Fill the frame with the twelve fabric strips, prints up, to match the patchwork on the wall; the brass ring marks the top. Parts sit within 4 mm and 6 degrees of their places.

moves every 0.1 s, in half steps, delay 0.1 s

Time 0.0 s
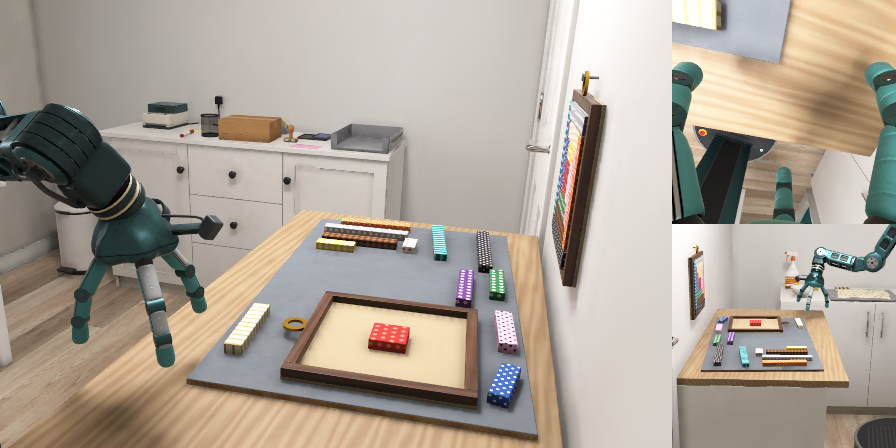C517 R446581413510599494449500414148t500416653i573542653m427542653e381526445

hold
R501494504497492496500t500506500i495497500m505497500
R502484512490480489500t500512500i490494500m510494500
R501478522482462484500t500511500i490494500m510494500
R503474532475446479500t500509500i491495500m509495500
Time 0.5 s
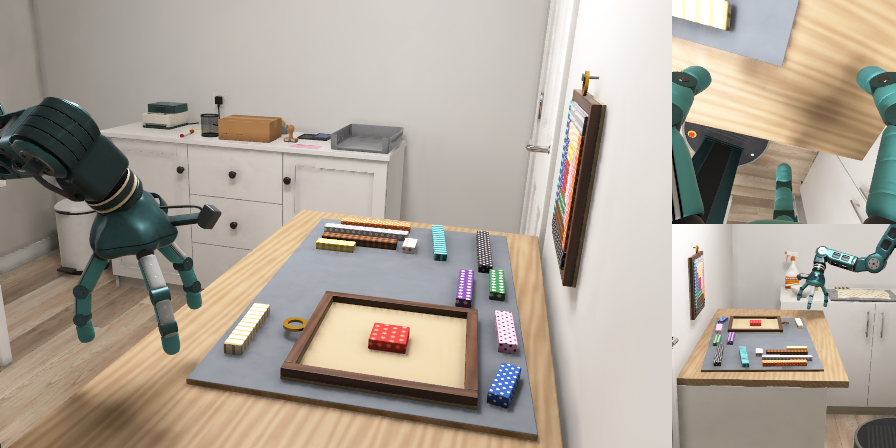C517 R447578416519598489463496407130t500427653i563537653m437537653e379528447

R505474536469436478500t500506500i491495500m509495500
R505478538465432481500t500505500i491495500m509495500
R505480538463434483500t500505500i491495500m509495500
R505480538461436483500t500507500i491495500m509495500
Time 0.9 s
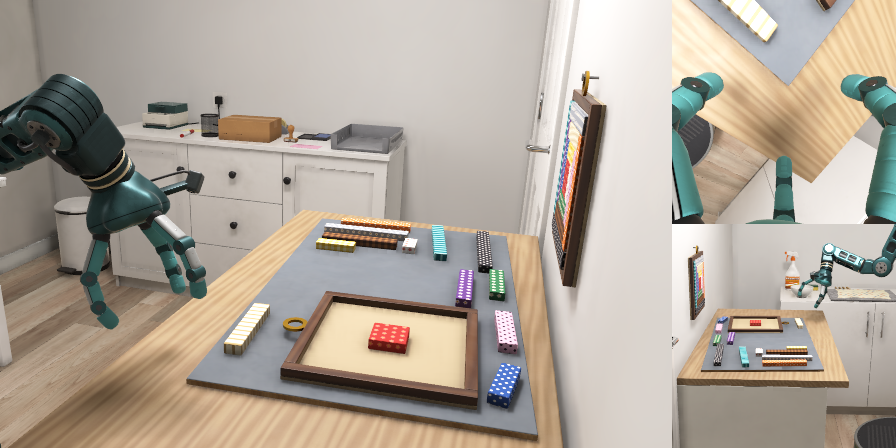C517 R448573423541589480509474404109t500434653i553530653m447530653e373532455

R505478538457436484500t500508500i490494500m510494500
R505478538456438486500t500508500i490494500m510494500
R508478539454438488500t500508500i490494500m510494500
R508478539450440493500t500508500i490494500m510494500
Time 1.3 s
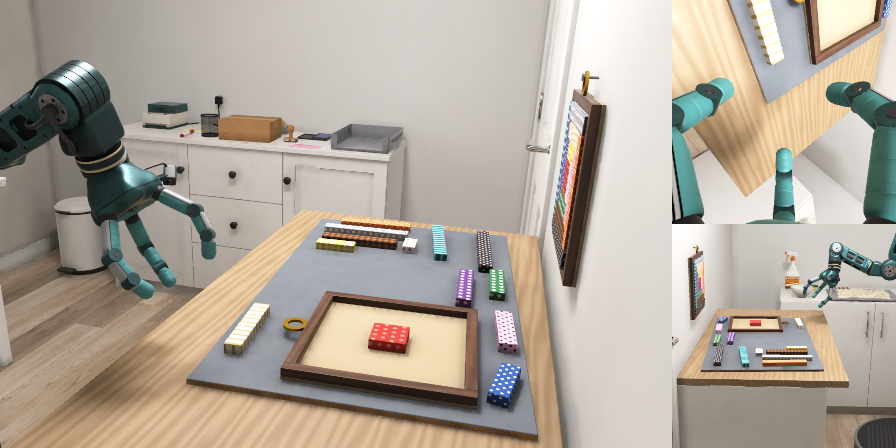C517 R450567432561576476545443432084t500444653i541524653m459524653e367534462

R508484539449440499500t500508500i489494500m511494500
R510490539450440505500t500510500i489494500m511494500
R510496539453440511500t500512500i495497500m505497500
R510502541454440515500t500512500i496497500m504497500
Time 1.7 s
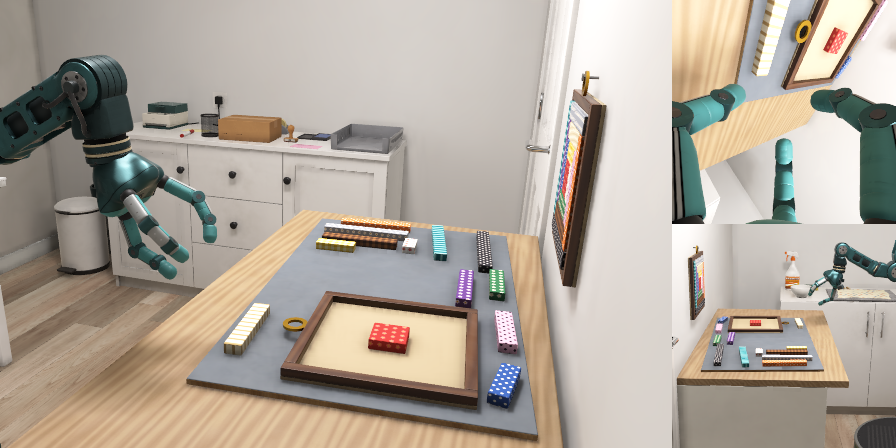C517 R452565440569569480567428483057t500457653i529517653m471517653e365535466

R510508541452440515500t500509499i498499499m502499499
R510512541452440515500t500507498i489493496m511493496
R508512539454440515500t500503500i499499500m501499500
R508512539453440513500t500504499i496498499m504498499
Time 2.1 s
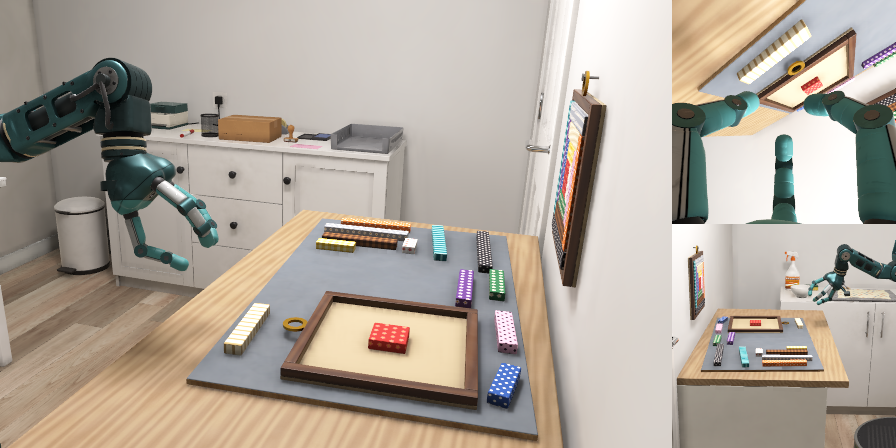C517 R454567449569571486569440540041t500467652i523513651m477513651e364535469

R510510539453438511500t500512497i489494496m511494496
R510508541453438509500t500501500i501500500m499500500
R508504541453440509500i506504502m494504502
R508498541453438509500t500495502
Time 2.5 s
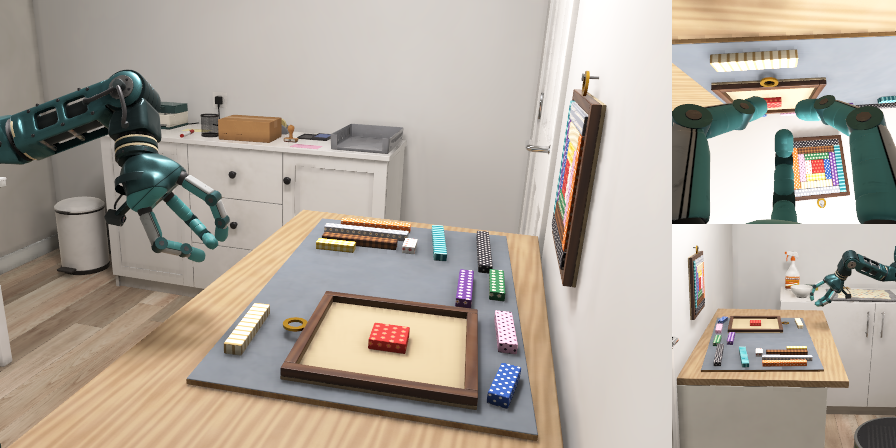C517 R456569458568573493543468584037t500470651i522513651m478513651e361535471

R510494539452438507500
R510492539452438503500
R508488539453438497500
R508486539452440491500
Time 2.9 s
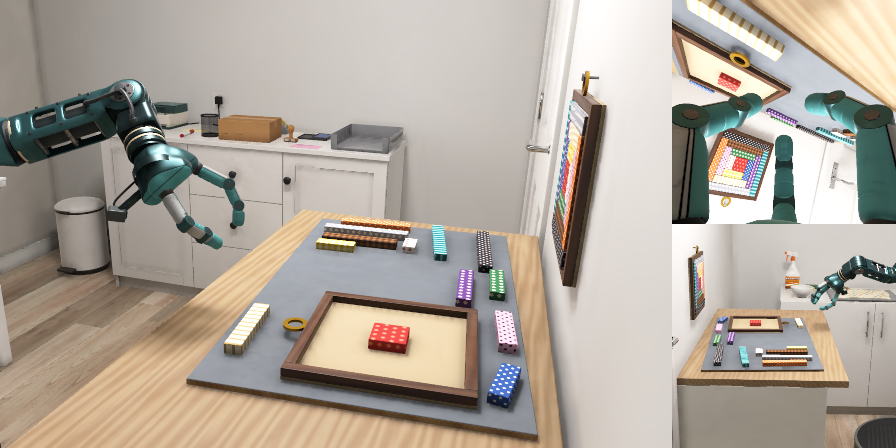C517 R459567467568573498499504600045t500469652i527515652m473515652e356536471

R508490539452442487500
R508496539453442485500
R507504535458448486500
R506514527466460489500
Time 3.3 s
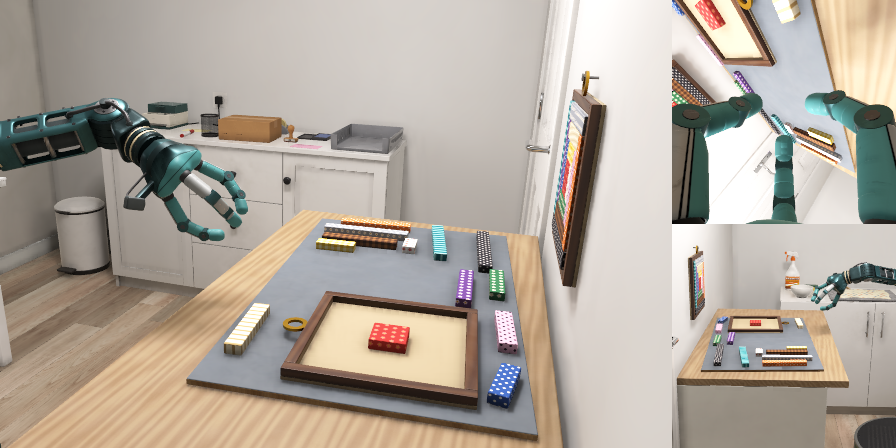C517 R460566476574567504461539583045t500469652i527515652m473515652e348536469

R503518518478476491500
R501516510491488495500
R501510504498496498500
hold
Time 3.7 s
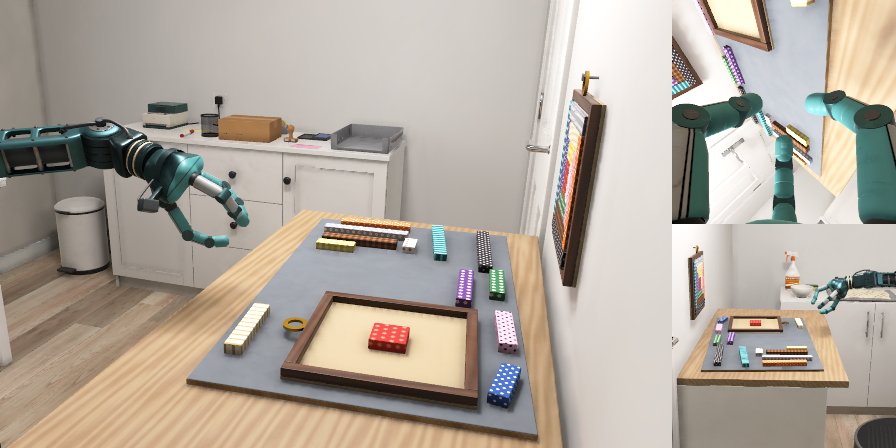C517 R461569478576564506453549573045t500469652i527515652m473515652e346536468

hold
hold
B503500506
B511500520
R502500502500498500500 B520501539
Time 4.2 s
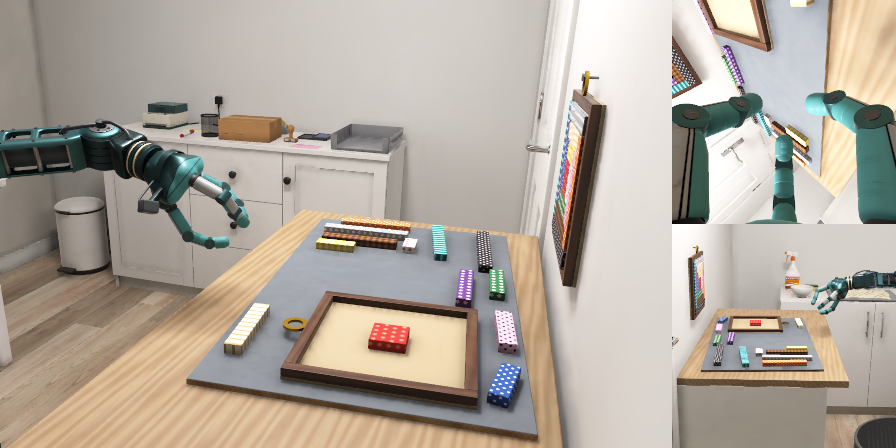C517 R461569480576564507452549573045t500469652i527515652m473515652e348536468

B527501552
B530502557
B528501553
B522501542
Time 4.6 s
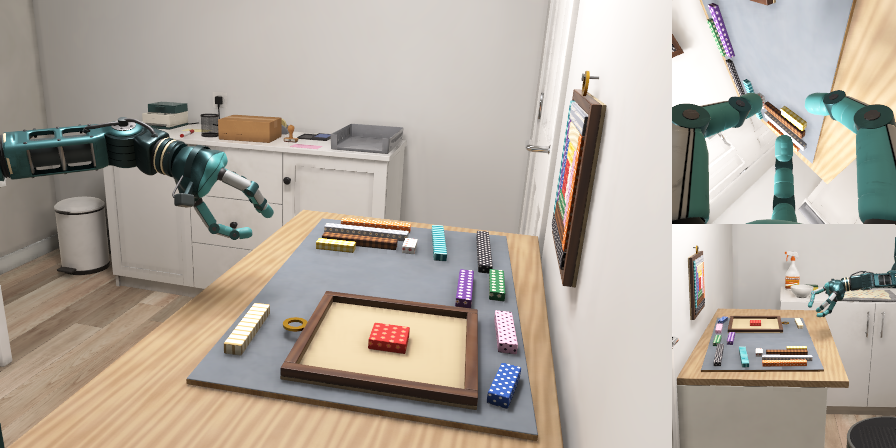C517 R471569496574564519441549564045t500469652i527515652m473515652e361536466

B513500525
B507500509
R493496497 B514500499
R497498496 B530500498
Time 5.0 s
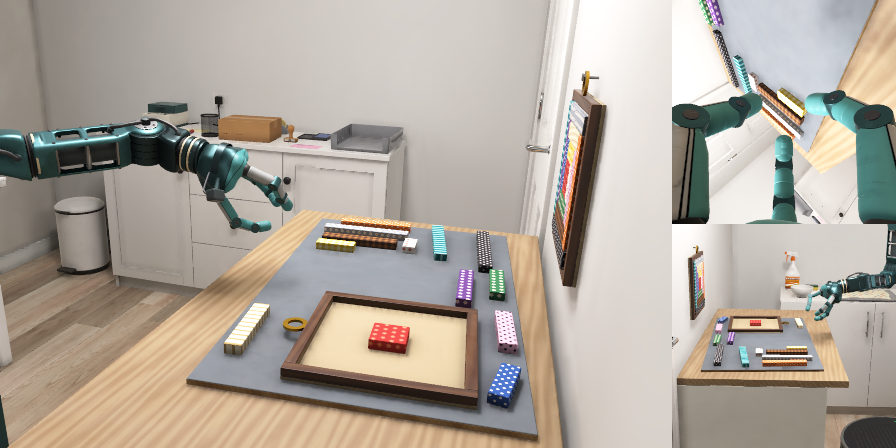C517 R475569502573564524437549560045t500469652i527515652m473515652e366536465

B544500499
B550500500
B548500501
B539500501
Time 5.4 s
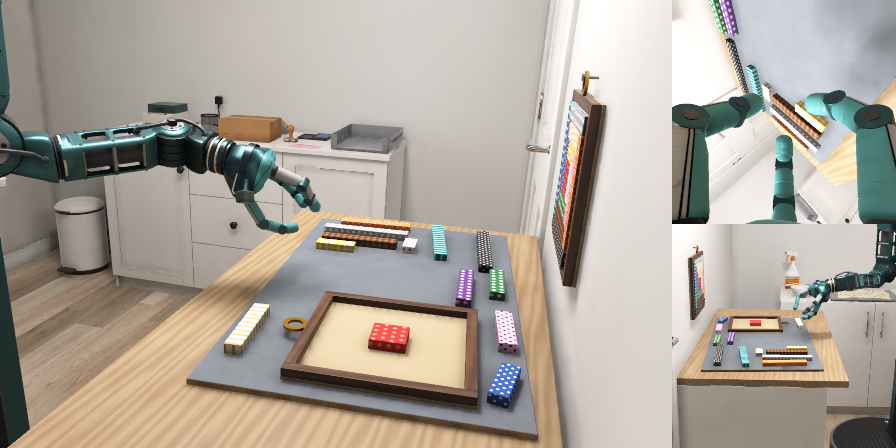C517 R494569497573564524437549560045t500469652i527515652m473515652e386536461

B524500501
B511500502
B512500507
B523501514
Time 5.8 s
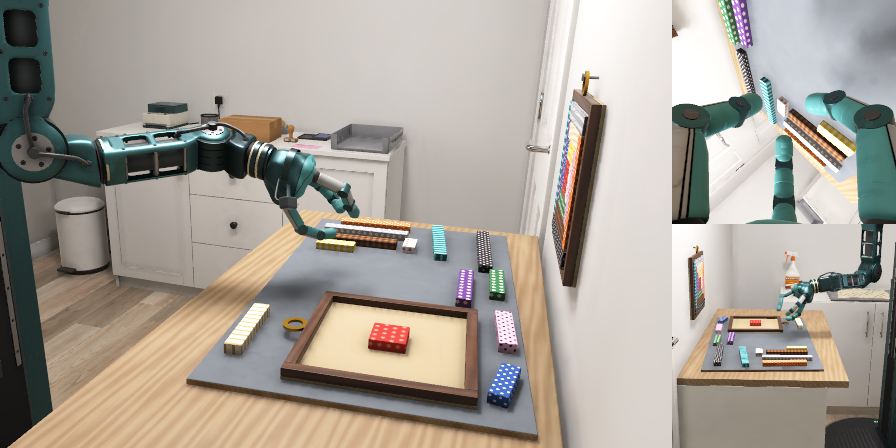C517 R503569496573564524437549560045t500469652i527515652m473515652e394536459

B530501518
B524501513
hold
hold
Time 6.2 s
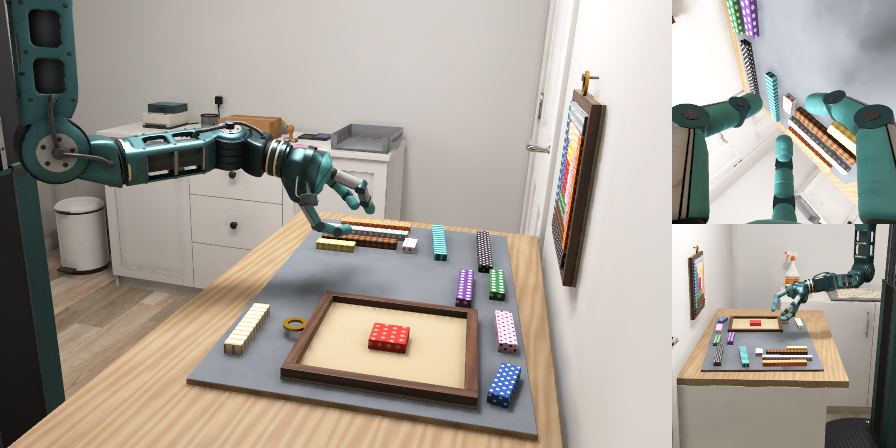C517 R514570499571565527434549557045t500469652i527515652m473515652e404536458

hold
hold
hold
hold
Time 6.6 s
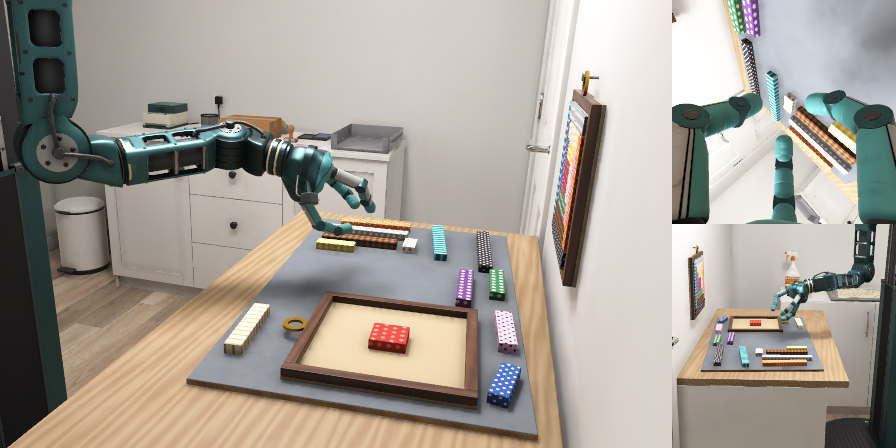C517 R509568500572564527435550557045t500469652i527515652m473515652e403536458

hold
hold
hold
hold
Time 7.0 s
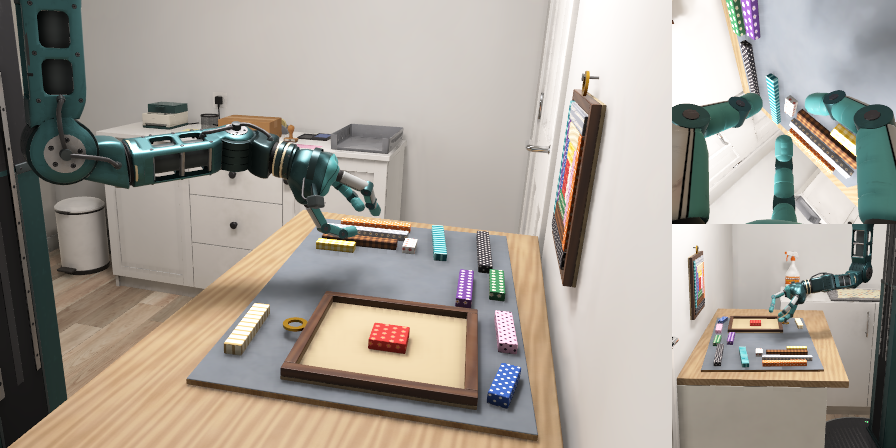C517 R512569499572564527434549557045t500469652i527515652m473515652e403536458

R507496509497498507500
R523494521492496515500
R538486541488492526500
R547480560481488537500
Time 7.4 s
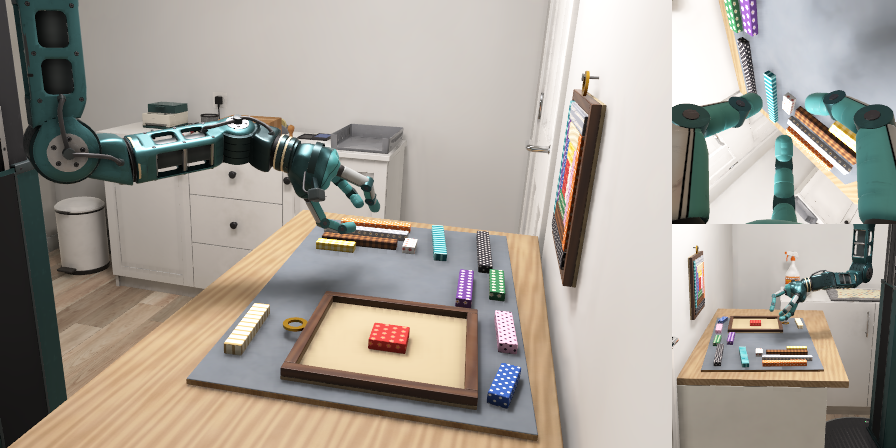C517 R514568502566571526430546554045t500469652i527515652m473515652e411536463

R556474577474484546500
R561472586471480553500
R563472584471480551500
R560476576474484546500
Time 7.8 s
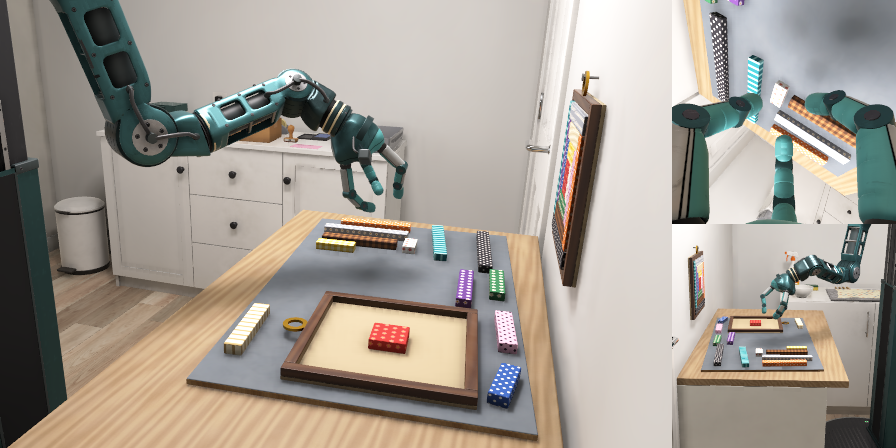C517 R527563521530594515409523535045t500469652i527515652m473515652e440526483

R552478565477486540500
R540478553482490531500
R530482540485492524500
R518488526490494516500
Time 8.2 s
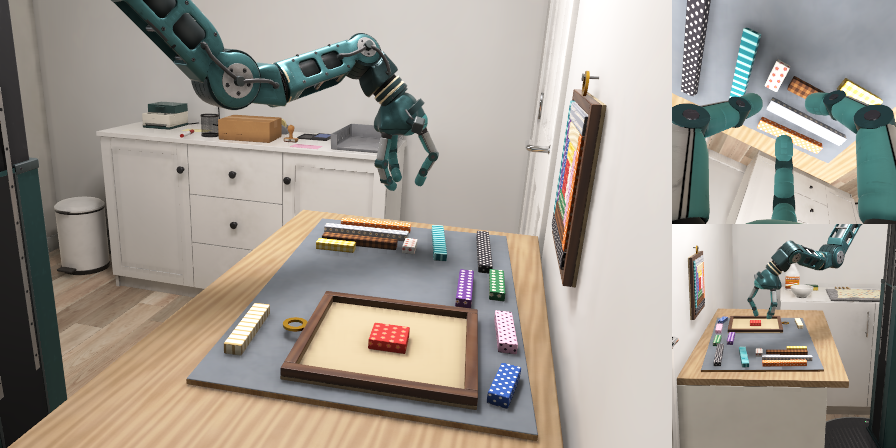C517 R535559532506600503404505526045t500469652i527515652m473515652e462505499

R510494513497498508500
hold
R502500500500500500500
hold
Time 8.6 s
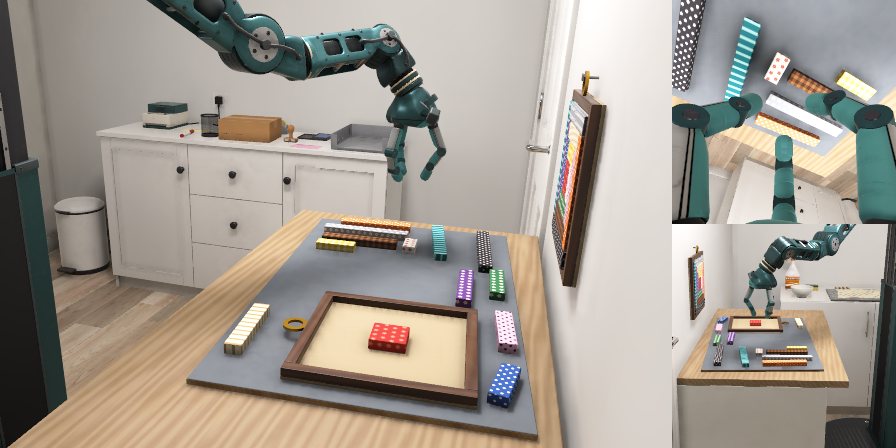C517 R537558535500600500403500524045t500469652i527515652m473515652e466500501

hold
hold
R500508500e498512498
R500522498e498526498
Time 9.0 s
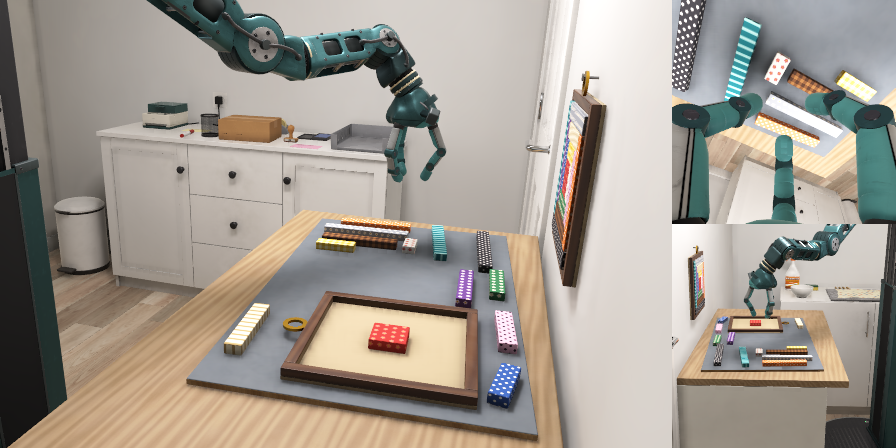C517 R537559535500600500403500524045t500469652i527515652m473515652e466500501

R500538498e498538498
R500548500e500542500
R500554500e500544500
R500550500e500544500
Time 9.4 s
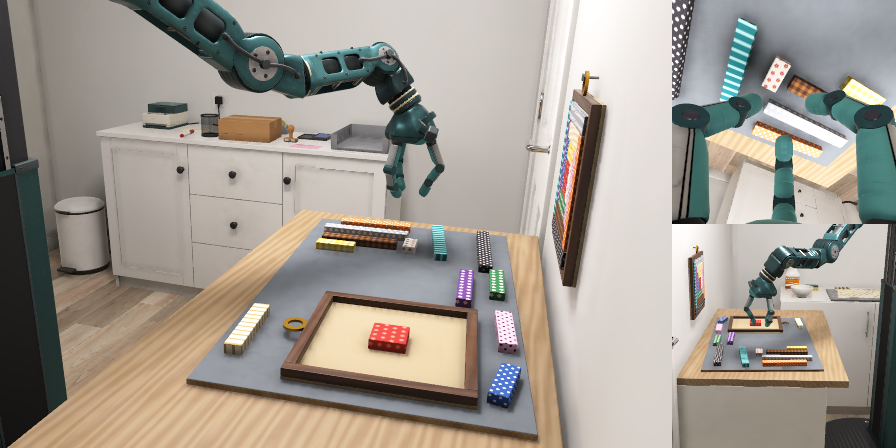C517 R537569535500600500403500524045t500469652i527515652m473515652e466509501

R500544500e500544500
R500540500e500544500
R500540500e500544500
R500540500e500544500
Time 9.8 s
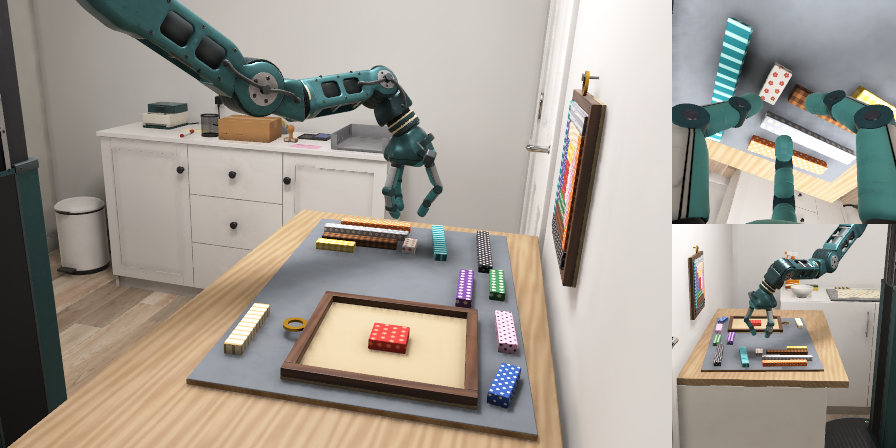C517 R537578535500600500403500524045t500469652i527515652m473515652e466519501

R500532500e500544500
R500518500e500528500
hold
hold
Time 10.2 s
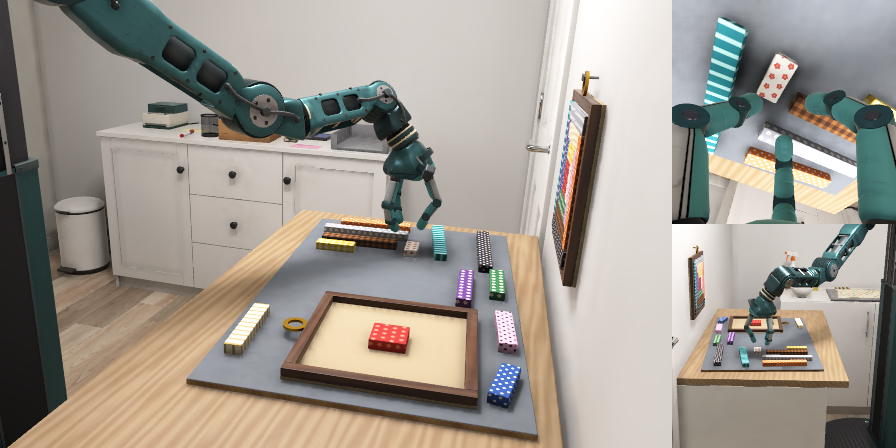C517 R537583535500600500403500524045t500469652i527515652m473515652e466525501

hold
hold
R502500488
R504500473
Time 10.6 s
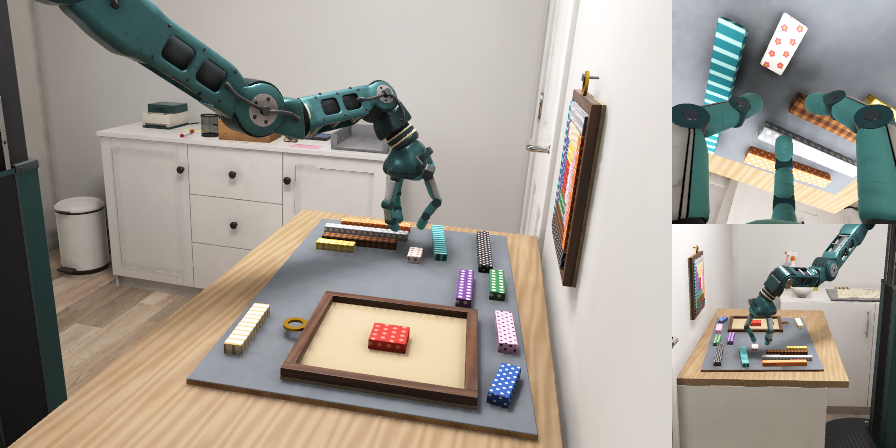C517 R537583534500600500403500524045t500469652i527515652m473515652e465525501

R506502457
R508500444
R507500450500498500500
R505500467
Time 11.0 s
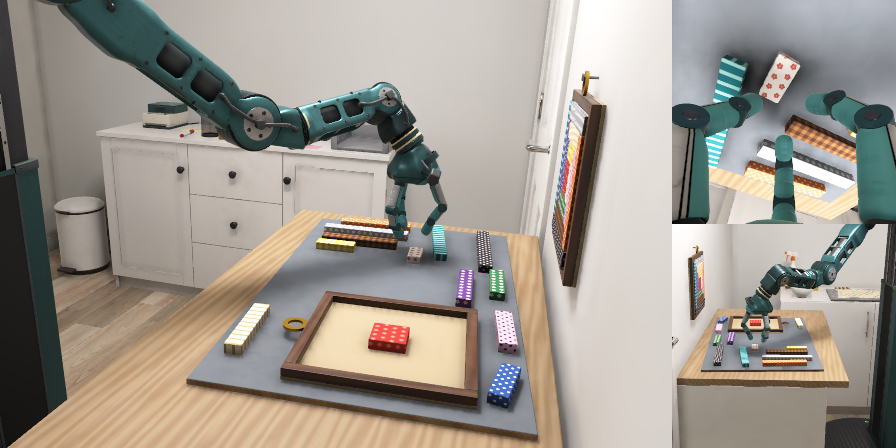C517 R539583523500600500403500523045t500469652i527515652m473515652e465531494

R502500484
hold
hold
hold
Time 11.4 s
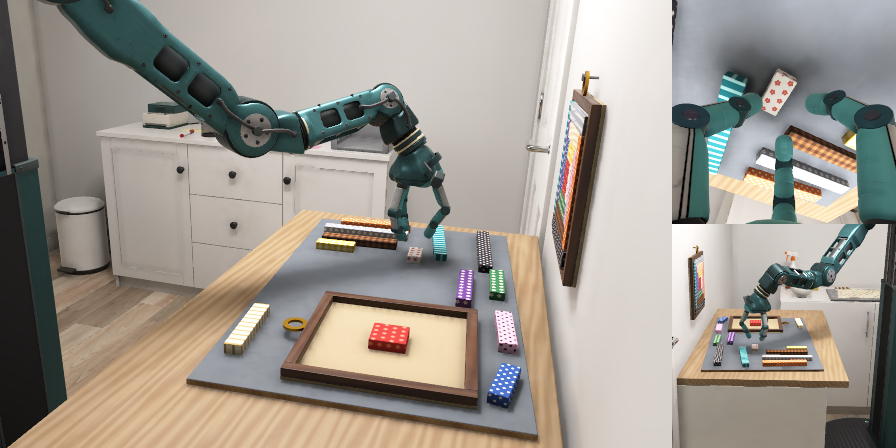C517 R539583522500600500403500523045t500469652i527515652m473515652e464532493

R498520500
R498536502
R498536502
R500524502
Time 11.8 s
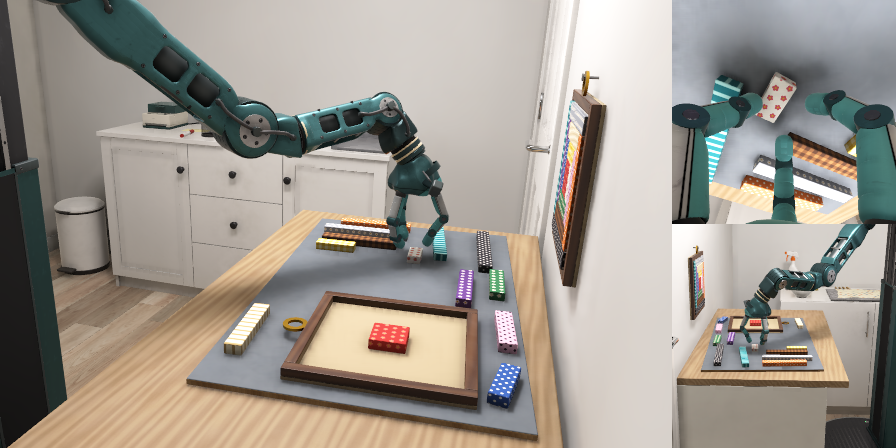C517 R538588522500600500403500523045t500469652i527515652m473515652e464532493

R500514500
R500508500
R494504499
R490500501
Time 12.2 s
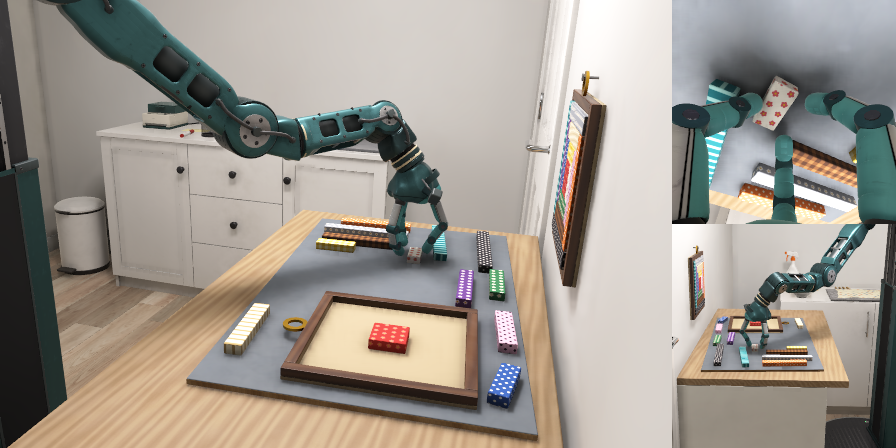C517 R538591522500600500403500523045t500469652i527515652m473515652e463532493

R492500501
R498500500
R504502499
R508502499
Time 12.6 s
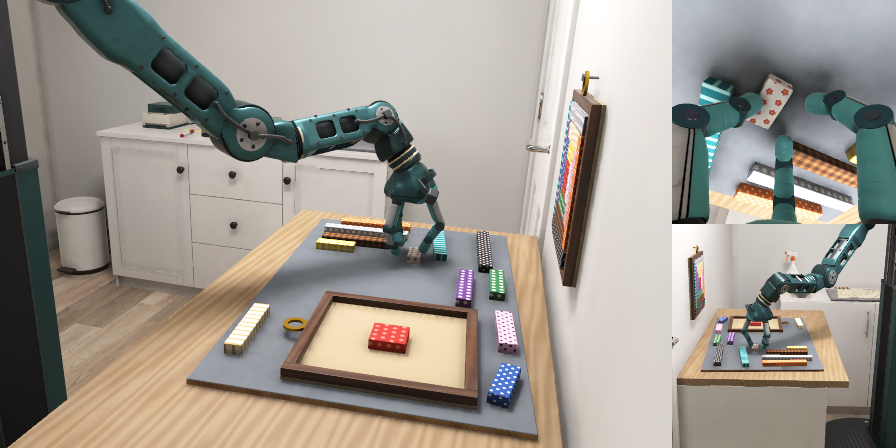C517 R537591522500600500403500523045t500469652i527515652m473515652e463533493

R506506497
R502510500
R500508500
R498504500
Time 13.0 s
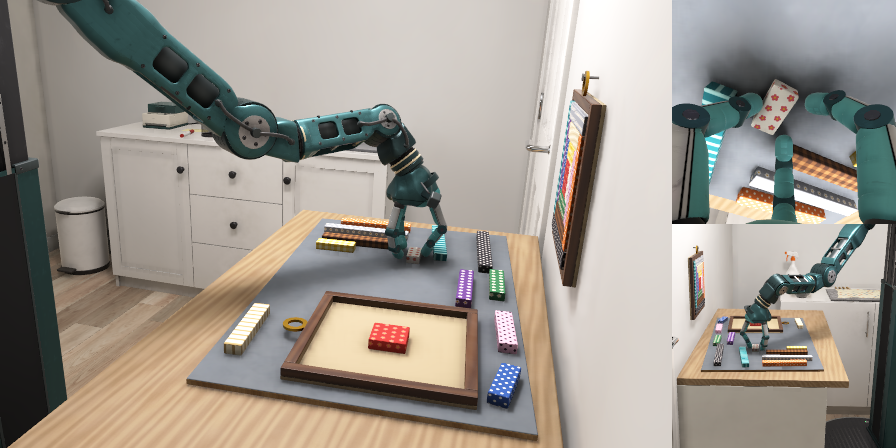C517 R538592522500600500403500523045t500469652i527515652m473515652e464532493

hold
hold
hold
Rt500505500i495497500m505497500
Rt500511500i491495500m509495500
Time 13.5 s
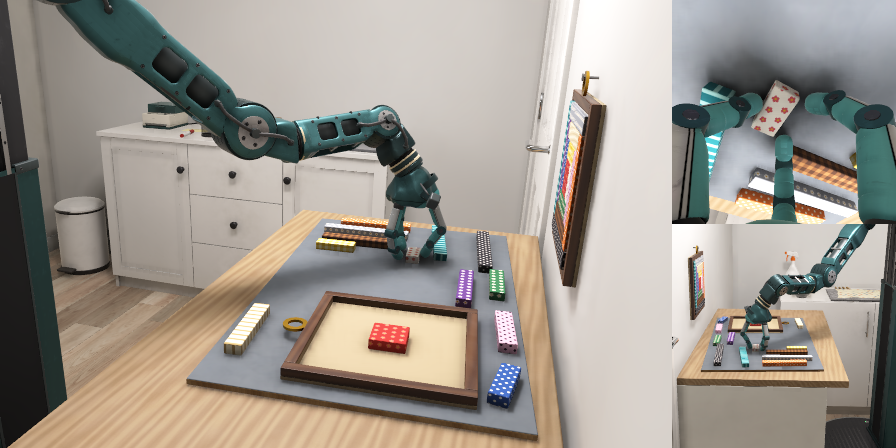C517 R538593522500600500403500523043t500470652i526515652m474515652e463532493

Rt500512500i490494500m510494500
Rt500503500i489494500m511494500
R500502500t500503499i495497499m505497499
Rt500505497i496498497m504498497
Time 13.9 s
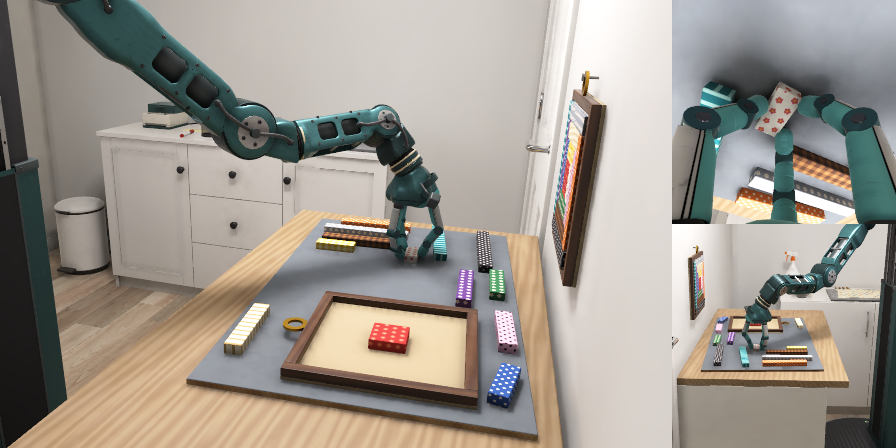C517 R538593522500600500403500523029t500473654i518510654m482510654e463532493

Ri500499498m500500498
Rt500506498i500499499
Ri498499499m502499499
R500500500
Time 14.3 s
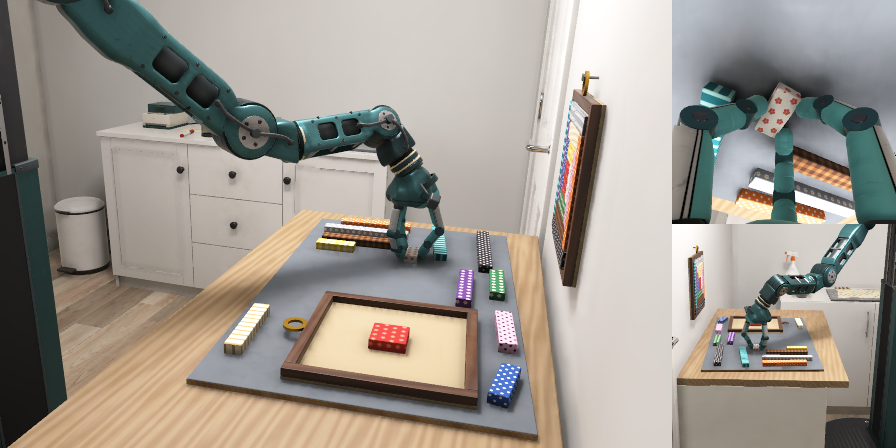C517 R538593522500600500403500523029t500474653i519511652m481511652e463532493

hold
R500496500
R500484500e500484500
R500470500e500468500
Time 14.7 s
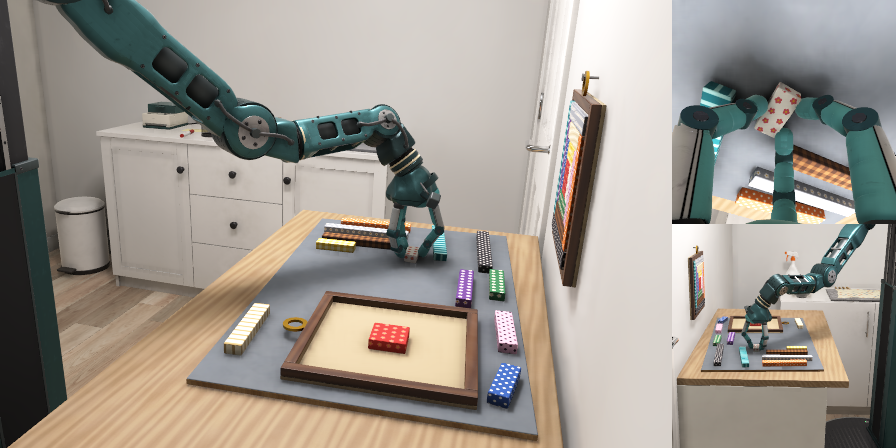C517 R538590522500600500403500523029t500474653i518511652m482511652e463531493

R500468500e500464500
R500480500e500476500
R500492500
hold
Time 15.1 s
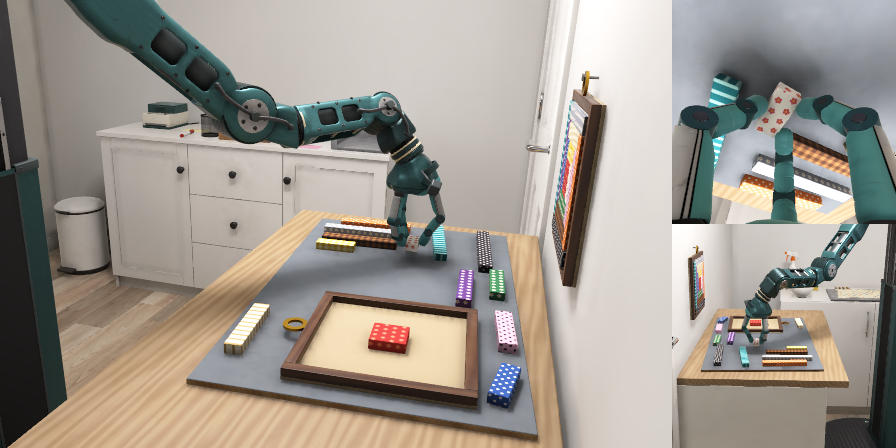C517 R538587522500600500403500523029t500474653i518511652m482511652e464526493

hold
hold
hold
R500480500
R500464498
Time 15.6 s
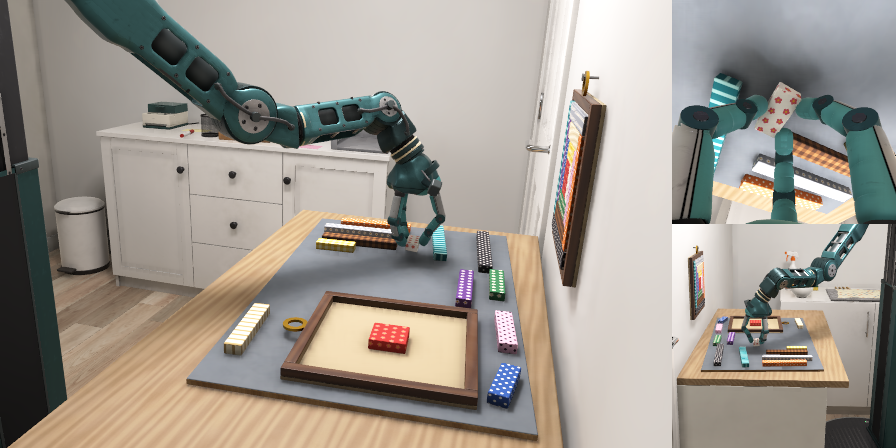C517 R538586522500600500403500523029t500474653i518511652m482511652e463526493

R499466494500504500500
R496478484500508500500
R492486461500522500500
R488490433500538500500
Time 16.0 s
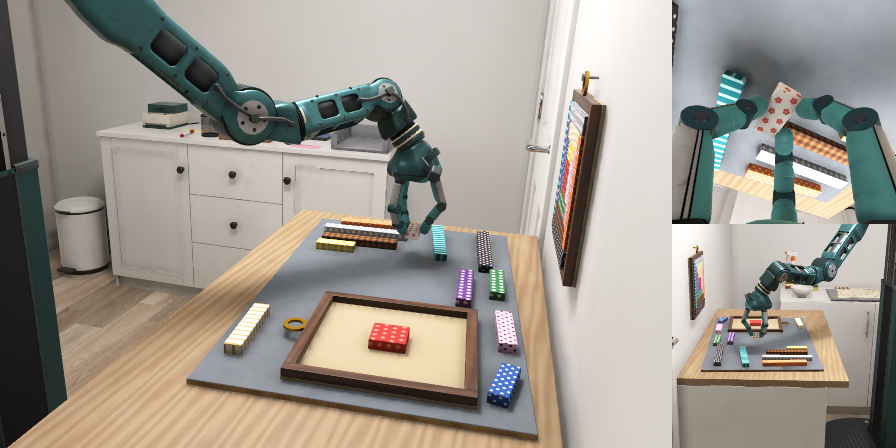C517 R537580520501600500404500528029t500474653i518511652m482511652e462528491

R483494411500550500500
R479498398500558502500
R480500392500562502500
R480500392500564500500
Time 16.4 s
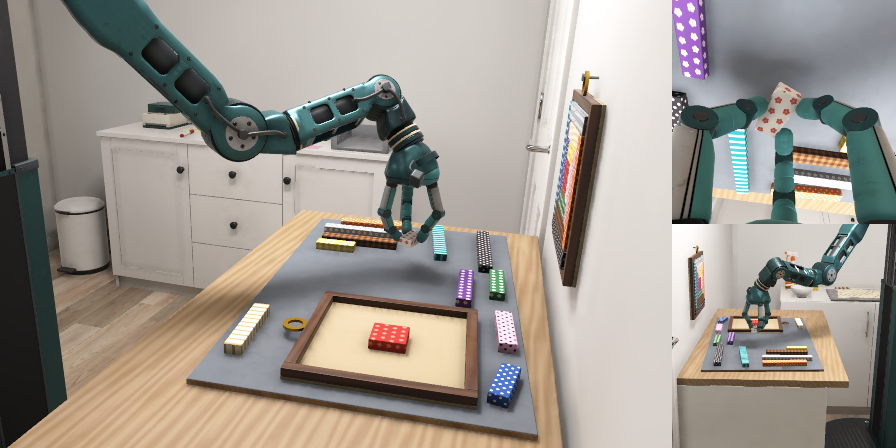C517 R533579500500600501422500563029t500474653i518511652m482511652e460534483

R481500394498564500500
R481500394498564502500
R481500394500566502500
R479502394500566502500
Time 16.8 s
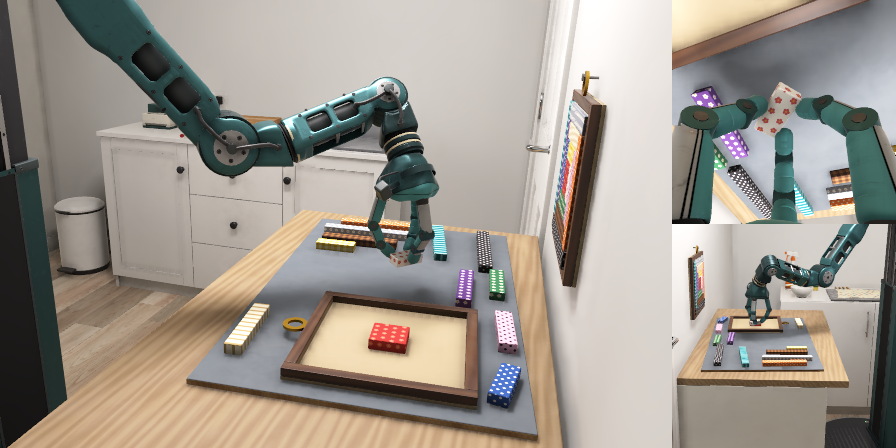C517 R529579476501600501461500592029t500474653i518511652m482511652e460536474

R479506394498566502500
R481510400498564500500
R486520419498552500500
R490528443498536502500
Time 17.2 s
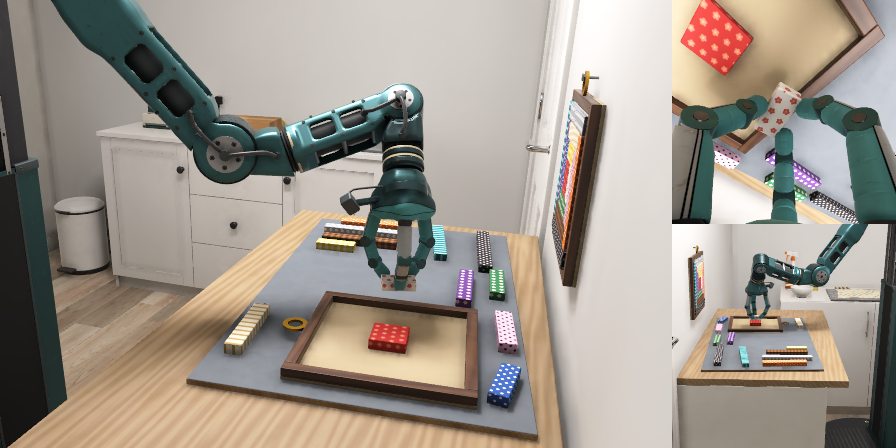C517 R525580454501600501509499600029t500474653i518511652m482511652e462536465

R494526471500520502500
R499516490500508500500
R500508500
hold
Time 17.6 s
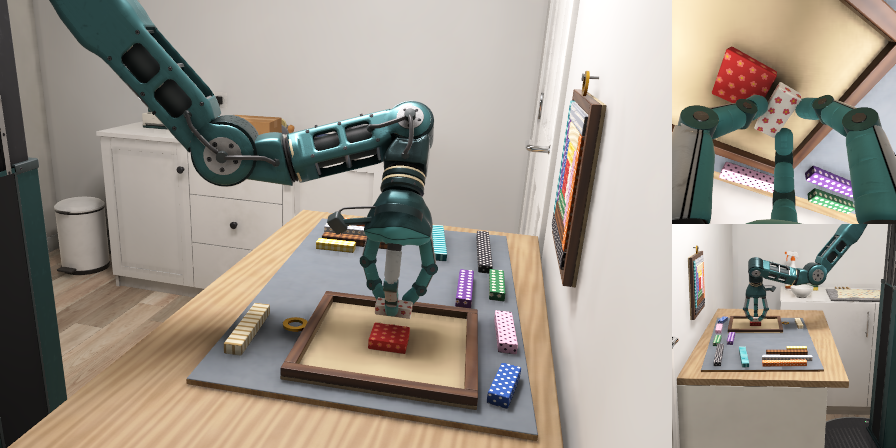C517 R524585448500600500523500597029t500474653i518511652m482511652e462536463

hold
hold
R500508500
R502514502500498500500
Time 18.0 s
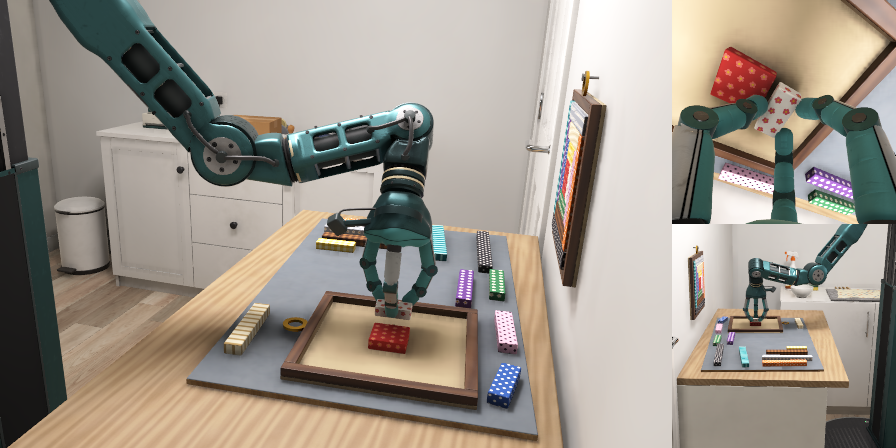C517 R524586448500600500522500598029t500474653i518511652m482511652e462536463

R502514502
R502510502
R500506498
R499502494
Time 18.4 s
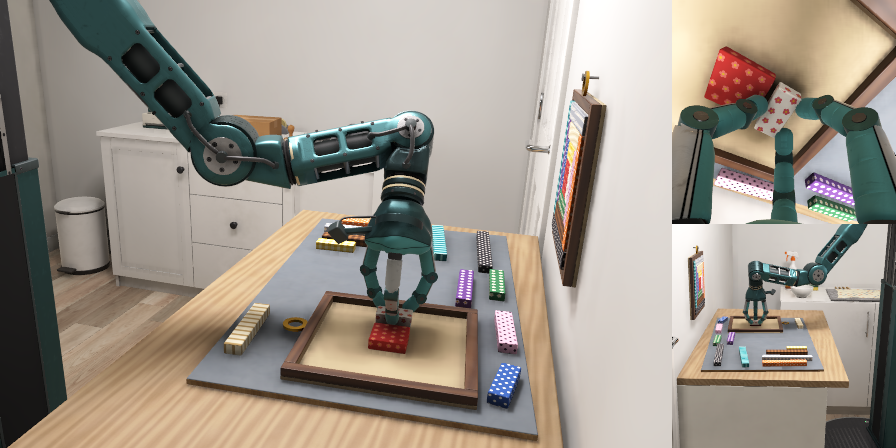C517 R524588448500600500521500598029t500474653i518511652m482511652e462536463

hold
R500500500
hold
hold
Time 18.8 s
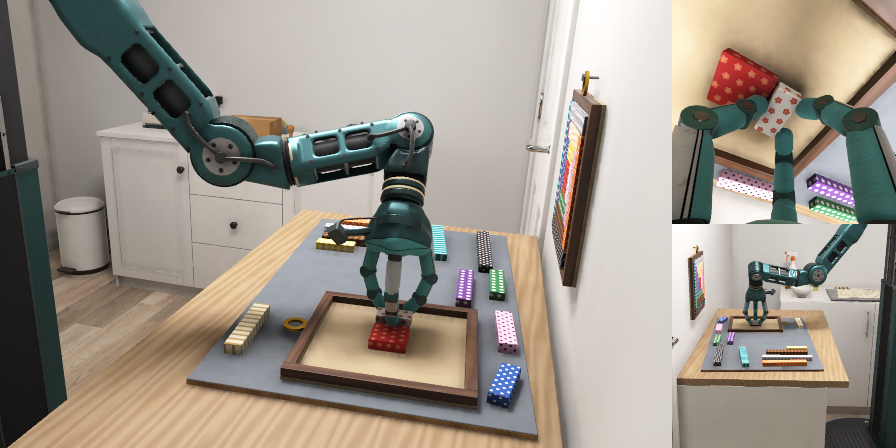C517 R524588448500600500521500598029t500474653i518511652m482511652e462536463

hold
Rt500505498i499500499m501500499
Rt500500499i504502500m496502500
Rt500494499i509505500m491505500
Rt500493500i510506501m490506501
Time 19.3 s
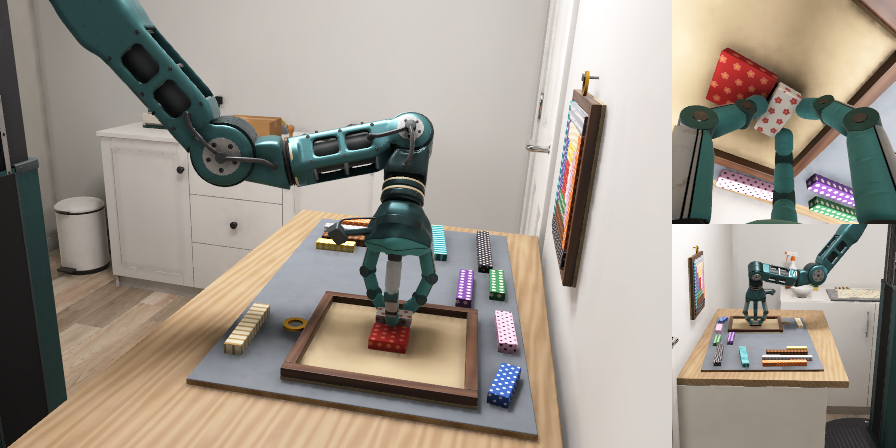C517 R524588448500600500521500598032t500473653i520512652m480512652e462536463

Rt500494500
hold
hold
hold
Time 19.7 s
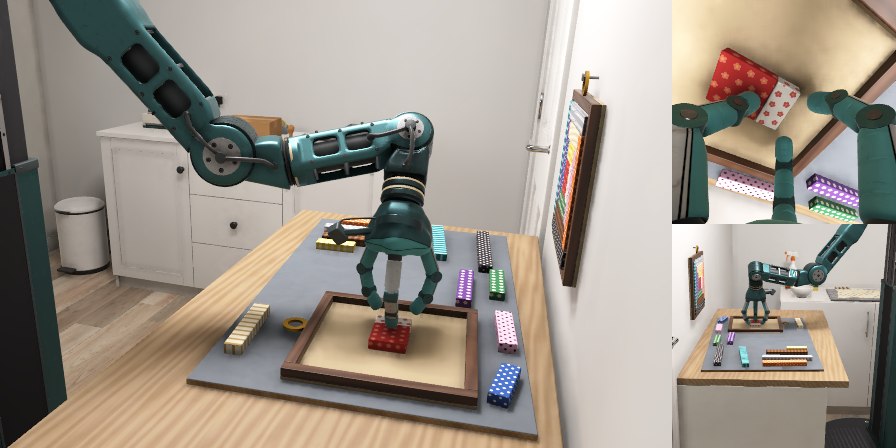C517 R524588448500600500521500598050t500466653i529517653m471517653e462536463

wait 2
R500480500t500502499i497498499m503499499
R498460502500500498500t500504499i496498499m504498499
R497454508499496490500t500501500i498499500m502499500
R492458517497488482500t500502499i497498499m503498499
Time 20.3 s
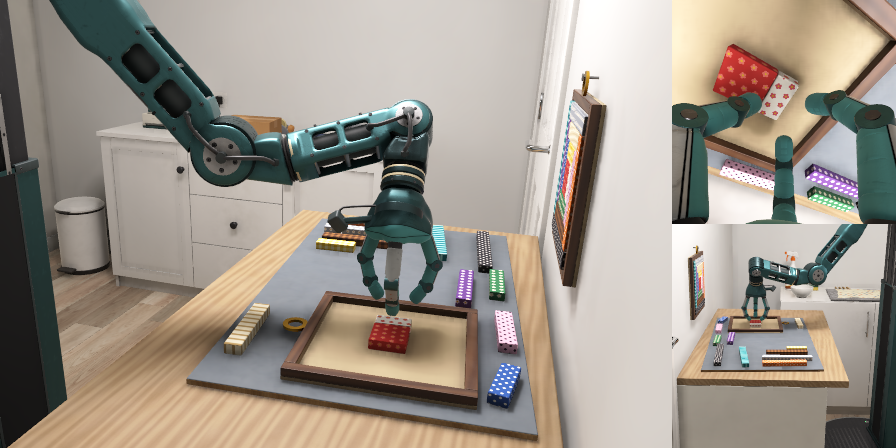C517 R524582449504600500520499598044t500469652i526515652m474515652e461537463

R486468532497476478500t500500501i501501500m499501500
R485478549495466477500
R481486563493458465500i502501501
R478490570491454451500
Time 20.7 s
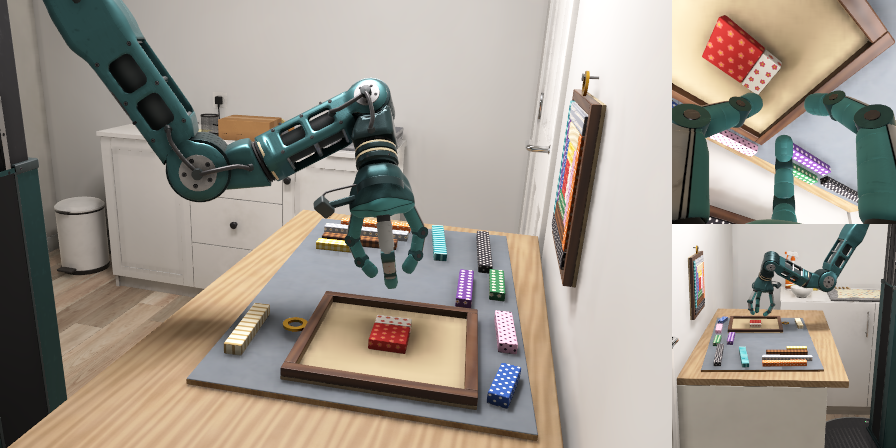C517 R521576461529596500492503600046t500469653i527516652m473515652e446545467

R476490570490452445500
R476490572488452443500
R475492576486450445500
R476494582485446450500
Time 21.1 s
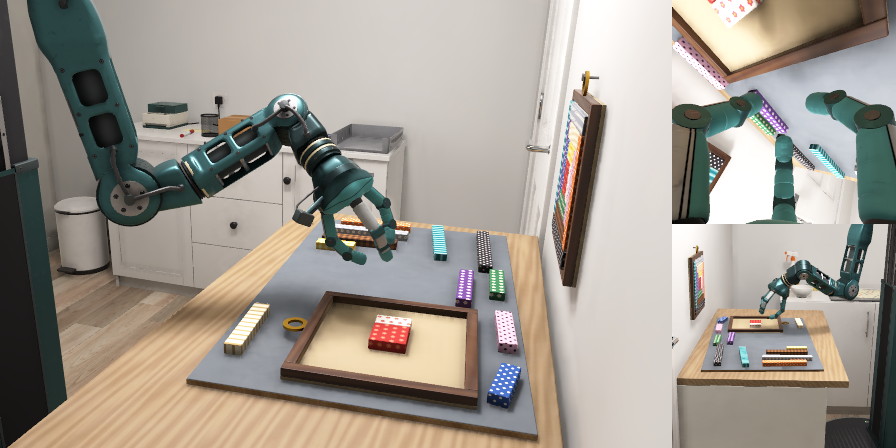C517 R517573475560579506464520591046t500469653i527516653m473516652e418554465

R475496593480442460500
R476498598476440473500
R478502600471440492500
R480506598465442509500
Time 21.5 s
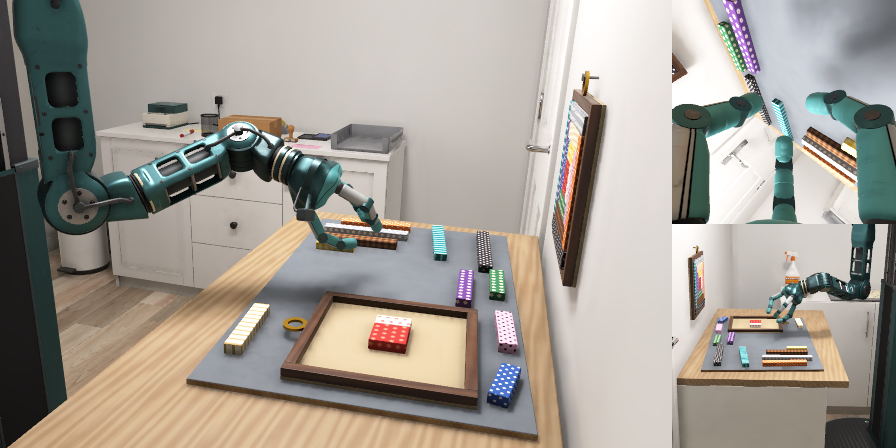C517 R512572496568569522435543563046t500469653i527516653m473516652e407555460

R483508589463444524500
R485508581462448534500
R487510577461452540500
R487512575460452542500
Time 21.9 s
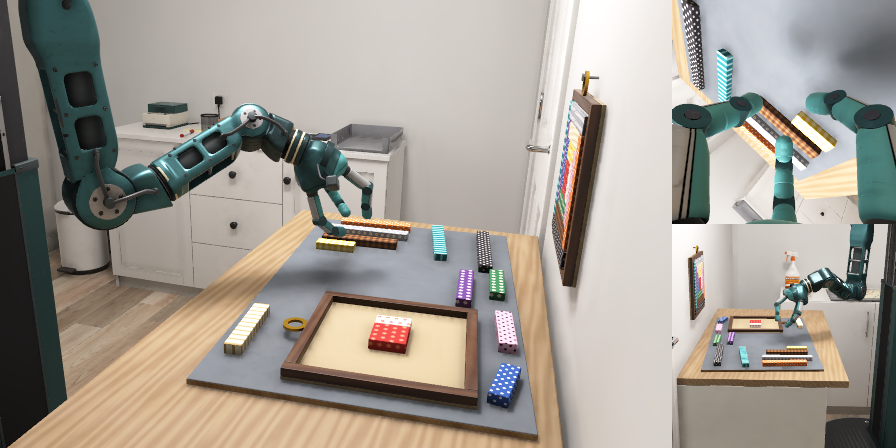C517 R507576517537591520407534514046t500469653i527516653m473516652e418554469

R489514574462450544500
R488518572464452544500
R487526565471456535500
R489532552479464525500
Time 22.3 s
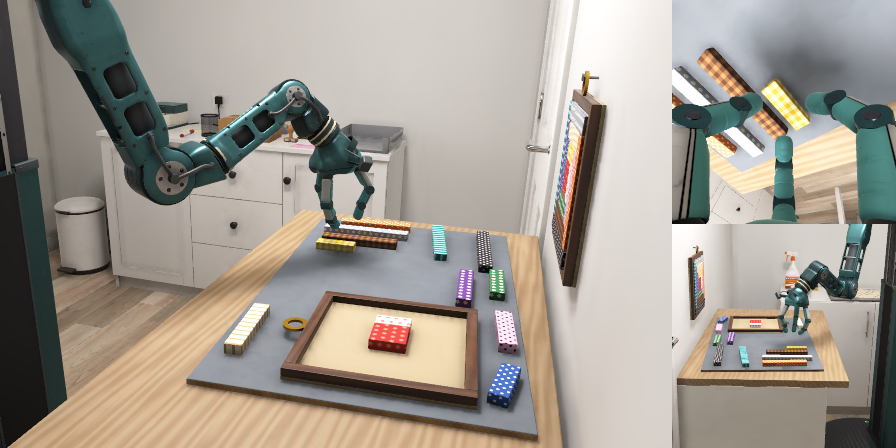C517 R504580530507600505403508479046t500469653i527516653m473516652e435547484

R494524529490478516500
R497512510497492505500
hold
hold
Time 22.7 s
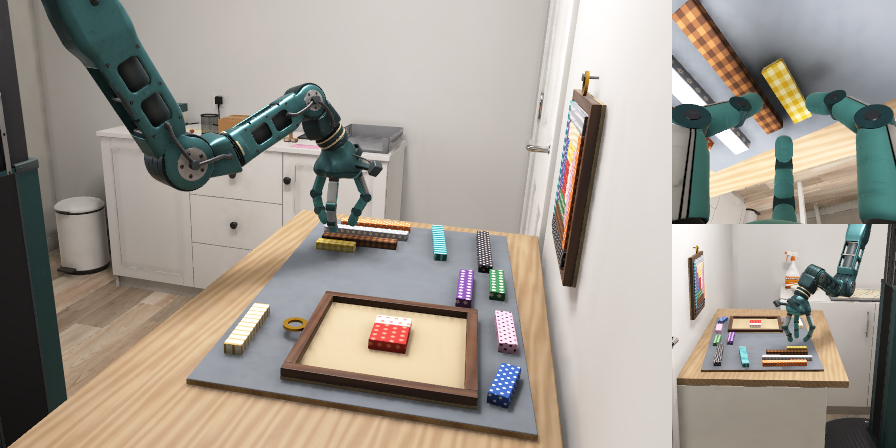C517 R503583534500600499405500469046t500469653i527516653m473516652e438545487

hold
R500502500
R500504500
R499518496500500502500
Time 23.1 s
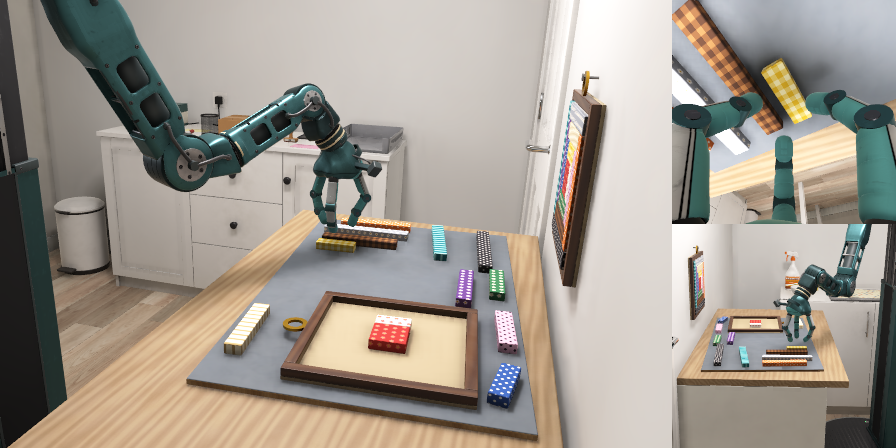C517 R503584534500600500405500469046t500469653i527516653m473516652e438545487

R501532494500502502500
R501532496
R500524500
R500516500
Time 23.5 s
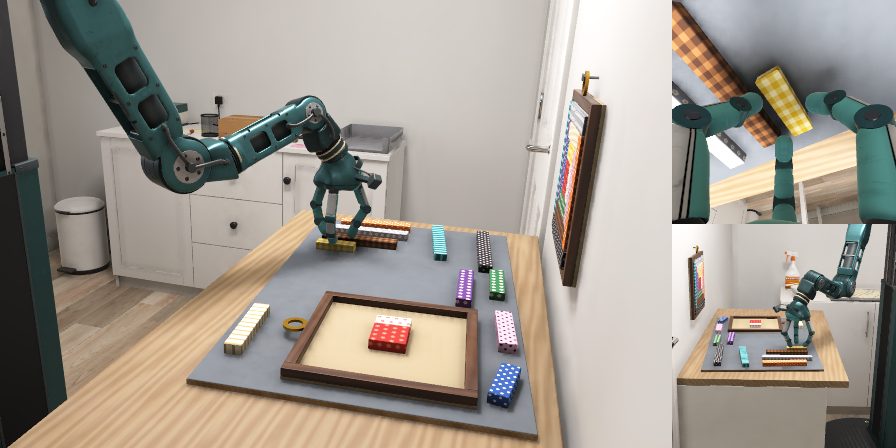C517 R503590533499600500405499470046t500469653i527516653m473516652e437546486

R500510498
R499502492
R496500486
hold
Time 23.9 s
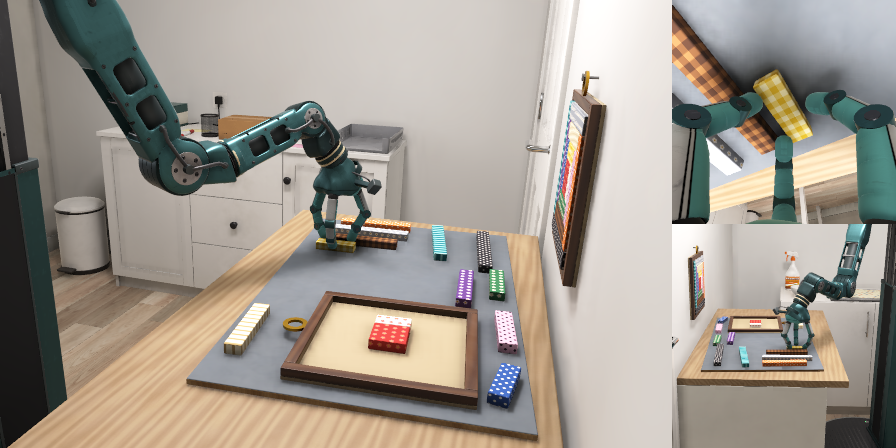C517 R502591531500600500405500470046t500469653i527516653m473516652e436546485

R499500496
R502500502
R503502506
R501508506
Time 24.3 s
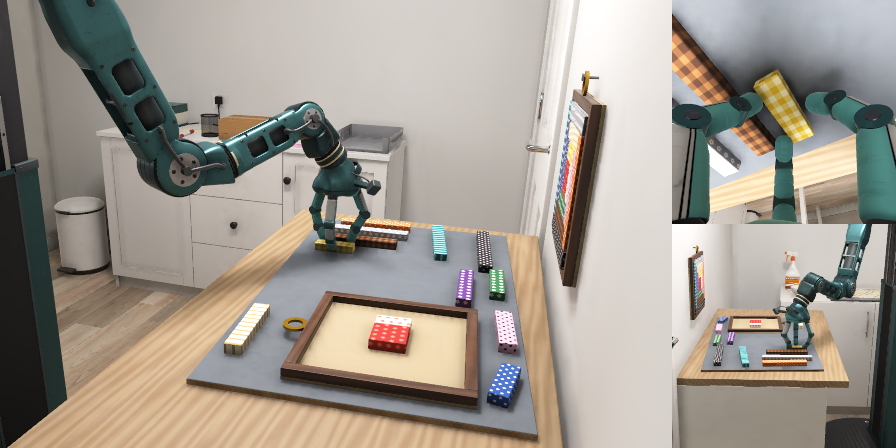C517 R503591532500600500405500470046t500469653i527516653m473516652e436546485

R500512502
hold
R500504498
hold
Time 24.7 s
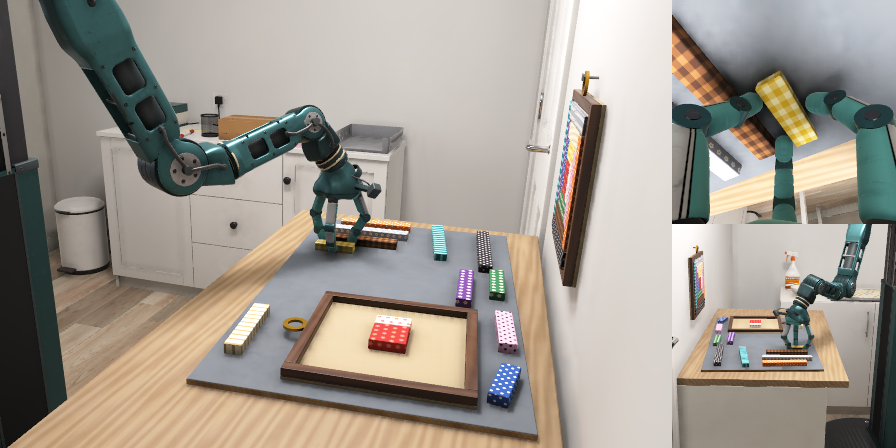C517 R503593532500600500405500470046t500469653i527516653m473516652e436546485

R500500500
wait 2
Rt500507500i495497500m504498501
Rt500512500i490494500m509495501
Rt500513500i489494500m510494501
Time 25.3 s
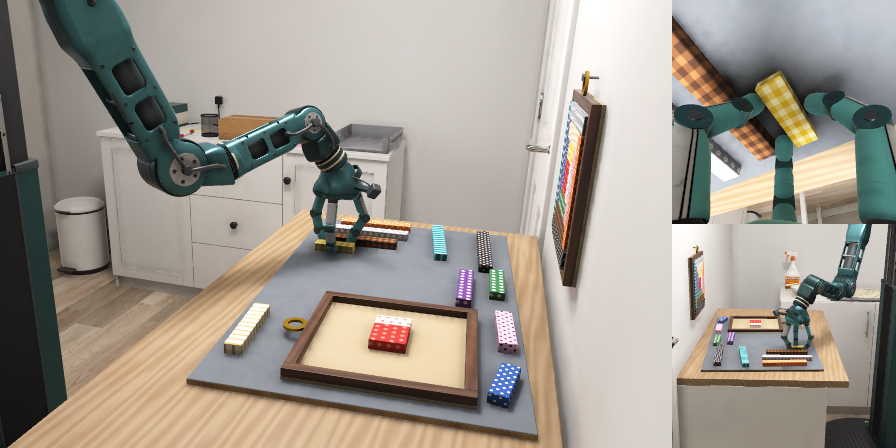C517 R503593532500600500405500470036t500475653i523513653m476514653e436546485

Ri498499500m511493500
Rt500503498i495497498m503498498
Rt500503497i493496496m503499497
R500492500t500502498i492495497m500500498
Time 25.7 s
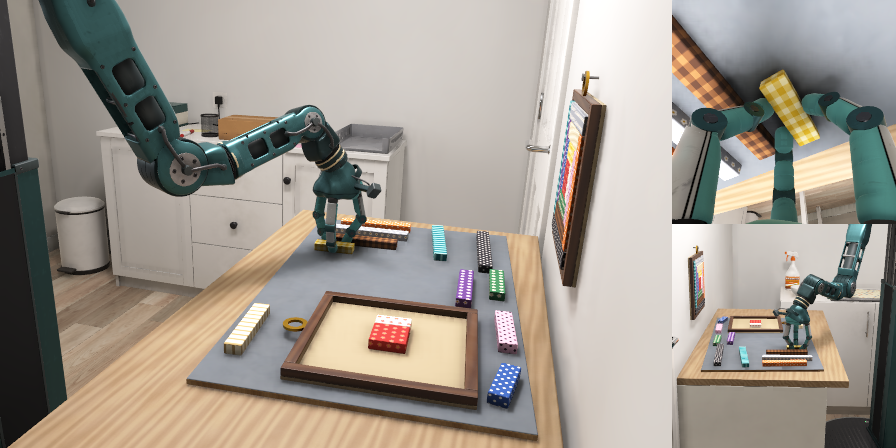C517 R503593532500600500405500470029t500480652i523513654m482511652e436546485

R500472500m501500499
R500452498502502500500m501501500
R501440492
R501446482500508500500m501501499
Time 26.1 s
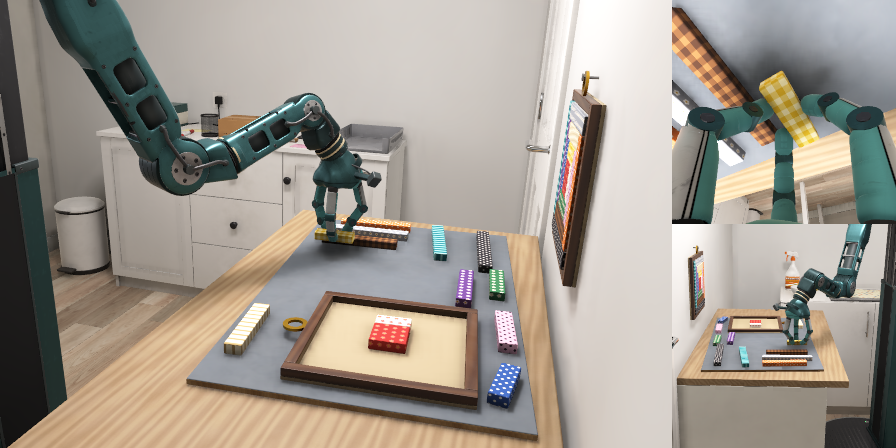C517 R503584531500600501404500471028t500480652i523513654m481511652e437546485

R504466471498514500500m502501499
R507484450498522500500m502501499
R511494424500534500500m502501500
R512498403500546500500i493495497m501501500
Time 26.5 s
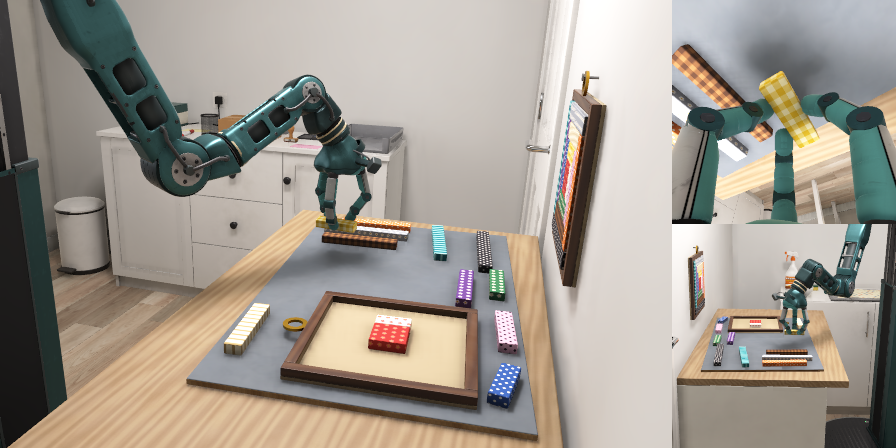C517 R504579520500600500401500488028t500480652i523513654m482511652e437547482

R511500397500550502500i493495497m501501500
R513500395500550502500i493495497m502501500
R513500397498552500500m502501500
R513500397498554500500m502501500
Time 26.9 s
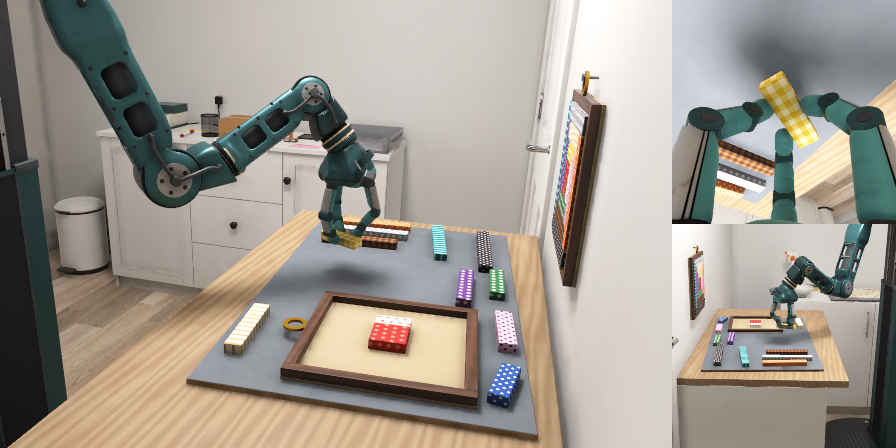C517 R507579498500600501404499527028t500480652i523513653m481511652e436549475

R513500397498552500500m502501499
R513500395498552500500m502501499
R513500395498554500500m502501500
R513500397498554500500m501501500
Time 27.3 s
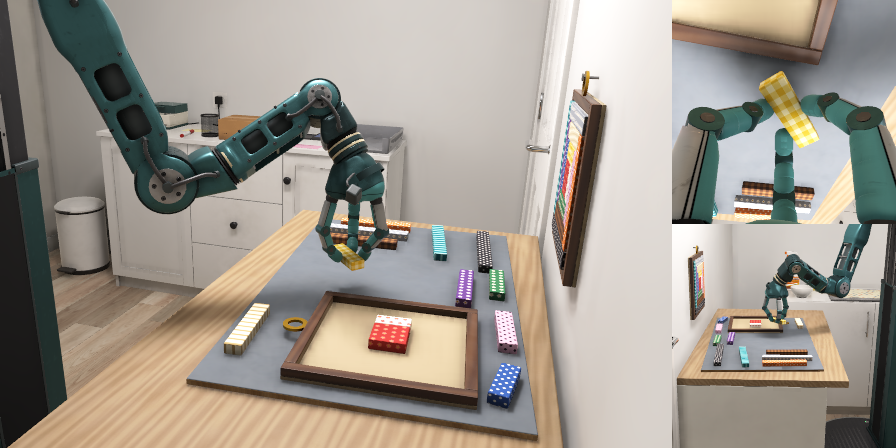C517 R510579472500600501425499567028t500480652i523513653m481511652e438549469

R513502397498554500500m501501500
R513504397498554500500m502501499
R513508397498552500500m502501499
R511516409498546500500m502501500
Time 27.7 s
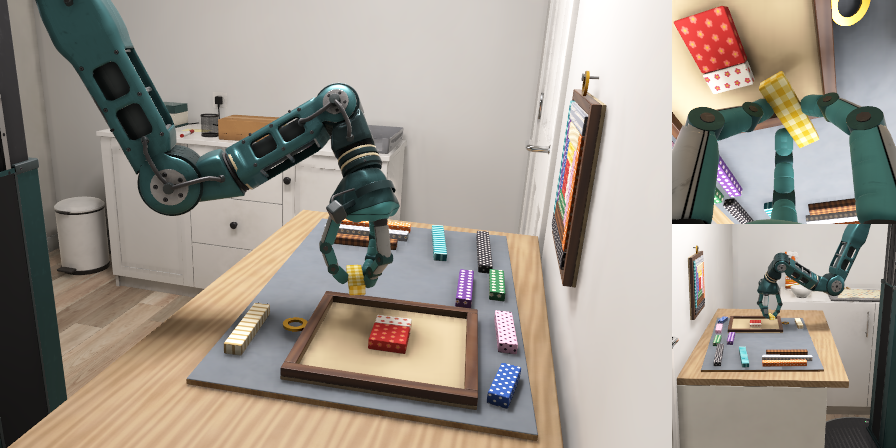C517 R513580452500600501454499589028t500480652i523513653m482511652e443547463

R508526432498534500500m501501500
R506526459498520500500m501501500
R501518482498508500500m502501500
R499510496m502501500
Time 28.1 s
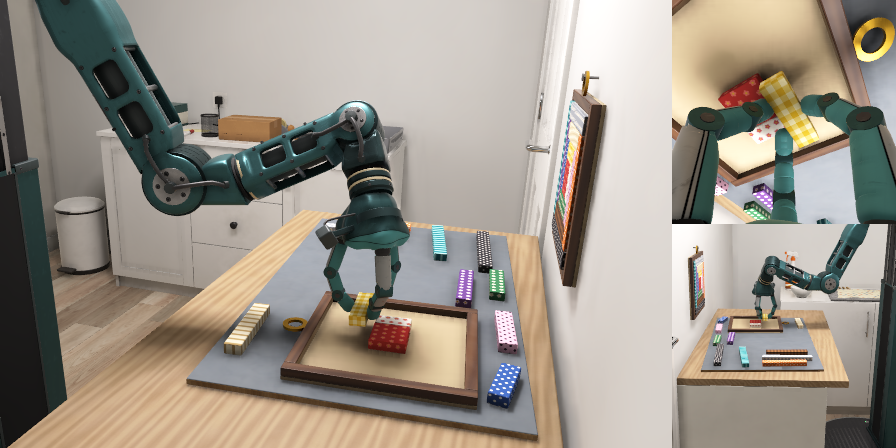C517 R514585442499600500470500595028t500480652i523513653m481511652e446546460

R500504500500500498500m502501500
Rm502501499
Rm502501499
Rm502501499
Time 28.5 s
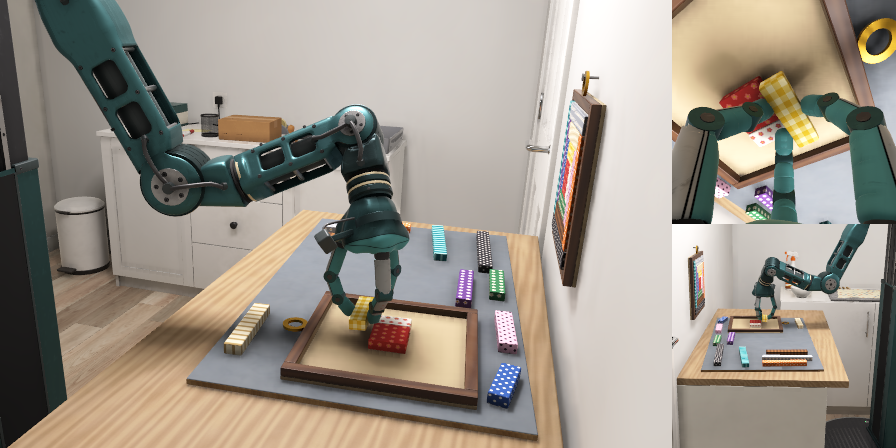C517 R514586442500600500470500595028t500480652i523513653m482511652e445546460

R500504502m501501500
R500510502500498502500m501501500
R500514500m501501500
R500512498m502501500
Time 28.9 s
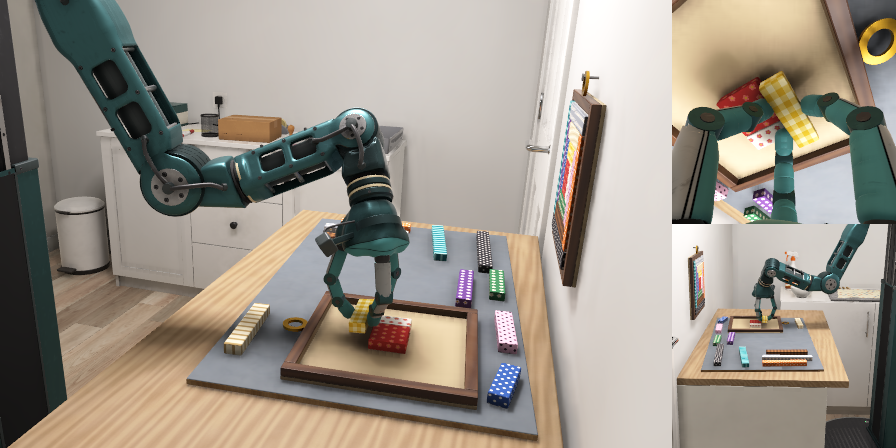C517 R514587442499600500469500595028t500480652i523513653m481511652e445546460

R502510498m502501500
R504504499m502501500
R504500499m502501499
Rm502501499
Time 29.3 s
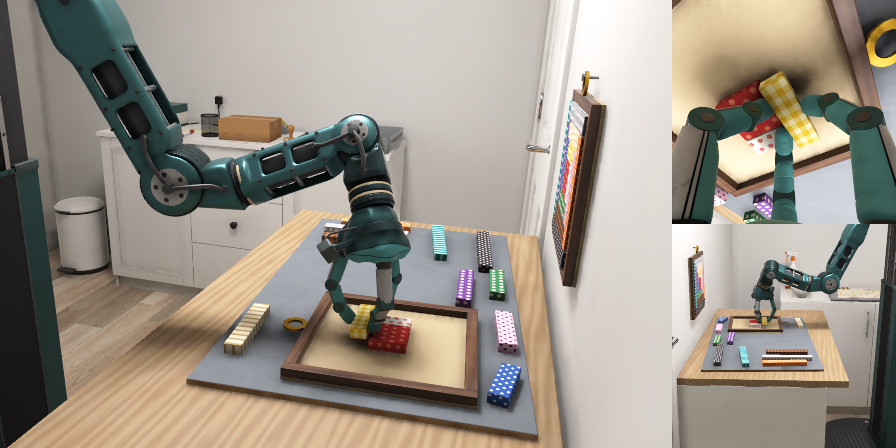C517 R514589442499600500469500595028t500480652i523513653m482511652e445546460

Rm502501499
Rm501501500
Rm501501500
Rm501501500
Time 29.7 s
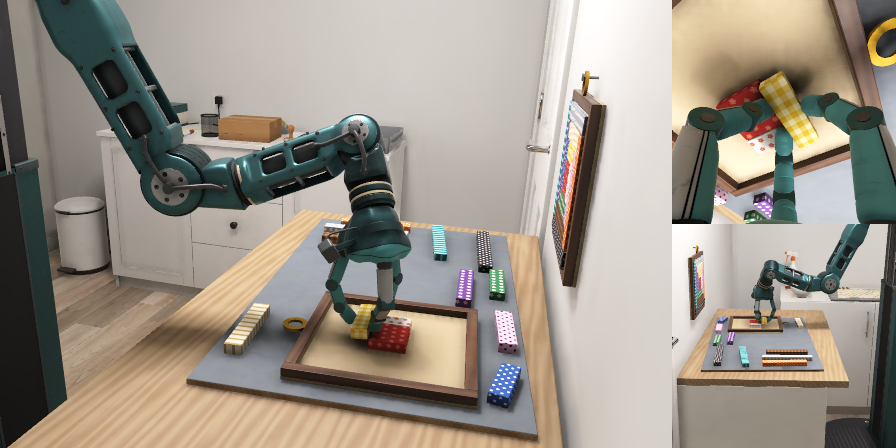C517 R514589441500600500469500595028t500480652i523513653m481511652e445546460

Rm502501500
Rt500501500i497498499m501500500
Rt500500499i499500500
Rt500499500i501500500m499501500
Rt500498500i501501500m498501500
Rt500497500i501501499m497502500
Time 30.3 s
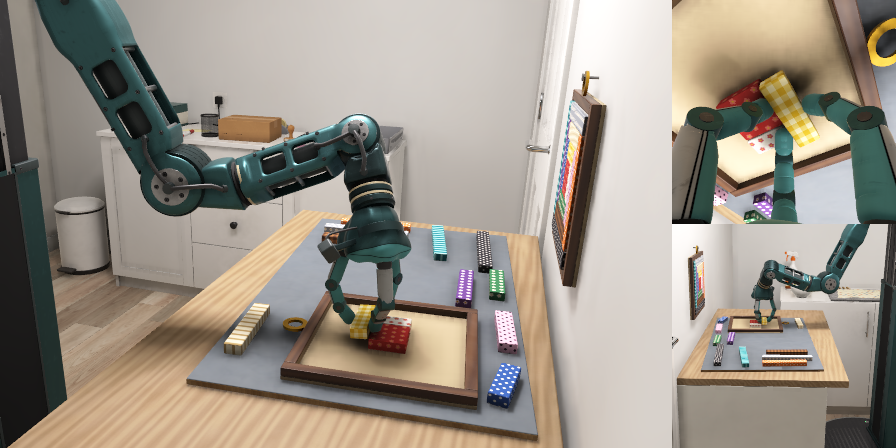C517 R514589441499600500469500595031t500480652i525514654m481511652e445546460

Rt500497500i502501499m497502500
Rt500490500i506503499m492504500
Rt500490500m492505500
Ri503502499m494503500
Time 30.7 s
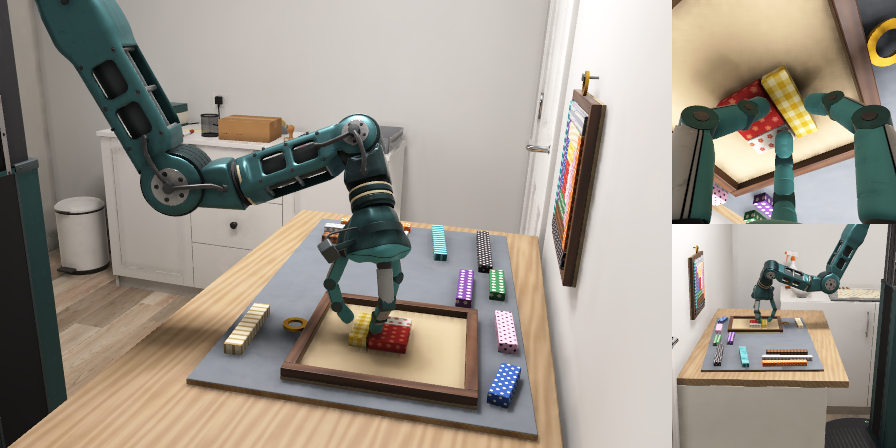C517 R514589441499600500469500595043t500472652i528516653m475514652e445546460

Ri500500499
Ri499499500
hold
hold
R500482500
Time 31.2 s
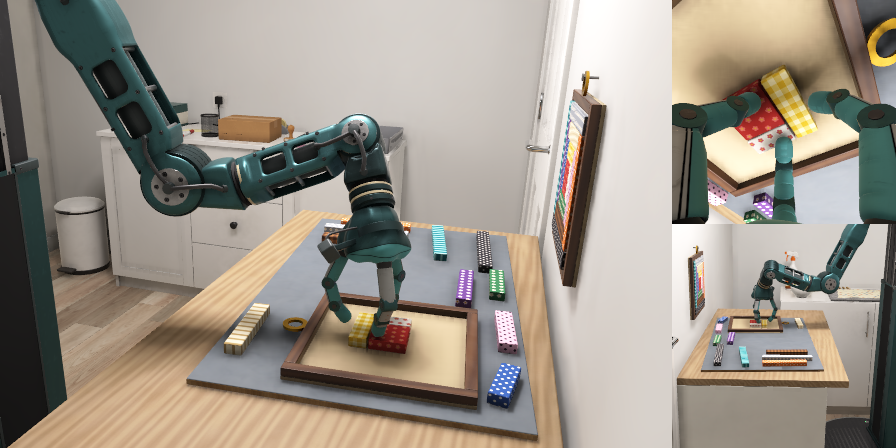C517 R514588441499600500469500595050t500467652i529517653m471517652e445546460

R500468500t500502500i496498499m503498500
R504470497500498500500t500501500i498499500m501499500
R509480493500494500500t500502500i497498499m503499500
R527484480500486500500t500502499i497498499m503498499
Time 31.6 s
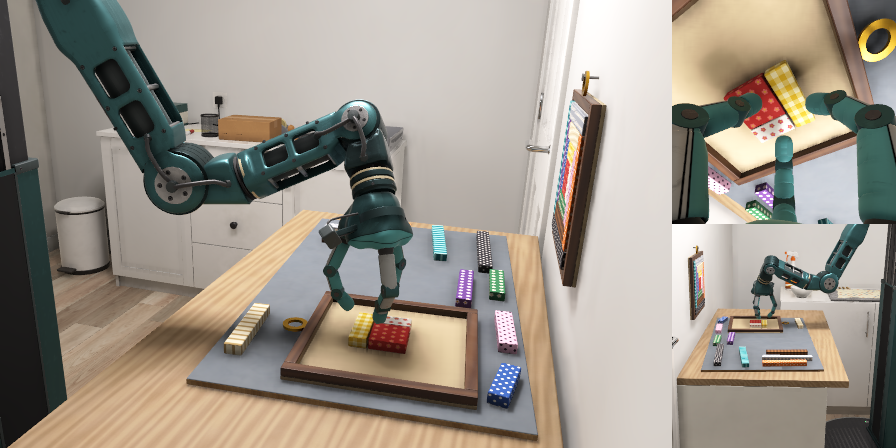C517 R515583441500600500467500595046t500469652i527515652m473516652e447545460

R546486467500476500500t500501500i499499500m501499500
R564490454500466500500t500499501i501501501m499501501
R577490442500458498500t500499501m498501501
R580484440500456498500
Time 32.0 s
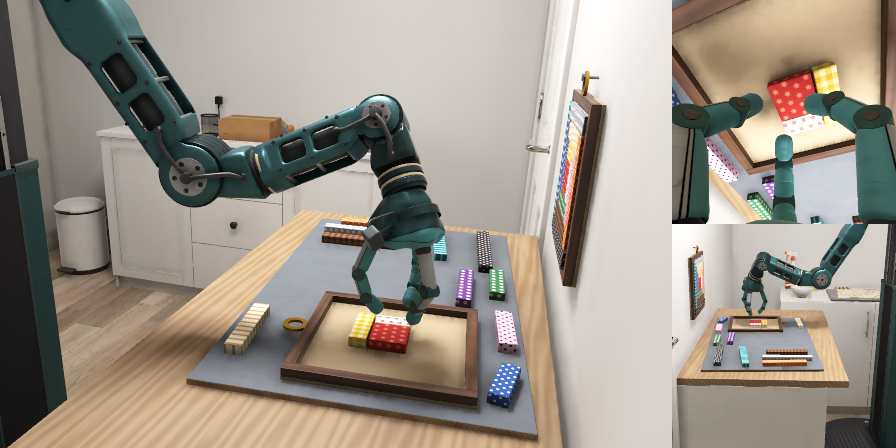C517 R531580430499600500442499581045t500469652i526515652m473515653e456540455

R578478440500456498500
R579472442500454498500
R577468442500456498500
R568470450500462498500
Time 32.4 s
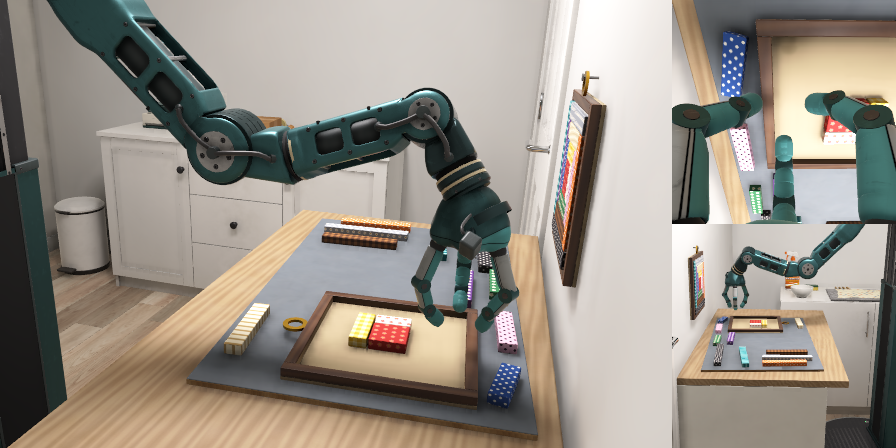C517 R545575418499600500421499561045t500469652i526515653m473515653e469527445

R555474460500468498500
R531484477500480498500
R511492492
hold
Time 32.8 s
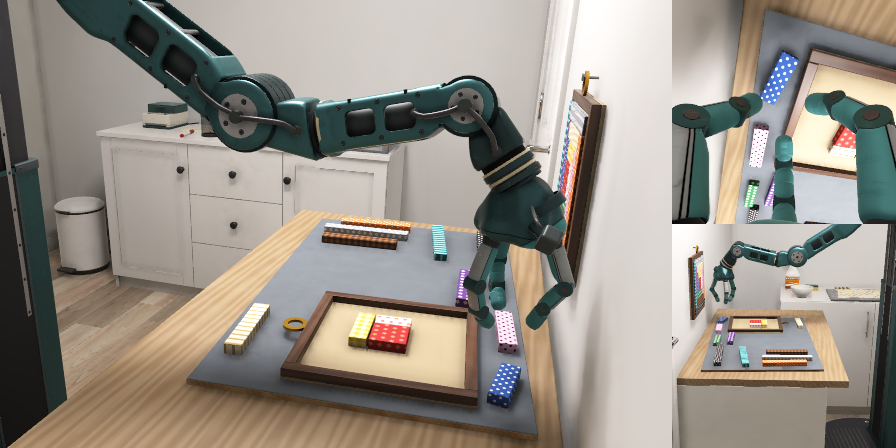C517 R553571413499600500412499548045t500469652i527515653m473515653e475519441

hold
hold
hold
R500502500
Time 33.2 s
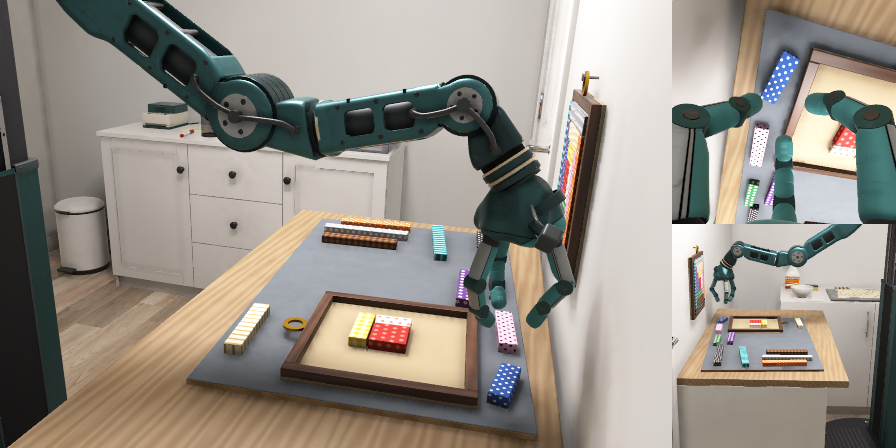C517 R553571413500600500412500548045t500469652i527515653m473515653e475519441

R500510500e498512500
R500526500e500528500
R500540500e500542500
R500546500e498546500
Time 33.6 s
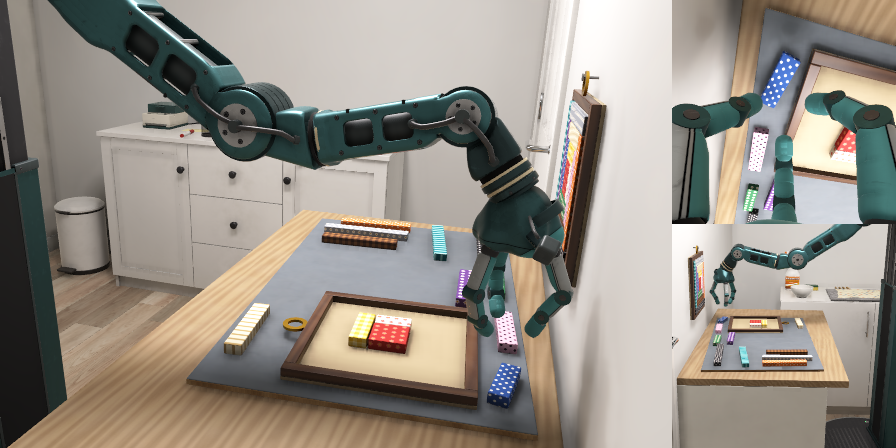C517 R553578413500600500412500548045t500469652i527515653m473515653e475524441

R500544500e498544500
R500534500e500536500
R500516500
hold
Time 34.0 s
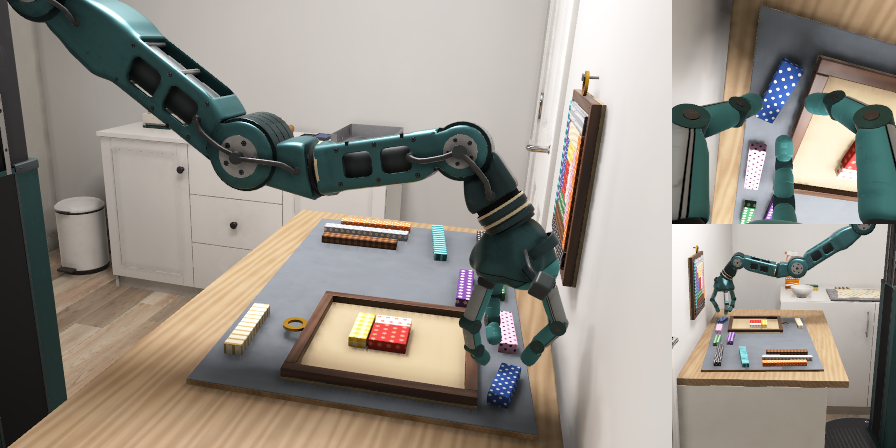C517 R553584413500600500412500548045t500469652i527515653m473515653e475532441

hold
hold
hold
R504518497500496500500
R505532495500492500500
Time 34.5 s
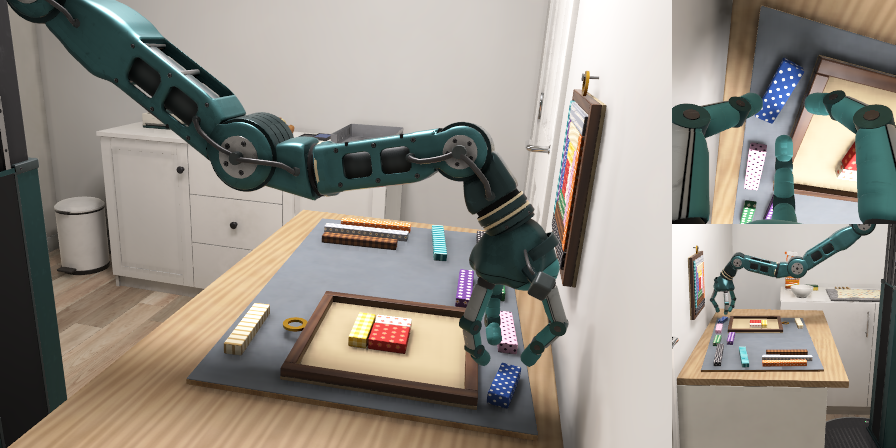C517 R553584413500600500412500548045t500469652i527515653m473515653e475531440

R503532495
R502524500
R502514500
R502508500
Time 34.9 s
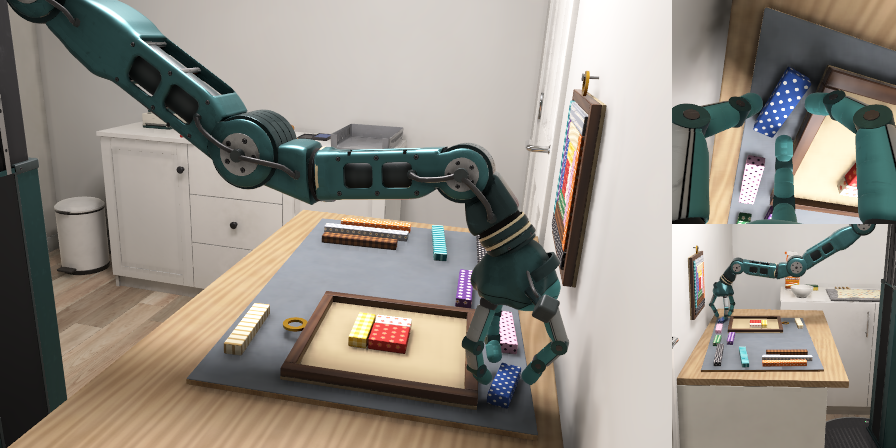C517 R554590412500600500411500545045t500469652i527515653m473515653e475530440

R509504495
R515500492
hold
hold
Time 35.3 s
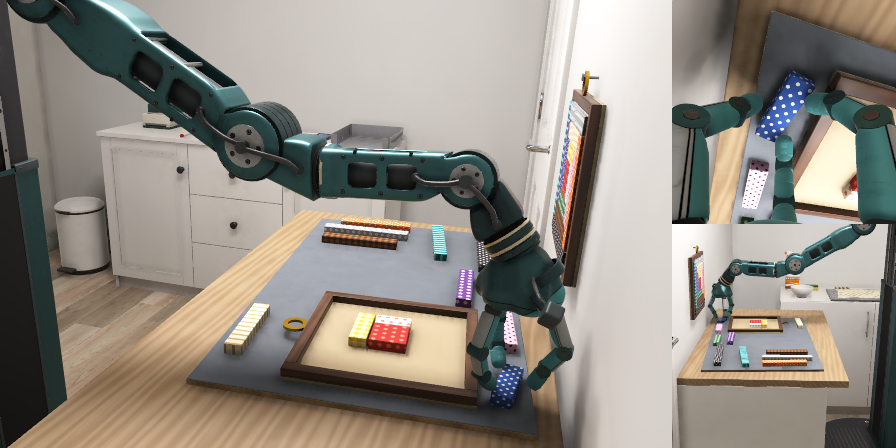C517 R556591411500600500411500545045t500469652i527515653m473515653e478526439

R496502503
R494502503
R496508503
R498512500
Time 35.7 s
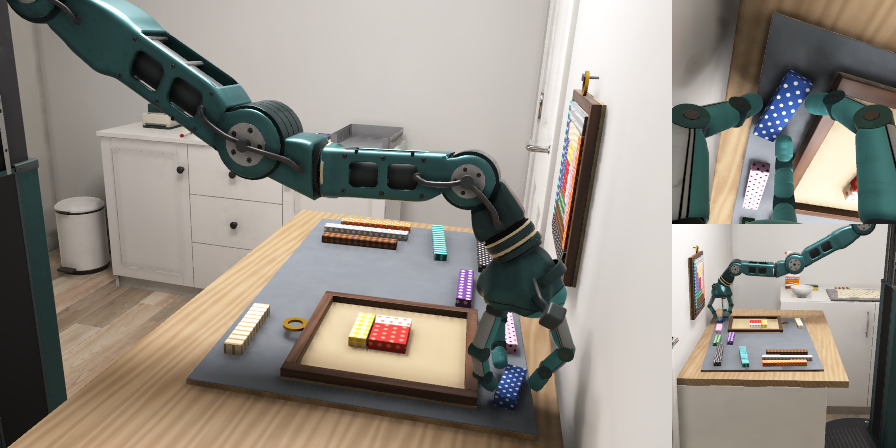C517 R555591411500600500411500545045t500469652i527515653m473515653e477528439

R500508500
R500504500
hold
hold
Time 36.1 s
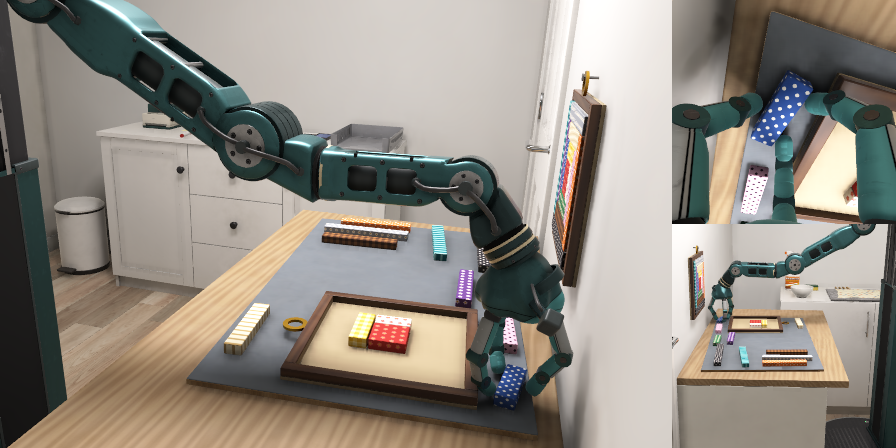C517 R555593412500600500411500545045t500469652i527515653m473515653e477528439

hold
Rt500506500i495497500m505497500
Rt500511500i490494500m510494500
Rt500512500i489494500m511494500
Rt500501500i498499500m511493500
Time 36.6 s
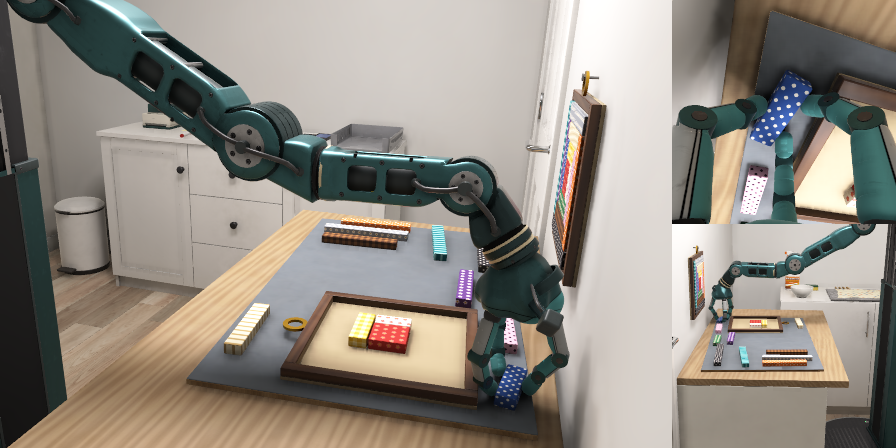C517 R555593411500600500411500545032t500475654i521512654m479512654e477528439

Rt500504498i496498498m504498498
Rt500505497i495497497m503498497
Ri496497498m500499498
Ri498498498m501499498
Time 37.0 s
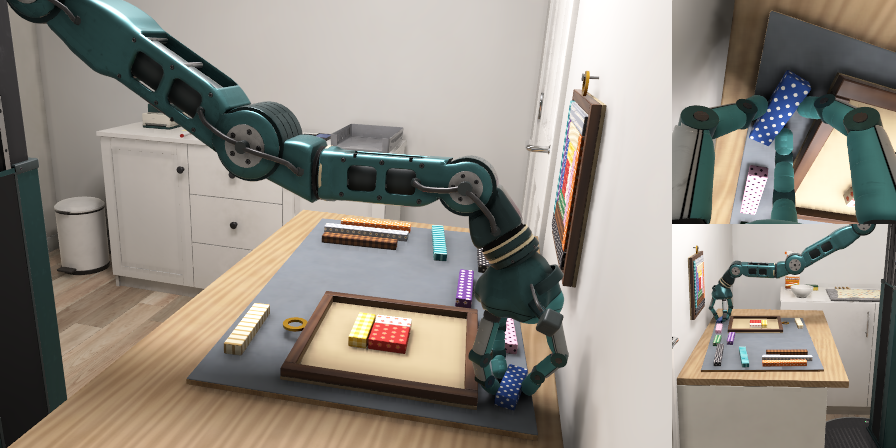C517 R555593411500600500411500545030t500475653i519511652m481511653e477528439

Ri498498499m502498499
hold
hold
R502496500i498497499m501498499
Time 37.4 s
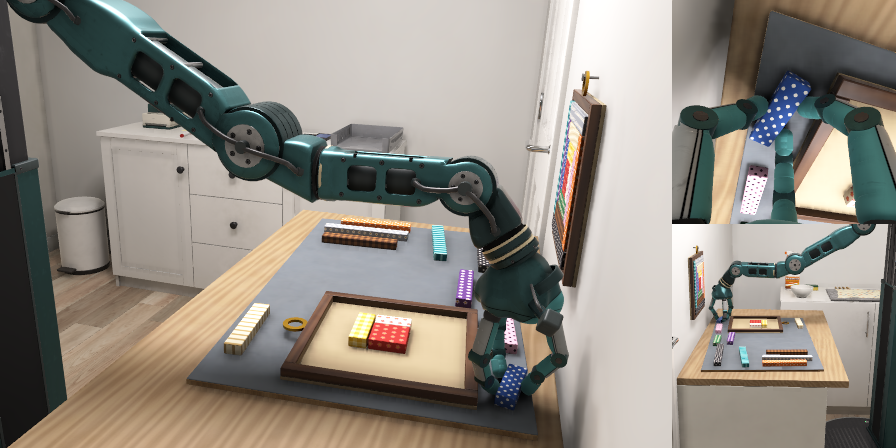C517 R555593412500600500411500545030t500475653i520511652m481511653e477528439

R502482500i498497499m501498499e500484500
R500466500i498497499m501498499e498470500
R498454500i498497499m501498499e498464500
R498452500i498497499m501498499e498464500
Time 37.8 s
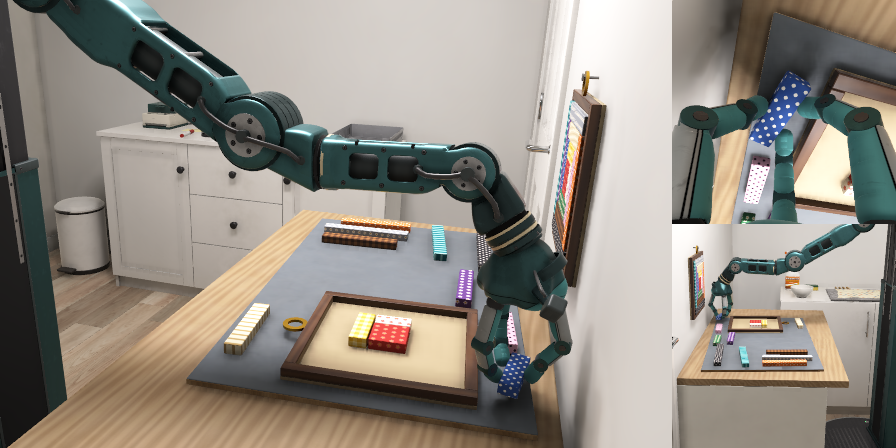C517 R555585411500600500411500545031t500475653i520511652m481511652e477522439

R500456500i498497499m501498499e498464500
R500464500i498497499m501498499e500464500
R500468500i498497499m501498499e500462500
R500468500i498497499m501498499e500460500
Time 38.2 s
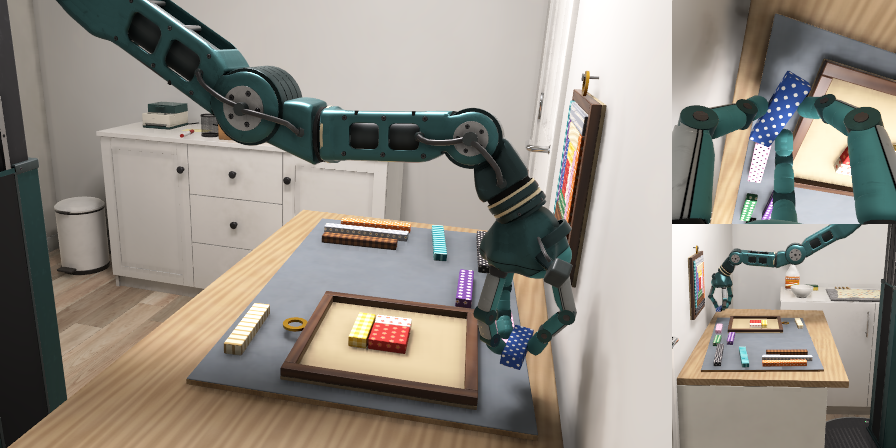C517 R555578411500600500411500545031t500475653i520511652m481511652e477514439

R500474500i498497499m501498500e500460500
Ri498497499m501498500e500476500
Ri498497499m501498500
Ri498497499m501497499
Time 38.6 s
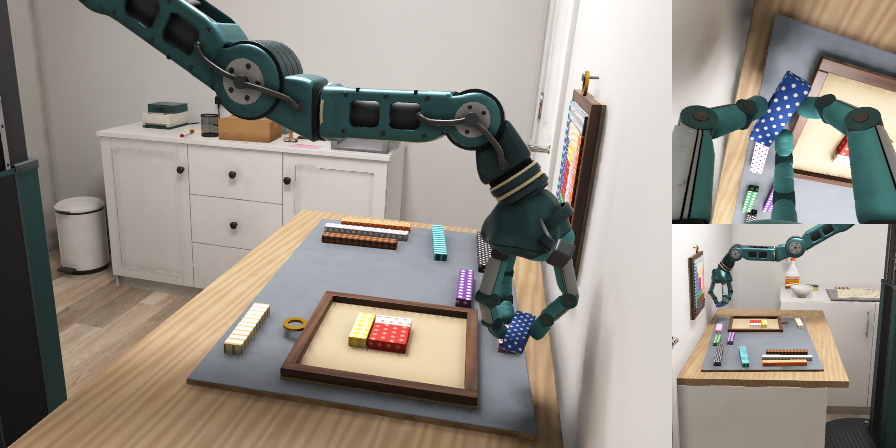C517 R555575412500600500411500545031t500475653i520511652m480511652e477509439

Ri498497499m501497499
Ri498497499m501497499
R496500503500502500500i498497499m500498499
R485502506500514500500i498497499m500498499
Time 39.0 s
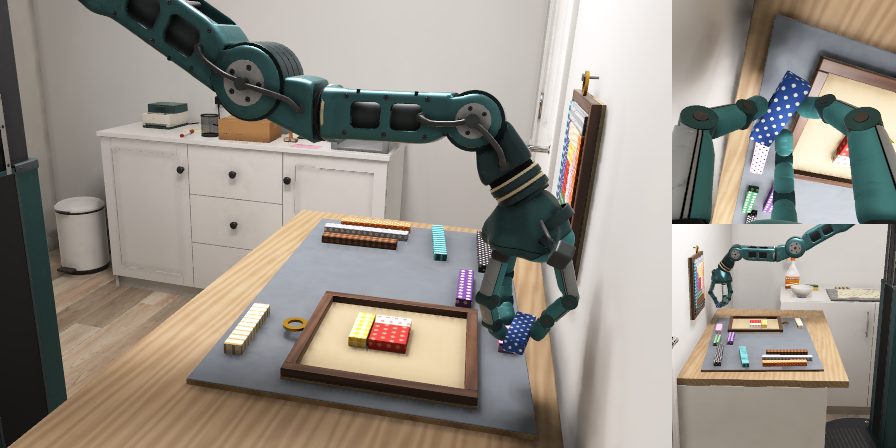C517 R555575412500600500411500546031t500475653i520511652m480511652e477510439

R471508512500528500500i498497499m501498499
R455514523500544500500i498497499m501498500
R441516529500556500500i498497499m501498500
R438516529500560500500i498497499m501498500
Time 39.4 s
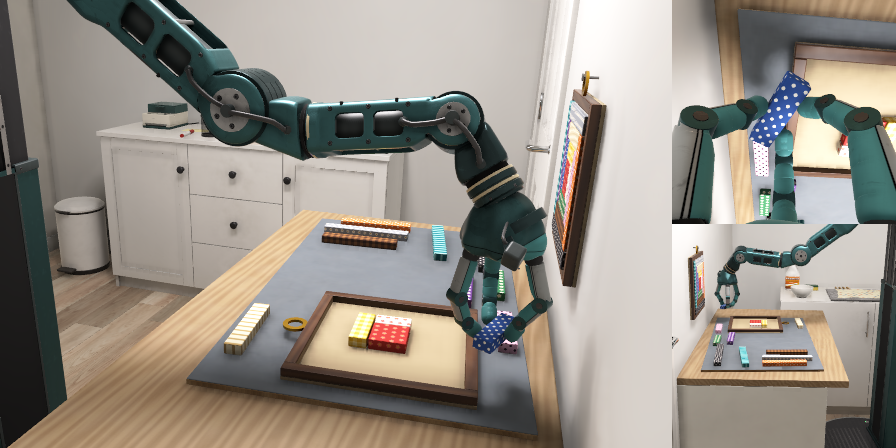C517 R544578417501600500433500575031t500475653i520511652m480511652e469521445

R438516529500562500500i498497499m501498499
R437516527500562502500i498497499m501498499
R437514527500562502500i498497499m501498499
R438510529500560502500i498497499m501498499
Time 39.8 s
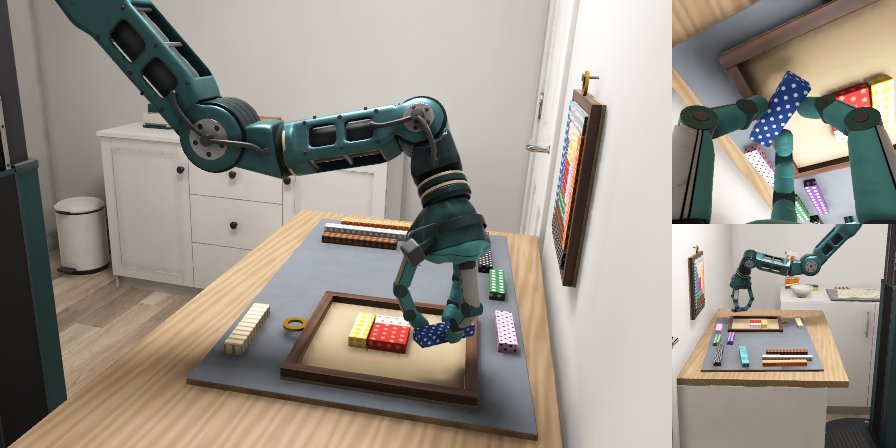C517 R532580422501600500469500595031t500475653i520511652m480511652e461529451

R438508529500560502500i498497499m501498500
R441506529502558502500i498497499m501498500
R447508526502552502500i498497499m501498500
R462514518500536502500i498497499m501498499
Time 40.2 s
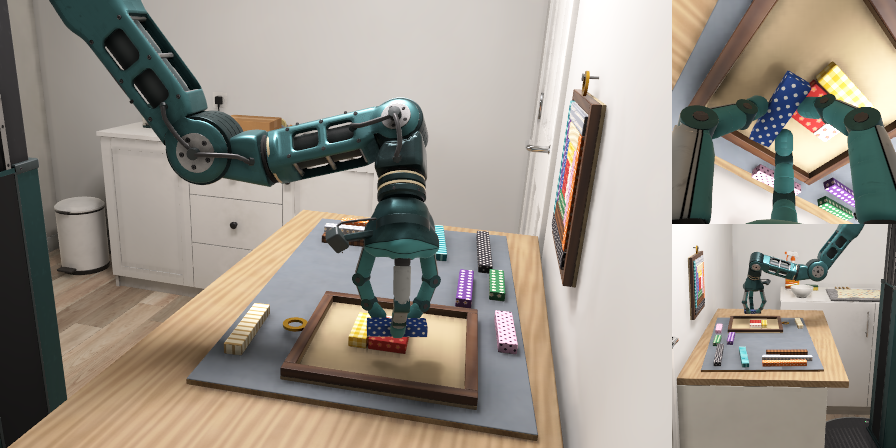C517 R519582428501600500512500599031t500475653i520511652m480511653e456534455

R479518509501522504500i498497499m501498499
R491516505i498497499m501498499
R498512502i498497499m501498499
R498506500500500500500i498497499m501498499
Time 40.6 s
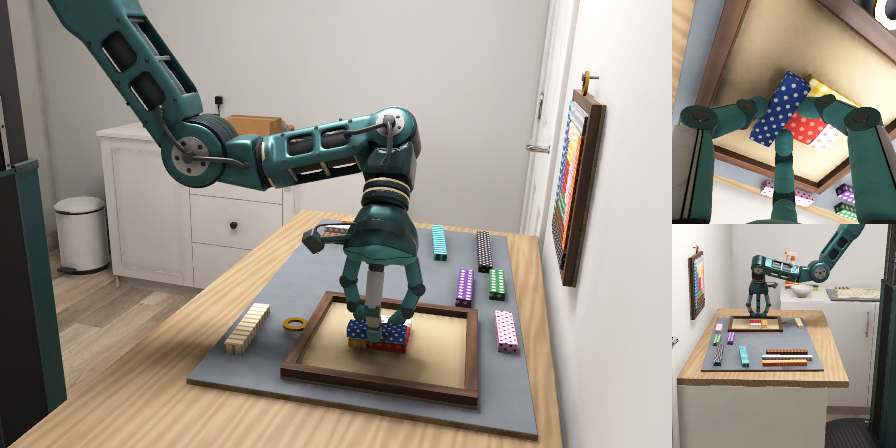C517 R516585429500600500521500598031t500475653i520511652m480511652e455534455

Ri498497499m501498499
R500500500i498497499m501498500
Ri498497499m501498500
Ri498497499m501498500
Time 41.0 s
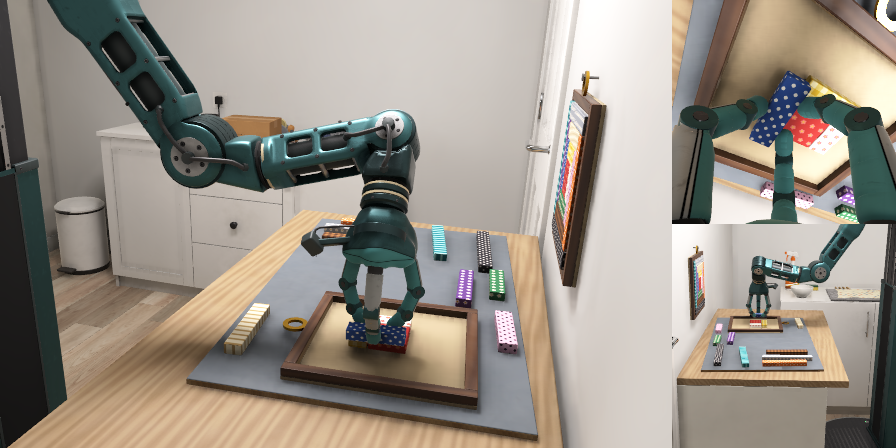C517 R516586429500600500522500598031t500475653i520511652m480511652e455535455

R500502500i498497499m501498499
R500508500502502500500i498497499m501498499
R500514498i498497499m501498499
R502512498i498497499m501498499
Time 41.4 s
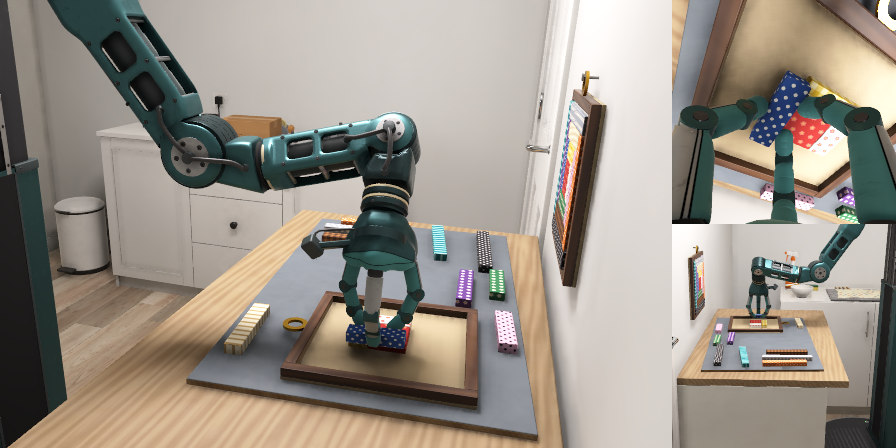C517 R516587429500600501522499597031t500475653i520511652m480511652e455535455

R500510500i498497499m501498499
R501506504i498497499m501498499
R501502506i498497499m501498500
Ri498497499m501498500
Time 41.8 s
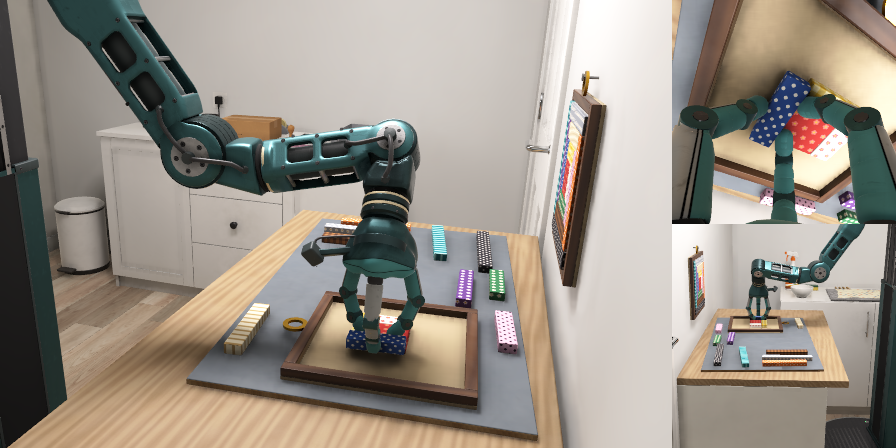C517 R516589430500600501522499597031t500475653i520511652m480511652e455535455

Ri498497499m501498500
Ri498497499m501498499
Ri498497499m501498499
Ri498497499m501498499
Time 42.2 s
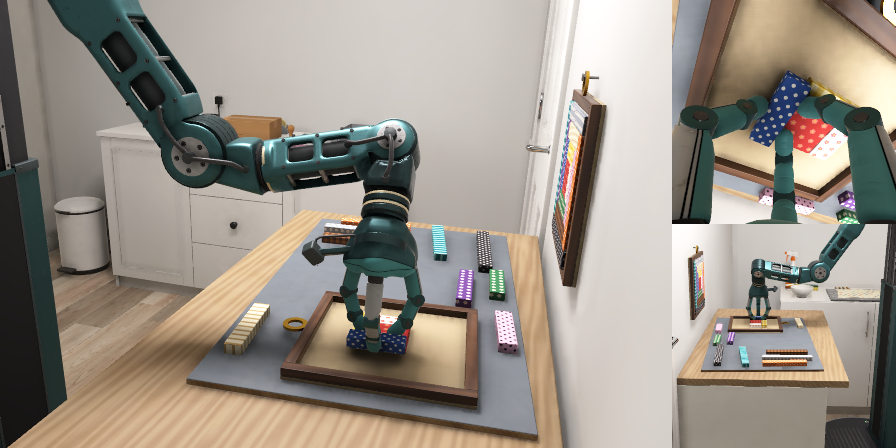C517 R516589430500600501522499597031t500475653i520511652m480511652e455534455

Ri498497499m501498499
Rt500504499i499498500m500498500
Rt500501500i500499500m500499500
Rt500499500i501500500m499500500
Rt500499500i501501500m499501500
Rt500498500i502501500m498501500
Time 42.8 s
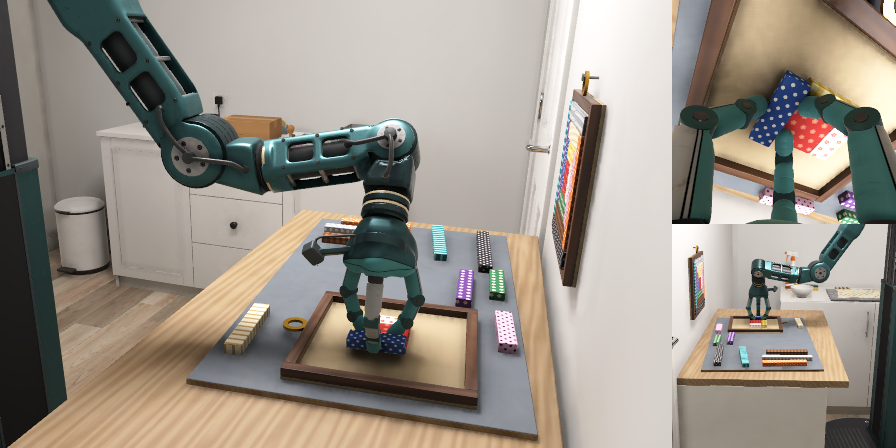C517 R516589430500600501522499597033t500473653i520512653m480512652e455534455

Rt500498500i503502500m497502500
Rt500494499i507504500m493504500
Rt500494499i507504500m493504500
Rt500497499
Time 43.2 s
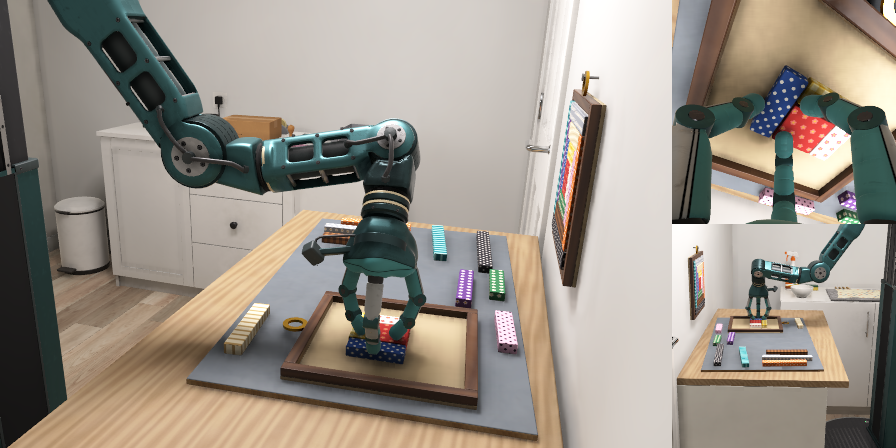C517 R516589430500600501522499597046t500467653i526515653m474515652e455534455

hold
hold
hold
R500484500i499499500
R498468498498498498500t500503500i496497499m504498499
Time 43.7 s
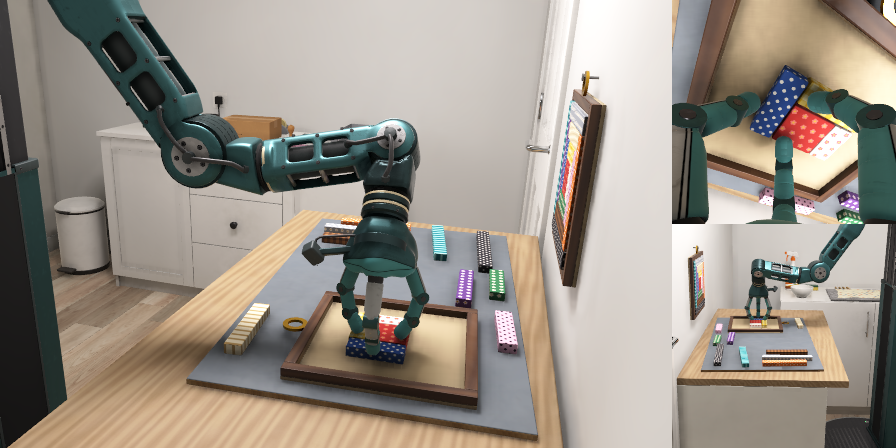C517 R516587430500600501522499597050t500467652i529517653m472516652e455534455

R492460489494488489500t500502500i498499500m501499500
R485462478491474479500t500502499i497498499m503498499
R477462465483460468500t500500501i501500500m500500501
R470458458472450460500
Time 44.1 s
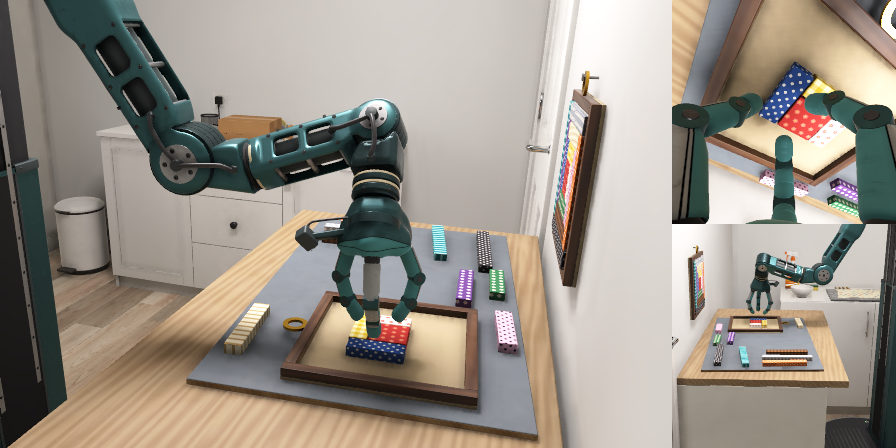C517 R515580426512599496509503600044t500469652i526515652m474515652e443541456

R467452454462448459500
R469448454456448462500
R471444456448452465500t500500499
R471440456443456468500
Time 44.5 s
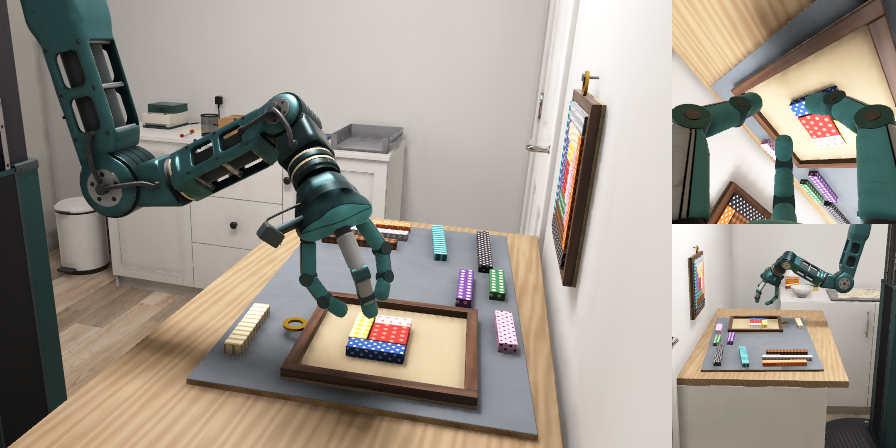C517 R509569416544587480476533591045t500469653i527515652m473515653e416548459

R474440457442462474500
R476448463447470479500
R487468480466482487500
R497488492487492494500
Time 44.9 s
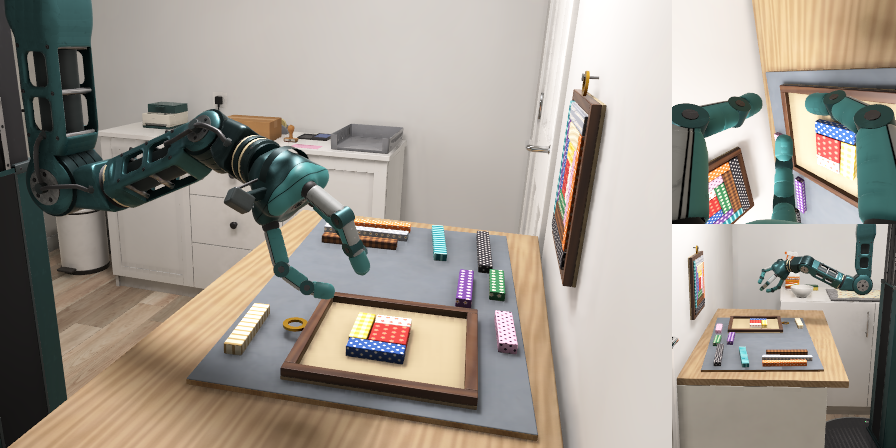C517 R504556407565567463464570562045t500469652i527515652m473515653e401548464

hold
hold
R500502500
hold
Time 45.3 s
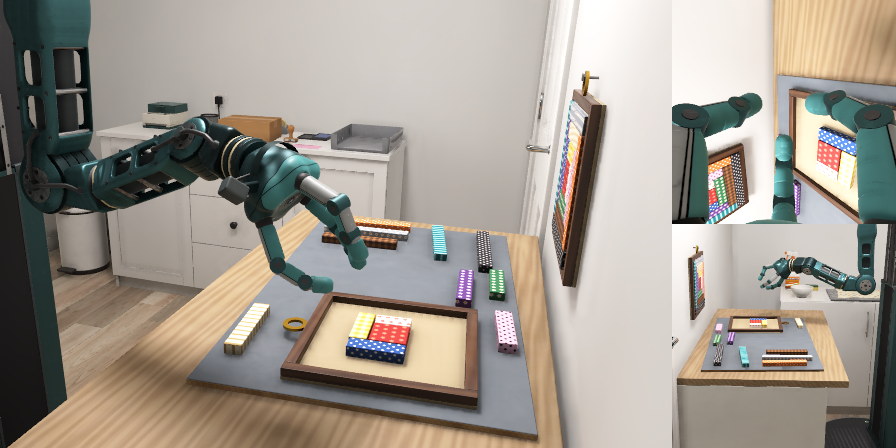C517 R504555407567564462464572560045t500469652i527515652m473515653e401548464

B499500500
B493500500
B480500500
R496498501 B465500504
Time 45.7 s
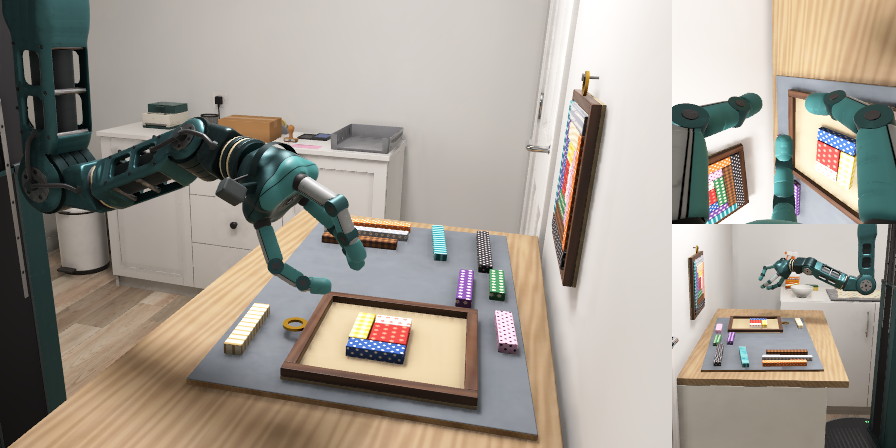C517 R502556406566565462465572560045t500469652i527515652m473515653e397548465

B453499509
B445499510
B441498508
B441498507
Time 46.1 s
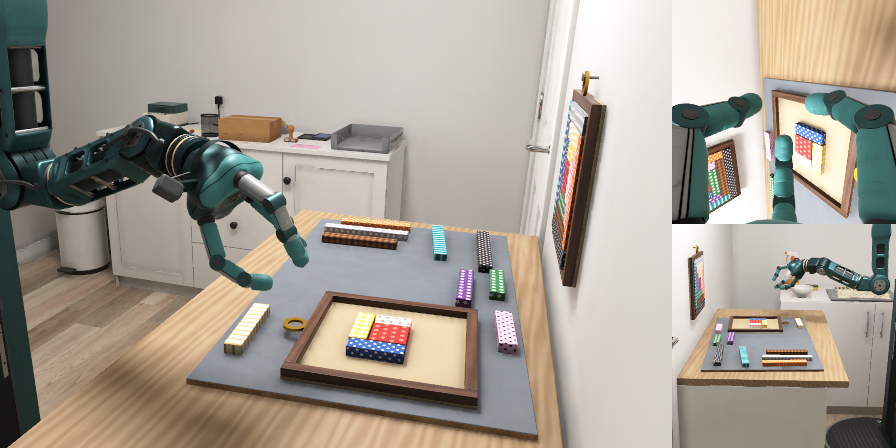C517 R477555411566564462465572560045t500469652i527515652m473515653e375548469

B445498505
B452498503
B462498502
B476498500
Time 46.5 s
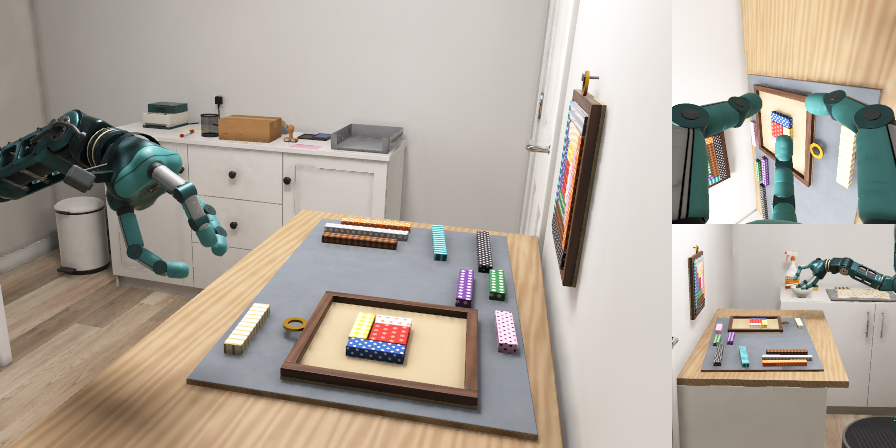C517 R458555415567564463464572560045t500469652i527515652m473515653e354548473

B490498499
B500498504
B505498514
B506498528
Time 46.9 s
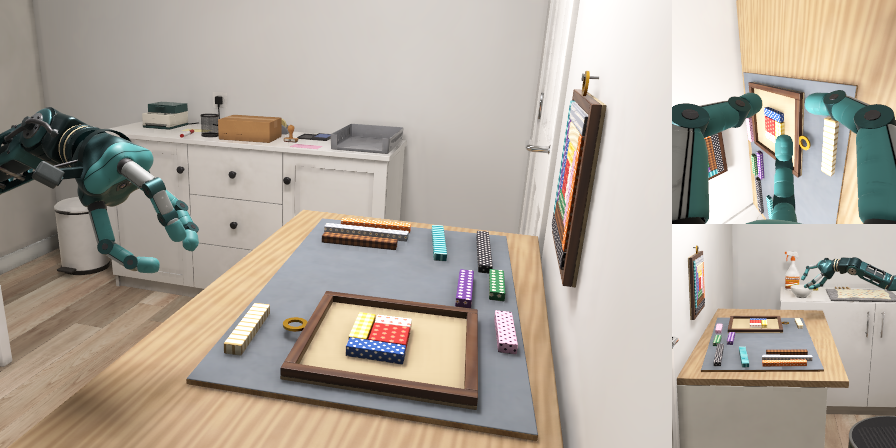C517 R455555417567564463464572559045t500469652i527515652m473515653e352548474

B507499541
R497498505 B509499551
R499498504 B510499560
B511499568
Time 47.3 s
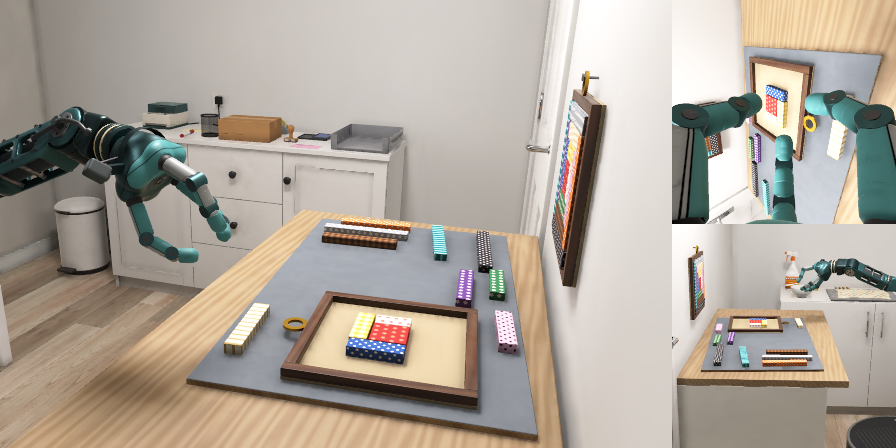C517 R465555432571564472456572554045t500469652i527515652m473515653e355548475

B513499574
B514499578
R500500502 B514500582
B514500583
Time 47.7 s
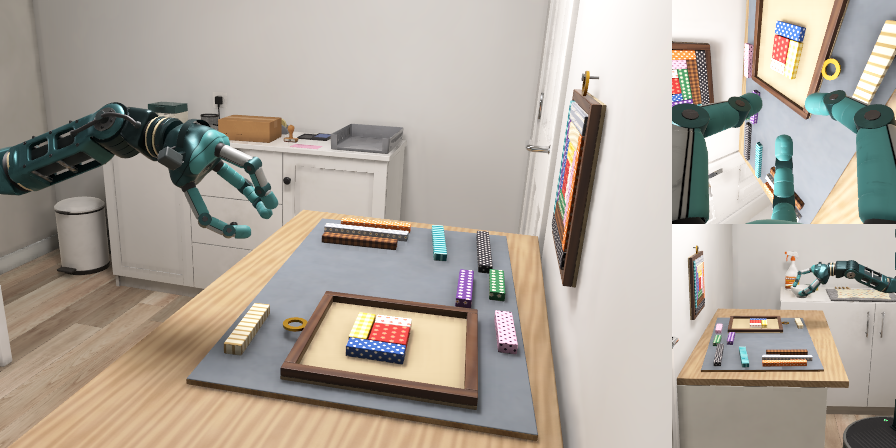C517 R477556460575565488446572544045t500469652i527515652m473515653e360548478

B514500580
B513500576
B512500570
B511499562
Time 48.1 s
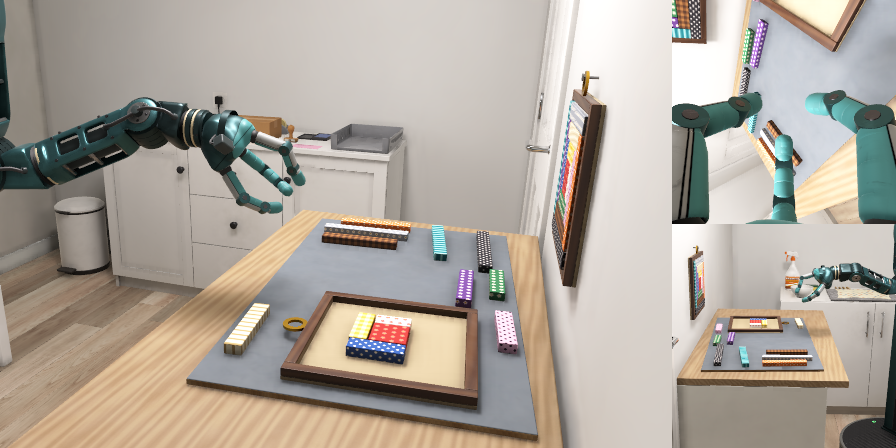C517 R482556491576565505437572530045t500469652i527515652m473515653e364548482

B509499552
R498498498 B507499542
B505499530
R500500498 B503499516
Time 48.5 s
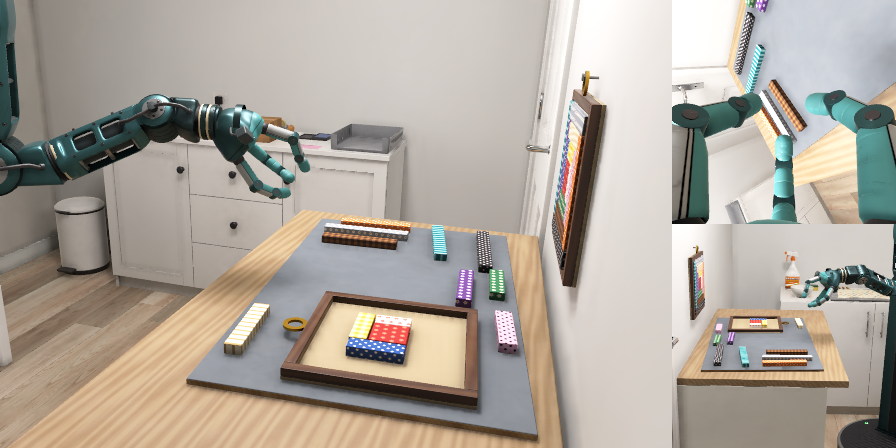C517 R481555512575564517433572521045t500469652i527515652m473515653e366548485

R501500496 B505499505
B515499499
B531499500
B544499507
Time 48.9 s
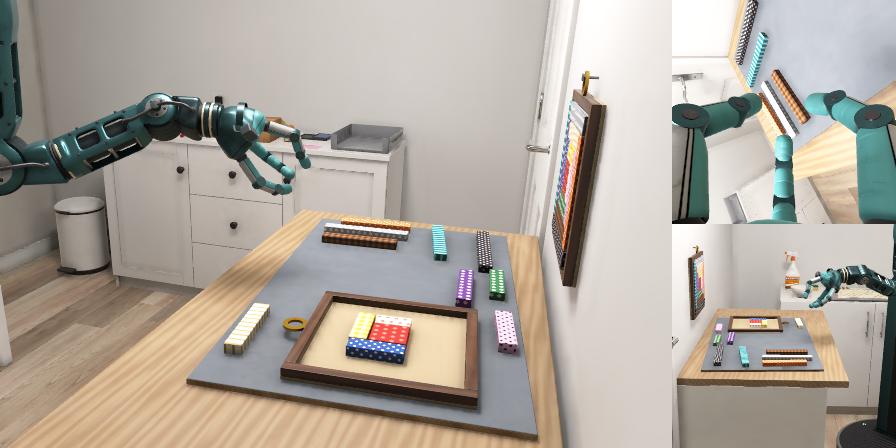C517 R484555512575564516434572521045t500469652i527515652m473515653e372548488

B552500511
B552501512
B546501511
B534501509
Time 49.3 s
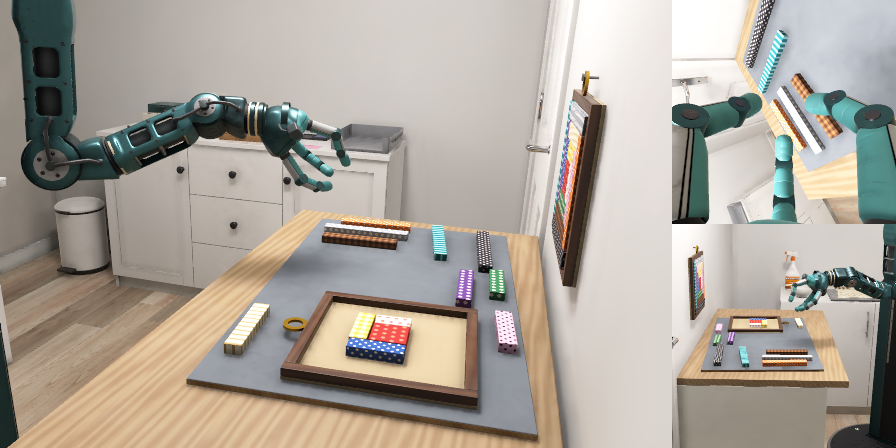C517 R507556526574565516433571521045t500469652i527515652m473515653e390548500

B518501508
B506501502
B502501485
B505501465
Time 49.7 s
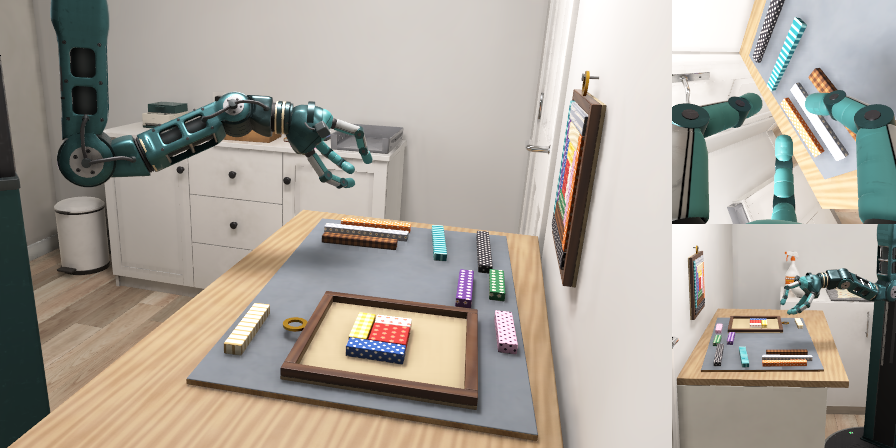C517 R510556529575565517433572520045t500469652i527515652m473515653e394548503

R502502500 B510501450
B513500440
R506504501 B514500434
R502500498 B514500431
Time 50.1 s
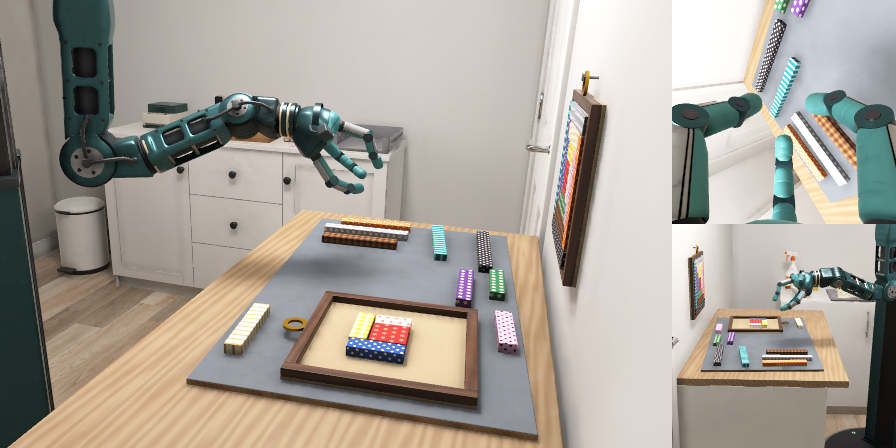C517 R517556511576564505437572531045t500469652i527515652m473515653e400548503

B514500434
B512500439
B510500448
B508500460
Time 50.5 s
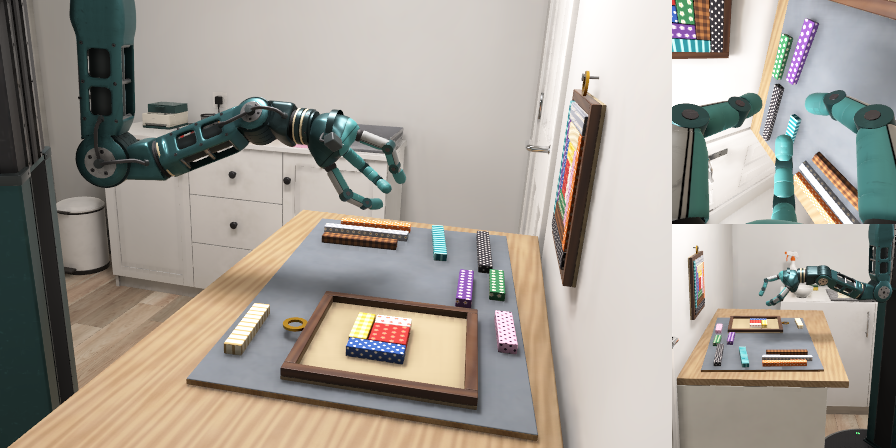C517 R523555487576564490444572542045t500469652i527515652m473515653e406548503

R500500502 B505501476
hold
R498498502
hold
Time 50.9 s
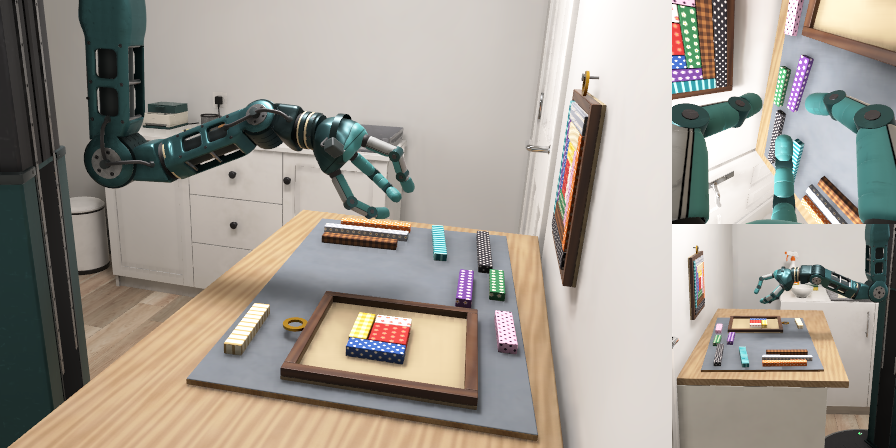C517 R524556480575565486447572545045t500469652i527515652m473515653e408548503

hold
hold
R517500504501498506500 B500500500
R533498507500496516500
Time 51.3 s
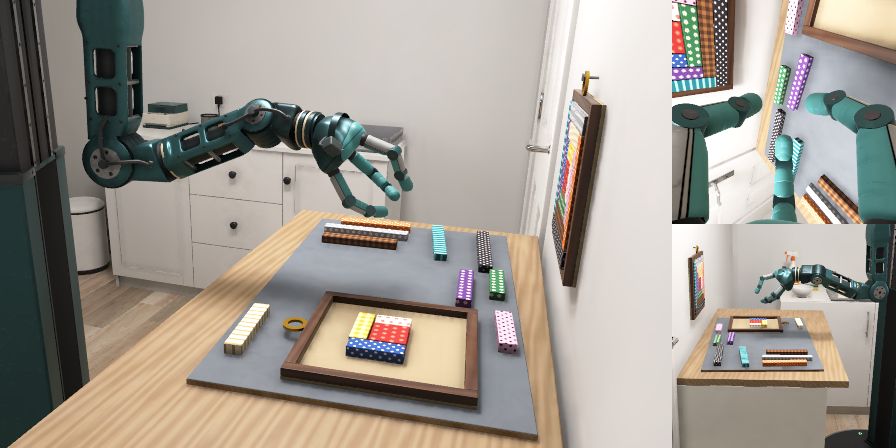C517 R524556481575565486447571545045t500469652i527515652m473515653e410548502

R559496514502492530500
R584494522502486540500
R597492526503484546500
R599492526503484546500
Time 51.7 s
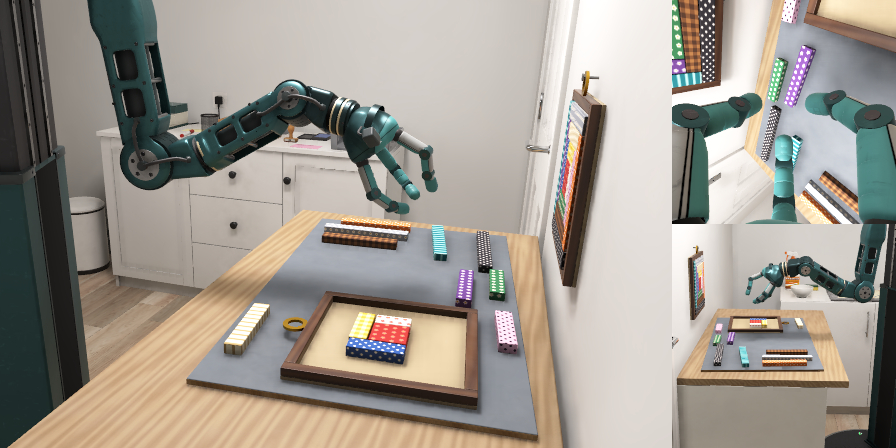C517 R538555485558581492428556541045t500469652i527515652m473515653e438546500

R597490526501484546500
R595490527501484546500
R588490524502486542500
R582492521501488538500
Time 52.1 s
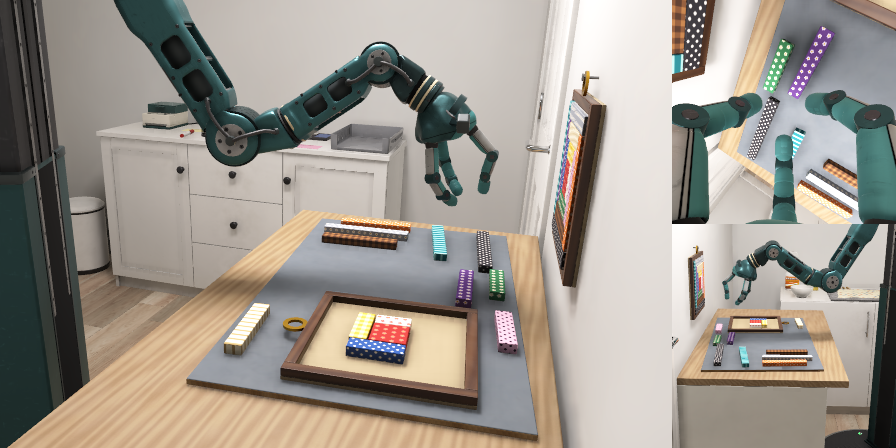C517 R561554491523597498408522531045t500469652i527515652m473515653e471529500

R571494518501492532500
R559494516502494526500
R542496510501494518500
R525498506499496510500
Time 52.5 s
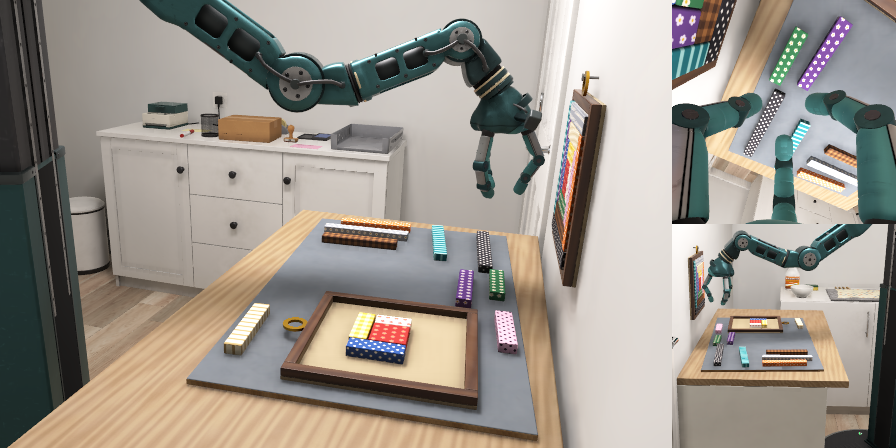C517 R572553494503600500403503526045t500469652i527515652m473515653e490506500

R513500504
hold
hold
hold
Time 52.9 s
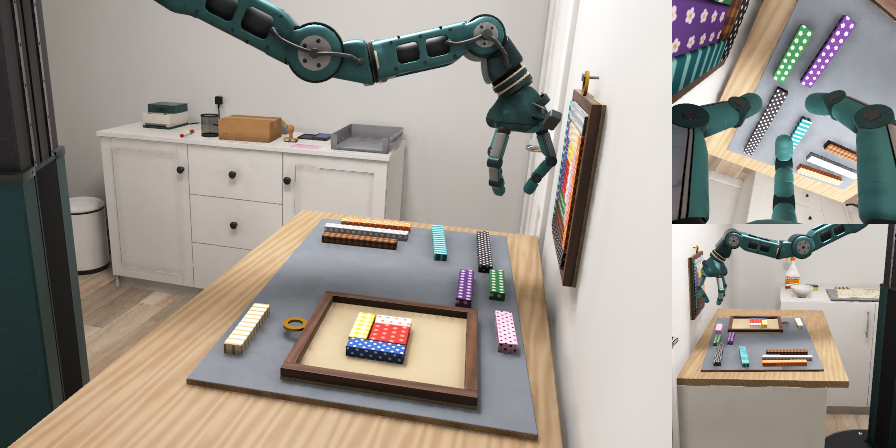C517 R574553495500600500403500524045t500469652i527515652m473515653e492502501

R500502498
R500510498e500508498
R500524500e502522500
R500538500e502534500
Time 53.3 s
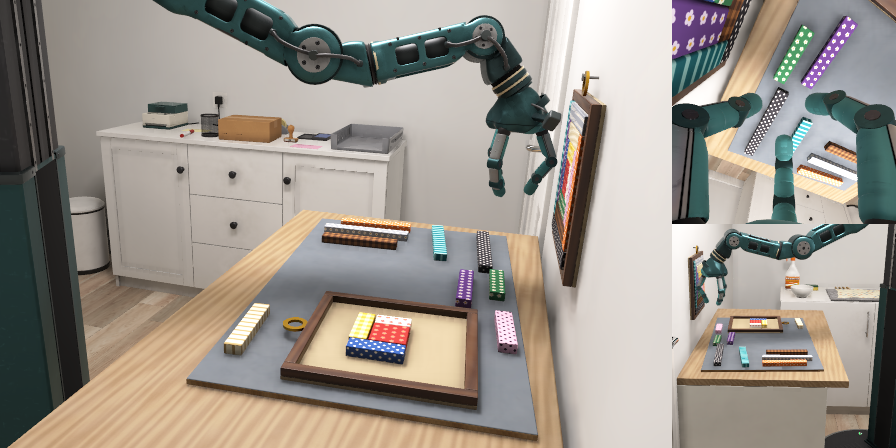C517 R574554495500600500403500525045t500469652i527515652m473515653e492505500

R500548500e500540500
R500544500e500538500
R500538500e500536500
R500532500e502534500
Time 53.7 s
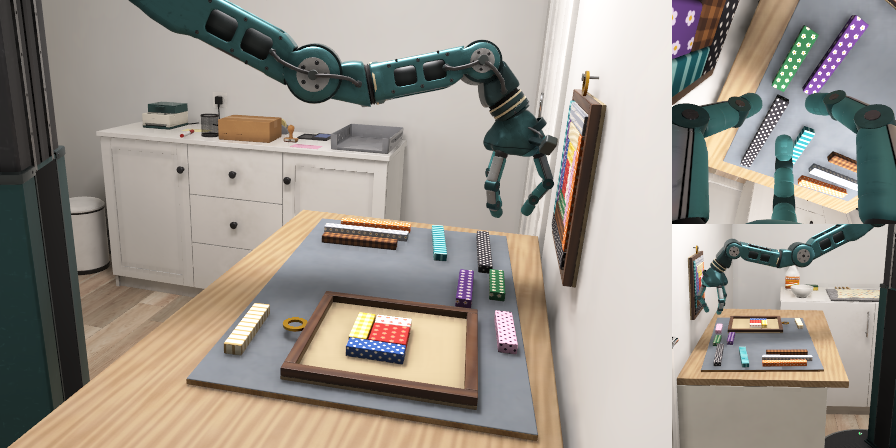C517 R575564495500600500403500525045t500469652i527515652m473515653e492513500

R500532500e502534500
R500534500e502536500
R500538500e500538500
R500538500e500538500
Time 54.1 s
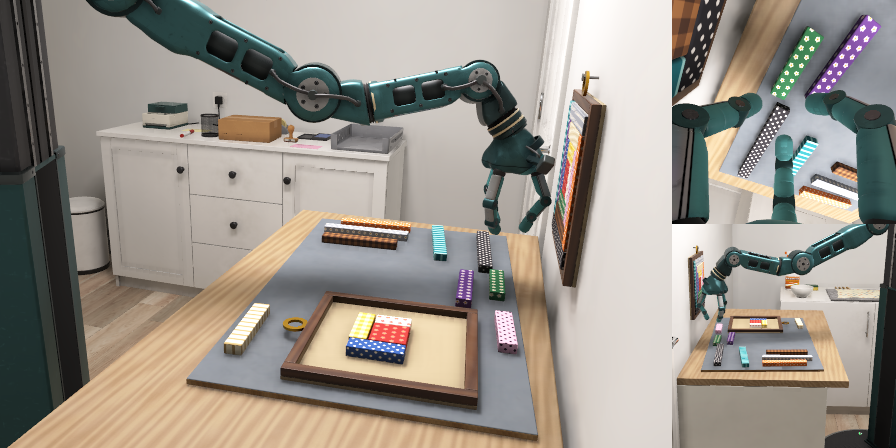C517 R575572495500600500403500525045t500469652i527515652m473515653e492521500

R500536500e502536500
R498534500e502536500
R498534500e500534500
R500530500e502532500
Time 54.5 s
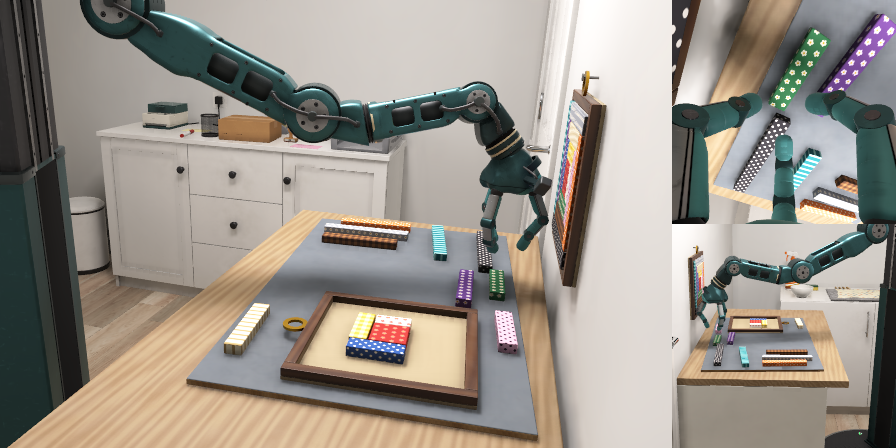C517 R574581495500600500403500525045t500469652i527515652m473515653e492529500

R500524500e502532500
R500514500e502524500
Re502512500
hold
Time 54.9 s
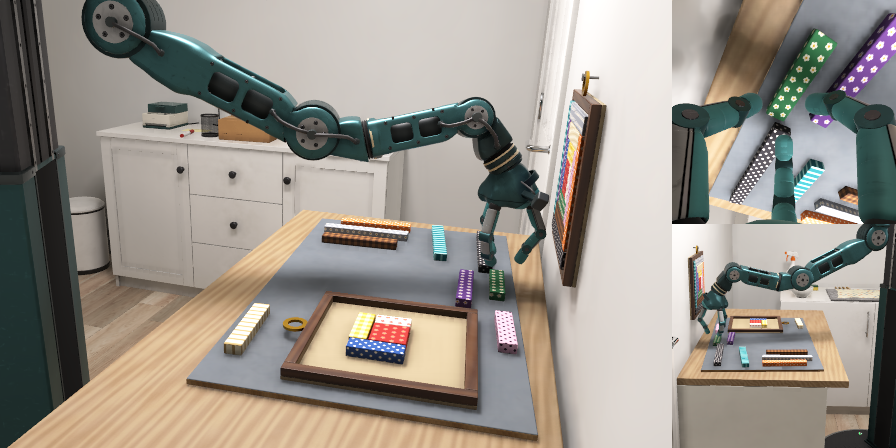C517 R575584495500600500403500525045t500469652i527515652m473515653e492534500

hold
R492506489
R485514478502500502500
R484520474
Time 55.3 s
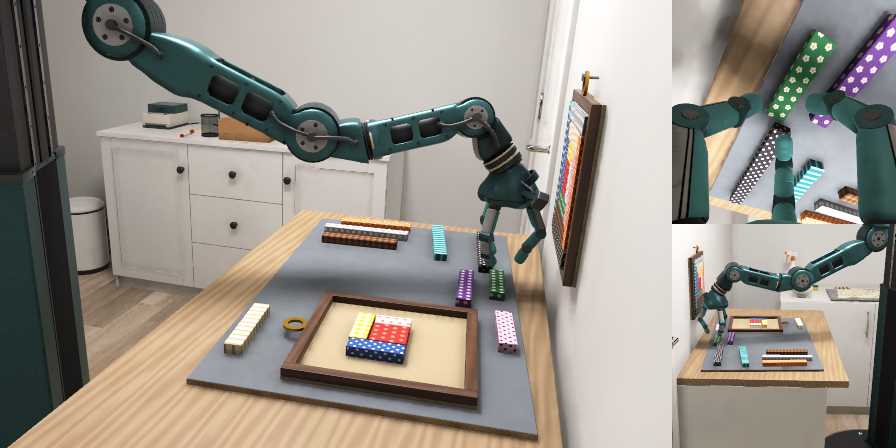C517 R573585493500600500403500525045t500469652i527515652m473515653e491536499

R487522478
R490528487
R495530495
R500524500
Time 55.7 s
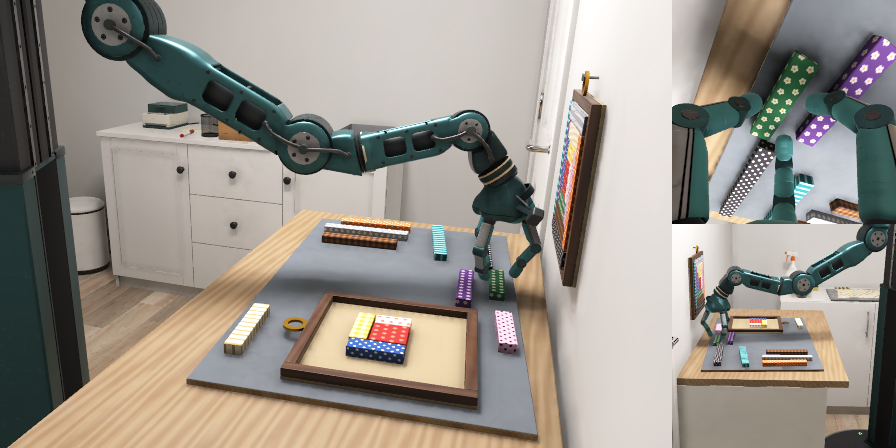C517 R571590489499600501403499525045t500469652i527515652m473515653e489539497

R500516500
R500508500
hold
hold
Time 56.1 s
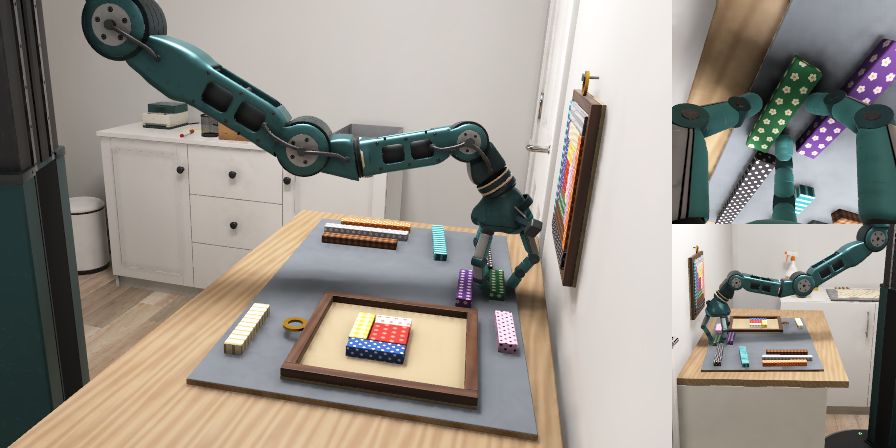C517 R571593489499600501403499525045t500469652i527515652m473515653e488539497

Rt500502500i498499500m503498499
Rt500508500i493496500m508495499
Rt500511500i490494500m511494499
Rt500511500i490494500m510494500
Rt500498500i489494500m499501500
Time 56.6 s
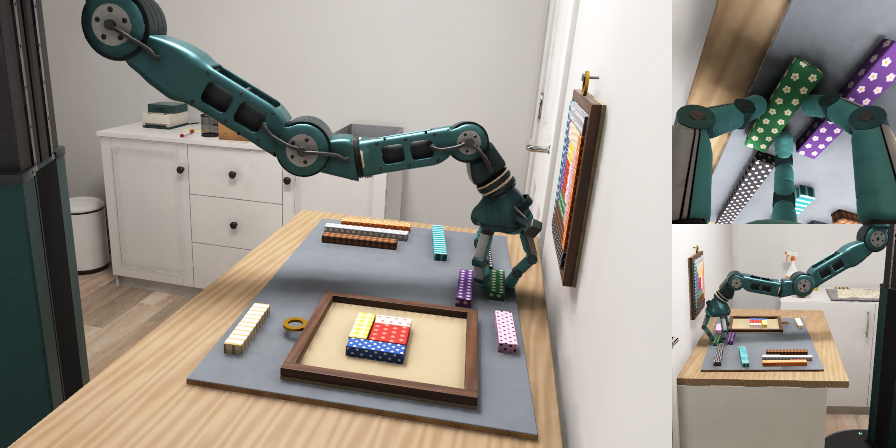C517 R571593489499600501403499525033t500474653i521512653m479512653e488539497

Rt500504498i496498498m504498498
R500500500
R500478500500502498500i501500498
R500454498499508496500i500499499m502499499
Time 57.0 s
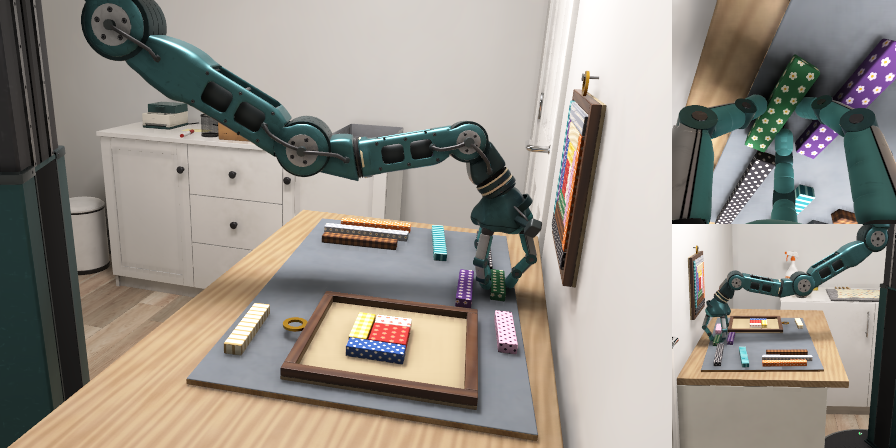C517 R571591489500600501403500525030t500474653i519511652m481511652e488540497

R501440490500534488500i499499499
R499440480501560478500
R501458476504576475500
R500476474509580477500i500498499m501498499
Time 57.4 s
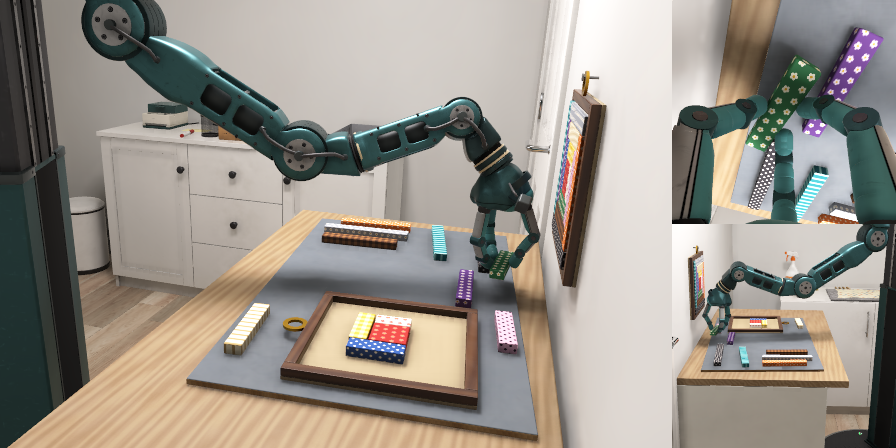C517 R571580486514599499421511560030t500474653i519511652m481511652e486543499

R500484472511580476500i500498499m501498499
R500488472515580476500i500498499m501498499
R498488474519580475500i500498500m501497499
R496488474521578475500i500498500m501497499
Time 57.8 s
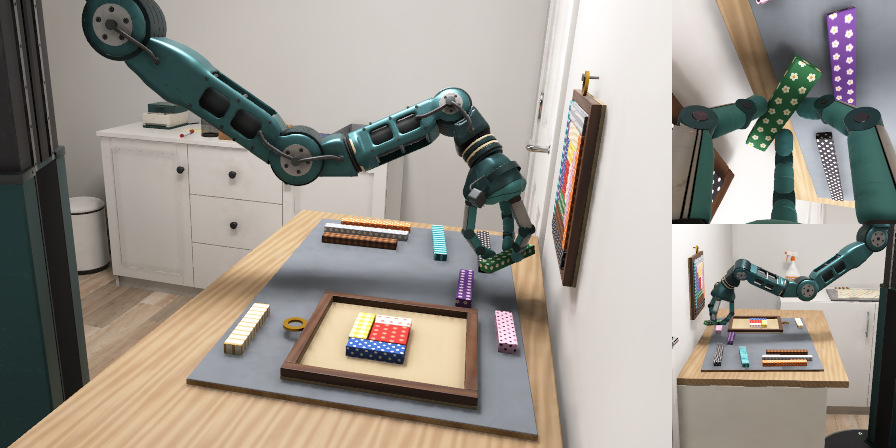C517 R571576479531595497472512595030t500474653i519511652m481511652e486544500

R494490473522576473500i500498500m501497500
R494492473526574472500t500505498i500498500m501497500
R492492473530574471500i500498500m501497500
R492490471532572469500i500498500m501497499
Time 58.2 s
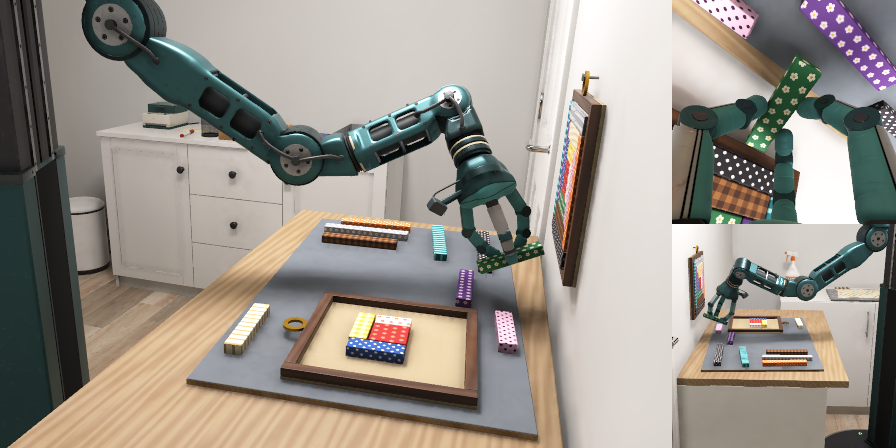C517 R571574474546589493523496597030t500474653i519511652m481511652e486544498

R490494471534570469500i500498499m501497499
R490496473538568468500i500498499m501497499
R488500471542566466500i500498499m501497499
R488502471543564463500i500498500m501497499
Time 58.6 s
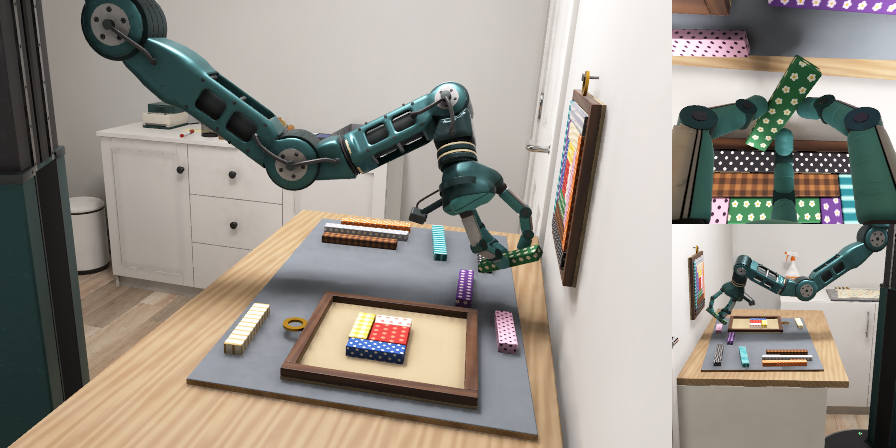C517 R569573468561578487563462568030t500474653i519511652m481511652e483546493

R486504472545562463500i500498500m501497499
R484502472547560465500i500498500m501497499
R484502472552558466500i500498500m501497499
R484502472554556470500i500498500m501497499
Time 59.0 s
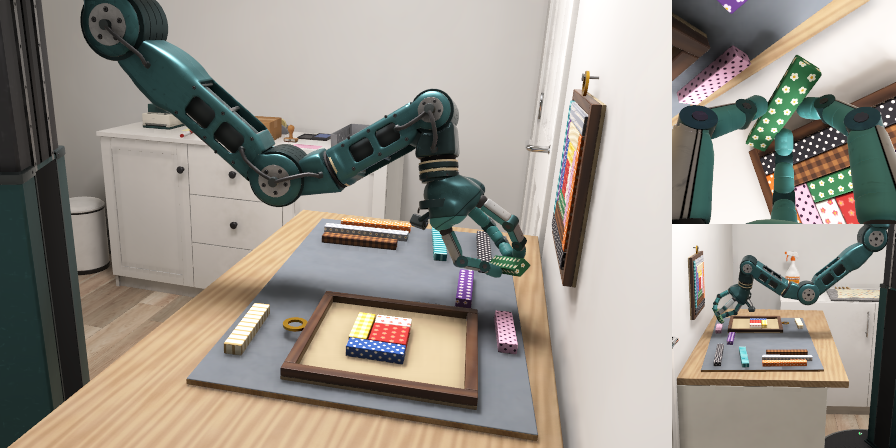C517 R565573461574564479566426509030t500474653i519511652m481511652e477553488

R482500470557556476500i500498499m501497499
R480498471560556481500i500498499m501497499
R478498473563556487500i500498500m501497500
R480496473563556491500i500498500m501497499
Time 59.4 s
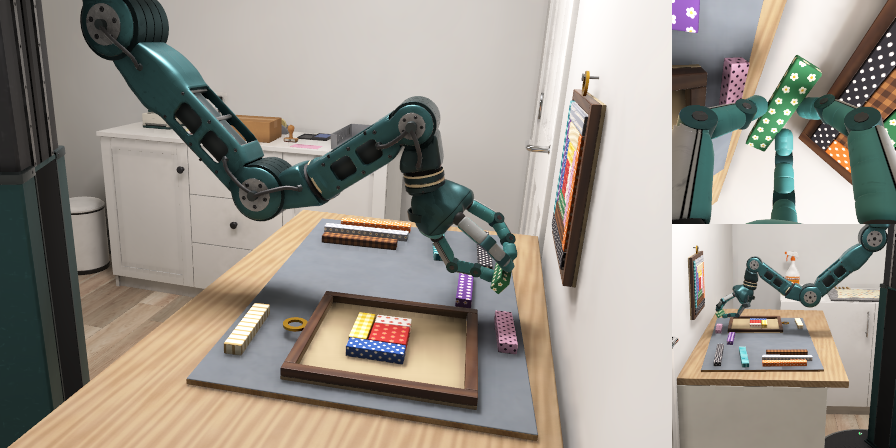C517 R561573454574563475546427450030t500474653i519511652m481511652e472555480

R480496473562558497500i500498500m501497499
R478496475561558503500i500498500m501497499
R478496477559560506500i500498499m501497499
R476498475556562508500i500498499m501497499
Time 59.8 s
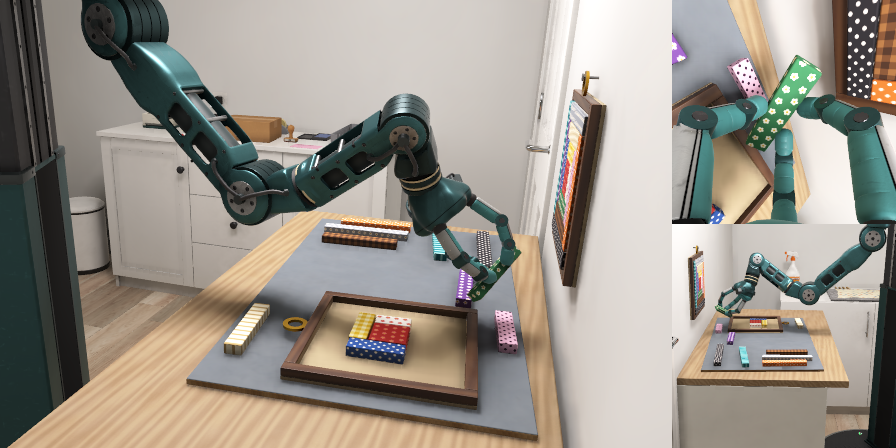C517 R557573450564573476518455413030t500474653i519511652m481511652e471553473

R474502475554566508500i500498500m501497500
R475506477551568507500i500498500m501497499
R475510477548570507500i500498500m501497499
R473510478544572508500i500498500m501497499
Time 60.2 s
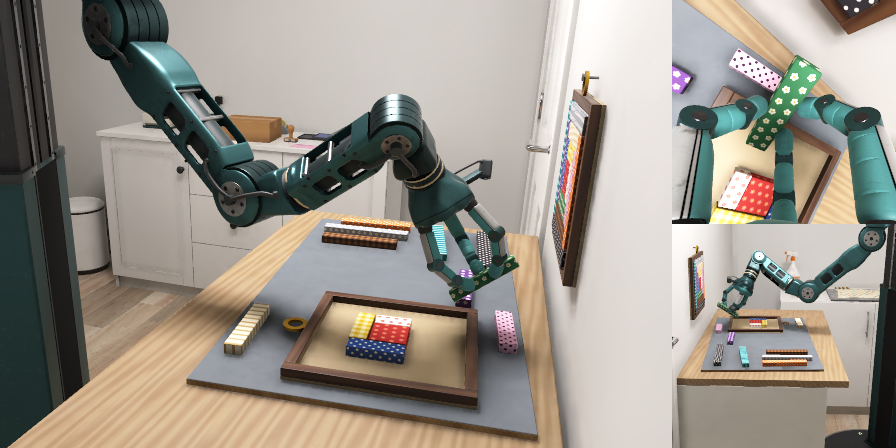C517 R551574444548585480472493404030t500474653i519511652m481511652e468554469

R471512480540572510500i500498500m501497500
R471514480538574511500i500498499m501497499
R471512482536576511500i500498499m501497499
R469514482532578514500i500498500m501497499
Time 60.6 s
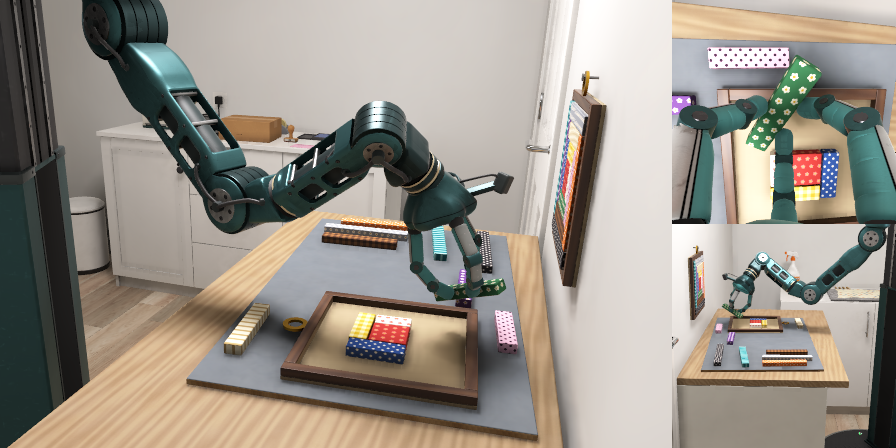C517 R544576440531594485425514435030t500474653i519511652m481511652e465556469

R469518482528578514500i500498500m501497499
R469522484526578514500i500498500m501497499
R470526486523578517500i500498499m501497499
R472530488519570519500i500498499m501497499
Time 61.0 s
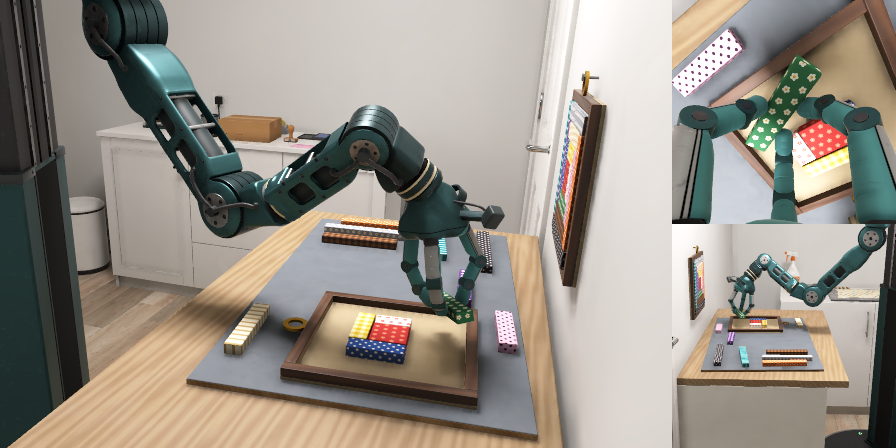C517 R537581436513599493401513492030t500474653i519511652m481511652e464558471

R483526492513544518500i500498500m501497500
R493516497508520513500i500498500m501497499
R498506500i500498500m501497499
Ri500498500m501497499
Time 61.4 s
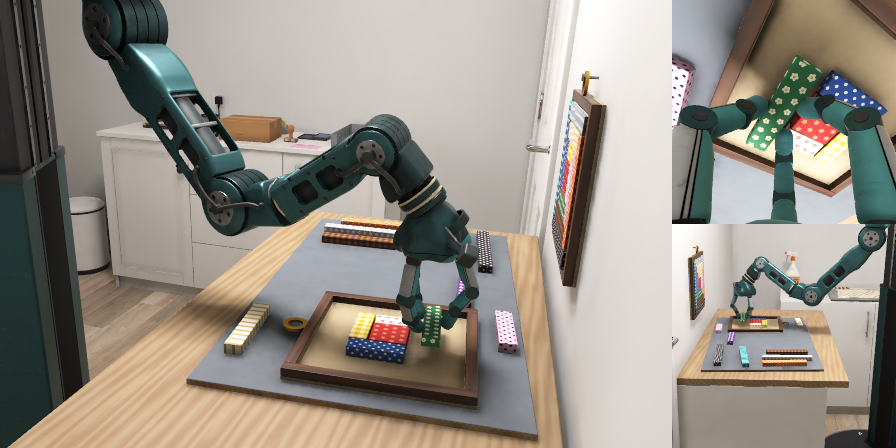C517 R533586435501600500402501521030t500474653i519511652m481511652e465557470

Ri500498500m501497500
Ri500498500m501497500
R500502500500500502500i500498499m501497499
R500508500502502502500i500498500m501497499
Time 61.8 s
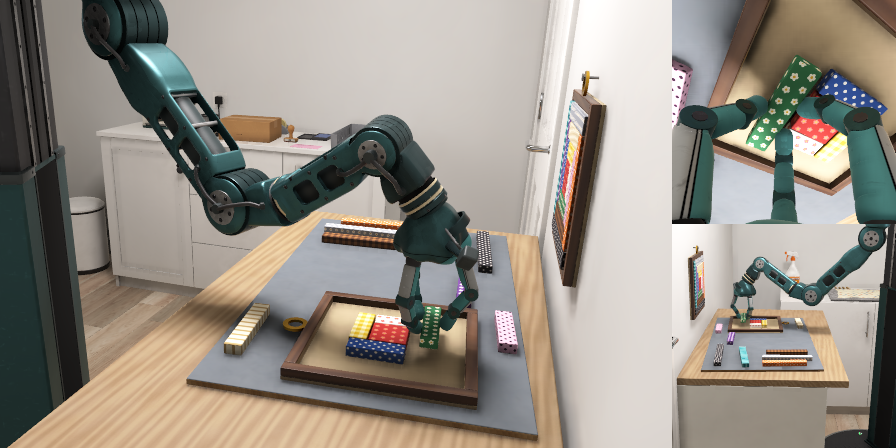C517 R533586435501600500402501521030t500474653i519511652m481511653e465556470

R502514500504502501500i500498500m501497499
R500516500i500498500m501497499
R500510500502500500500i500498499m501497499
R496506501i500498499m501497499
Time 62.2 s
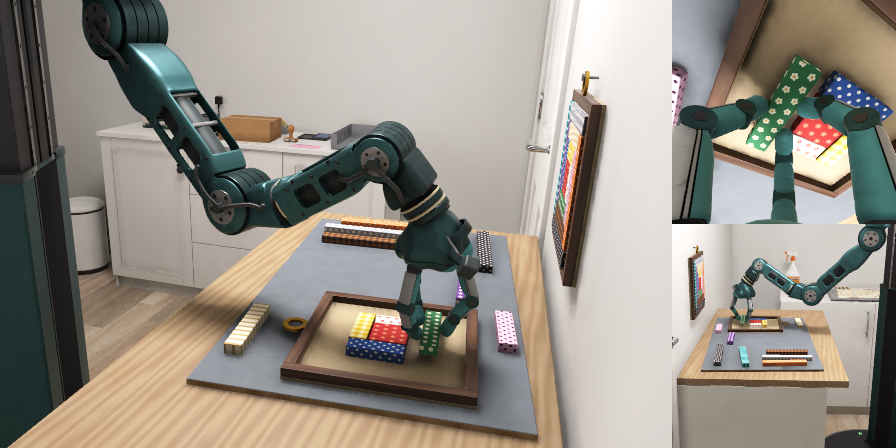C517 R533589435500600502402499522030t500474653i519511652m481511652e465557470

R494502501i500498499m501497499
Ri500498500m501497499
Ri500498500m501497499
Ri500498500m501497499
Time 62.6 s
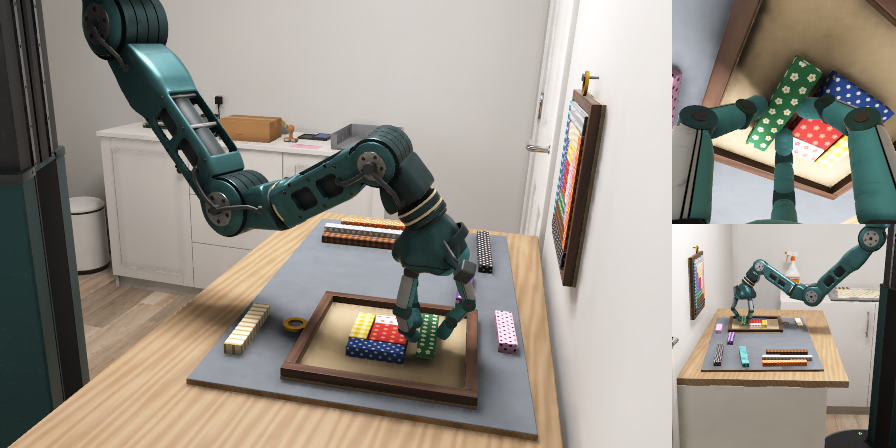C517 R533589435500600502402499522030t500474653i519511652m481511652e465557470

Ri500498499m501497499
Ri500498499m501497499
Ri500498500m501497500
Rt500504499i500498500m501498500
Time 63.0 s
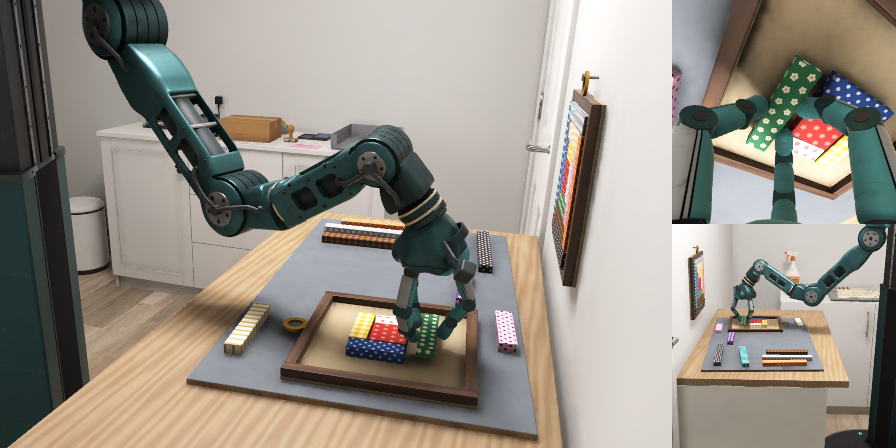C517 R533589435500600502402499522030t500474653i519511652m481511652e465557470

Rt500501500i500499500m500499500
Rt500499500i501500500m500500499
Rt500499500i501501500m499501500
Rt500499500i502501500m498501500
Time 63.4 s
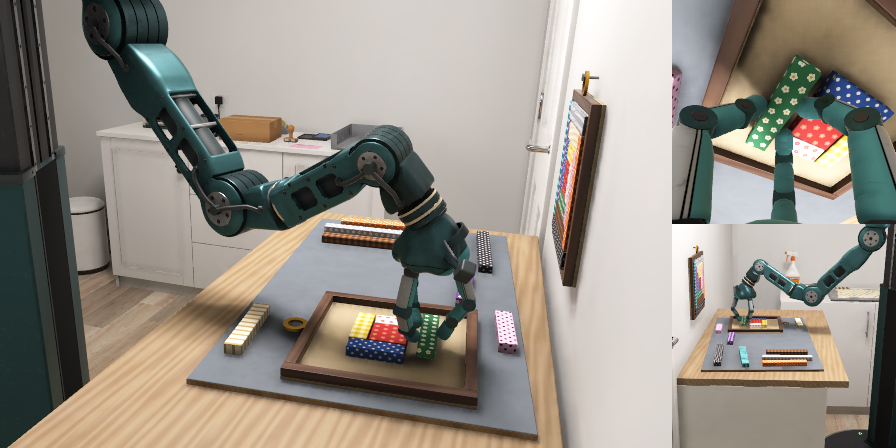C517 R533589435500600502402499522032t500472653i519511652m481511652e465557470

Rt500498500i503502500m497502500
Rt500495499i506503500m493504500
Rt500494499i507504500m492504500
Rt500496499
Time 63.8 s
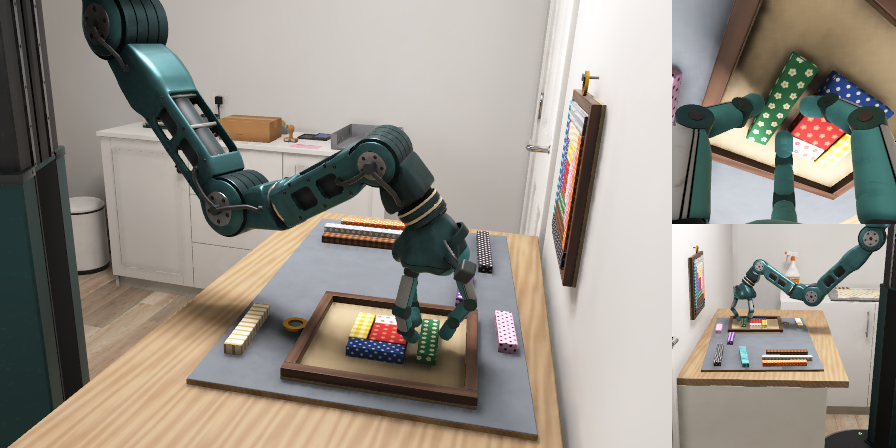C517 R533589435500600502402499522041t500469653i524514652m476514652e465557470

Rt500499500i504502500
hold
hold
R502486500501500504500t500502500
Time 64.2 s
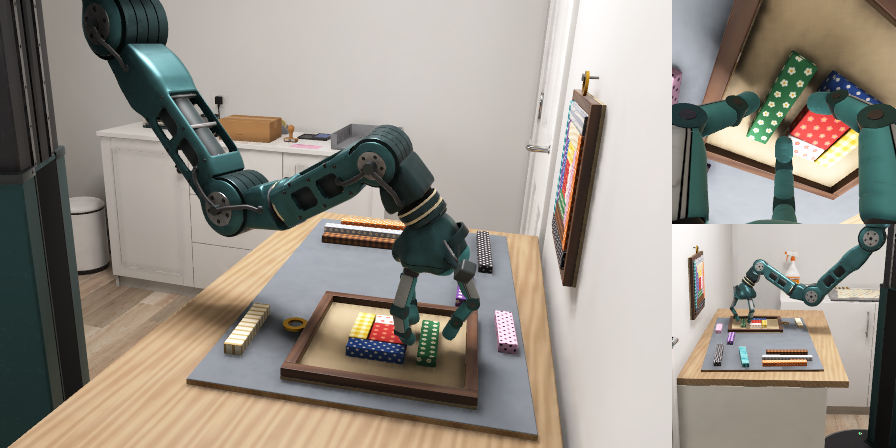C517 R533589435500600502402499522050t500466653i529517652m472516652e465557470

R504472501501498510500t500503499i497498499m504498499
R510474501502494528500t500502500i499499500m502499500
R514482500504490544500
R512488500503492538500t500503500i498499500m502499500
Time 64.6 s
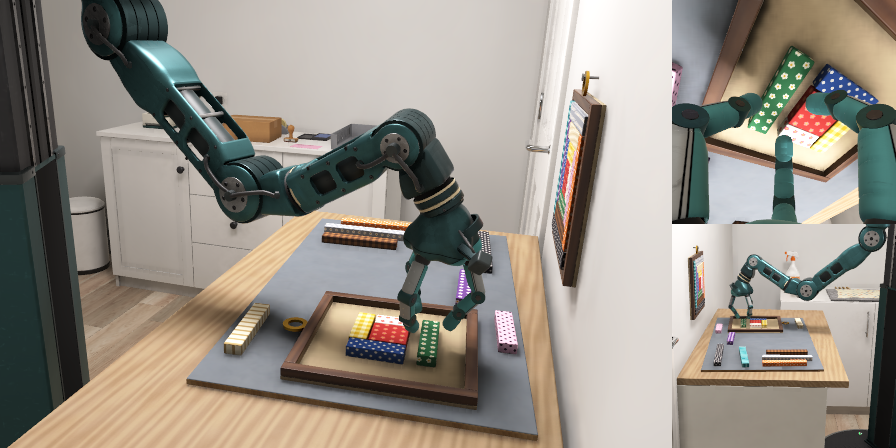C517 R534583435476597504404476517046t500469652i527516652m474515652e475546467

R506496501503494524500t500501500i501500500m499500500
R500500500501498510500t500503499i497498499m503498499
Rt500500501i499500500m500500501
Rt500502500i498499500m503499500
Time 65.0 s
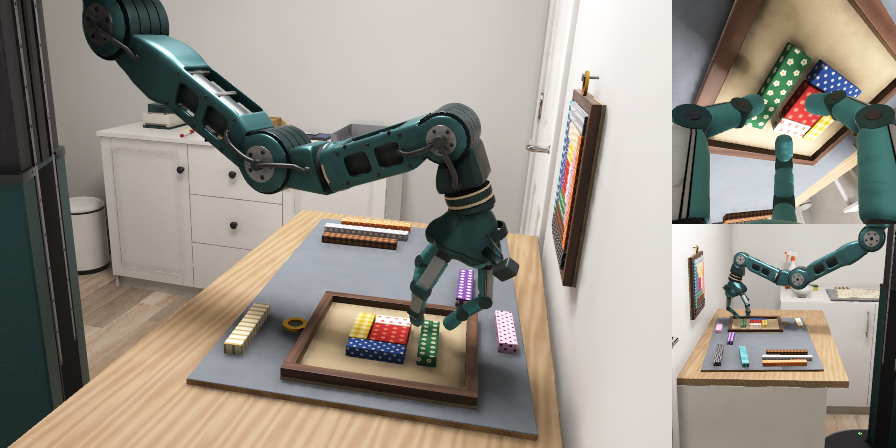C517 R534583435469595505406469515042t500471653i526515651m475515652e480539466

Rt500502499i498499500m503499499
R502502500t500499500i500500501m499500500
R502516500
R500528500
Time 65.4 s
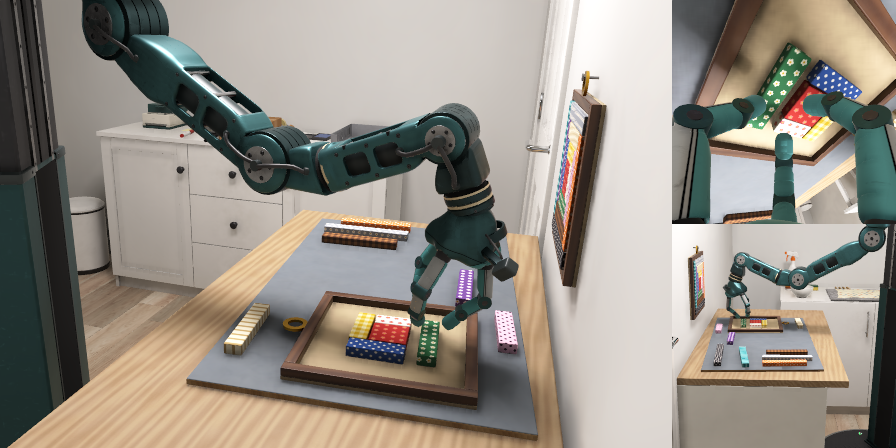C517 R535585435470595505406469515041t500471652i525515652m475514652e479539466

R498528500
R500520500
R496510501
R490502501
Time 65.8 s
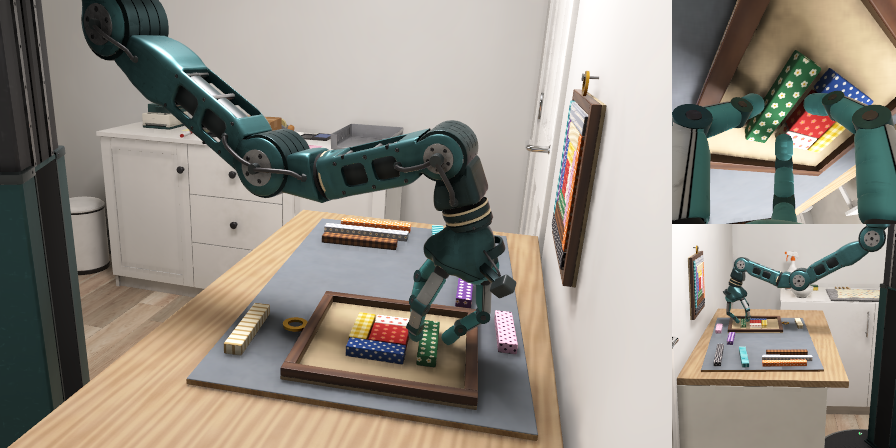C517 R534589435470595505406469515043t500470653i526515652m475515652e478541467

R488500500
R488500500
R488500500
R488500500
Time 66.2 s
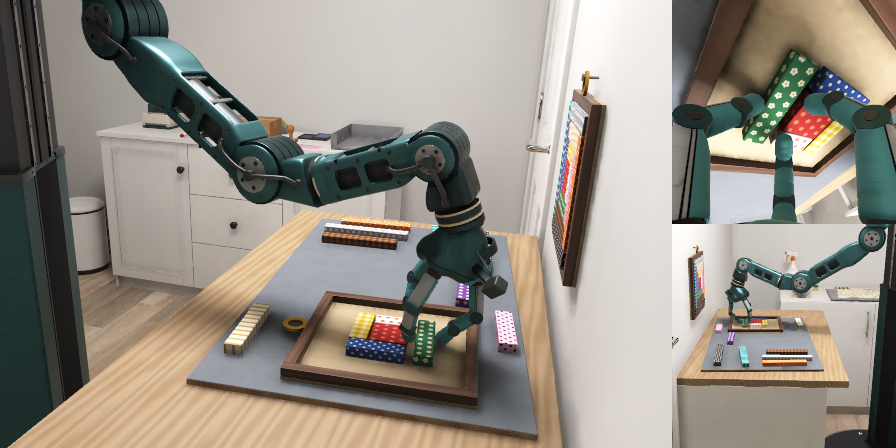C517 R532589435470595505406470515043t500470653i526515652m475515652e477544467

R488500500
R488500500
hold
hold
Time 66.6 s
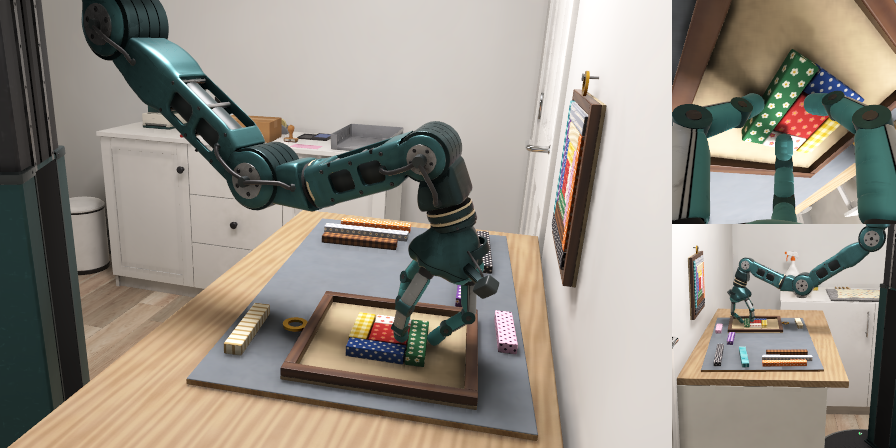C517 R529589435470595505406469515043t500470653i526515652m475515652e475546467

R504496499
R506490501
R504474501
R500464500
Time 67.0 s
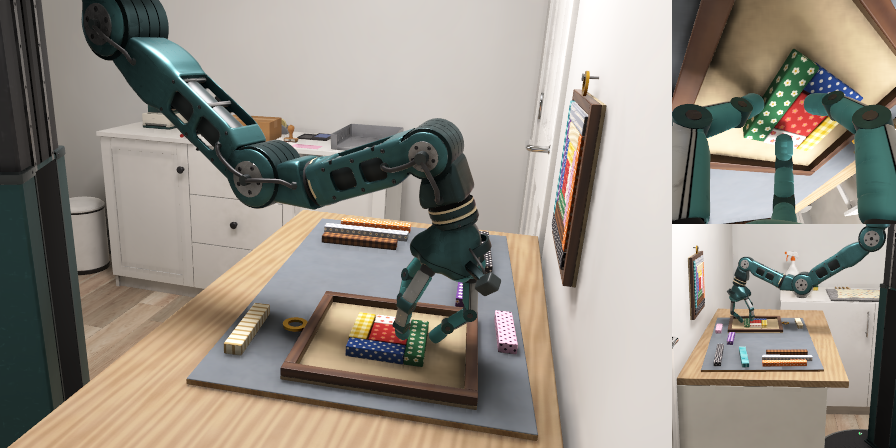C517 R530587435470595505406469515043t500470653i526515652m475515652e476544467

R500474500
hold
R500498500
hold
hold
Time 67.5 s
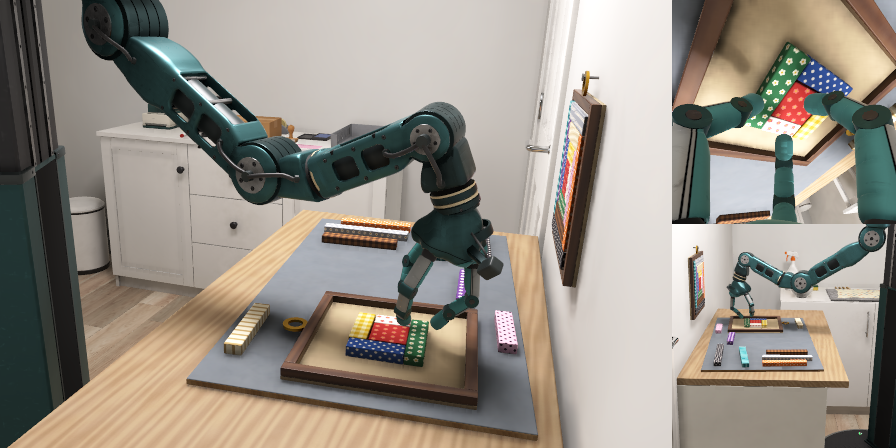C517 R530583435470595505406469515043t500470653i526515652m475515652e477543467

R500490500e500488500
R500474500e500472500
R500458500e502458500
R498454500e502454498
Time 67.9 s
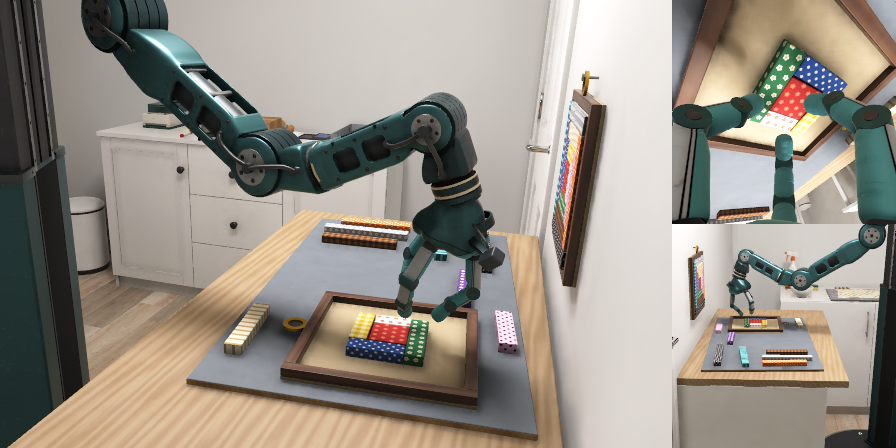C517 R530576435470595505406469515043t500470653i526515652m475515652e477538466

R500456500e500454500
R500468500e500464500
R500484500
hold
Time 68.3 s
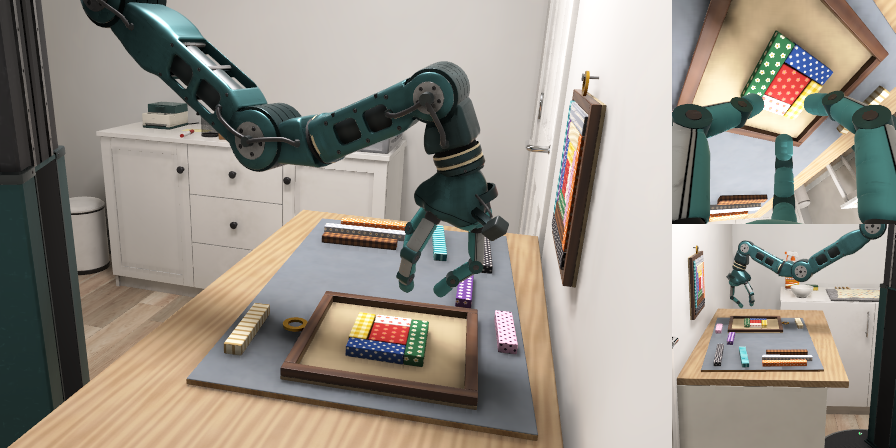C517 R530571435470595505406469515043t500470653i526515652m475515652e477530466

hold
hold
hold
R515506508499500496500t500499500i501501500m498501500
R535514517497500492500
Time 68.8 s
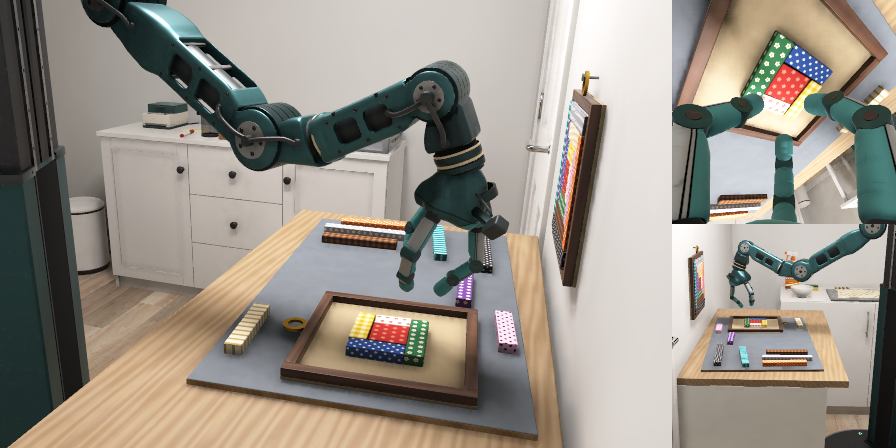C517 R531571436471596505406470515043t500470653i526515653m474515652e477531467

R559522528496502484500t500499500
R578528537495502479500
R587532540495502477500
R587532540494504473500
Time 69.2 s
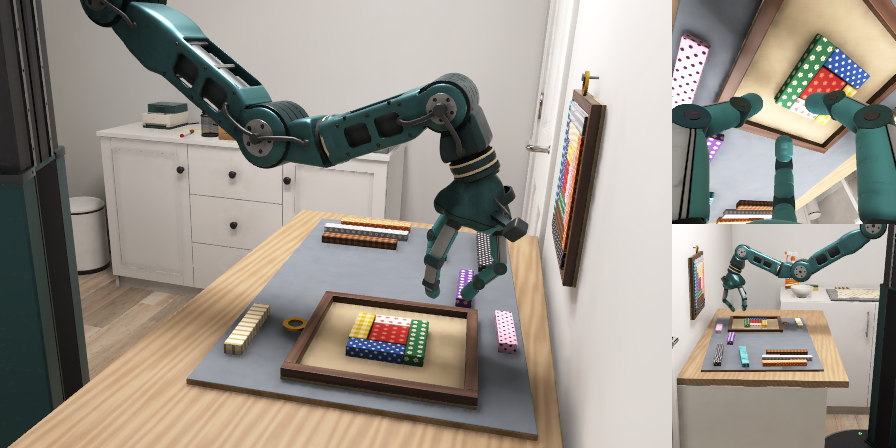C517 R545576442482598502403482517046t500469653i527515653m473516652e480529472

R576526536490504459500
R561520530486502447500
R537510521489502455500
R520506513494502475500
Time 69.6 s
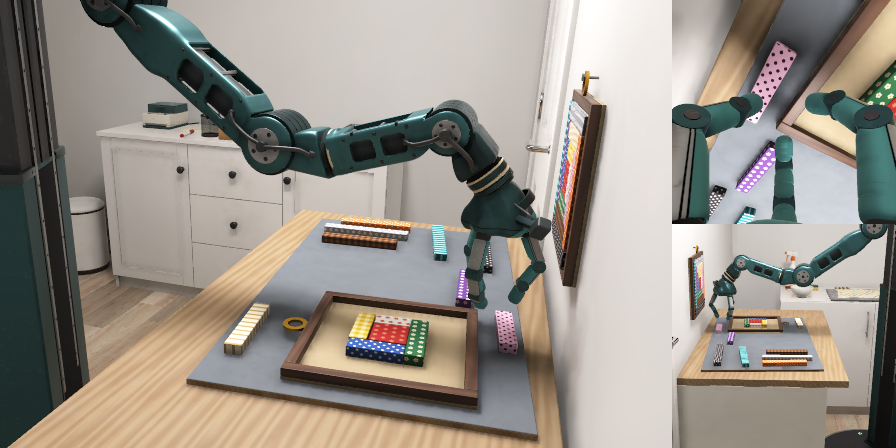C517 R561582448512599495403513519046t500469653i527515653m473516652e475539479

R513508504502500502500
R510510501509500523500
R508506499510500527500
R504504499507500521500
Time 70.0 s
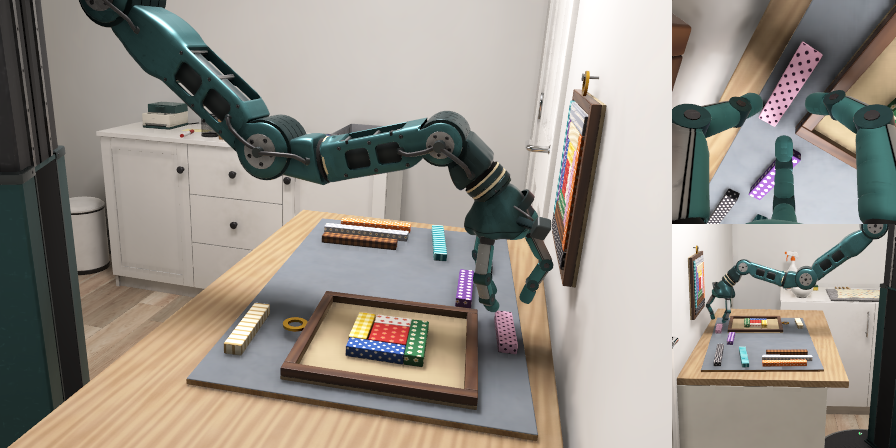C517 R564583449505600498402506520046t500469653i527515653m473516652e481531477

R498502500504500512500
hold
R498498500
hold
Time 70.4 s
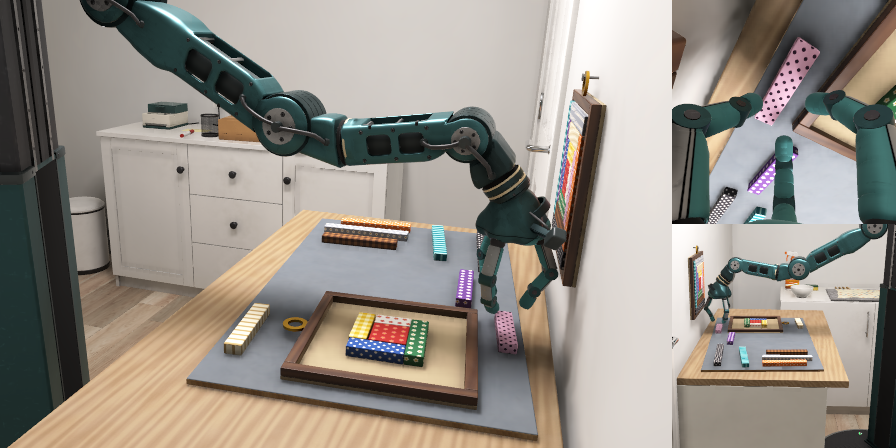C517 R563583450500600500402500520046t500469653i527515653m473516652e484527476

R502502498
R499508494
R497514490502500502500
R496520488
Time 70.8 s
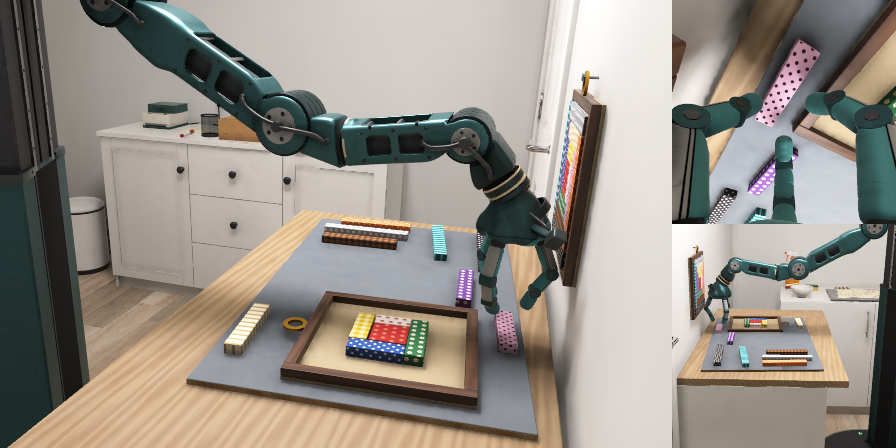C517 R563585449500600500402500520046t500469653i527515653m473516652e484526475

R500522488
R501526494
R500528498
R500524500
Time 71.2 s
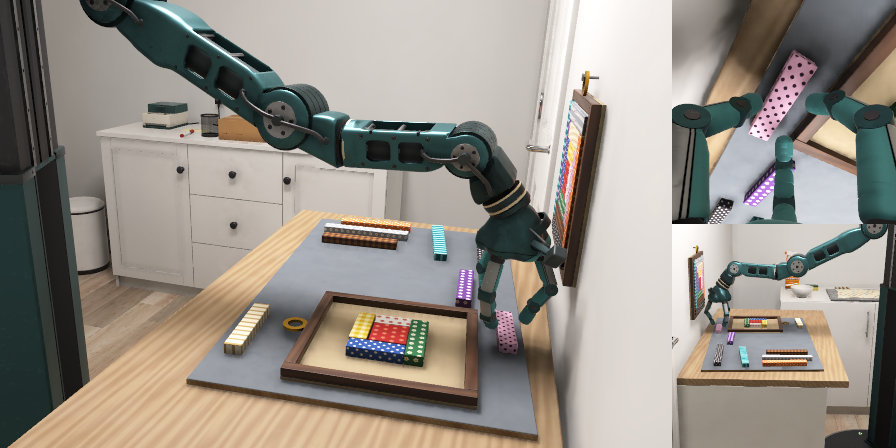C517 R563591447499600501402499520046t500469653i527515653m473516652e485524474

R500516500
hold
hold
hold
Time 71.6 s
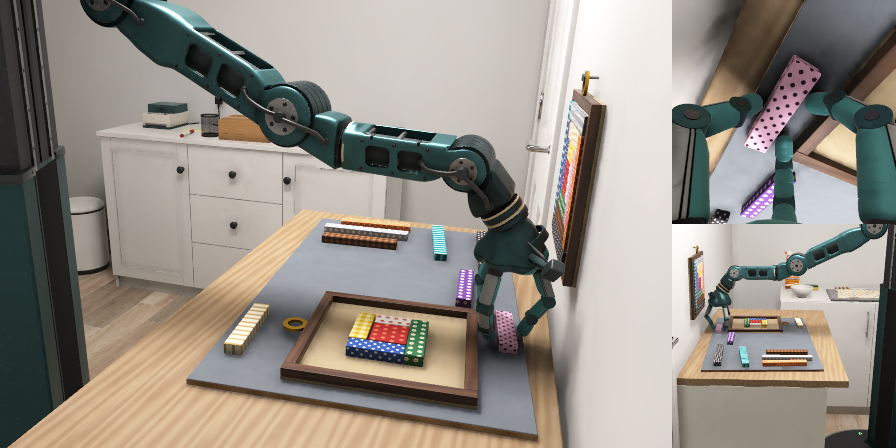C517 R563593447499600501402499520046t500469653i527515653m473516652e485523474

Rt500503500i497499500m502499500
Rt500509500i493496500m507496500
Rt500512500i489494500m510494500
Rt500513500i489494500m510494500
Rt500499499i500500499m512493499
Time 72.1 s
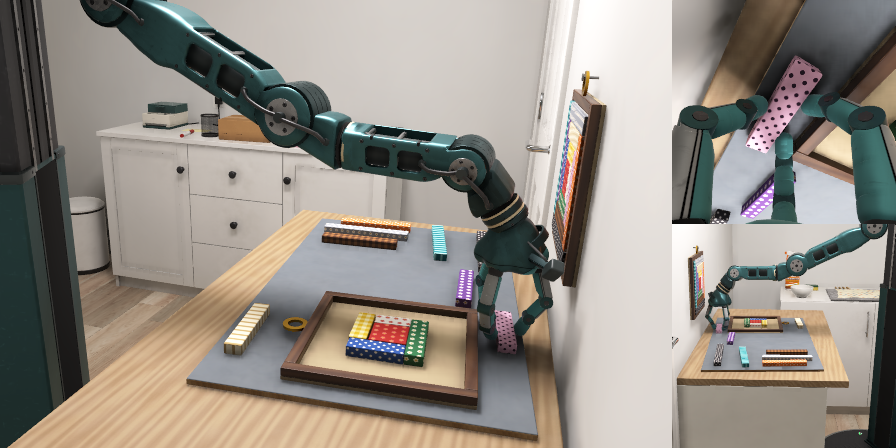C517 R563593447500600501402499520033t500476654i521512654m478513654e485523474

Rt500505497i495497497m504497497
R500500500t500507497i494497497m503498497
R502480500498498498500i496497498m500500498
R500462500497496494500i497497499m501499499
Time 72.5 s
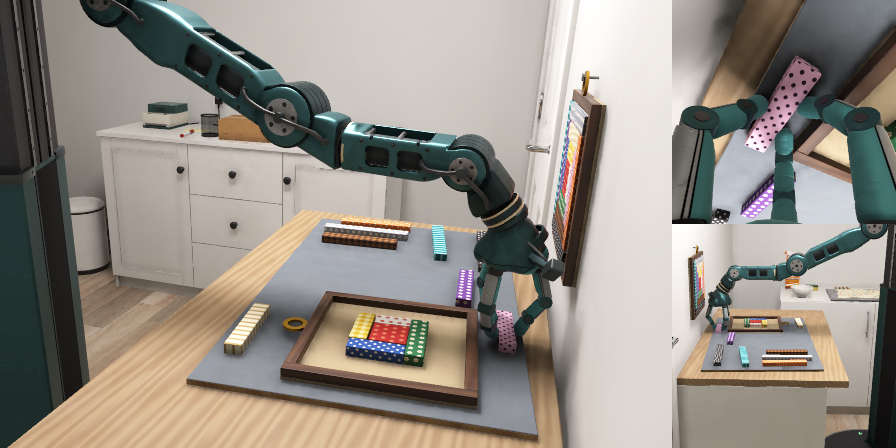C517 R563592447500600501402499520030t500475654i519511652m481511652e485525474

R498458500494490485500i498497499
R496464501488482473500
R496470501486476470500i498497499m501498499
R498474498482462474500i498497499m501498499
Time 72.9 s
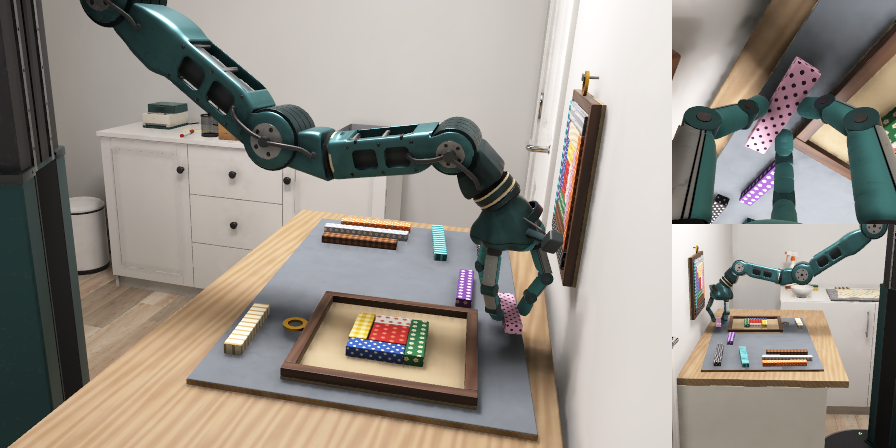C517 R563583447517598494402518507030t500475654i519511652m480511652e475538477

R499478496479446479500i498497499m501498499
R499484496476440485500i498497499m501498500
R499486496474440490500t500507497i498497499m501498500
R498490498473440494500i498497499m501498500
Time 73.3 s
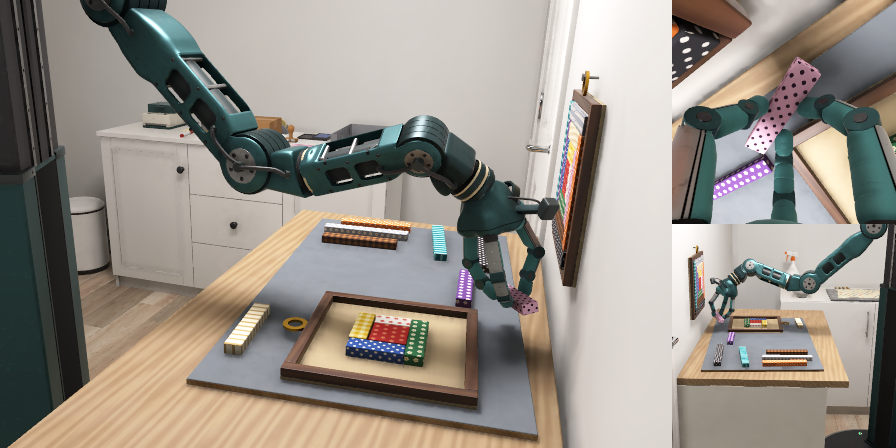C517 R563579446532594488409527468030t500475654i519511653m480511652e470542475

R496492499474438500500i498497499m501498499
R495492497472438504500i498497499m501498499
R495494497473438506500i498497499m501498499
R494494499473440506500i498497499m501498500
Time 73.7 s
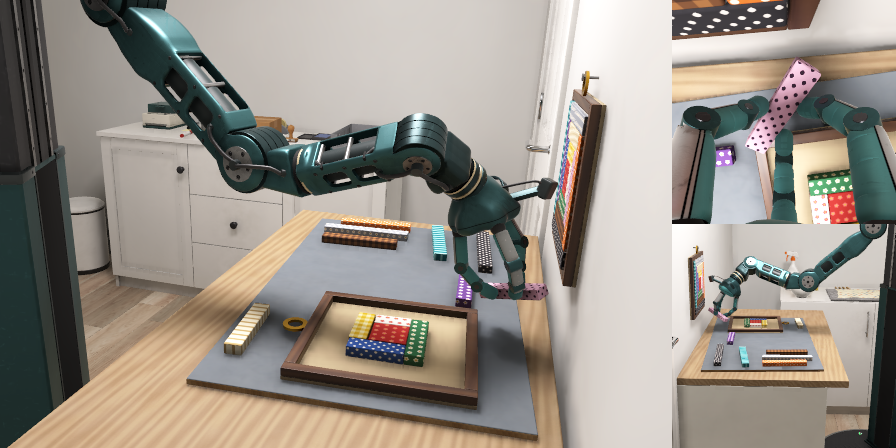C517 R563577446538591485434516426030t500476653i519511653m480511652e472539471

R494494499472440504500i498497499m501498500
R490494501470440502500i498497499m501498499
R490494501468442503500i498497499m501497499
R488496502466442503500i498497499m501498499
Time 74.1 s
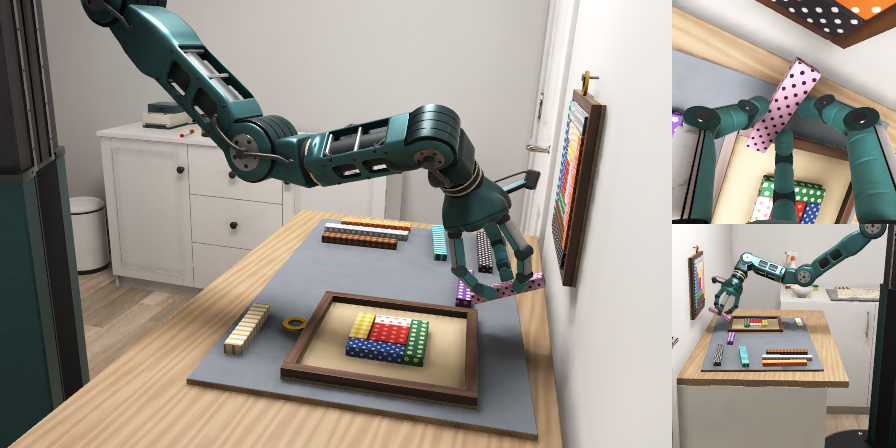C517 R561576446543589484474495404030t500476653i519511653m480511652e475535469

R488496502464442501500i498497499m501498500
R486498502464444501500i498497499m501498500
R484500504462446501500i498497499m501498499
R484502504460446500500i498497499m501497499
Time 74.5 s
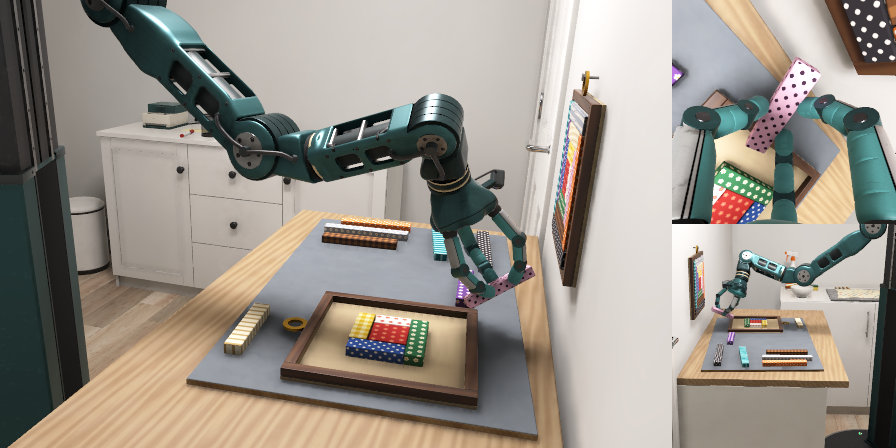C517 R558575446550584480516468407030t500476653i519511653m480511653e475536471

R482504505460448500500i498497499m501497499
R480502505457450498500i498497499m501498499
R480502505455452498500i498497499m501498499
R479502505453452499500i498497499m501498499
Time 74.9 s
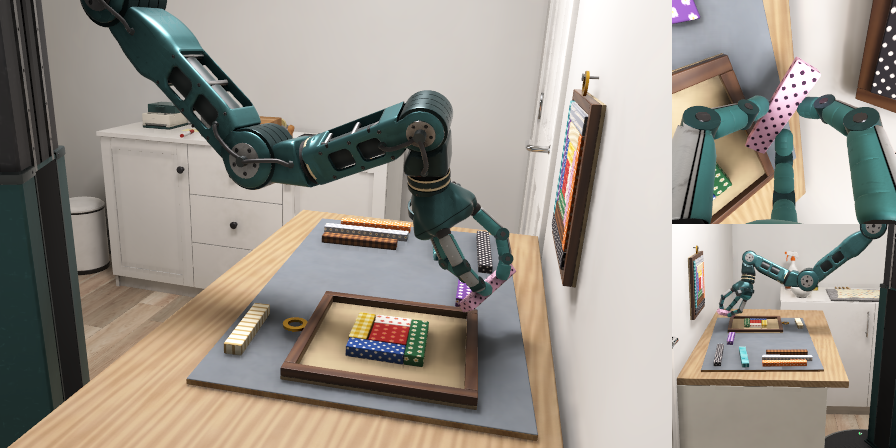C517 R554576447560576476548442434030t500476653i519511653m480511652e471543476

R479502507452452501500i498497499m501498500
R477502507450454505500i498497499m501498500
R477500507451456509500i498497499m501498500
R475498508454456515500i498497499m501497499
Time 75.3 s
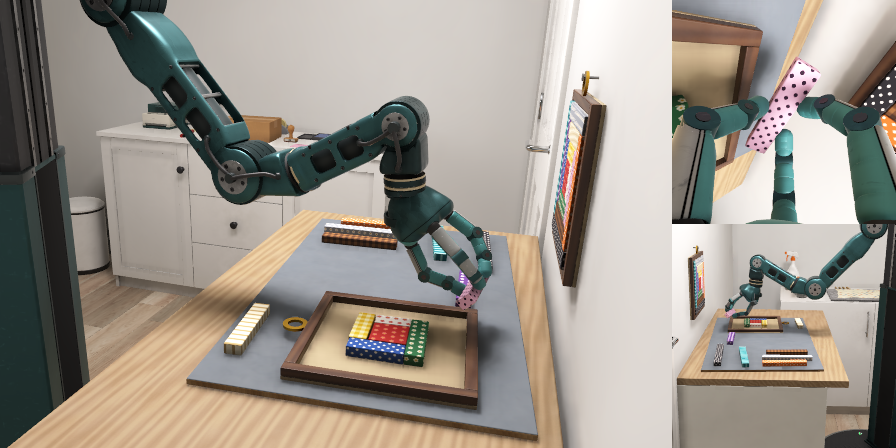C517 R549576448568568473565427479030t500476653i519511653m480511653e465550483

R473496508454456519500i498497499m501497499
R473494508454454521500i498497499m501497499
R471494508457454524500i498497499m500498499
R471496508462456532500i498497499m500498499
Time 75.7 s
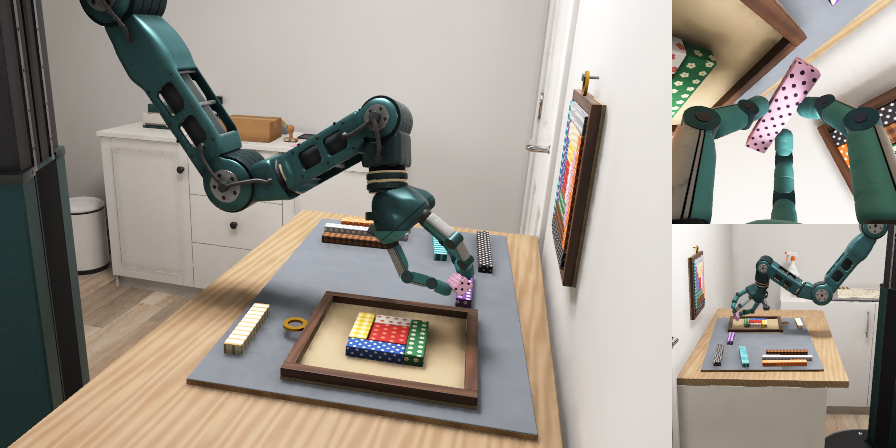C517 R544575449568569473574438528030t500476653i519511653m481511652e461554488

R473496508467456535500i498497499m501498499
R473500508473454540500i498497499m501497500
R473504508478454544500i498497499m501498500
R473508510484452545500i498497499m501498500
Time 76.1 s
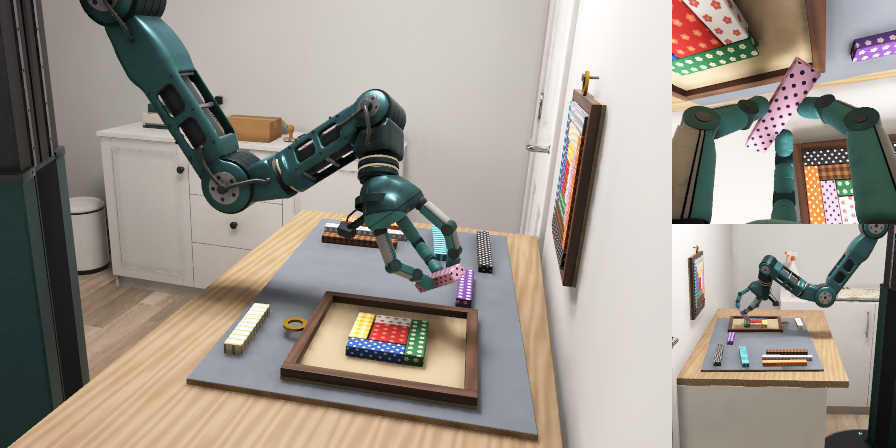C517 R537575451555580477570469564030t500476653i519511653m480511652e461554490

R473512510488452544500i498497499m501497499
R473518508490452544500i498497499m501497499
R473522508494450545500i498497499m501497499
R475528508503452546500i498497499m500498499
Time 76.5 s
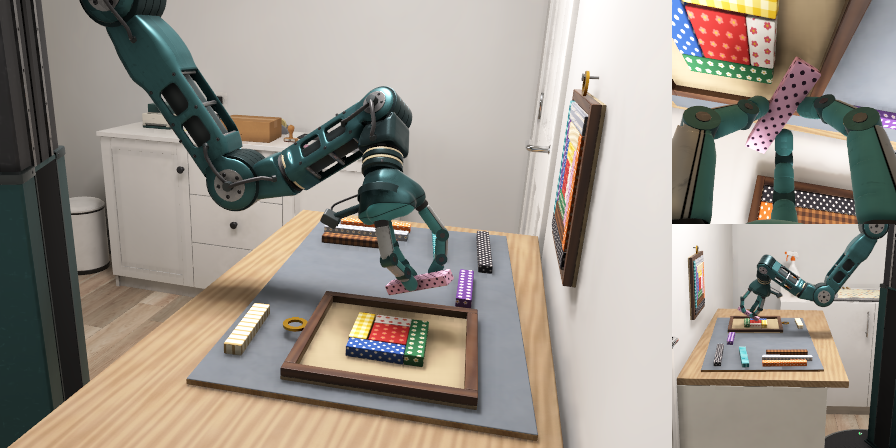C517 R530578453533594486548496588030t500476653i519511653m481511652e463553491

R479530507509458547500i498497499m500498499
R486528504512472539500i498497499m501498499
R494520501510486527500i498497499m501497500
R498512500506496515500i498497499m501498500
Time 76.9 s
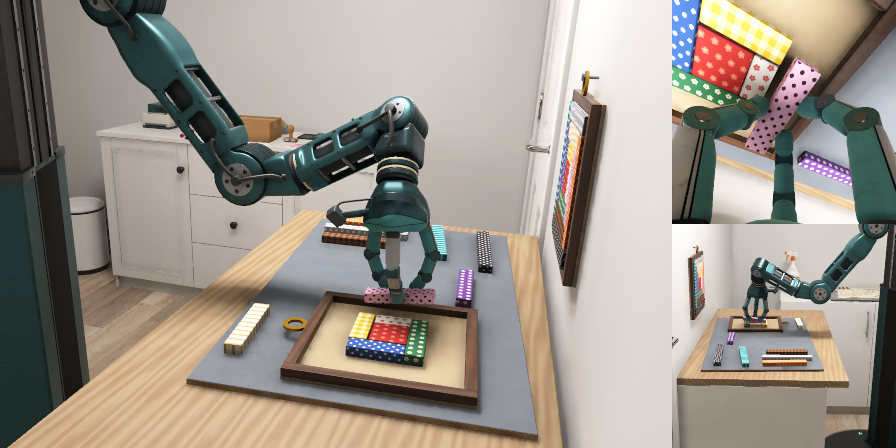C517 R526585455502600499522501597030t500476653i519511653m480511652e468549488

Ri498497499m501498500
Ri498497499m501497499
Ri498497499m501497499
Ri498497499m501497499
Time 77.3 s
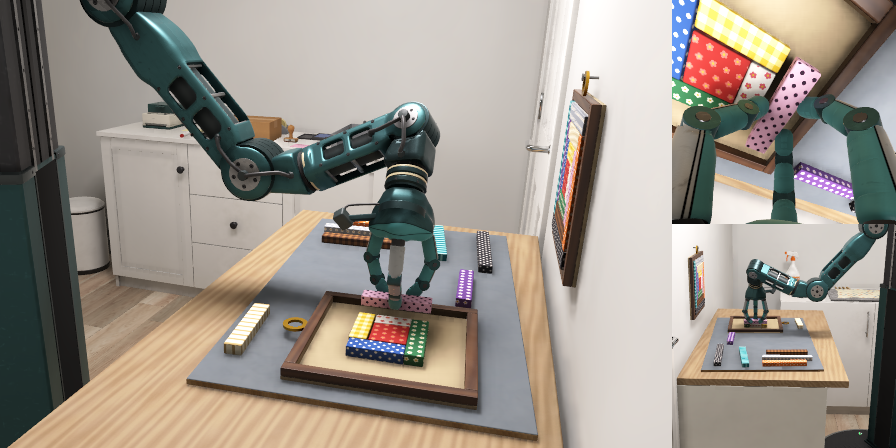C517 R525585455500600500522500597030t500476653i519511653m480511652e469548488

R500508500i498497499m500498499
R500514500500498500500i498497499m500498499
R500514500i498497499m501498500
R500510500i498497499m501498500
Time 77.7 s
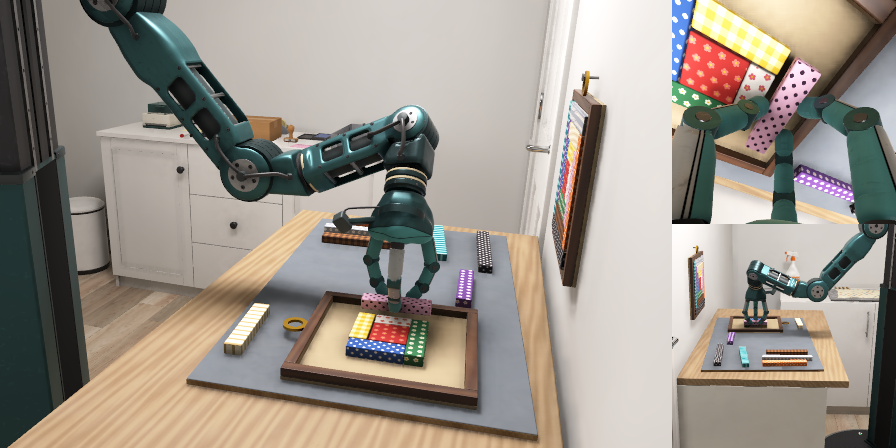C517 R525587455500600500522500598030t500476653i519511653m480511652e468548488

R499506496i498497499m501497500
R499502494i498497499m501497499
Ri498497499m501497499
R500500502i498497499m501497499
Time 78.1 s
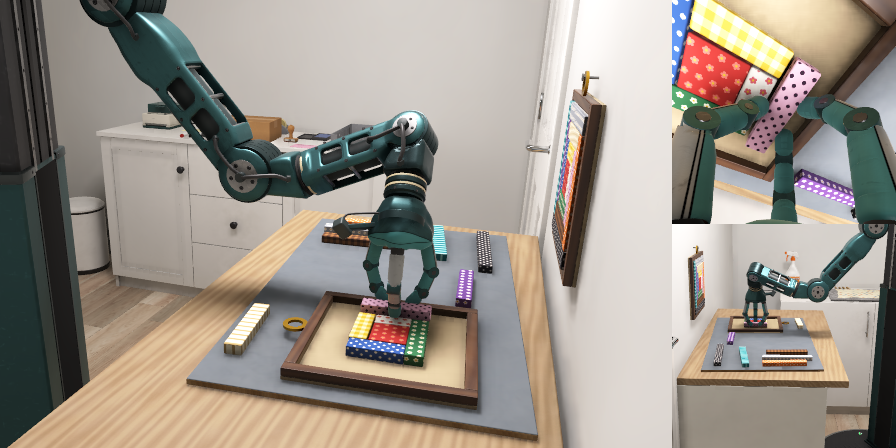C517 R525589454500600500522500598030t500476653i519511653m481511652e468549488

Ri498497499m500498499
Ri498497499m500498499
Ri498497499m501498499
Ri498497499m501497500
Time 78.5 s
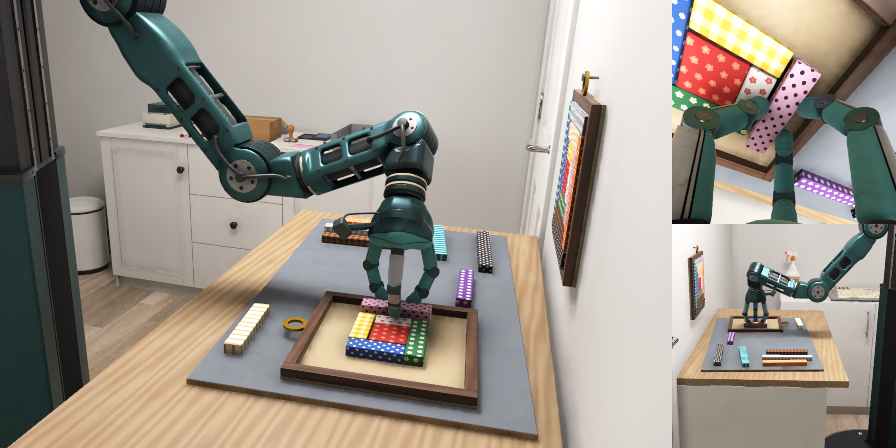C517 R525589455500600500522500598030t500476653i519511653m480511652e468549488

Rt500505498i498497499m501498500
Rt500502500i499499500m500499500
Rt500499500i501500500m499500500
Rt500499500i501501500m498501500
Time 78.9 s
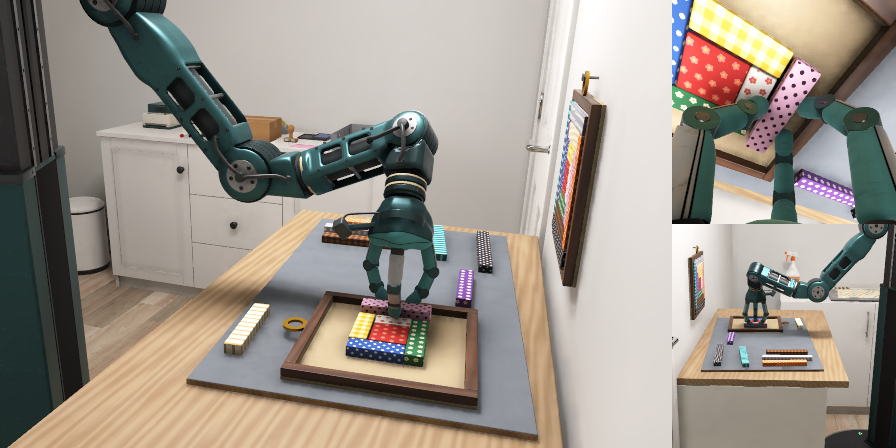C517 R525589455500600500522500598031t500474654i520511653m480511652e468549488

Rt500499500i502501500
Rt500499500i503502500m497502500
Rt500495499i506503500m494503500
Rt500491499i509505500m491505500
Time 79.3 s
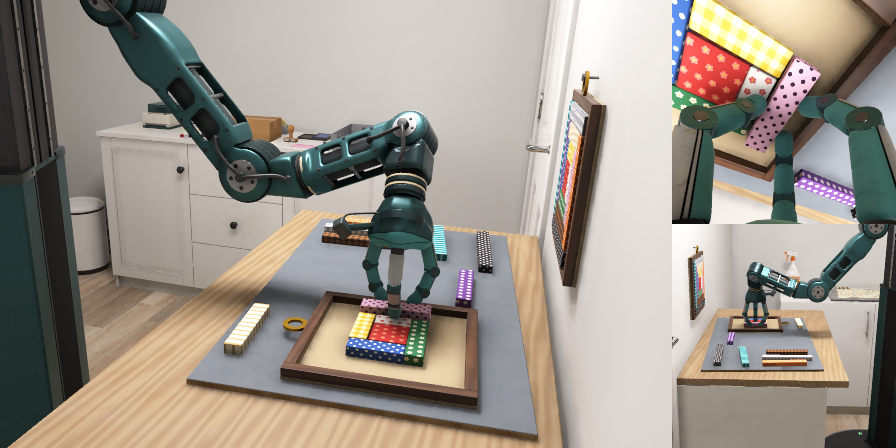C517 R525589455500600500522500598036t500472654i522513653m478513652e468549488

Rt500494499i506504500m494504500
Rt500498499m497502500
hold
Rt500501500
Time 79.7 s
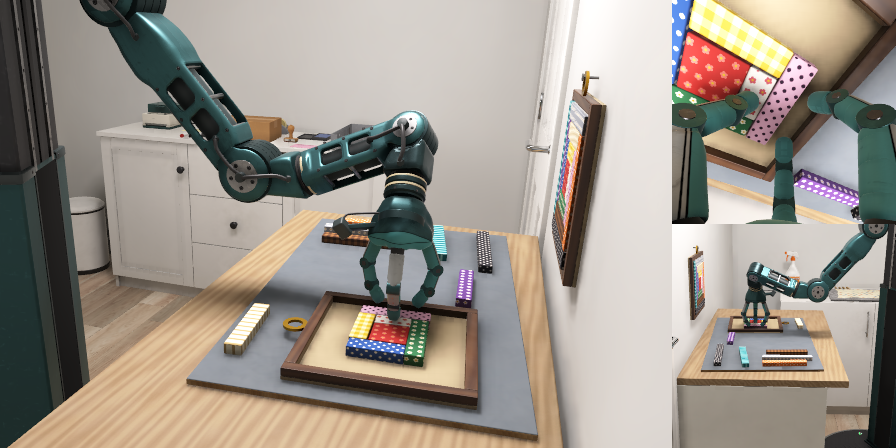C517 R525589455500600500522500598051t500466653i529517653m471517653e468549488

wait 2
R500482500t500502499i498499499m502499499
R498466500t500503499i495497499m504498499
R494466499500498500500t500501500i498499500m502499500
R485478496500496500500t500502500i497498500m503499500
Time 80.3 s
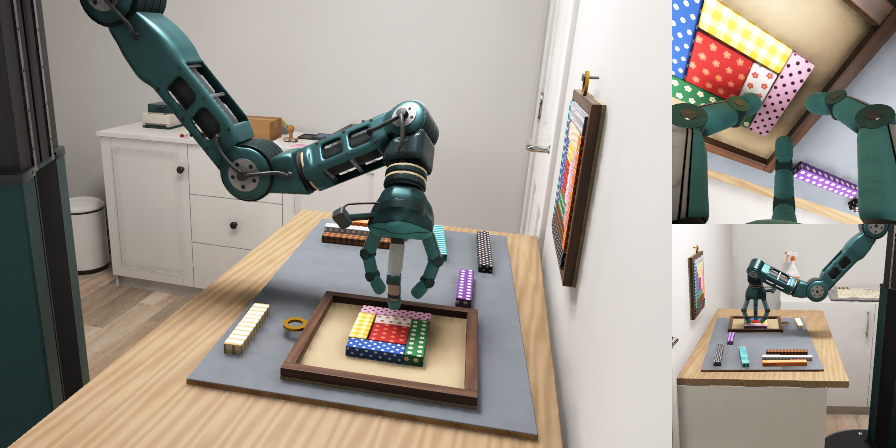C517 R525583454500600500521500598045t500468652i526515652m473515652e468548488

R458486492500486500500t500500501i501501501m500500501
R428488488500474500500
R405492485500468500500i501501500
R394496483500464502500
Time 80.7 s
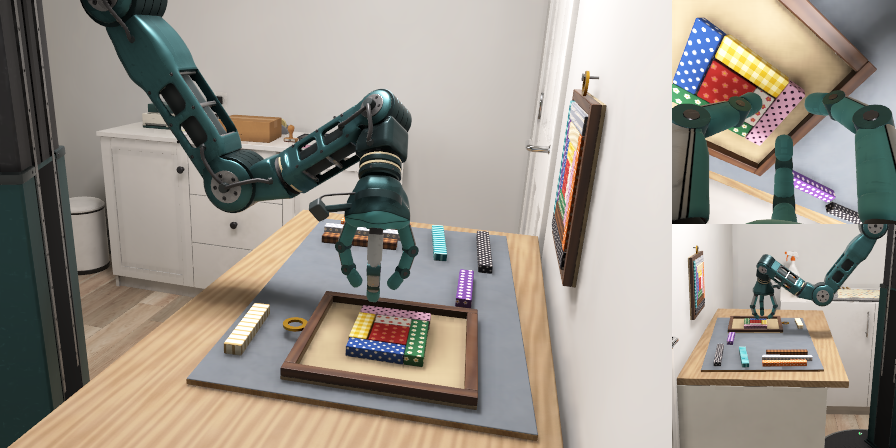C517 R511581452501600500505500600046t500468653i527515653m473515653e457556488

R390500481500464502500
R390502481500466500500
R391504483500470500500
R397504485500472500500
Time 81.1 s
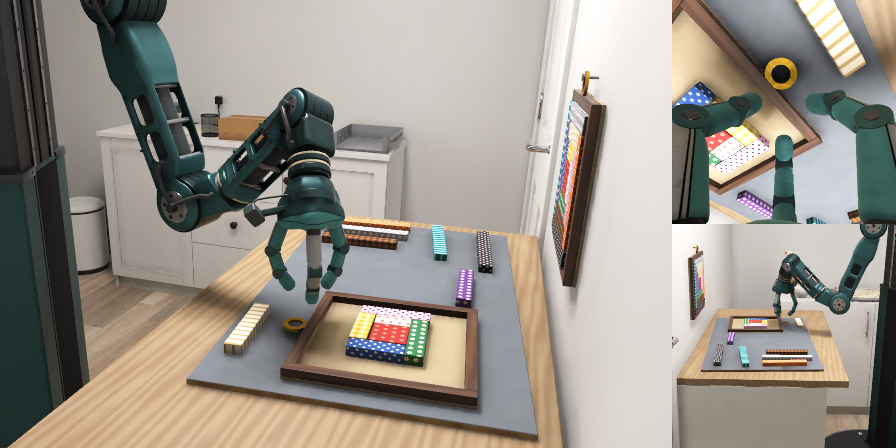C517 R484581448501600500476500597046t500468653i527515652m473515653e437564490

R419510487500480502500
R446516492500488502500
R475512496
R493506497
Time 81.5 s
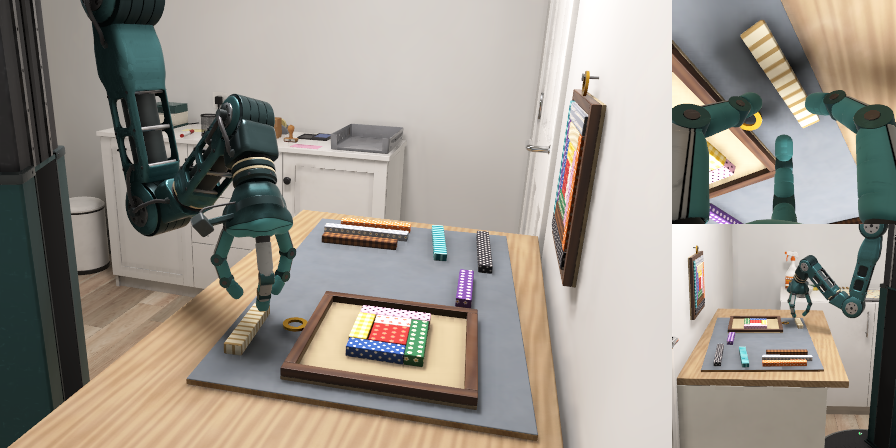C517 R474583446500600500469500595046t500468653i527515652m473515653e427566494

hold
hold
hold
R497506494500498500500
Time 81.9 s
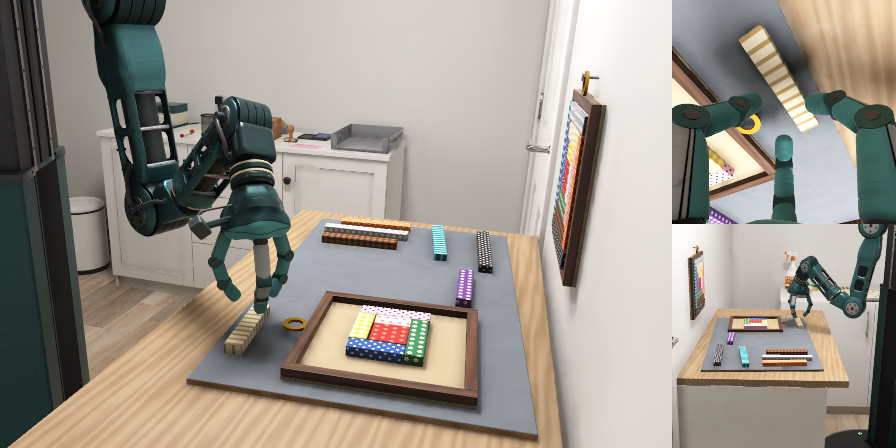C517 R474584446500600500469500595046t500468653i527515652m473515653e427566494

R497514490
R496520488498498500500
R499522490
R499526494
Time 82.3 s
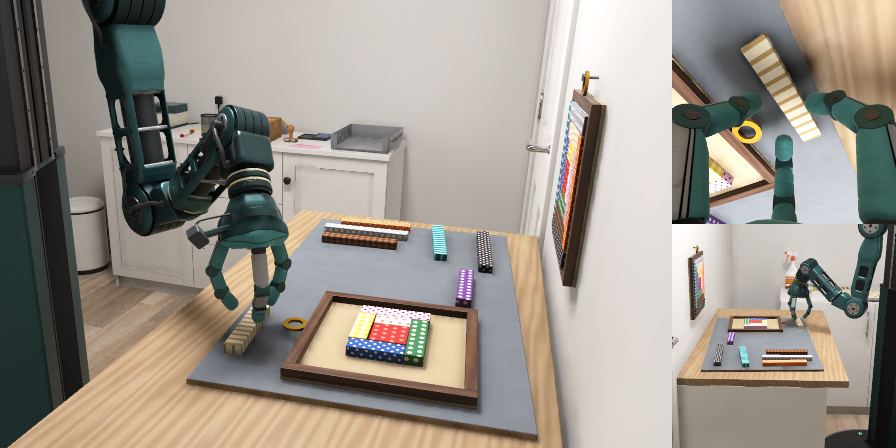C517 R473588444500600500467500594046t500468653i527515652m473515653e425567495

R500528498
R500524500
R500516500
R500508500
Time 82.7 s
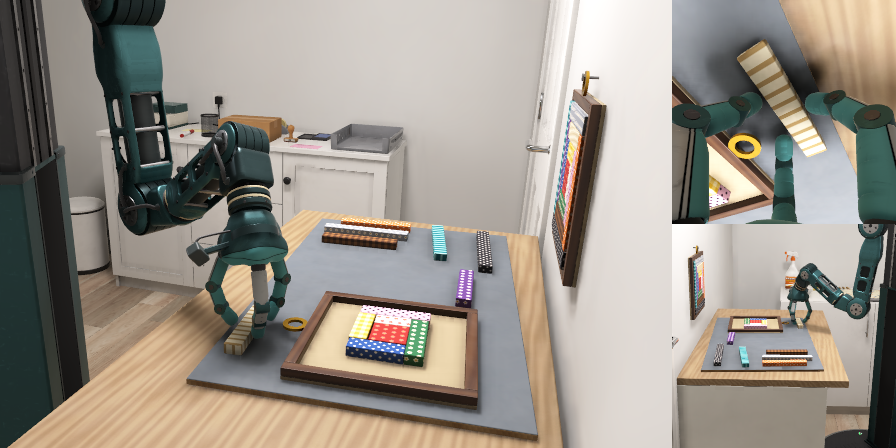C517 R473593444500600500467500594046t500468653i527515652m473515653e423567496

hold
hold
Rt500504500i498499500m503498500
Rt500509500i493496500m508495500
Rt500513500i490494500m511494500
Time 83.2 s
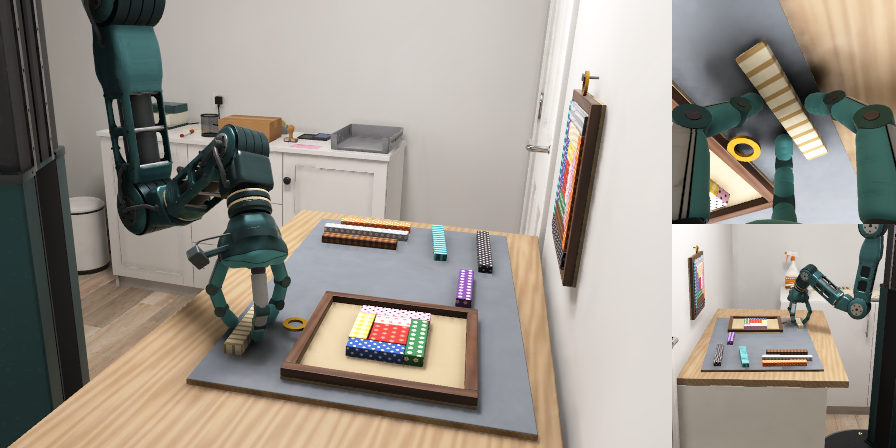C517 R473593444500600499467500594039t500473653i525514653m476514653e422567497

Rt500513500i489494500m511493500
Rt500502499i497498499m503498499
Rt500501498i495497497m503499497
R500500500
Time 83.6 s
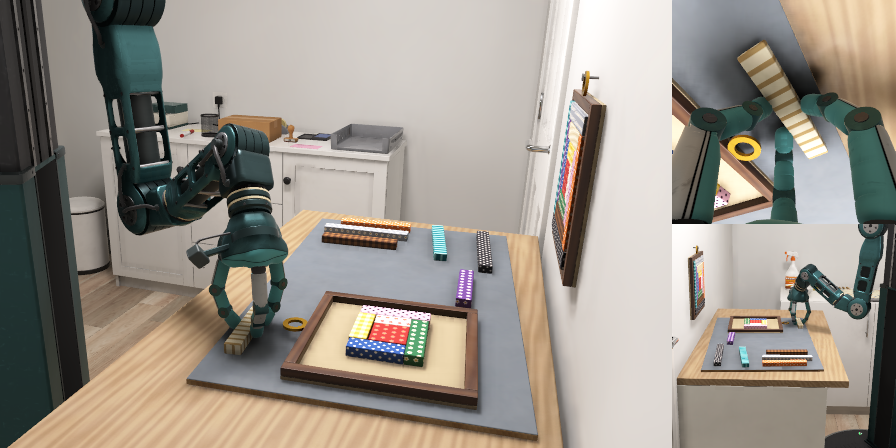C517 R473593444500600499467500594030t500478653i523513653m481511653e422567497

R500480500m502499498
R500460500t500501499m502500499
R506454499
R514460500
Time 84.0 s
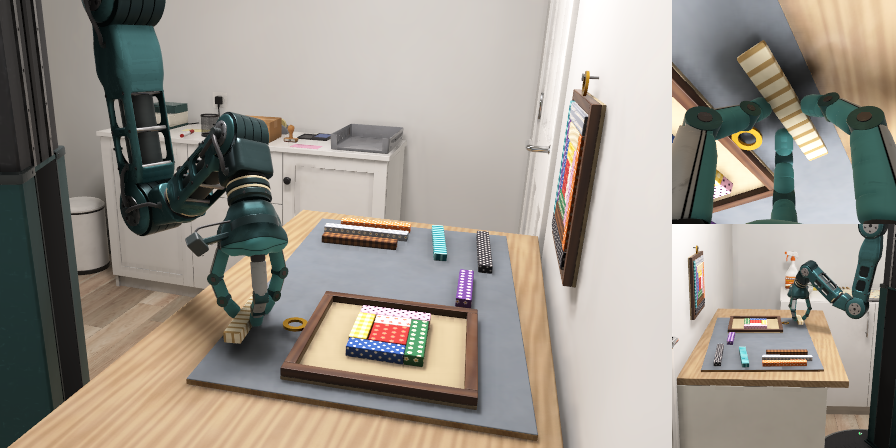C517 R474585444500600499467501594030t500478652i523513653m481511652e426567494

R530472500
R548484499m502500500
R577492499502500500500m502500500
R599498500m502500500
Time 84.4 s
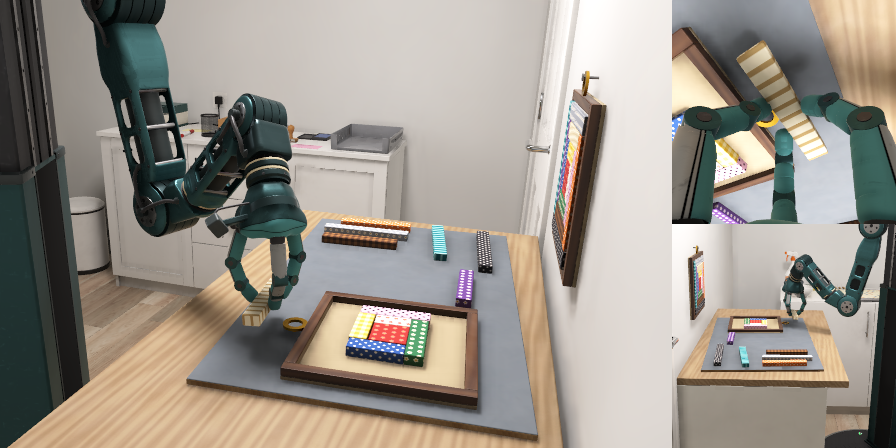C517 R484582443500600500467500595030t500478652i523513653m481511653e435564489

R607502501500502500500m503500499
R601506500500506500500m503501499
R575510499m503501499
R542514500500502498500
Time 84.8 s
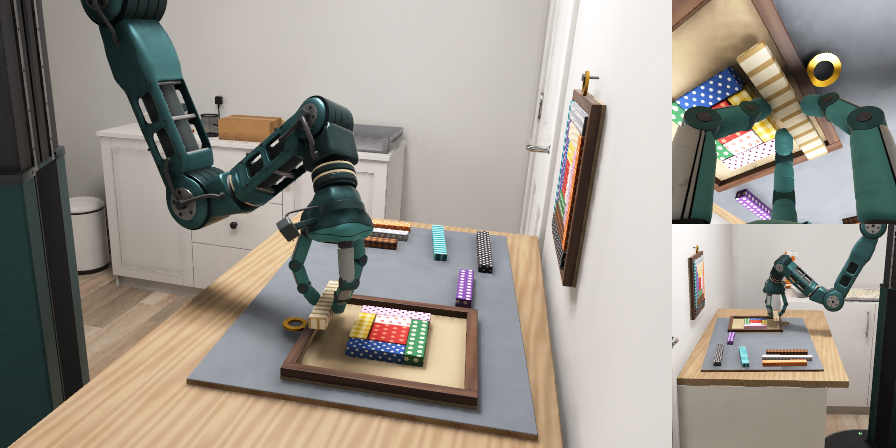C517 R506584443499600500470499595030t500478652i523513653m481511652e449559485

R516514502
R504510501
hold
hold
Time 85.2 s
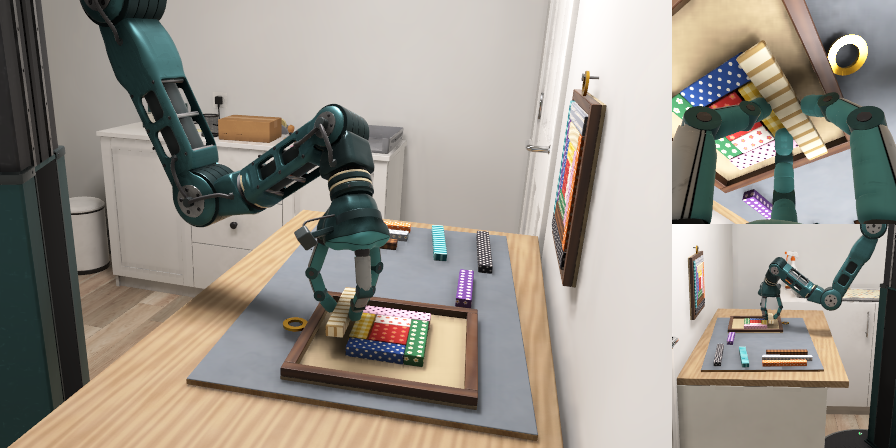C517 R507585443500600500470500595030t500478652i523513653m481511652e450559485

hold
R498508500
R498514500500502500500
R500516500
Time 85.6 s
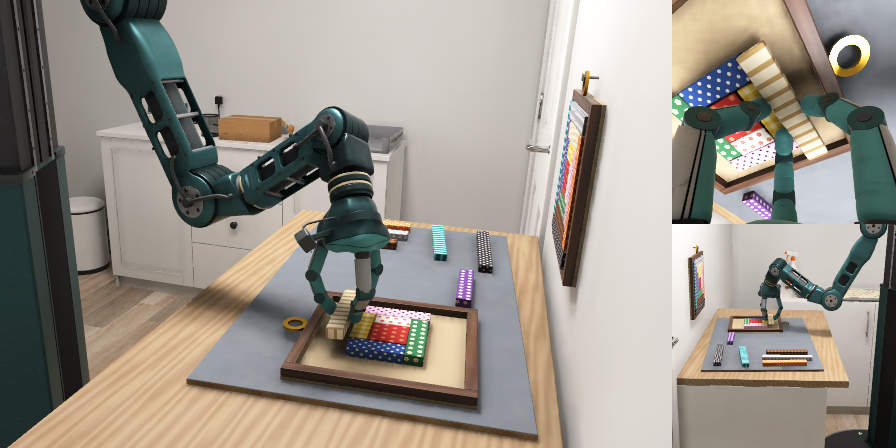C517 R507587443500600500471500596030t500478652i523513653m481511652e449559486

R502512500
R504506499
R506502499
hold
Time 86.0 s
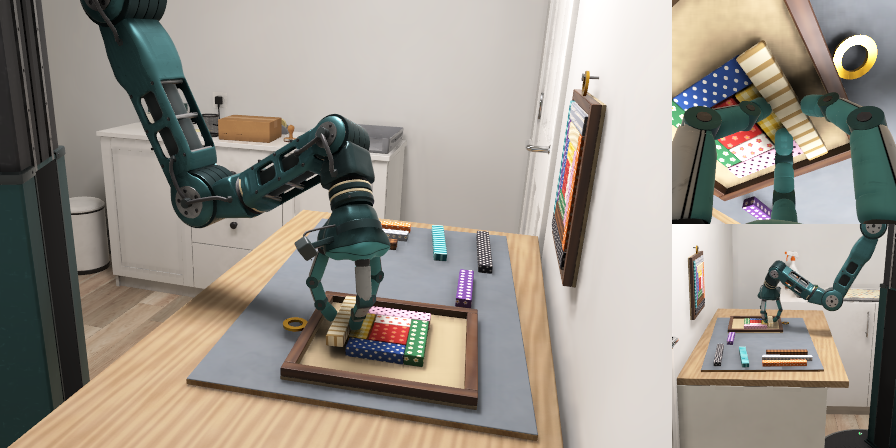C517 R508589443500600500471500596030t500478652i523513653m481511652e449559486

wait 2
Ri497498498
Rt500496500i500500499m497502500
Rt500490500i504503499m492505500
Rt500489500i506503499m490506500
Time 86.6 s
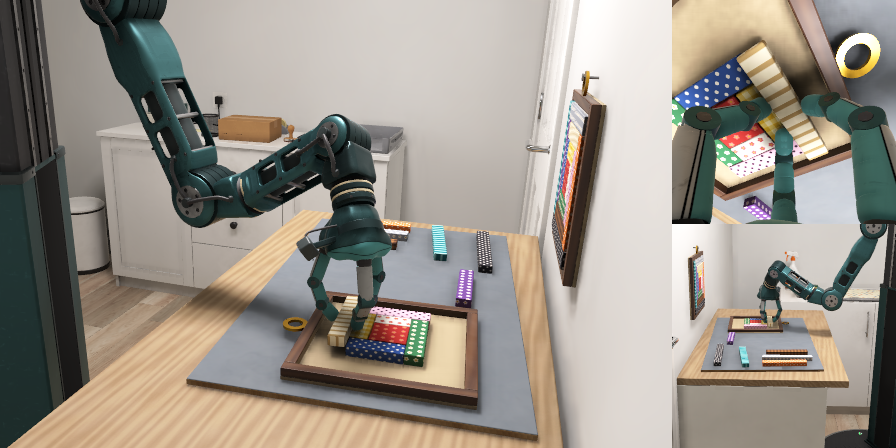C517 R508589443500600500471500596033t500476652i524514653m480512652e449559486

Ri505503500
hold
hold
hold
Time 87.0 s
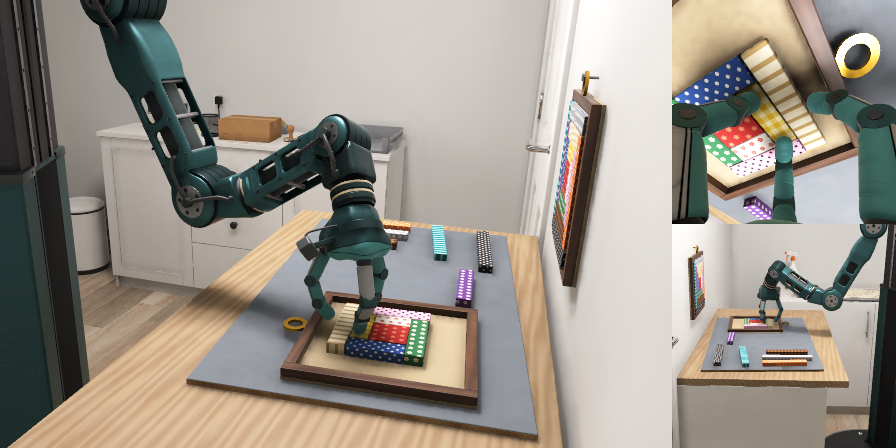C517 R508589443500600500471500596051t500467652i529517652m471517652e449559486

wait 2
R498480500
R500462500
R505462503498498498500
R510470511495492495500
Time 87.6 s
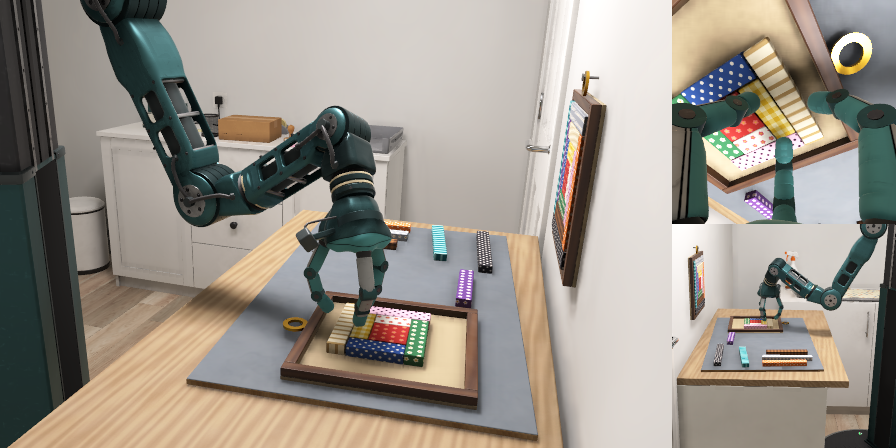C517 R509583443501600499470501596051t500467652i529517652m471517652e451558485

R524474527489482481500
R541478545481474468500
R550482555474468457500
R555486561471464452500
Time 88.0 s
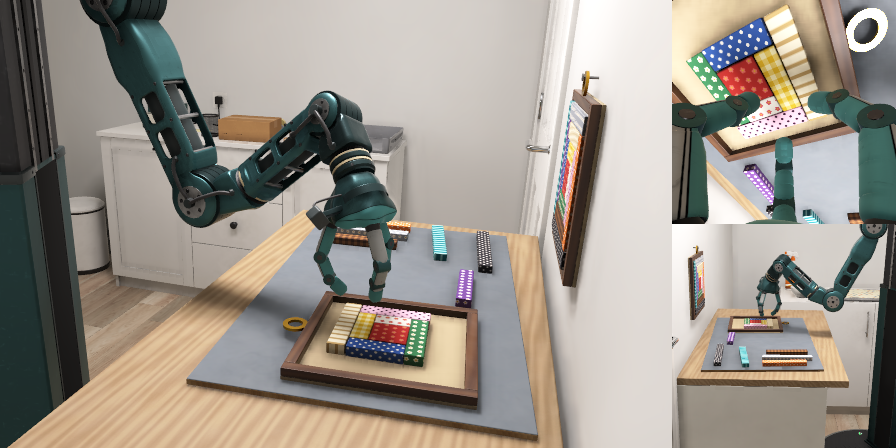C517 R517578452523597488456521587051t500466652i529517652m471517652e444562492

R562490566473460455500
R567496569478460463500
R573500568485460482500
R574504566493462505500
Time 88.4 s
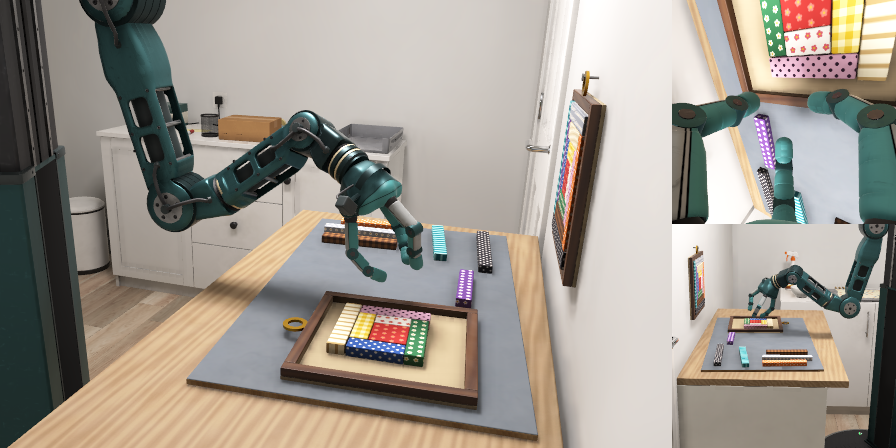C517 R530576464550585483444546569051t500466652i529517652m471517652e435565498

R578506566498462529500
R578510566503464548500
R574512562504466558500
R567516557506468558500
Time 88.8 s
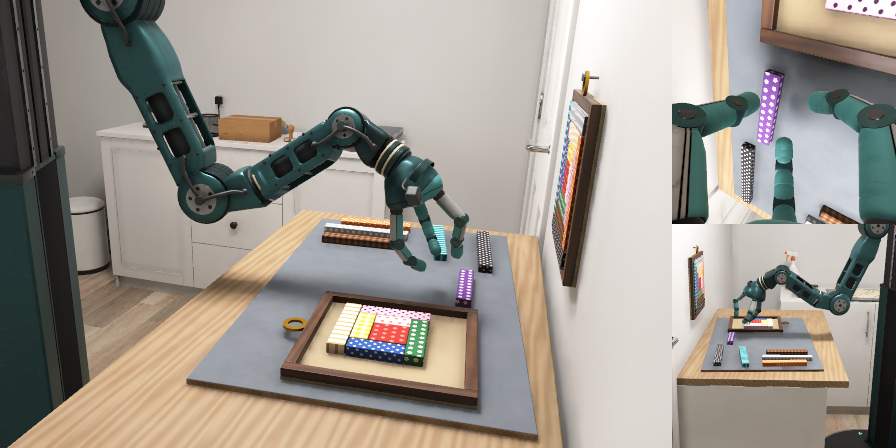C517 R548579481524597495414523546051t500466652i529517652m471517652e460555497

R551520545506476544500
R535522531504484528500
R516518516502490514500
R505508505
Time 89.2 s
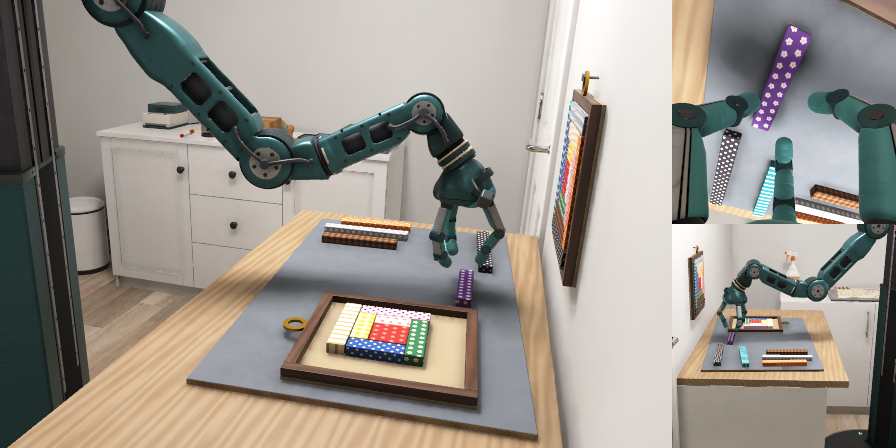C517 R556583488500600500406500534051t500466652i529517652m471517652e476543498

hold
hold
hold
R499510494
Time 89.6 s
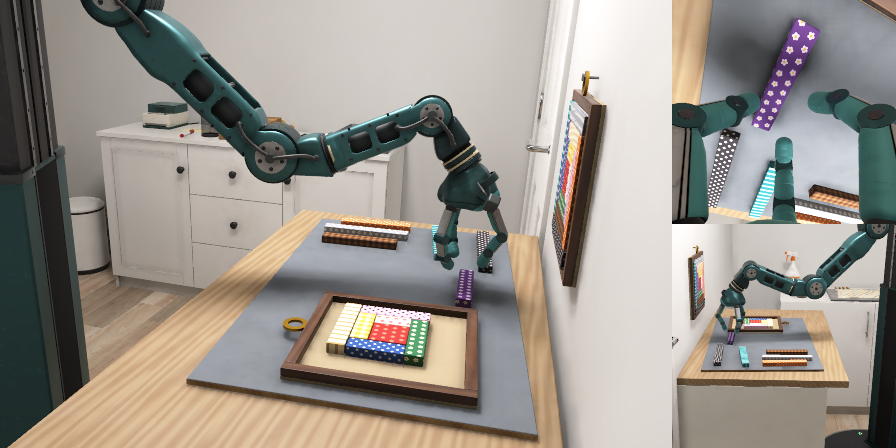C517 R556583488500600500406500534051t500466652i529517652m471517652e476543498

R498518488500502500500
R496522486
R496524488
R499528492
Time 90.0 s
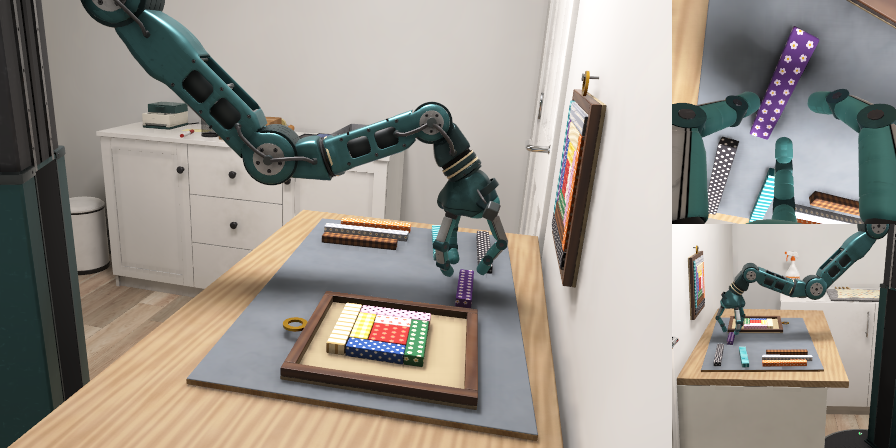C517 R556587486500600500406500534051t500466652i529517652m471517652e475544497

R499528496
R500524500
R500516500
hold
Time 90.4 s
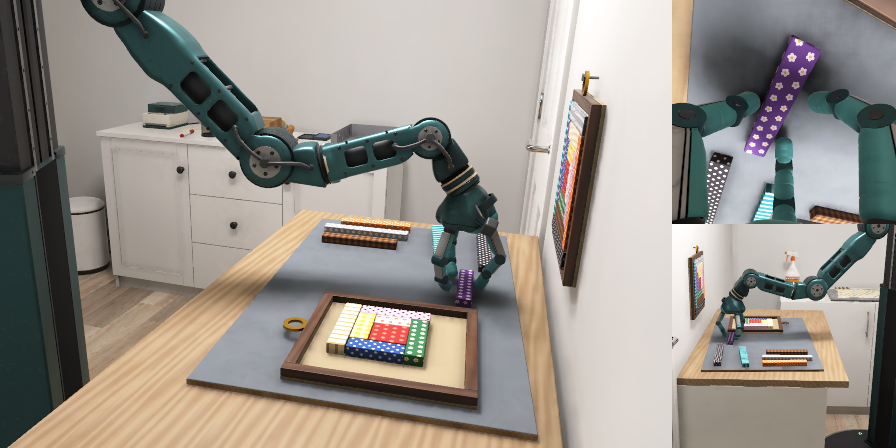C517 R556593485500600500406500534051t500466652i529517652m471517652e474545497

R500502500
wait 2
Rt500502500i498499500m502499500
Rt500507500i493496500m507496500
Rt500511500i490494500m510494500
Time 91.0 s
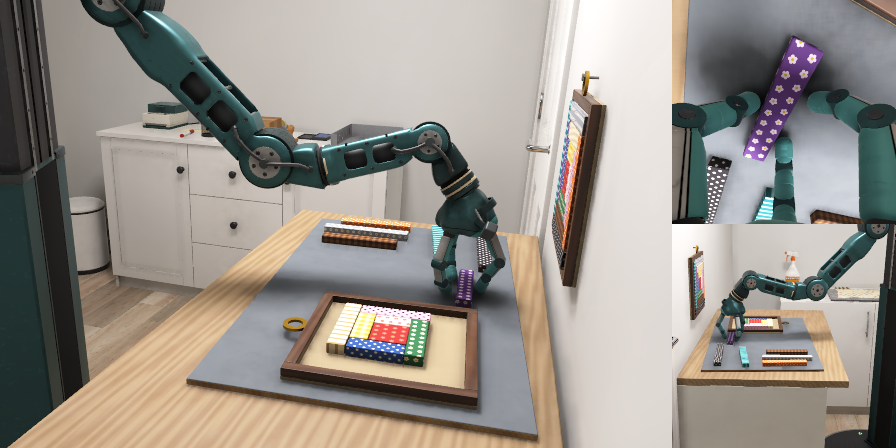C517 R555593485500600500406500534048t500468652i528516652m472516652e474545497

Rt500511500i490494500m510494500
Rt500499500i490494500m511494500
Ri501500499m512493499
Rt500505499i497498498m503498498
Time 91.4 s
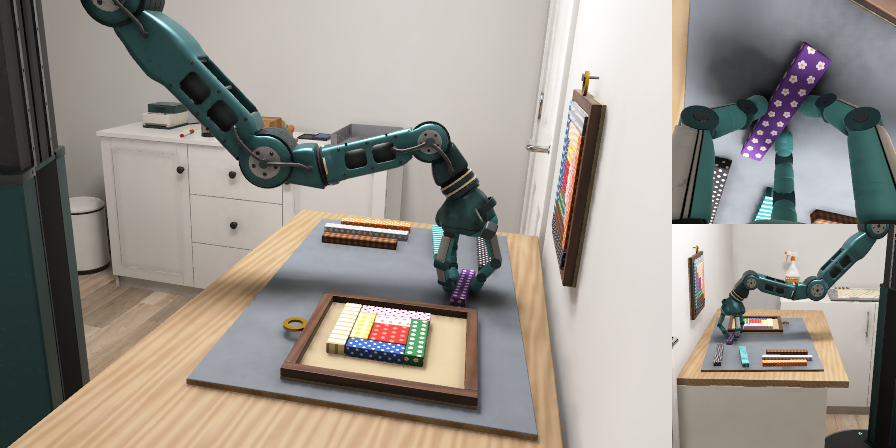C517 R555593485500600500406500534030t500471653i518511653m483510654e474545497

Rt500509498i498499498m498500498
R500496500t500508499i497498499m497500499
R498478500t500506498i498498499m498500499
R498458500i499498499m499499499
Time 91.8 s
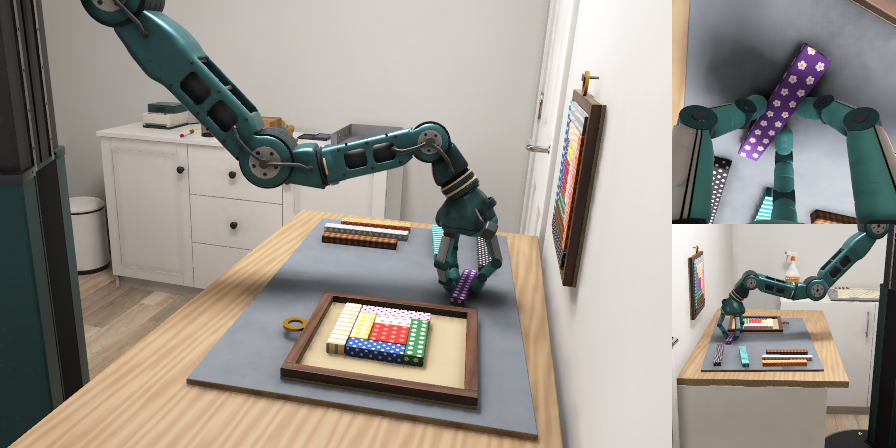C517 R555591485500600500406500534029t500474653i519511652m482510652e474545497

R497448496500502500500i499498499m499499500
R492446487500508500500i499498499m499498500
R482458472500518500500i499497499m500498500
R472476458500528500500i499497499m500498500
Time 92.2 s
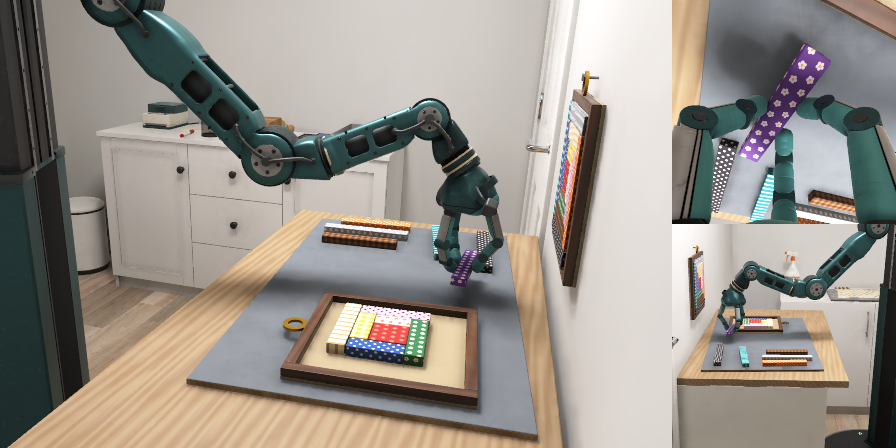C517 R554581483501600500408501539029t500474653i519511652m481511652e475544496

R456490434500542500500i499497499m500498500
R445496415500554502500i499497499m499499500
R440498408500560502500i499497499m499499500
R440500408500560500500i499497500m499499500
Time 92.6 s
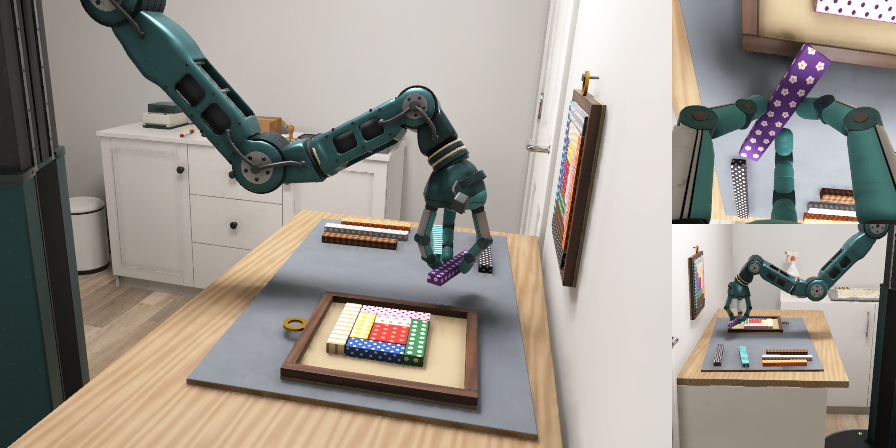C517 R544579468501600500426500567029t500474653i519511652m482511652e470547490

R440500408500560500500i499497500m500498500
R440500408500562502500i499497499m500498500
R440500408500562502500i499497499m500499500
R440502408498562502500i499497499m500499500
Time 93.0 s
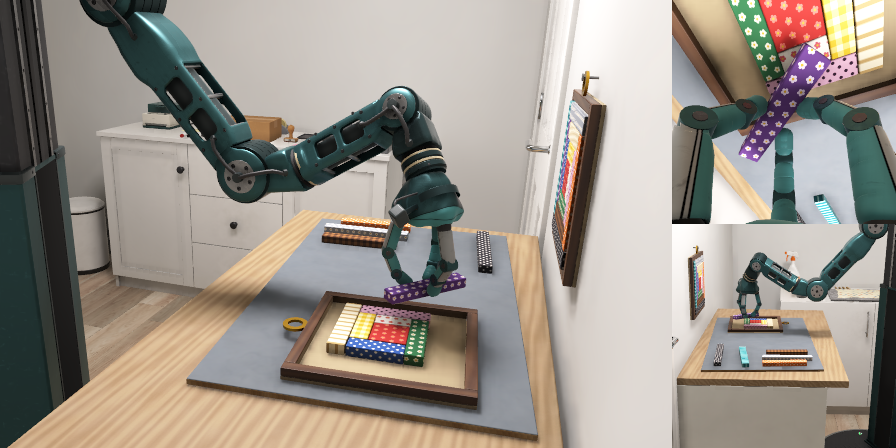C517 R529579445501600501470500595029t500474653i519511652m482511652e467548483

R440504408498562502500i499497499m500499500
R443510411500560502500i499497499m500499500
R454520430500550500500i499497499m500499499
R467528450498536500500i499497499m500499499
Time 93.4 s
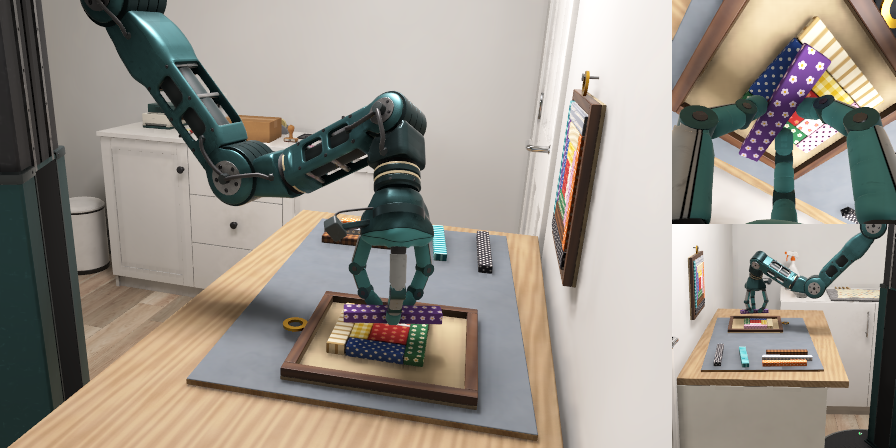C517 R518581428501600501510499599029t500474653i519511652m482511652e465546474

R482524474498518502500i499497499m500499500
R495514491i499497499m500499500
R500506500500500500500i499497499m500499500
Ri499497499m500499500
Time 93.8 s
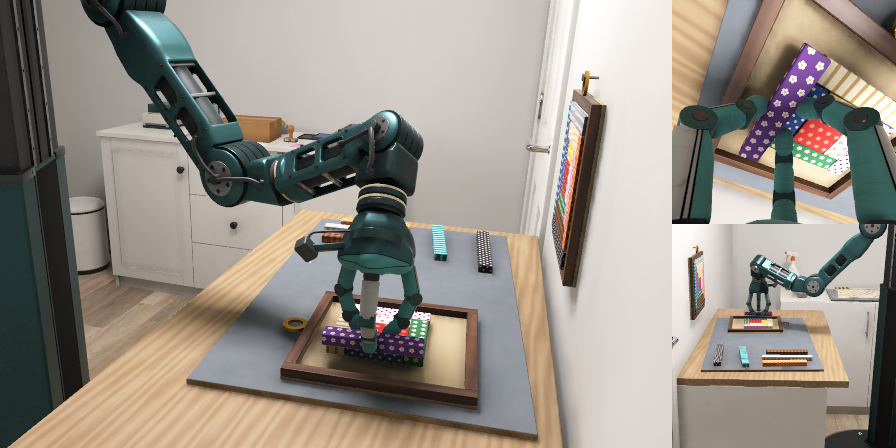C517 R515585423500600500522500598029t500474653i519511652m482511652e464546473

Ri499497499m500499500
R500500500i499497499m500499500
R500502500i499497500m500499500
R500508500i499497500m500499500
R500512500498498502500i499497499m500499500
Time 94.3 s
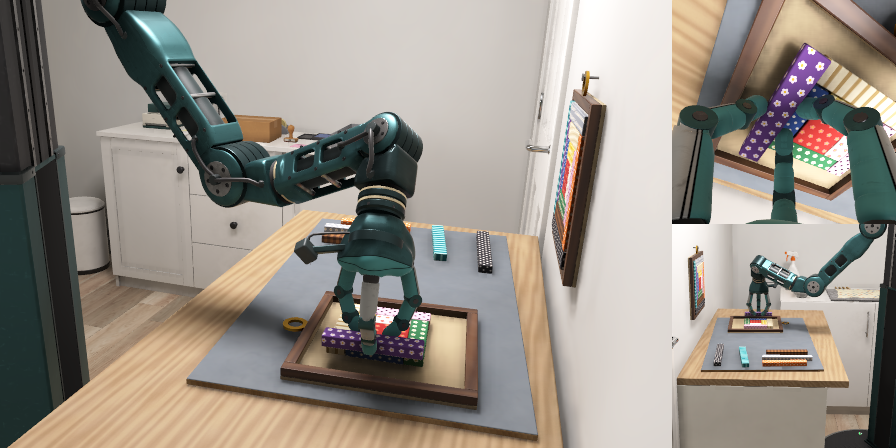C517 R515586423500600500522500598029t500474653i519511652m482511652e464547473

R500514500i499497499m500499500
R500512502i499497499m500499500
R503506504i499497499m500499500
R503502506i499497499m500499500
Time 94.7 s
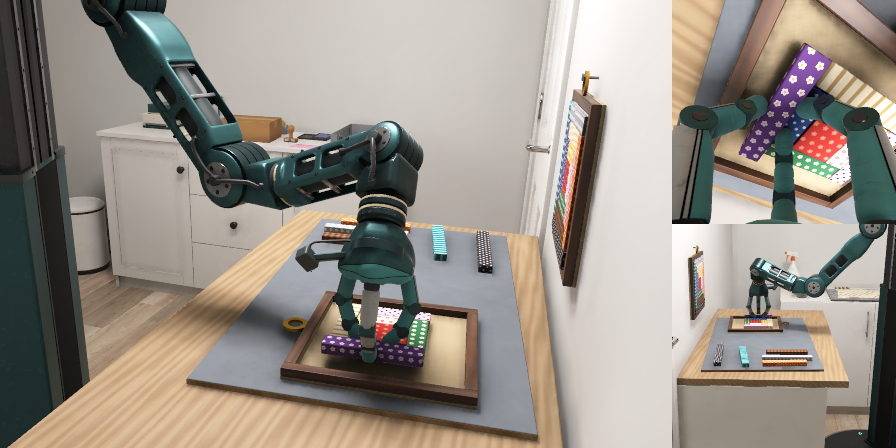C517 R515589423499600500521501598029t500474653i519511652m482511652e464547473

Ri499497499m500499500
Ri499497499m500499499
Ri499497499m500499499
Ri499497499m500499500
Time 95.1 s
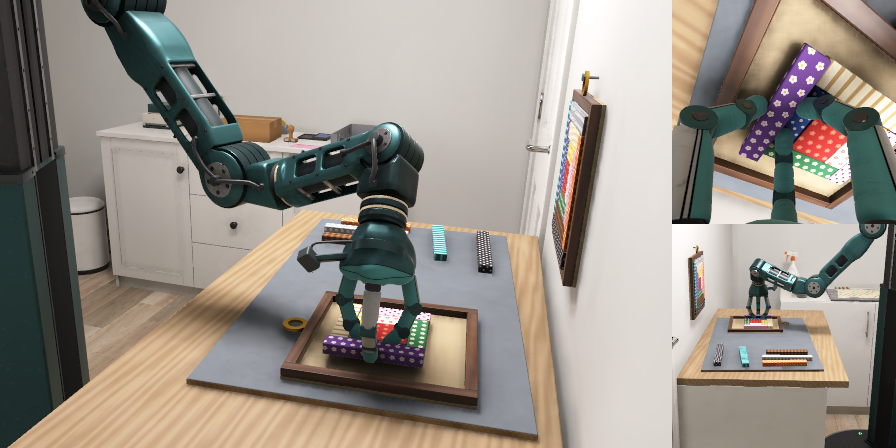C517 R515589424499600500521501598029t500474653i519511652m482511652e464547474

Ri499497499m500499500
Ri499497499m500499500
Rt500504499i499498500m500499500
Rt500501500i500499500
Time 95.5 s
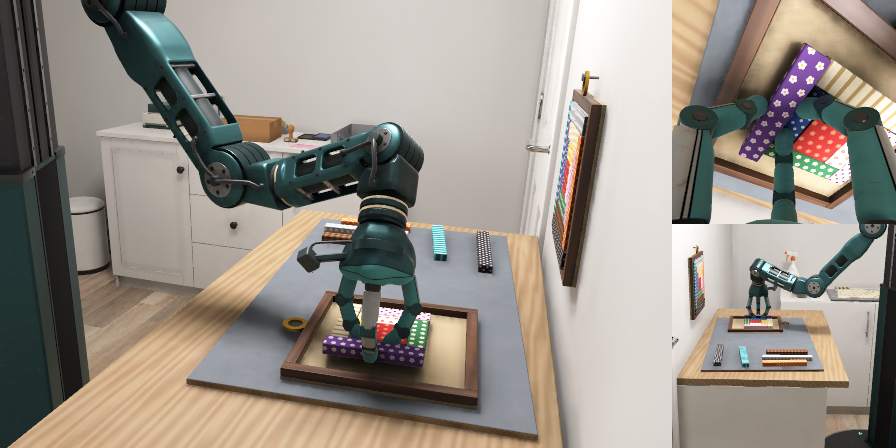C517 R515589424499600500521501598029t500474653i519511652m482511652e464547474

Rt500499500i501500500m499500500
Rt500499500i501501500m498501500
Rt500499500i502501500
Rt500498499i503502500m497502500
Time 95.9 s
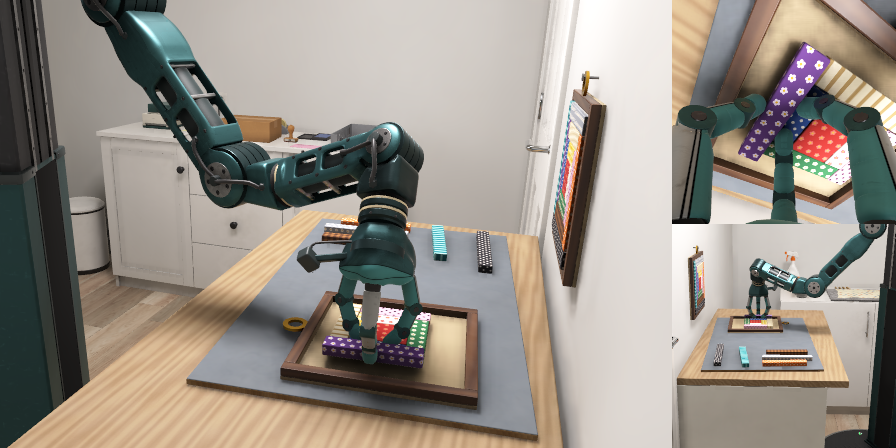C517 R515589424499600500521501598033t500472654i520511652m480511652e464547474

Rt500495499i506504500m494504500
Rt500494499i508504500m492505500
Rt500497499
Rt500499500
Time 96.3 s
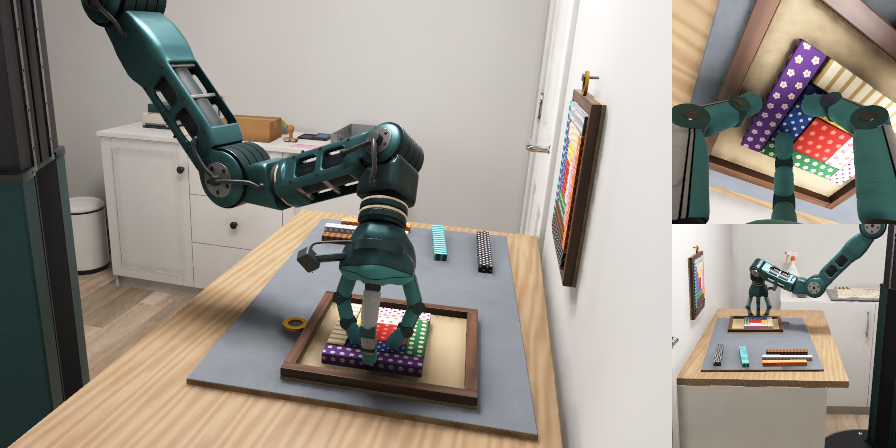C517 R515589424499600500521501598046t500466652i526515652m474515652e464547474

hold
hold
R498478500i501501500m499501500
R498458502
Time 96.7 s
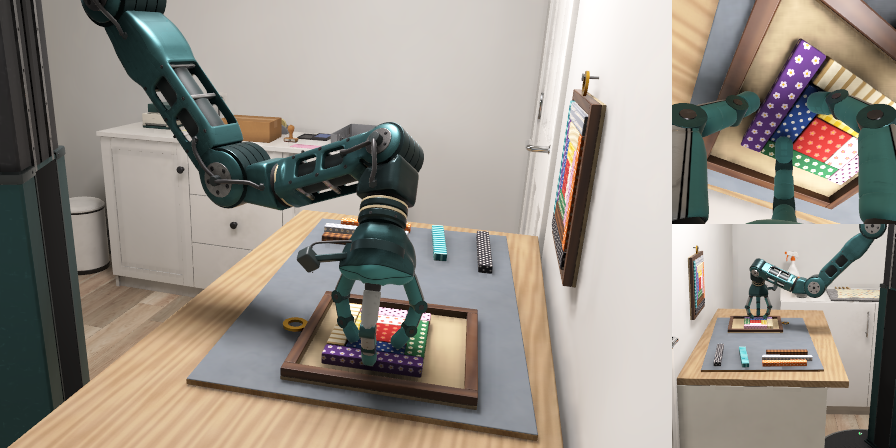C517 R515587424499600500521501598050t500466653i529516652m471517652e464547474

R499452510497496496500
R499458522493490491500
R499468547483482478500
R496476569473474464500
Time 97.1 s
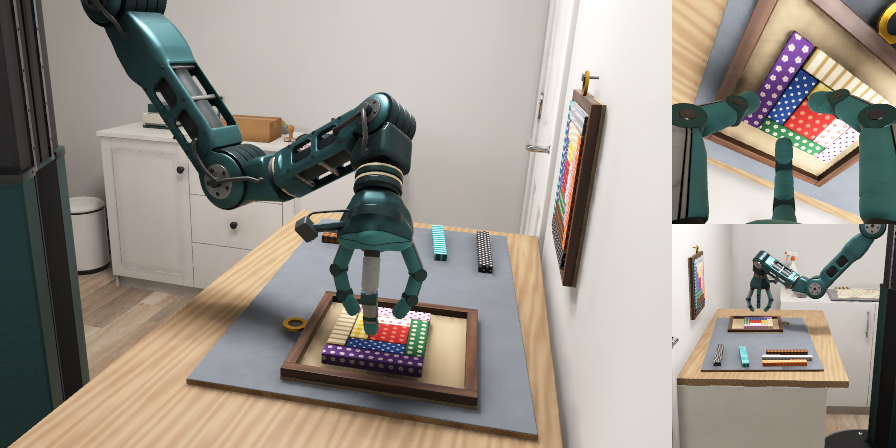C517 R515578429508599493514506599051t500466653i529517652m471517652e461551478

R494482584465468453500
R493486592460464449500
R494488598458462447500
R496490602460460449500
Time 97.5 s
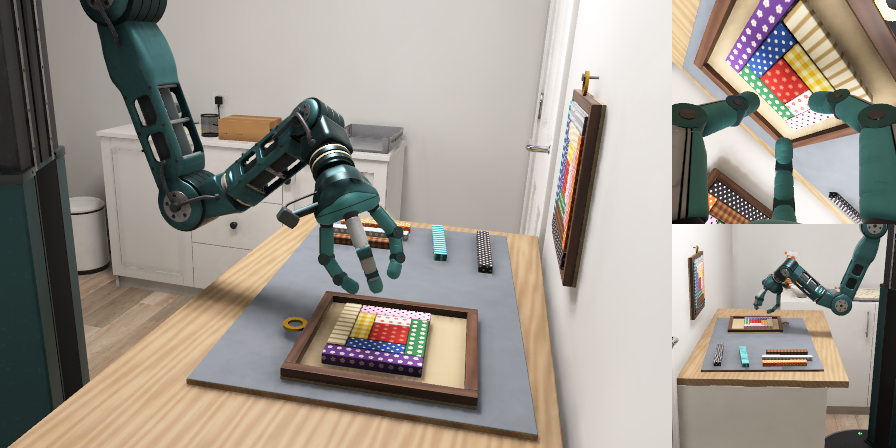C517 R515574450552581471494537593051t500466653i529517652m471517652e433566496

R497494606468456462500
R500498611474454475500
R502500611480452489500
R502502611484452500500
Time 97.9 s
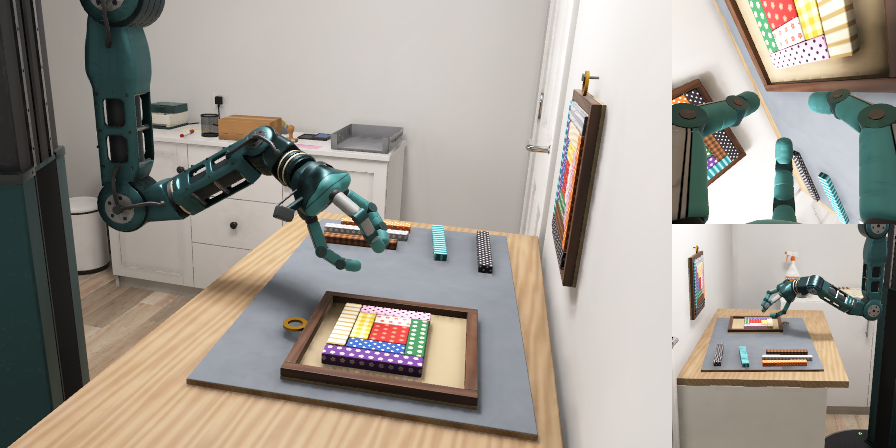C517 R515572471571567477474554580051t500466653i529517652m471517652e409567502

R502504609482452505500
R502506609482452505500
R502506609484450504500
R502506609485450508500
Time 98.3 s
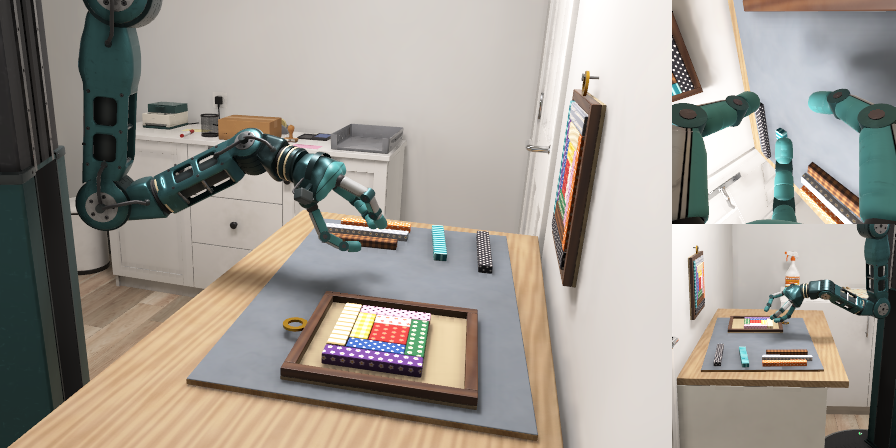C517 R516573495573568494447562558051t500466653i529517652m471517652e402566500

R504506609485450522500
R507506606483452537500
R509510602481452549500
R508512598480454559500
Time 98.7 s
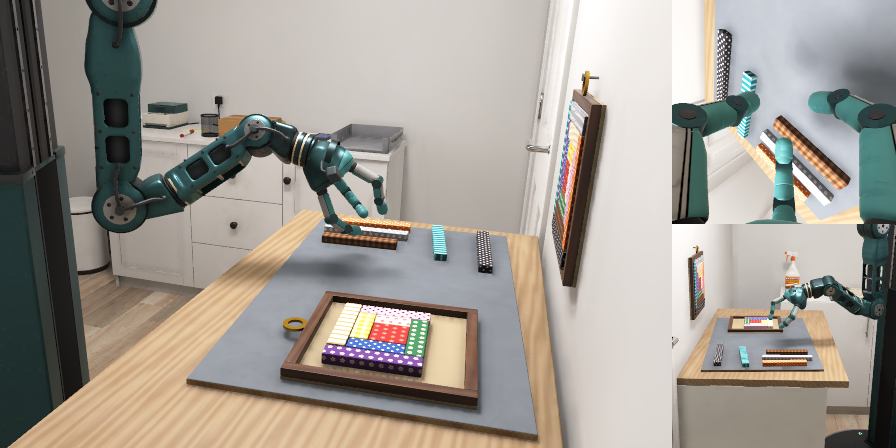C517 R516575518554584508418550527051t500466653i529517652m471517652e415567502

R507516594479456564500
R507518590479458562500
R505524578481462551500
R503530566486468540500
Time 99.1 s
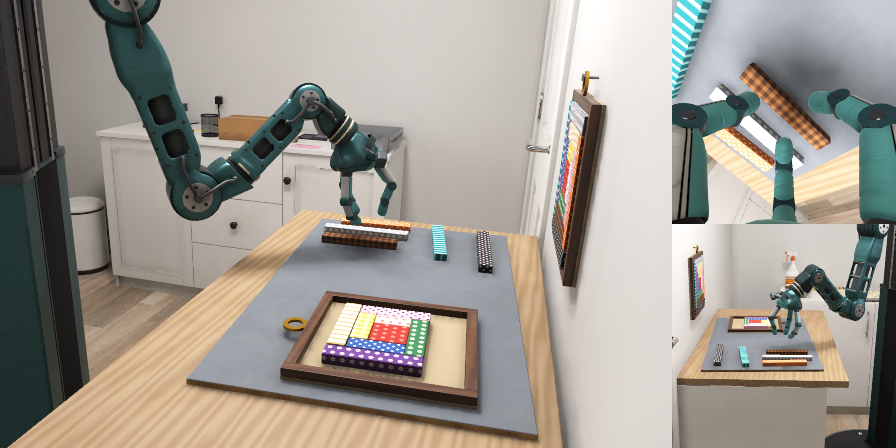C517 R516581539507600501401507489051t500466653i529517652m471517652e443562513

R502524540493480523500
R500514514
hold
hold
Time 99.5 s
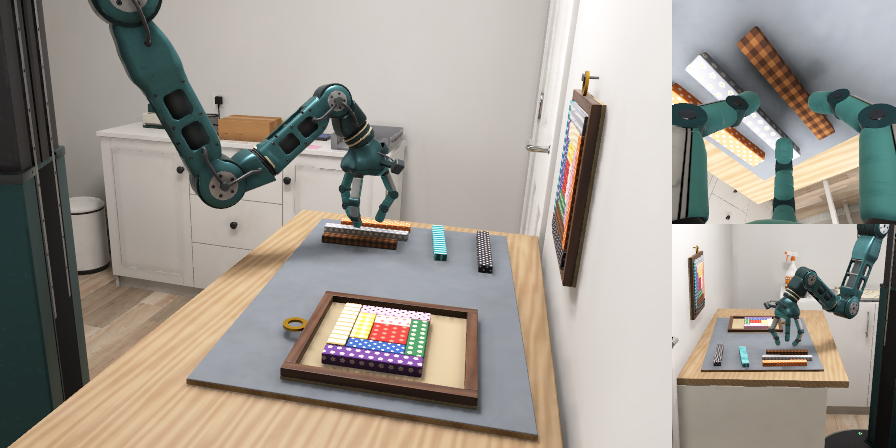C517 R516583543500600500401500483051t500466653i529517652m471517652e447560516

R500500500500500500500
hold
R500502500
R500516498
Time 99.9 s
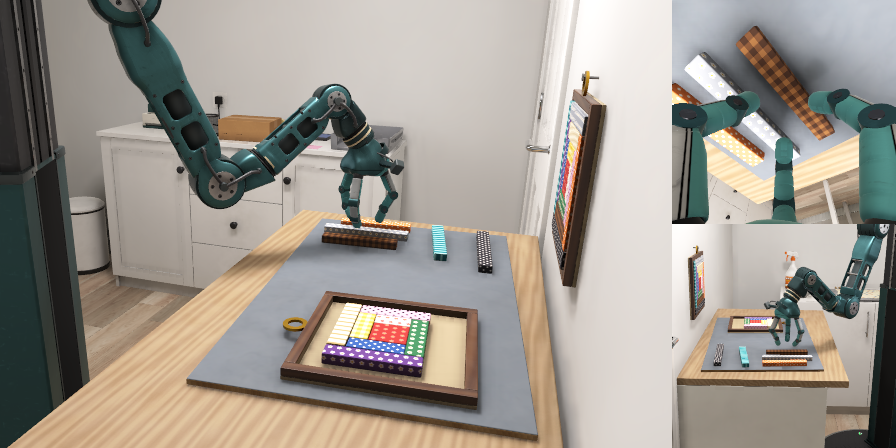C517 R516584543500600500401500483051t500466653i529517652m471517652e447560516

R498532498
R498536498
R500532500
R500526500
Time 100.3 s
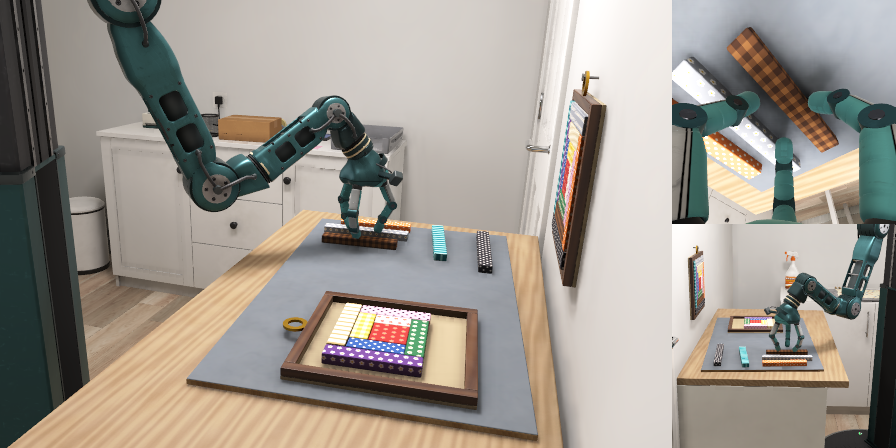C517 R516591542500600500401500483051t500466653i529517652m471517652e444562515

R500518500
hold
R500502500
hold
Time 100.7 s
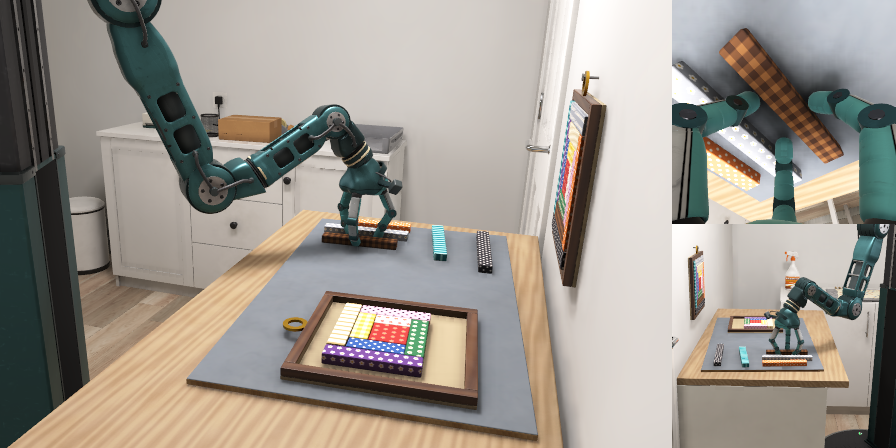C517 R516593543500600500401500483051t500466653i529517652m471517652e443562514

hold
Rt500505500i496498500m504498500
Rt500511500i491495500m508495500
Rt500512500i490494500m509495500
Rt500513500i493496500m510494500
Rt500513499i502501499m510494500
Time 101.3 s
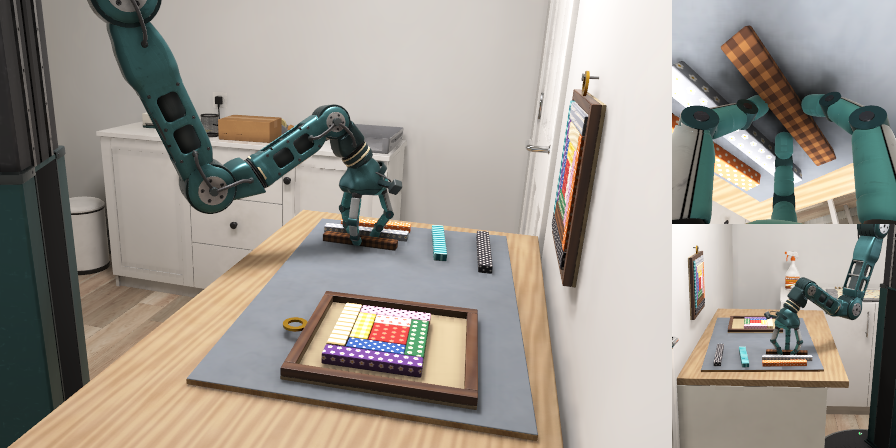C517 R516593543500600500401500483031t500478654i524514653m481511652e443562514

R500500500500500502500t500508499i503501499m510494500
Rt500508499m504498500
Rt500502499i499499500m502499500
Rt500504498i494497498m502499498
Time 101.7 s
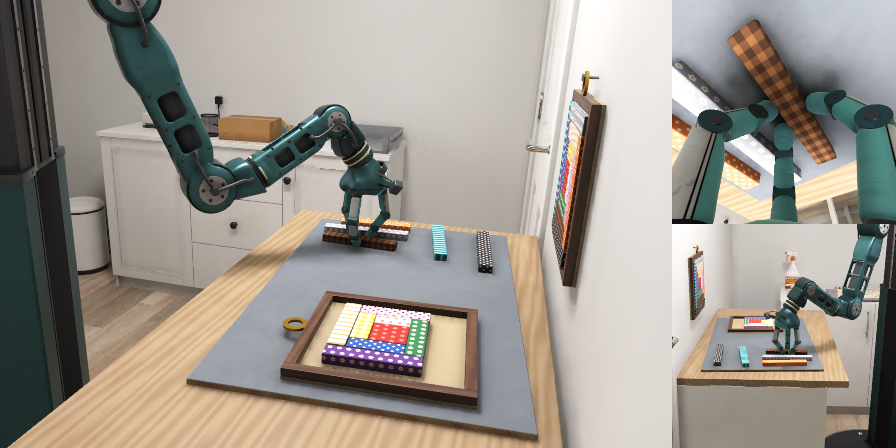C517 R516593543499600500401499483025t500485653i527516653m487508653e444562515

hold
R500490500m503498498
R500470500i494497499
R501452496500502500500
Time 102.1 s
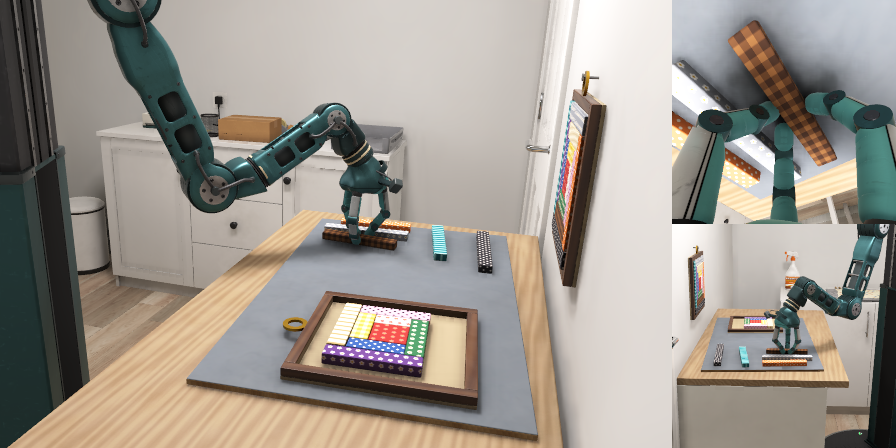C517 R516589542500600500401500483022t500486652i526515653m488507651e445561515

R503442490500504500500
R505446479500508500500
R507464465500516500500
R512484442500524500500
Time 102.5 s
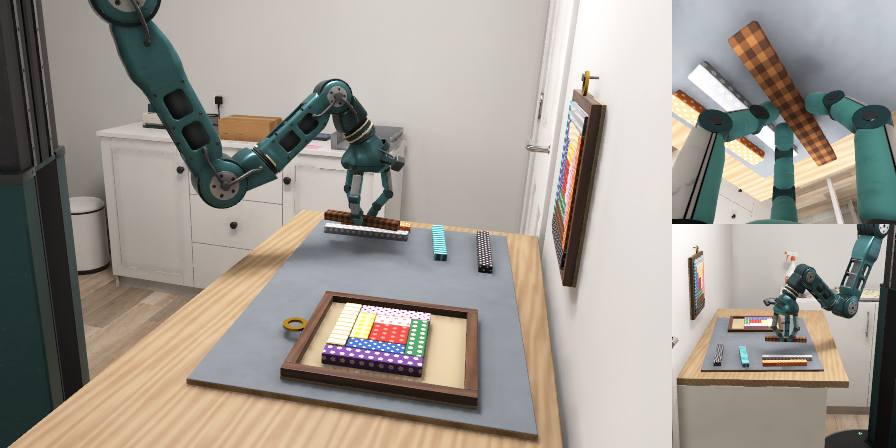C517 R517579536500600500400500493022t500486652i526515653m488507651e449560515

R520494414500534500500
R523498396500542500500
R523500392500546500500
R523500392498546500500
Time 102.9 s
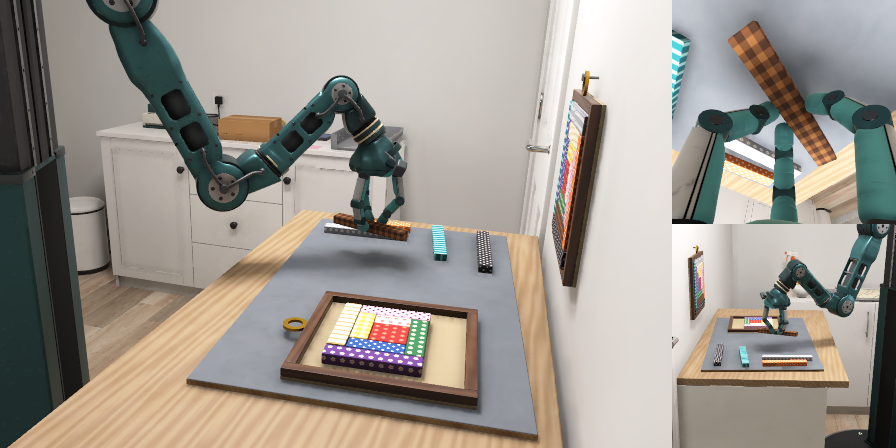C517 R522579514500600501403500524022t500486652i526515653m488507651e451559509

R525500391498546500500
R525500391498544500500
R524500389498544500500
R523500392500542500500
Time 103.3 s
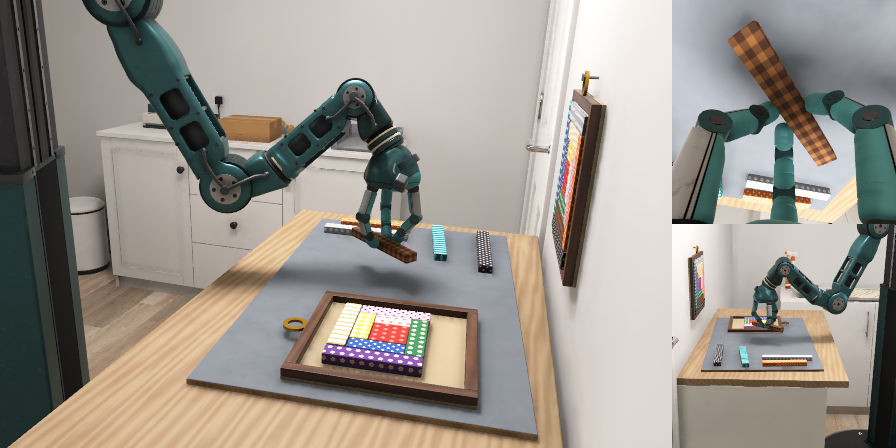C517 R527579493500600500414500552022t500486652i526515653m488507651e456557502

R523500392500542500500
R523500392498540500500
R525498391498540500500
R525500391498538498500
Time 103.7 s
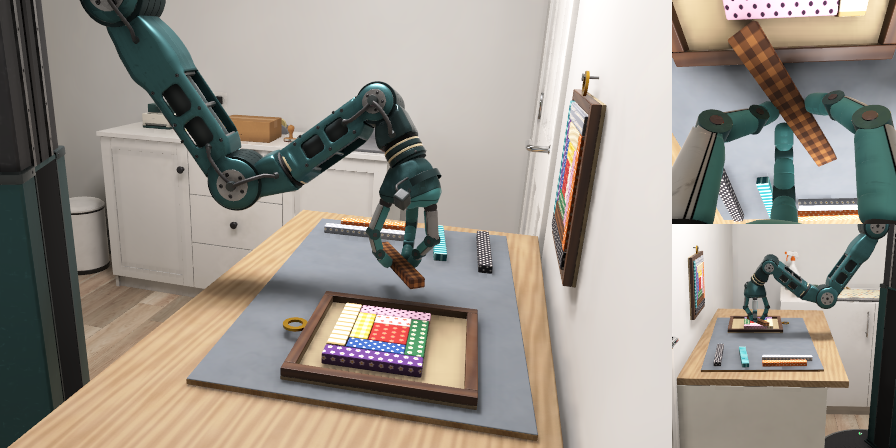C517 R532579469499600501435499576022t500486652i526515653m488507651e463552493

R523500392498538498500
R523502392498536500500
R525506391498536500500
R522516402498532498500
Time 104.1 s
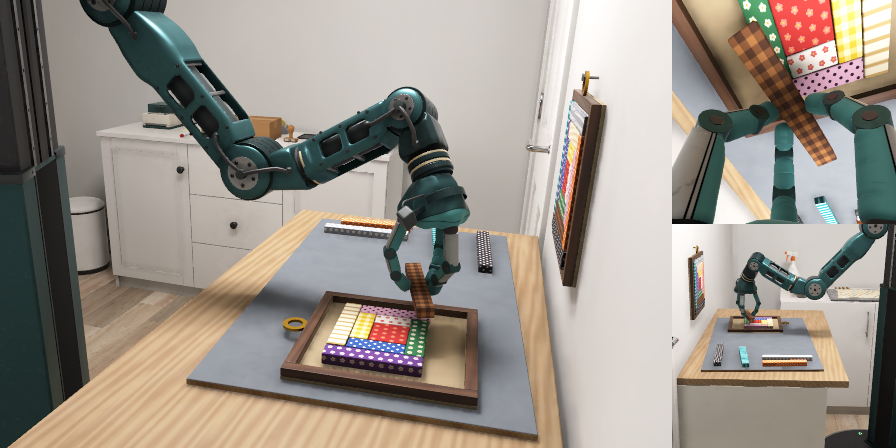C517 R537580442499600500461499592022t500486652i526515653m488507651e471544482

R517526423500524498500
R511528448500516500500
R507520477
R503510495498502498500
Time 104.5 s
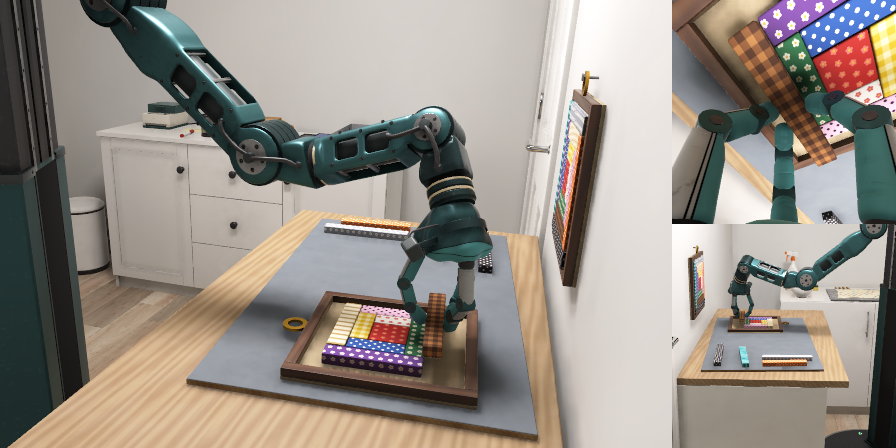C517 R539585433499600501470499596022t500486652i526515653m488507651e475538475

hold
hold
hold
hold
R504508499498500500500
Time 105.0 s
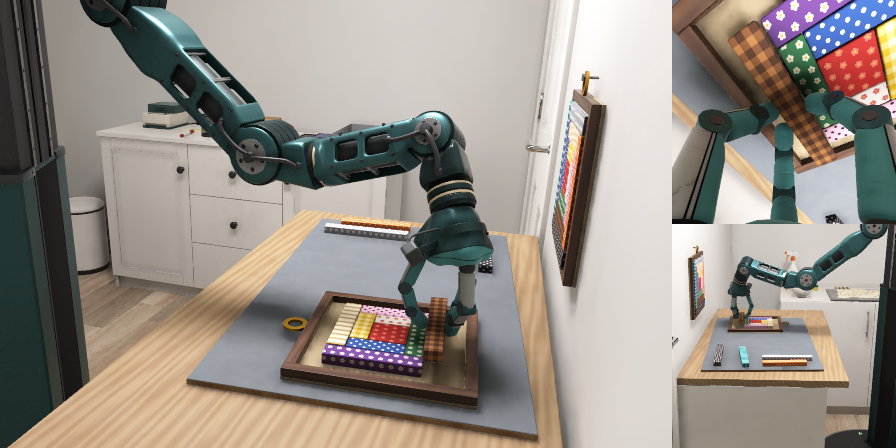C517 R540585433500600500471500596022t500486652i526515653m488507651e475538476

R508516501496502501500
R506516501
R502512500
R496506501
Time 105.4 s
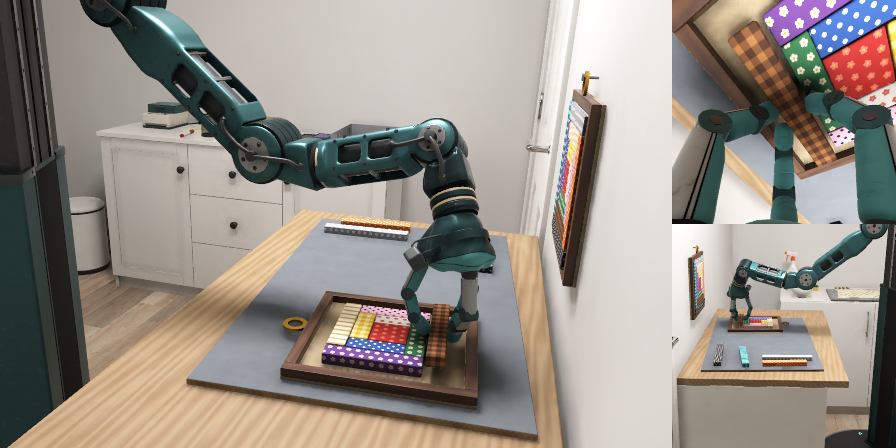C517 R541588433500600498472501596022t500486652i526515653m488507651e475538476

R492502501
R496500501
hold
hold
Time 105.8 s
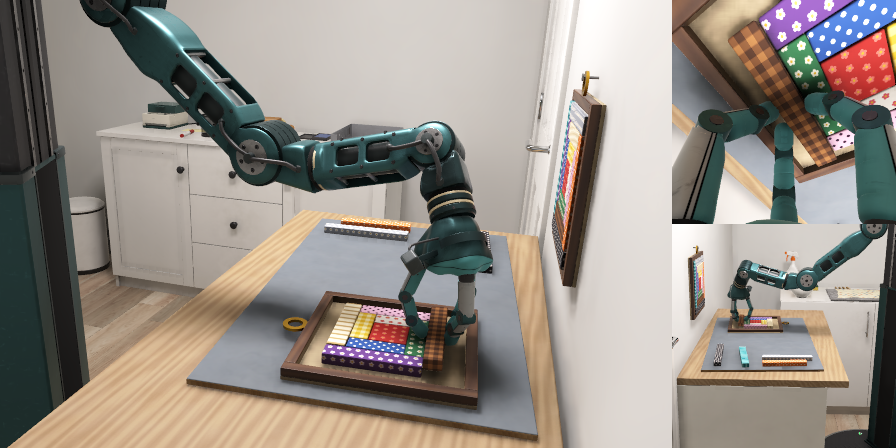C517 R540589433500600498472501596022t500486652i526515653m488507651e475539476

R502500500
hold
Rt500497500i497498499m497502501
Rt500488500i500500499m489506501
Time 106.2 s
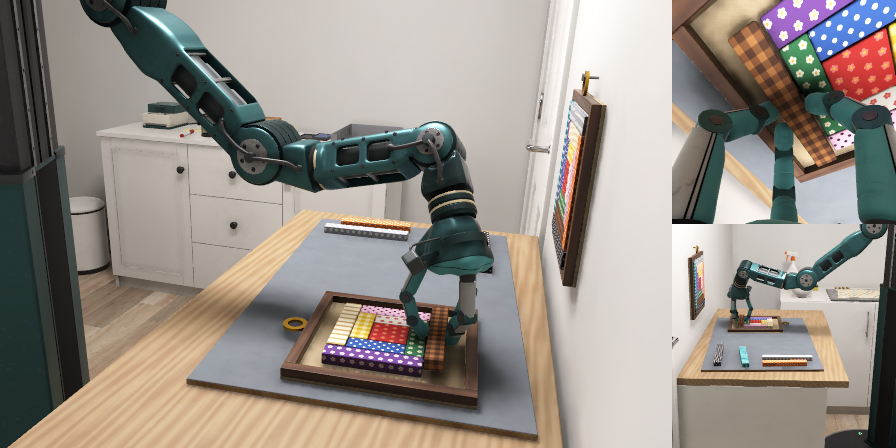C517 R540589433500600498472501596023t500485652i526515653m488507651e475538476

Rt500483500i502501499m484509501
Rt500484500i503502499m485509500
Rt500491500i503502500m491505500
Rt500497500m497502500
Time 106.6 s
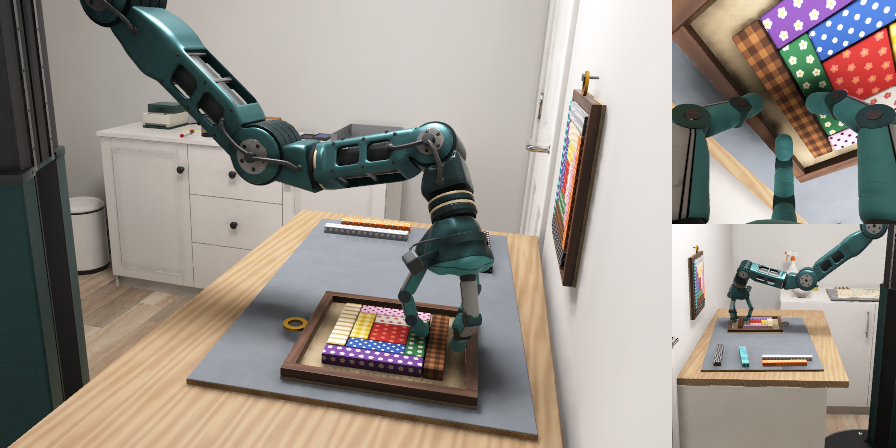C517 R540589433500600498472501596049t500467652i528516652m472516652e475538476

hold
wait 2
R500480500t500501500i499500500m501500500
R500460502t500503499i497498499m503498499
R499454510497496496500t500502500i499499500m501499500
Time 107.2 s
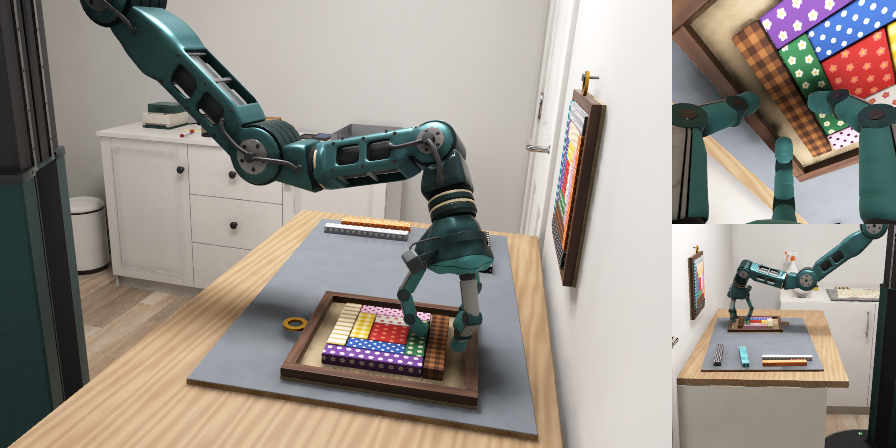C517 R540586433500600498472502596050t500467652i529517652m471516652e475538476

R495460523495492491500t500502500i498499500m502499500
R492468544489488477500t500502500i498499500m502499500
R490474560481484464500t500501500i499500500m501500500
R487482575475480451500t500499500
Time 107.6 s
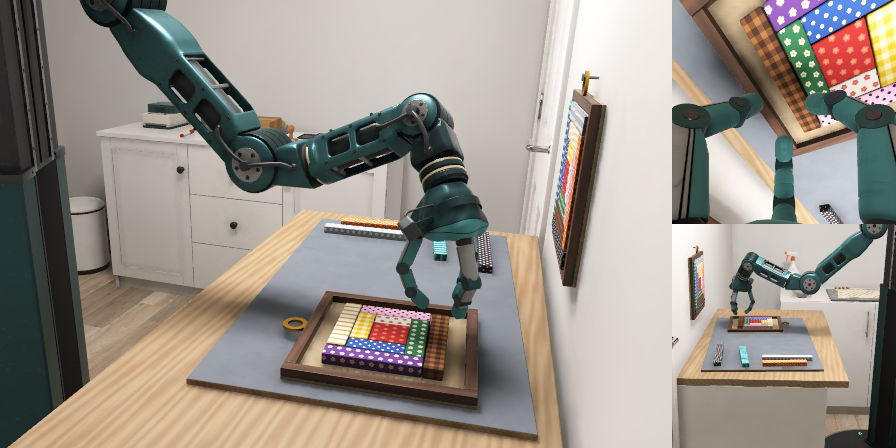C517 R540578439513599492466512593044t500470652i526515652m474515652e466549484

R484486583472476443500
R483490591471474441500
R486492597473472441500
R486494601477470451500
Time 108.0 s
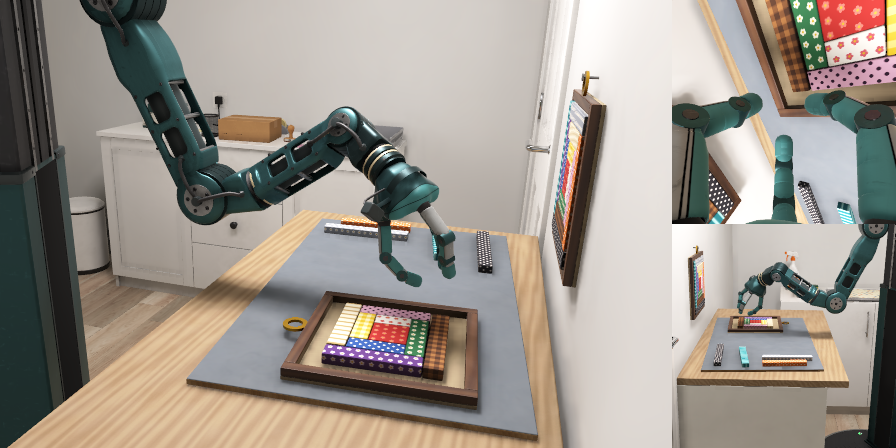C517 R537574460558578478463550578045t500469652i526515652m474515652e438565498

R487496605483468464500
R489500605487466480500
R489502603491466493500
R489502603492466501500
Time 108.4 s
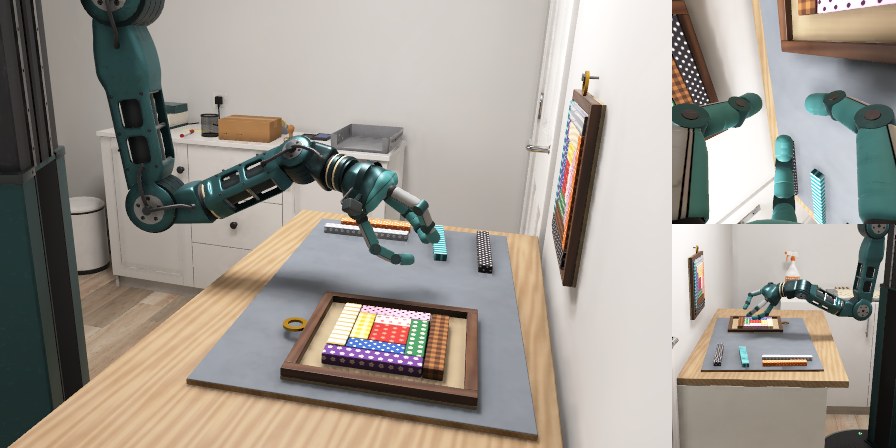C517 R535573480575565485457564564045t500469652i526515652m474515652e421567502

R489502603492466501500
R491502602492466501500
R491504602492466501500
R488504601492466501500
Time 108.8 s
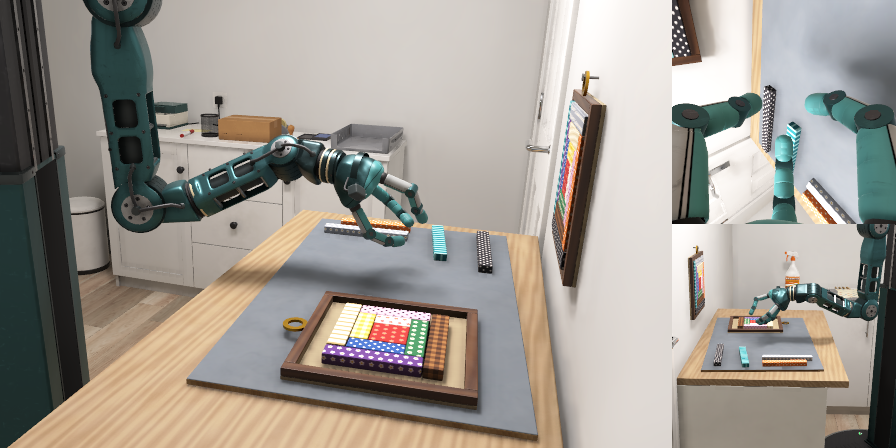C517 R533573503576565500443567547045t500469652i526515652m474515652e416567502

R488502601492464499500
R491502602490464501500
R491504602491466505500
R492504600489466520500
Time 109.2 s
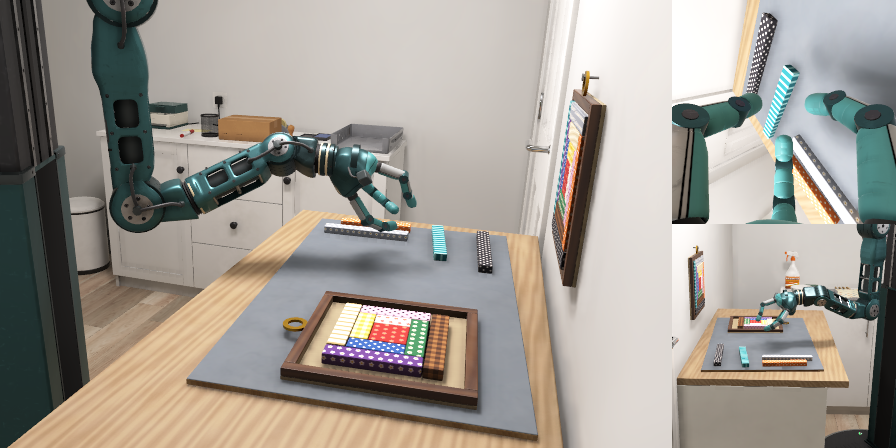C517 R530574526574566514433569525045t500469652i526515652m474515652e417567502

R494504600483466535500
R496506600477466548500
R496510596472468557500
R497514591470470561500
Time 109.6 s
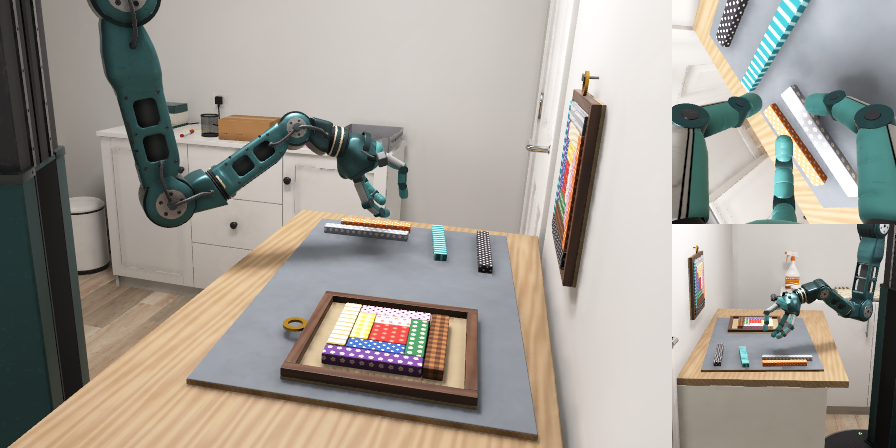C517 R528576550542589517410543493045t500469652i526515652m474515652e437564513

R496518587468470561500
R495524578473474550500
R495528563479480537500
R496524539489488522500
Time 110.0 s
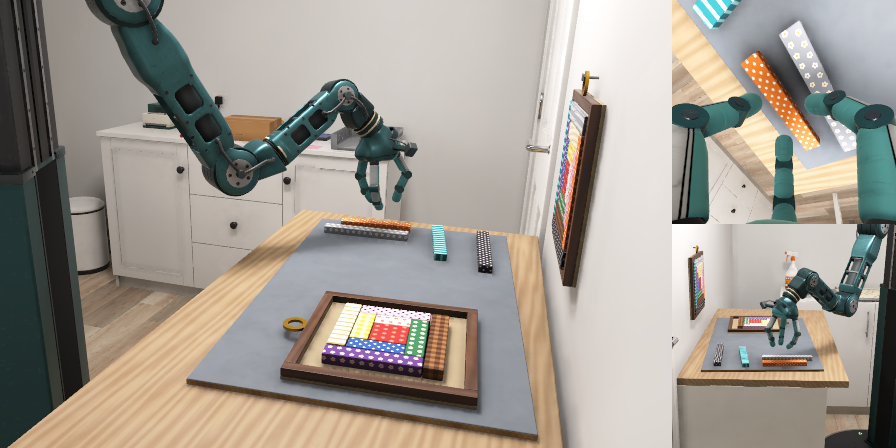C517 R526581565506600503404507472045t500469652i526515652m474515652e457552528

R498514514
hold
R500502498
R500500500500500500500
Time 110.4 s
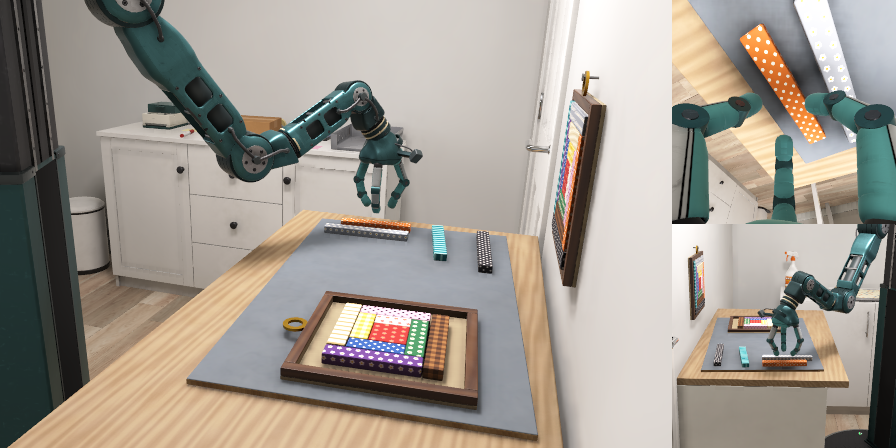C517 R526584569500600500405500468045t500469652i526515652m474515652e458551530

hold
hold
R500514498
R498530498
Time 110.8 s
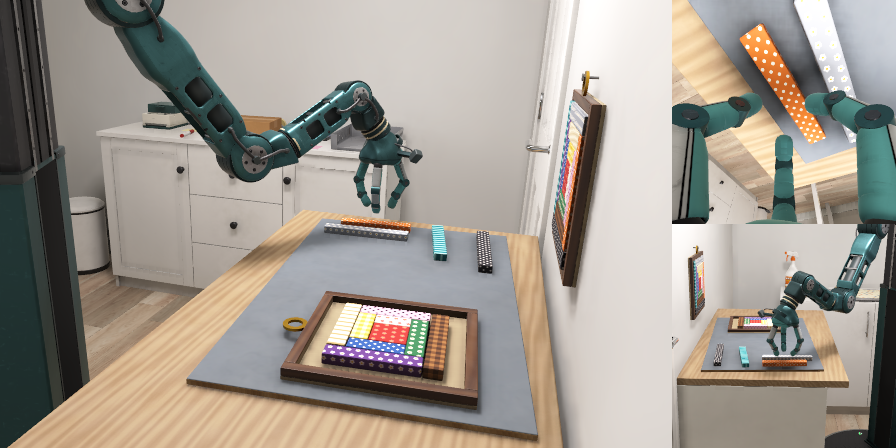C517 R526584569500600500405500468045t500469652i526515652m474515652e458551529

R496536499
R498532500500498498500
R500526500
R500518500
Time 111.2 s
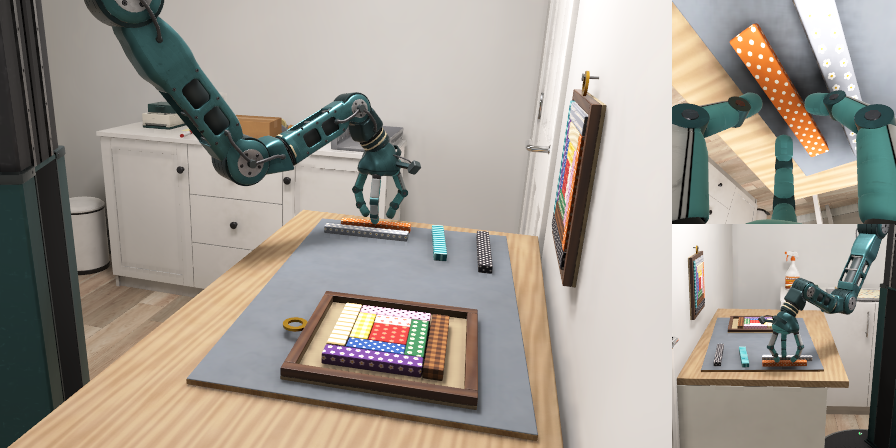C517 R525591569500600500405500467045t500469652i526515652m474515652e456553528

R500510500
hold
hold
hold
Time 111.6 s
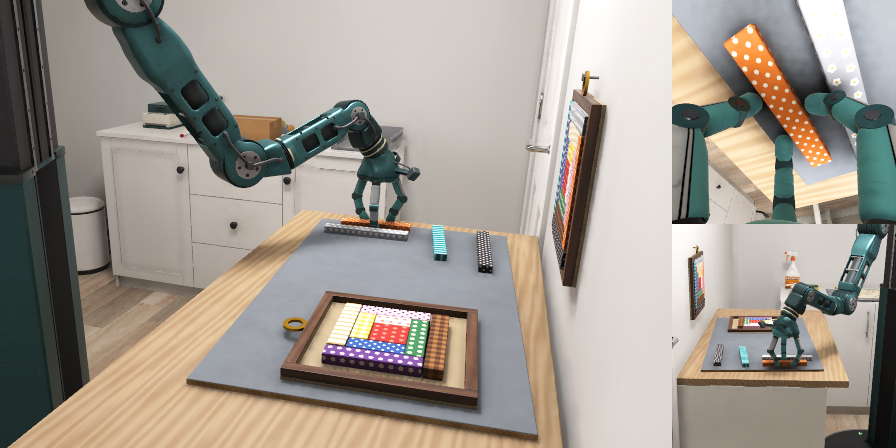C517 R525593569500600500405500467045t500469652i526515652m474515652e455553528

Rt500504500i497498500m503498500
Rt500509500i492496500m508496500
Rt500511500i491495500m509495500
Rt500511500m510495500
Rt500498500i502501500m511494500
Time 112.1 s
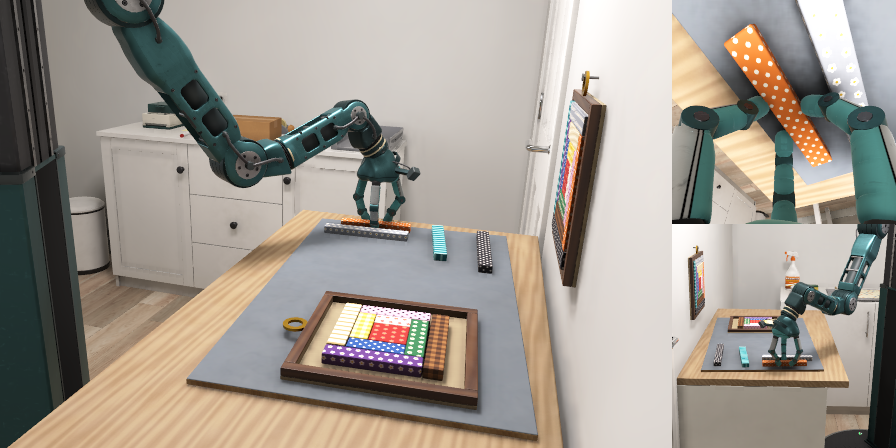C517 R525593569500600500405500467030t500478653i523513653m481511653e455553528

Rt500502498i495497498m503498498
R500492500
R500470498500502500500
R501446492505514495500
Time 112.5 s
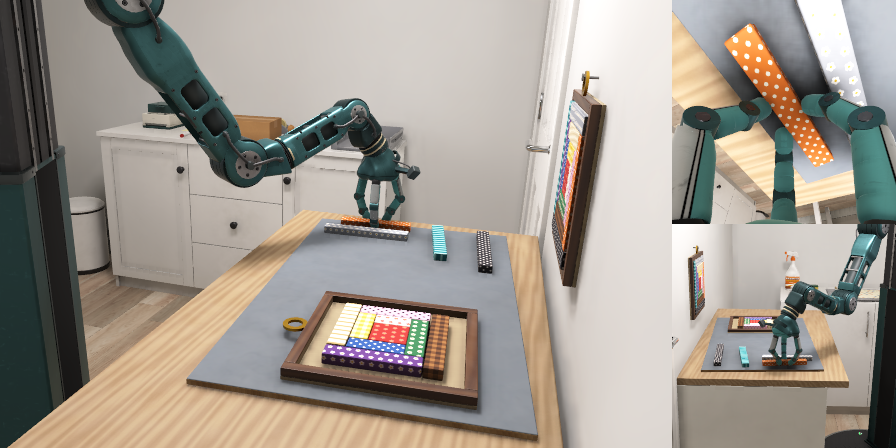C517 R525589568501600500405501469030t500478652i523513653m482510652e456553528

R501428476512538484500
R496432460519560477500
R495454452525572476500
R497478450529576478500
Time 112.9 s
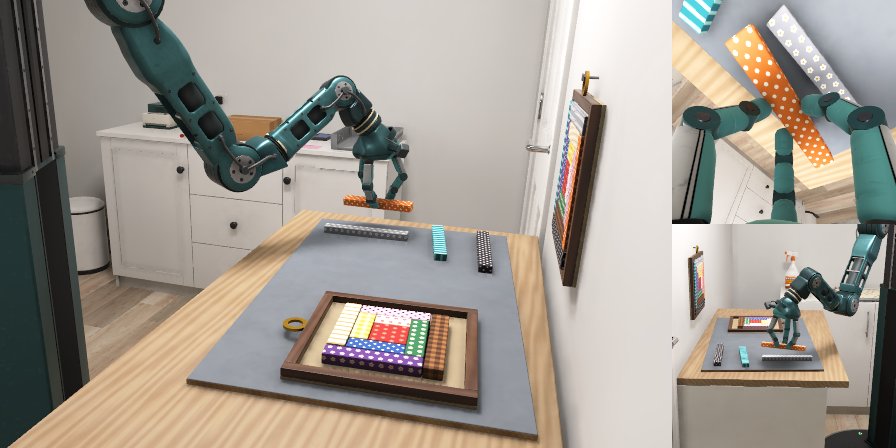C517 R525577561517598510402516508030t500478652i523513653m482510652e451556525

R499488450531578479500
R499490452534578483500
R499488452536576485500
R499486450538574486500
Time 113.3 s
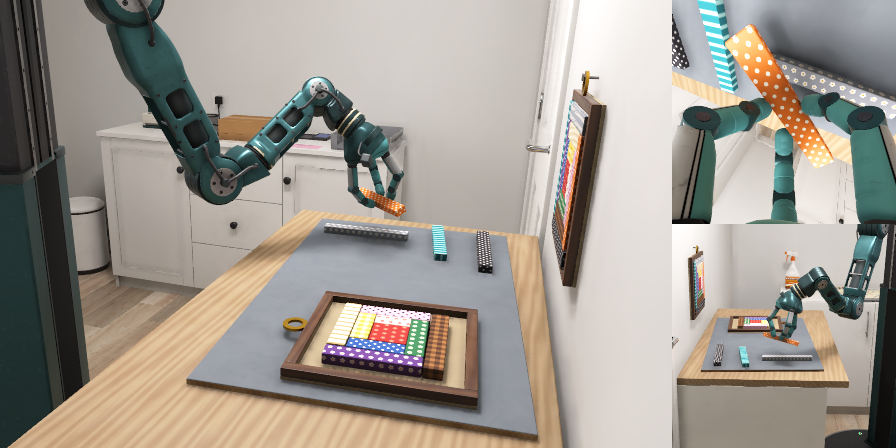C517 R526574549542589519432517571030t500478652i523513653m482510652e444561521

R497484450543572488500
R499484452545570487500
R499484452549570487500
R499482452552566484500
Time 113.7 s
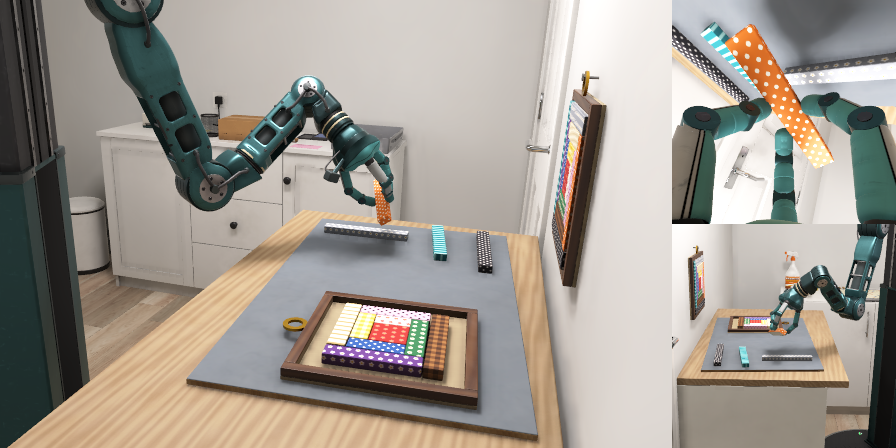C517 R526570540559578521472495596030t500478652i523513653m482510652e441562517

R499482452554564484500
R499482452559560485500
R499484452561558485500
R499488450562556485500
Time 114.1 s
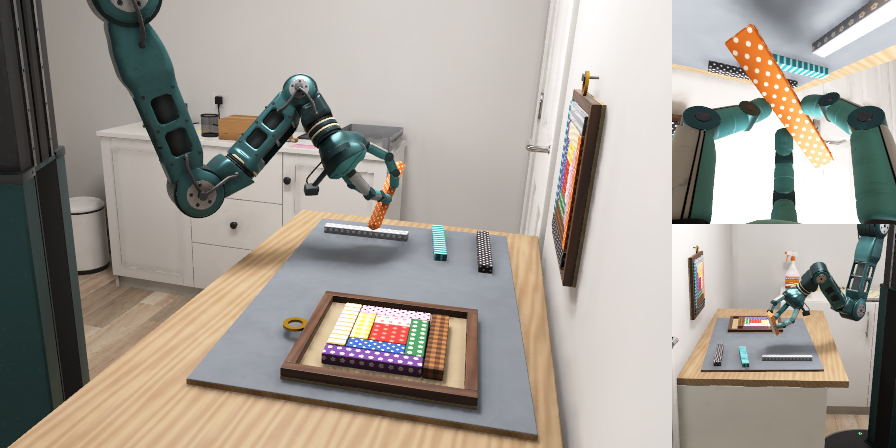C517 R526565528579558519517449584030t500478652i523513653m482510652e437564512

R499494450565554487500
R500500447565552491500
R500502447568550496500
R500506447569550500500
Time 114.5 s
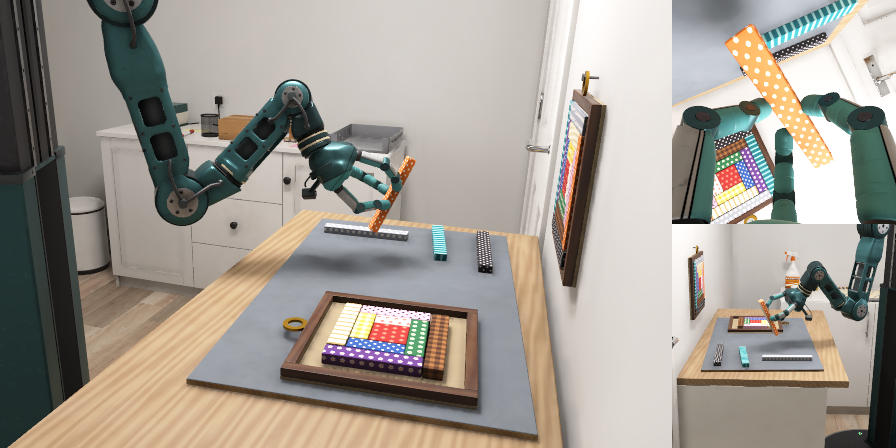C517 R526565518588546513536418544030t500478652i523513653m482510652e432566506

R500510445570550506500
R502516447570550510500
R502518447568550512500
R503518449565550515500
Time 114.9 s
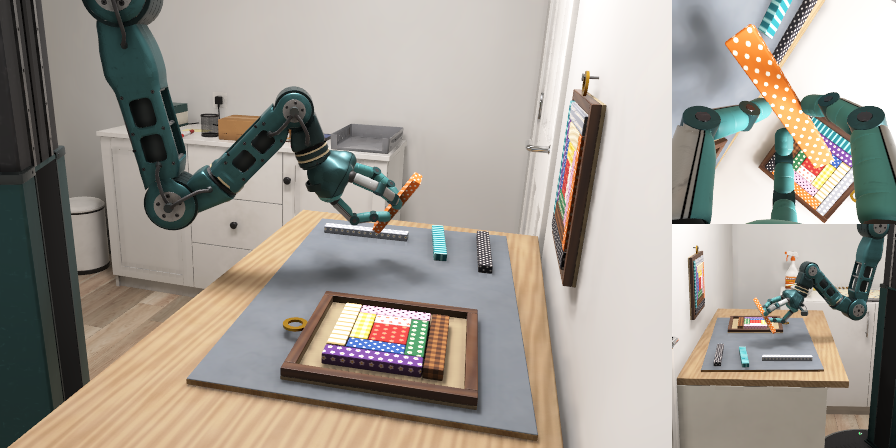C517 R526568505588547503547414482030t500478652i523513653m482510652e432566502

R503518449564552521500
R501516451562554523500
R503514451560556526500
R503512451558558526500
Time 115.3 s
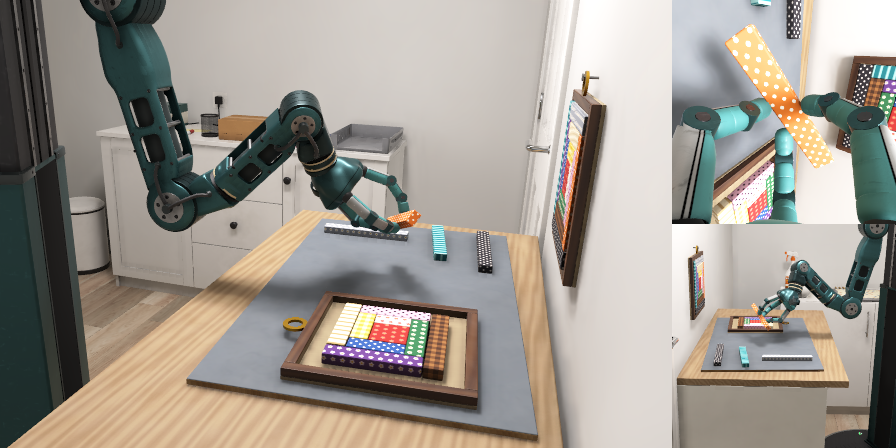C517 R527573493576565493537448423030t500478652i523513653m482510652e436565497

R503508451555560528500
R503506453552562527500
R503504453548566527500
R501502451546568526500
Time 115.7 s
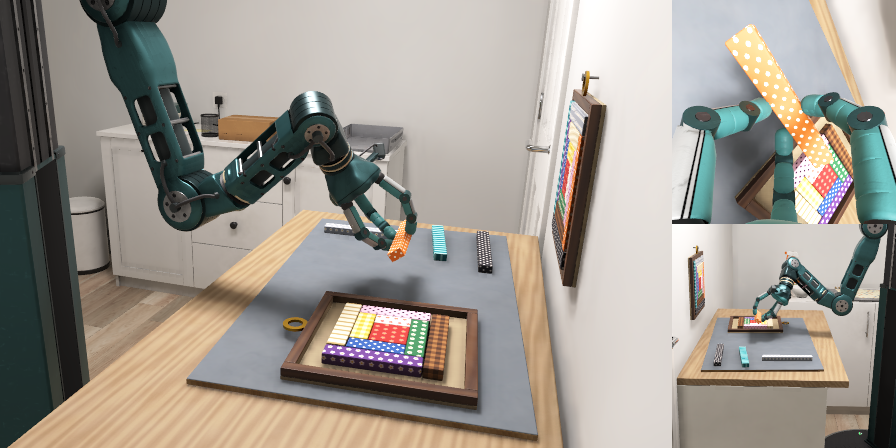C517 R527574484559580490506483402030t500478652i523513653m482510652e443562491

R503498451542570524500
R503500451540572523500
R503502453536574523500
R503506453534576523500
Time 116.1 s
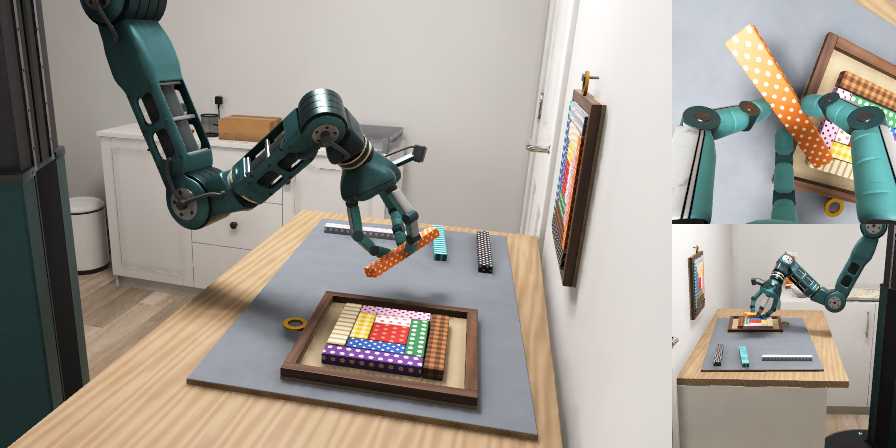C517 R527575473537592490454509412030t500478652i523513653m482510652e448560487

R503514453530576526500
R503524453526576529500
R504536455523574531500
R502540461516562528500
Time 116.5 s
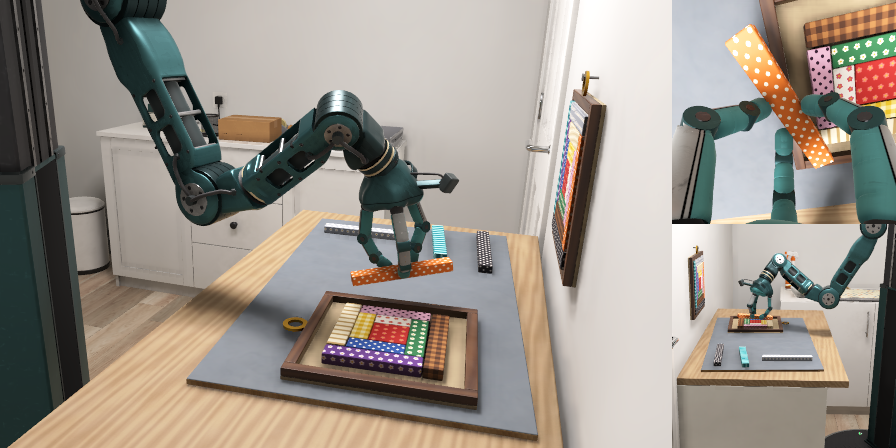C517 R527580463512599496412509453030t500478652i523513653m482510652e453557483

R501534478509538521500
R501524492504516514500
hold
R498502502500500500500
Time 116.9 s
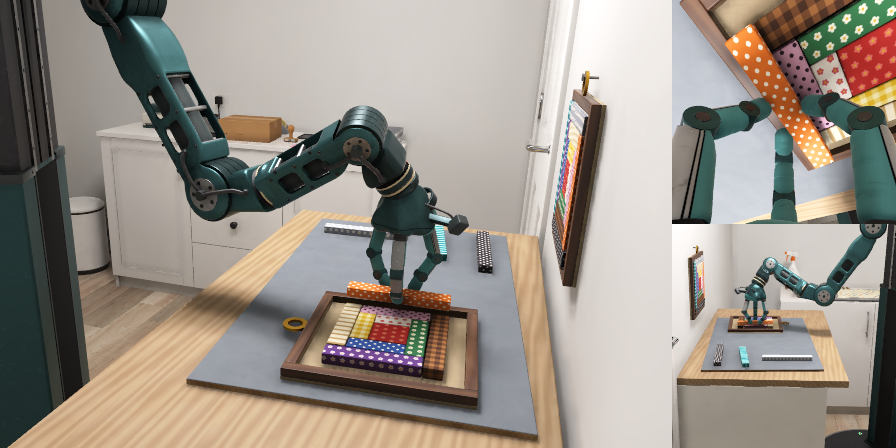C517 R527586460500600500404500470030t500478652i523513653m482510652e456555481

hold
hold
R503504506499502496500
R504508512499504494500
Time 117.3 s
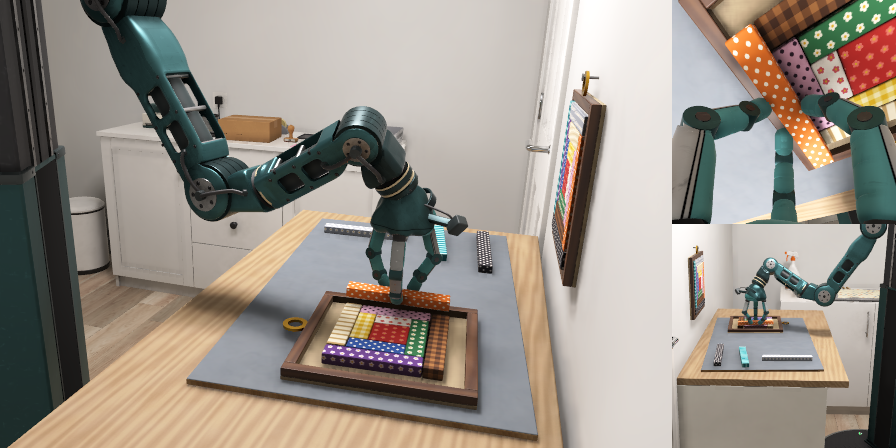C517 R527586460502600500404501471030t500478652i523513653m482510652e455555482

R501512510
R500514502
R497510496
R497504494
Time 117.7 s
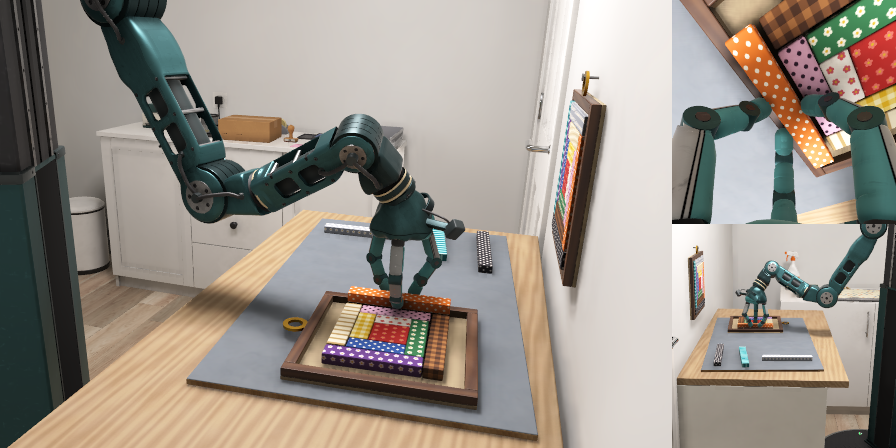C517 R527588461503600499404503472030t500478652i523513653m482510652e454556483

hold
R500500502
hold
hold
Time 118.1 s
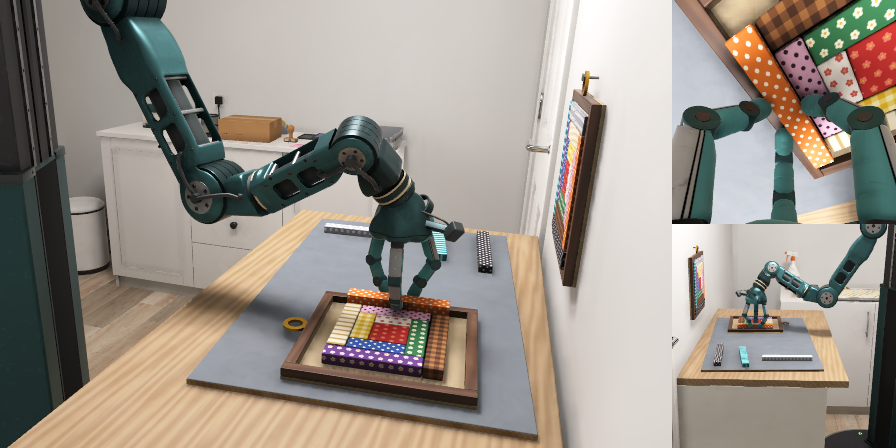C517 R527589461503600499404503472030t500478652i523513653m482510652e454556483

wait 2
Rt500498500i497498498m498501500
Rt500493501i502501499m493504501
Rt500489501i506503500m490506501
Rt500490501m491505501
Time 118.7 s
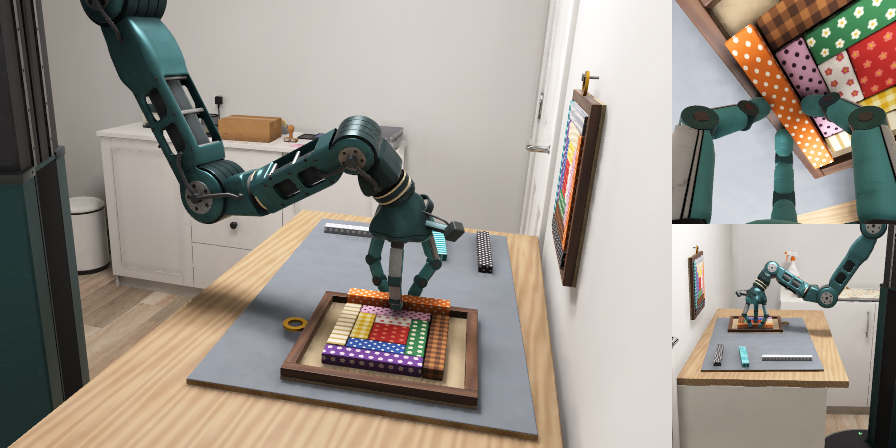C517 R527589461503600499404503472040t500471652i525514652m476514652e454556483

Rt500495500
Ri502501500m498501500
hold
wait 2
R500480500t500502499i497498499m503498499
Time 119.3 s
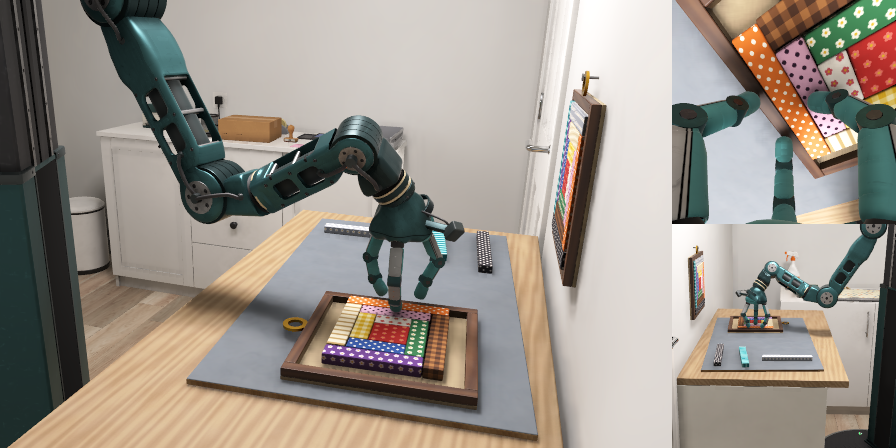C517 R527589461503600499404503472050t500467652i529517653m471517653e454556483

R500460500t500503499i495497498m504497498
R499454506500498498500t500501500i498499500m502499500
R498460516499494494500t500502500i498499500m502499500
R498468539493488481500t500500501i501501501m499501501
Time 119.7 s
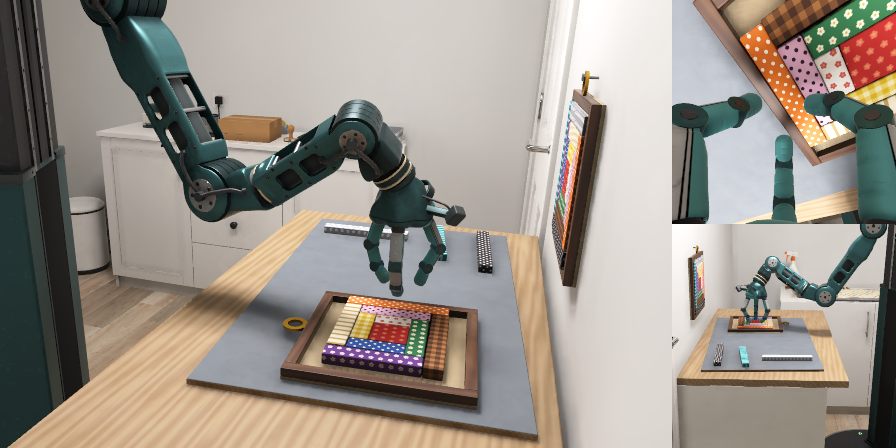C517 R527581462504600499404504471044t500469652i526515652m474515652e455555483

R495476561489482465500
R489482578485476450500
R489486589483472440500
R487490595483470436500
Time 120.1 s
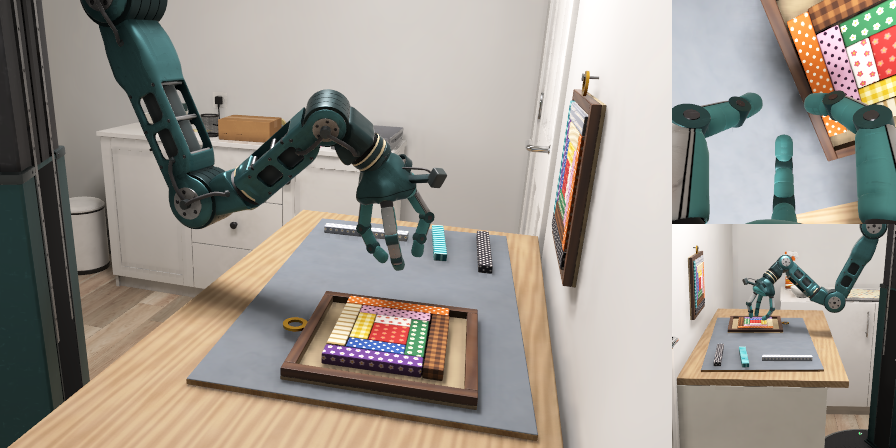C517 R526575478540591492418532453045t500469653i526515653m473515652e437564494

R490492598485468438500
R490492600491468449500
R492494600495468462500
R494498602495466480500
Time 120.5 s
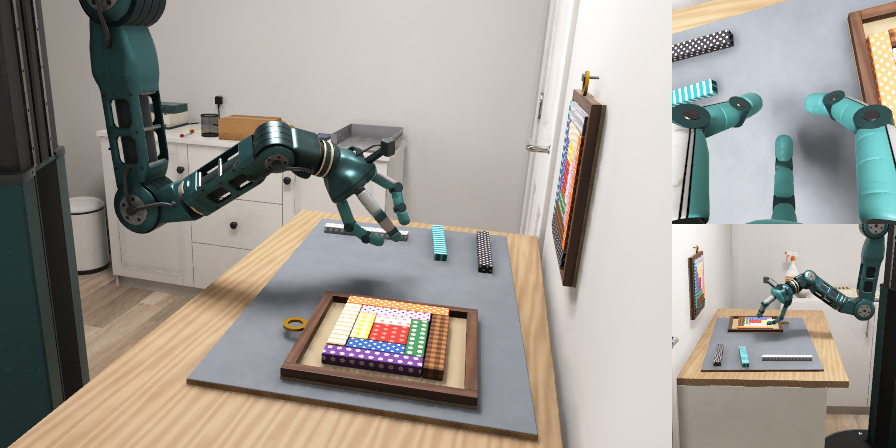C517 R525573497570571497445552435045t500469653i526515653m473515652e415567502

R497502604494466499500
R499504603493464521500
R501506605489464538500
R502510601485468553500
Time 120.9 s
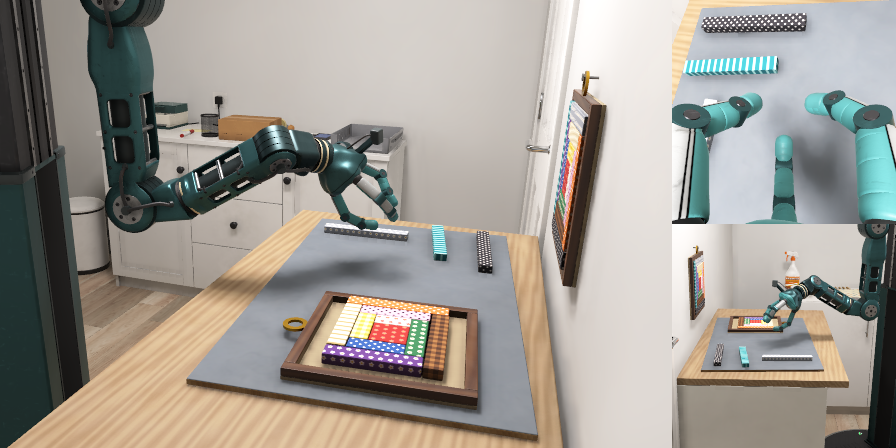C517 R524573520566575511462546420045t500469653i526515653m473515652e424567502

R502512595481470561500
R503516591479470566500
R502520587477472564500
R501526577479476552500
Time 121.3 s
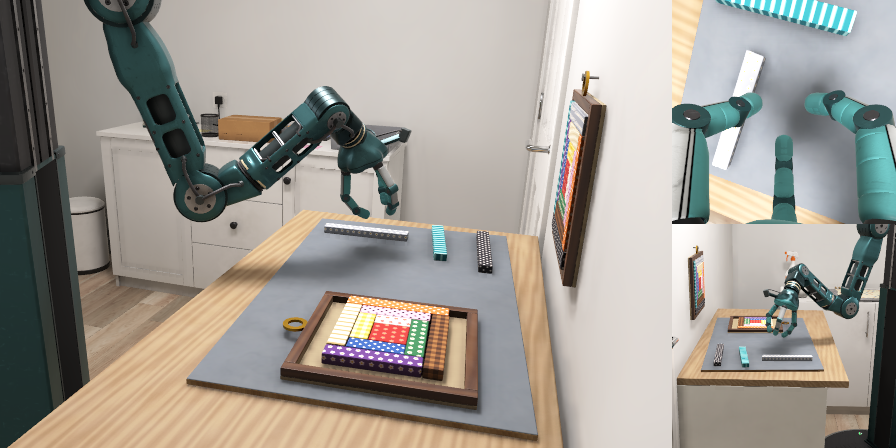C517 R524577541523597509467516407045t500469653i526515653m473515652e453558510

R499532561485482535500
R497526535493490519500
R498514512499496506500
hold
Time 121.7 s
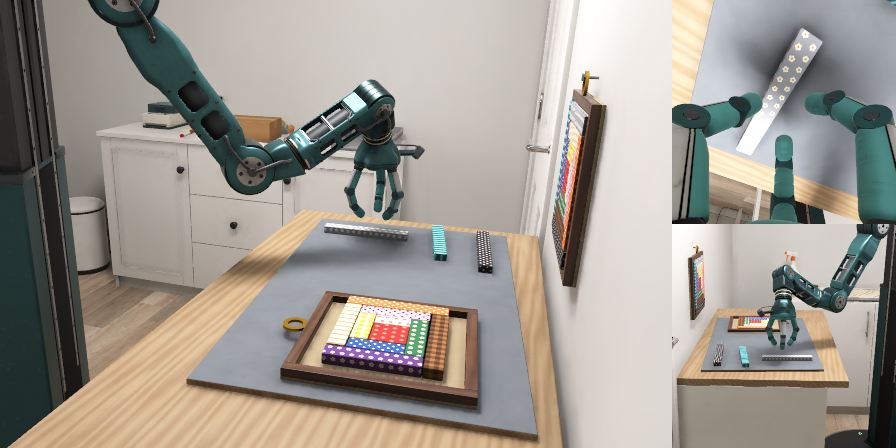C517 R523583552499600499476499403045t500469653i526515653m473515652e462553517

hold
hold
hold
R492508501
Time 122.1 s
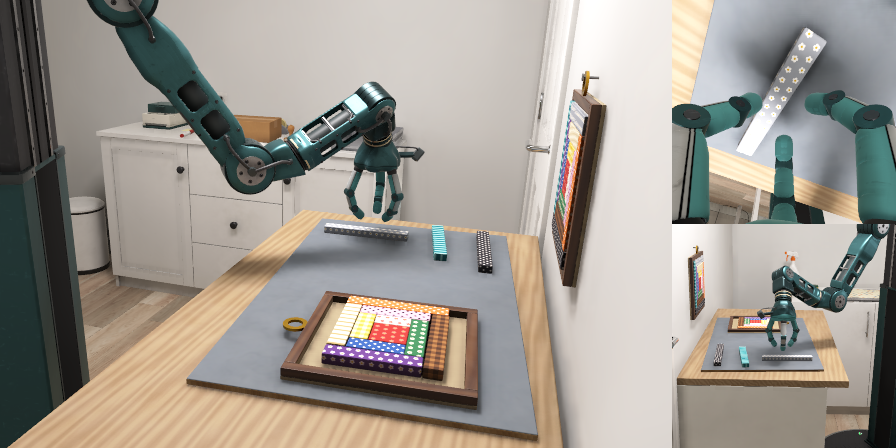C517 R523583552500600500476500403045t500469653i526515653m473515652e461553516

R482516505
R480522505
R484524502
R490526501
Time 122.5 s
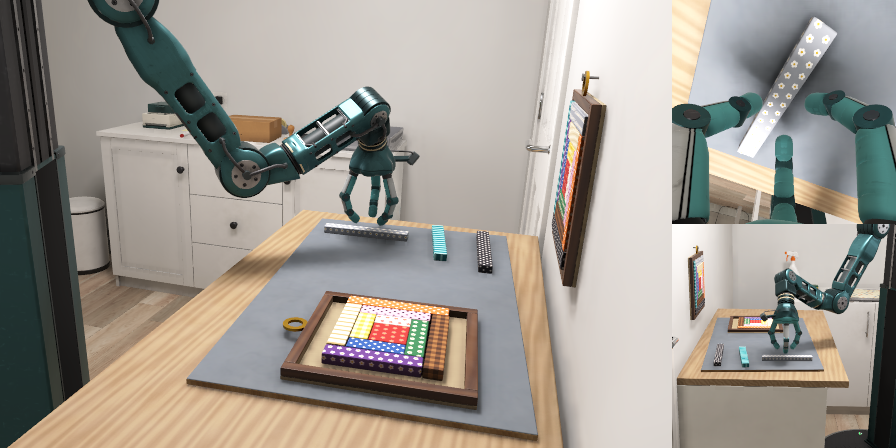C517 R519588553500600500476500403045t500469653i526515653m473515652e457555516

R496528501
R498524500
R500516500
R500508500
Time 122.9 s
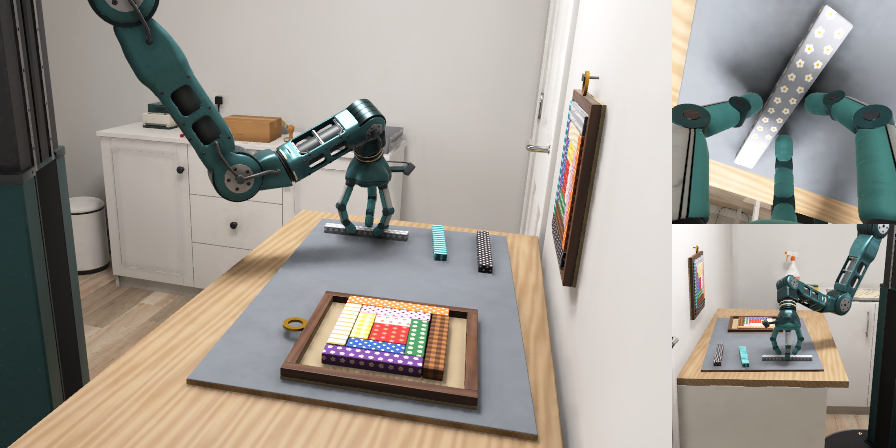C517 R518592553500600500476500403045t500469653i526515653m473515652e455557515

hold
hold
R500500500
Rt500503500i497499500m502499500
Rt500509500i493496500m507496500
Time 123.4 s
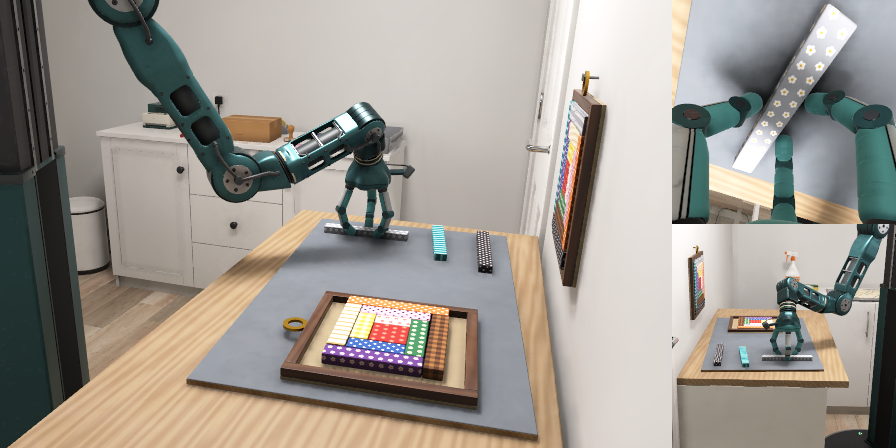C517 R519593553500600500476500403044t500469653i526515653m474515653e455557515

Rt500513500i489494500m510494500
Rt500513500i489494500m511494500
Rt500499499i500500499m512493499
Rt500506497i495497497m505497497
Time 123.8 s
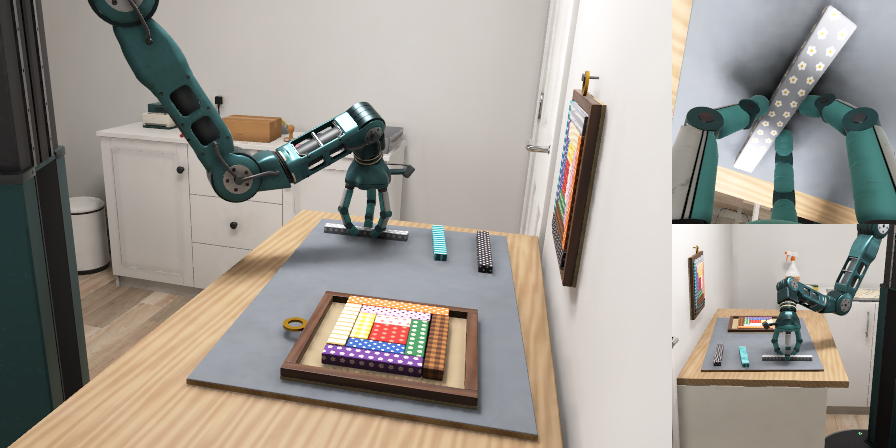C517 R519593553500600500476500403031t500475655i521512654m480511655e455557515

R500500500m503498497
R500480500i497497499m500500498
R500458500i498498499
R499442494
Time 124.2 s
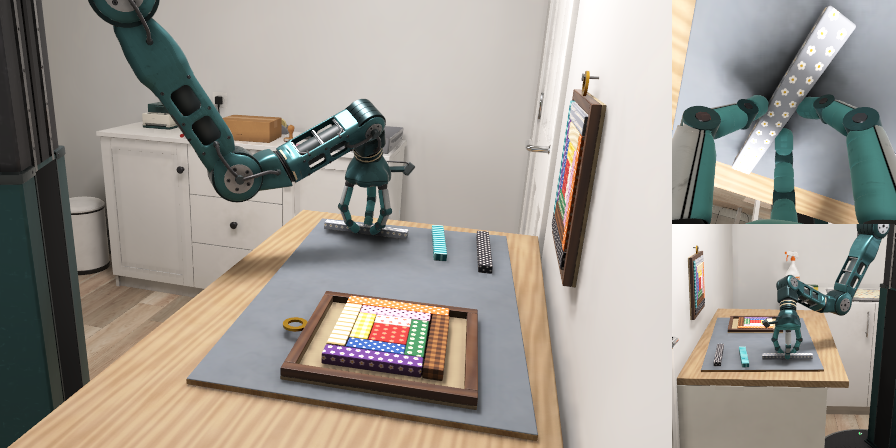C517 R518587553500600500476500403030t500475654i519511653m481511653e456556516

R498440484500504500500
R496456472500510500500i498498499m501498499
R492478457500516500500i499497499m501498499
R488492429500524500500i499497499m501498499
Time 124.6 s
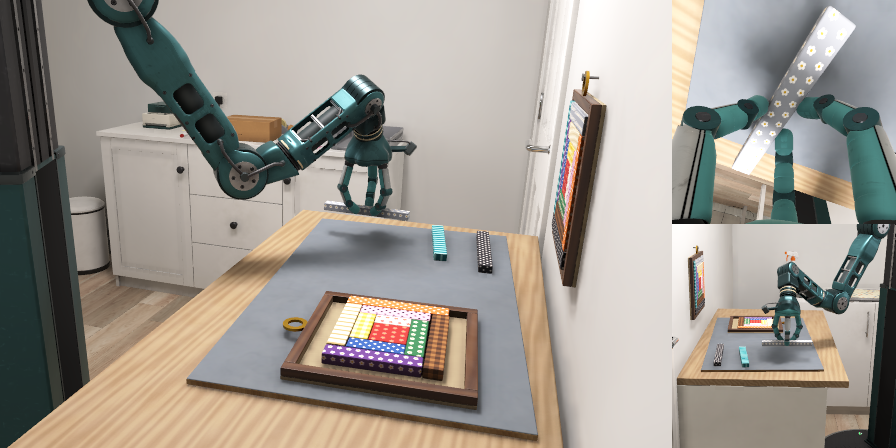C517 R517579545501600501467501406030t500475654i519511652m481511652e457556514

R484496403500534500500i499497499m501498499
R481498394498540502500i499497499m501498499
R480500392498542502500i499497499m501498499
R483500393500544500500i499497499m500498499
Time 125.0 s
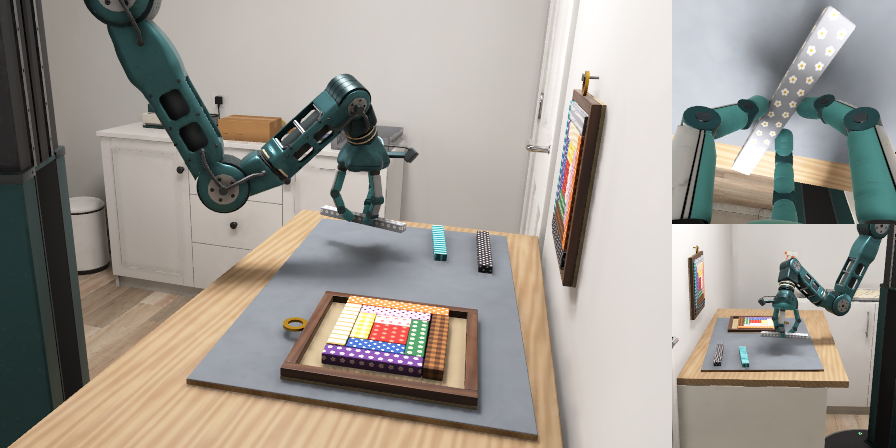C517 R513579522500600501440501420030t500475654i519511652m481511652e451560505

R480500392500544500500i499497499m500498499
R480500392498546500500i499497499m500498499
R480502392498546500500i499497500m501498500
R483500393498546502500i497498499m503498500
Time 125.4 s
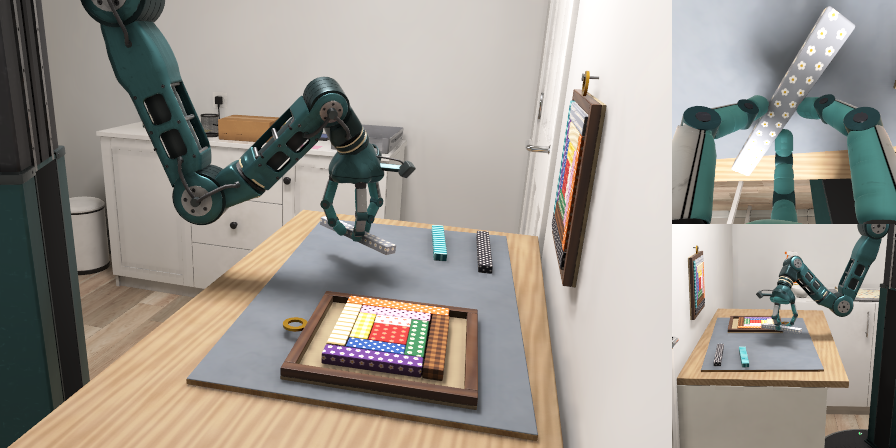C517 R509579501501600501419501441030t500475654i519511652m481511652e444563498

R483500393498548502500
R482500391498548500500
R482502391498548500500
R481502394498548500500
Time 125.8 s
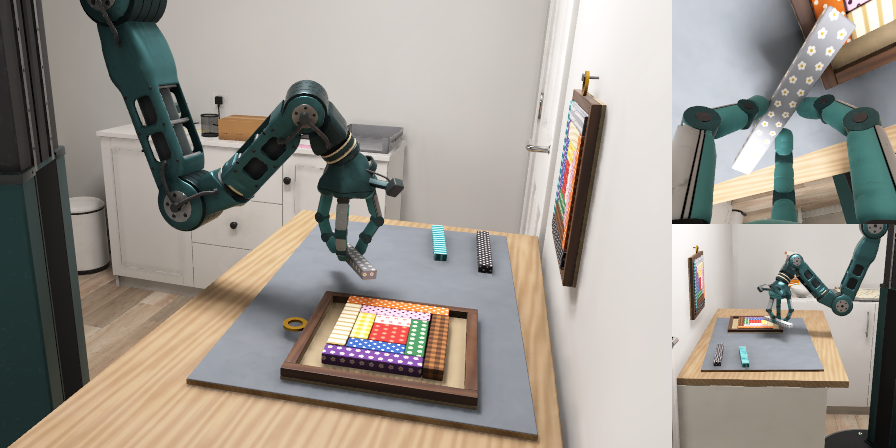C517 R505579474500600501402500479029t500475654i519511652m481511653e441563492

R481502394498548500500
R482506391498546500500
R483512395498544500500
R486520415498536500500
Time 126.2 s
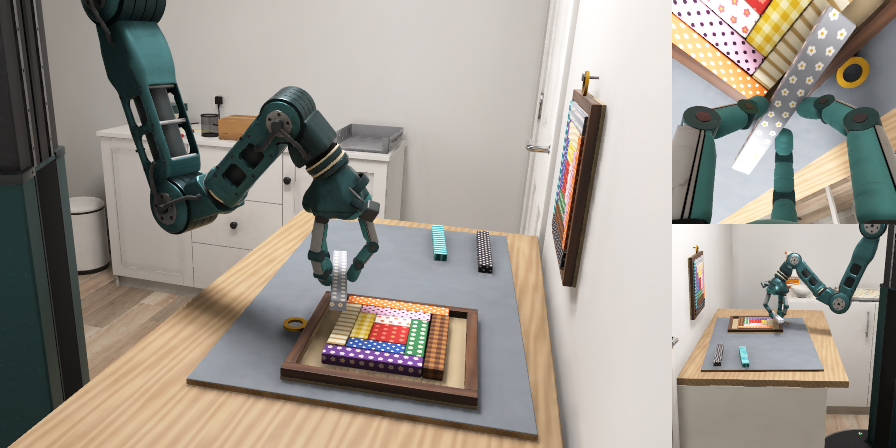C517 R501580454500600501400500510029t500475654i519511652m481511653e440562485

R489528439498526500500
R495526466498514500500
R498516488
hold
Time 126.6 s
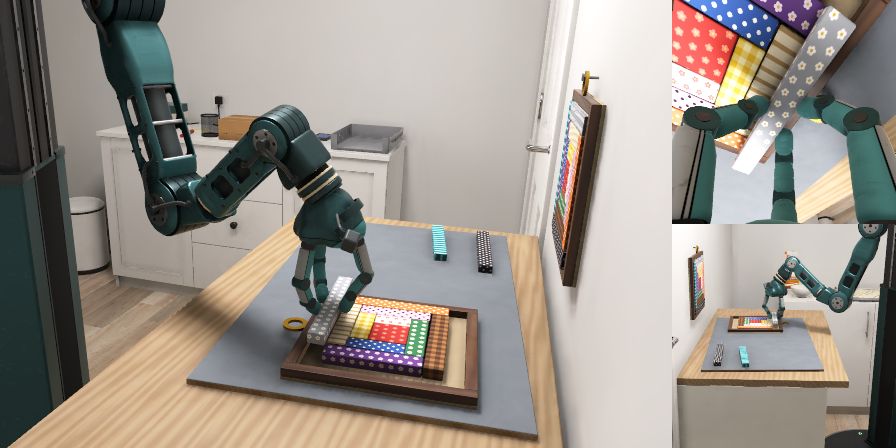C517 R499586445500600500402500522029t500475654i519511652m481511653e438562484

hold
R500500500
hold
R498500502
R494504503498500500500
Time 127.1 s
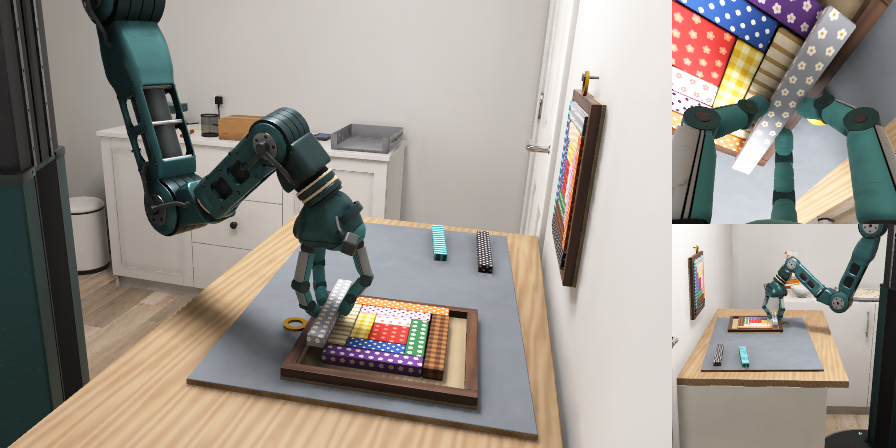C517 R499586445500600500402500522029t500475654i519511652m481511653e438563484

R488508504
R490512503498500500500
R496514501
R504510499t500506498m503498498
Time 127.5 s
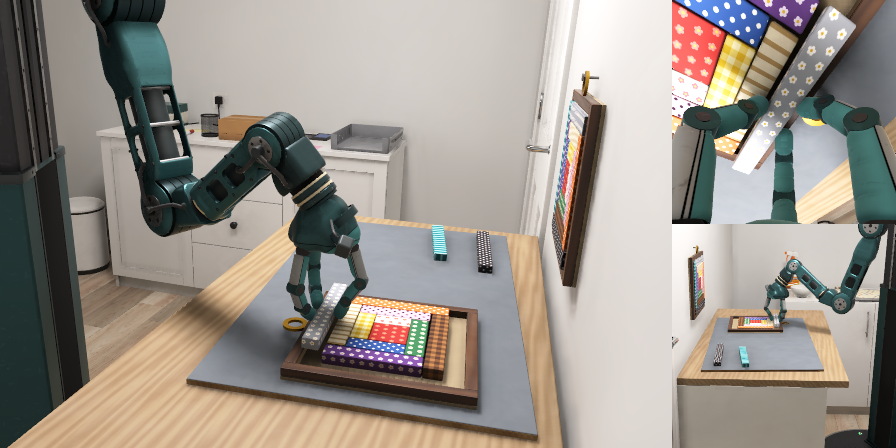C517 R498588445500600499402500522029t500475654i519511652m481511653e436564486

R506504499
hold
hold
R498500500
hold
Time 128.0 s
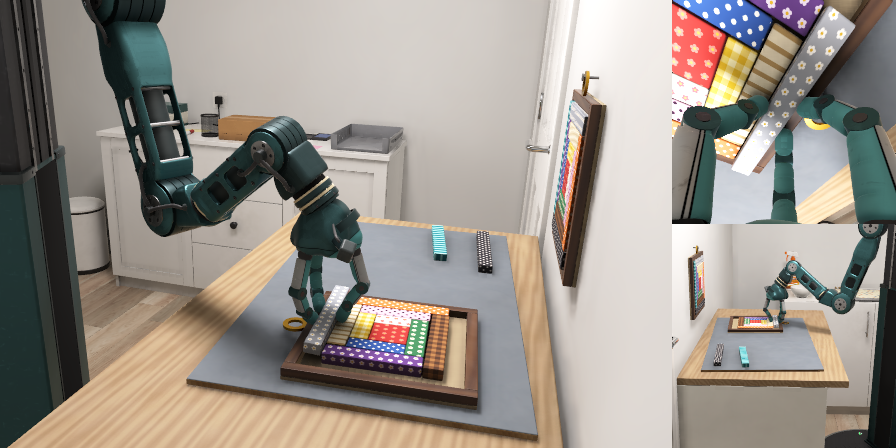C517 R498589445500600499402500522029t500475654i519511652m481511652e436563486

hold
hold
Rt500503499i499499499m501499499
Rt500499500i499500500m501500500
Ri501501500m499500500
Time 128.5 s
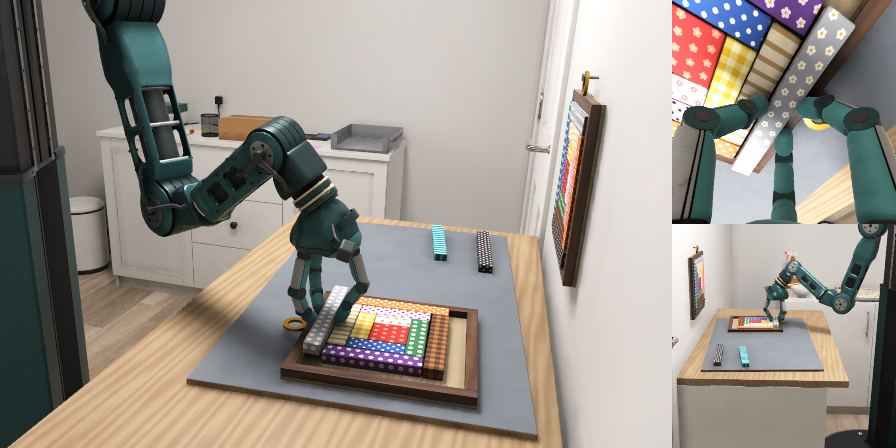C517 R498589445500600499402500522030t500474654i519511652m481511652e436563486

Rt500499500i502501500m498501500
Rt500499500i503501500m498501500
Rt500498500i503502500m497502500
Rt500492499i508505500m491505500
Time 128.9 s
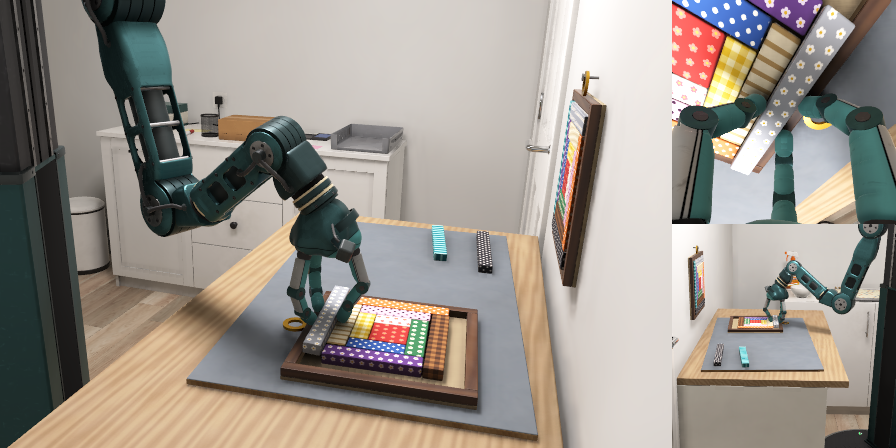C517 R498589445500600499402500522035t500472654i522513652m479512652e436563486

Rt500491498
Rt500495498
Rt500500499
Rt500502500
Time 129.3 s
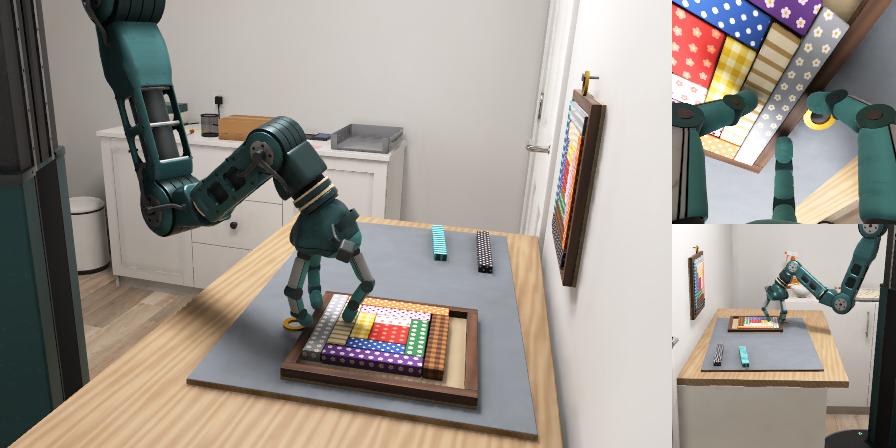C517 R498589445500600499402500522051t500466652i529517652m471517652e436563486

hold
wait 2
R500482502500498500500i499499500m501500500
R503464504498490498500t500502499i496498499m503498499
R508460515492470489500t500502500i498499500m501499500
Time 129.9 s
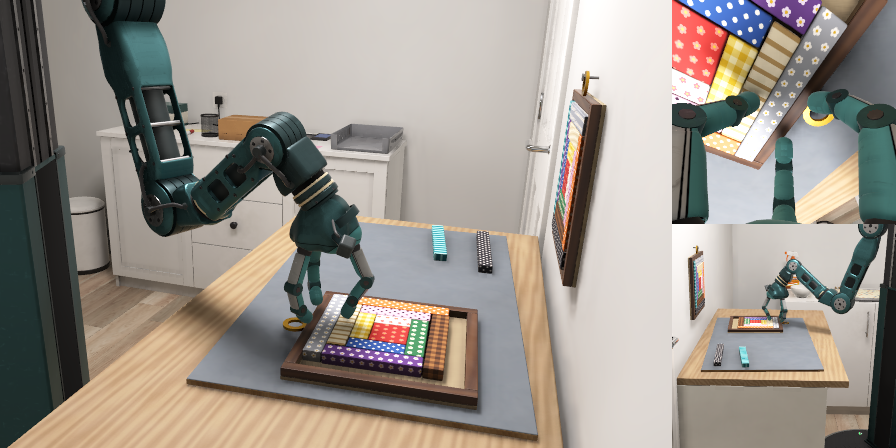C517 R498585446500600498402501519049t500467652i528516652m472516652e437563485

R512464527485450482500i498499500m502499500
R515472534481436481500t500502500i498499500m502499500
R518480538477426481500t500500501i499500500m500500501
R520488540475424481500t500502499i497498499m502499499
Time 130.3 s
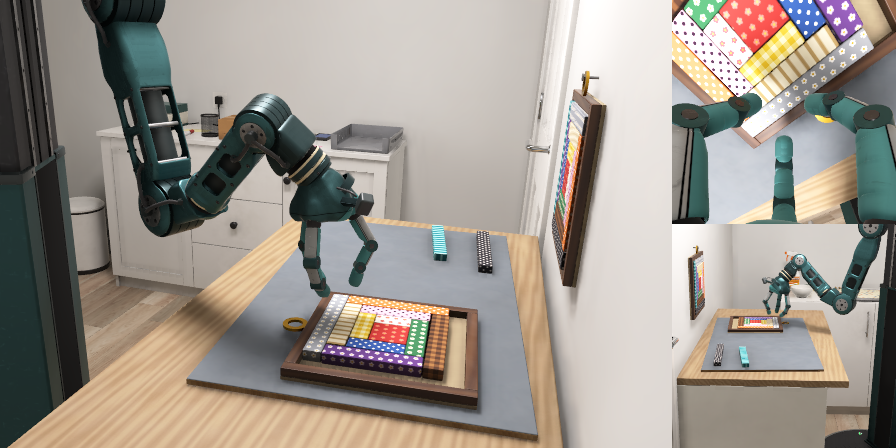C517 R502578452518598488405514472044t500469652i526515652m473515652e434564487

R522492539471424482500t500500501i501501500m500500501
R522496539469424484500
R520496540468424486500t500499501
R520496540464426487500
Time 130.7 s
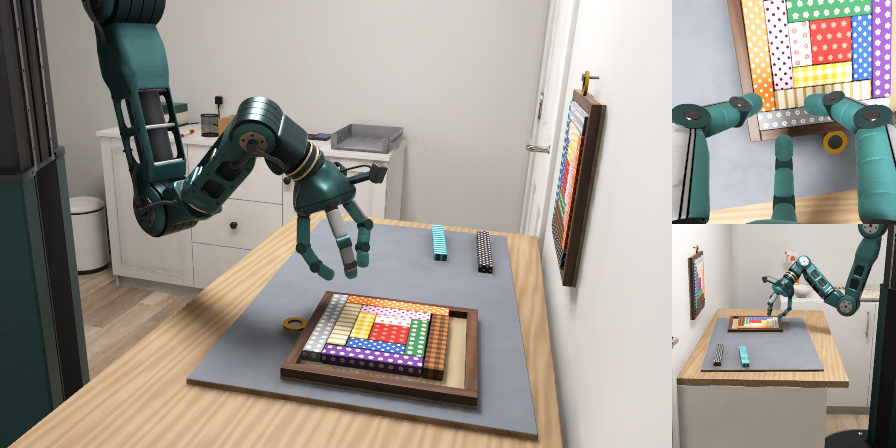C517 R508577462541589481444508418045t500469653i526515652m473515653e432565490

R522498539462428487500
R522498539458430488500
R522498537456432486500
R522496537453434485500
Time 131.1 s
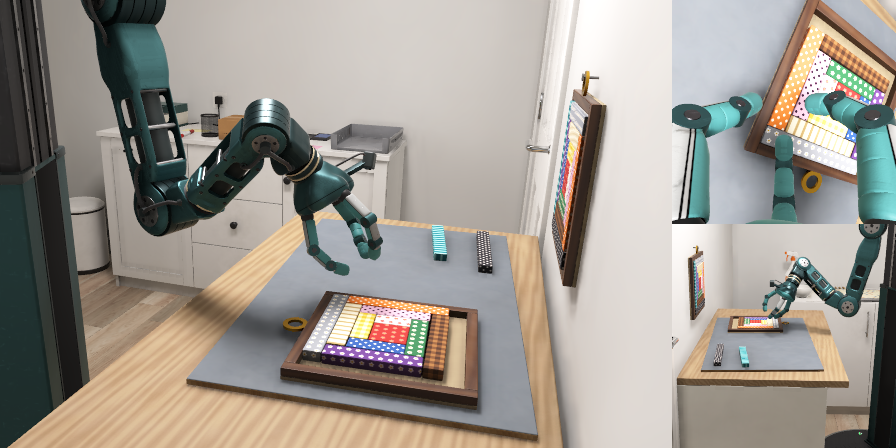C517 R513576471560578480492481402045t500469653i526515652m473515653e431566492

R522496539449436483500
R522496541445438484500
R522494541443440484500
R522492539441442486500
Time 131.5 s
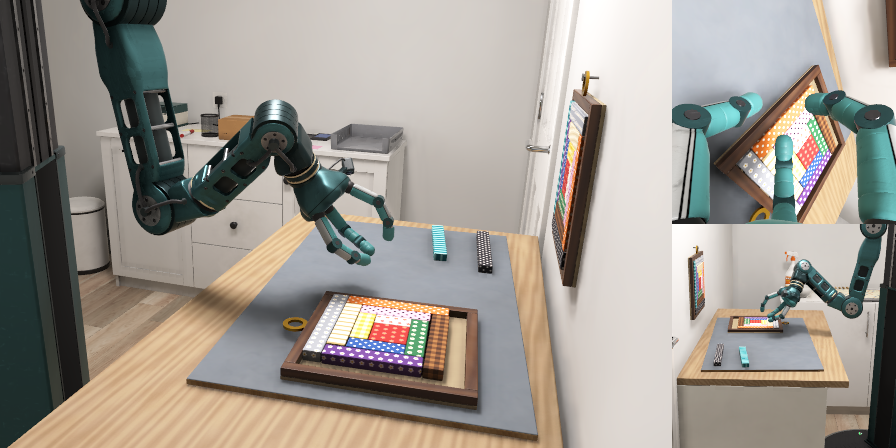C517 R518575478575564482526447419045t500469653i526515652m473515653e429566496

R524492541439444487500
R524492543438446491500
R524492543437448495500
R526494543435448499500
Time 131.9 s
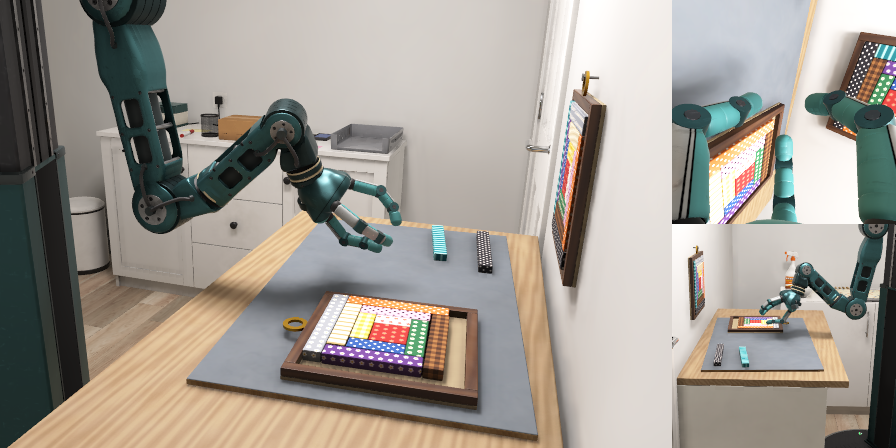C517 R524573489586550490547415475045t500469653i526515652m473515653e429566499

R527498545434448503500
R527502545434448507500
R528504542435450513500
R528506542438450517500
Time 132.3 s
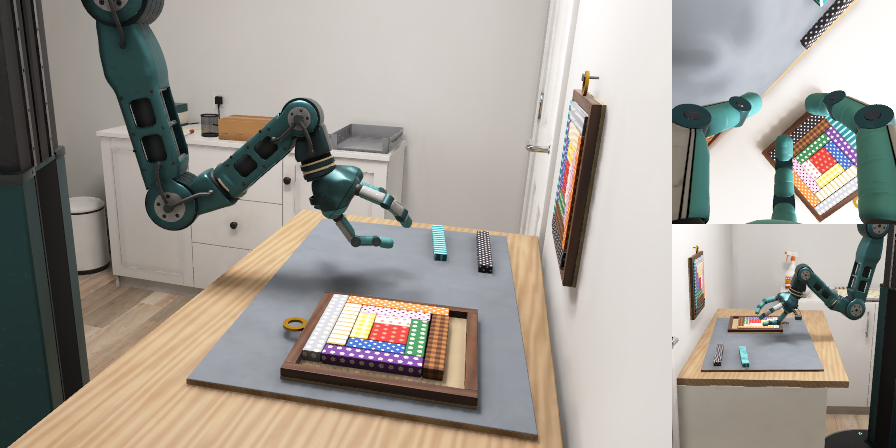C517 R530573499584554498551422537045t500469653i526515652m473515653e435565502

R526506543440448521500
R526506541441446525500
R526506541443444526500
R526506541447442528500
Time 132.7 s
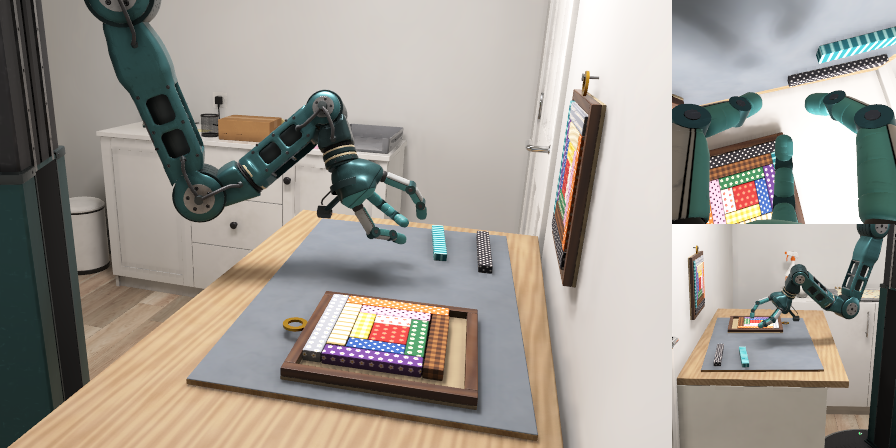C517 R535575507574567504540452578045t500469653i526515652m473515653e444562507

R526504541449440528500
R528504540451438527500
R526504541455436527500
R526502541457432524500
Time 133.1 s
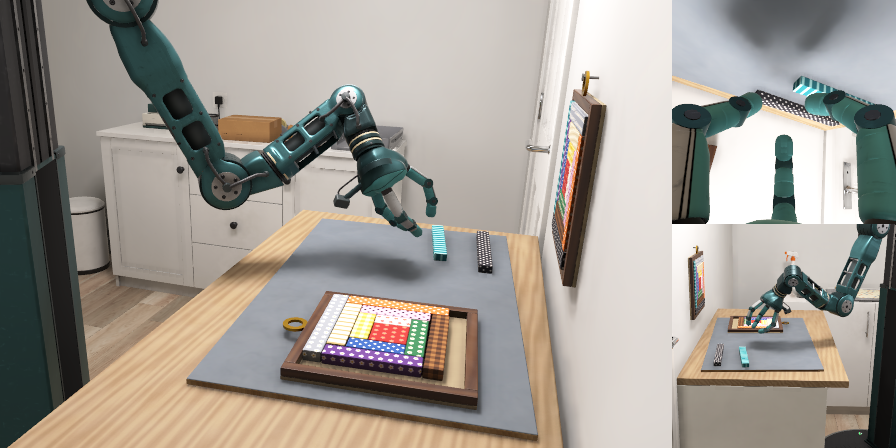C517 R540576516555583507503490599045t500469653i526515652m473515653e454558513

R526502543461430522500
R526504543465428521500
R526504543467426521500
R526506541471426522500
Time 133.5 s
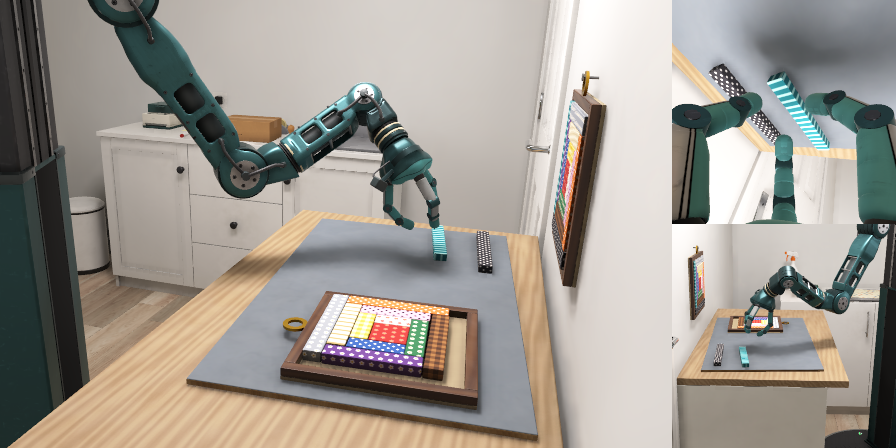C517 R546577525536593507450513585045t500469653i526515652m473515653e460554517

R526508541473426522500
R526510541477424522500
R526514541481422523500
R525518535485430524500
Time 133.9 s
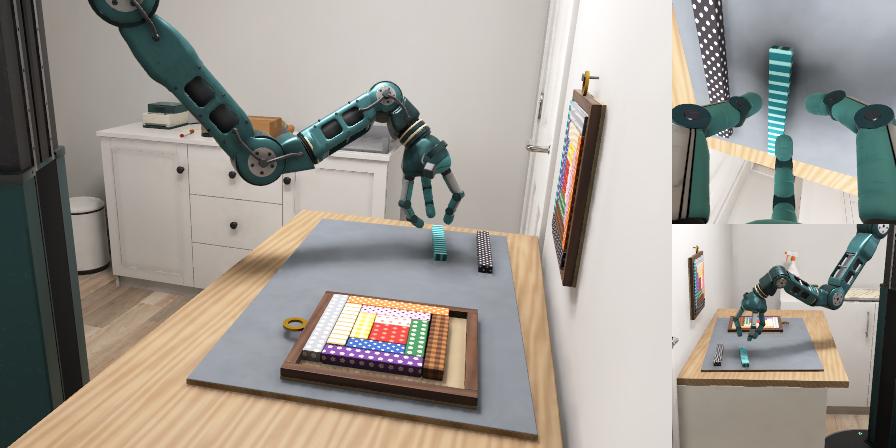C517 R552580535512599503407510535045t500469653i526515652m473515653e468548519

R520520529489444524500
R512516516494466517500
R505508505497488510500
R500504500499498504500
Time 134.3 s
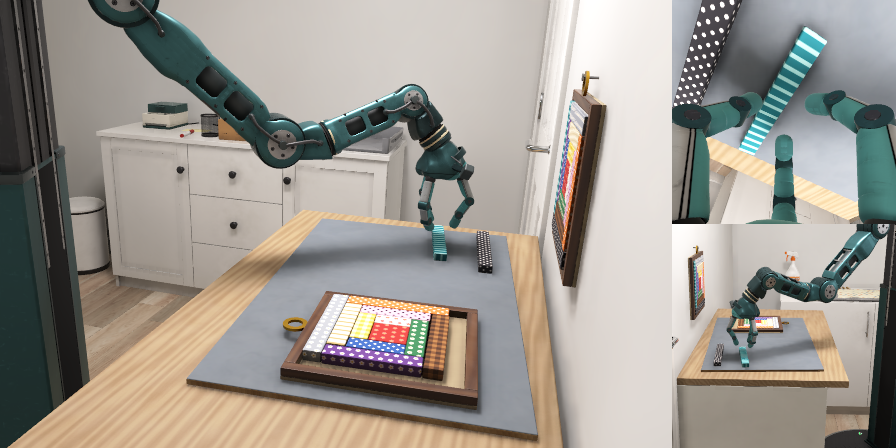C517 R554583538500600500401500514045t500469653i526515652m473515653e475541521

R498500500
hold
hold
R501508508
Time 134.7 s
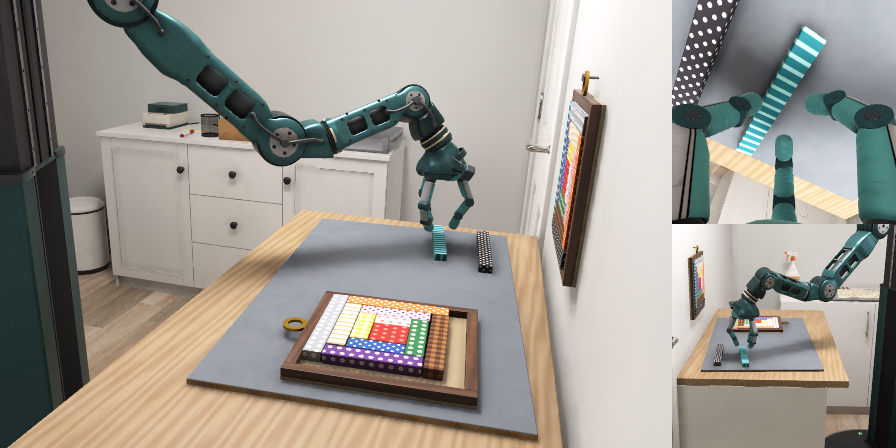C517 R554583538500600500401500514045t500469653i526515652m473515653e475541521

R503518518502498500500
R503522520
R502522516
R501526510
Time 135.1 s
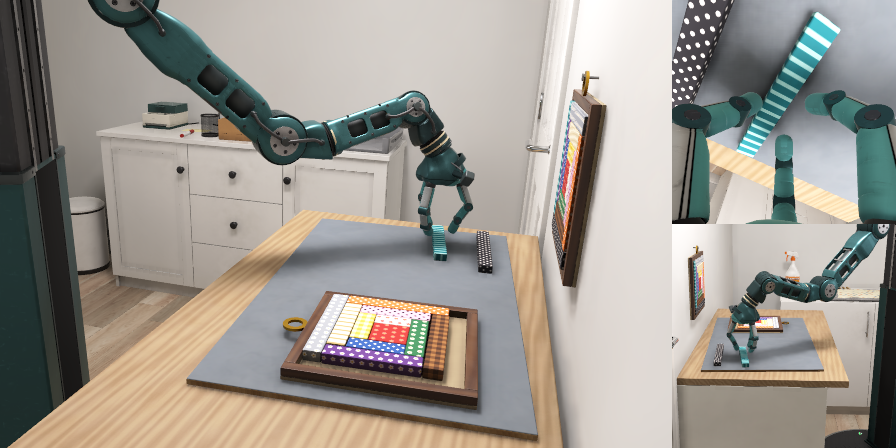C517 R554588542500600501401500513045t500469653i526515652m473515653e475540522

R501528504
R500524500
R500516500
R500508500
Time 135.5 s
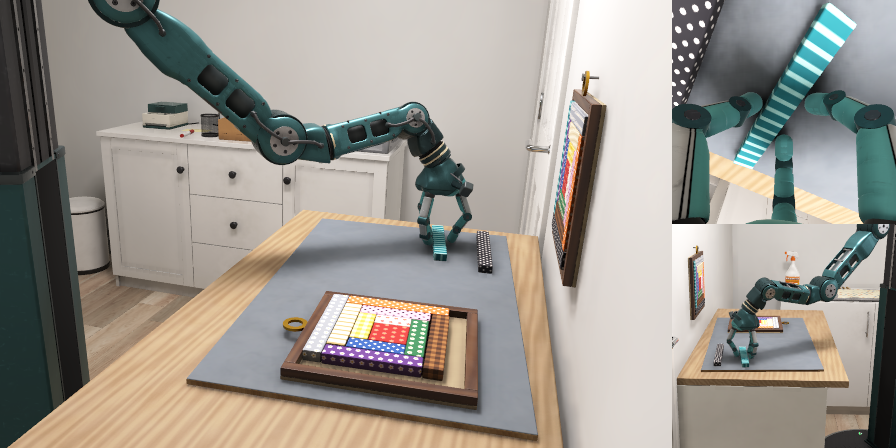C517 R554593542500600501401500513045t500469653i526515652m473515653e475540523

hold
R500500500
hold
Rt500504500i499499501m503498500
Rt500510500i494496501m508495500
Rt500513499i490494500m511493499
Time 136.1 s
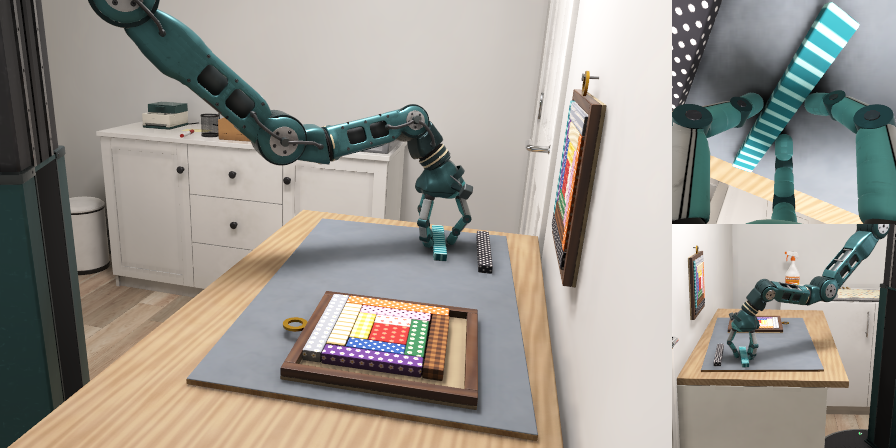C517 R554593543500600501401500513039t500473653i525514653m476514653e475541523

Rt500514499i489494499m512493499
Rt500500499i488493499m500500499
Rt500506497i495497497m506497497
R500498500i497498497
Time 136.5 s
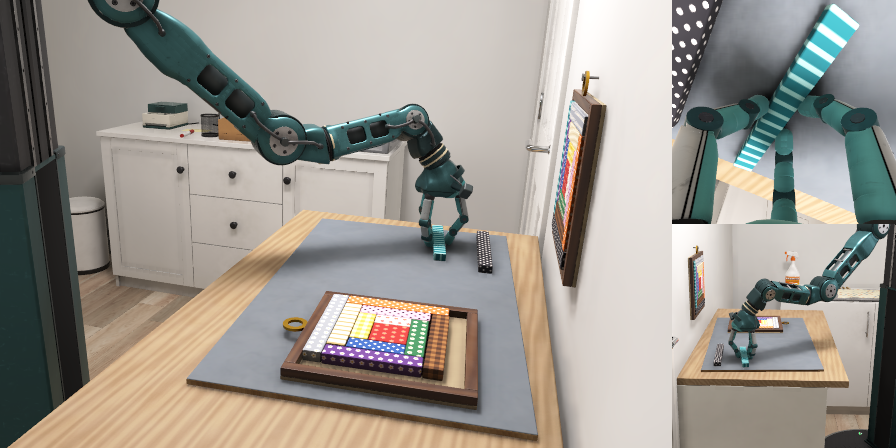C517 R554593542500600501401500513030t500474654i518511654m480512653e475541523

R500480500i500500497m504497498
R500458500i499499499m502498499
R497444492500504500500i497498499m504498499
R493442481500506500500
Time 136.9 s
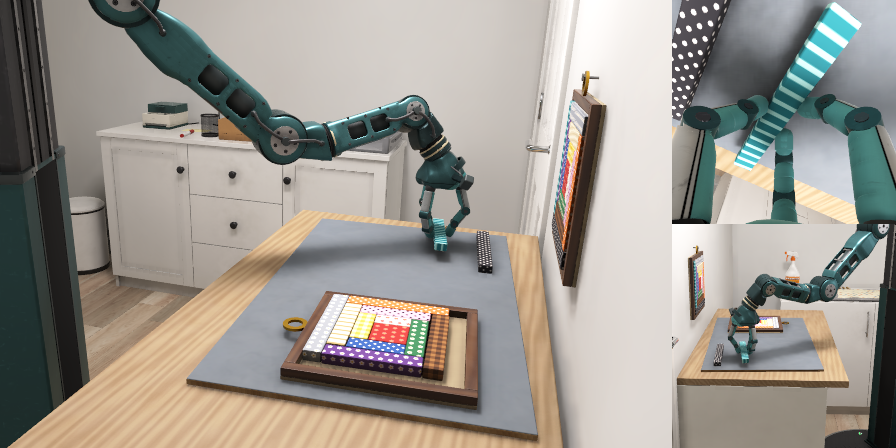C517 R554584541501600501401500515030t500475654i519511652m481511653e475540523

R489456463500512500500
R484474446500518502500
R477488423500526502500
R470496405498532500500
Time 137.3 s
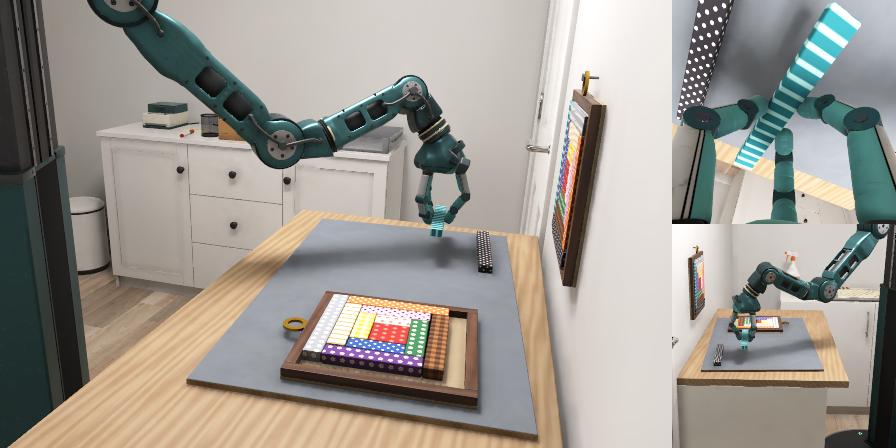C517 R550579528500600501405500530030t500475654i519511652m481511653e473543518

R467500398498536500500
R467500398500536500500
R467500400500536502500
R467502400498538502500
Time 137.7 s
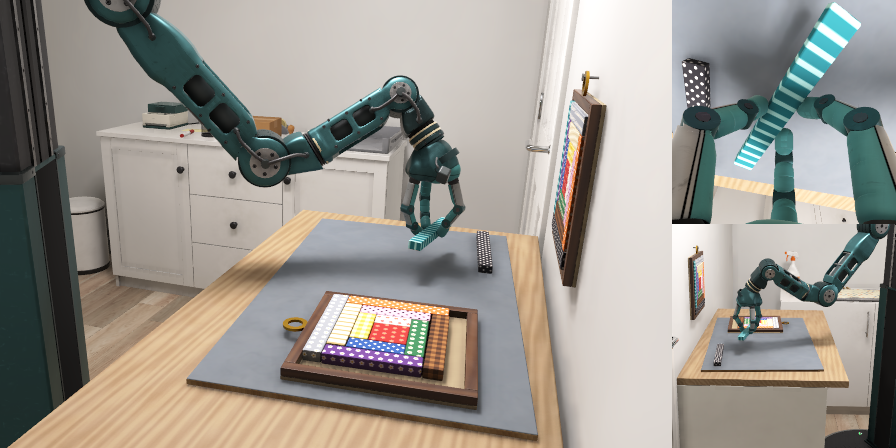C517 R542578505501600501417500555030t500475654i519511652m481511653e469549509

R467500400498538500500
R467500398500538500500
R467500398500540502500
R467500398498540502500
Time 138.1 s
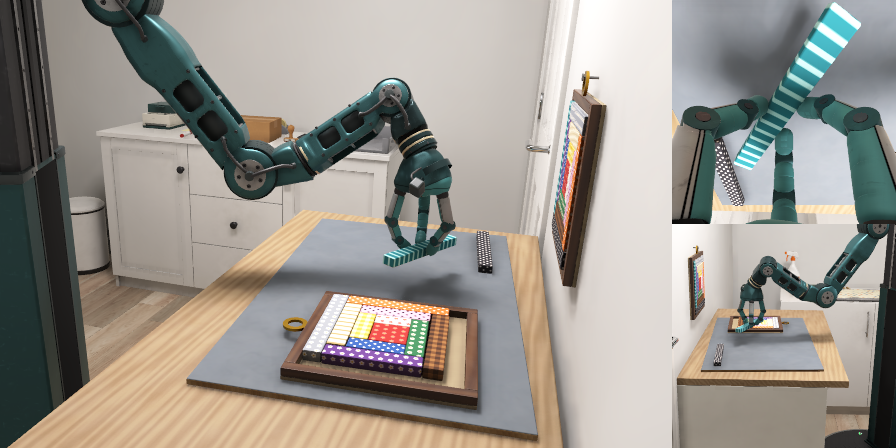C517 R536579486501600501434500575030t500475654i519511652m481511653e465552500

R467500400498540500500
R467500400498540500500
R467500400500540500500
R469500399500540500500
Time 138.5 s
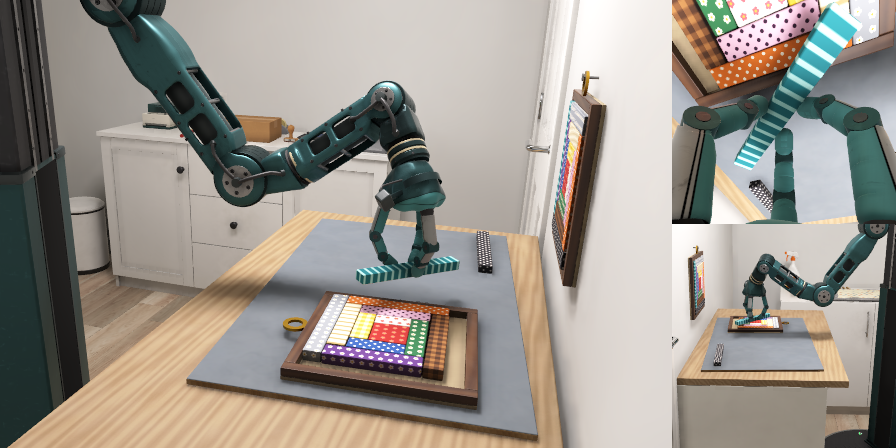C517 R528579461501600501463500593030t500475654i519511652m481511653e464552491

R469502397498540502500
R467500398498540502500
R467500400500540500500
R467502400500540500500
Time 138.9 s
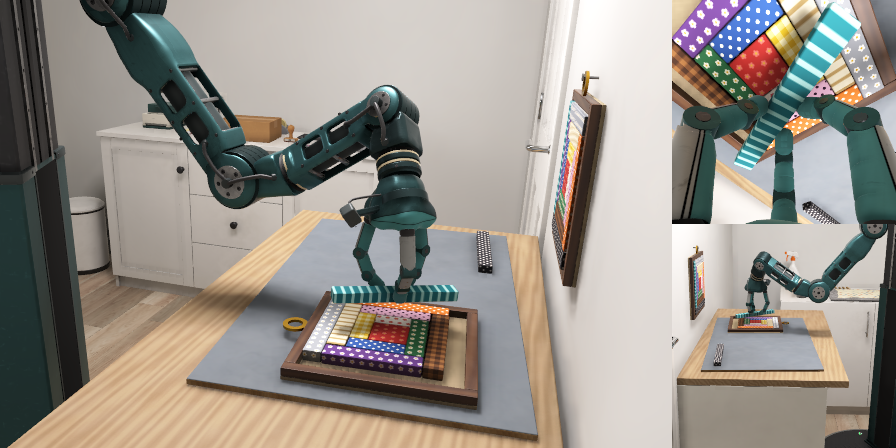C517 R521579441500600501490499599030t500475654i519511652m481511653e464549481

R467508400498540500500
R470514403498536500500
R474522421498530500500i498499499m505498498
R482528442498522500500
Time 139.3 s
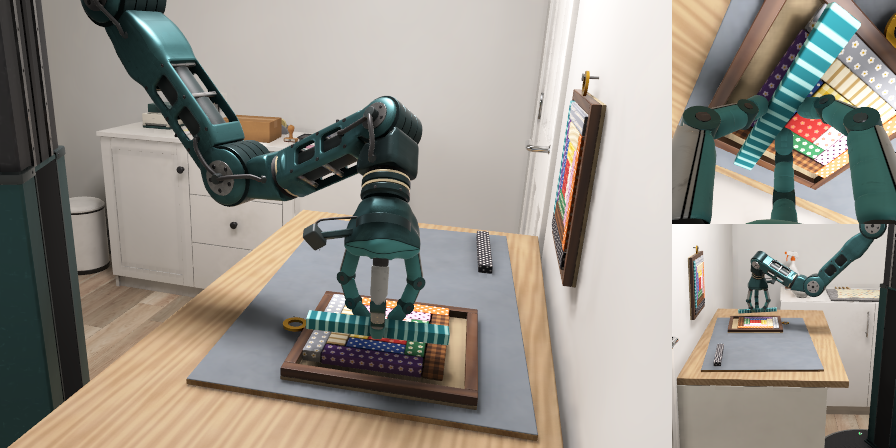C517 R515582421500600500517499599030t500475654i519511652m481511653e465545471

R489524469500512500500
R496512488
hold
R500502502498500500500
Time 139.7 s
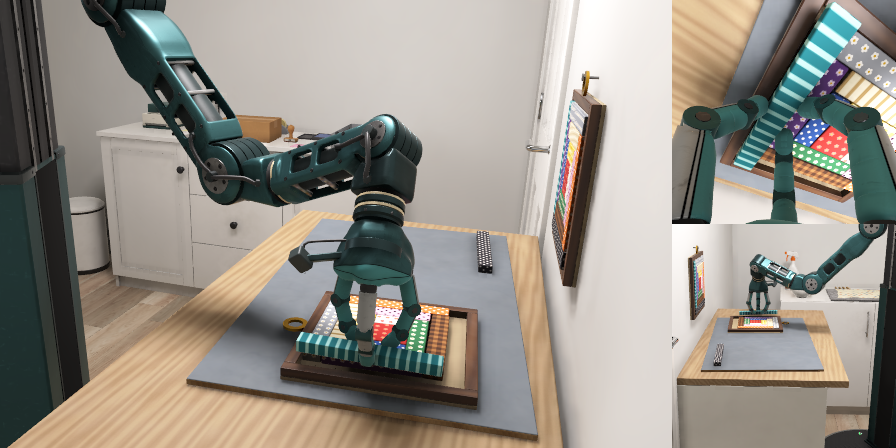C517 R513586416500600501522499598030t500475654i519511652m481511653e464544469

hold
hold
R500504500500500498500
R498510500499500494500
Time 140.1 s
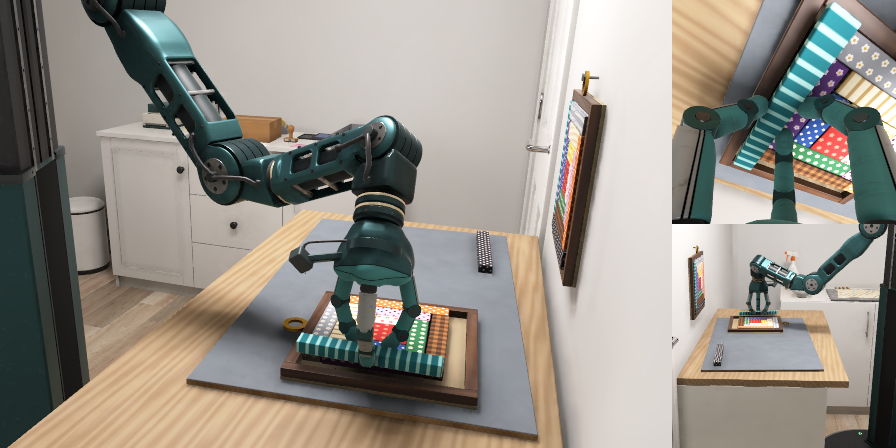C517 R514586416501600500522500598030t500475654i519511652m481511653e464545469

R498512498
R500512500
R501508506
R503502508
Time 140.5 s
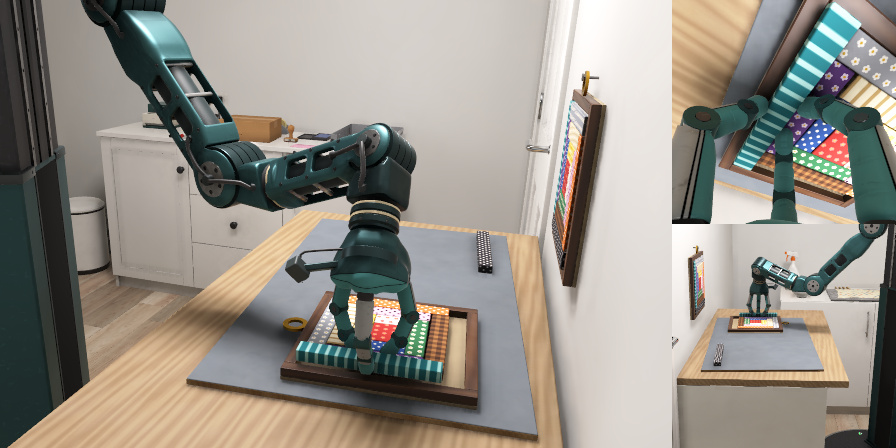C517 R513589417503600500522500598030t500475654i519511652m481511653e463546470

hold
hold
hold
Rt500503499i499499500m502499499
Rt500501500i499500500m501500500
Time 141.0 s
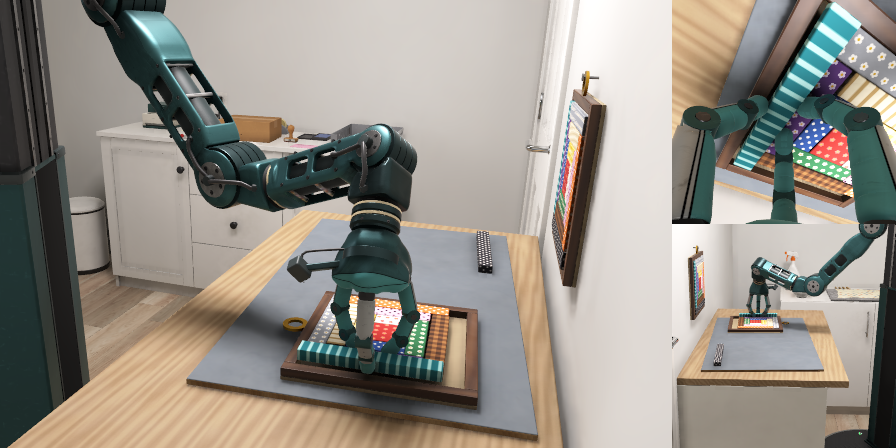C517 R514588417503600500522500598030t500475654i520511652m481511653e463546470

Rt500499500i501501500m499500500
Rt500499500i502501500m498501500
Rt500498500i503501500m498501500
Rt500498499i503502500m497502500
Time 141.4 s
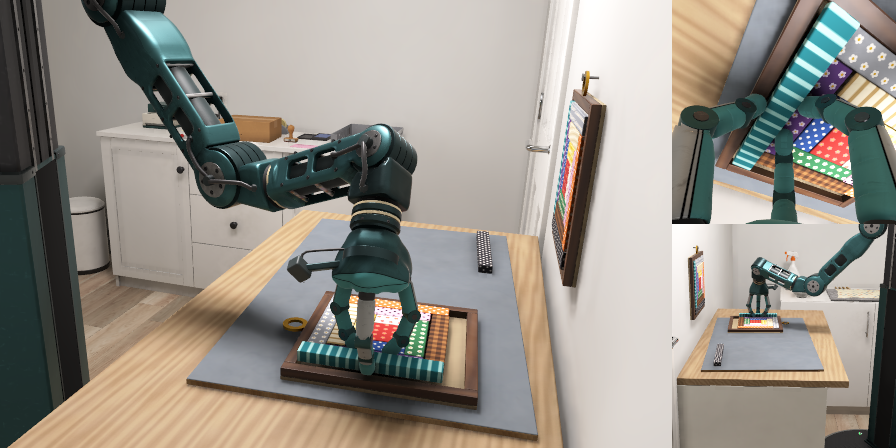C517 R514588417503600500522500598035t500472654i522513653m479512653e463546470

Rt500493499i507504500m492505500
Rt500494499i507504500
Rt500496499
hold
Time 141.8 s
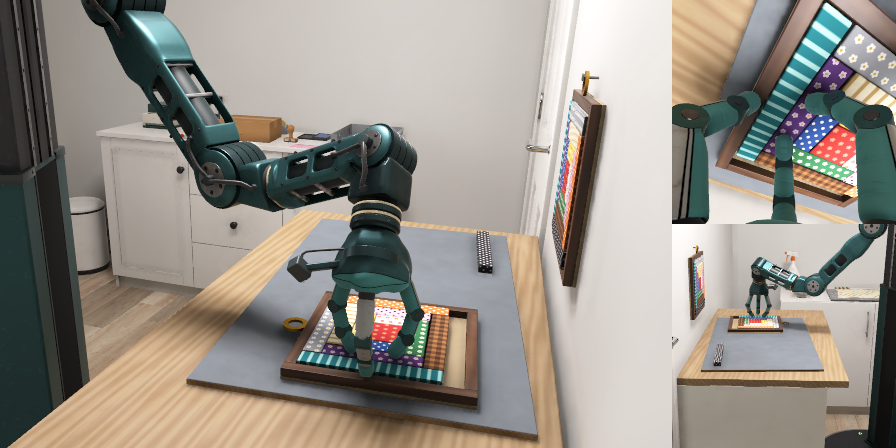C517 R514588417503600500522500598049t500466653i528516653m472516653e463546470

Rt500501500
Rt500501500
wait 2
R498480500t500502499i498499499m503498499
R500460502t500504499i496498499m505497498
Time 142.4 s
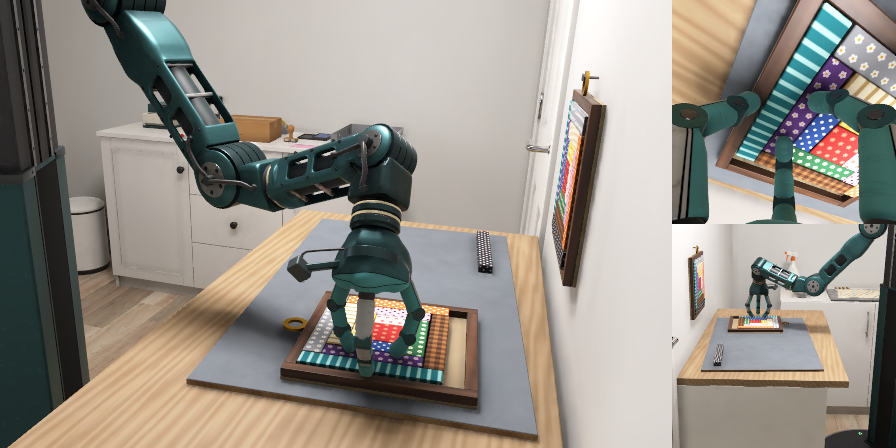C517 R514587417503600500522500598049t500467652i529517652m472516653e463546470

R503454508497496496500t500501500i498499500m502499500
R509460521493490493500t500502500i497498500m503498500
R520468542481482481500t500500501i500500501m498501501
R529474562471474466500
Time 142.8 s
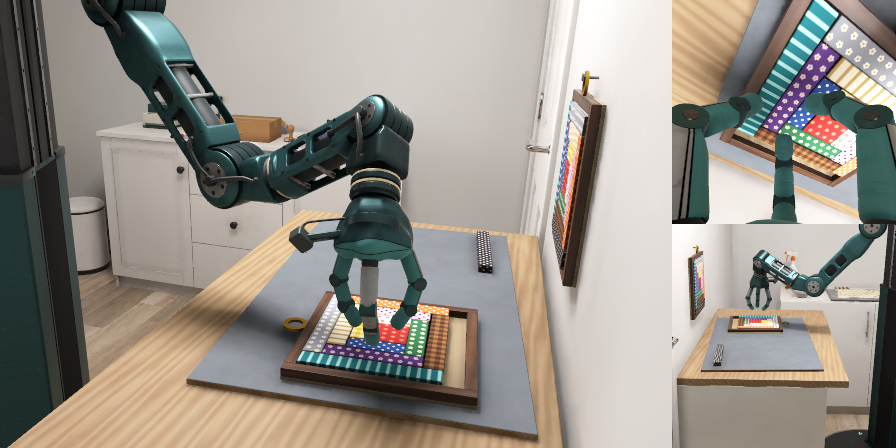C517 R517577423515598490513508599043t500469653i526515652m475515652e461549474

R533480576463470455500i501501500
R536486580460468449500
R538490581460466447500
R541492585460466449500
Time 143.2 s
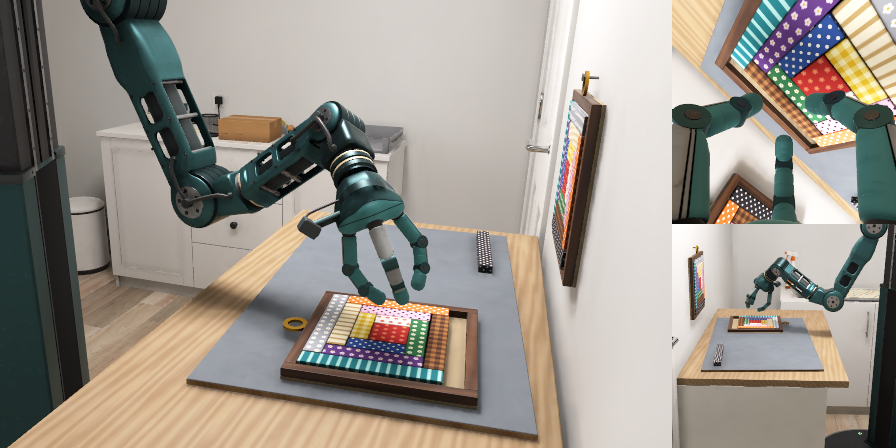C517 R526574440553580471497536593045t500469653i527515652m473515653e443562491

R546492592468464458500
R550494594474462471500
R552496594480462487500
R552498594486464498500
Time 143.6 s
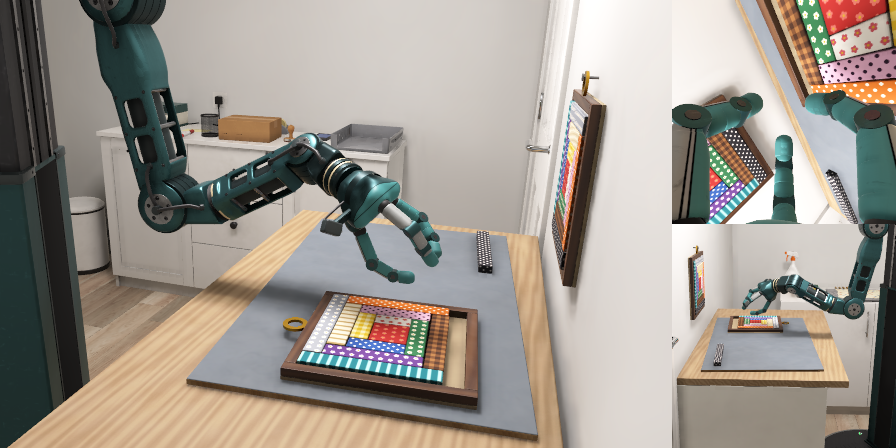C517 R536572458572564474483553583045t500469653i527515652m473515653e431566499

R552496592488466502500
R551492590488466502500
R551488590486466500500
R550488592486466502500
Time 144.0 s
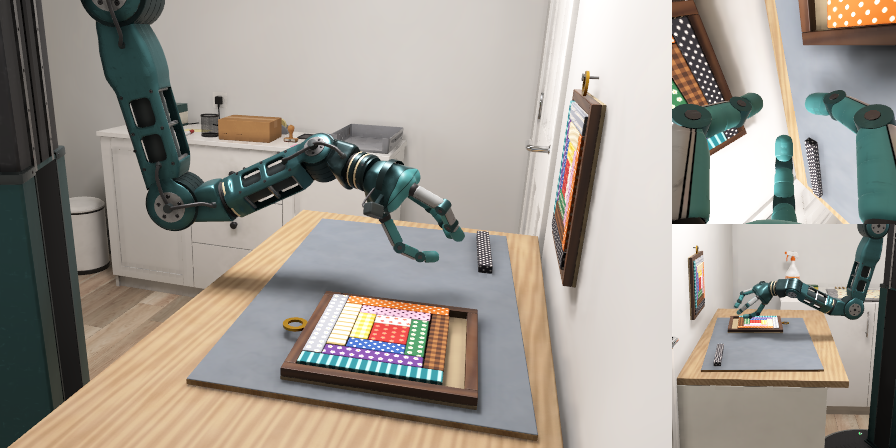C517 R548570478576563486462561570045t500469653i527515652m473515653e435565501

R549484590489468508500
R551480588490470518500
R555476587491470536500
R555474587491468552500
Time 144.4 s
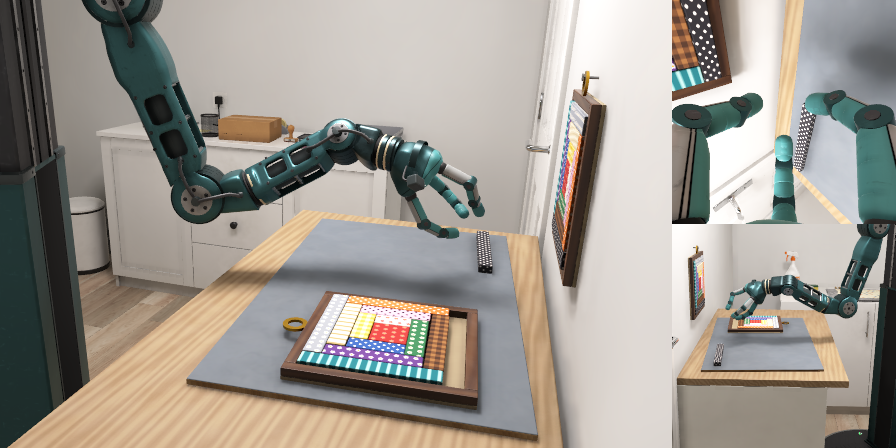C517 R559566498568573498439558554045t500469653i527515652m473515653e449561504

R552476583491468564500
R547478576489472566500
R542476565490476560500
R535478558494478553500
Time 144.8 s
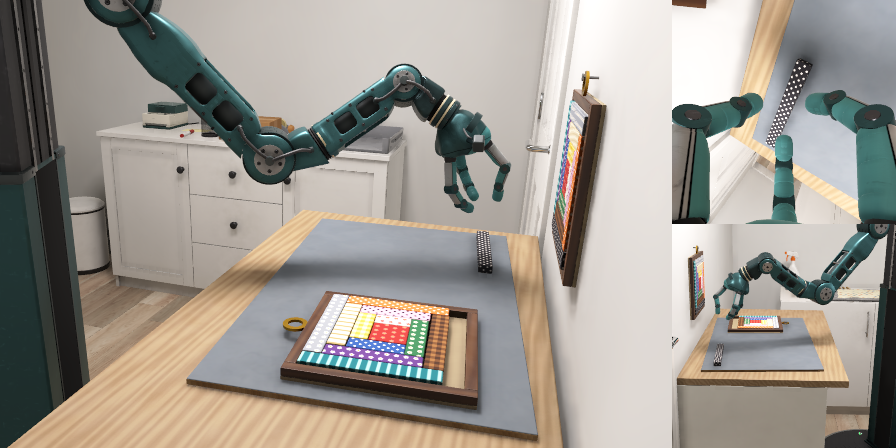C517 R569562517522598502408520532045t500469653i527515652m473515653e478540511

R529482550494482543500
R526484543495484533500
R518488530497490521500
R508494513499496508500
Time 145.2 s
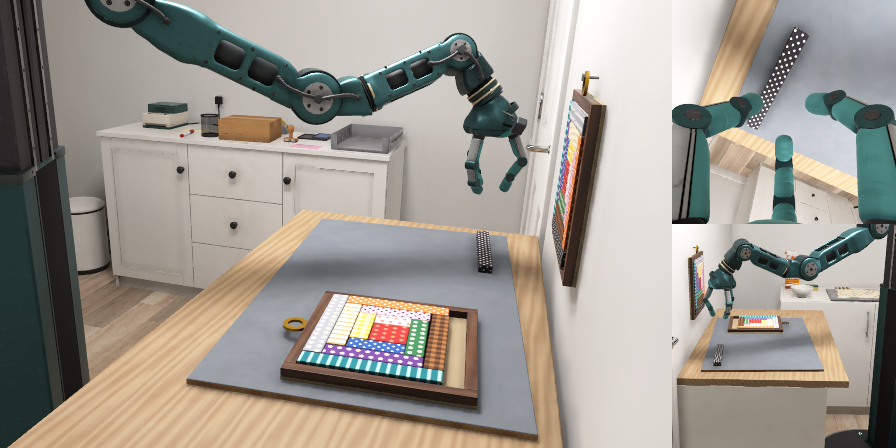C517 R573558525500600500403500523045t500469653i527515652m473515653e493517516

hold
hold
hold
hold
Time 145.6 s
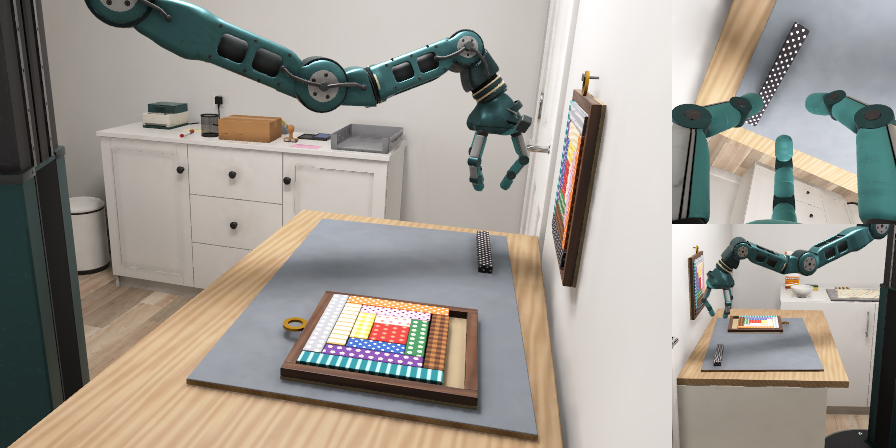C517 R573558524500600500403500523045t500469653i527515652m473515653e493516516

R500506500
R500516500e500518500
R500532500e500534500
R500544500e500544500
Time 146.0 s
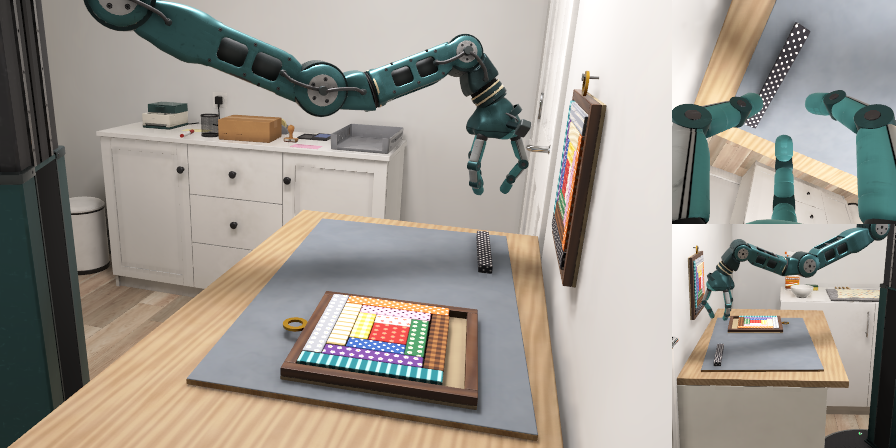C517 R573564524500600500403500523045t500469653i527515652m473515653e493520516

R500552500e498546500
R500552500e498544500
R500544500e500540500
R500538500e500540500
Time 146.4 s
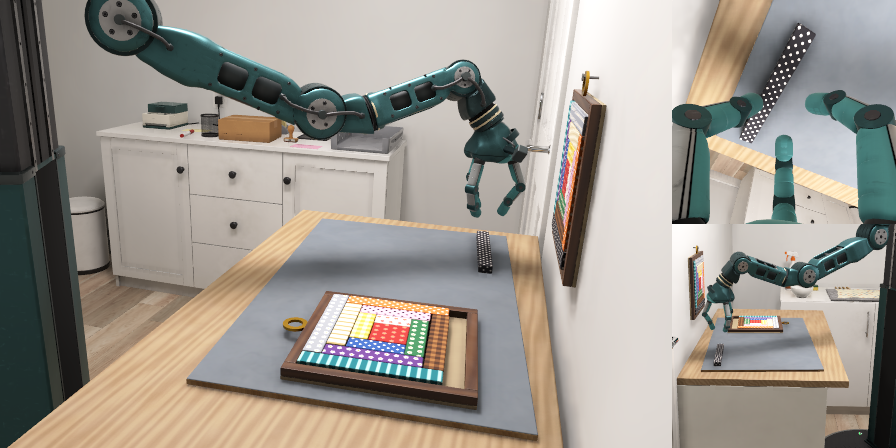C517 R573573524500600500403500523045t500469653i527515652m473515653e493529516

R500538500e500542500
R500540500e500542500
R500538500e500540500
R500528500e502536500
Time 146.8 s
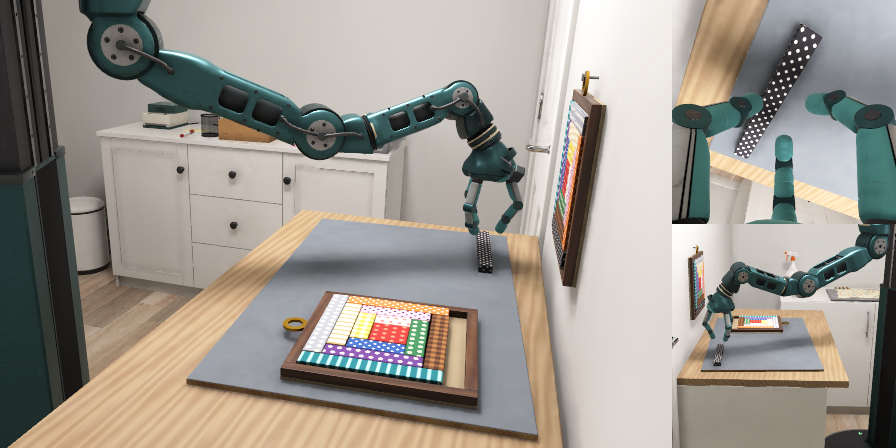C517 R573582524500600500403500523045t500469653i527515652m473515653e493539516

hold
hold
hold
hold
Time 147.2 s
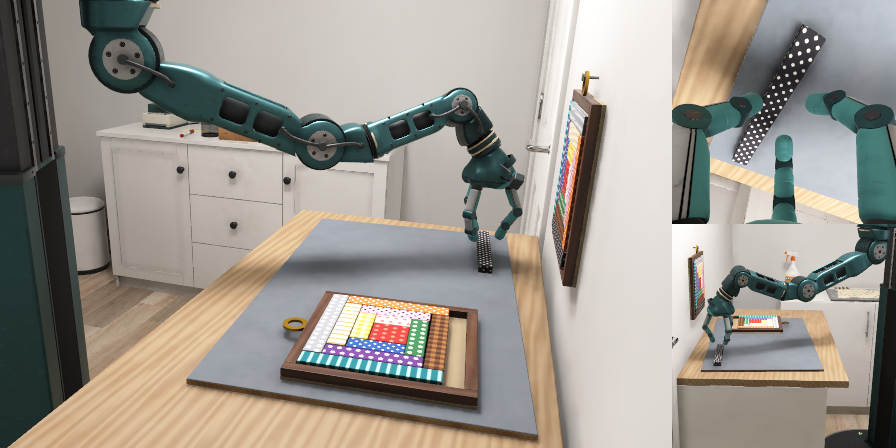C517 R573583524500600500403500523045t500469653i527515652m473515653e493541516

hold
R504512516500498500500
R506520529
R507522533500498500500
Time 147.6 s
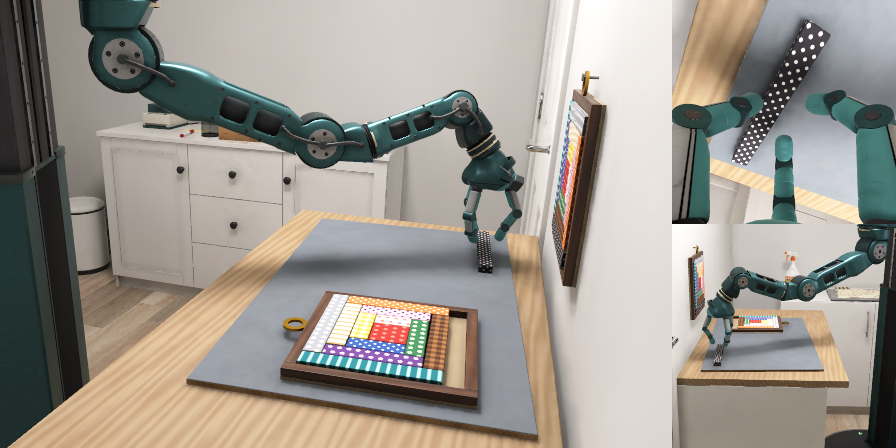C517 R574586528500600500402500522045t500469653i527515652m473515653e493539518

R506522527
R504526516
R503530506
R500524502
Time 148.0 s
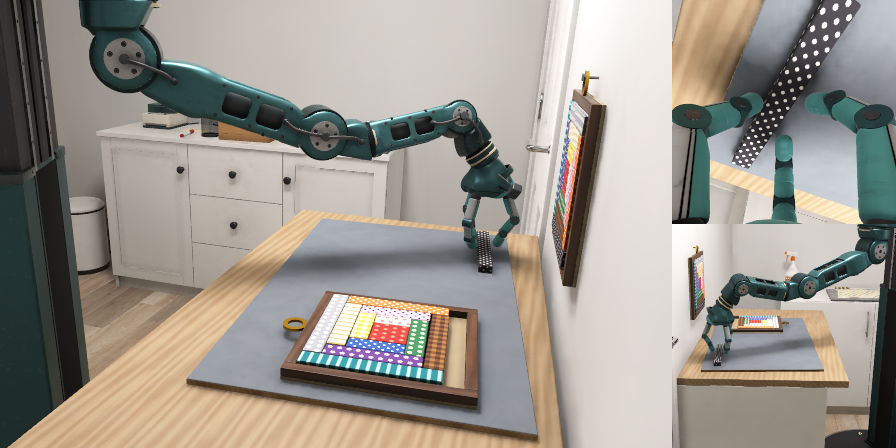C517 R575592532500600500402500521045t500469653i527515652m473515653e494537520

R500516502
hold
R500502500
hold
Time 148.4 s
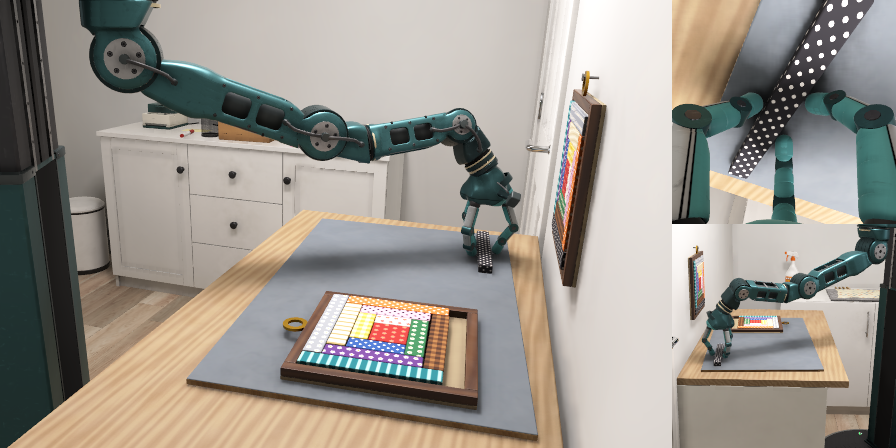C517 R575593532500600500402500521045t500469653i527515652m473515653e494537520

hold
Rt500507500i496497500m505497500
Rt500512500i491495500m510494500
Rt500513499i490494500m511494499
Rt500501499i499499500m512493499
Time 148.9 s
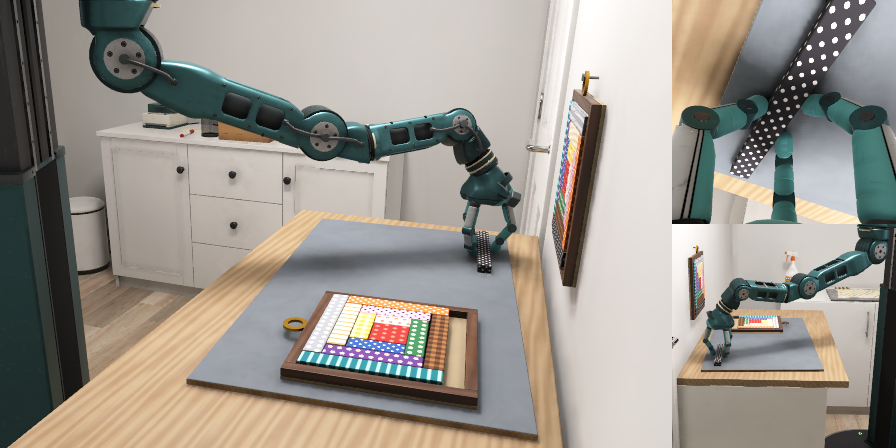C517 R575593532500600500402500521033t500476654i522513654m478512654e494537520

Rt500505497i497498498m505497497
Rt500507497i496498497
R500488500i497498499m501499498
R500464498500502500500t500507498i498498499
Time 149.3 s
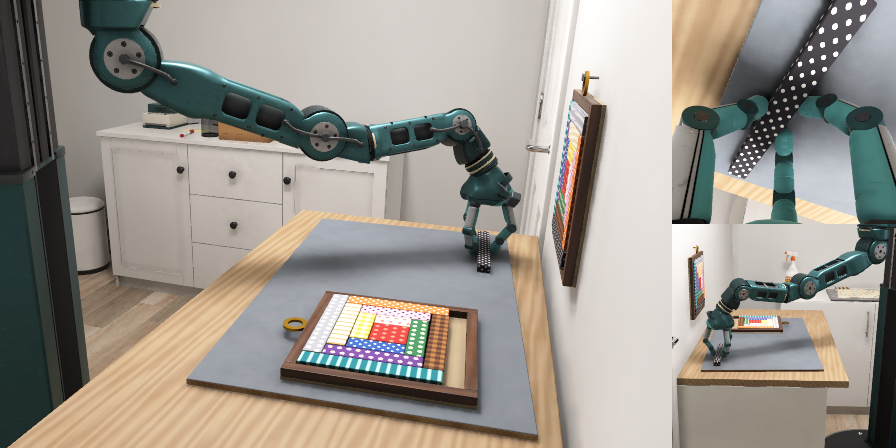C517 R575593532500600500402500521031t500475653i521512652m480511652e494538520

R501448494503510492500i498498499
R500444488507520477500
R498450484510528468500i498498499m502498499
R497450482511534466500i499498499m502498499
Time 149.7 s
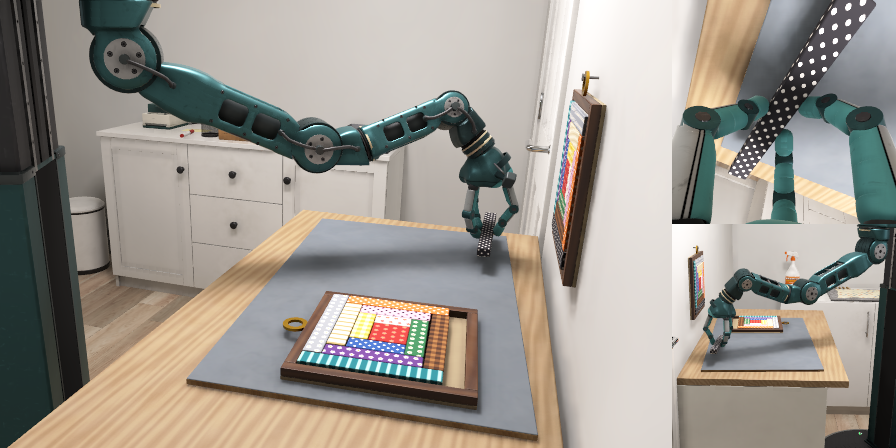C517 R576581530515599504407513534031t500476653i521512652m480511652e489547519

R498450474517546461500i499497499m502498499
R499450468526558454500i499497499m502498499
R499452462534564455500i499497499m502498499
R498456460538564458500i499497499m501498499
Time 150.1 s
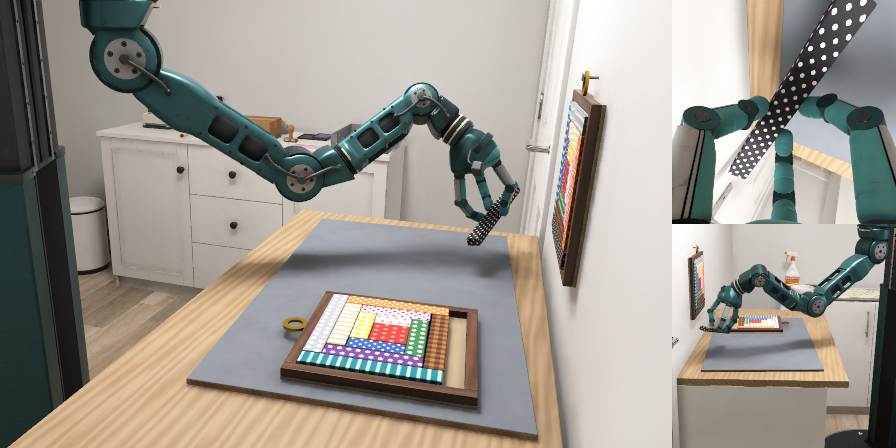C517 R576570523548587508436529572031t500476653i521512652m480511652e482558518

R498462460543564459500i499497499m501498499
R498468460547560459500i499497499m501498499
R498472458553556460500i499497500m501498500
R498478456557552459500i499497500m501498500
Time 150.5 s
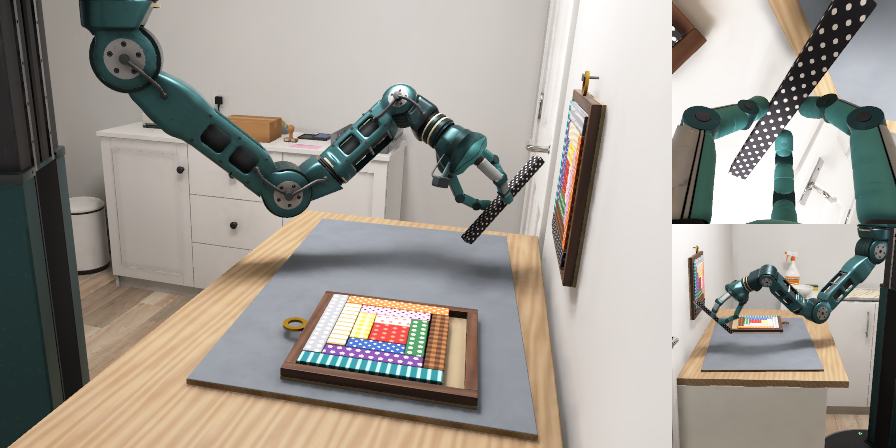C517 R576561513579561506488505599031t500476653i521512652m480512653e477565515

R498484456559550461500i499497500m501497500
R497490454564546467500i498497499m501497499
R495500452569544474500i498497499m501497499
R495512450572544483500i499497499m501497499
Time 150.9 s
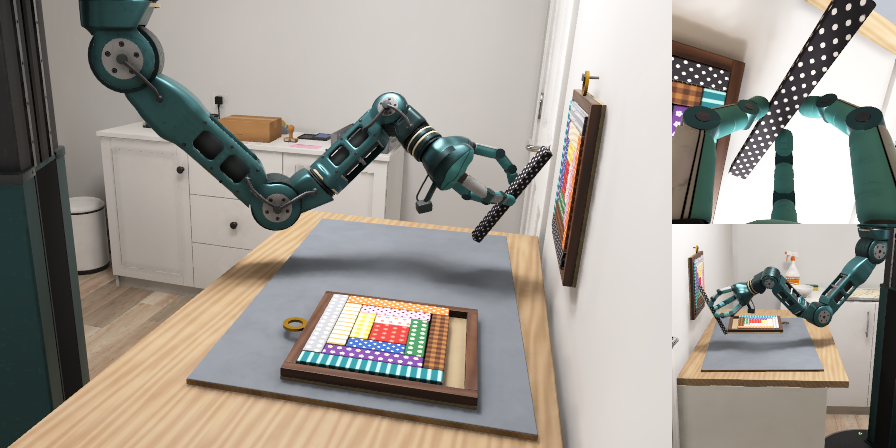C517 R576559504591541502515463592031t500476653i521512652m480512653e474569511

R494520446574544493500i499497499m501497499
R492522445577542501500i499497499m501497499
R490520445576542505500i499497499m501497499
R490516445574544508500i499497499m501497499
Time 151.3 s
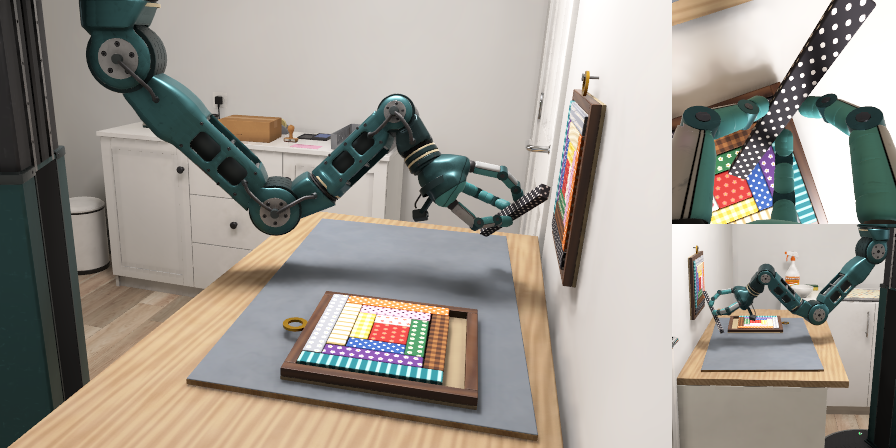C517 R574564490591542493541418541031t500476653i521512652m480511652e476567503

R488510447573544504500i499497499m501498499
R486508447575546501500i499497499m501498499
R484502446574548497500i499497499m501498499
R482496446572548496500i499497500m501497500
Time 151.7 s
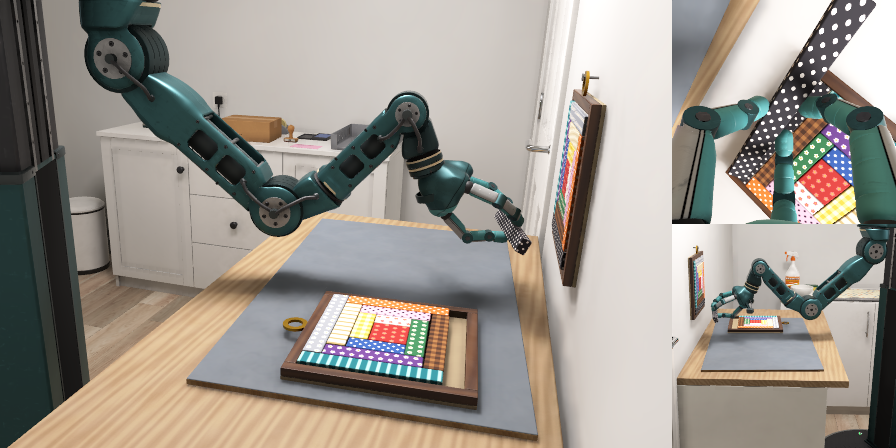C517 R571566478587547486543413476031t500476653i521512652m480512652e478565492

R480492446572548494500i499497500m501498500
R480488448572548492500i498497499m501497499
R478484449571550490500i498497499m501497499
R478480449569552490500i498497499m501497499
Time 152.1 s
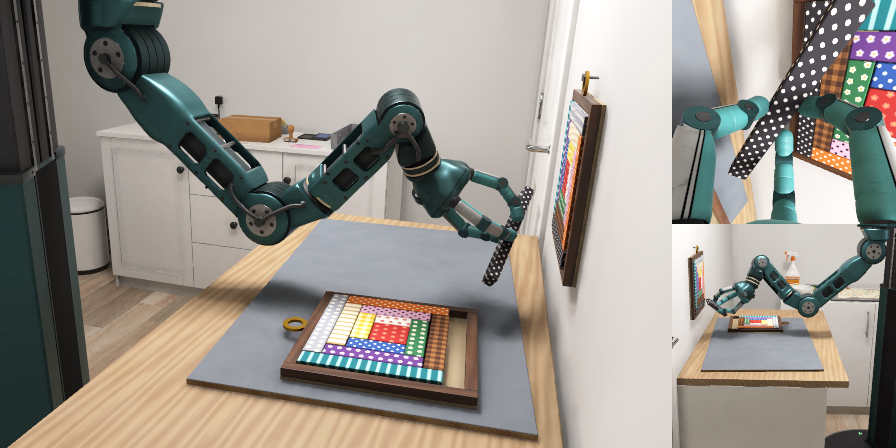C517 R566563466584551480519439423031t500476653i521512652m480512652e475566482

R476482449569552490500i499497499m501498499
R475486451567552488500i499497499m501498499
R473492451567554490500i499497499m501498499
R473500451568556492500i499497499m501498500
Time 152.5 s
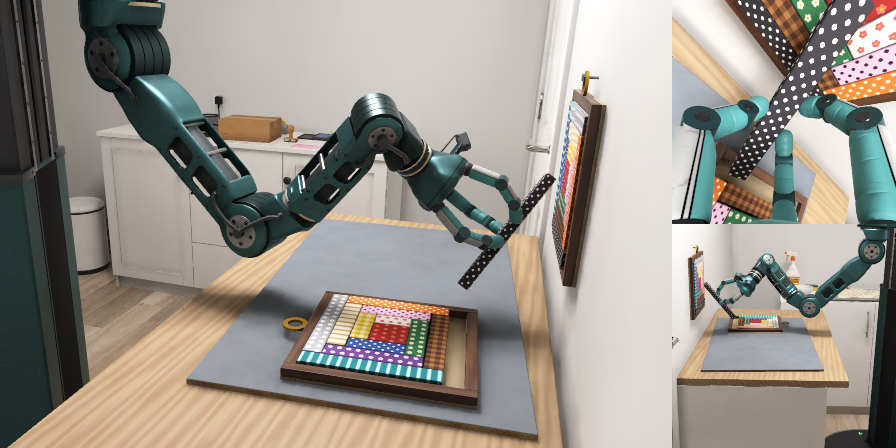C517 R560560455578557475479486403031t500476653i521512652m480512652e469569476

R473510453564556499500i499497499m501498500
R474516457563558505500i499497499m501497499
R474524459562560511500i499497499m501497499
R474530459559560518500i499497499m501497499
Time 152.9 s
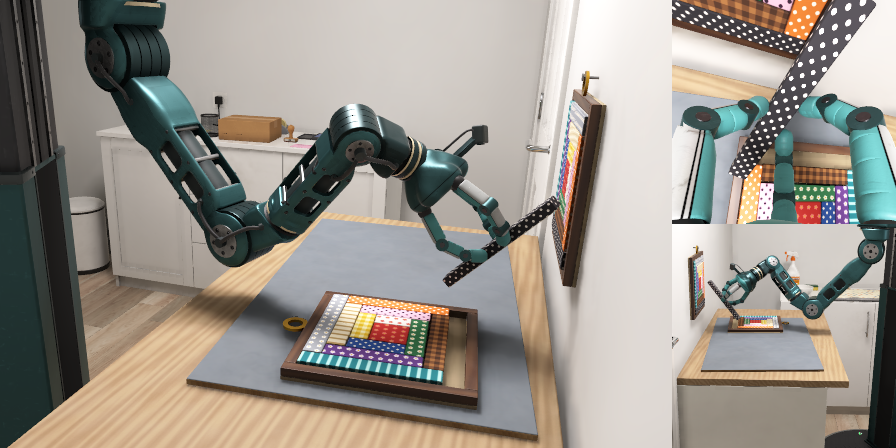C517 R555564447565571473443523421031t500476653i521512652m480512652e465571473

R474534461556562522500i499497500m501498500
R474536463554564525500i499497500m501498500
R475538465548566525500i498497499m501498499
R475542465544568528500i498497499m501497499
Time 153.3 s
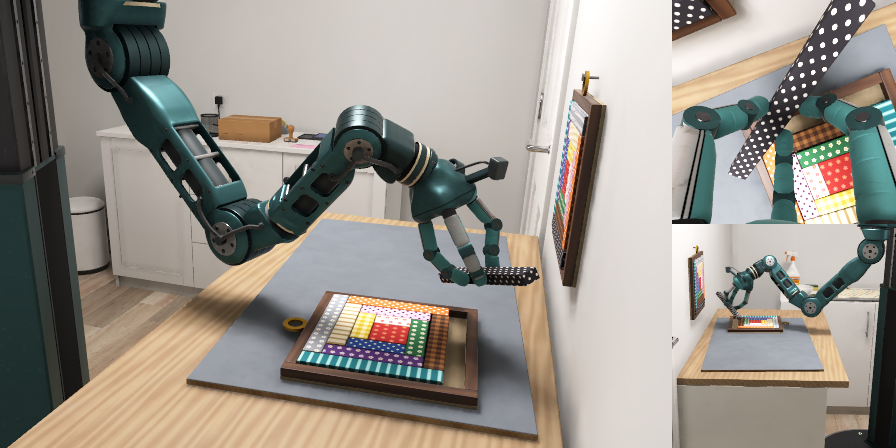C517 R548574437536592482408531476031t500476653i521512652m480512653e467568470

R475550467541570534500i498497499m501497499
R478552471536564539500i499497499m501498499
R487546482526544537500i499497499m501498499
R495534491518524530500i499497499m501498499
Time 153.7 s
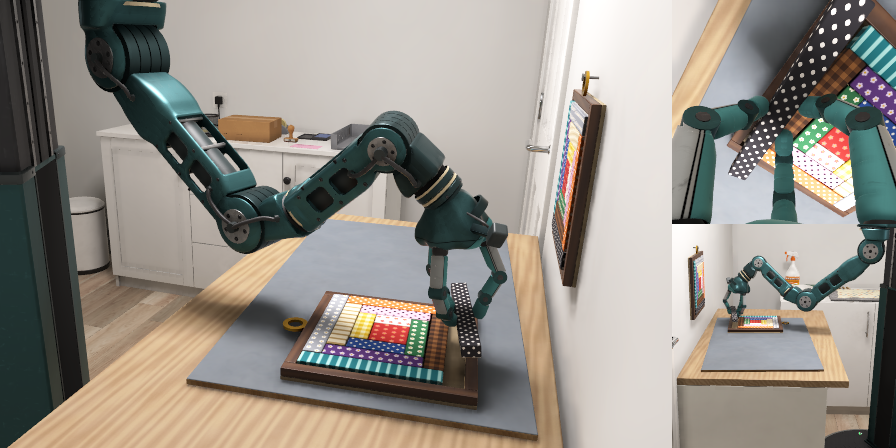C517 R543585432504600498402505520031t500476653i521512652m480512652e473561467

R497518496509510517500i499497499m501498500
Ri499497499m501498500
R500500502i499497499m501498500
Ri499497499m501497499
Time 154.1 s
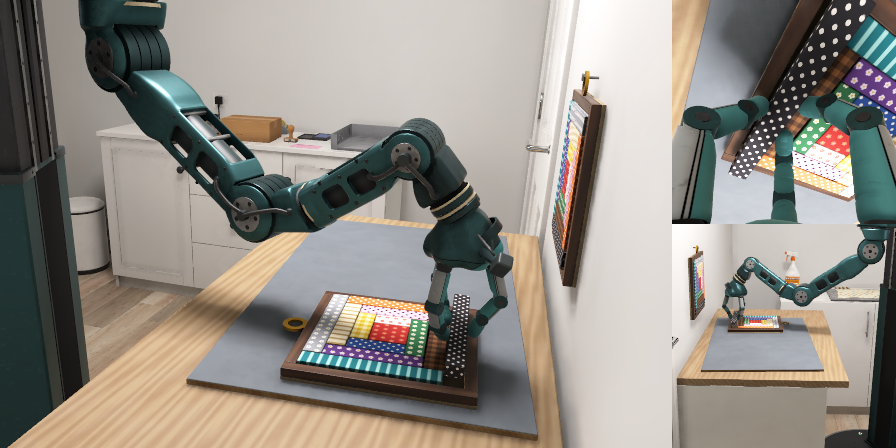C517 R542586432500600500403500523031t500476653i521512652m480512653e475558466

Ri499497499m501497499
R502504502500496498500i499497499m501497499
R502510502i499497499m501498499
R500512500i499497499m501498499
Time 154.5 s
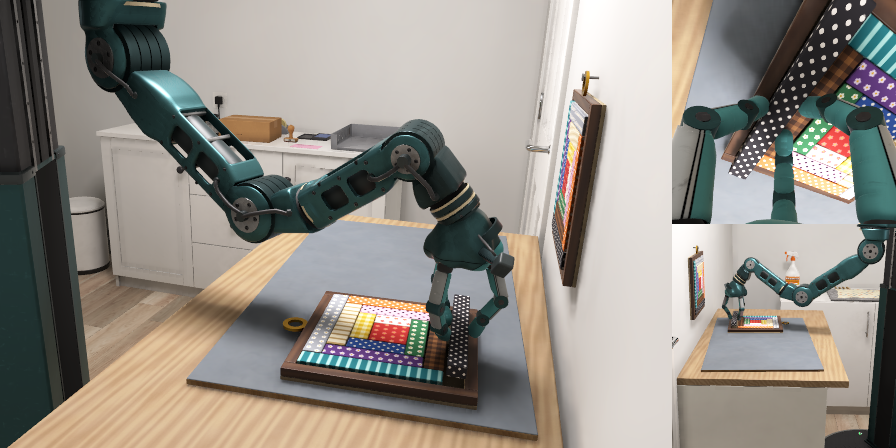C517 R543587432500600500402500521031t500476653i521512652m480512652e474558467

R500510500500498500500i499497500m501498500
R496506501i499497500m501498500
R492502501i498497499m501497499
Ri498497499m501497499
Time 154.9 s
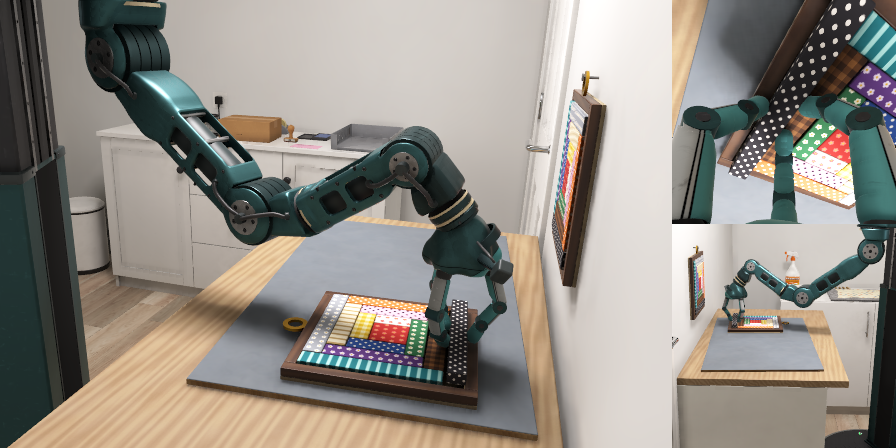C517 R542589432500600500402500520031t500476653i521512652m480512653e473559467

Ri498497499m501497499
Ri499497499m501498499
R502500500i499497499m501498499
Ri499497499m501498499
Ri499497499m501498500
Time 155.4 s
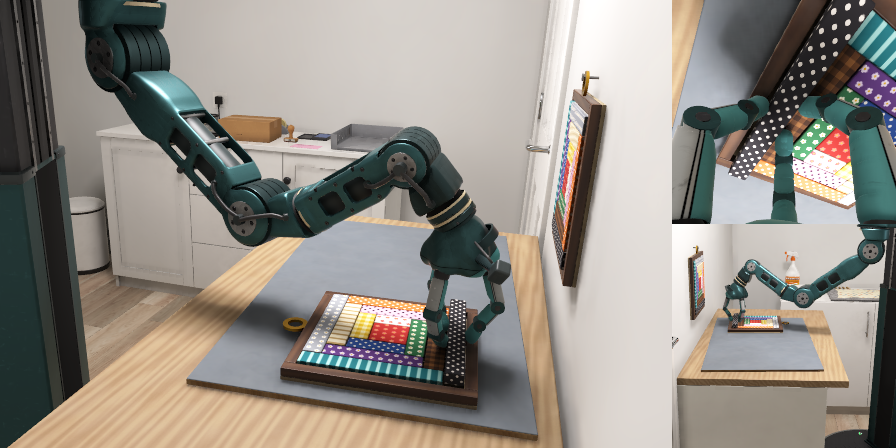C517 R542589432500600500402500520031t500476653i521512652m480512652e473559467

Rt500505499i499498500m501498500
Rt500502500i500499500m500499500
Rt500499500i501500500m500500499
Ri501501500m499501500
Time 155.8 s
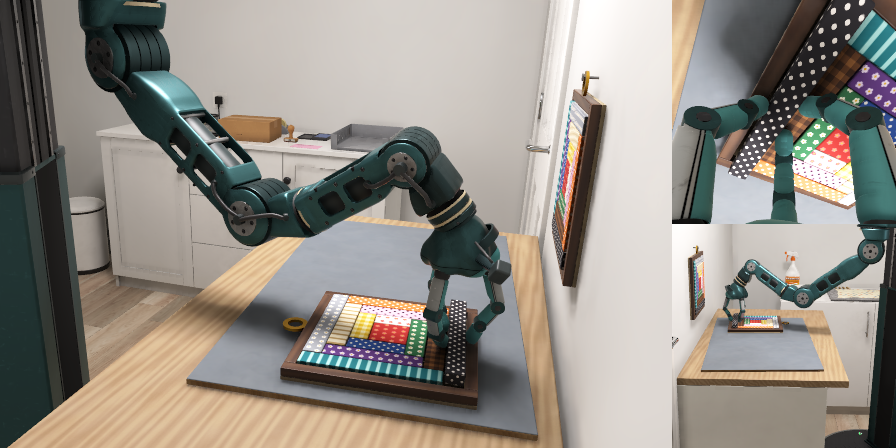C517 R542589432500600500402500520033t500474654i521512652m480512652e473559467

Rt500499499i502501500m498501500
Rt500498499i503502500m497502500
Rt500494499i506503500m494503500
Rt500492499i507504500m492504500
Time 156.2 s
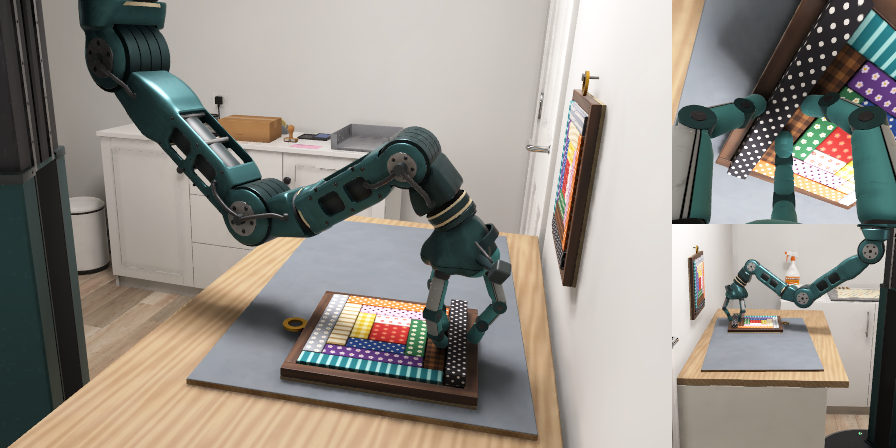C517 R542589432500600500402500520043t500469653i526515652m475514652e473559467

Rt500495499i505503500m494503500
Rt500499500i502501500
hold
hold
R500492500t500494500i505503500m495503500
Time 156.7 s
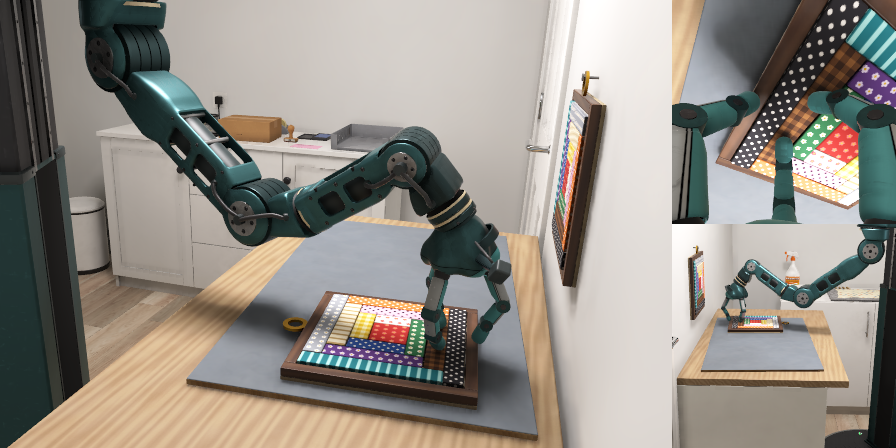C517 R542589432500600500402500520050t500466653i529517652m471517652e473559467

R500484502t500488500i510506500m490506500
R497476508495490495500t500485500i514508500m487508500
R494472517492478487500i510506500
R490464526487464480500
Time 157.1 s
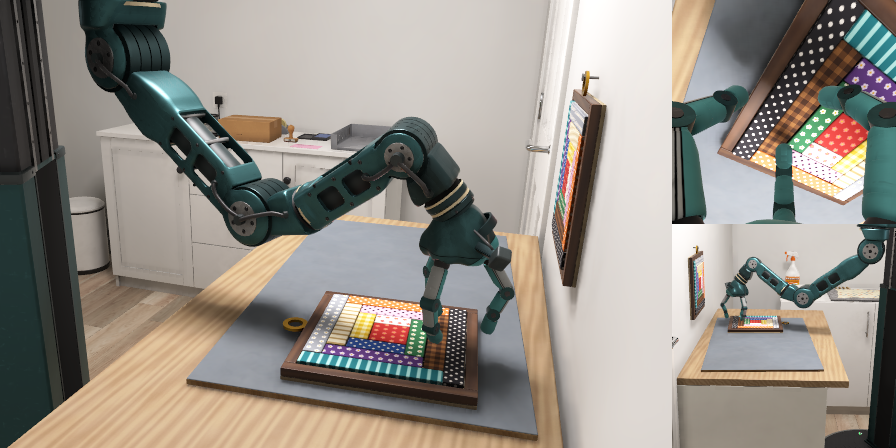C517 R542584434505600497401506512079t500452653i541524653m459524652e472561468

R487456534480452475500
R485454538476448475500
R485454537474448475500
R485452537472448476500
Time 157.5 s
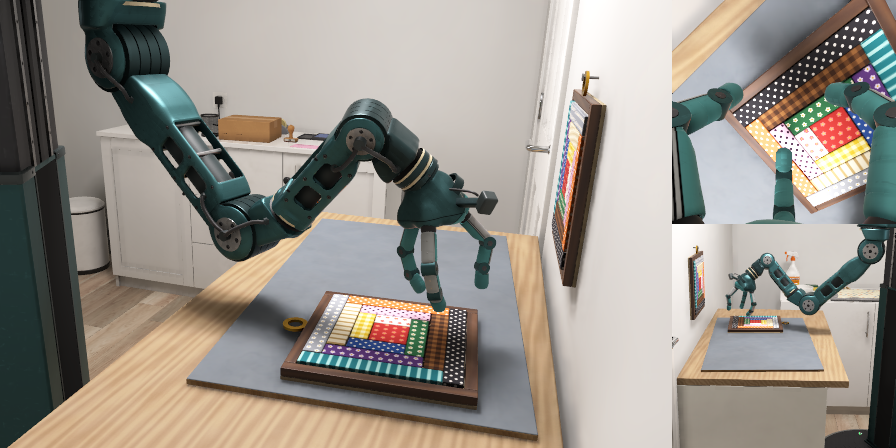C517 R539574442528595486407523472083t500450653i543525653m457525652e466568470

R485452537470448476500
R487454536467450479500
R487454538465452479500
R487452538463454479500
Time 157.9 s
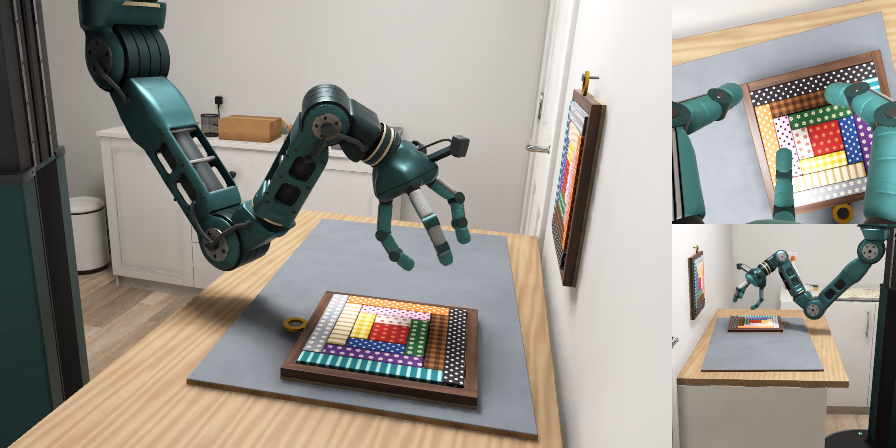C517 R537563450551583477429525434083t500450653i543525653m457525652e462572472

R487452536461456479500
R487454536459458482500
R488458532461462483500
R493474519476478489500
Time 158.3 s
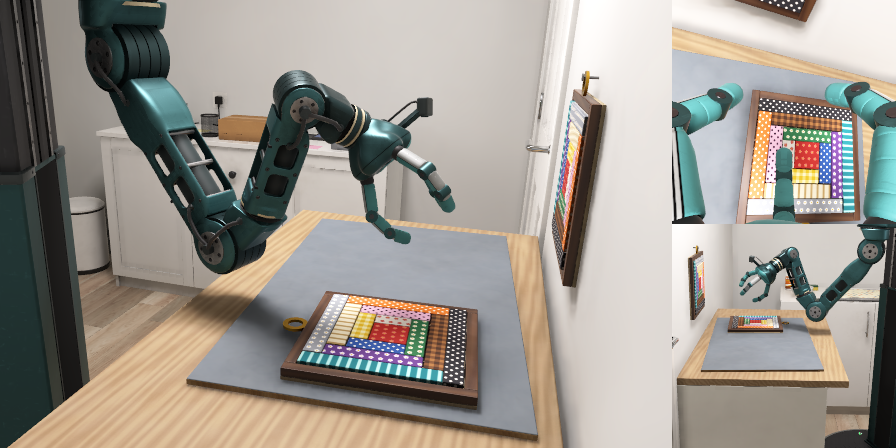C517 R535552457570566473457509410083t500450653i543525653m457525652e461574473

R499490506
R502498502500498500500
hold
hold
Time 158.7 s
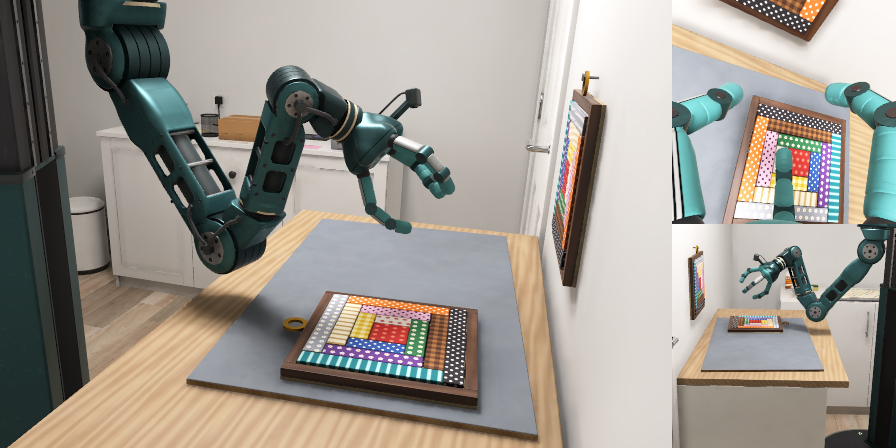C517 R535551458572564474461507408083t500450653i543525653m457525652e461574473

hold
hold
hold
hold
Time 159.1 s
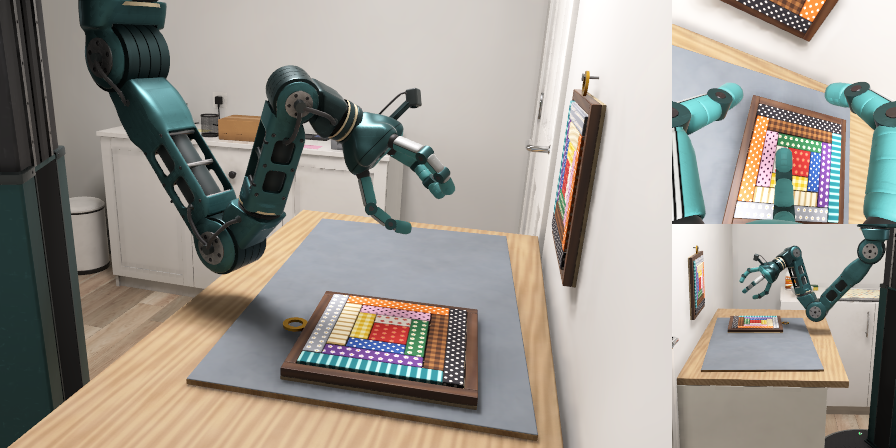C517 R535551458572564474461507408083t500450653i543525653m457525652e461574473

hold
hold
hold
hold
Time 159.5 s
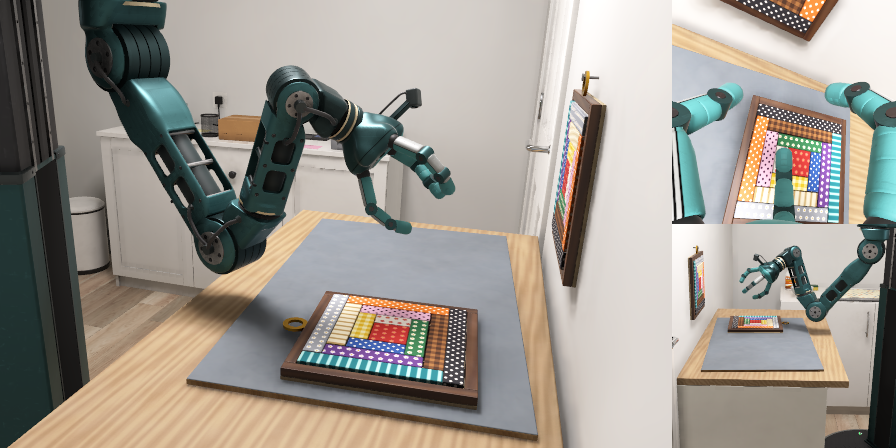C517 R535551458572564474461507408083t500450653i543525653m457525652e461574473

done
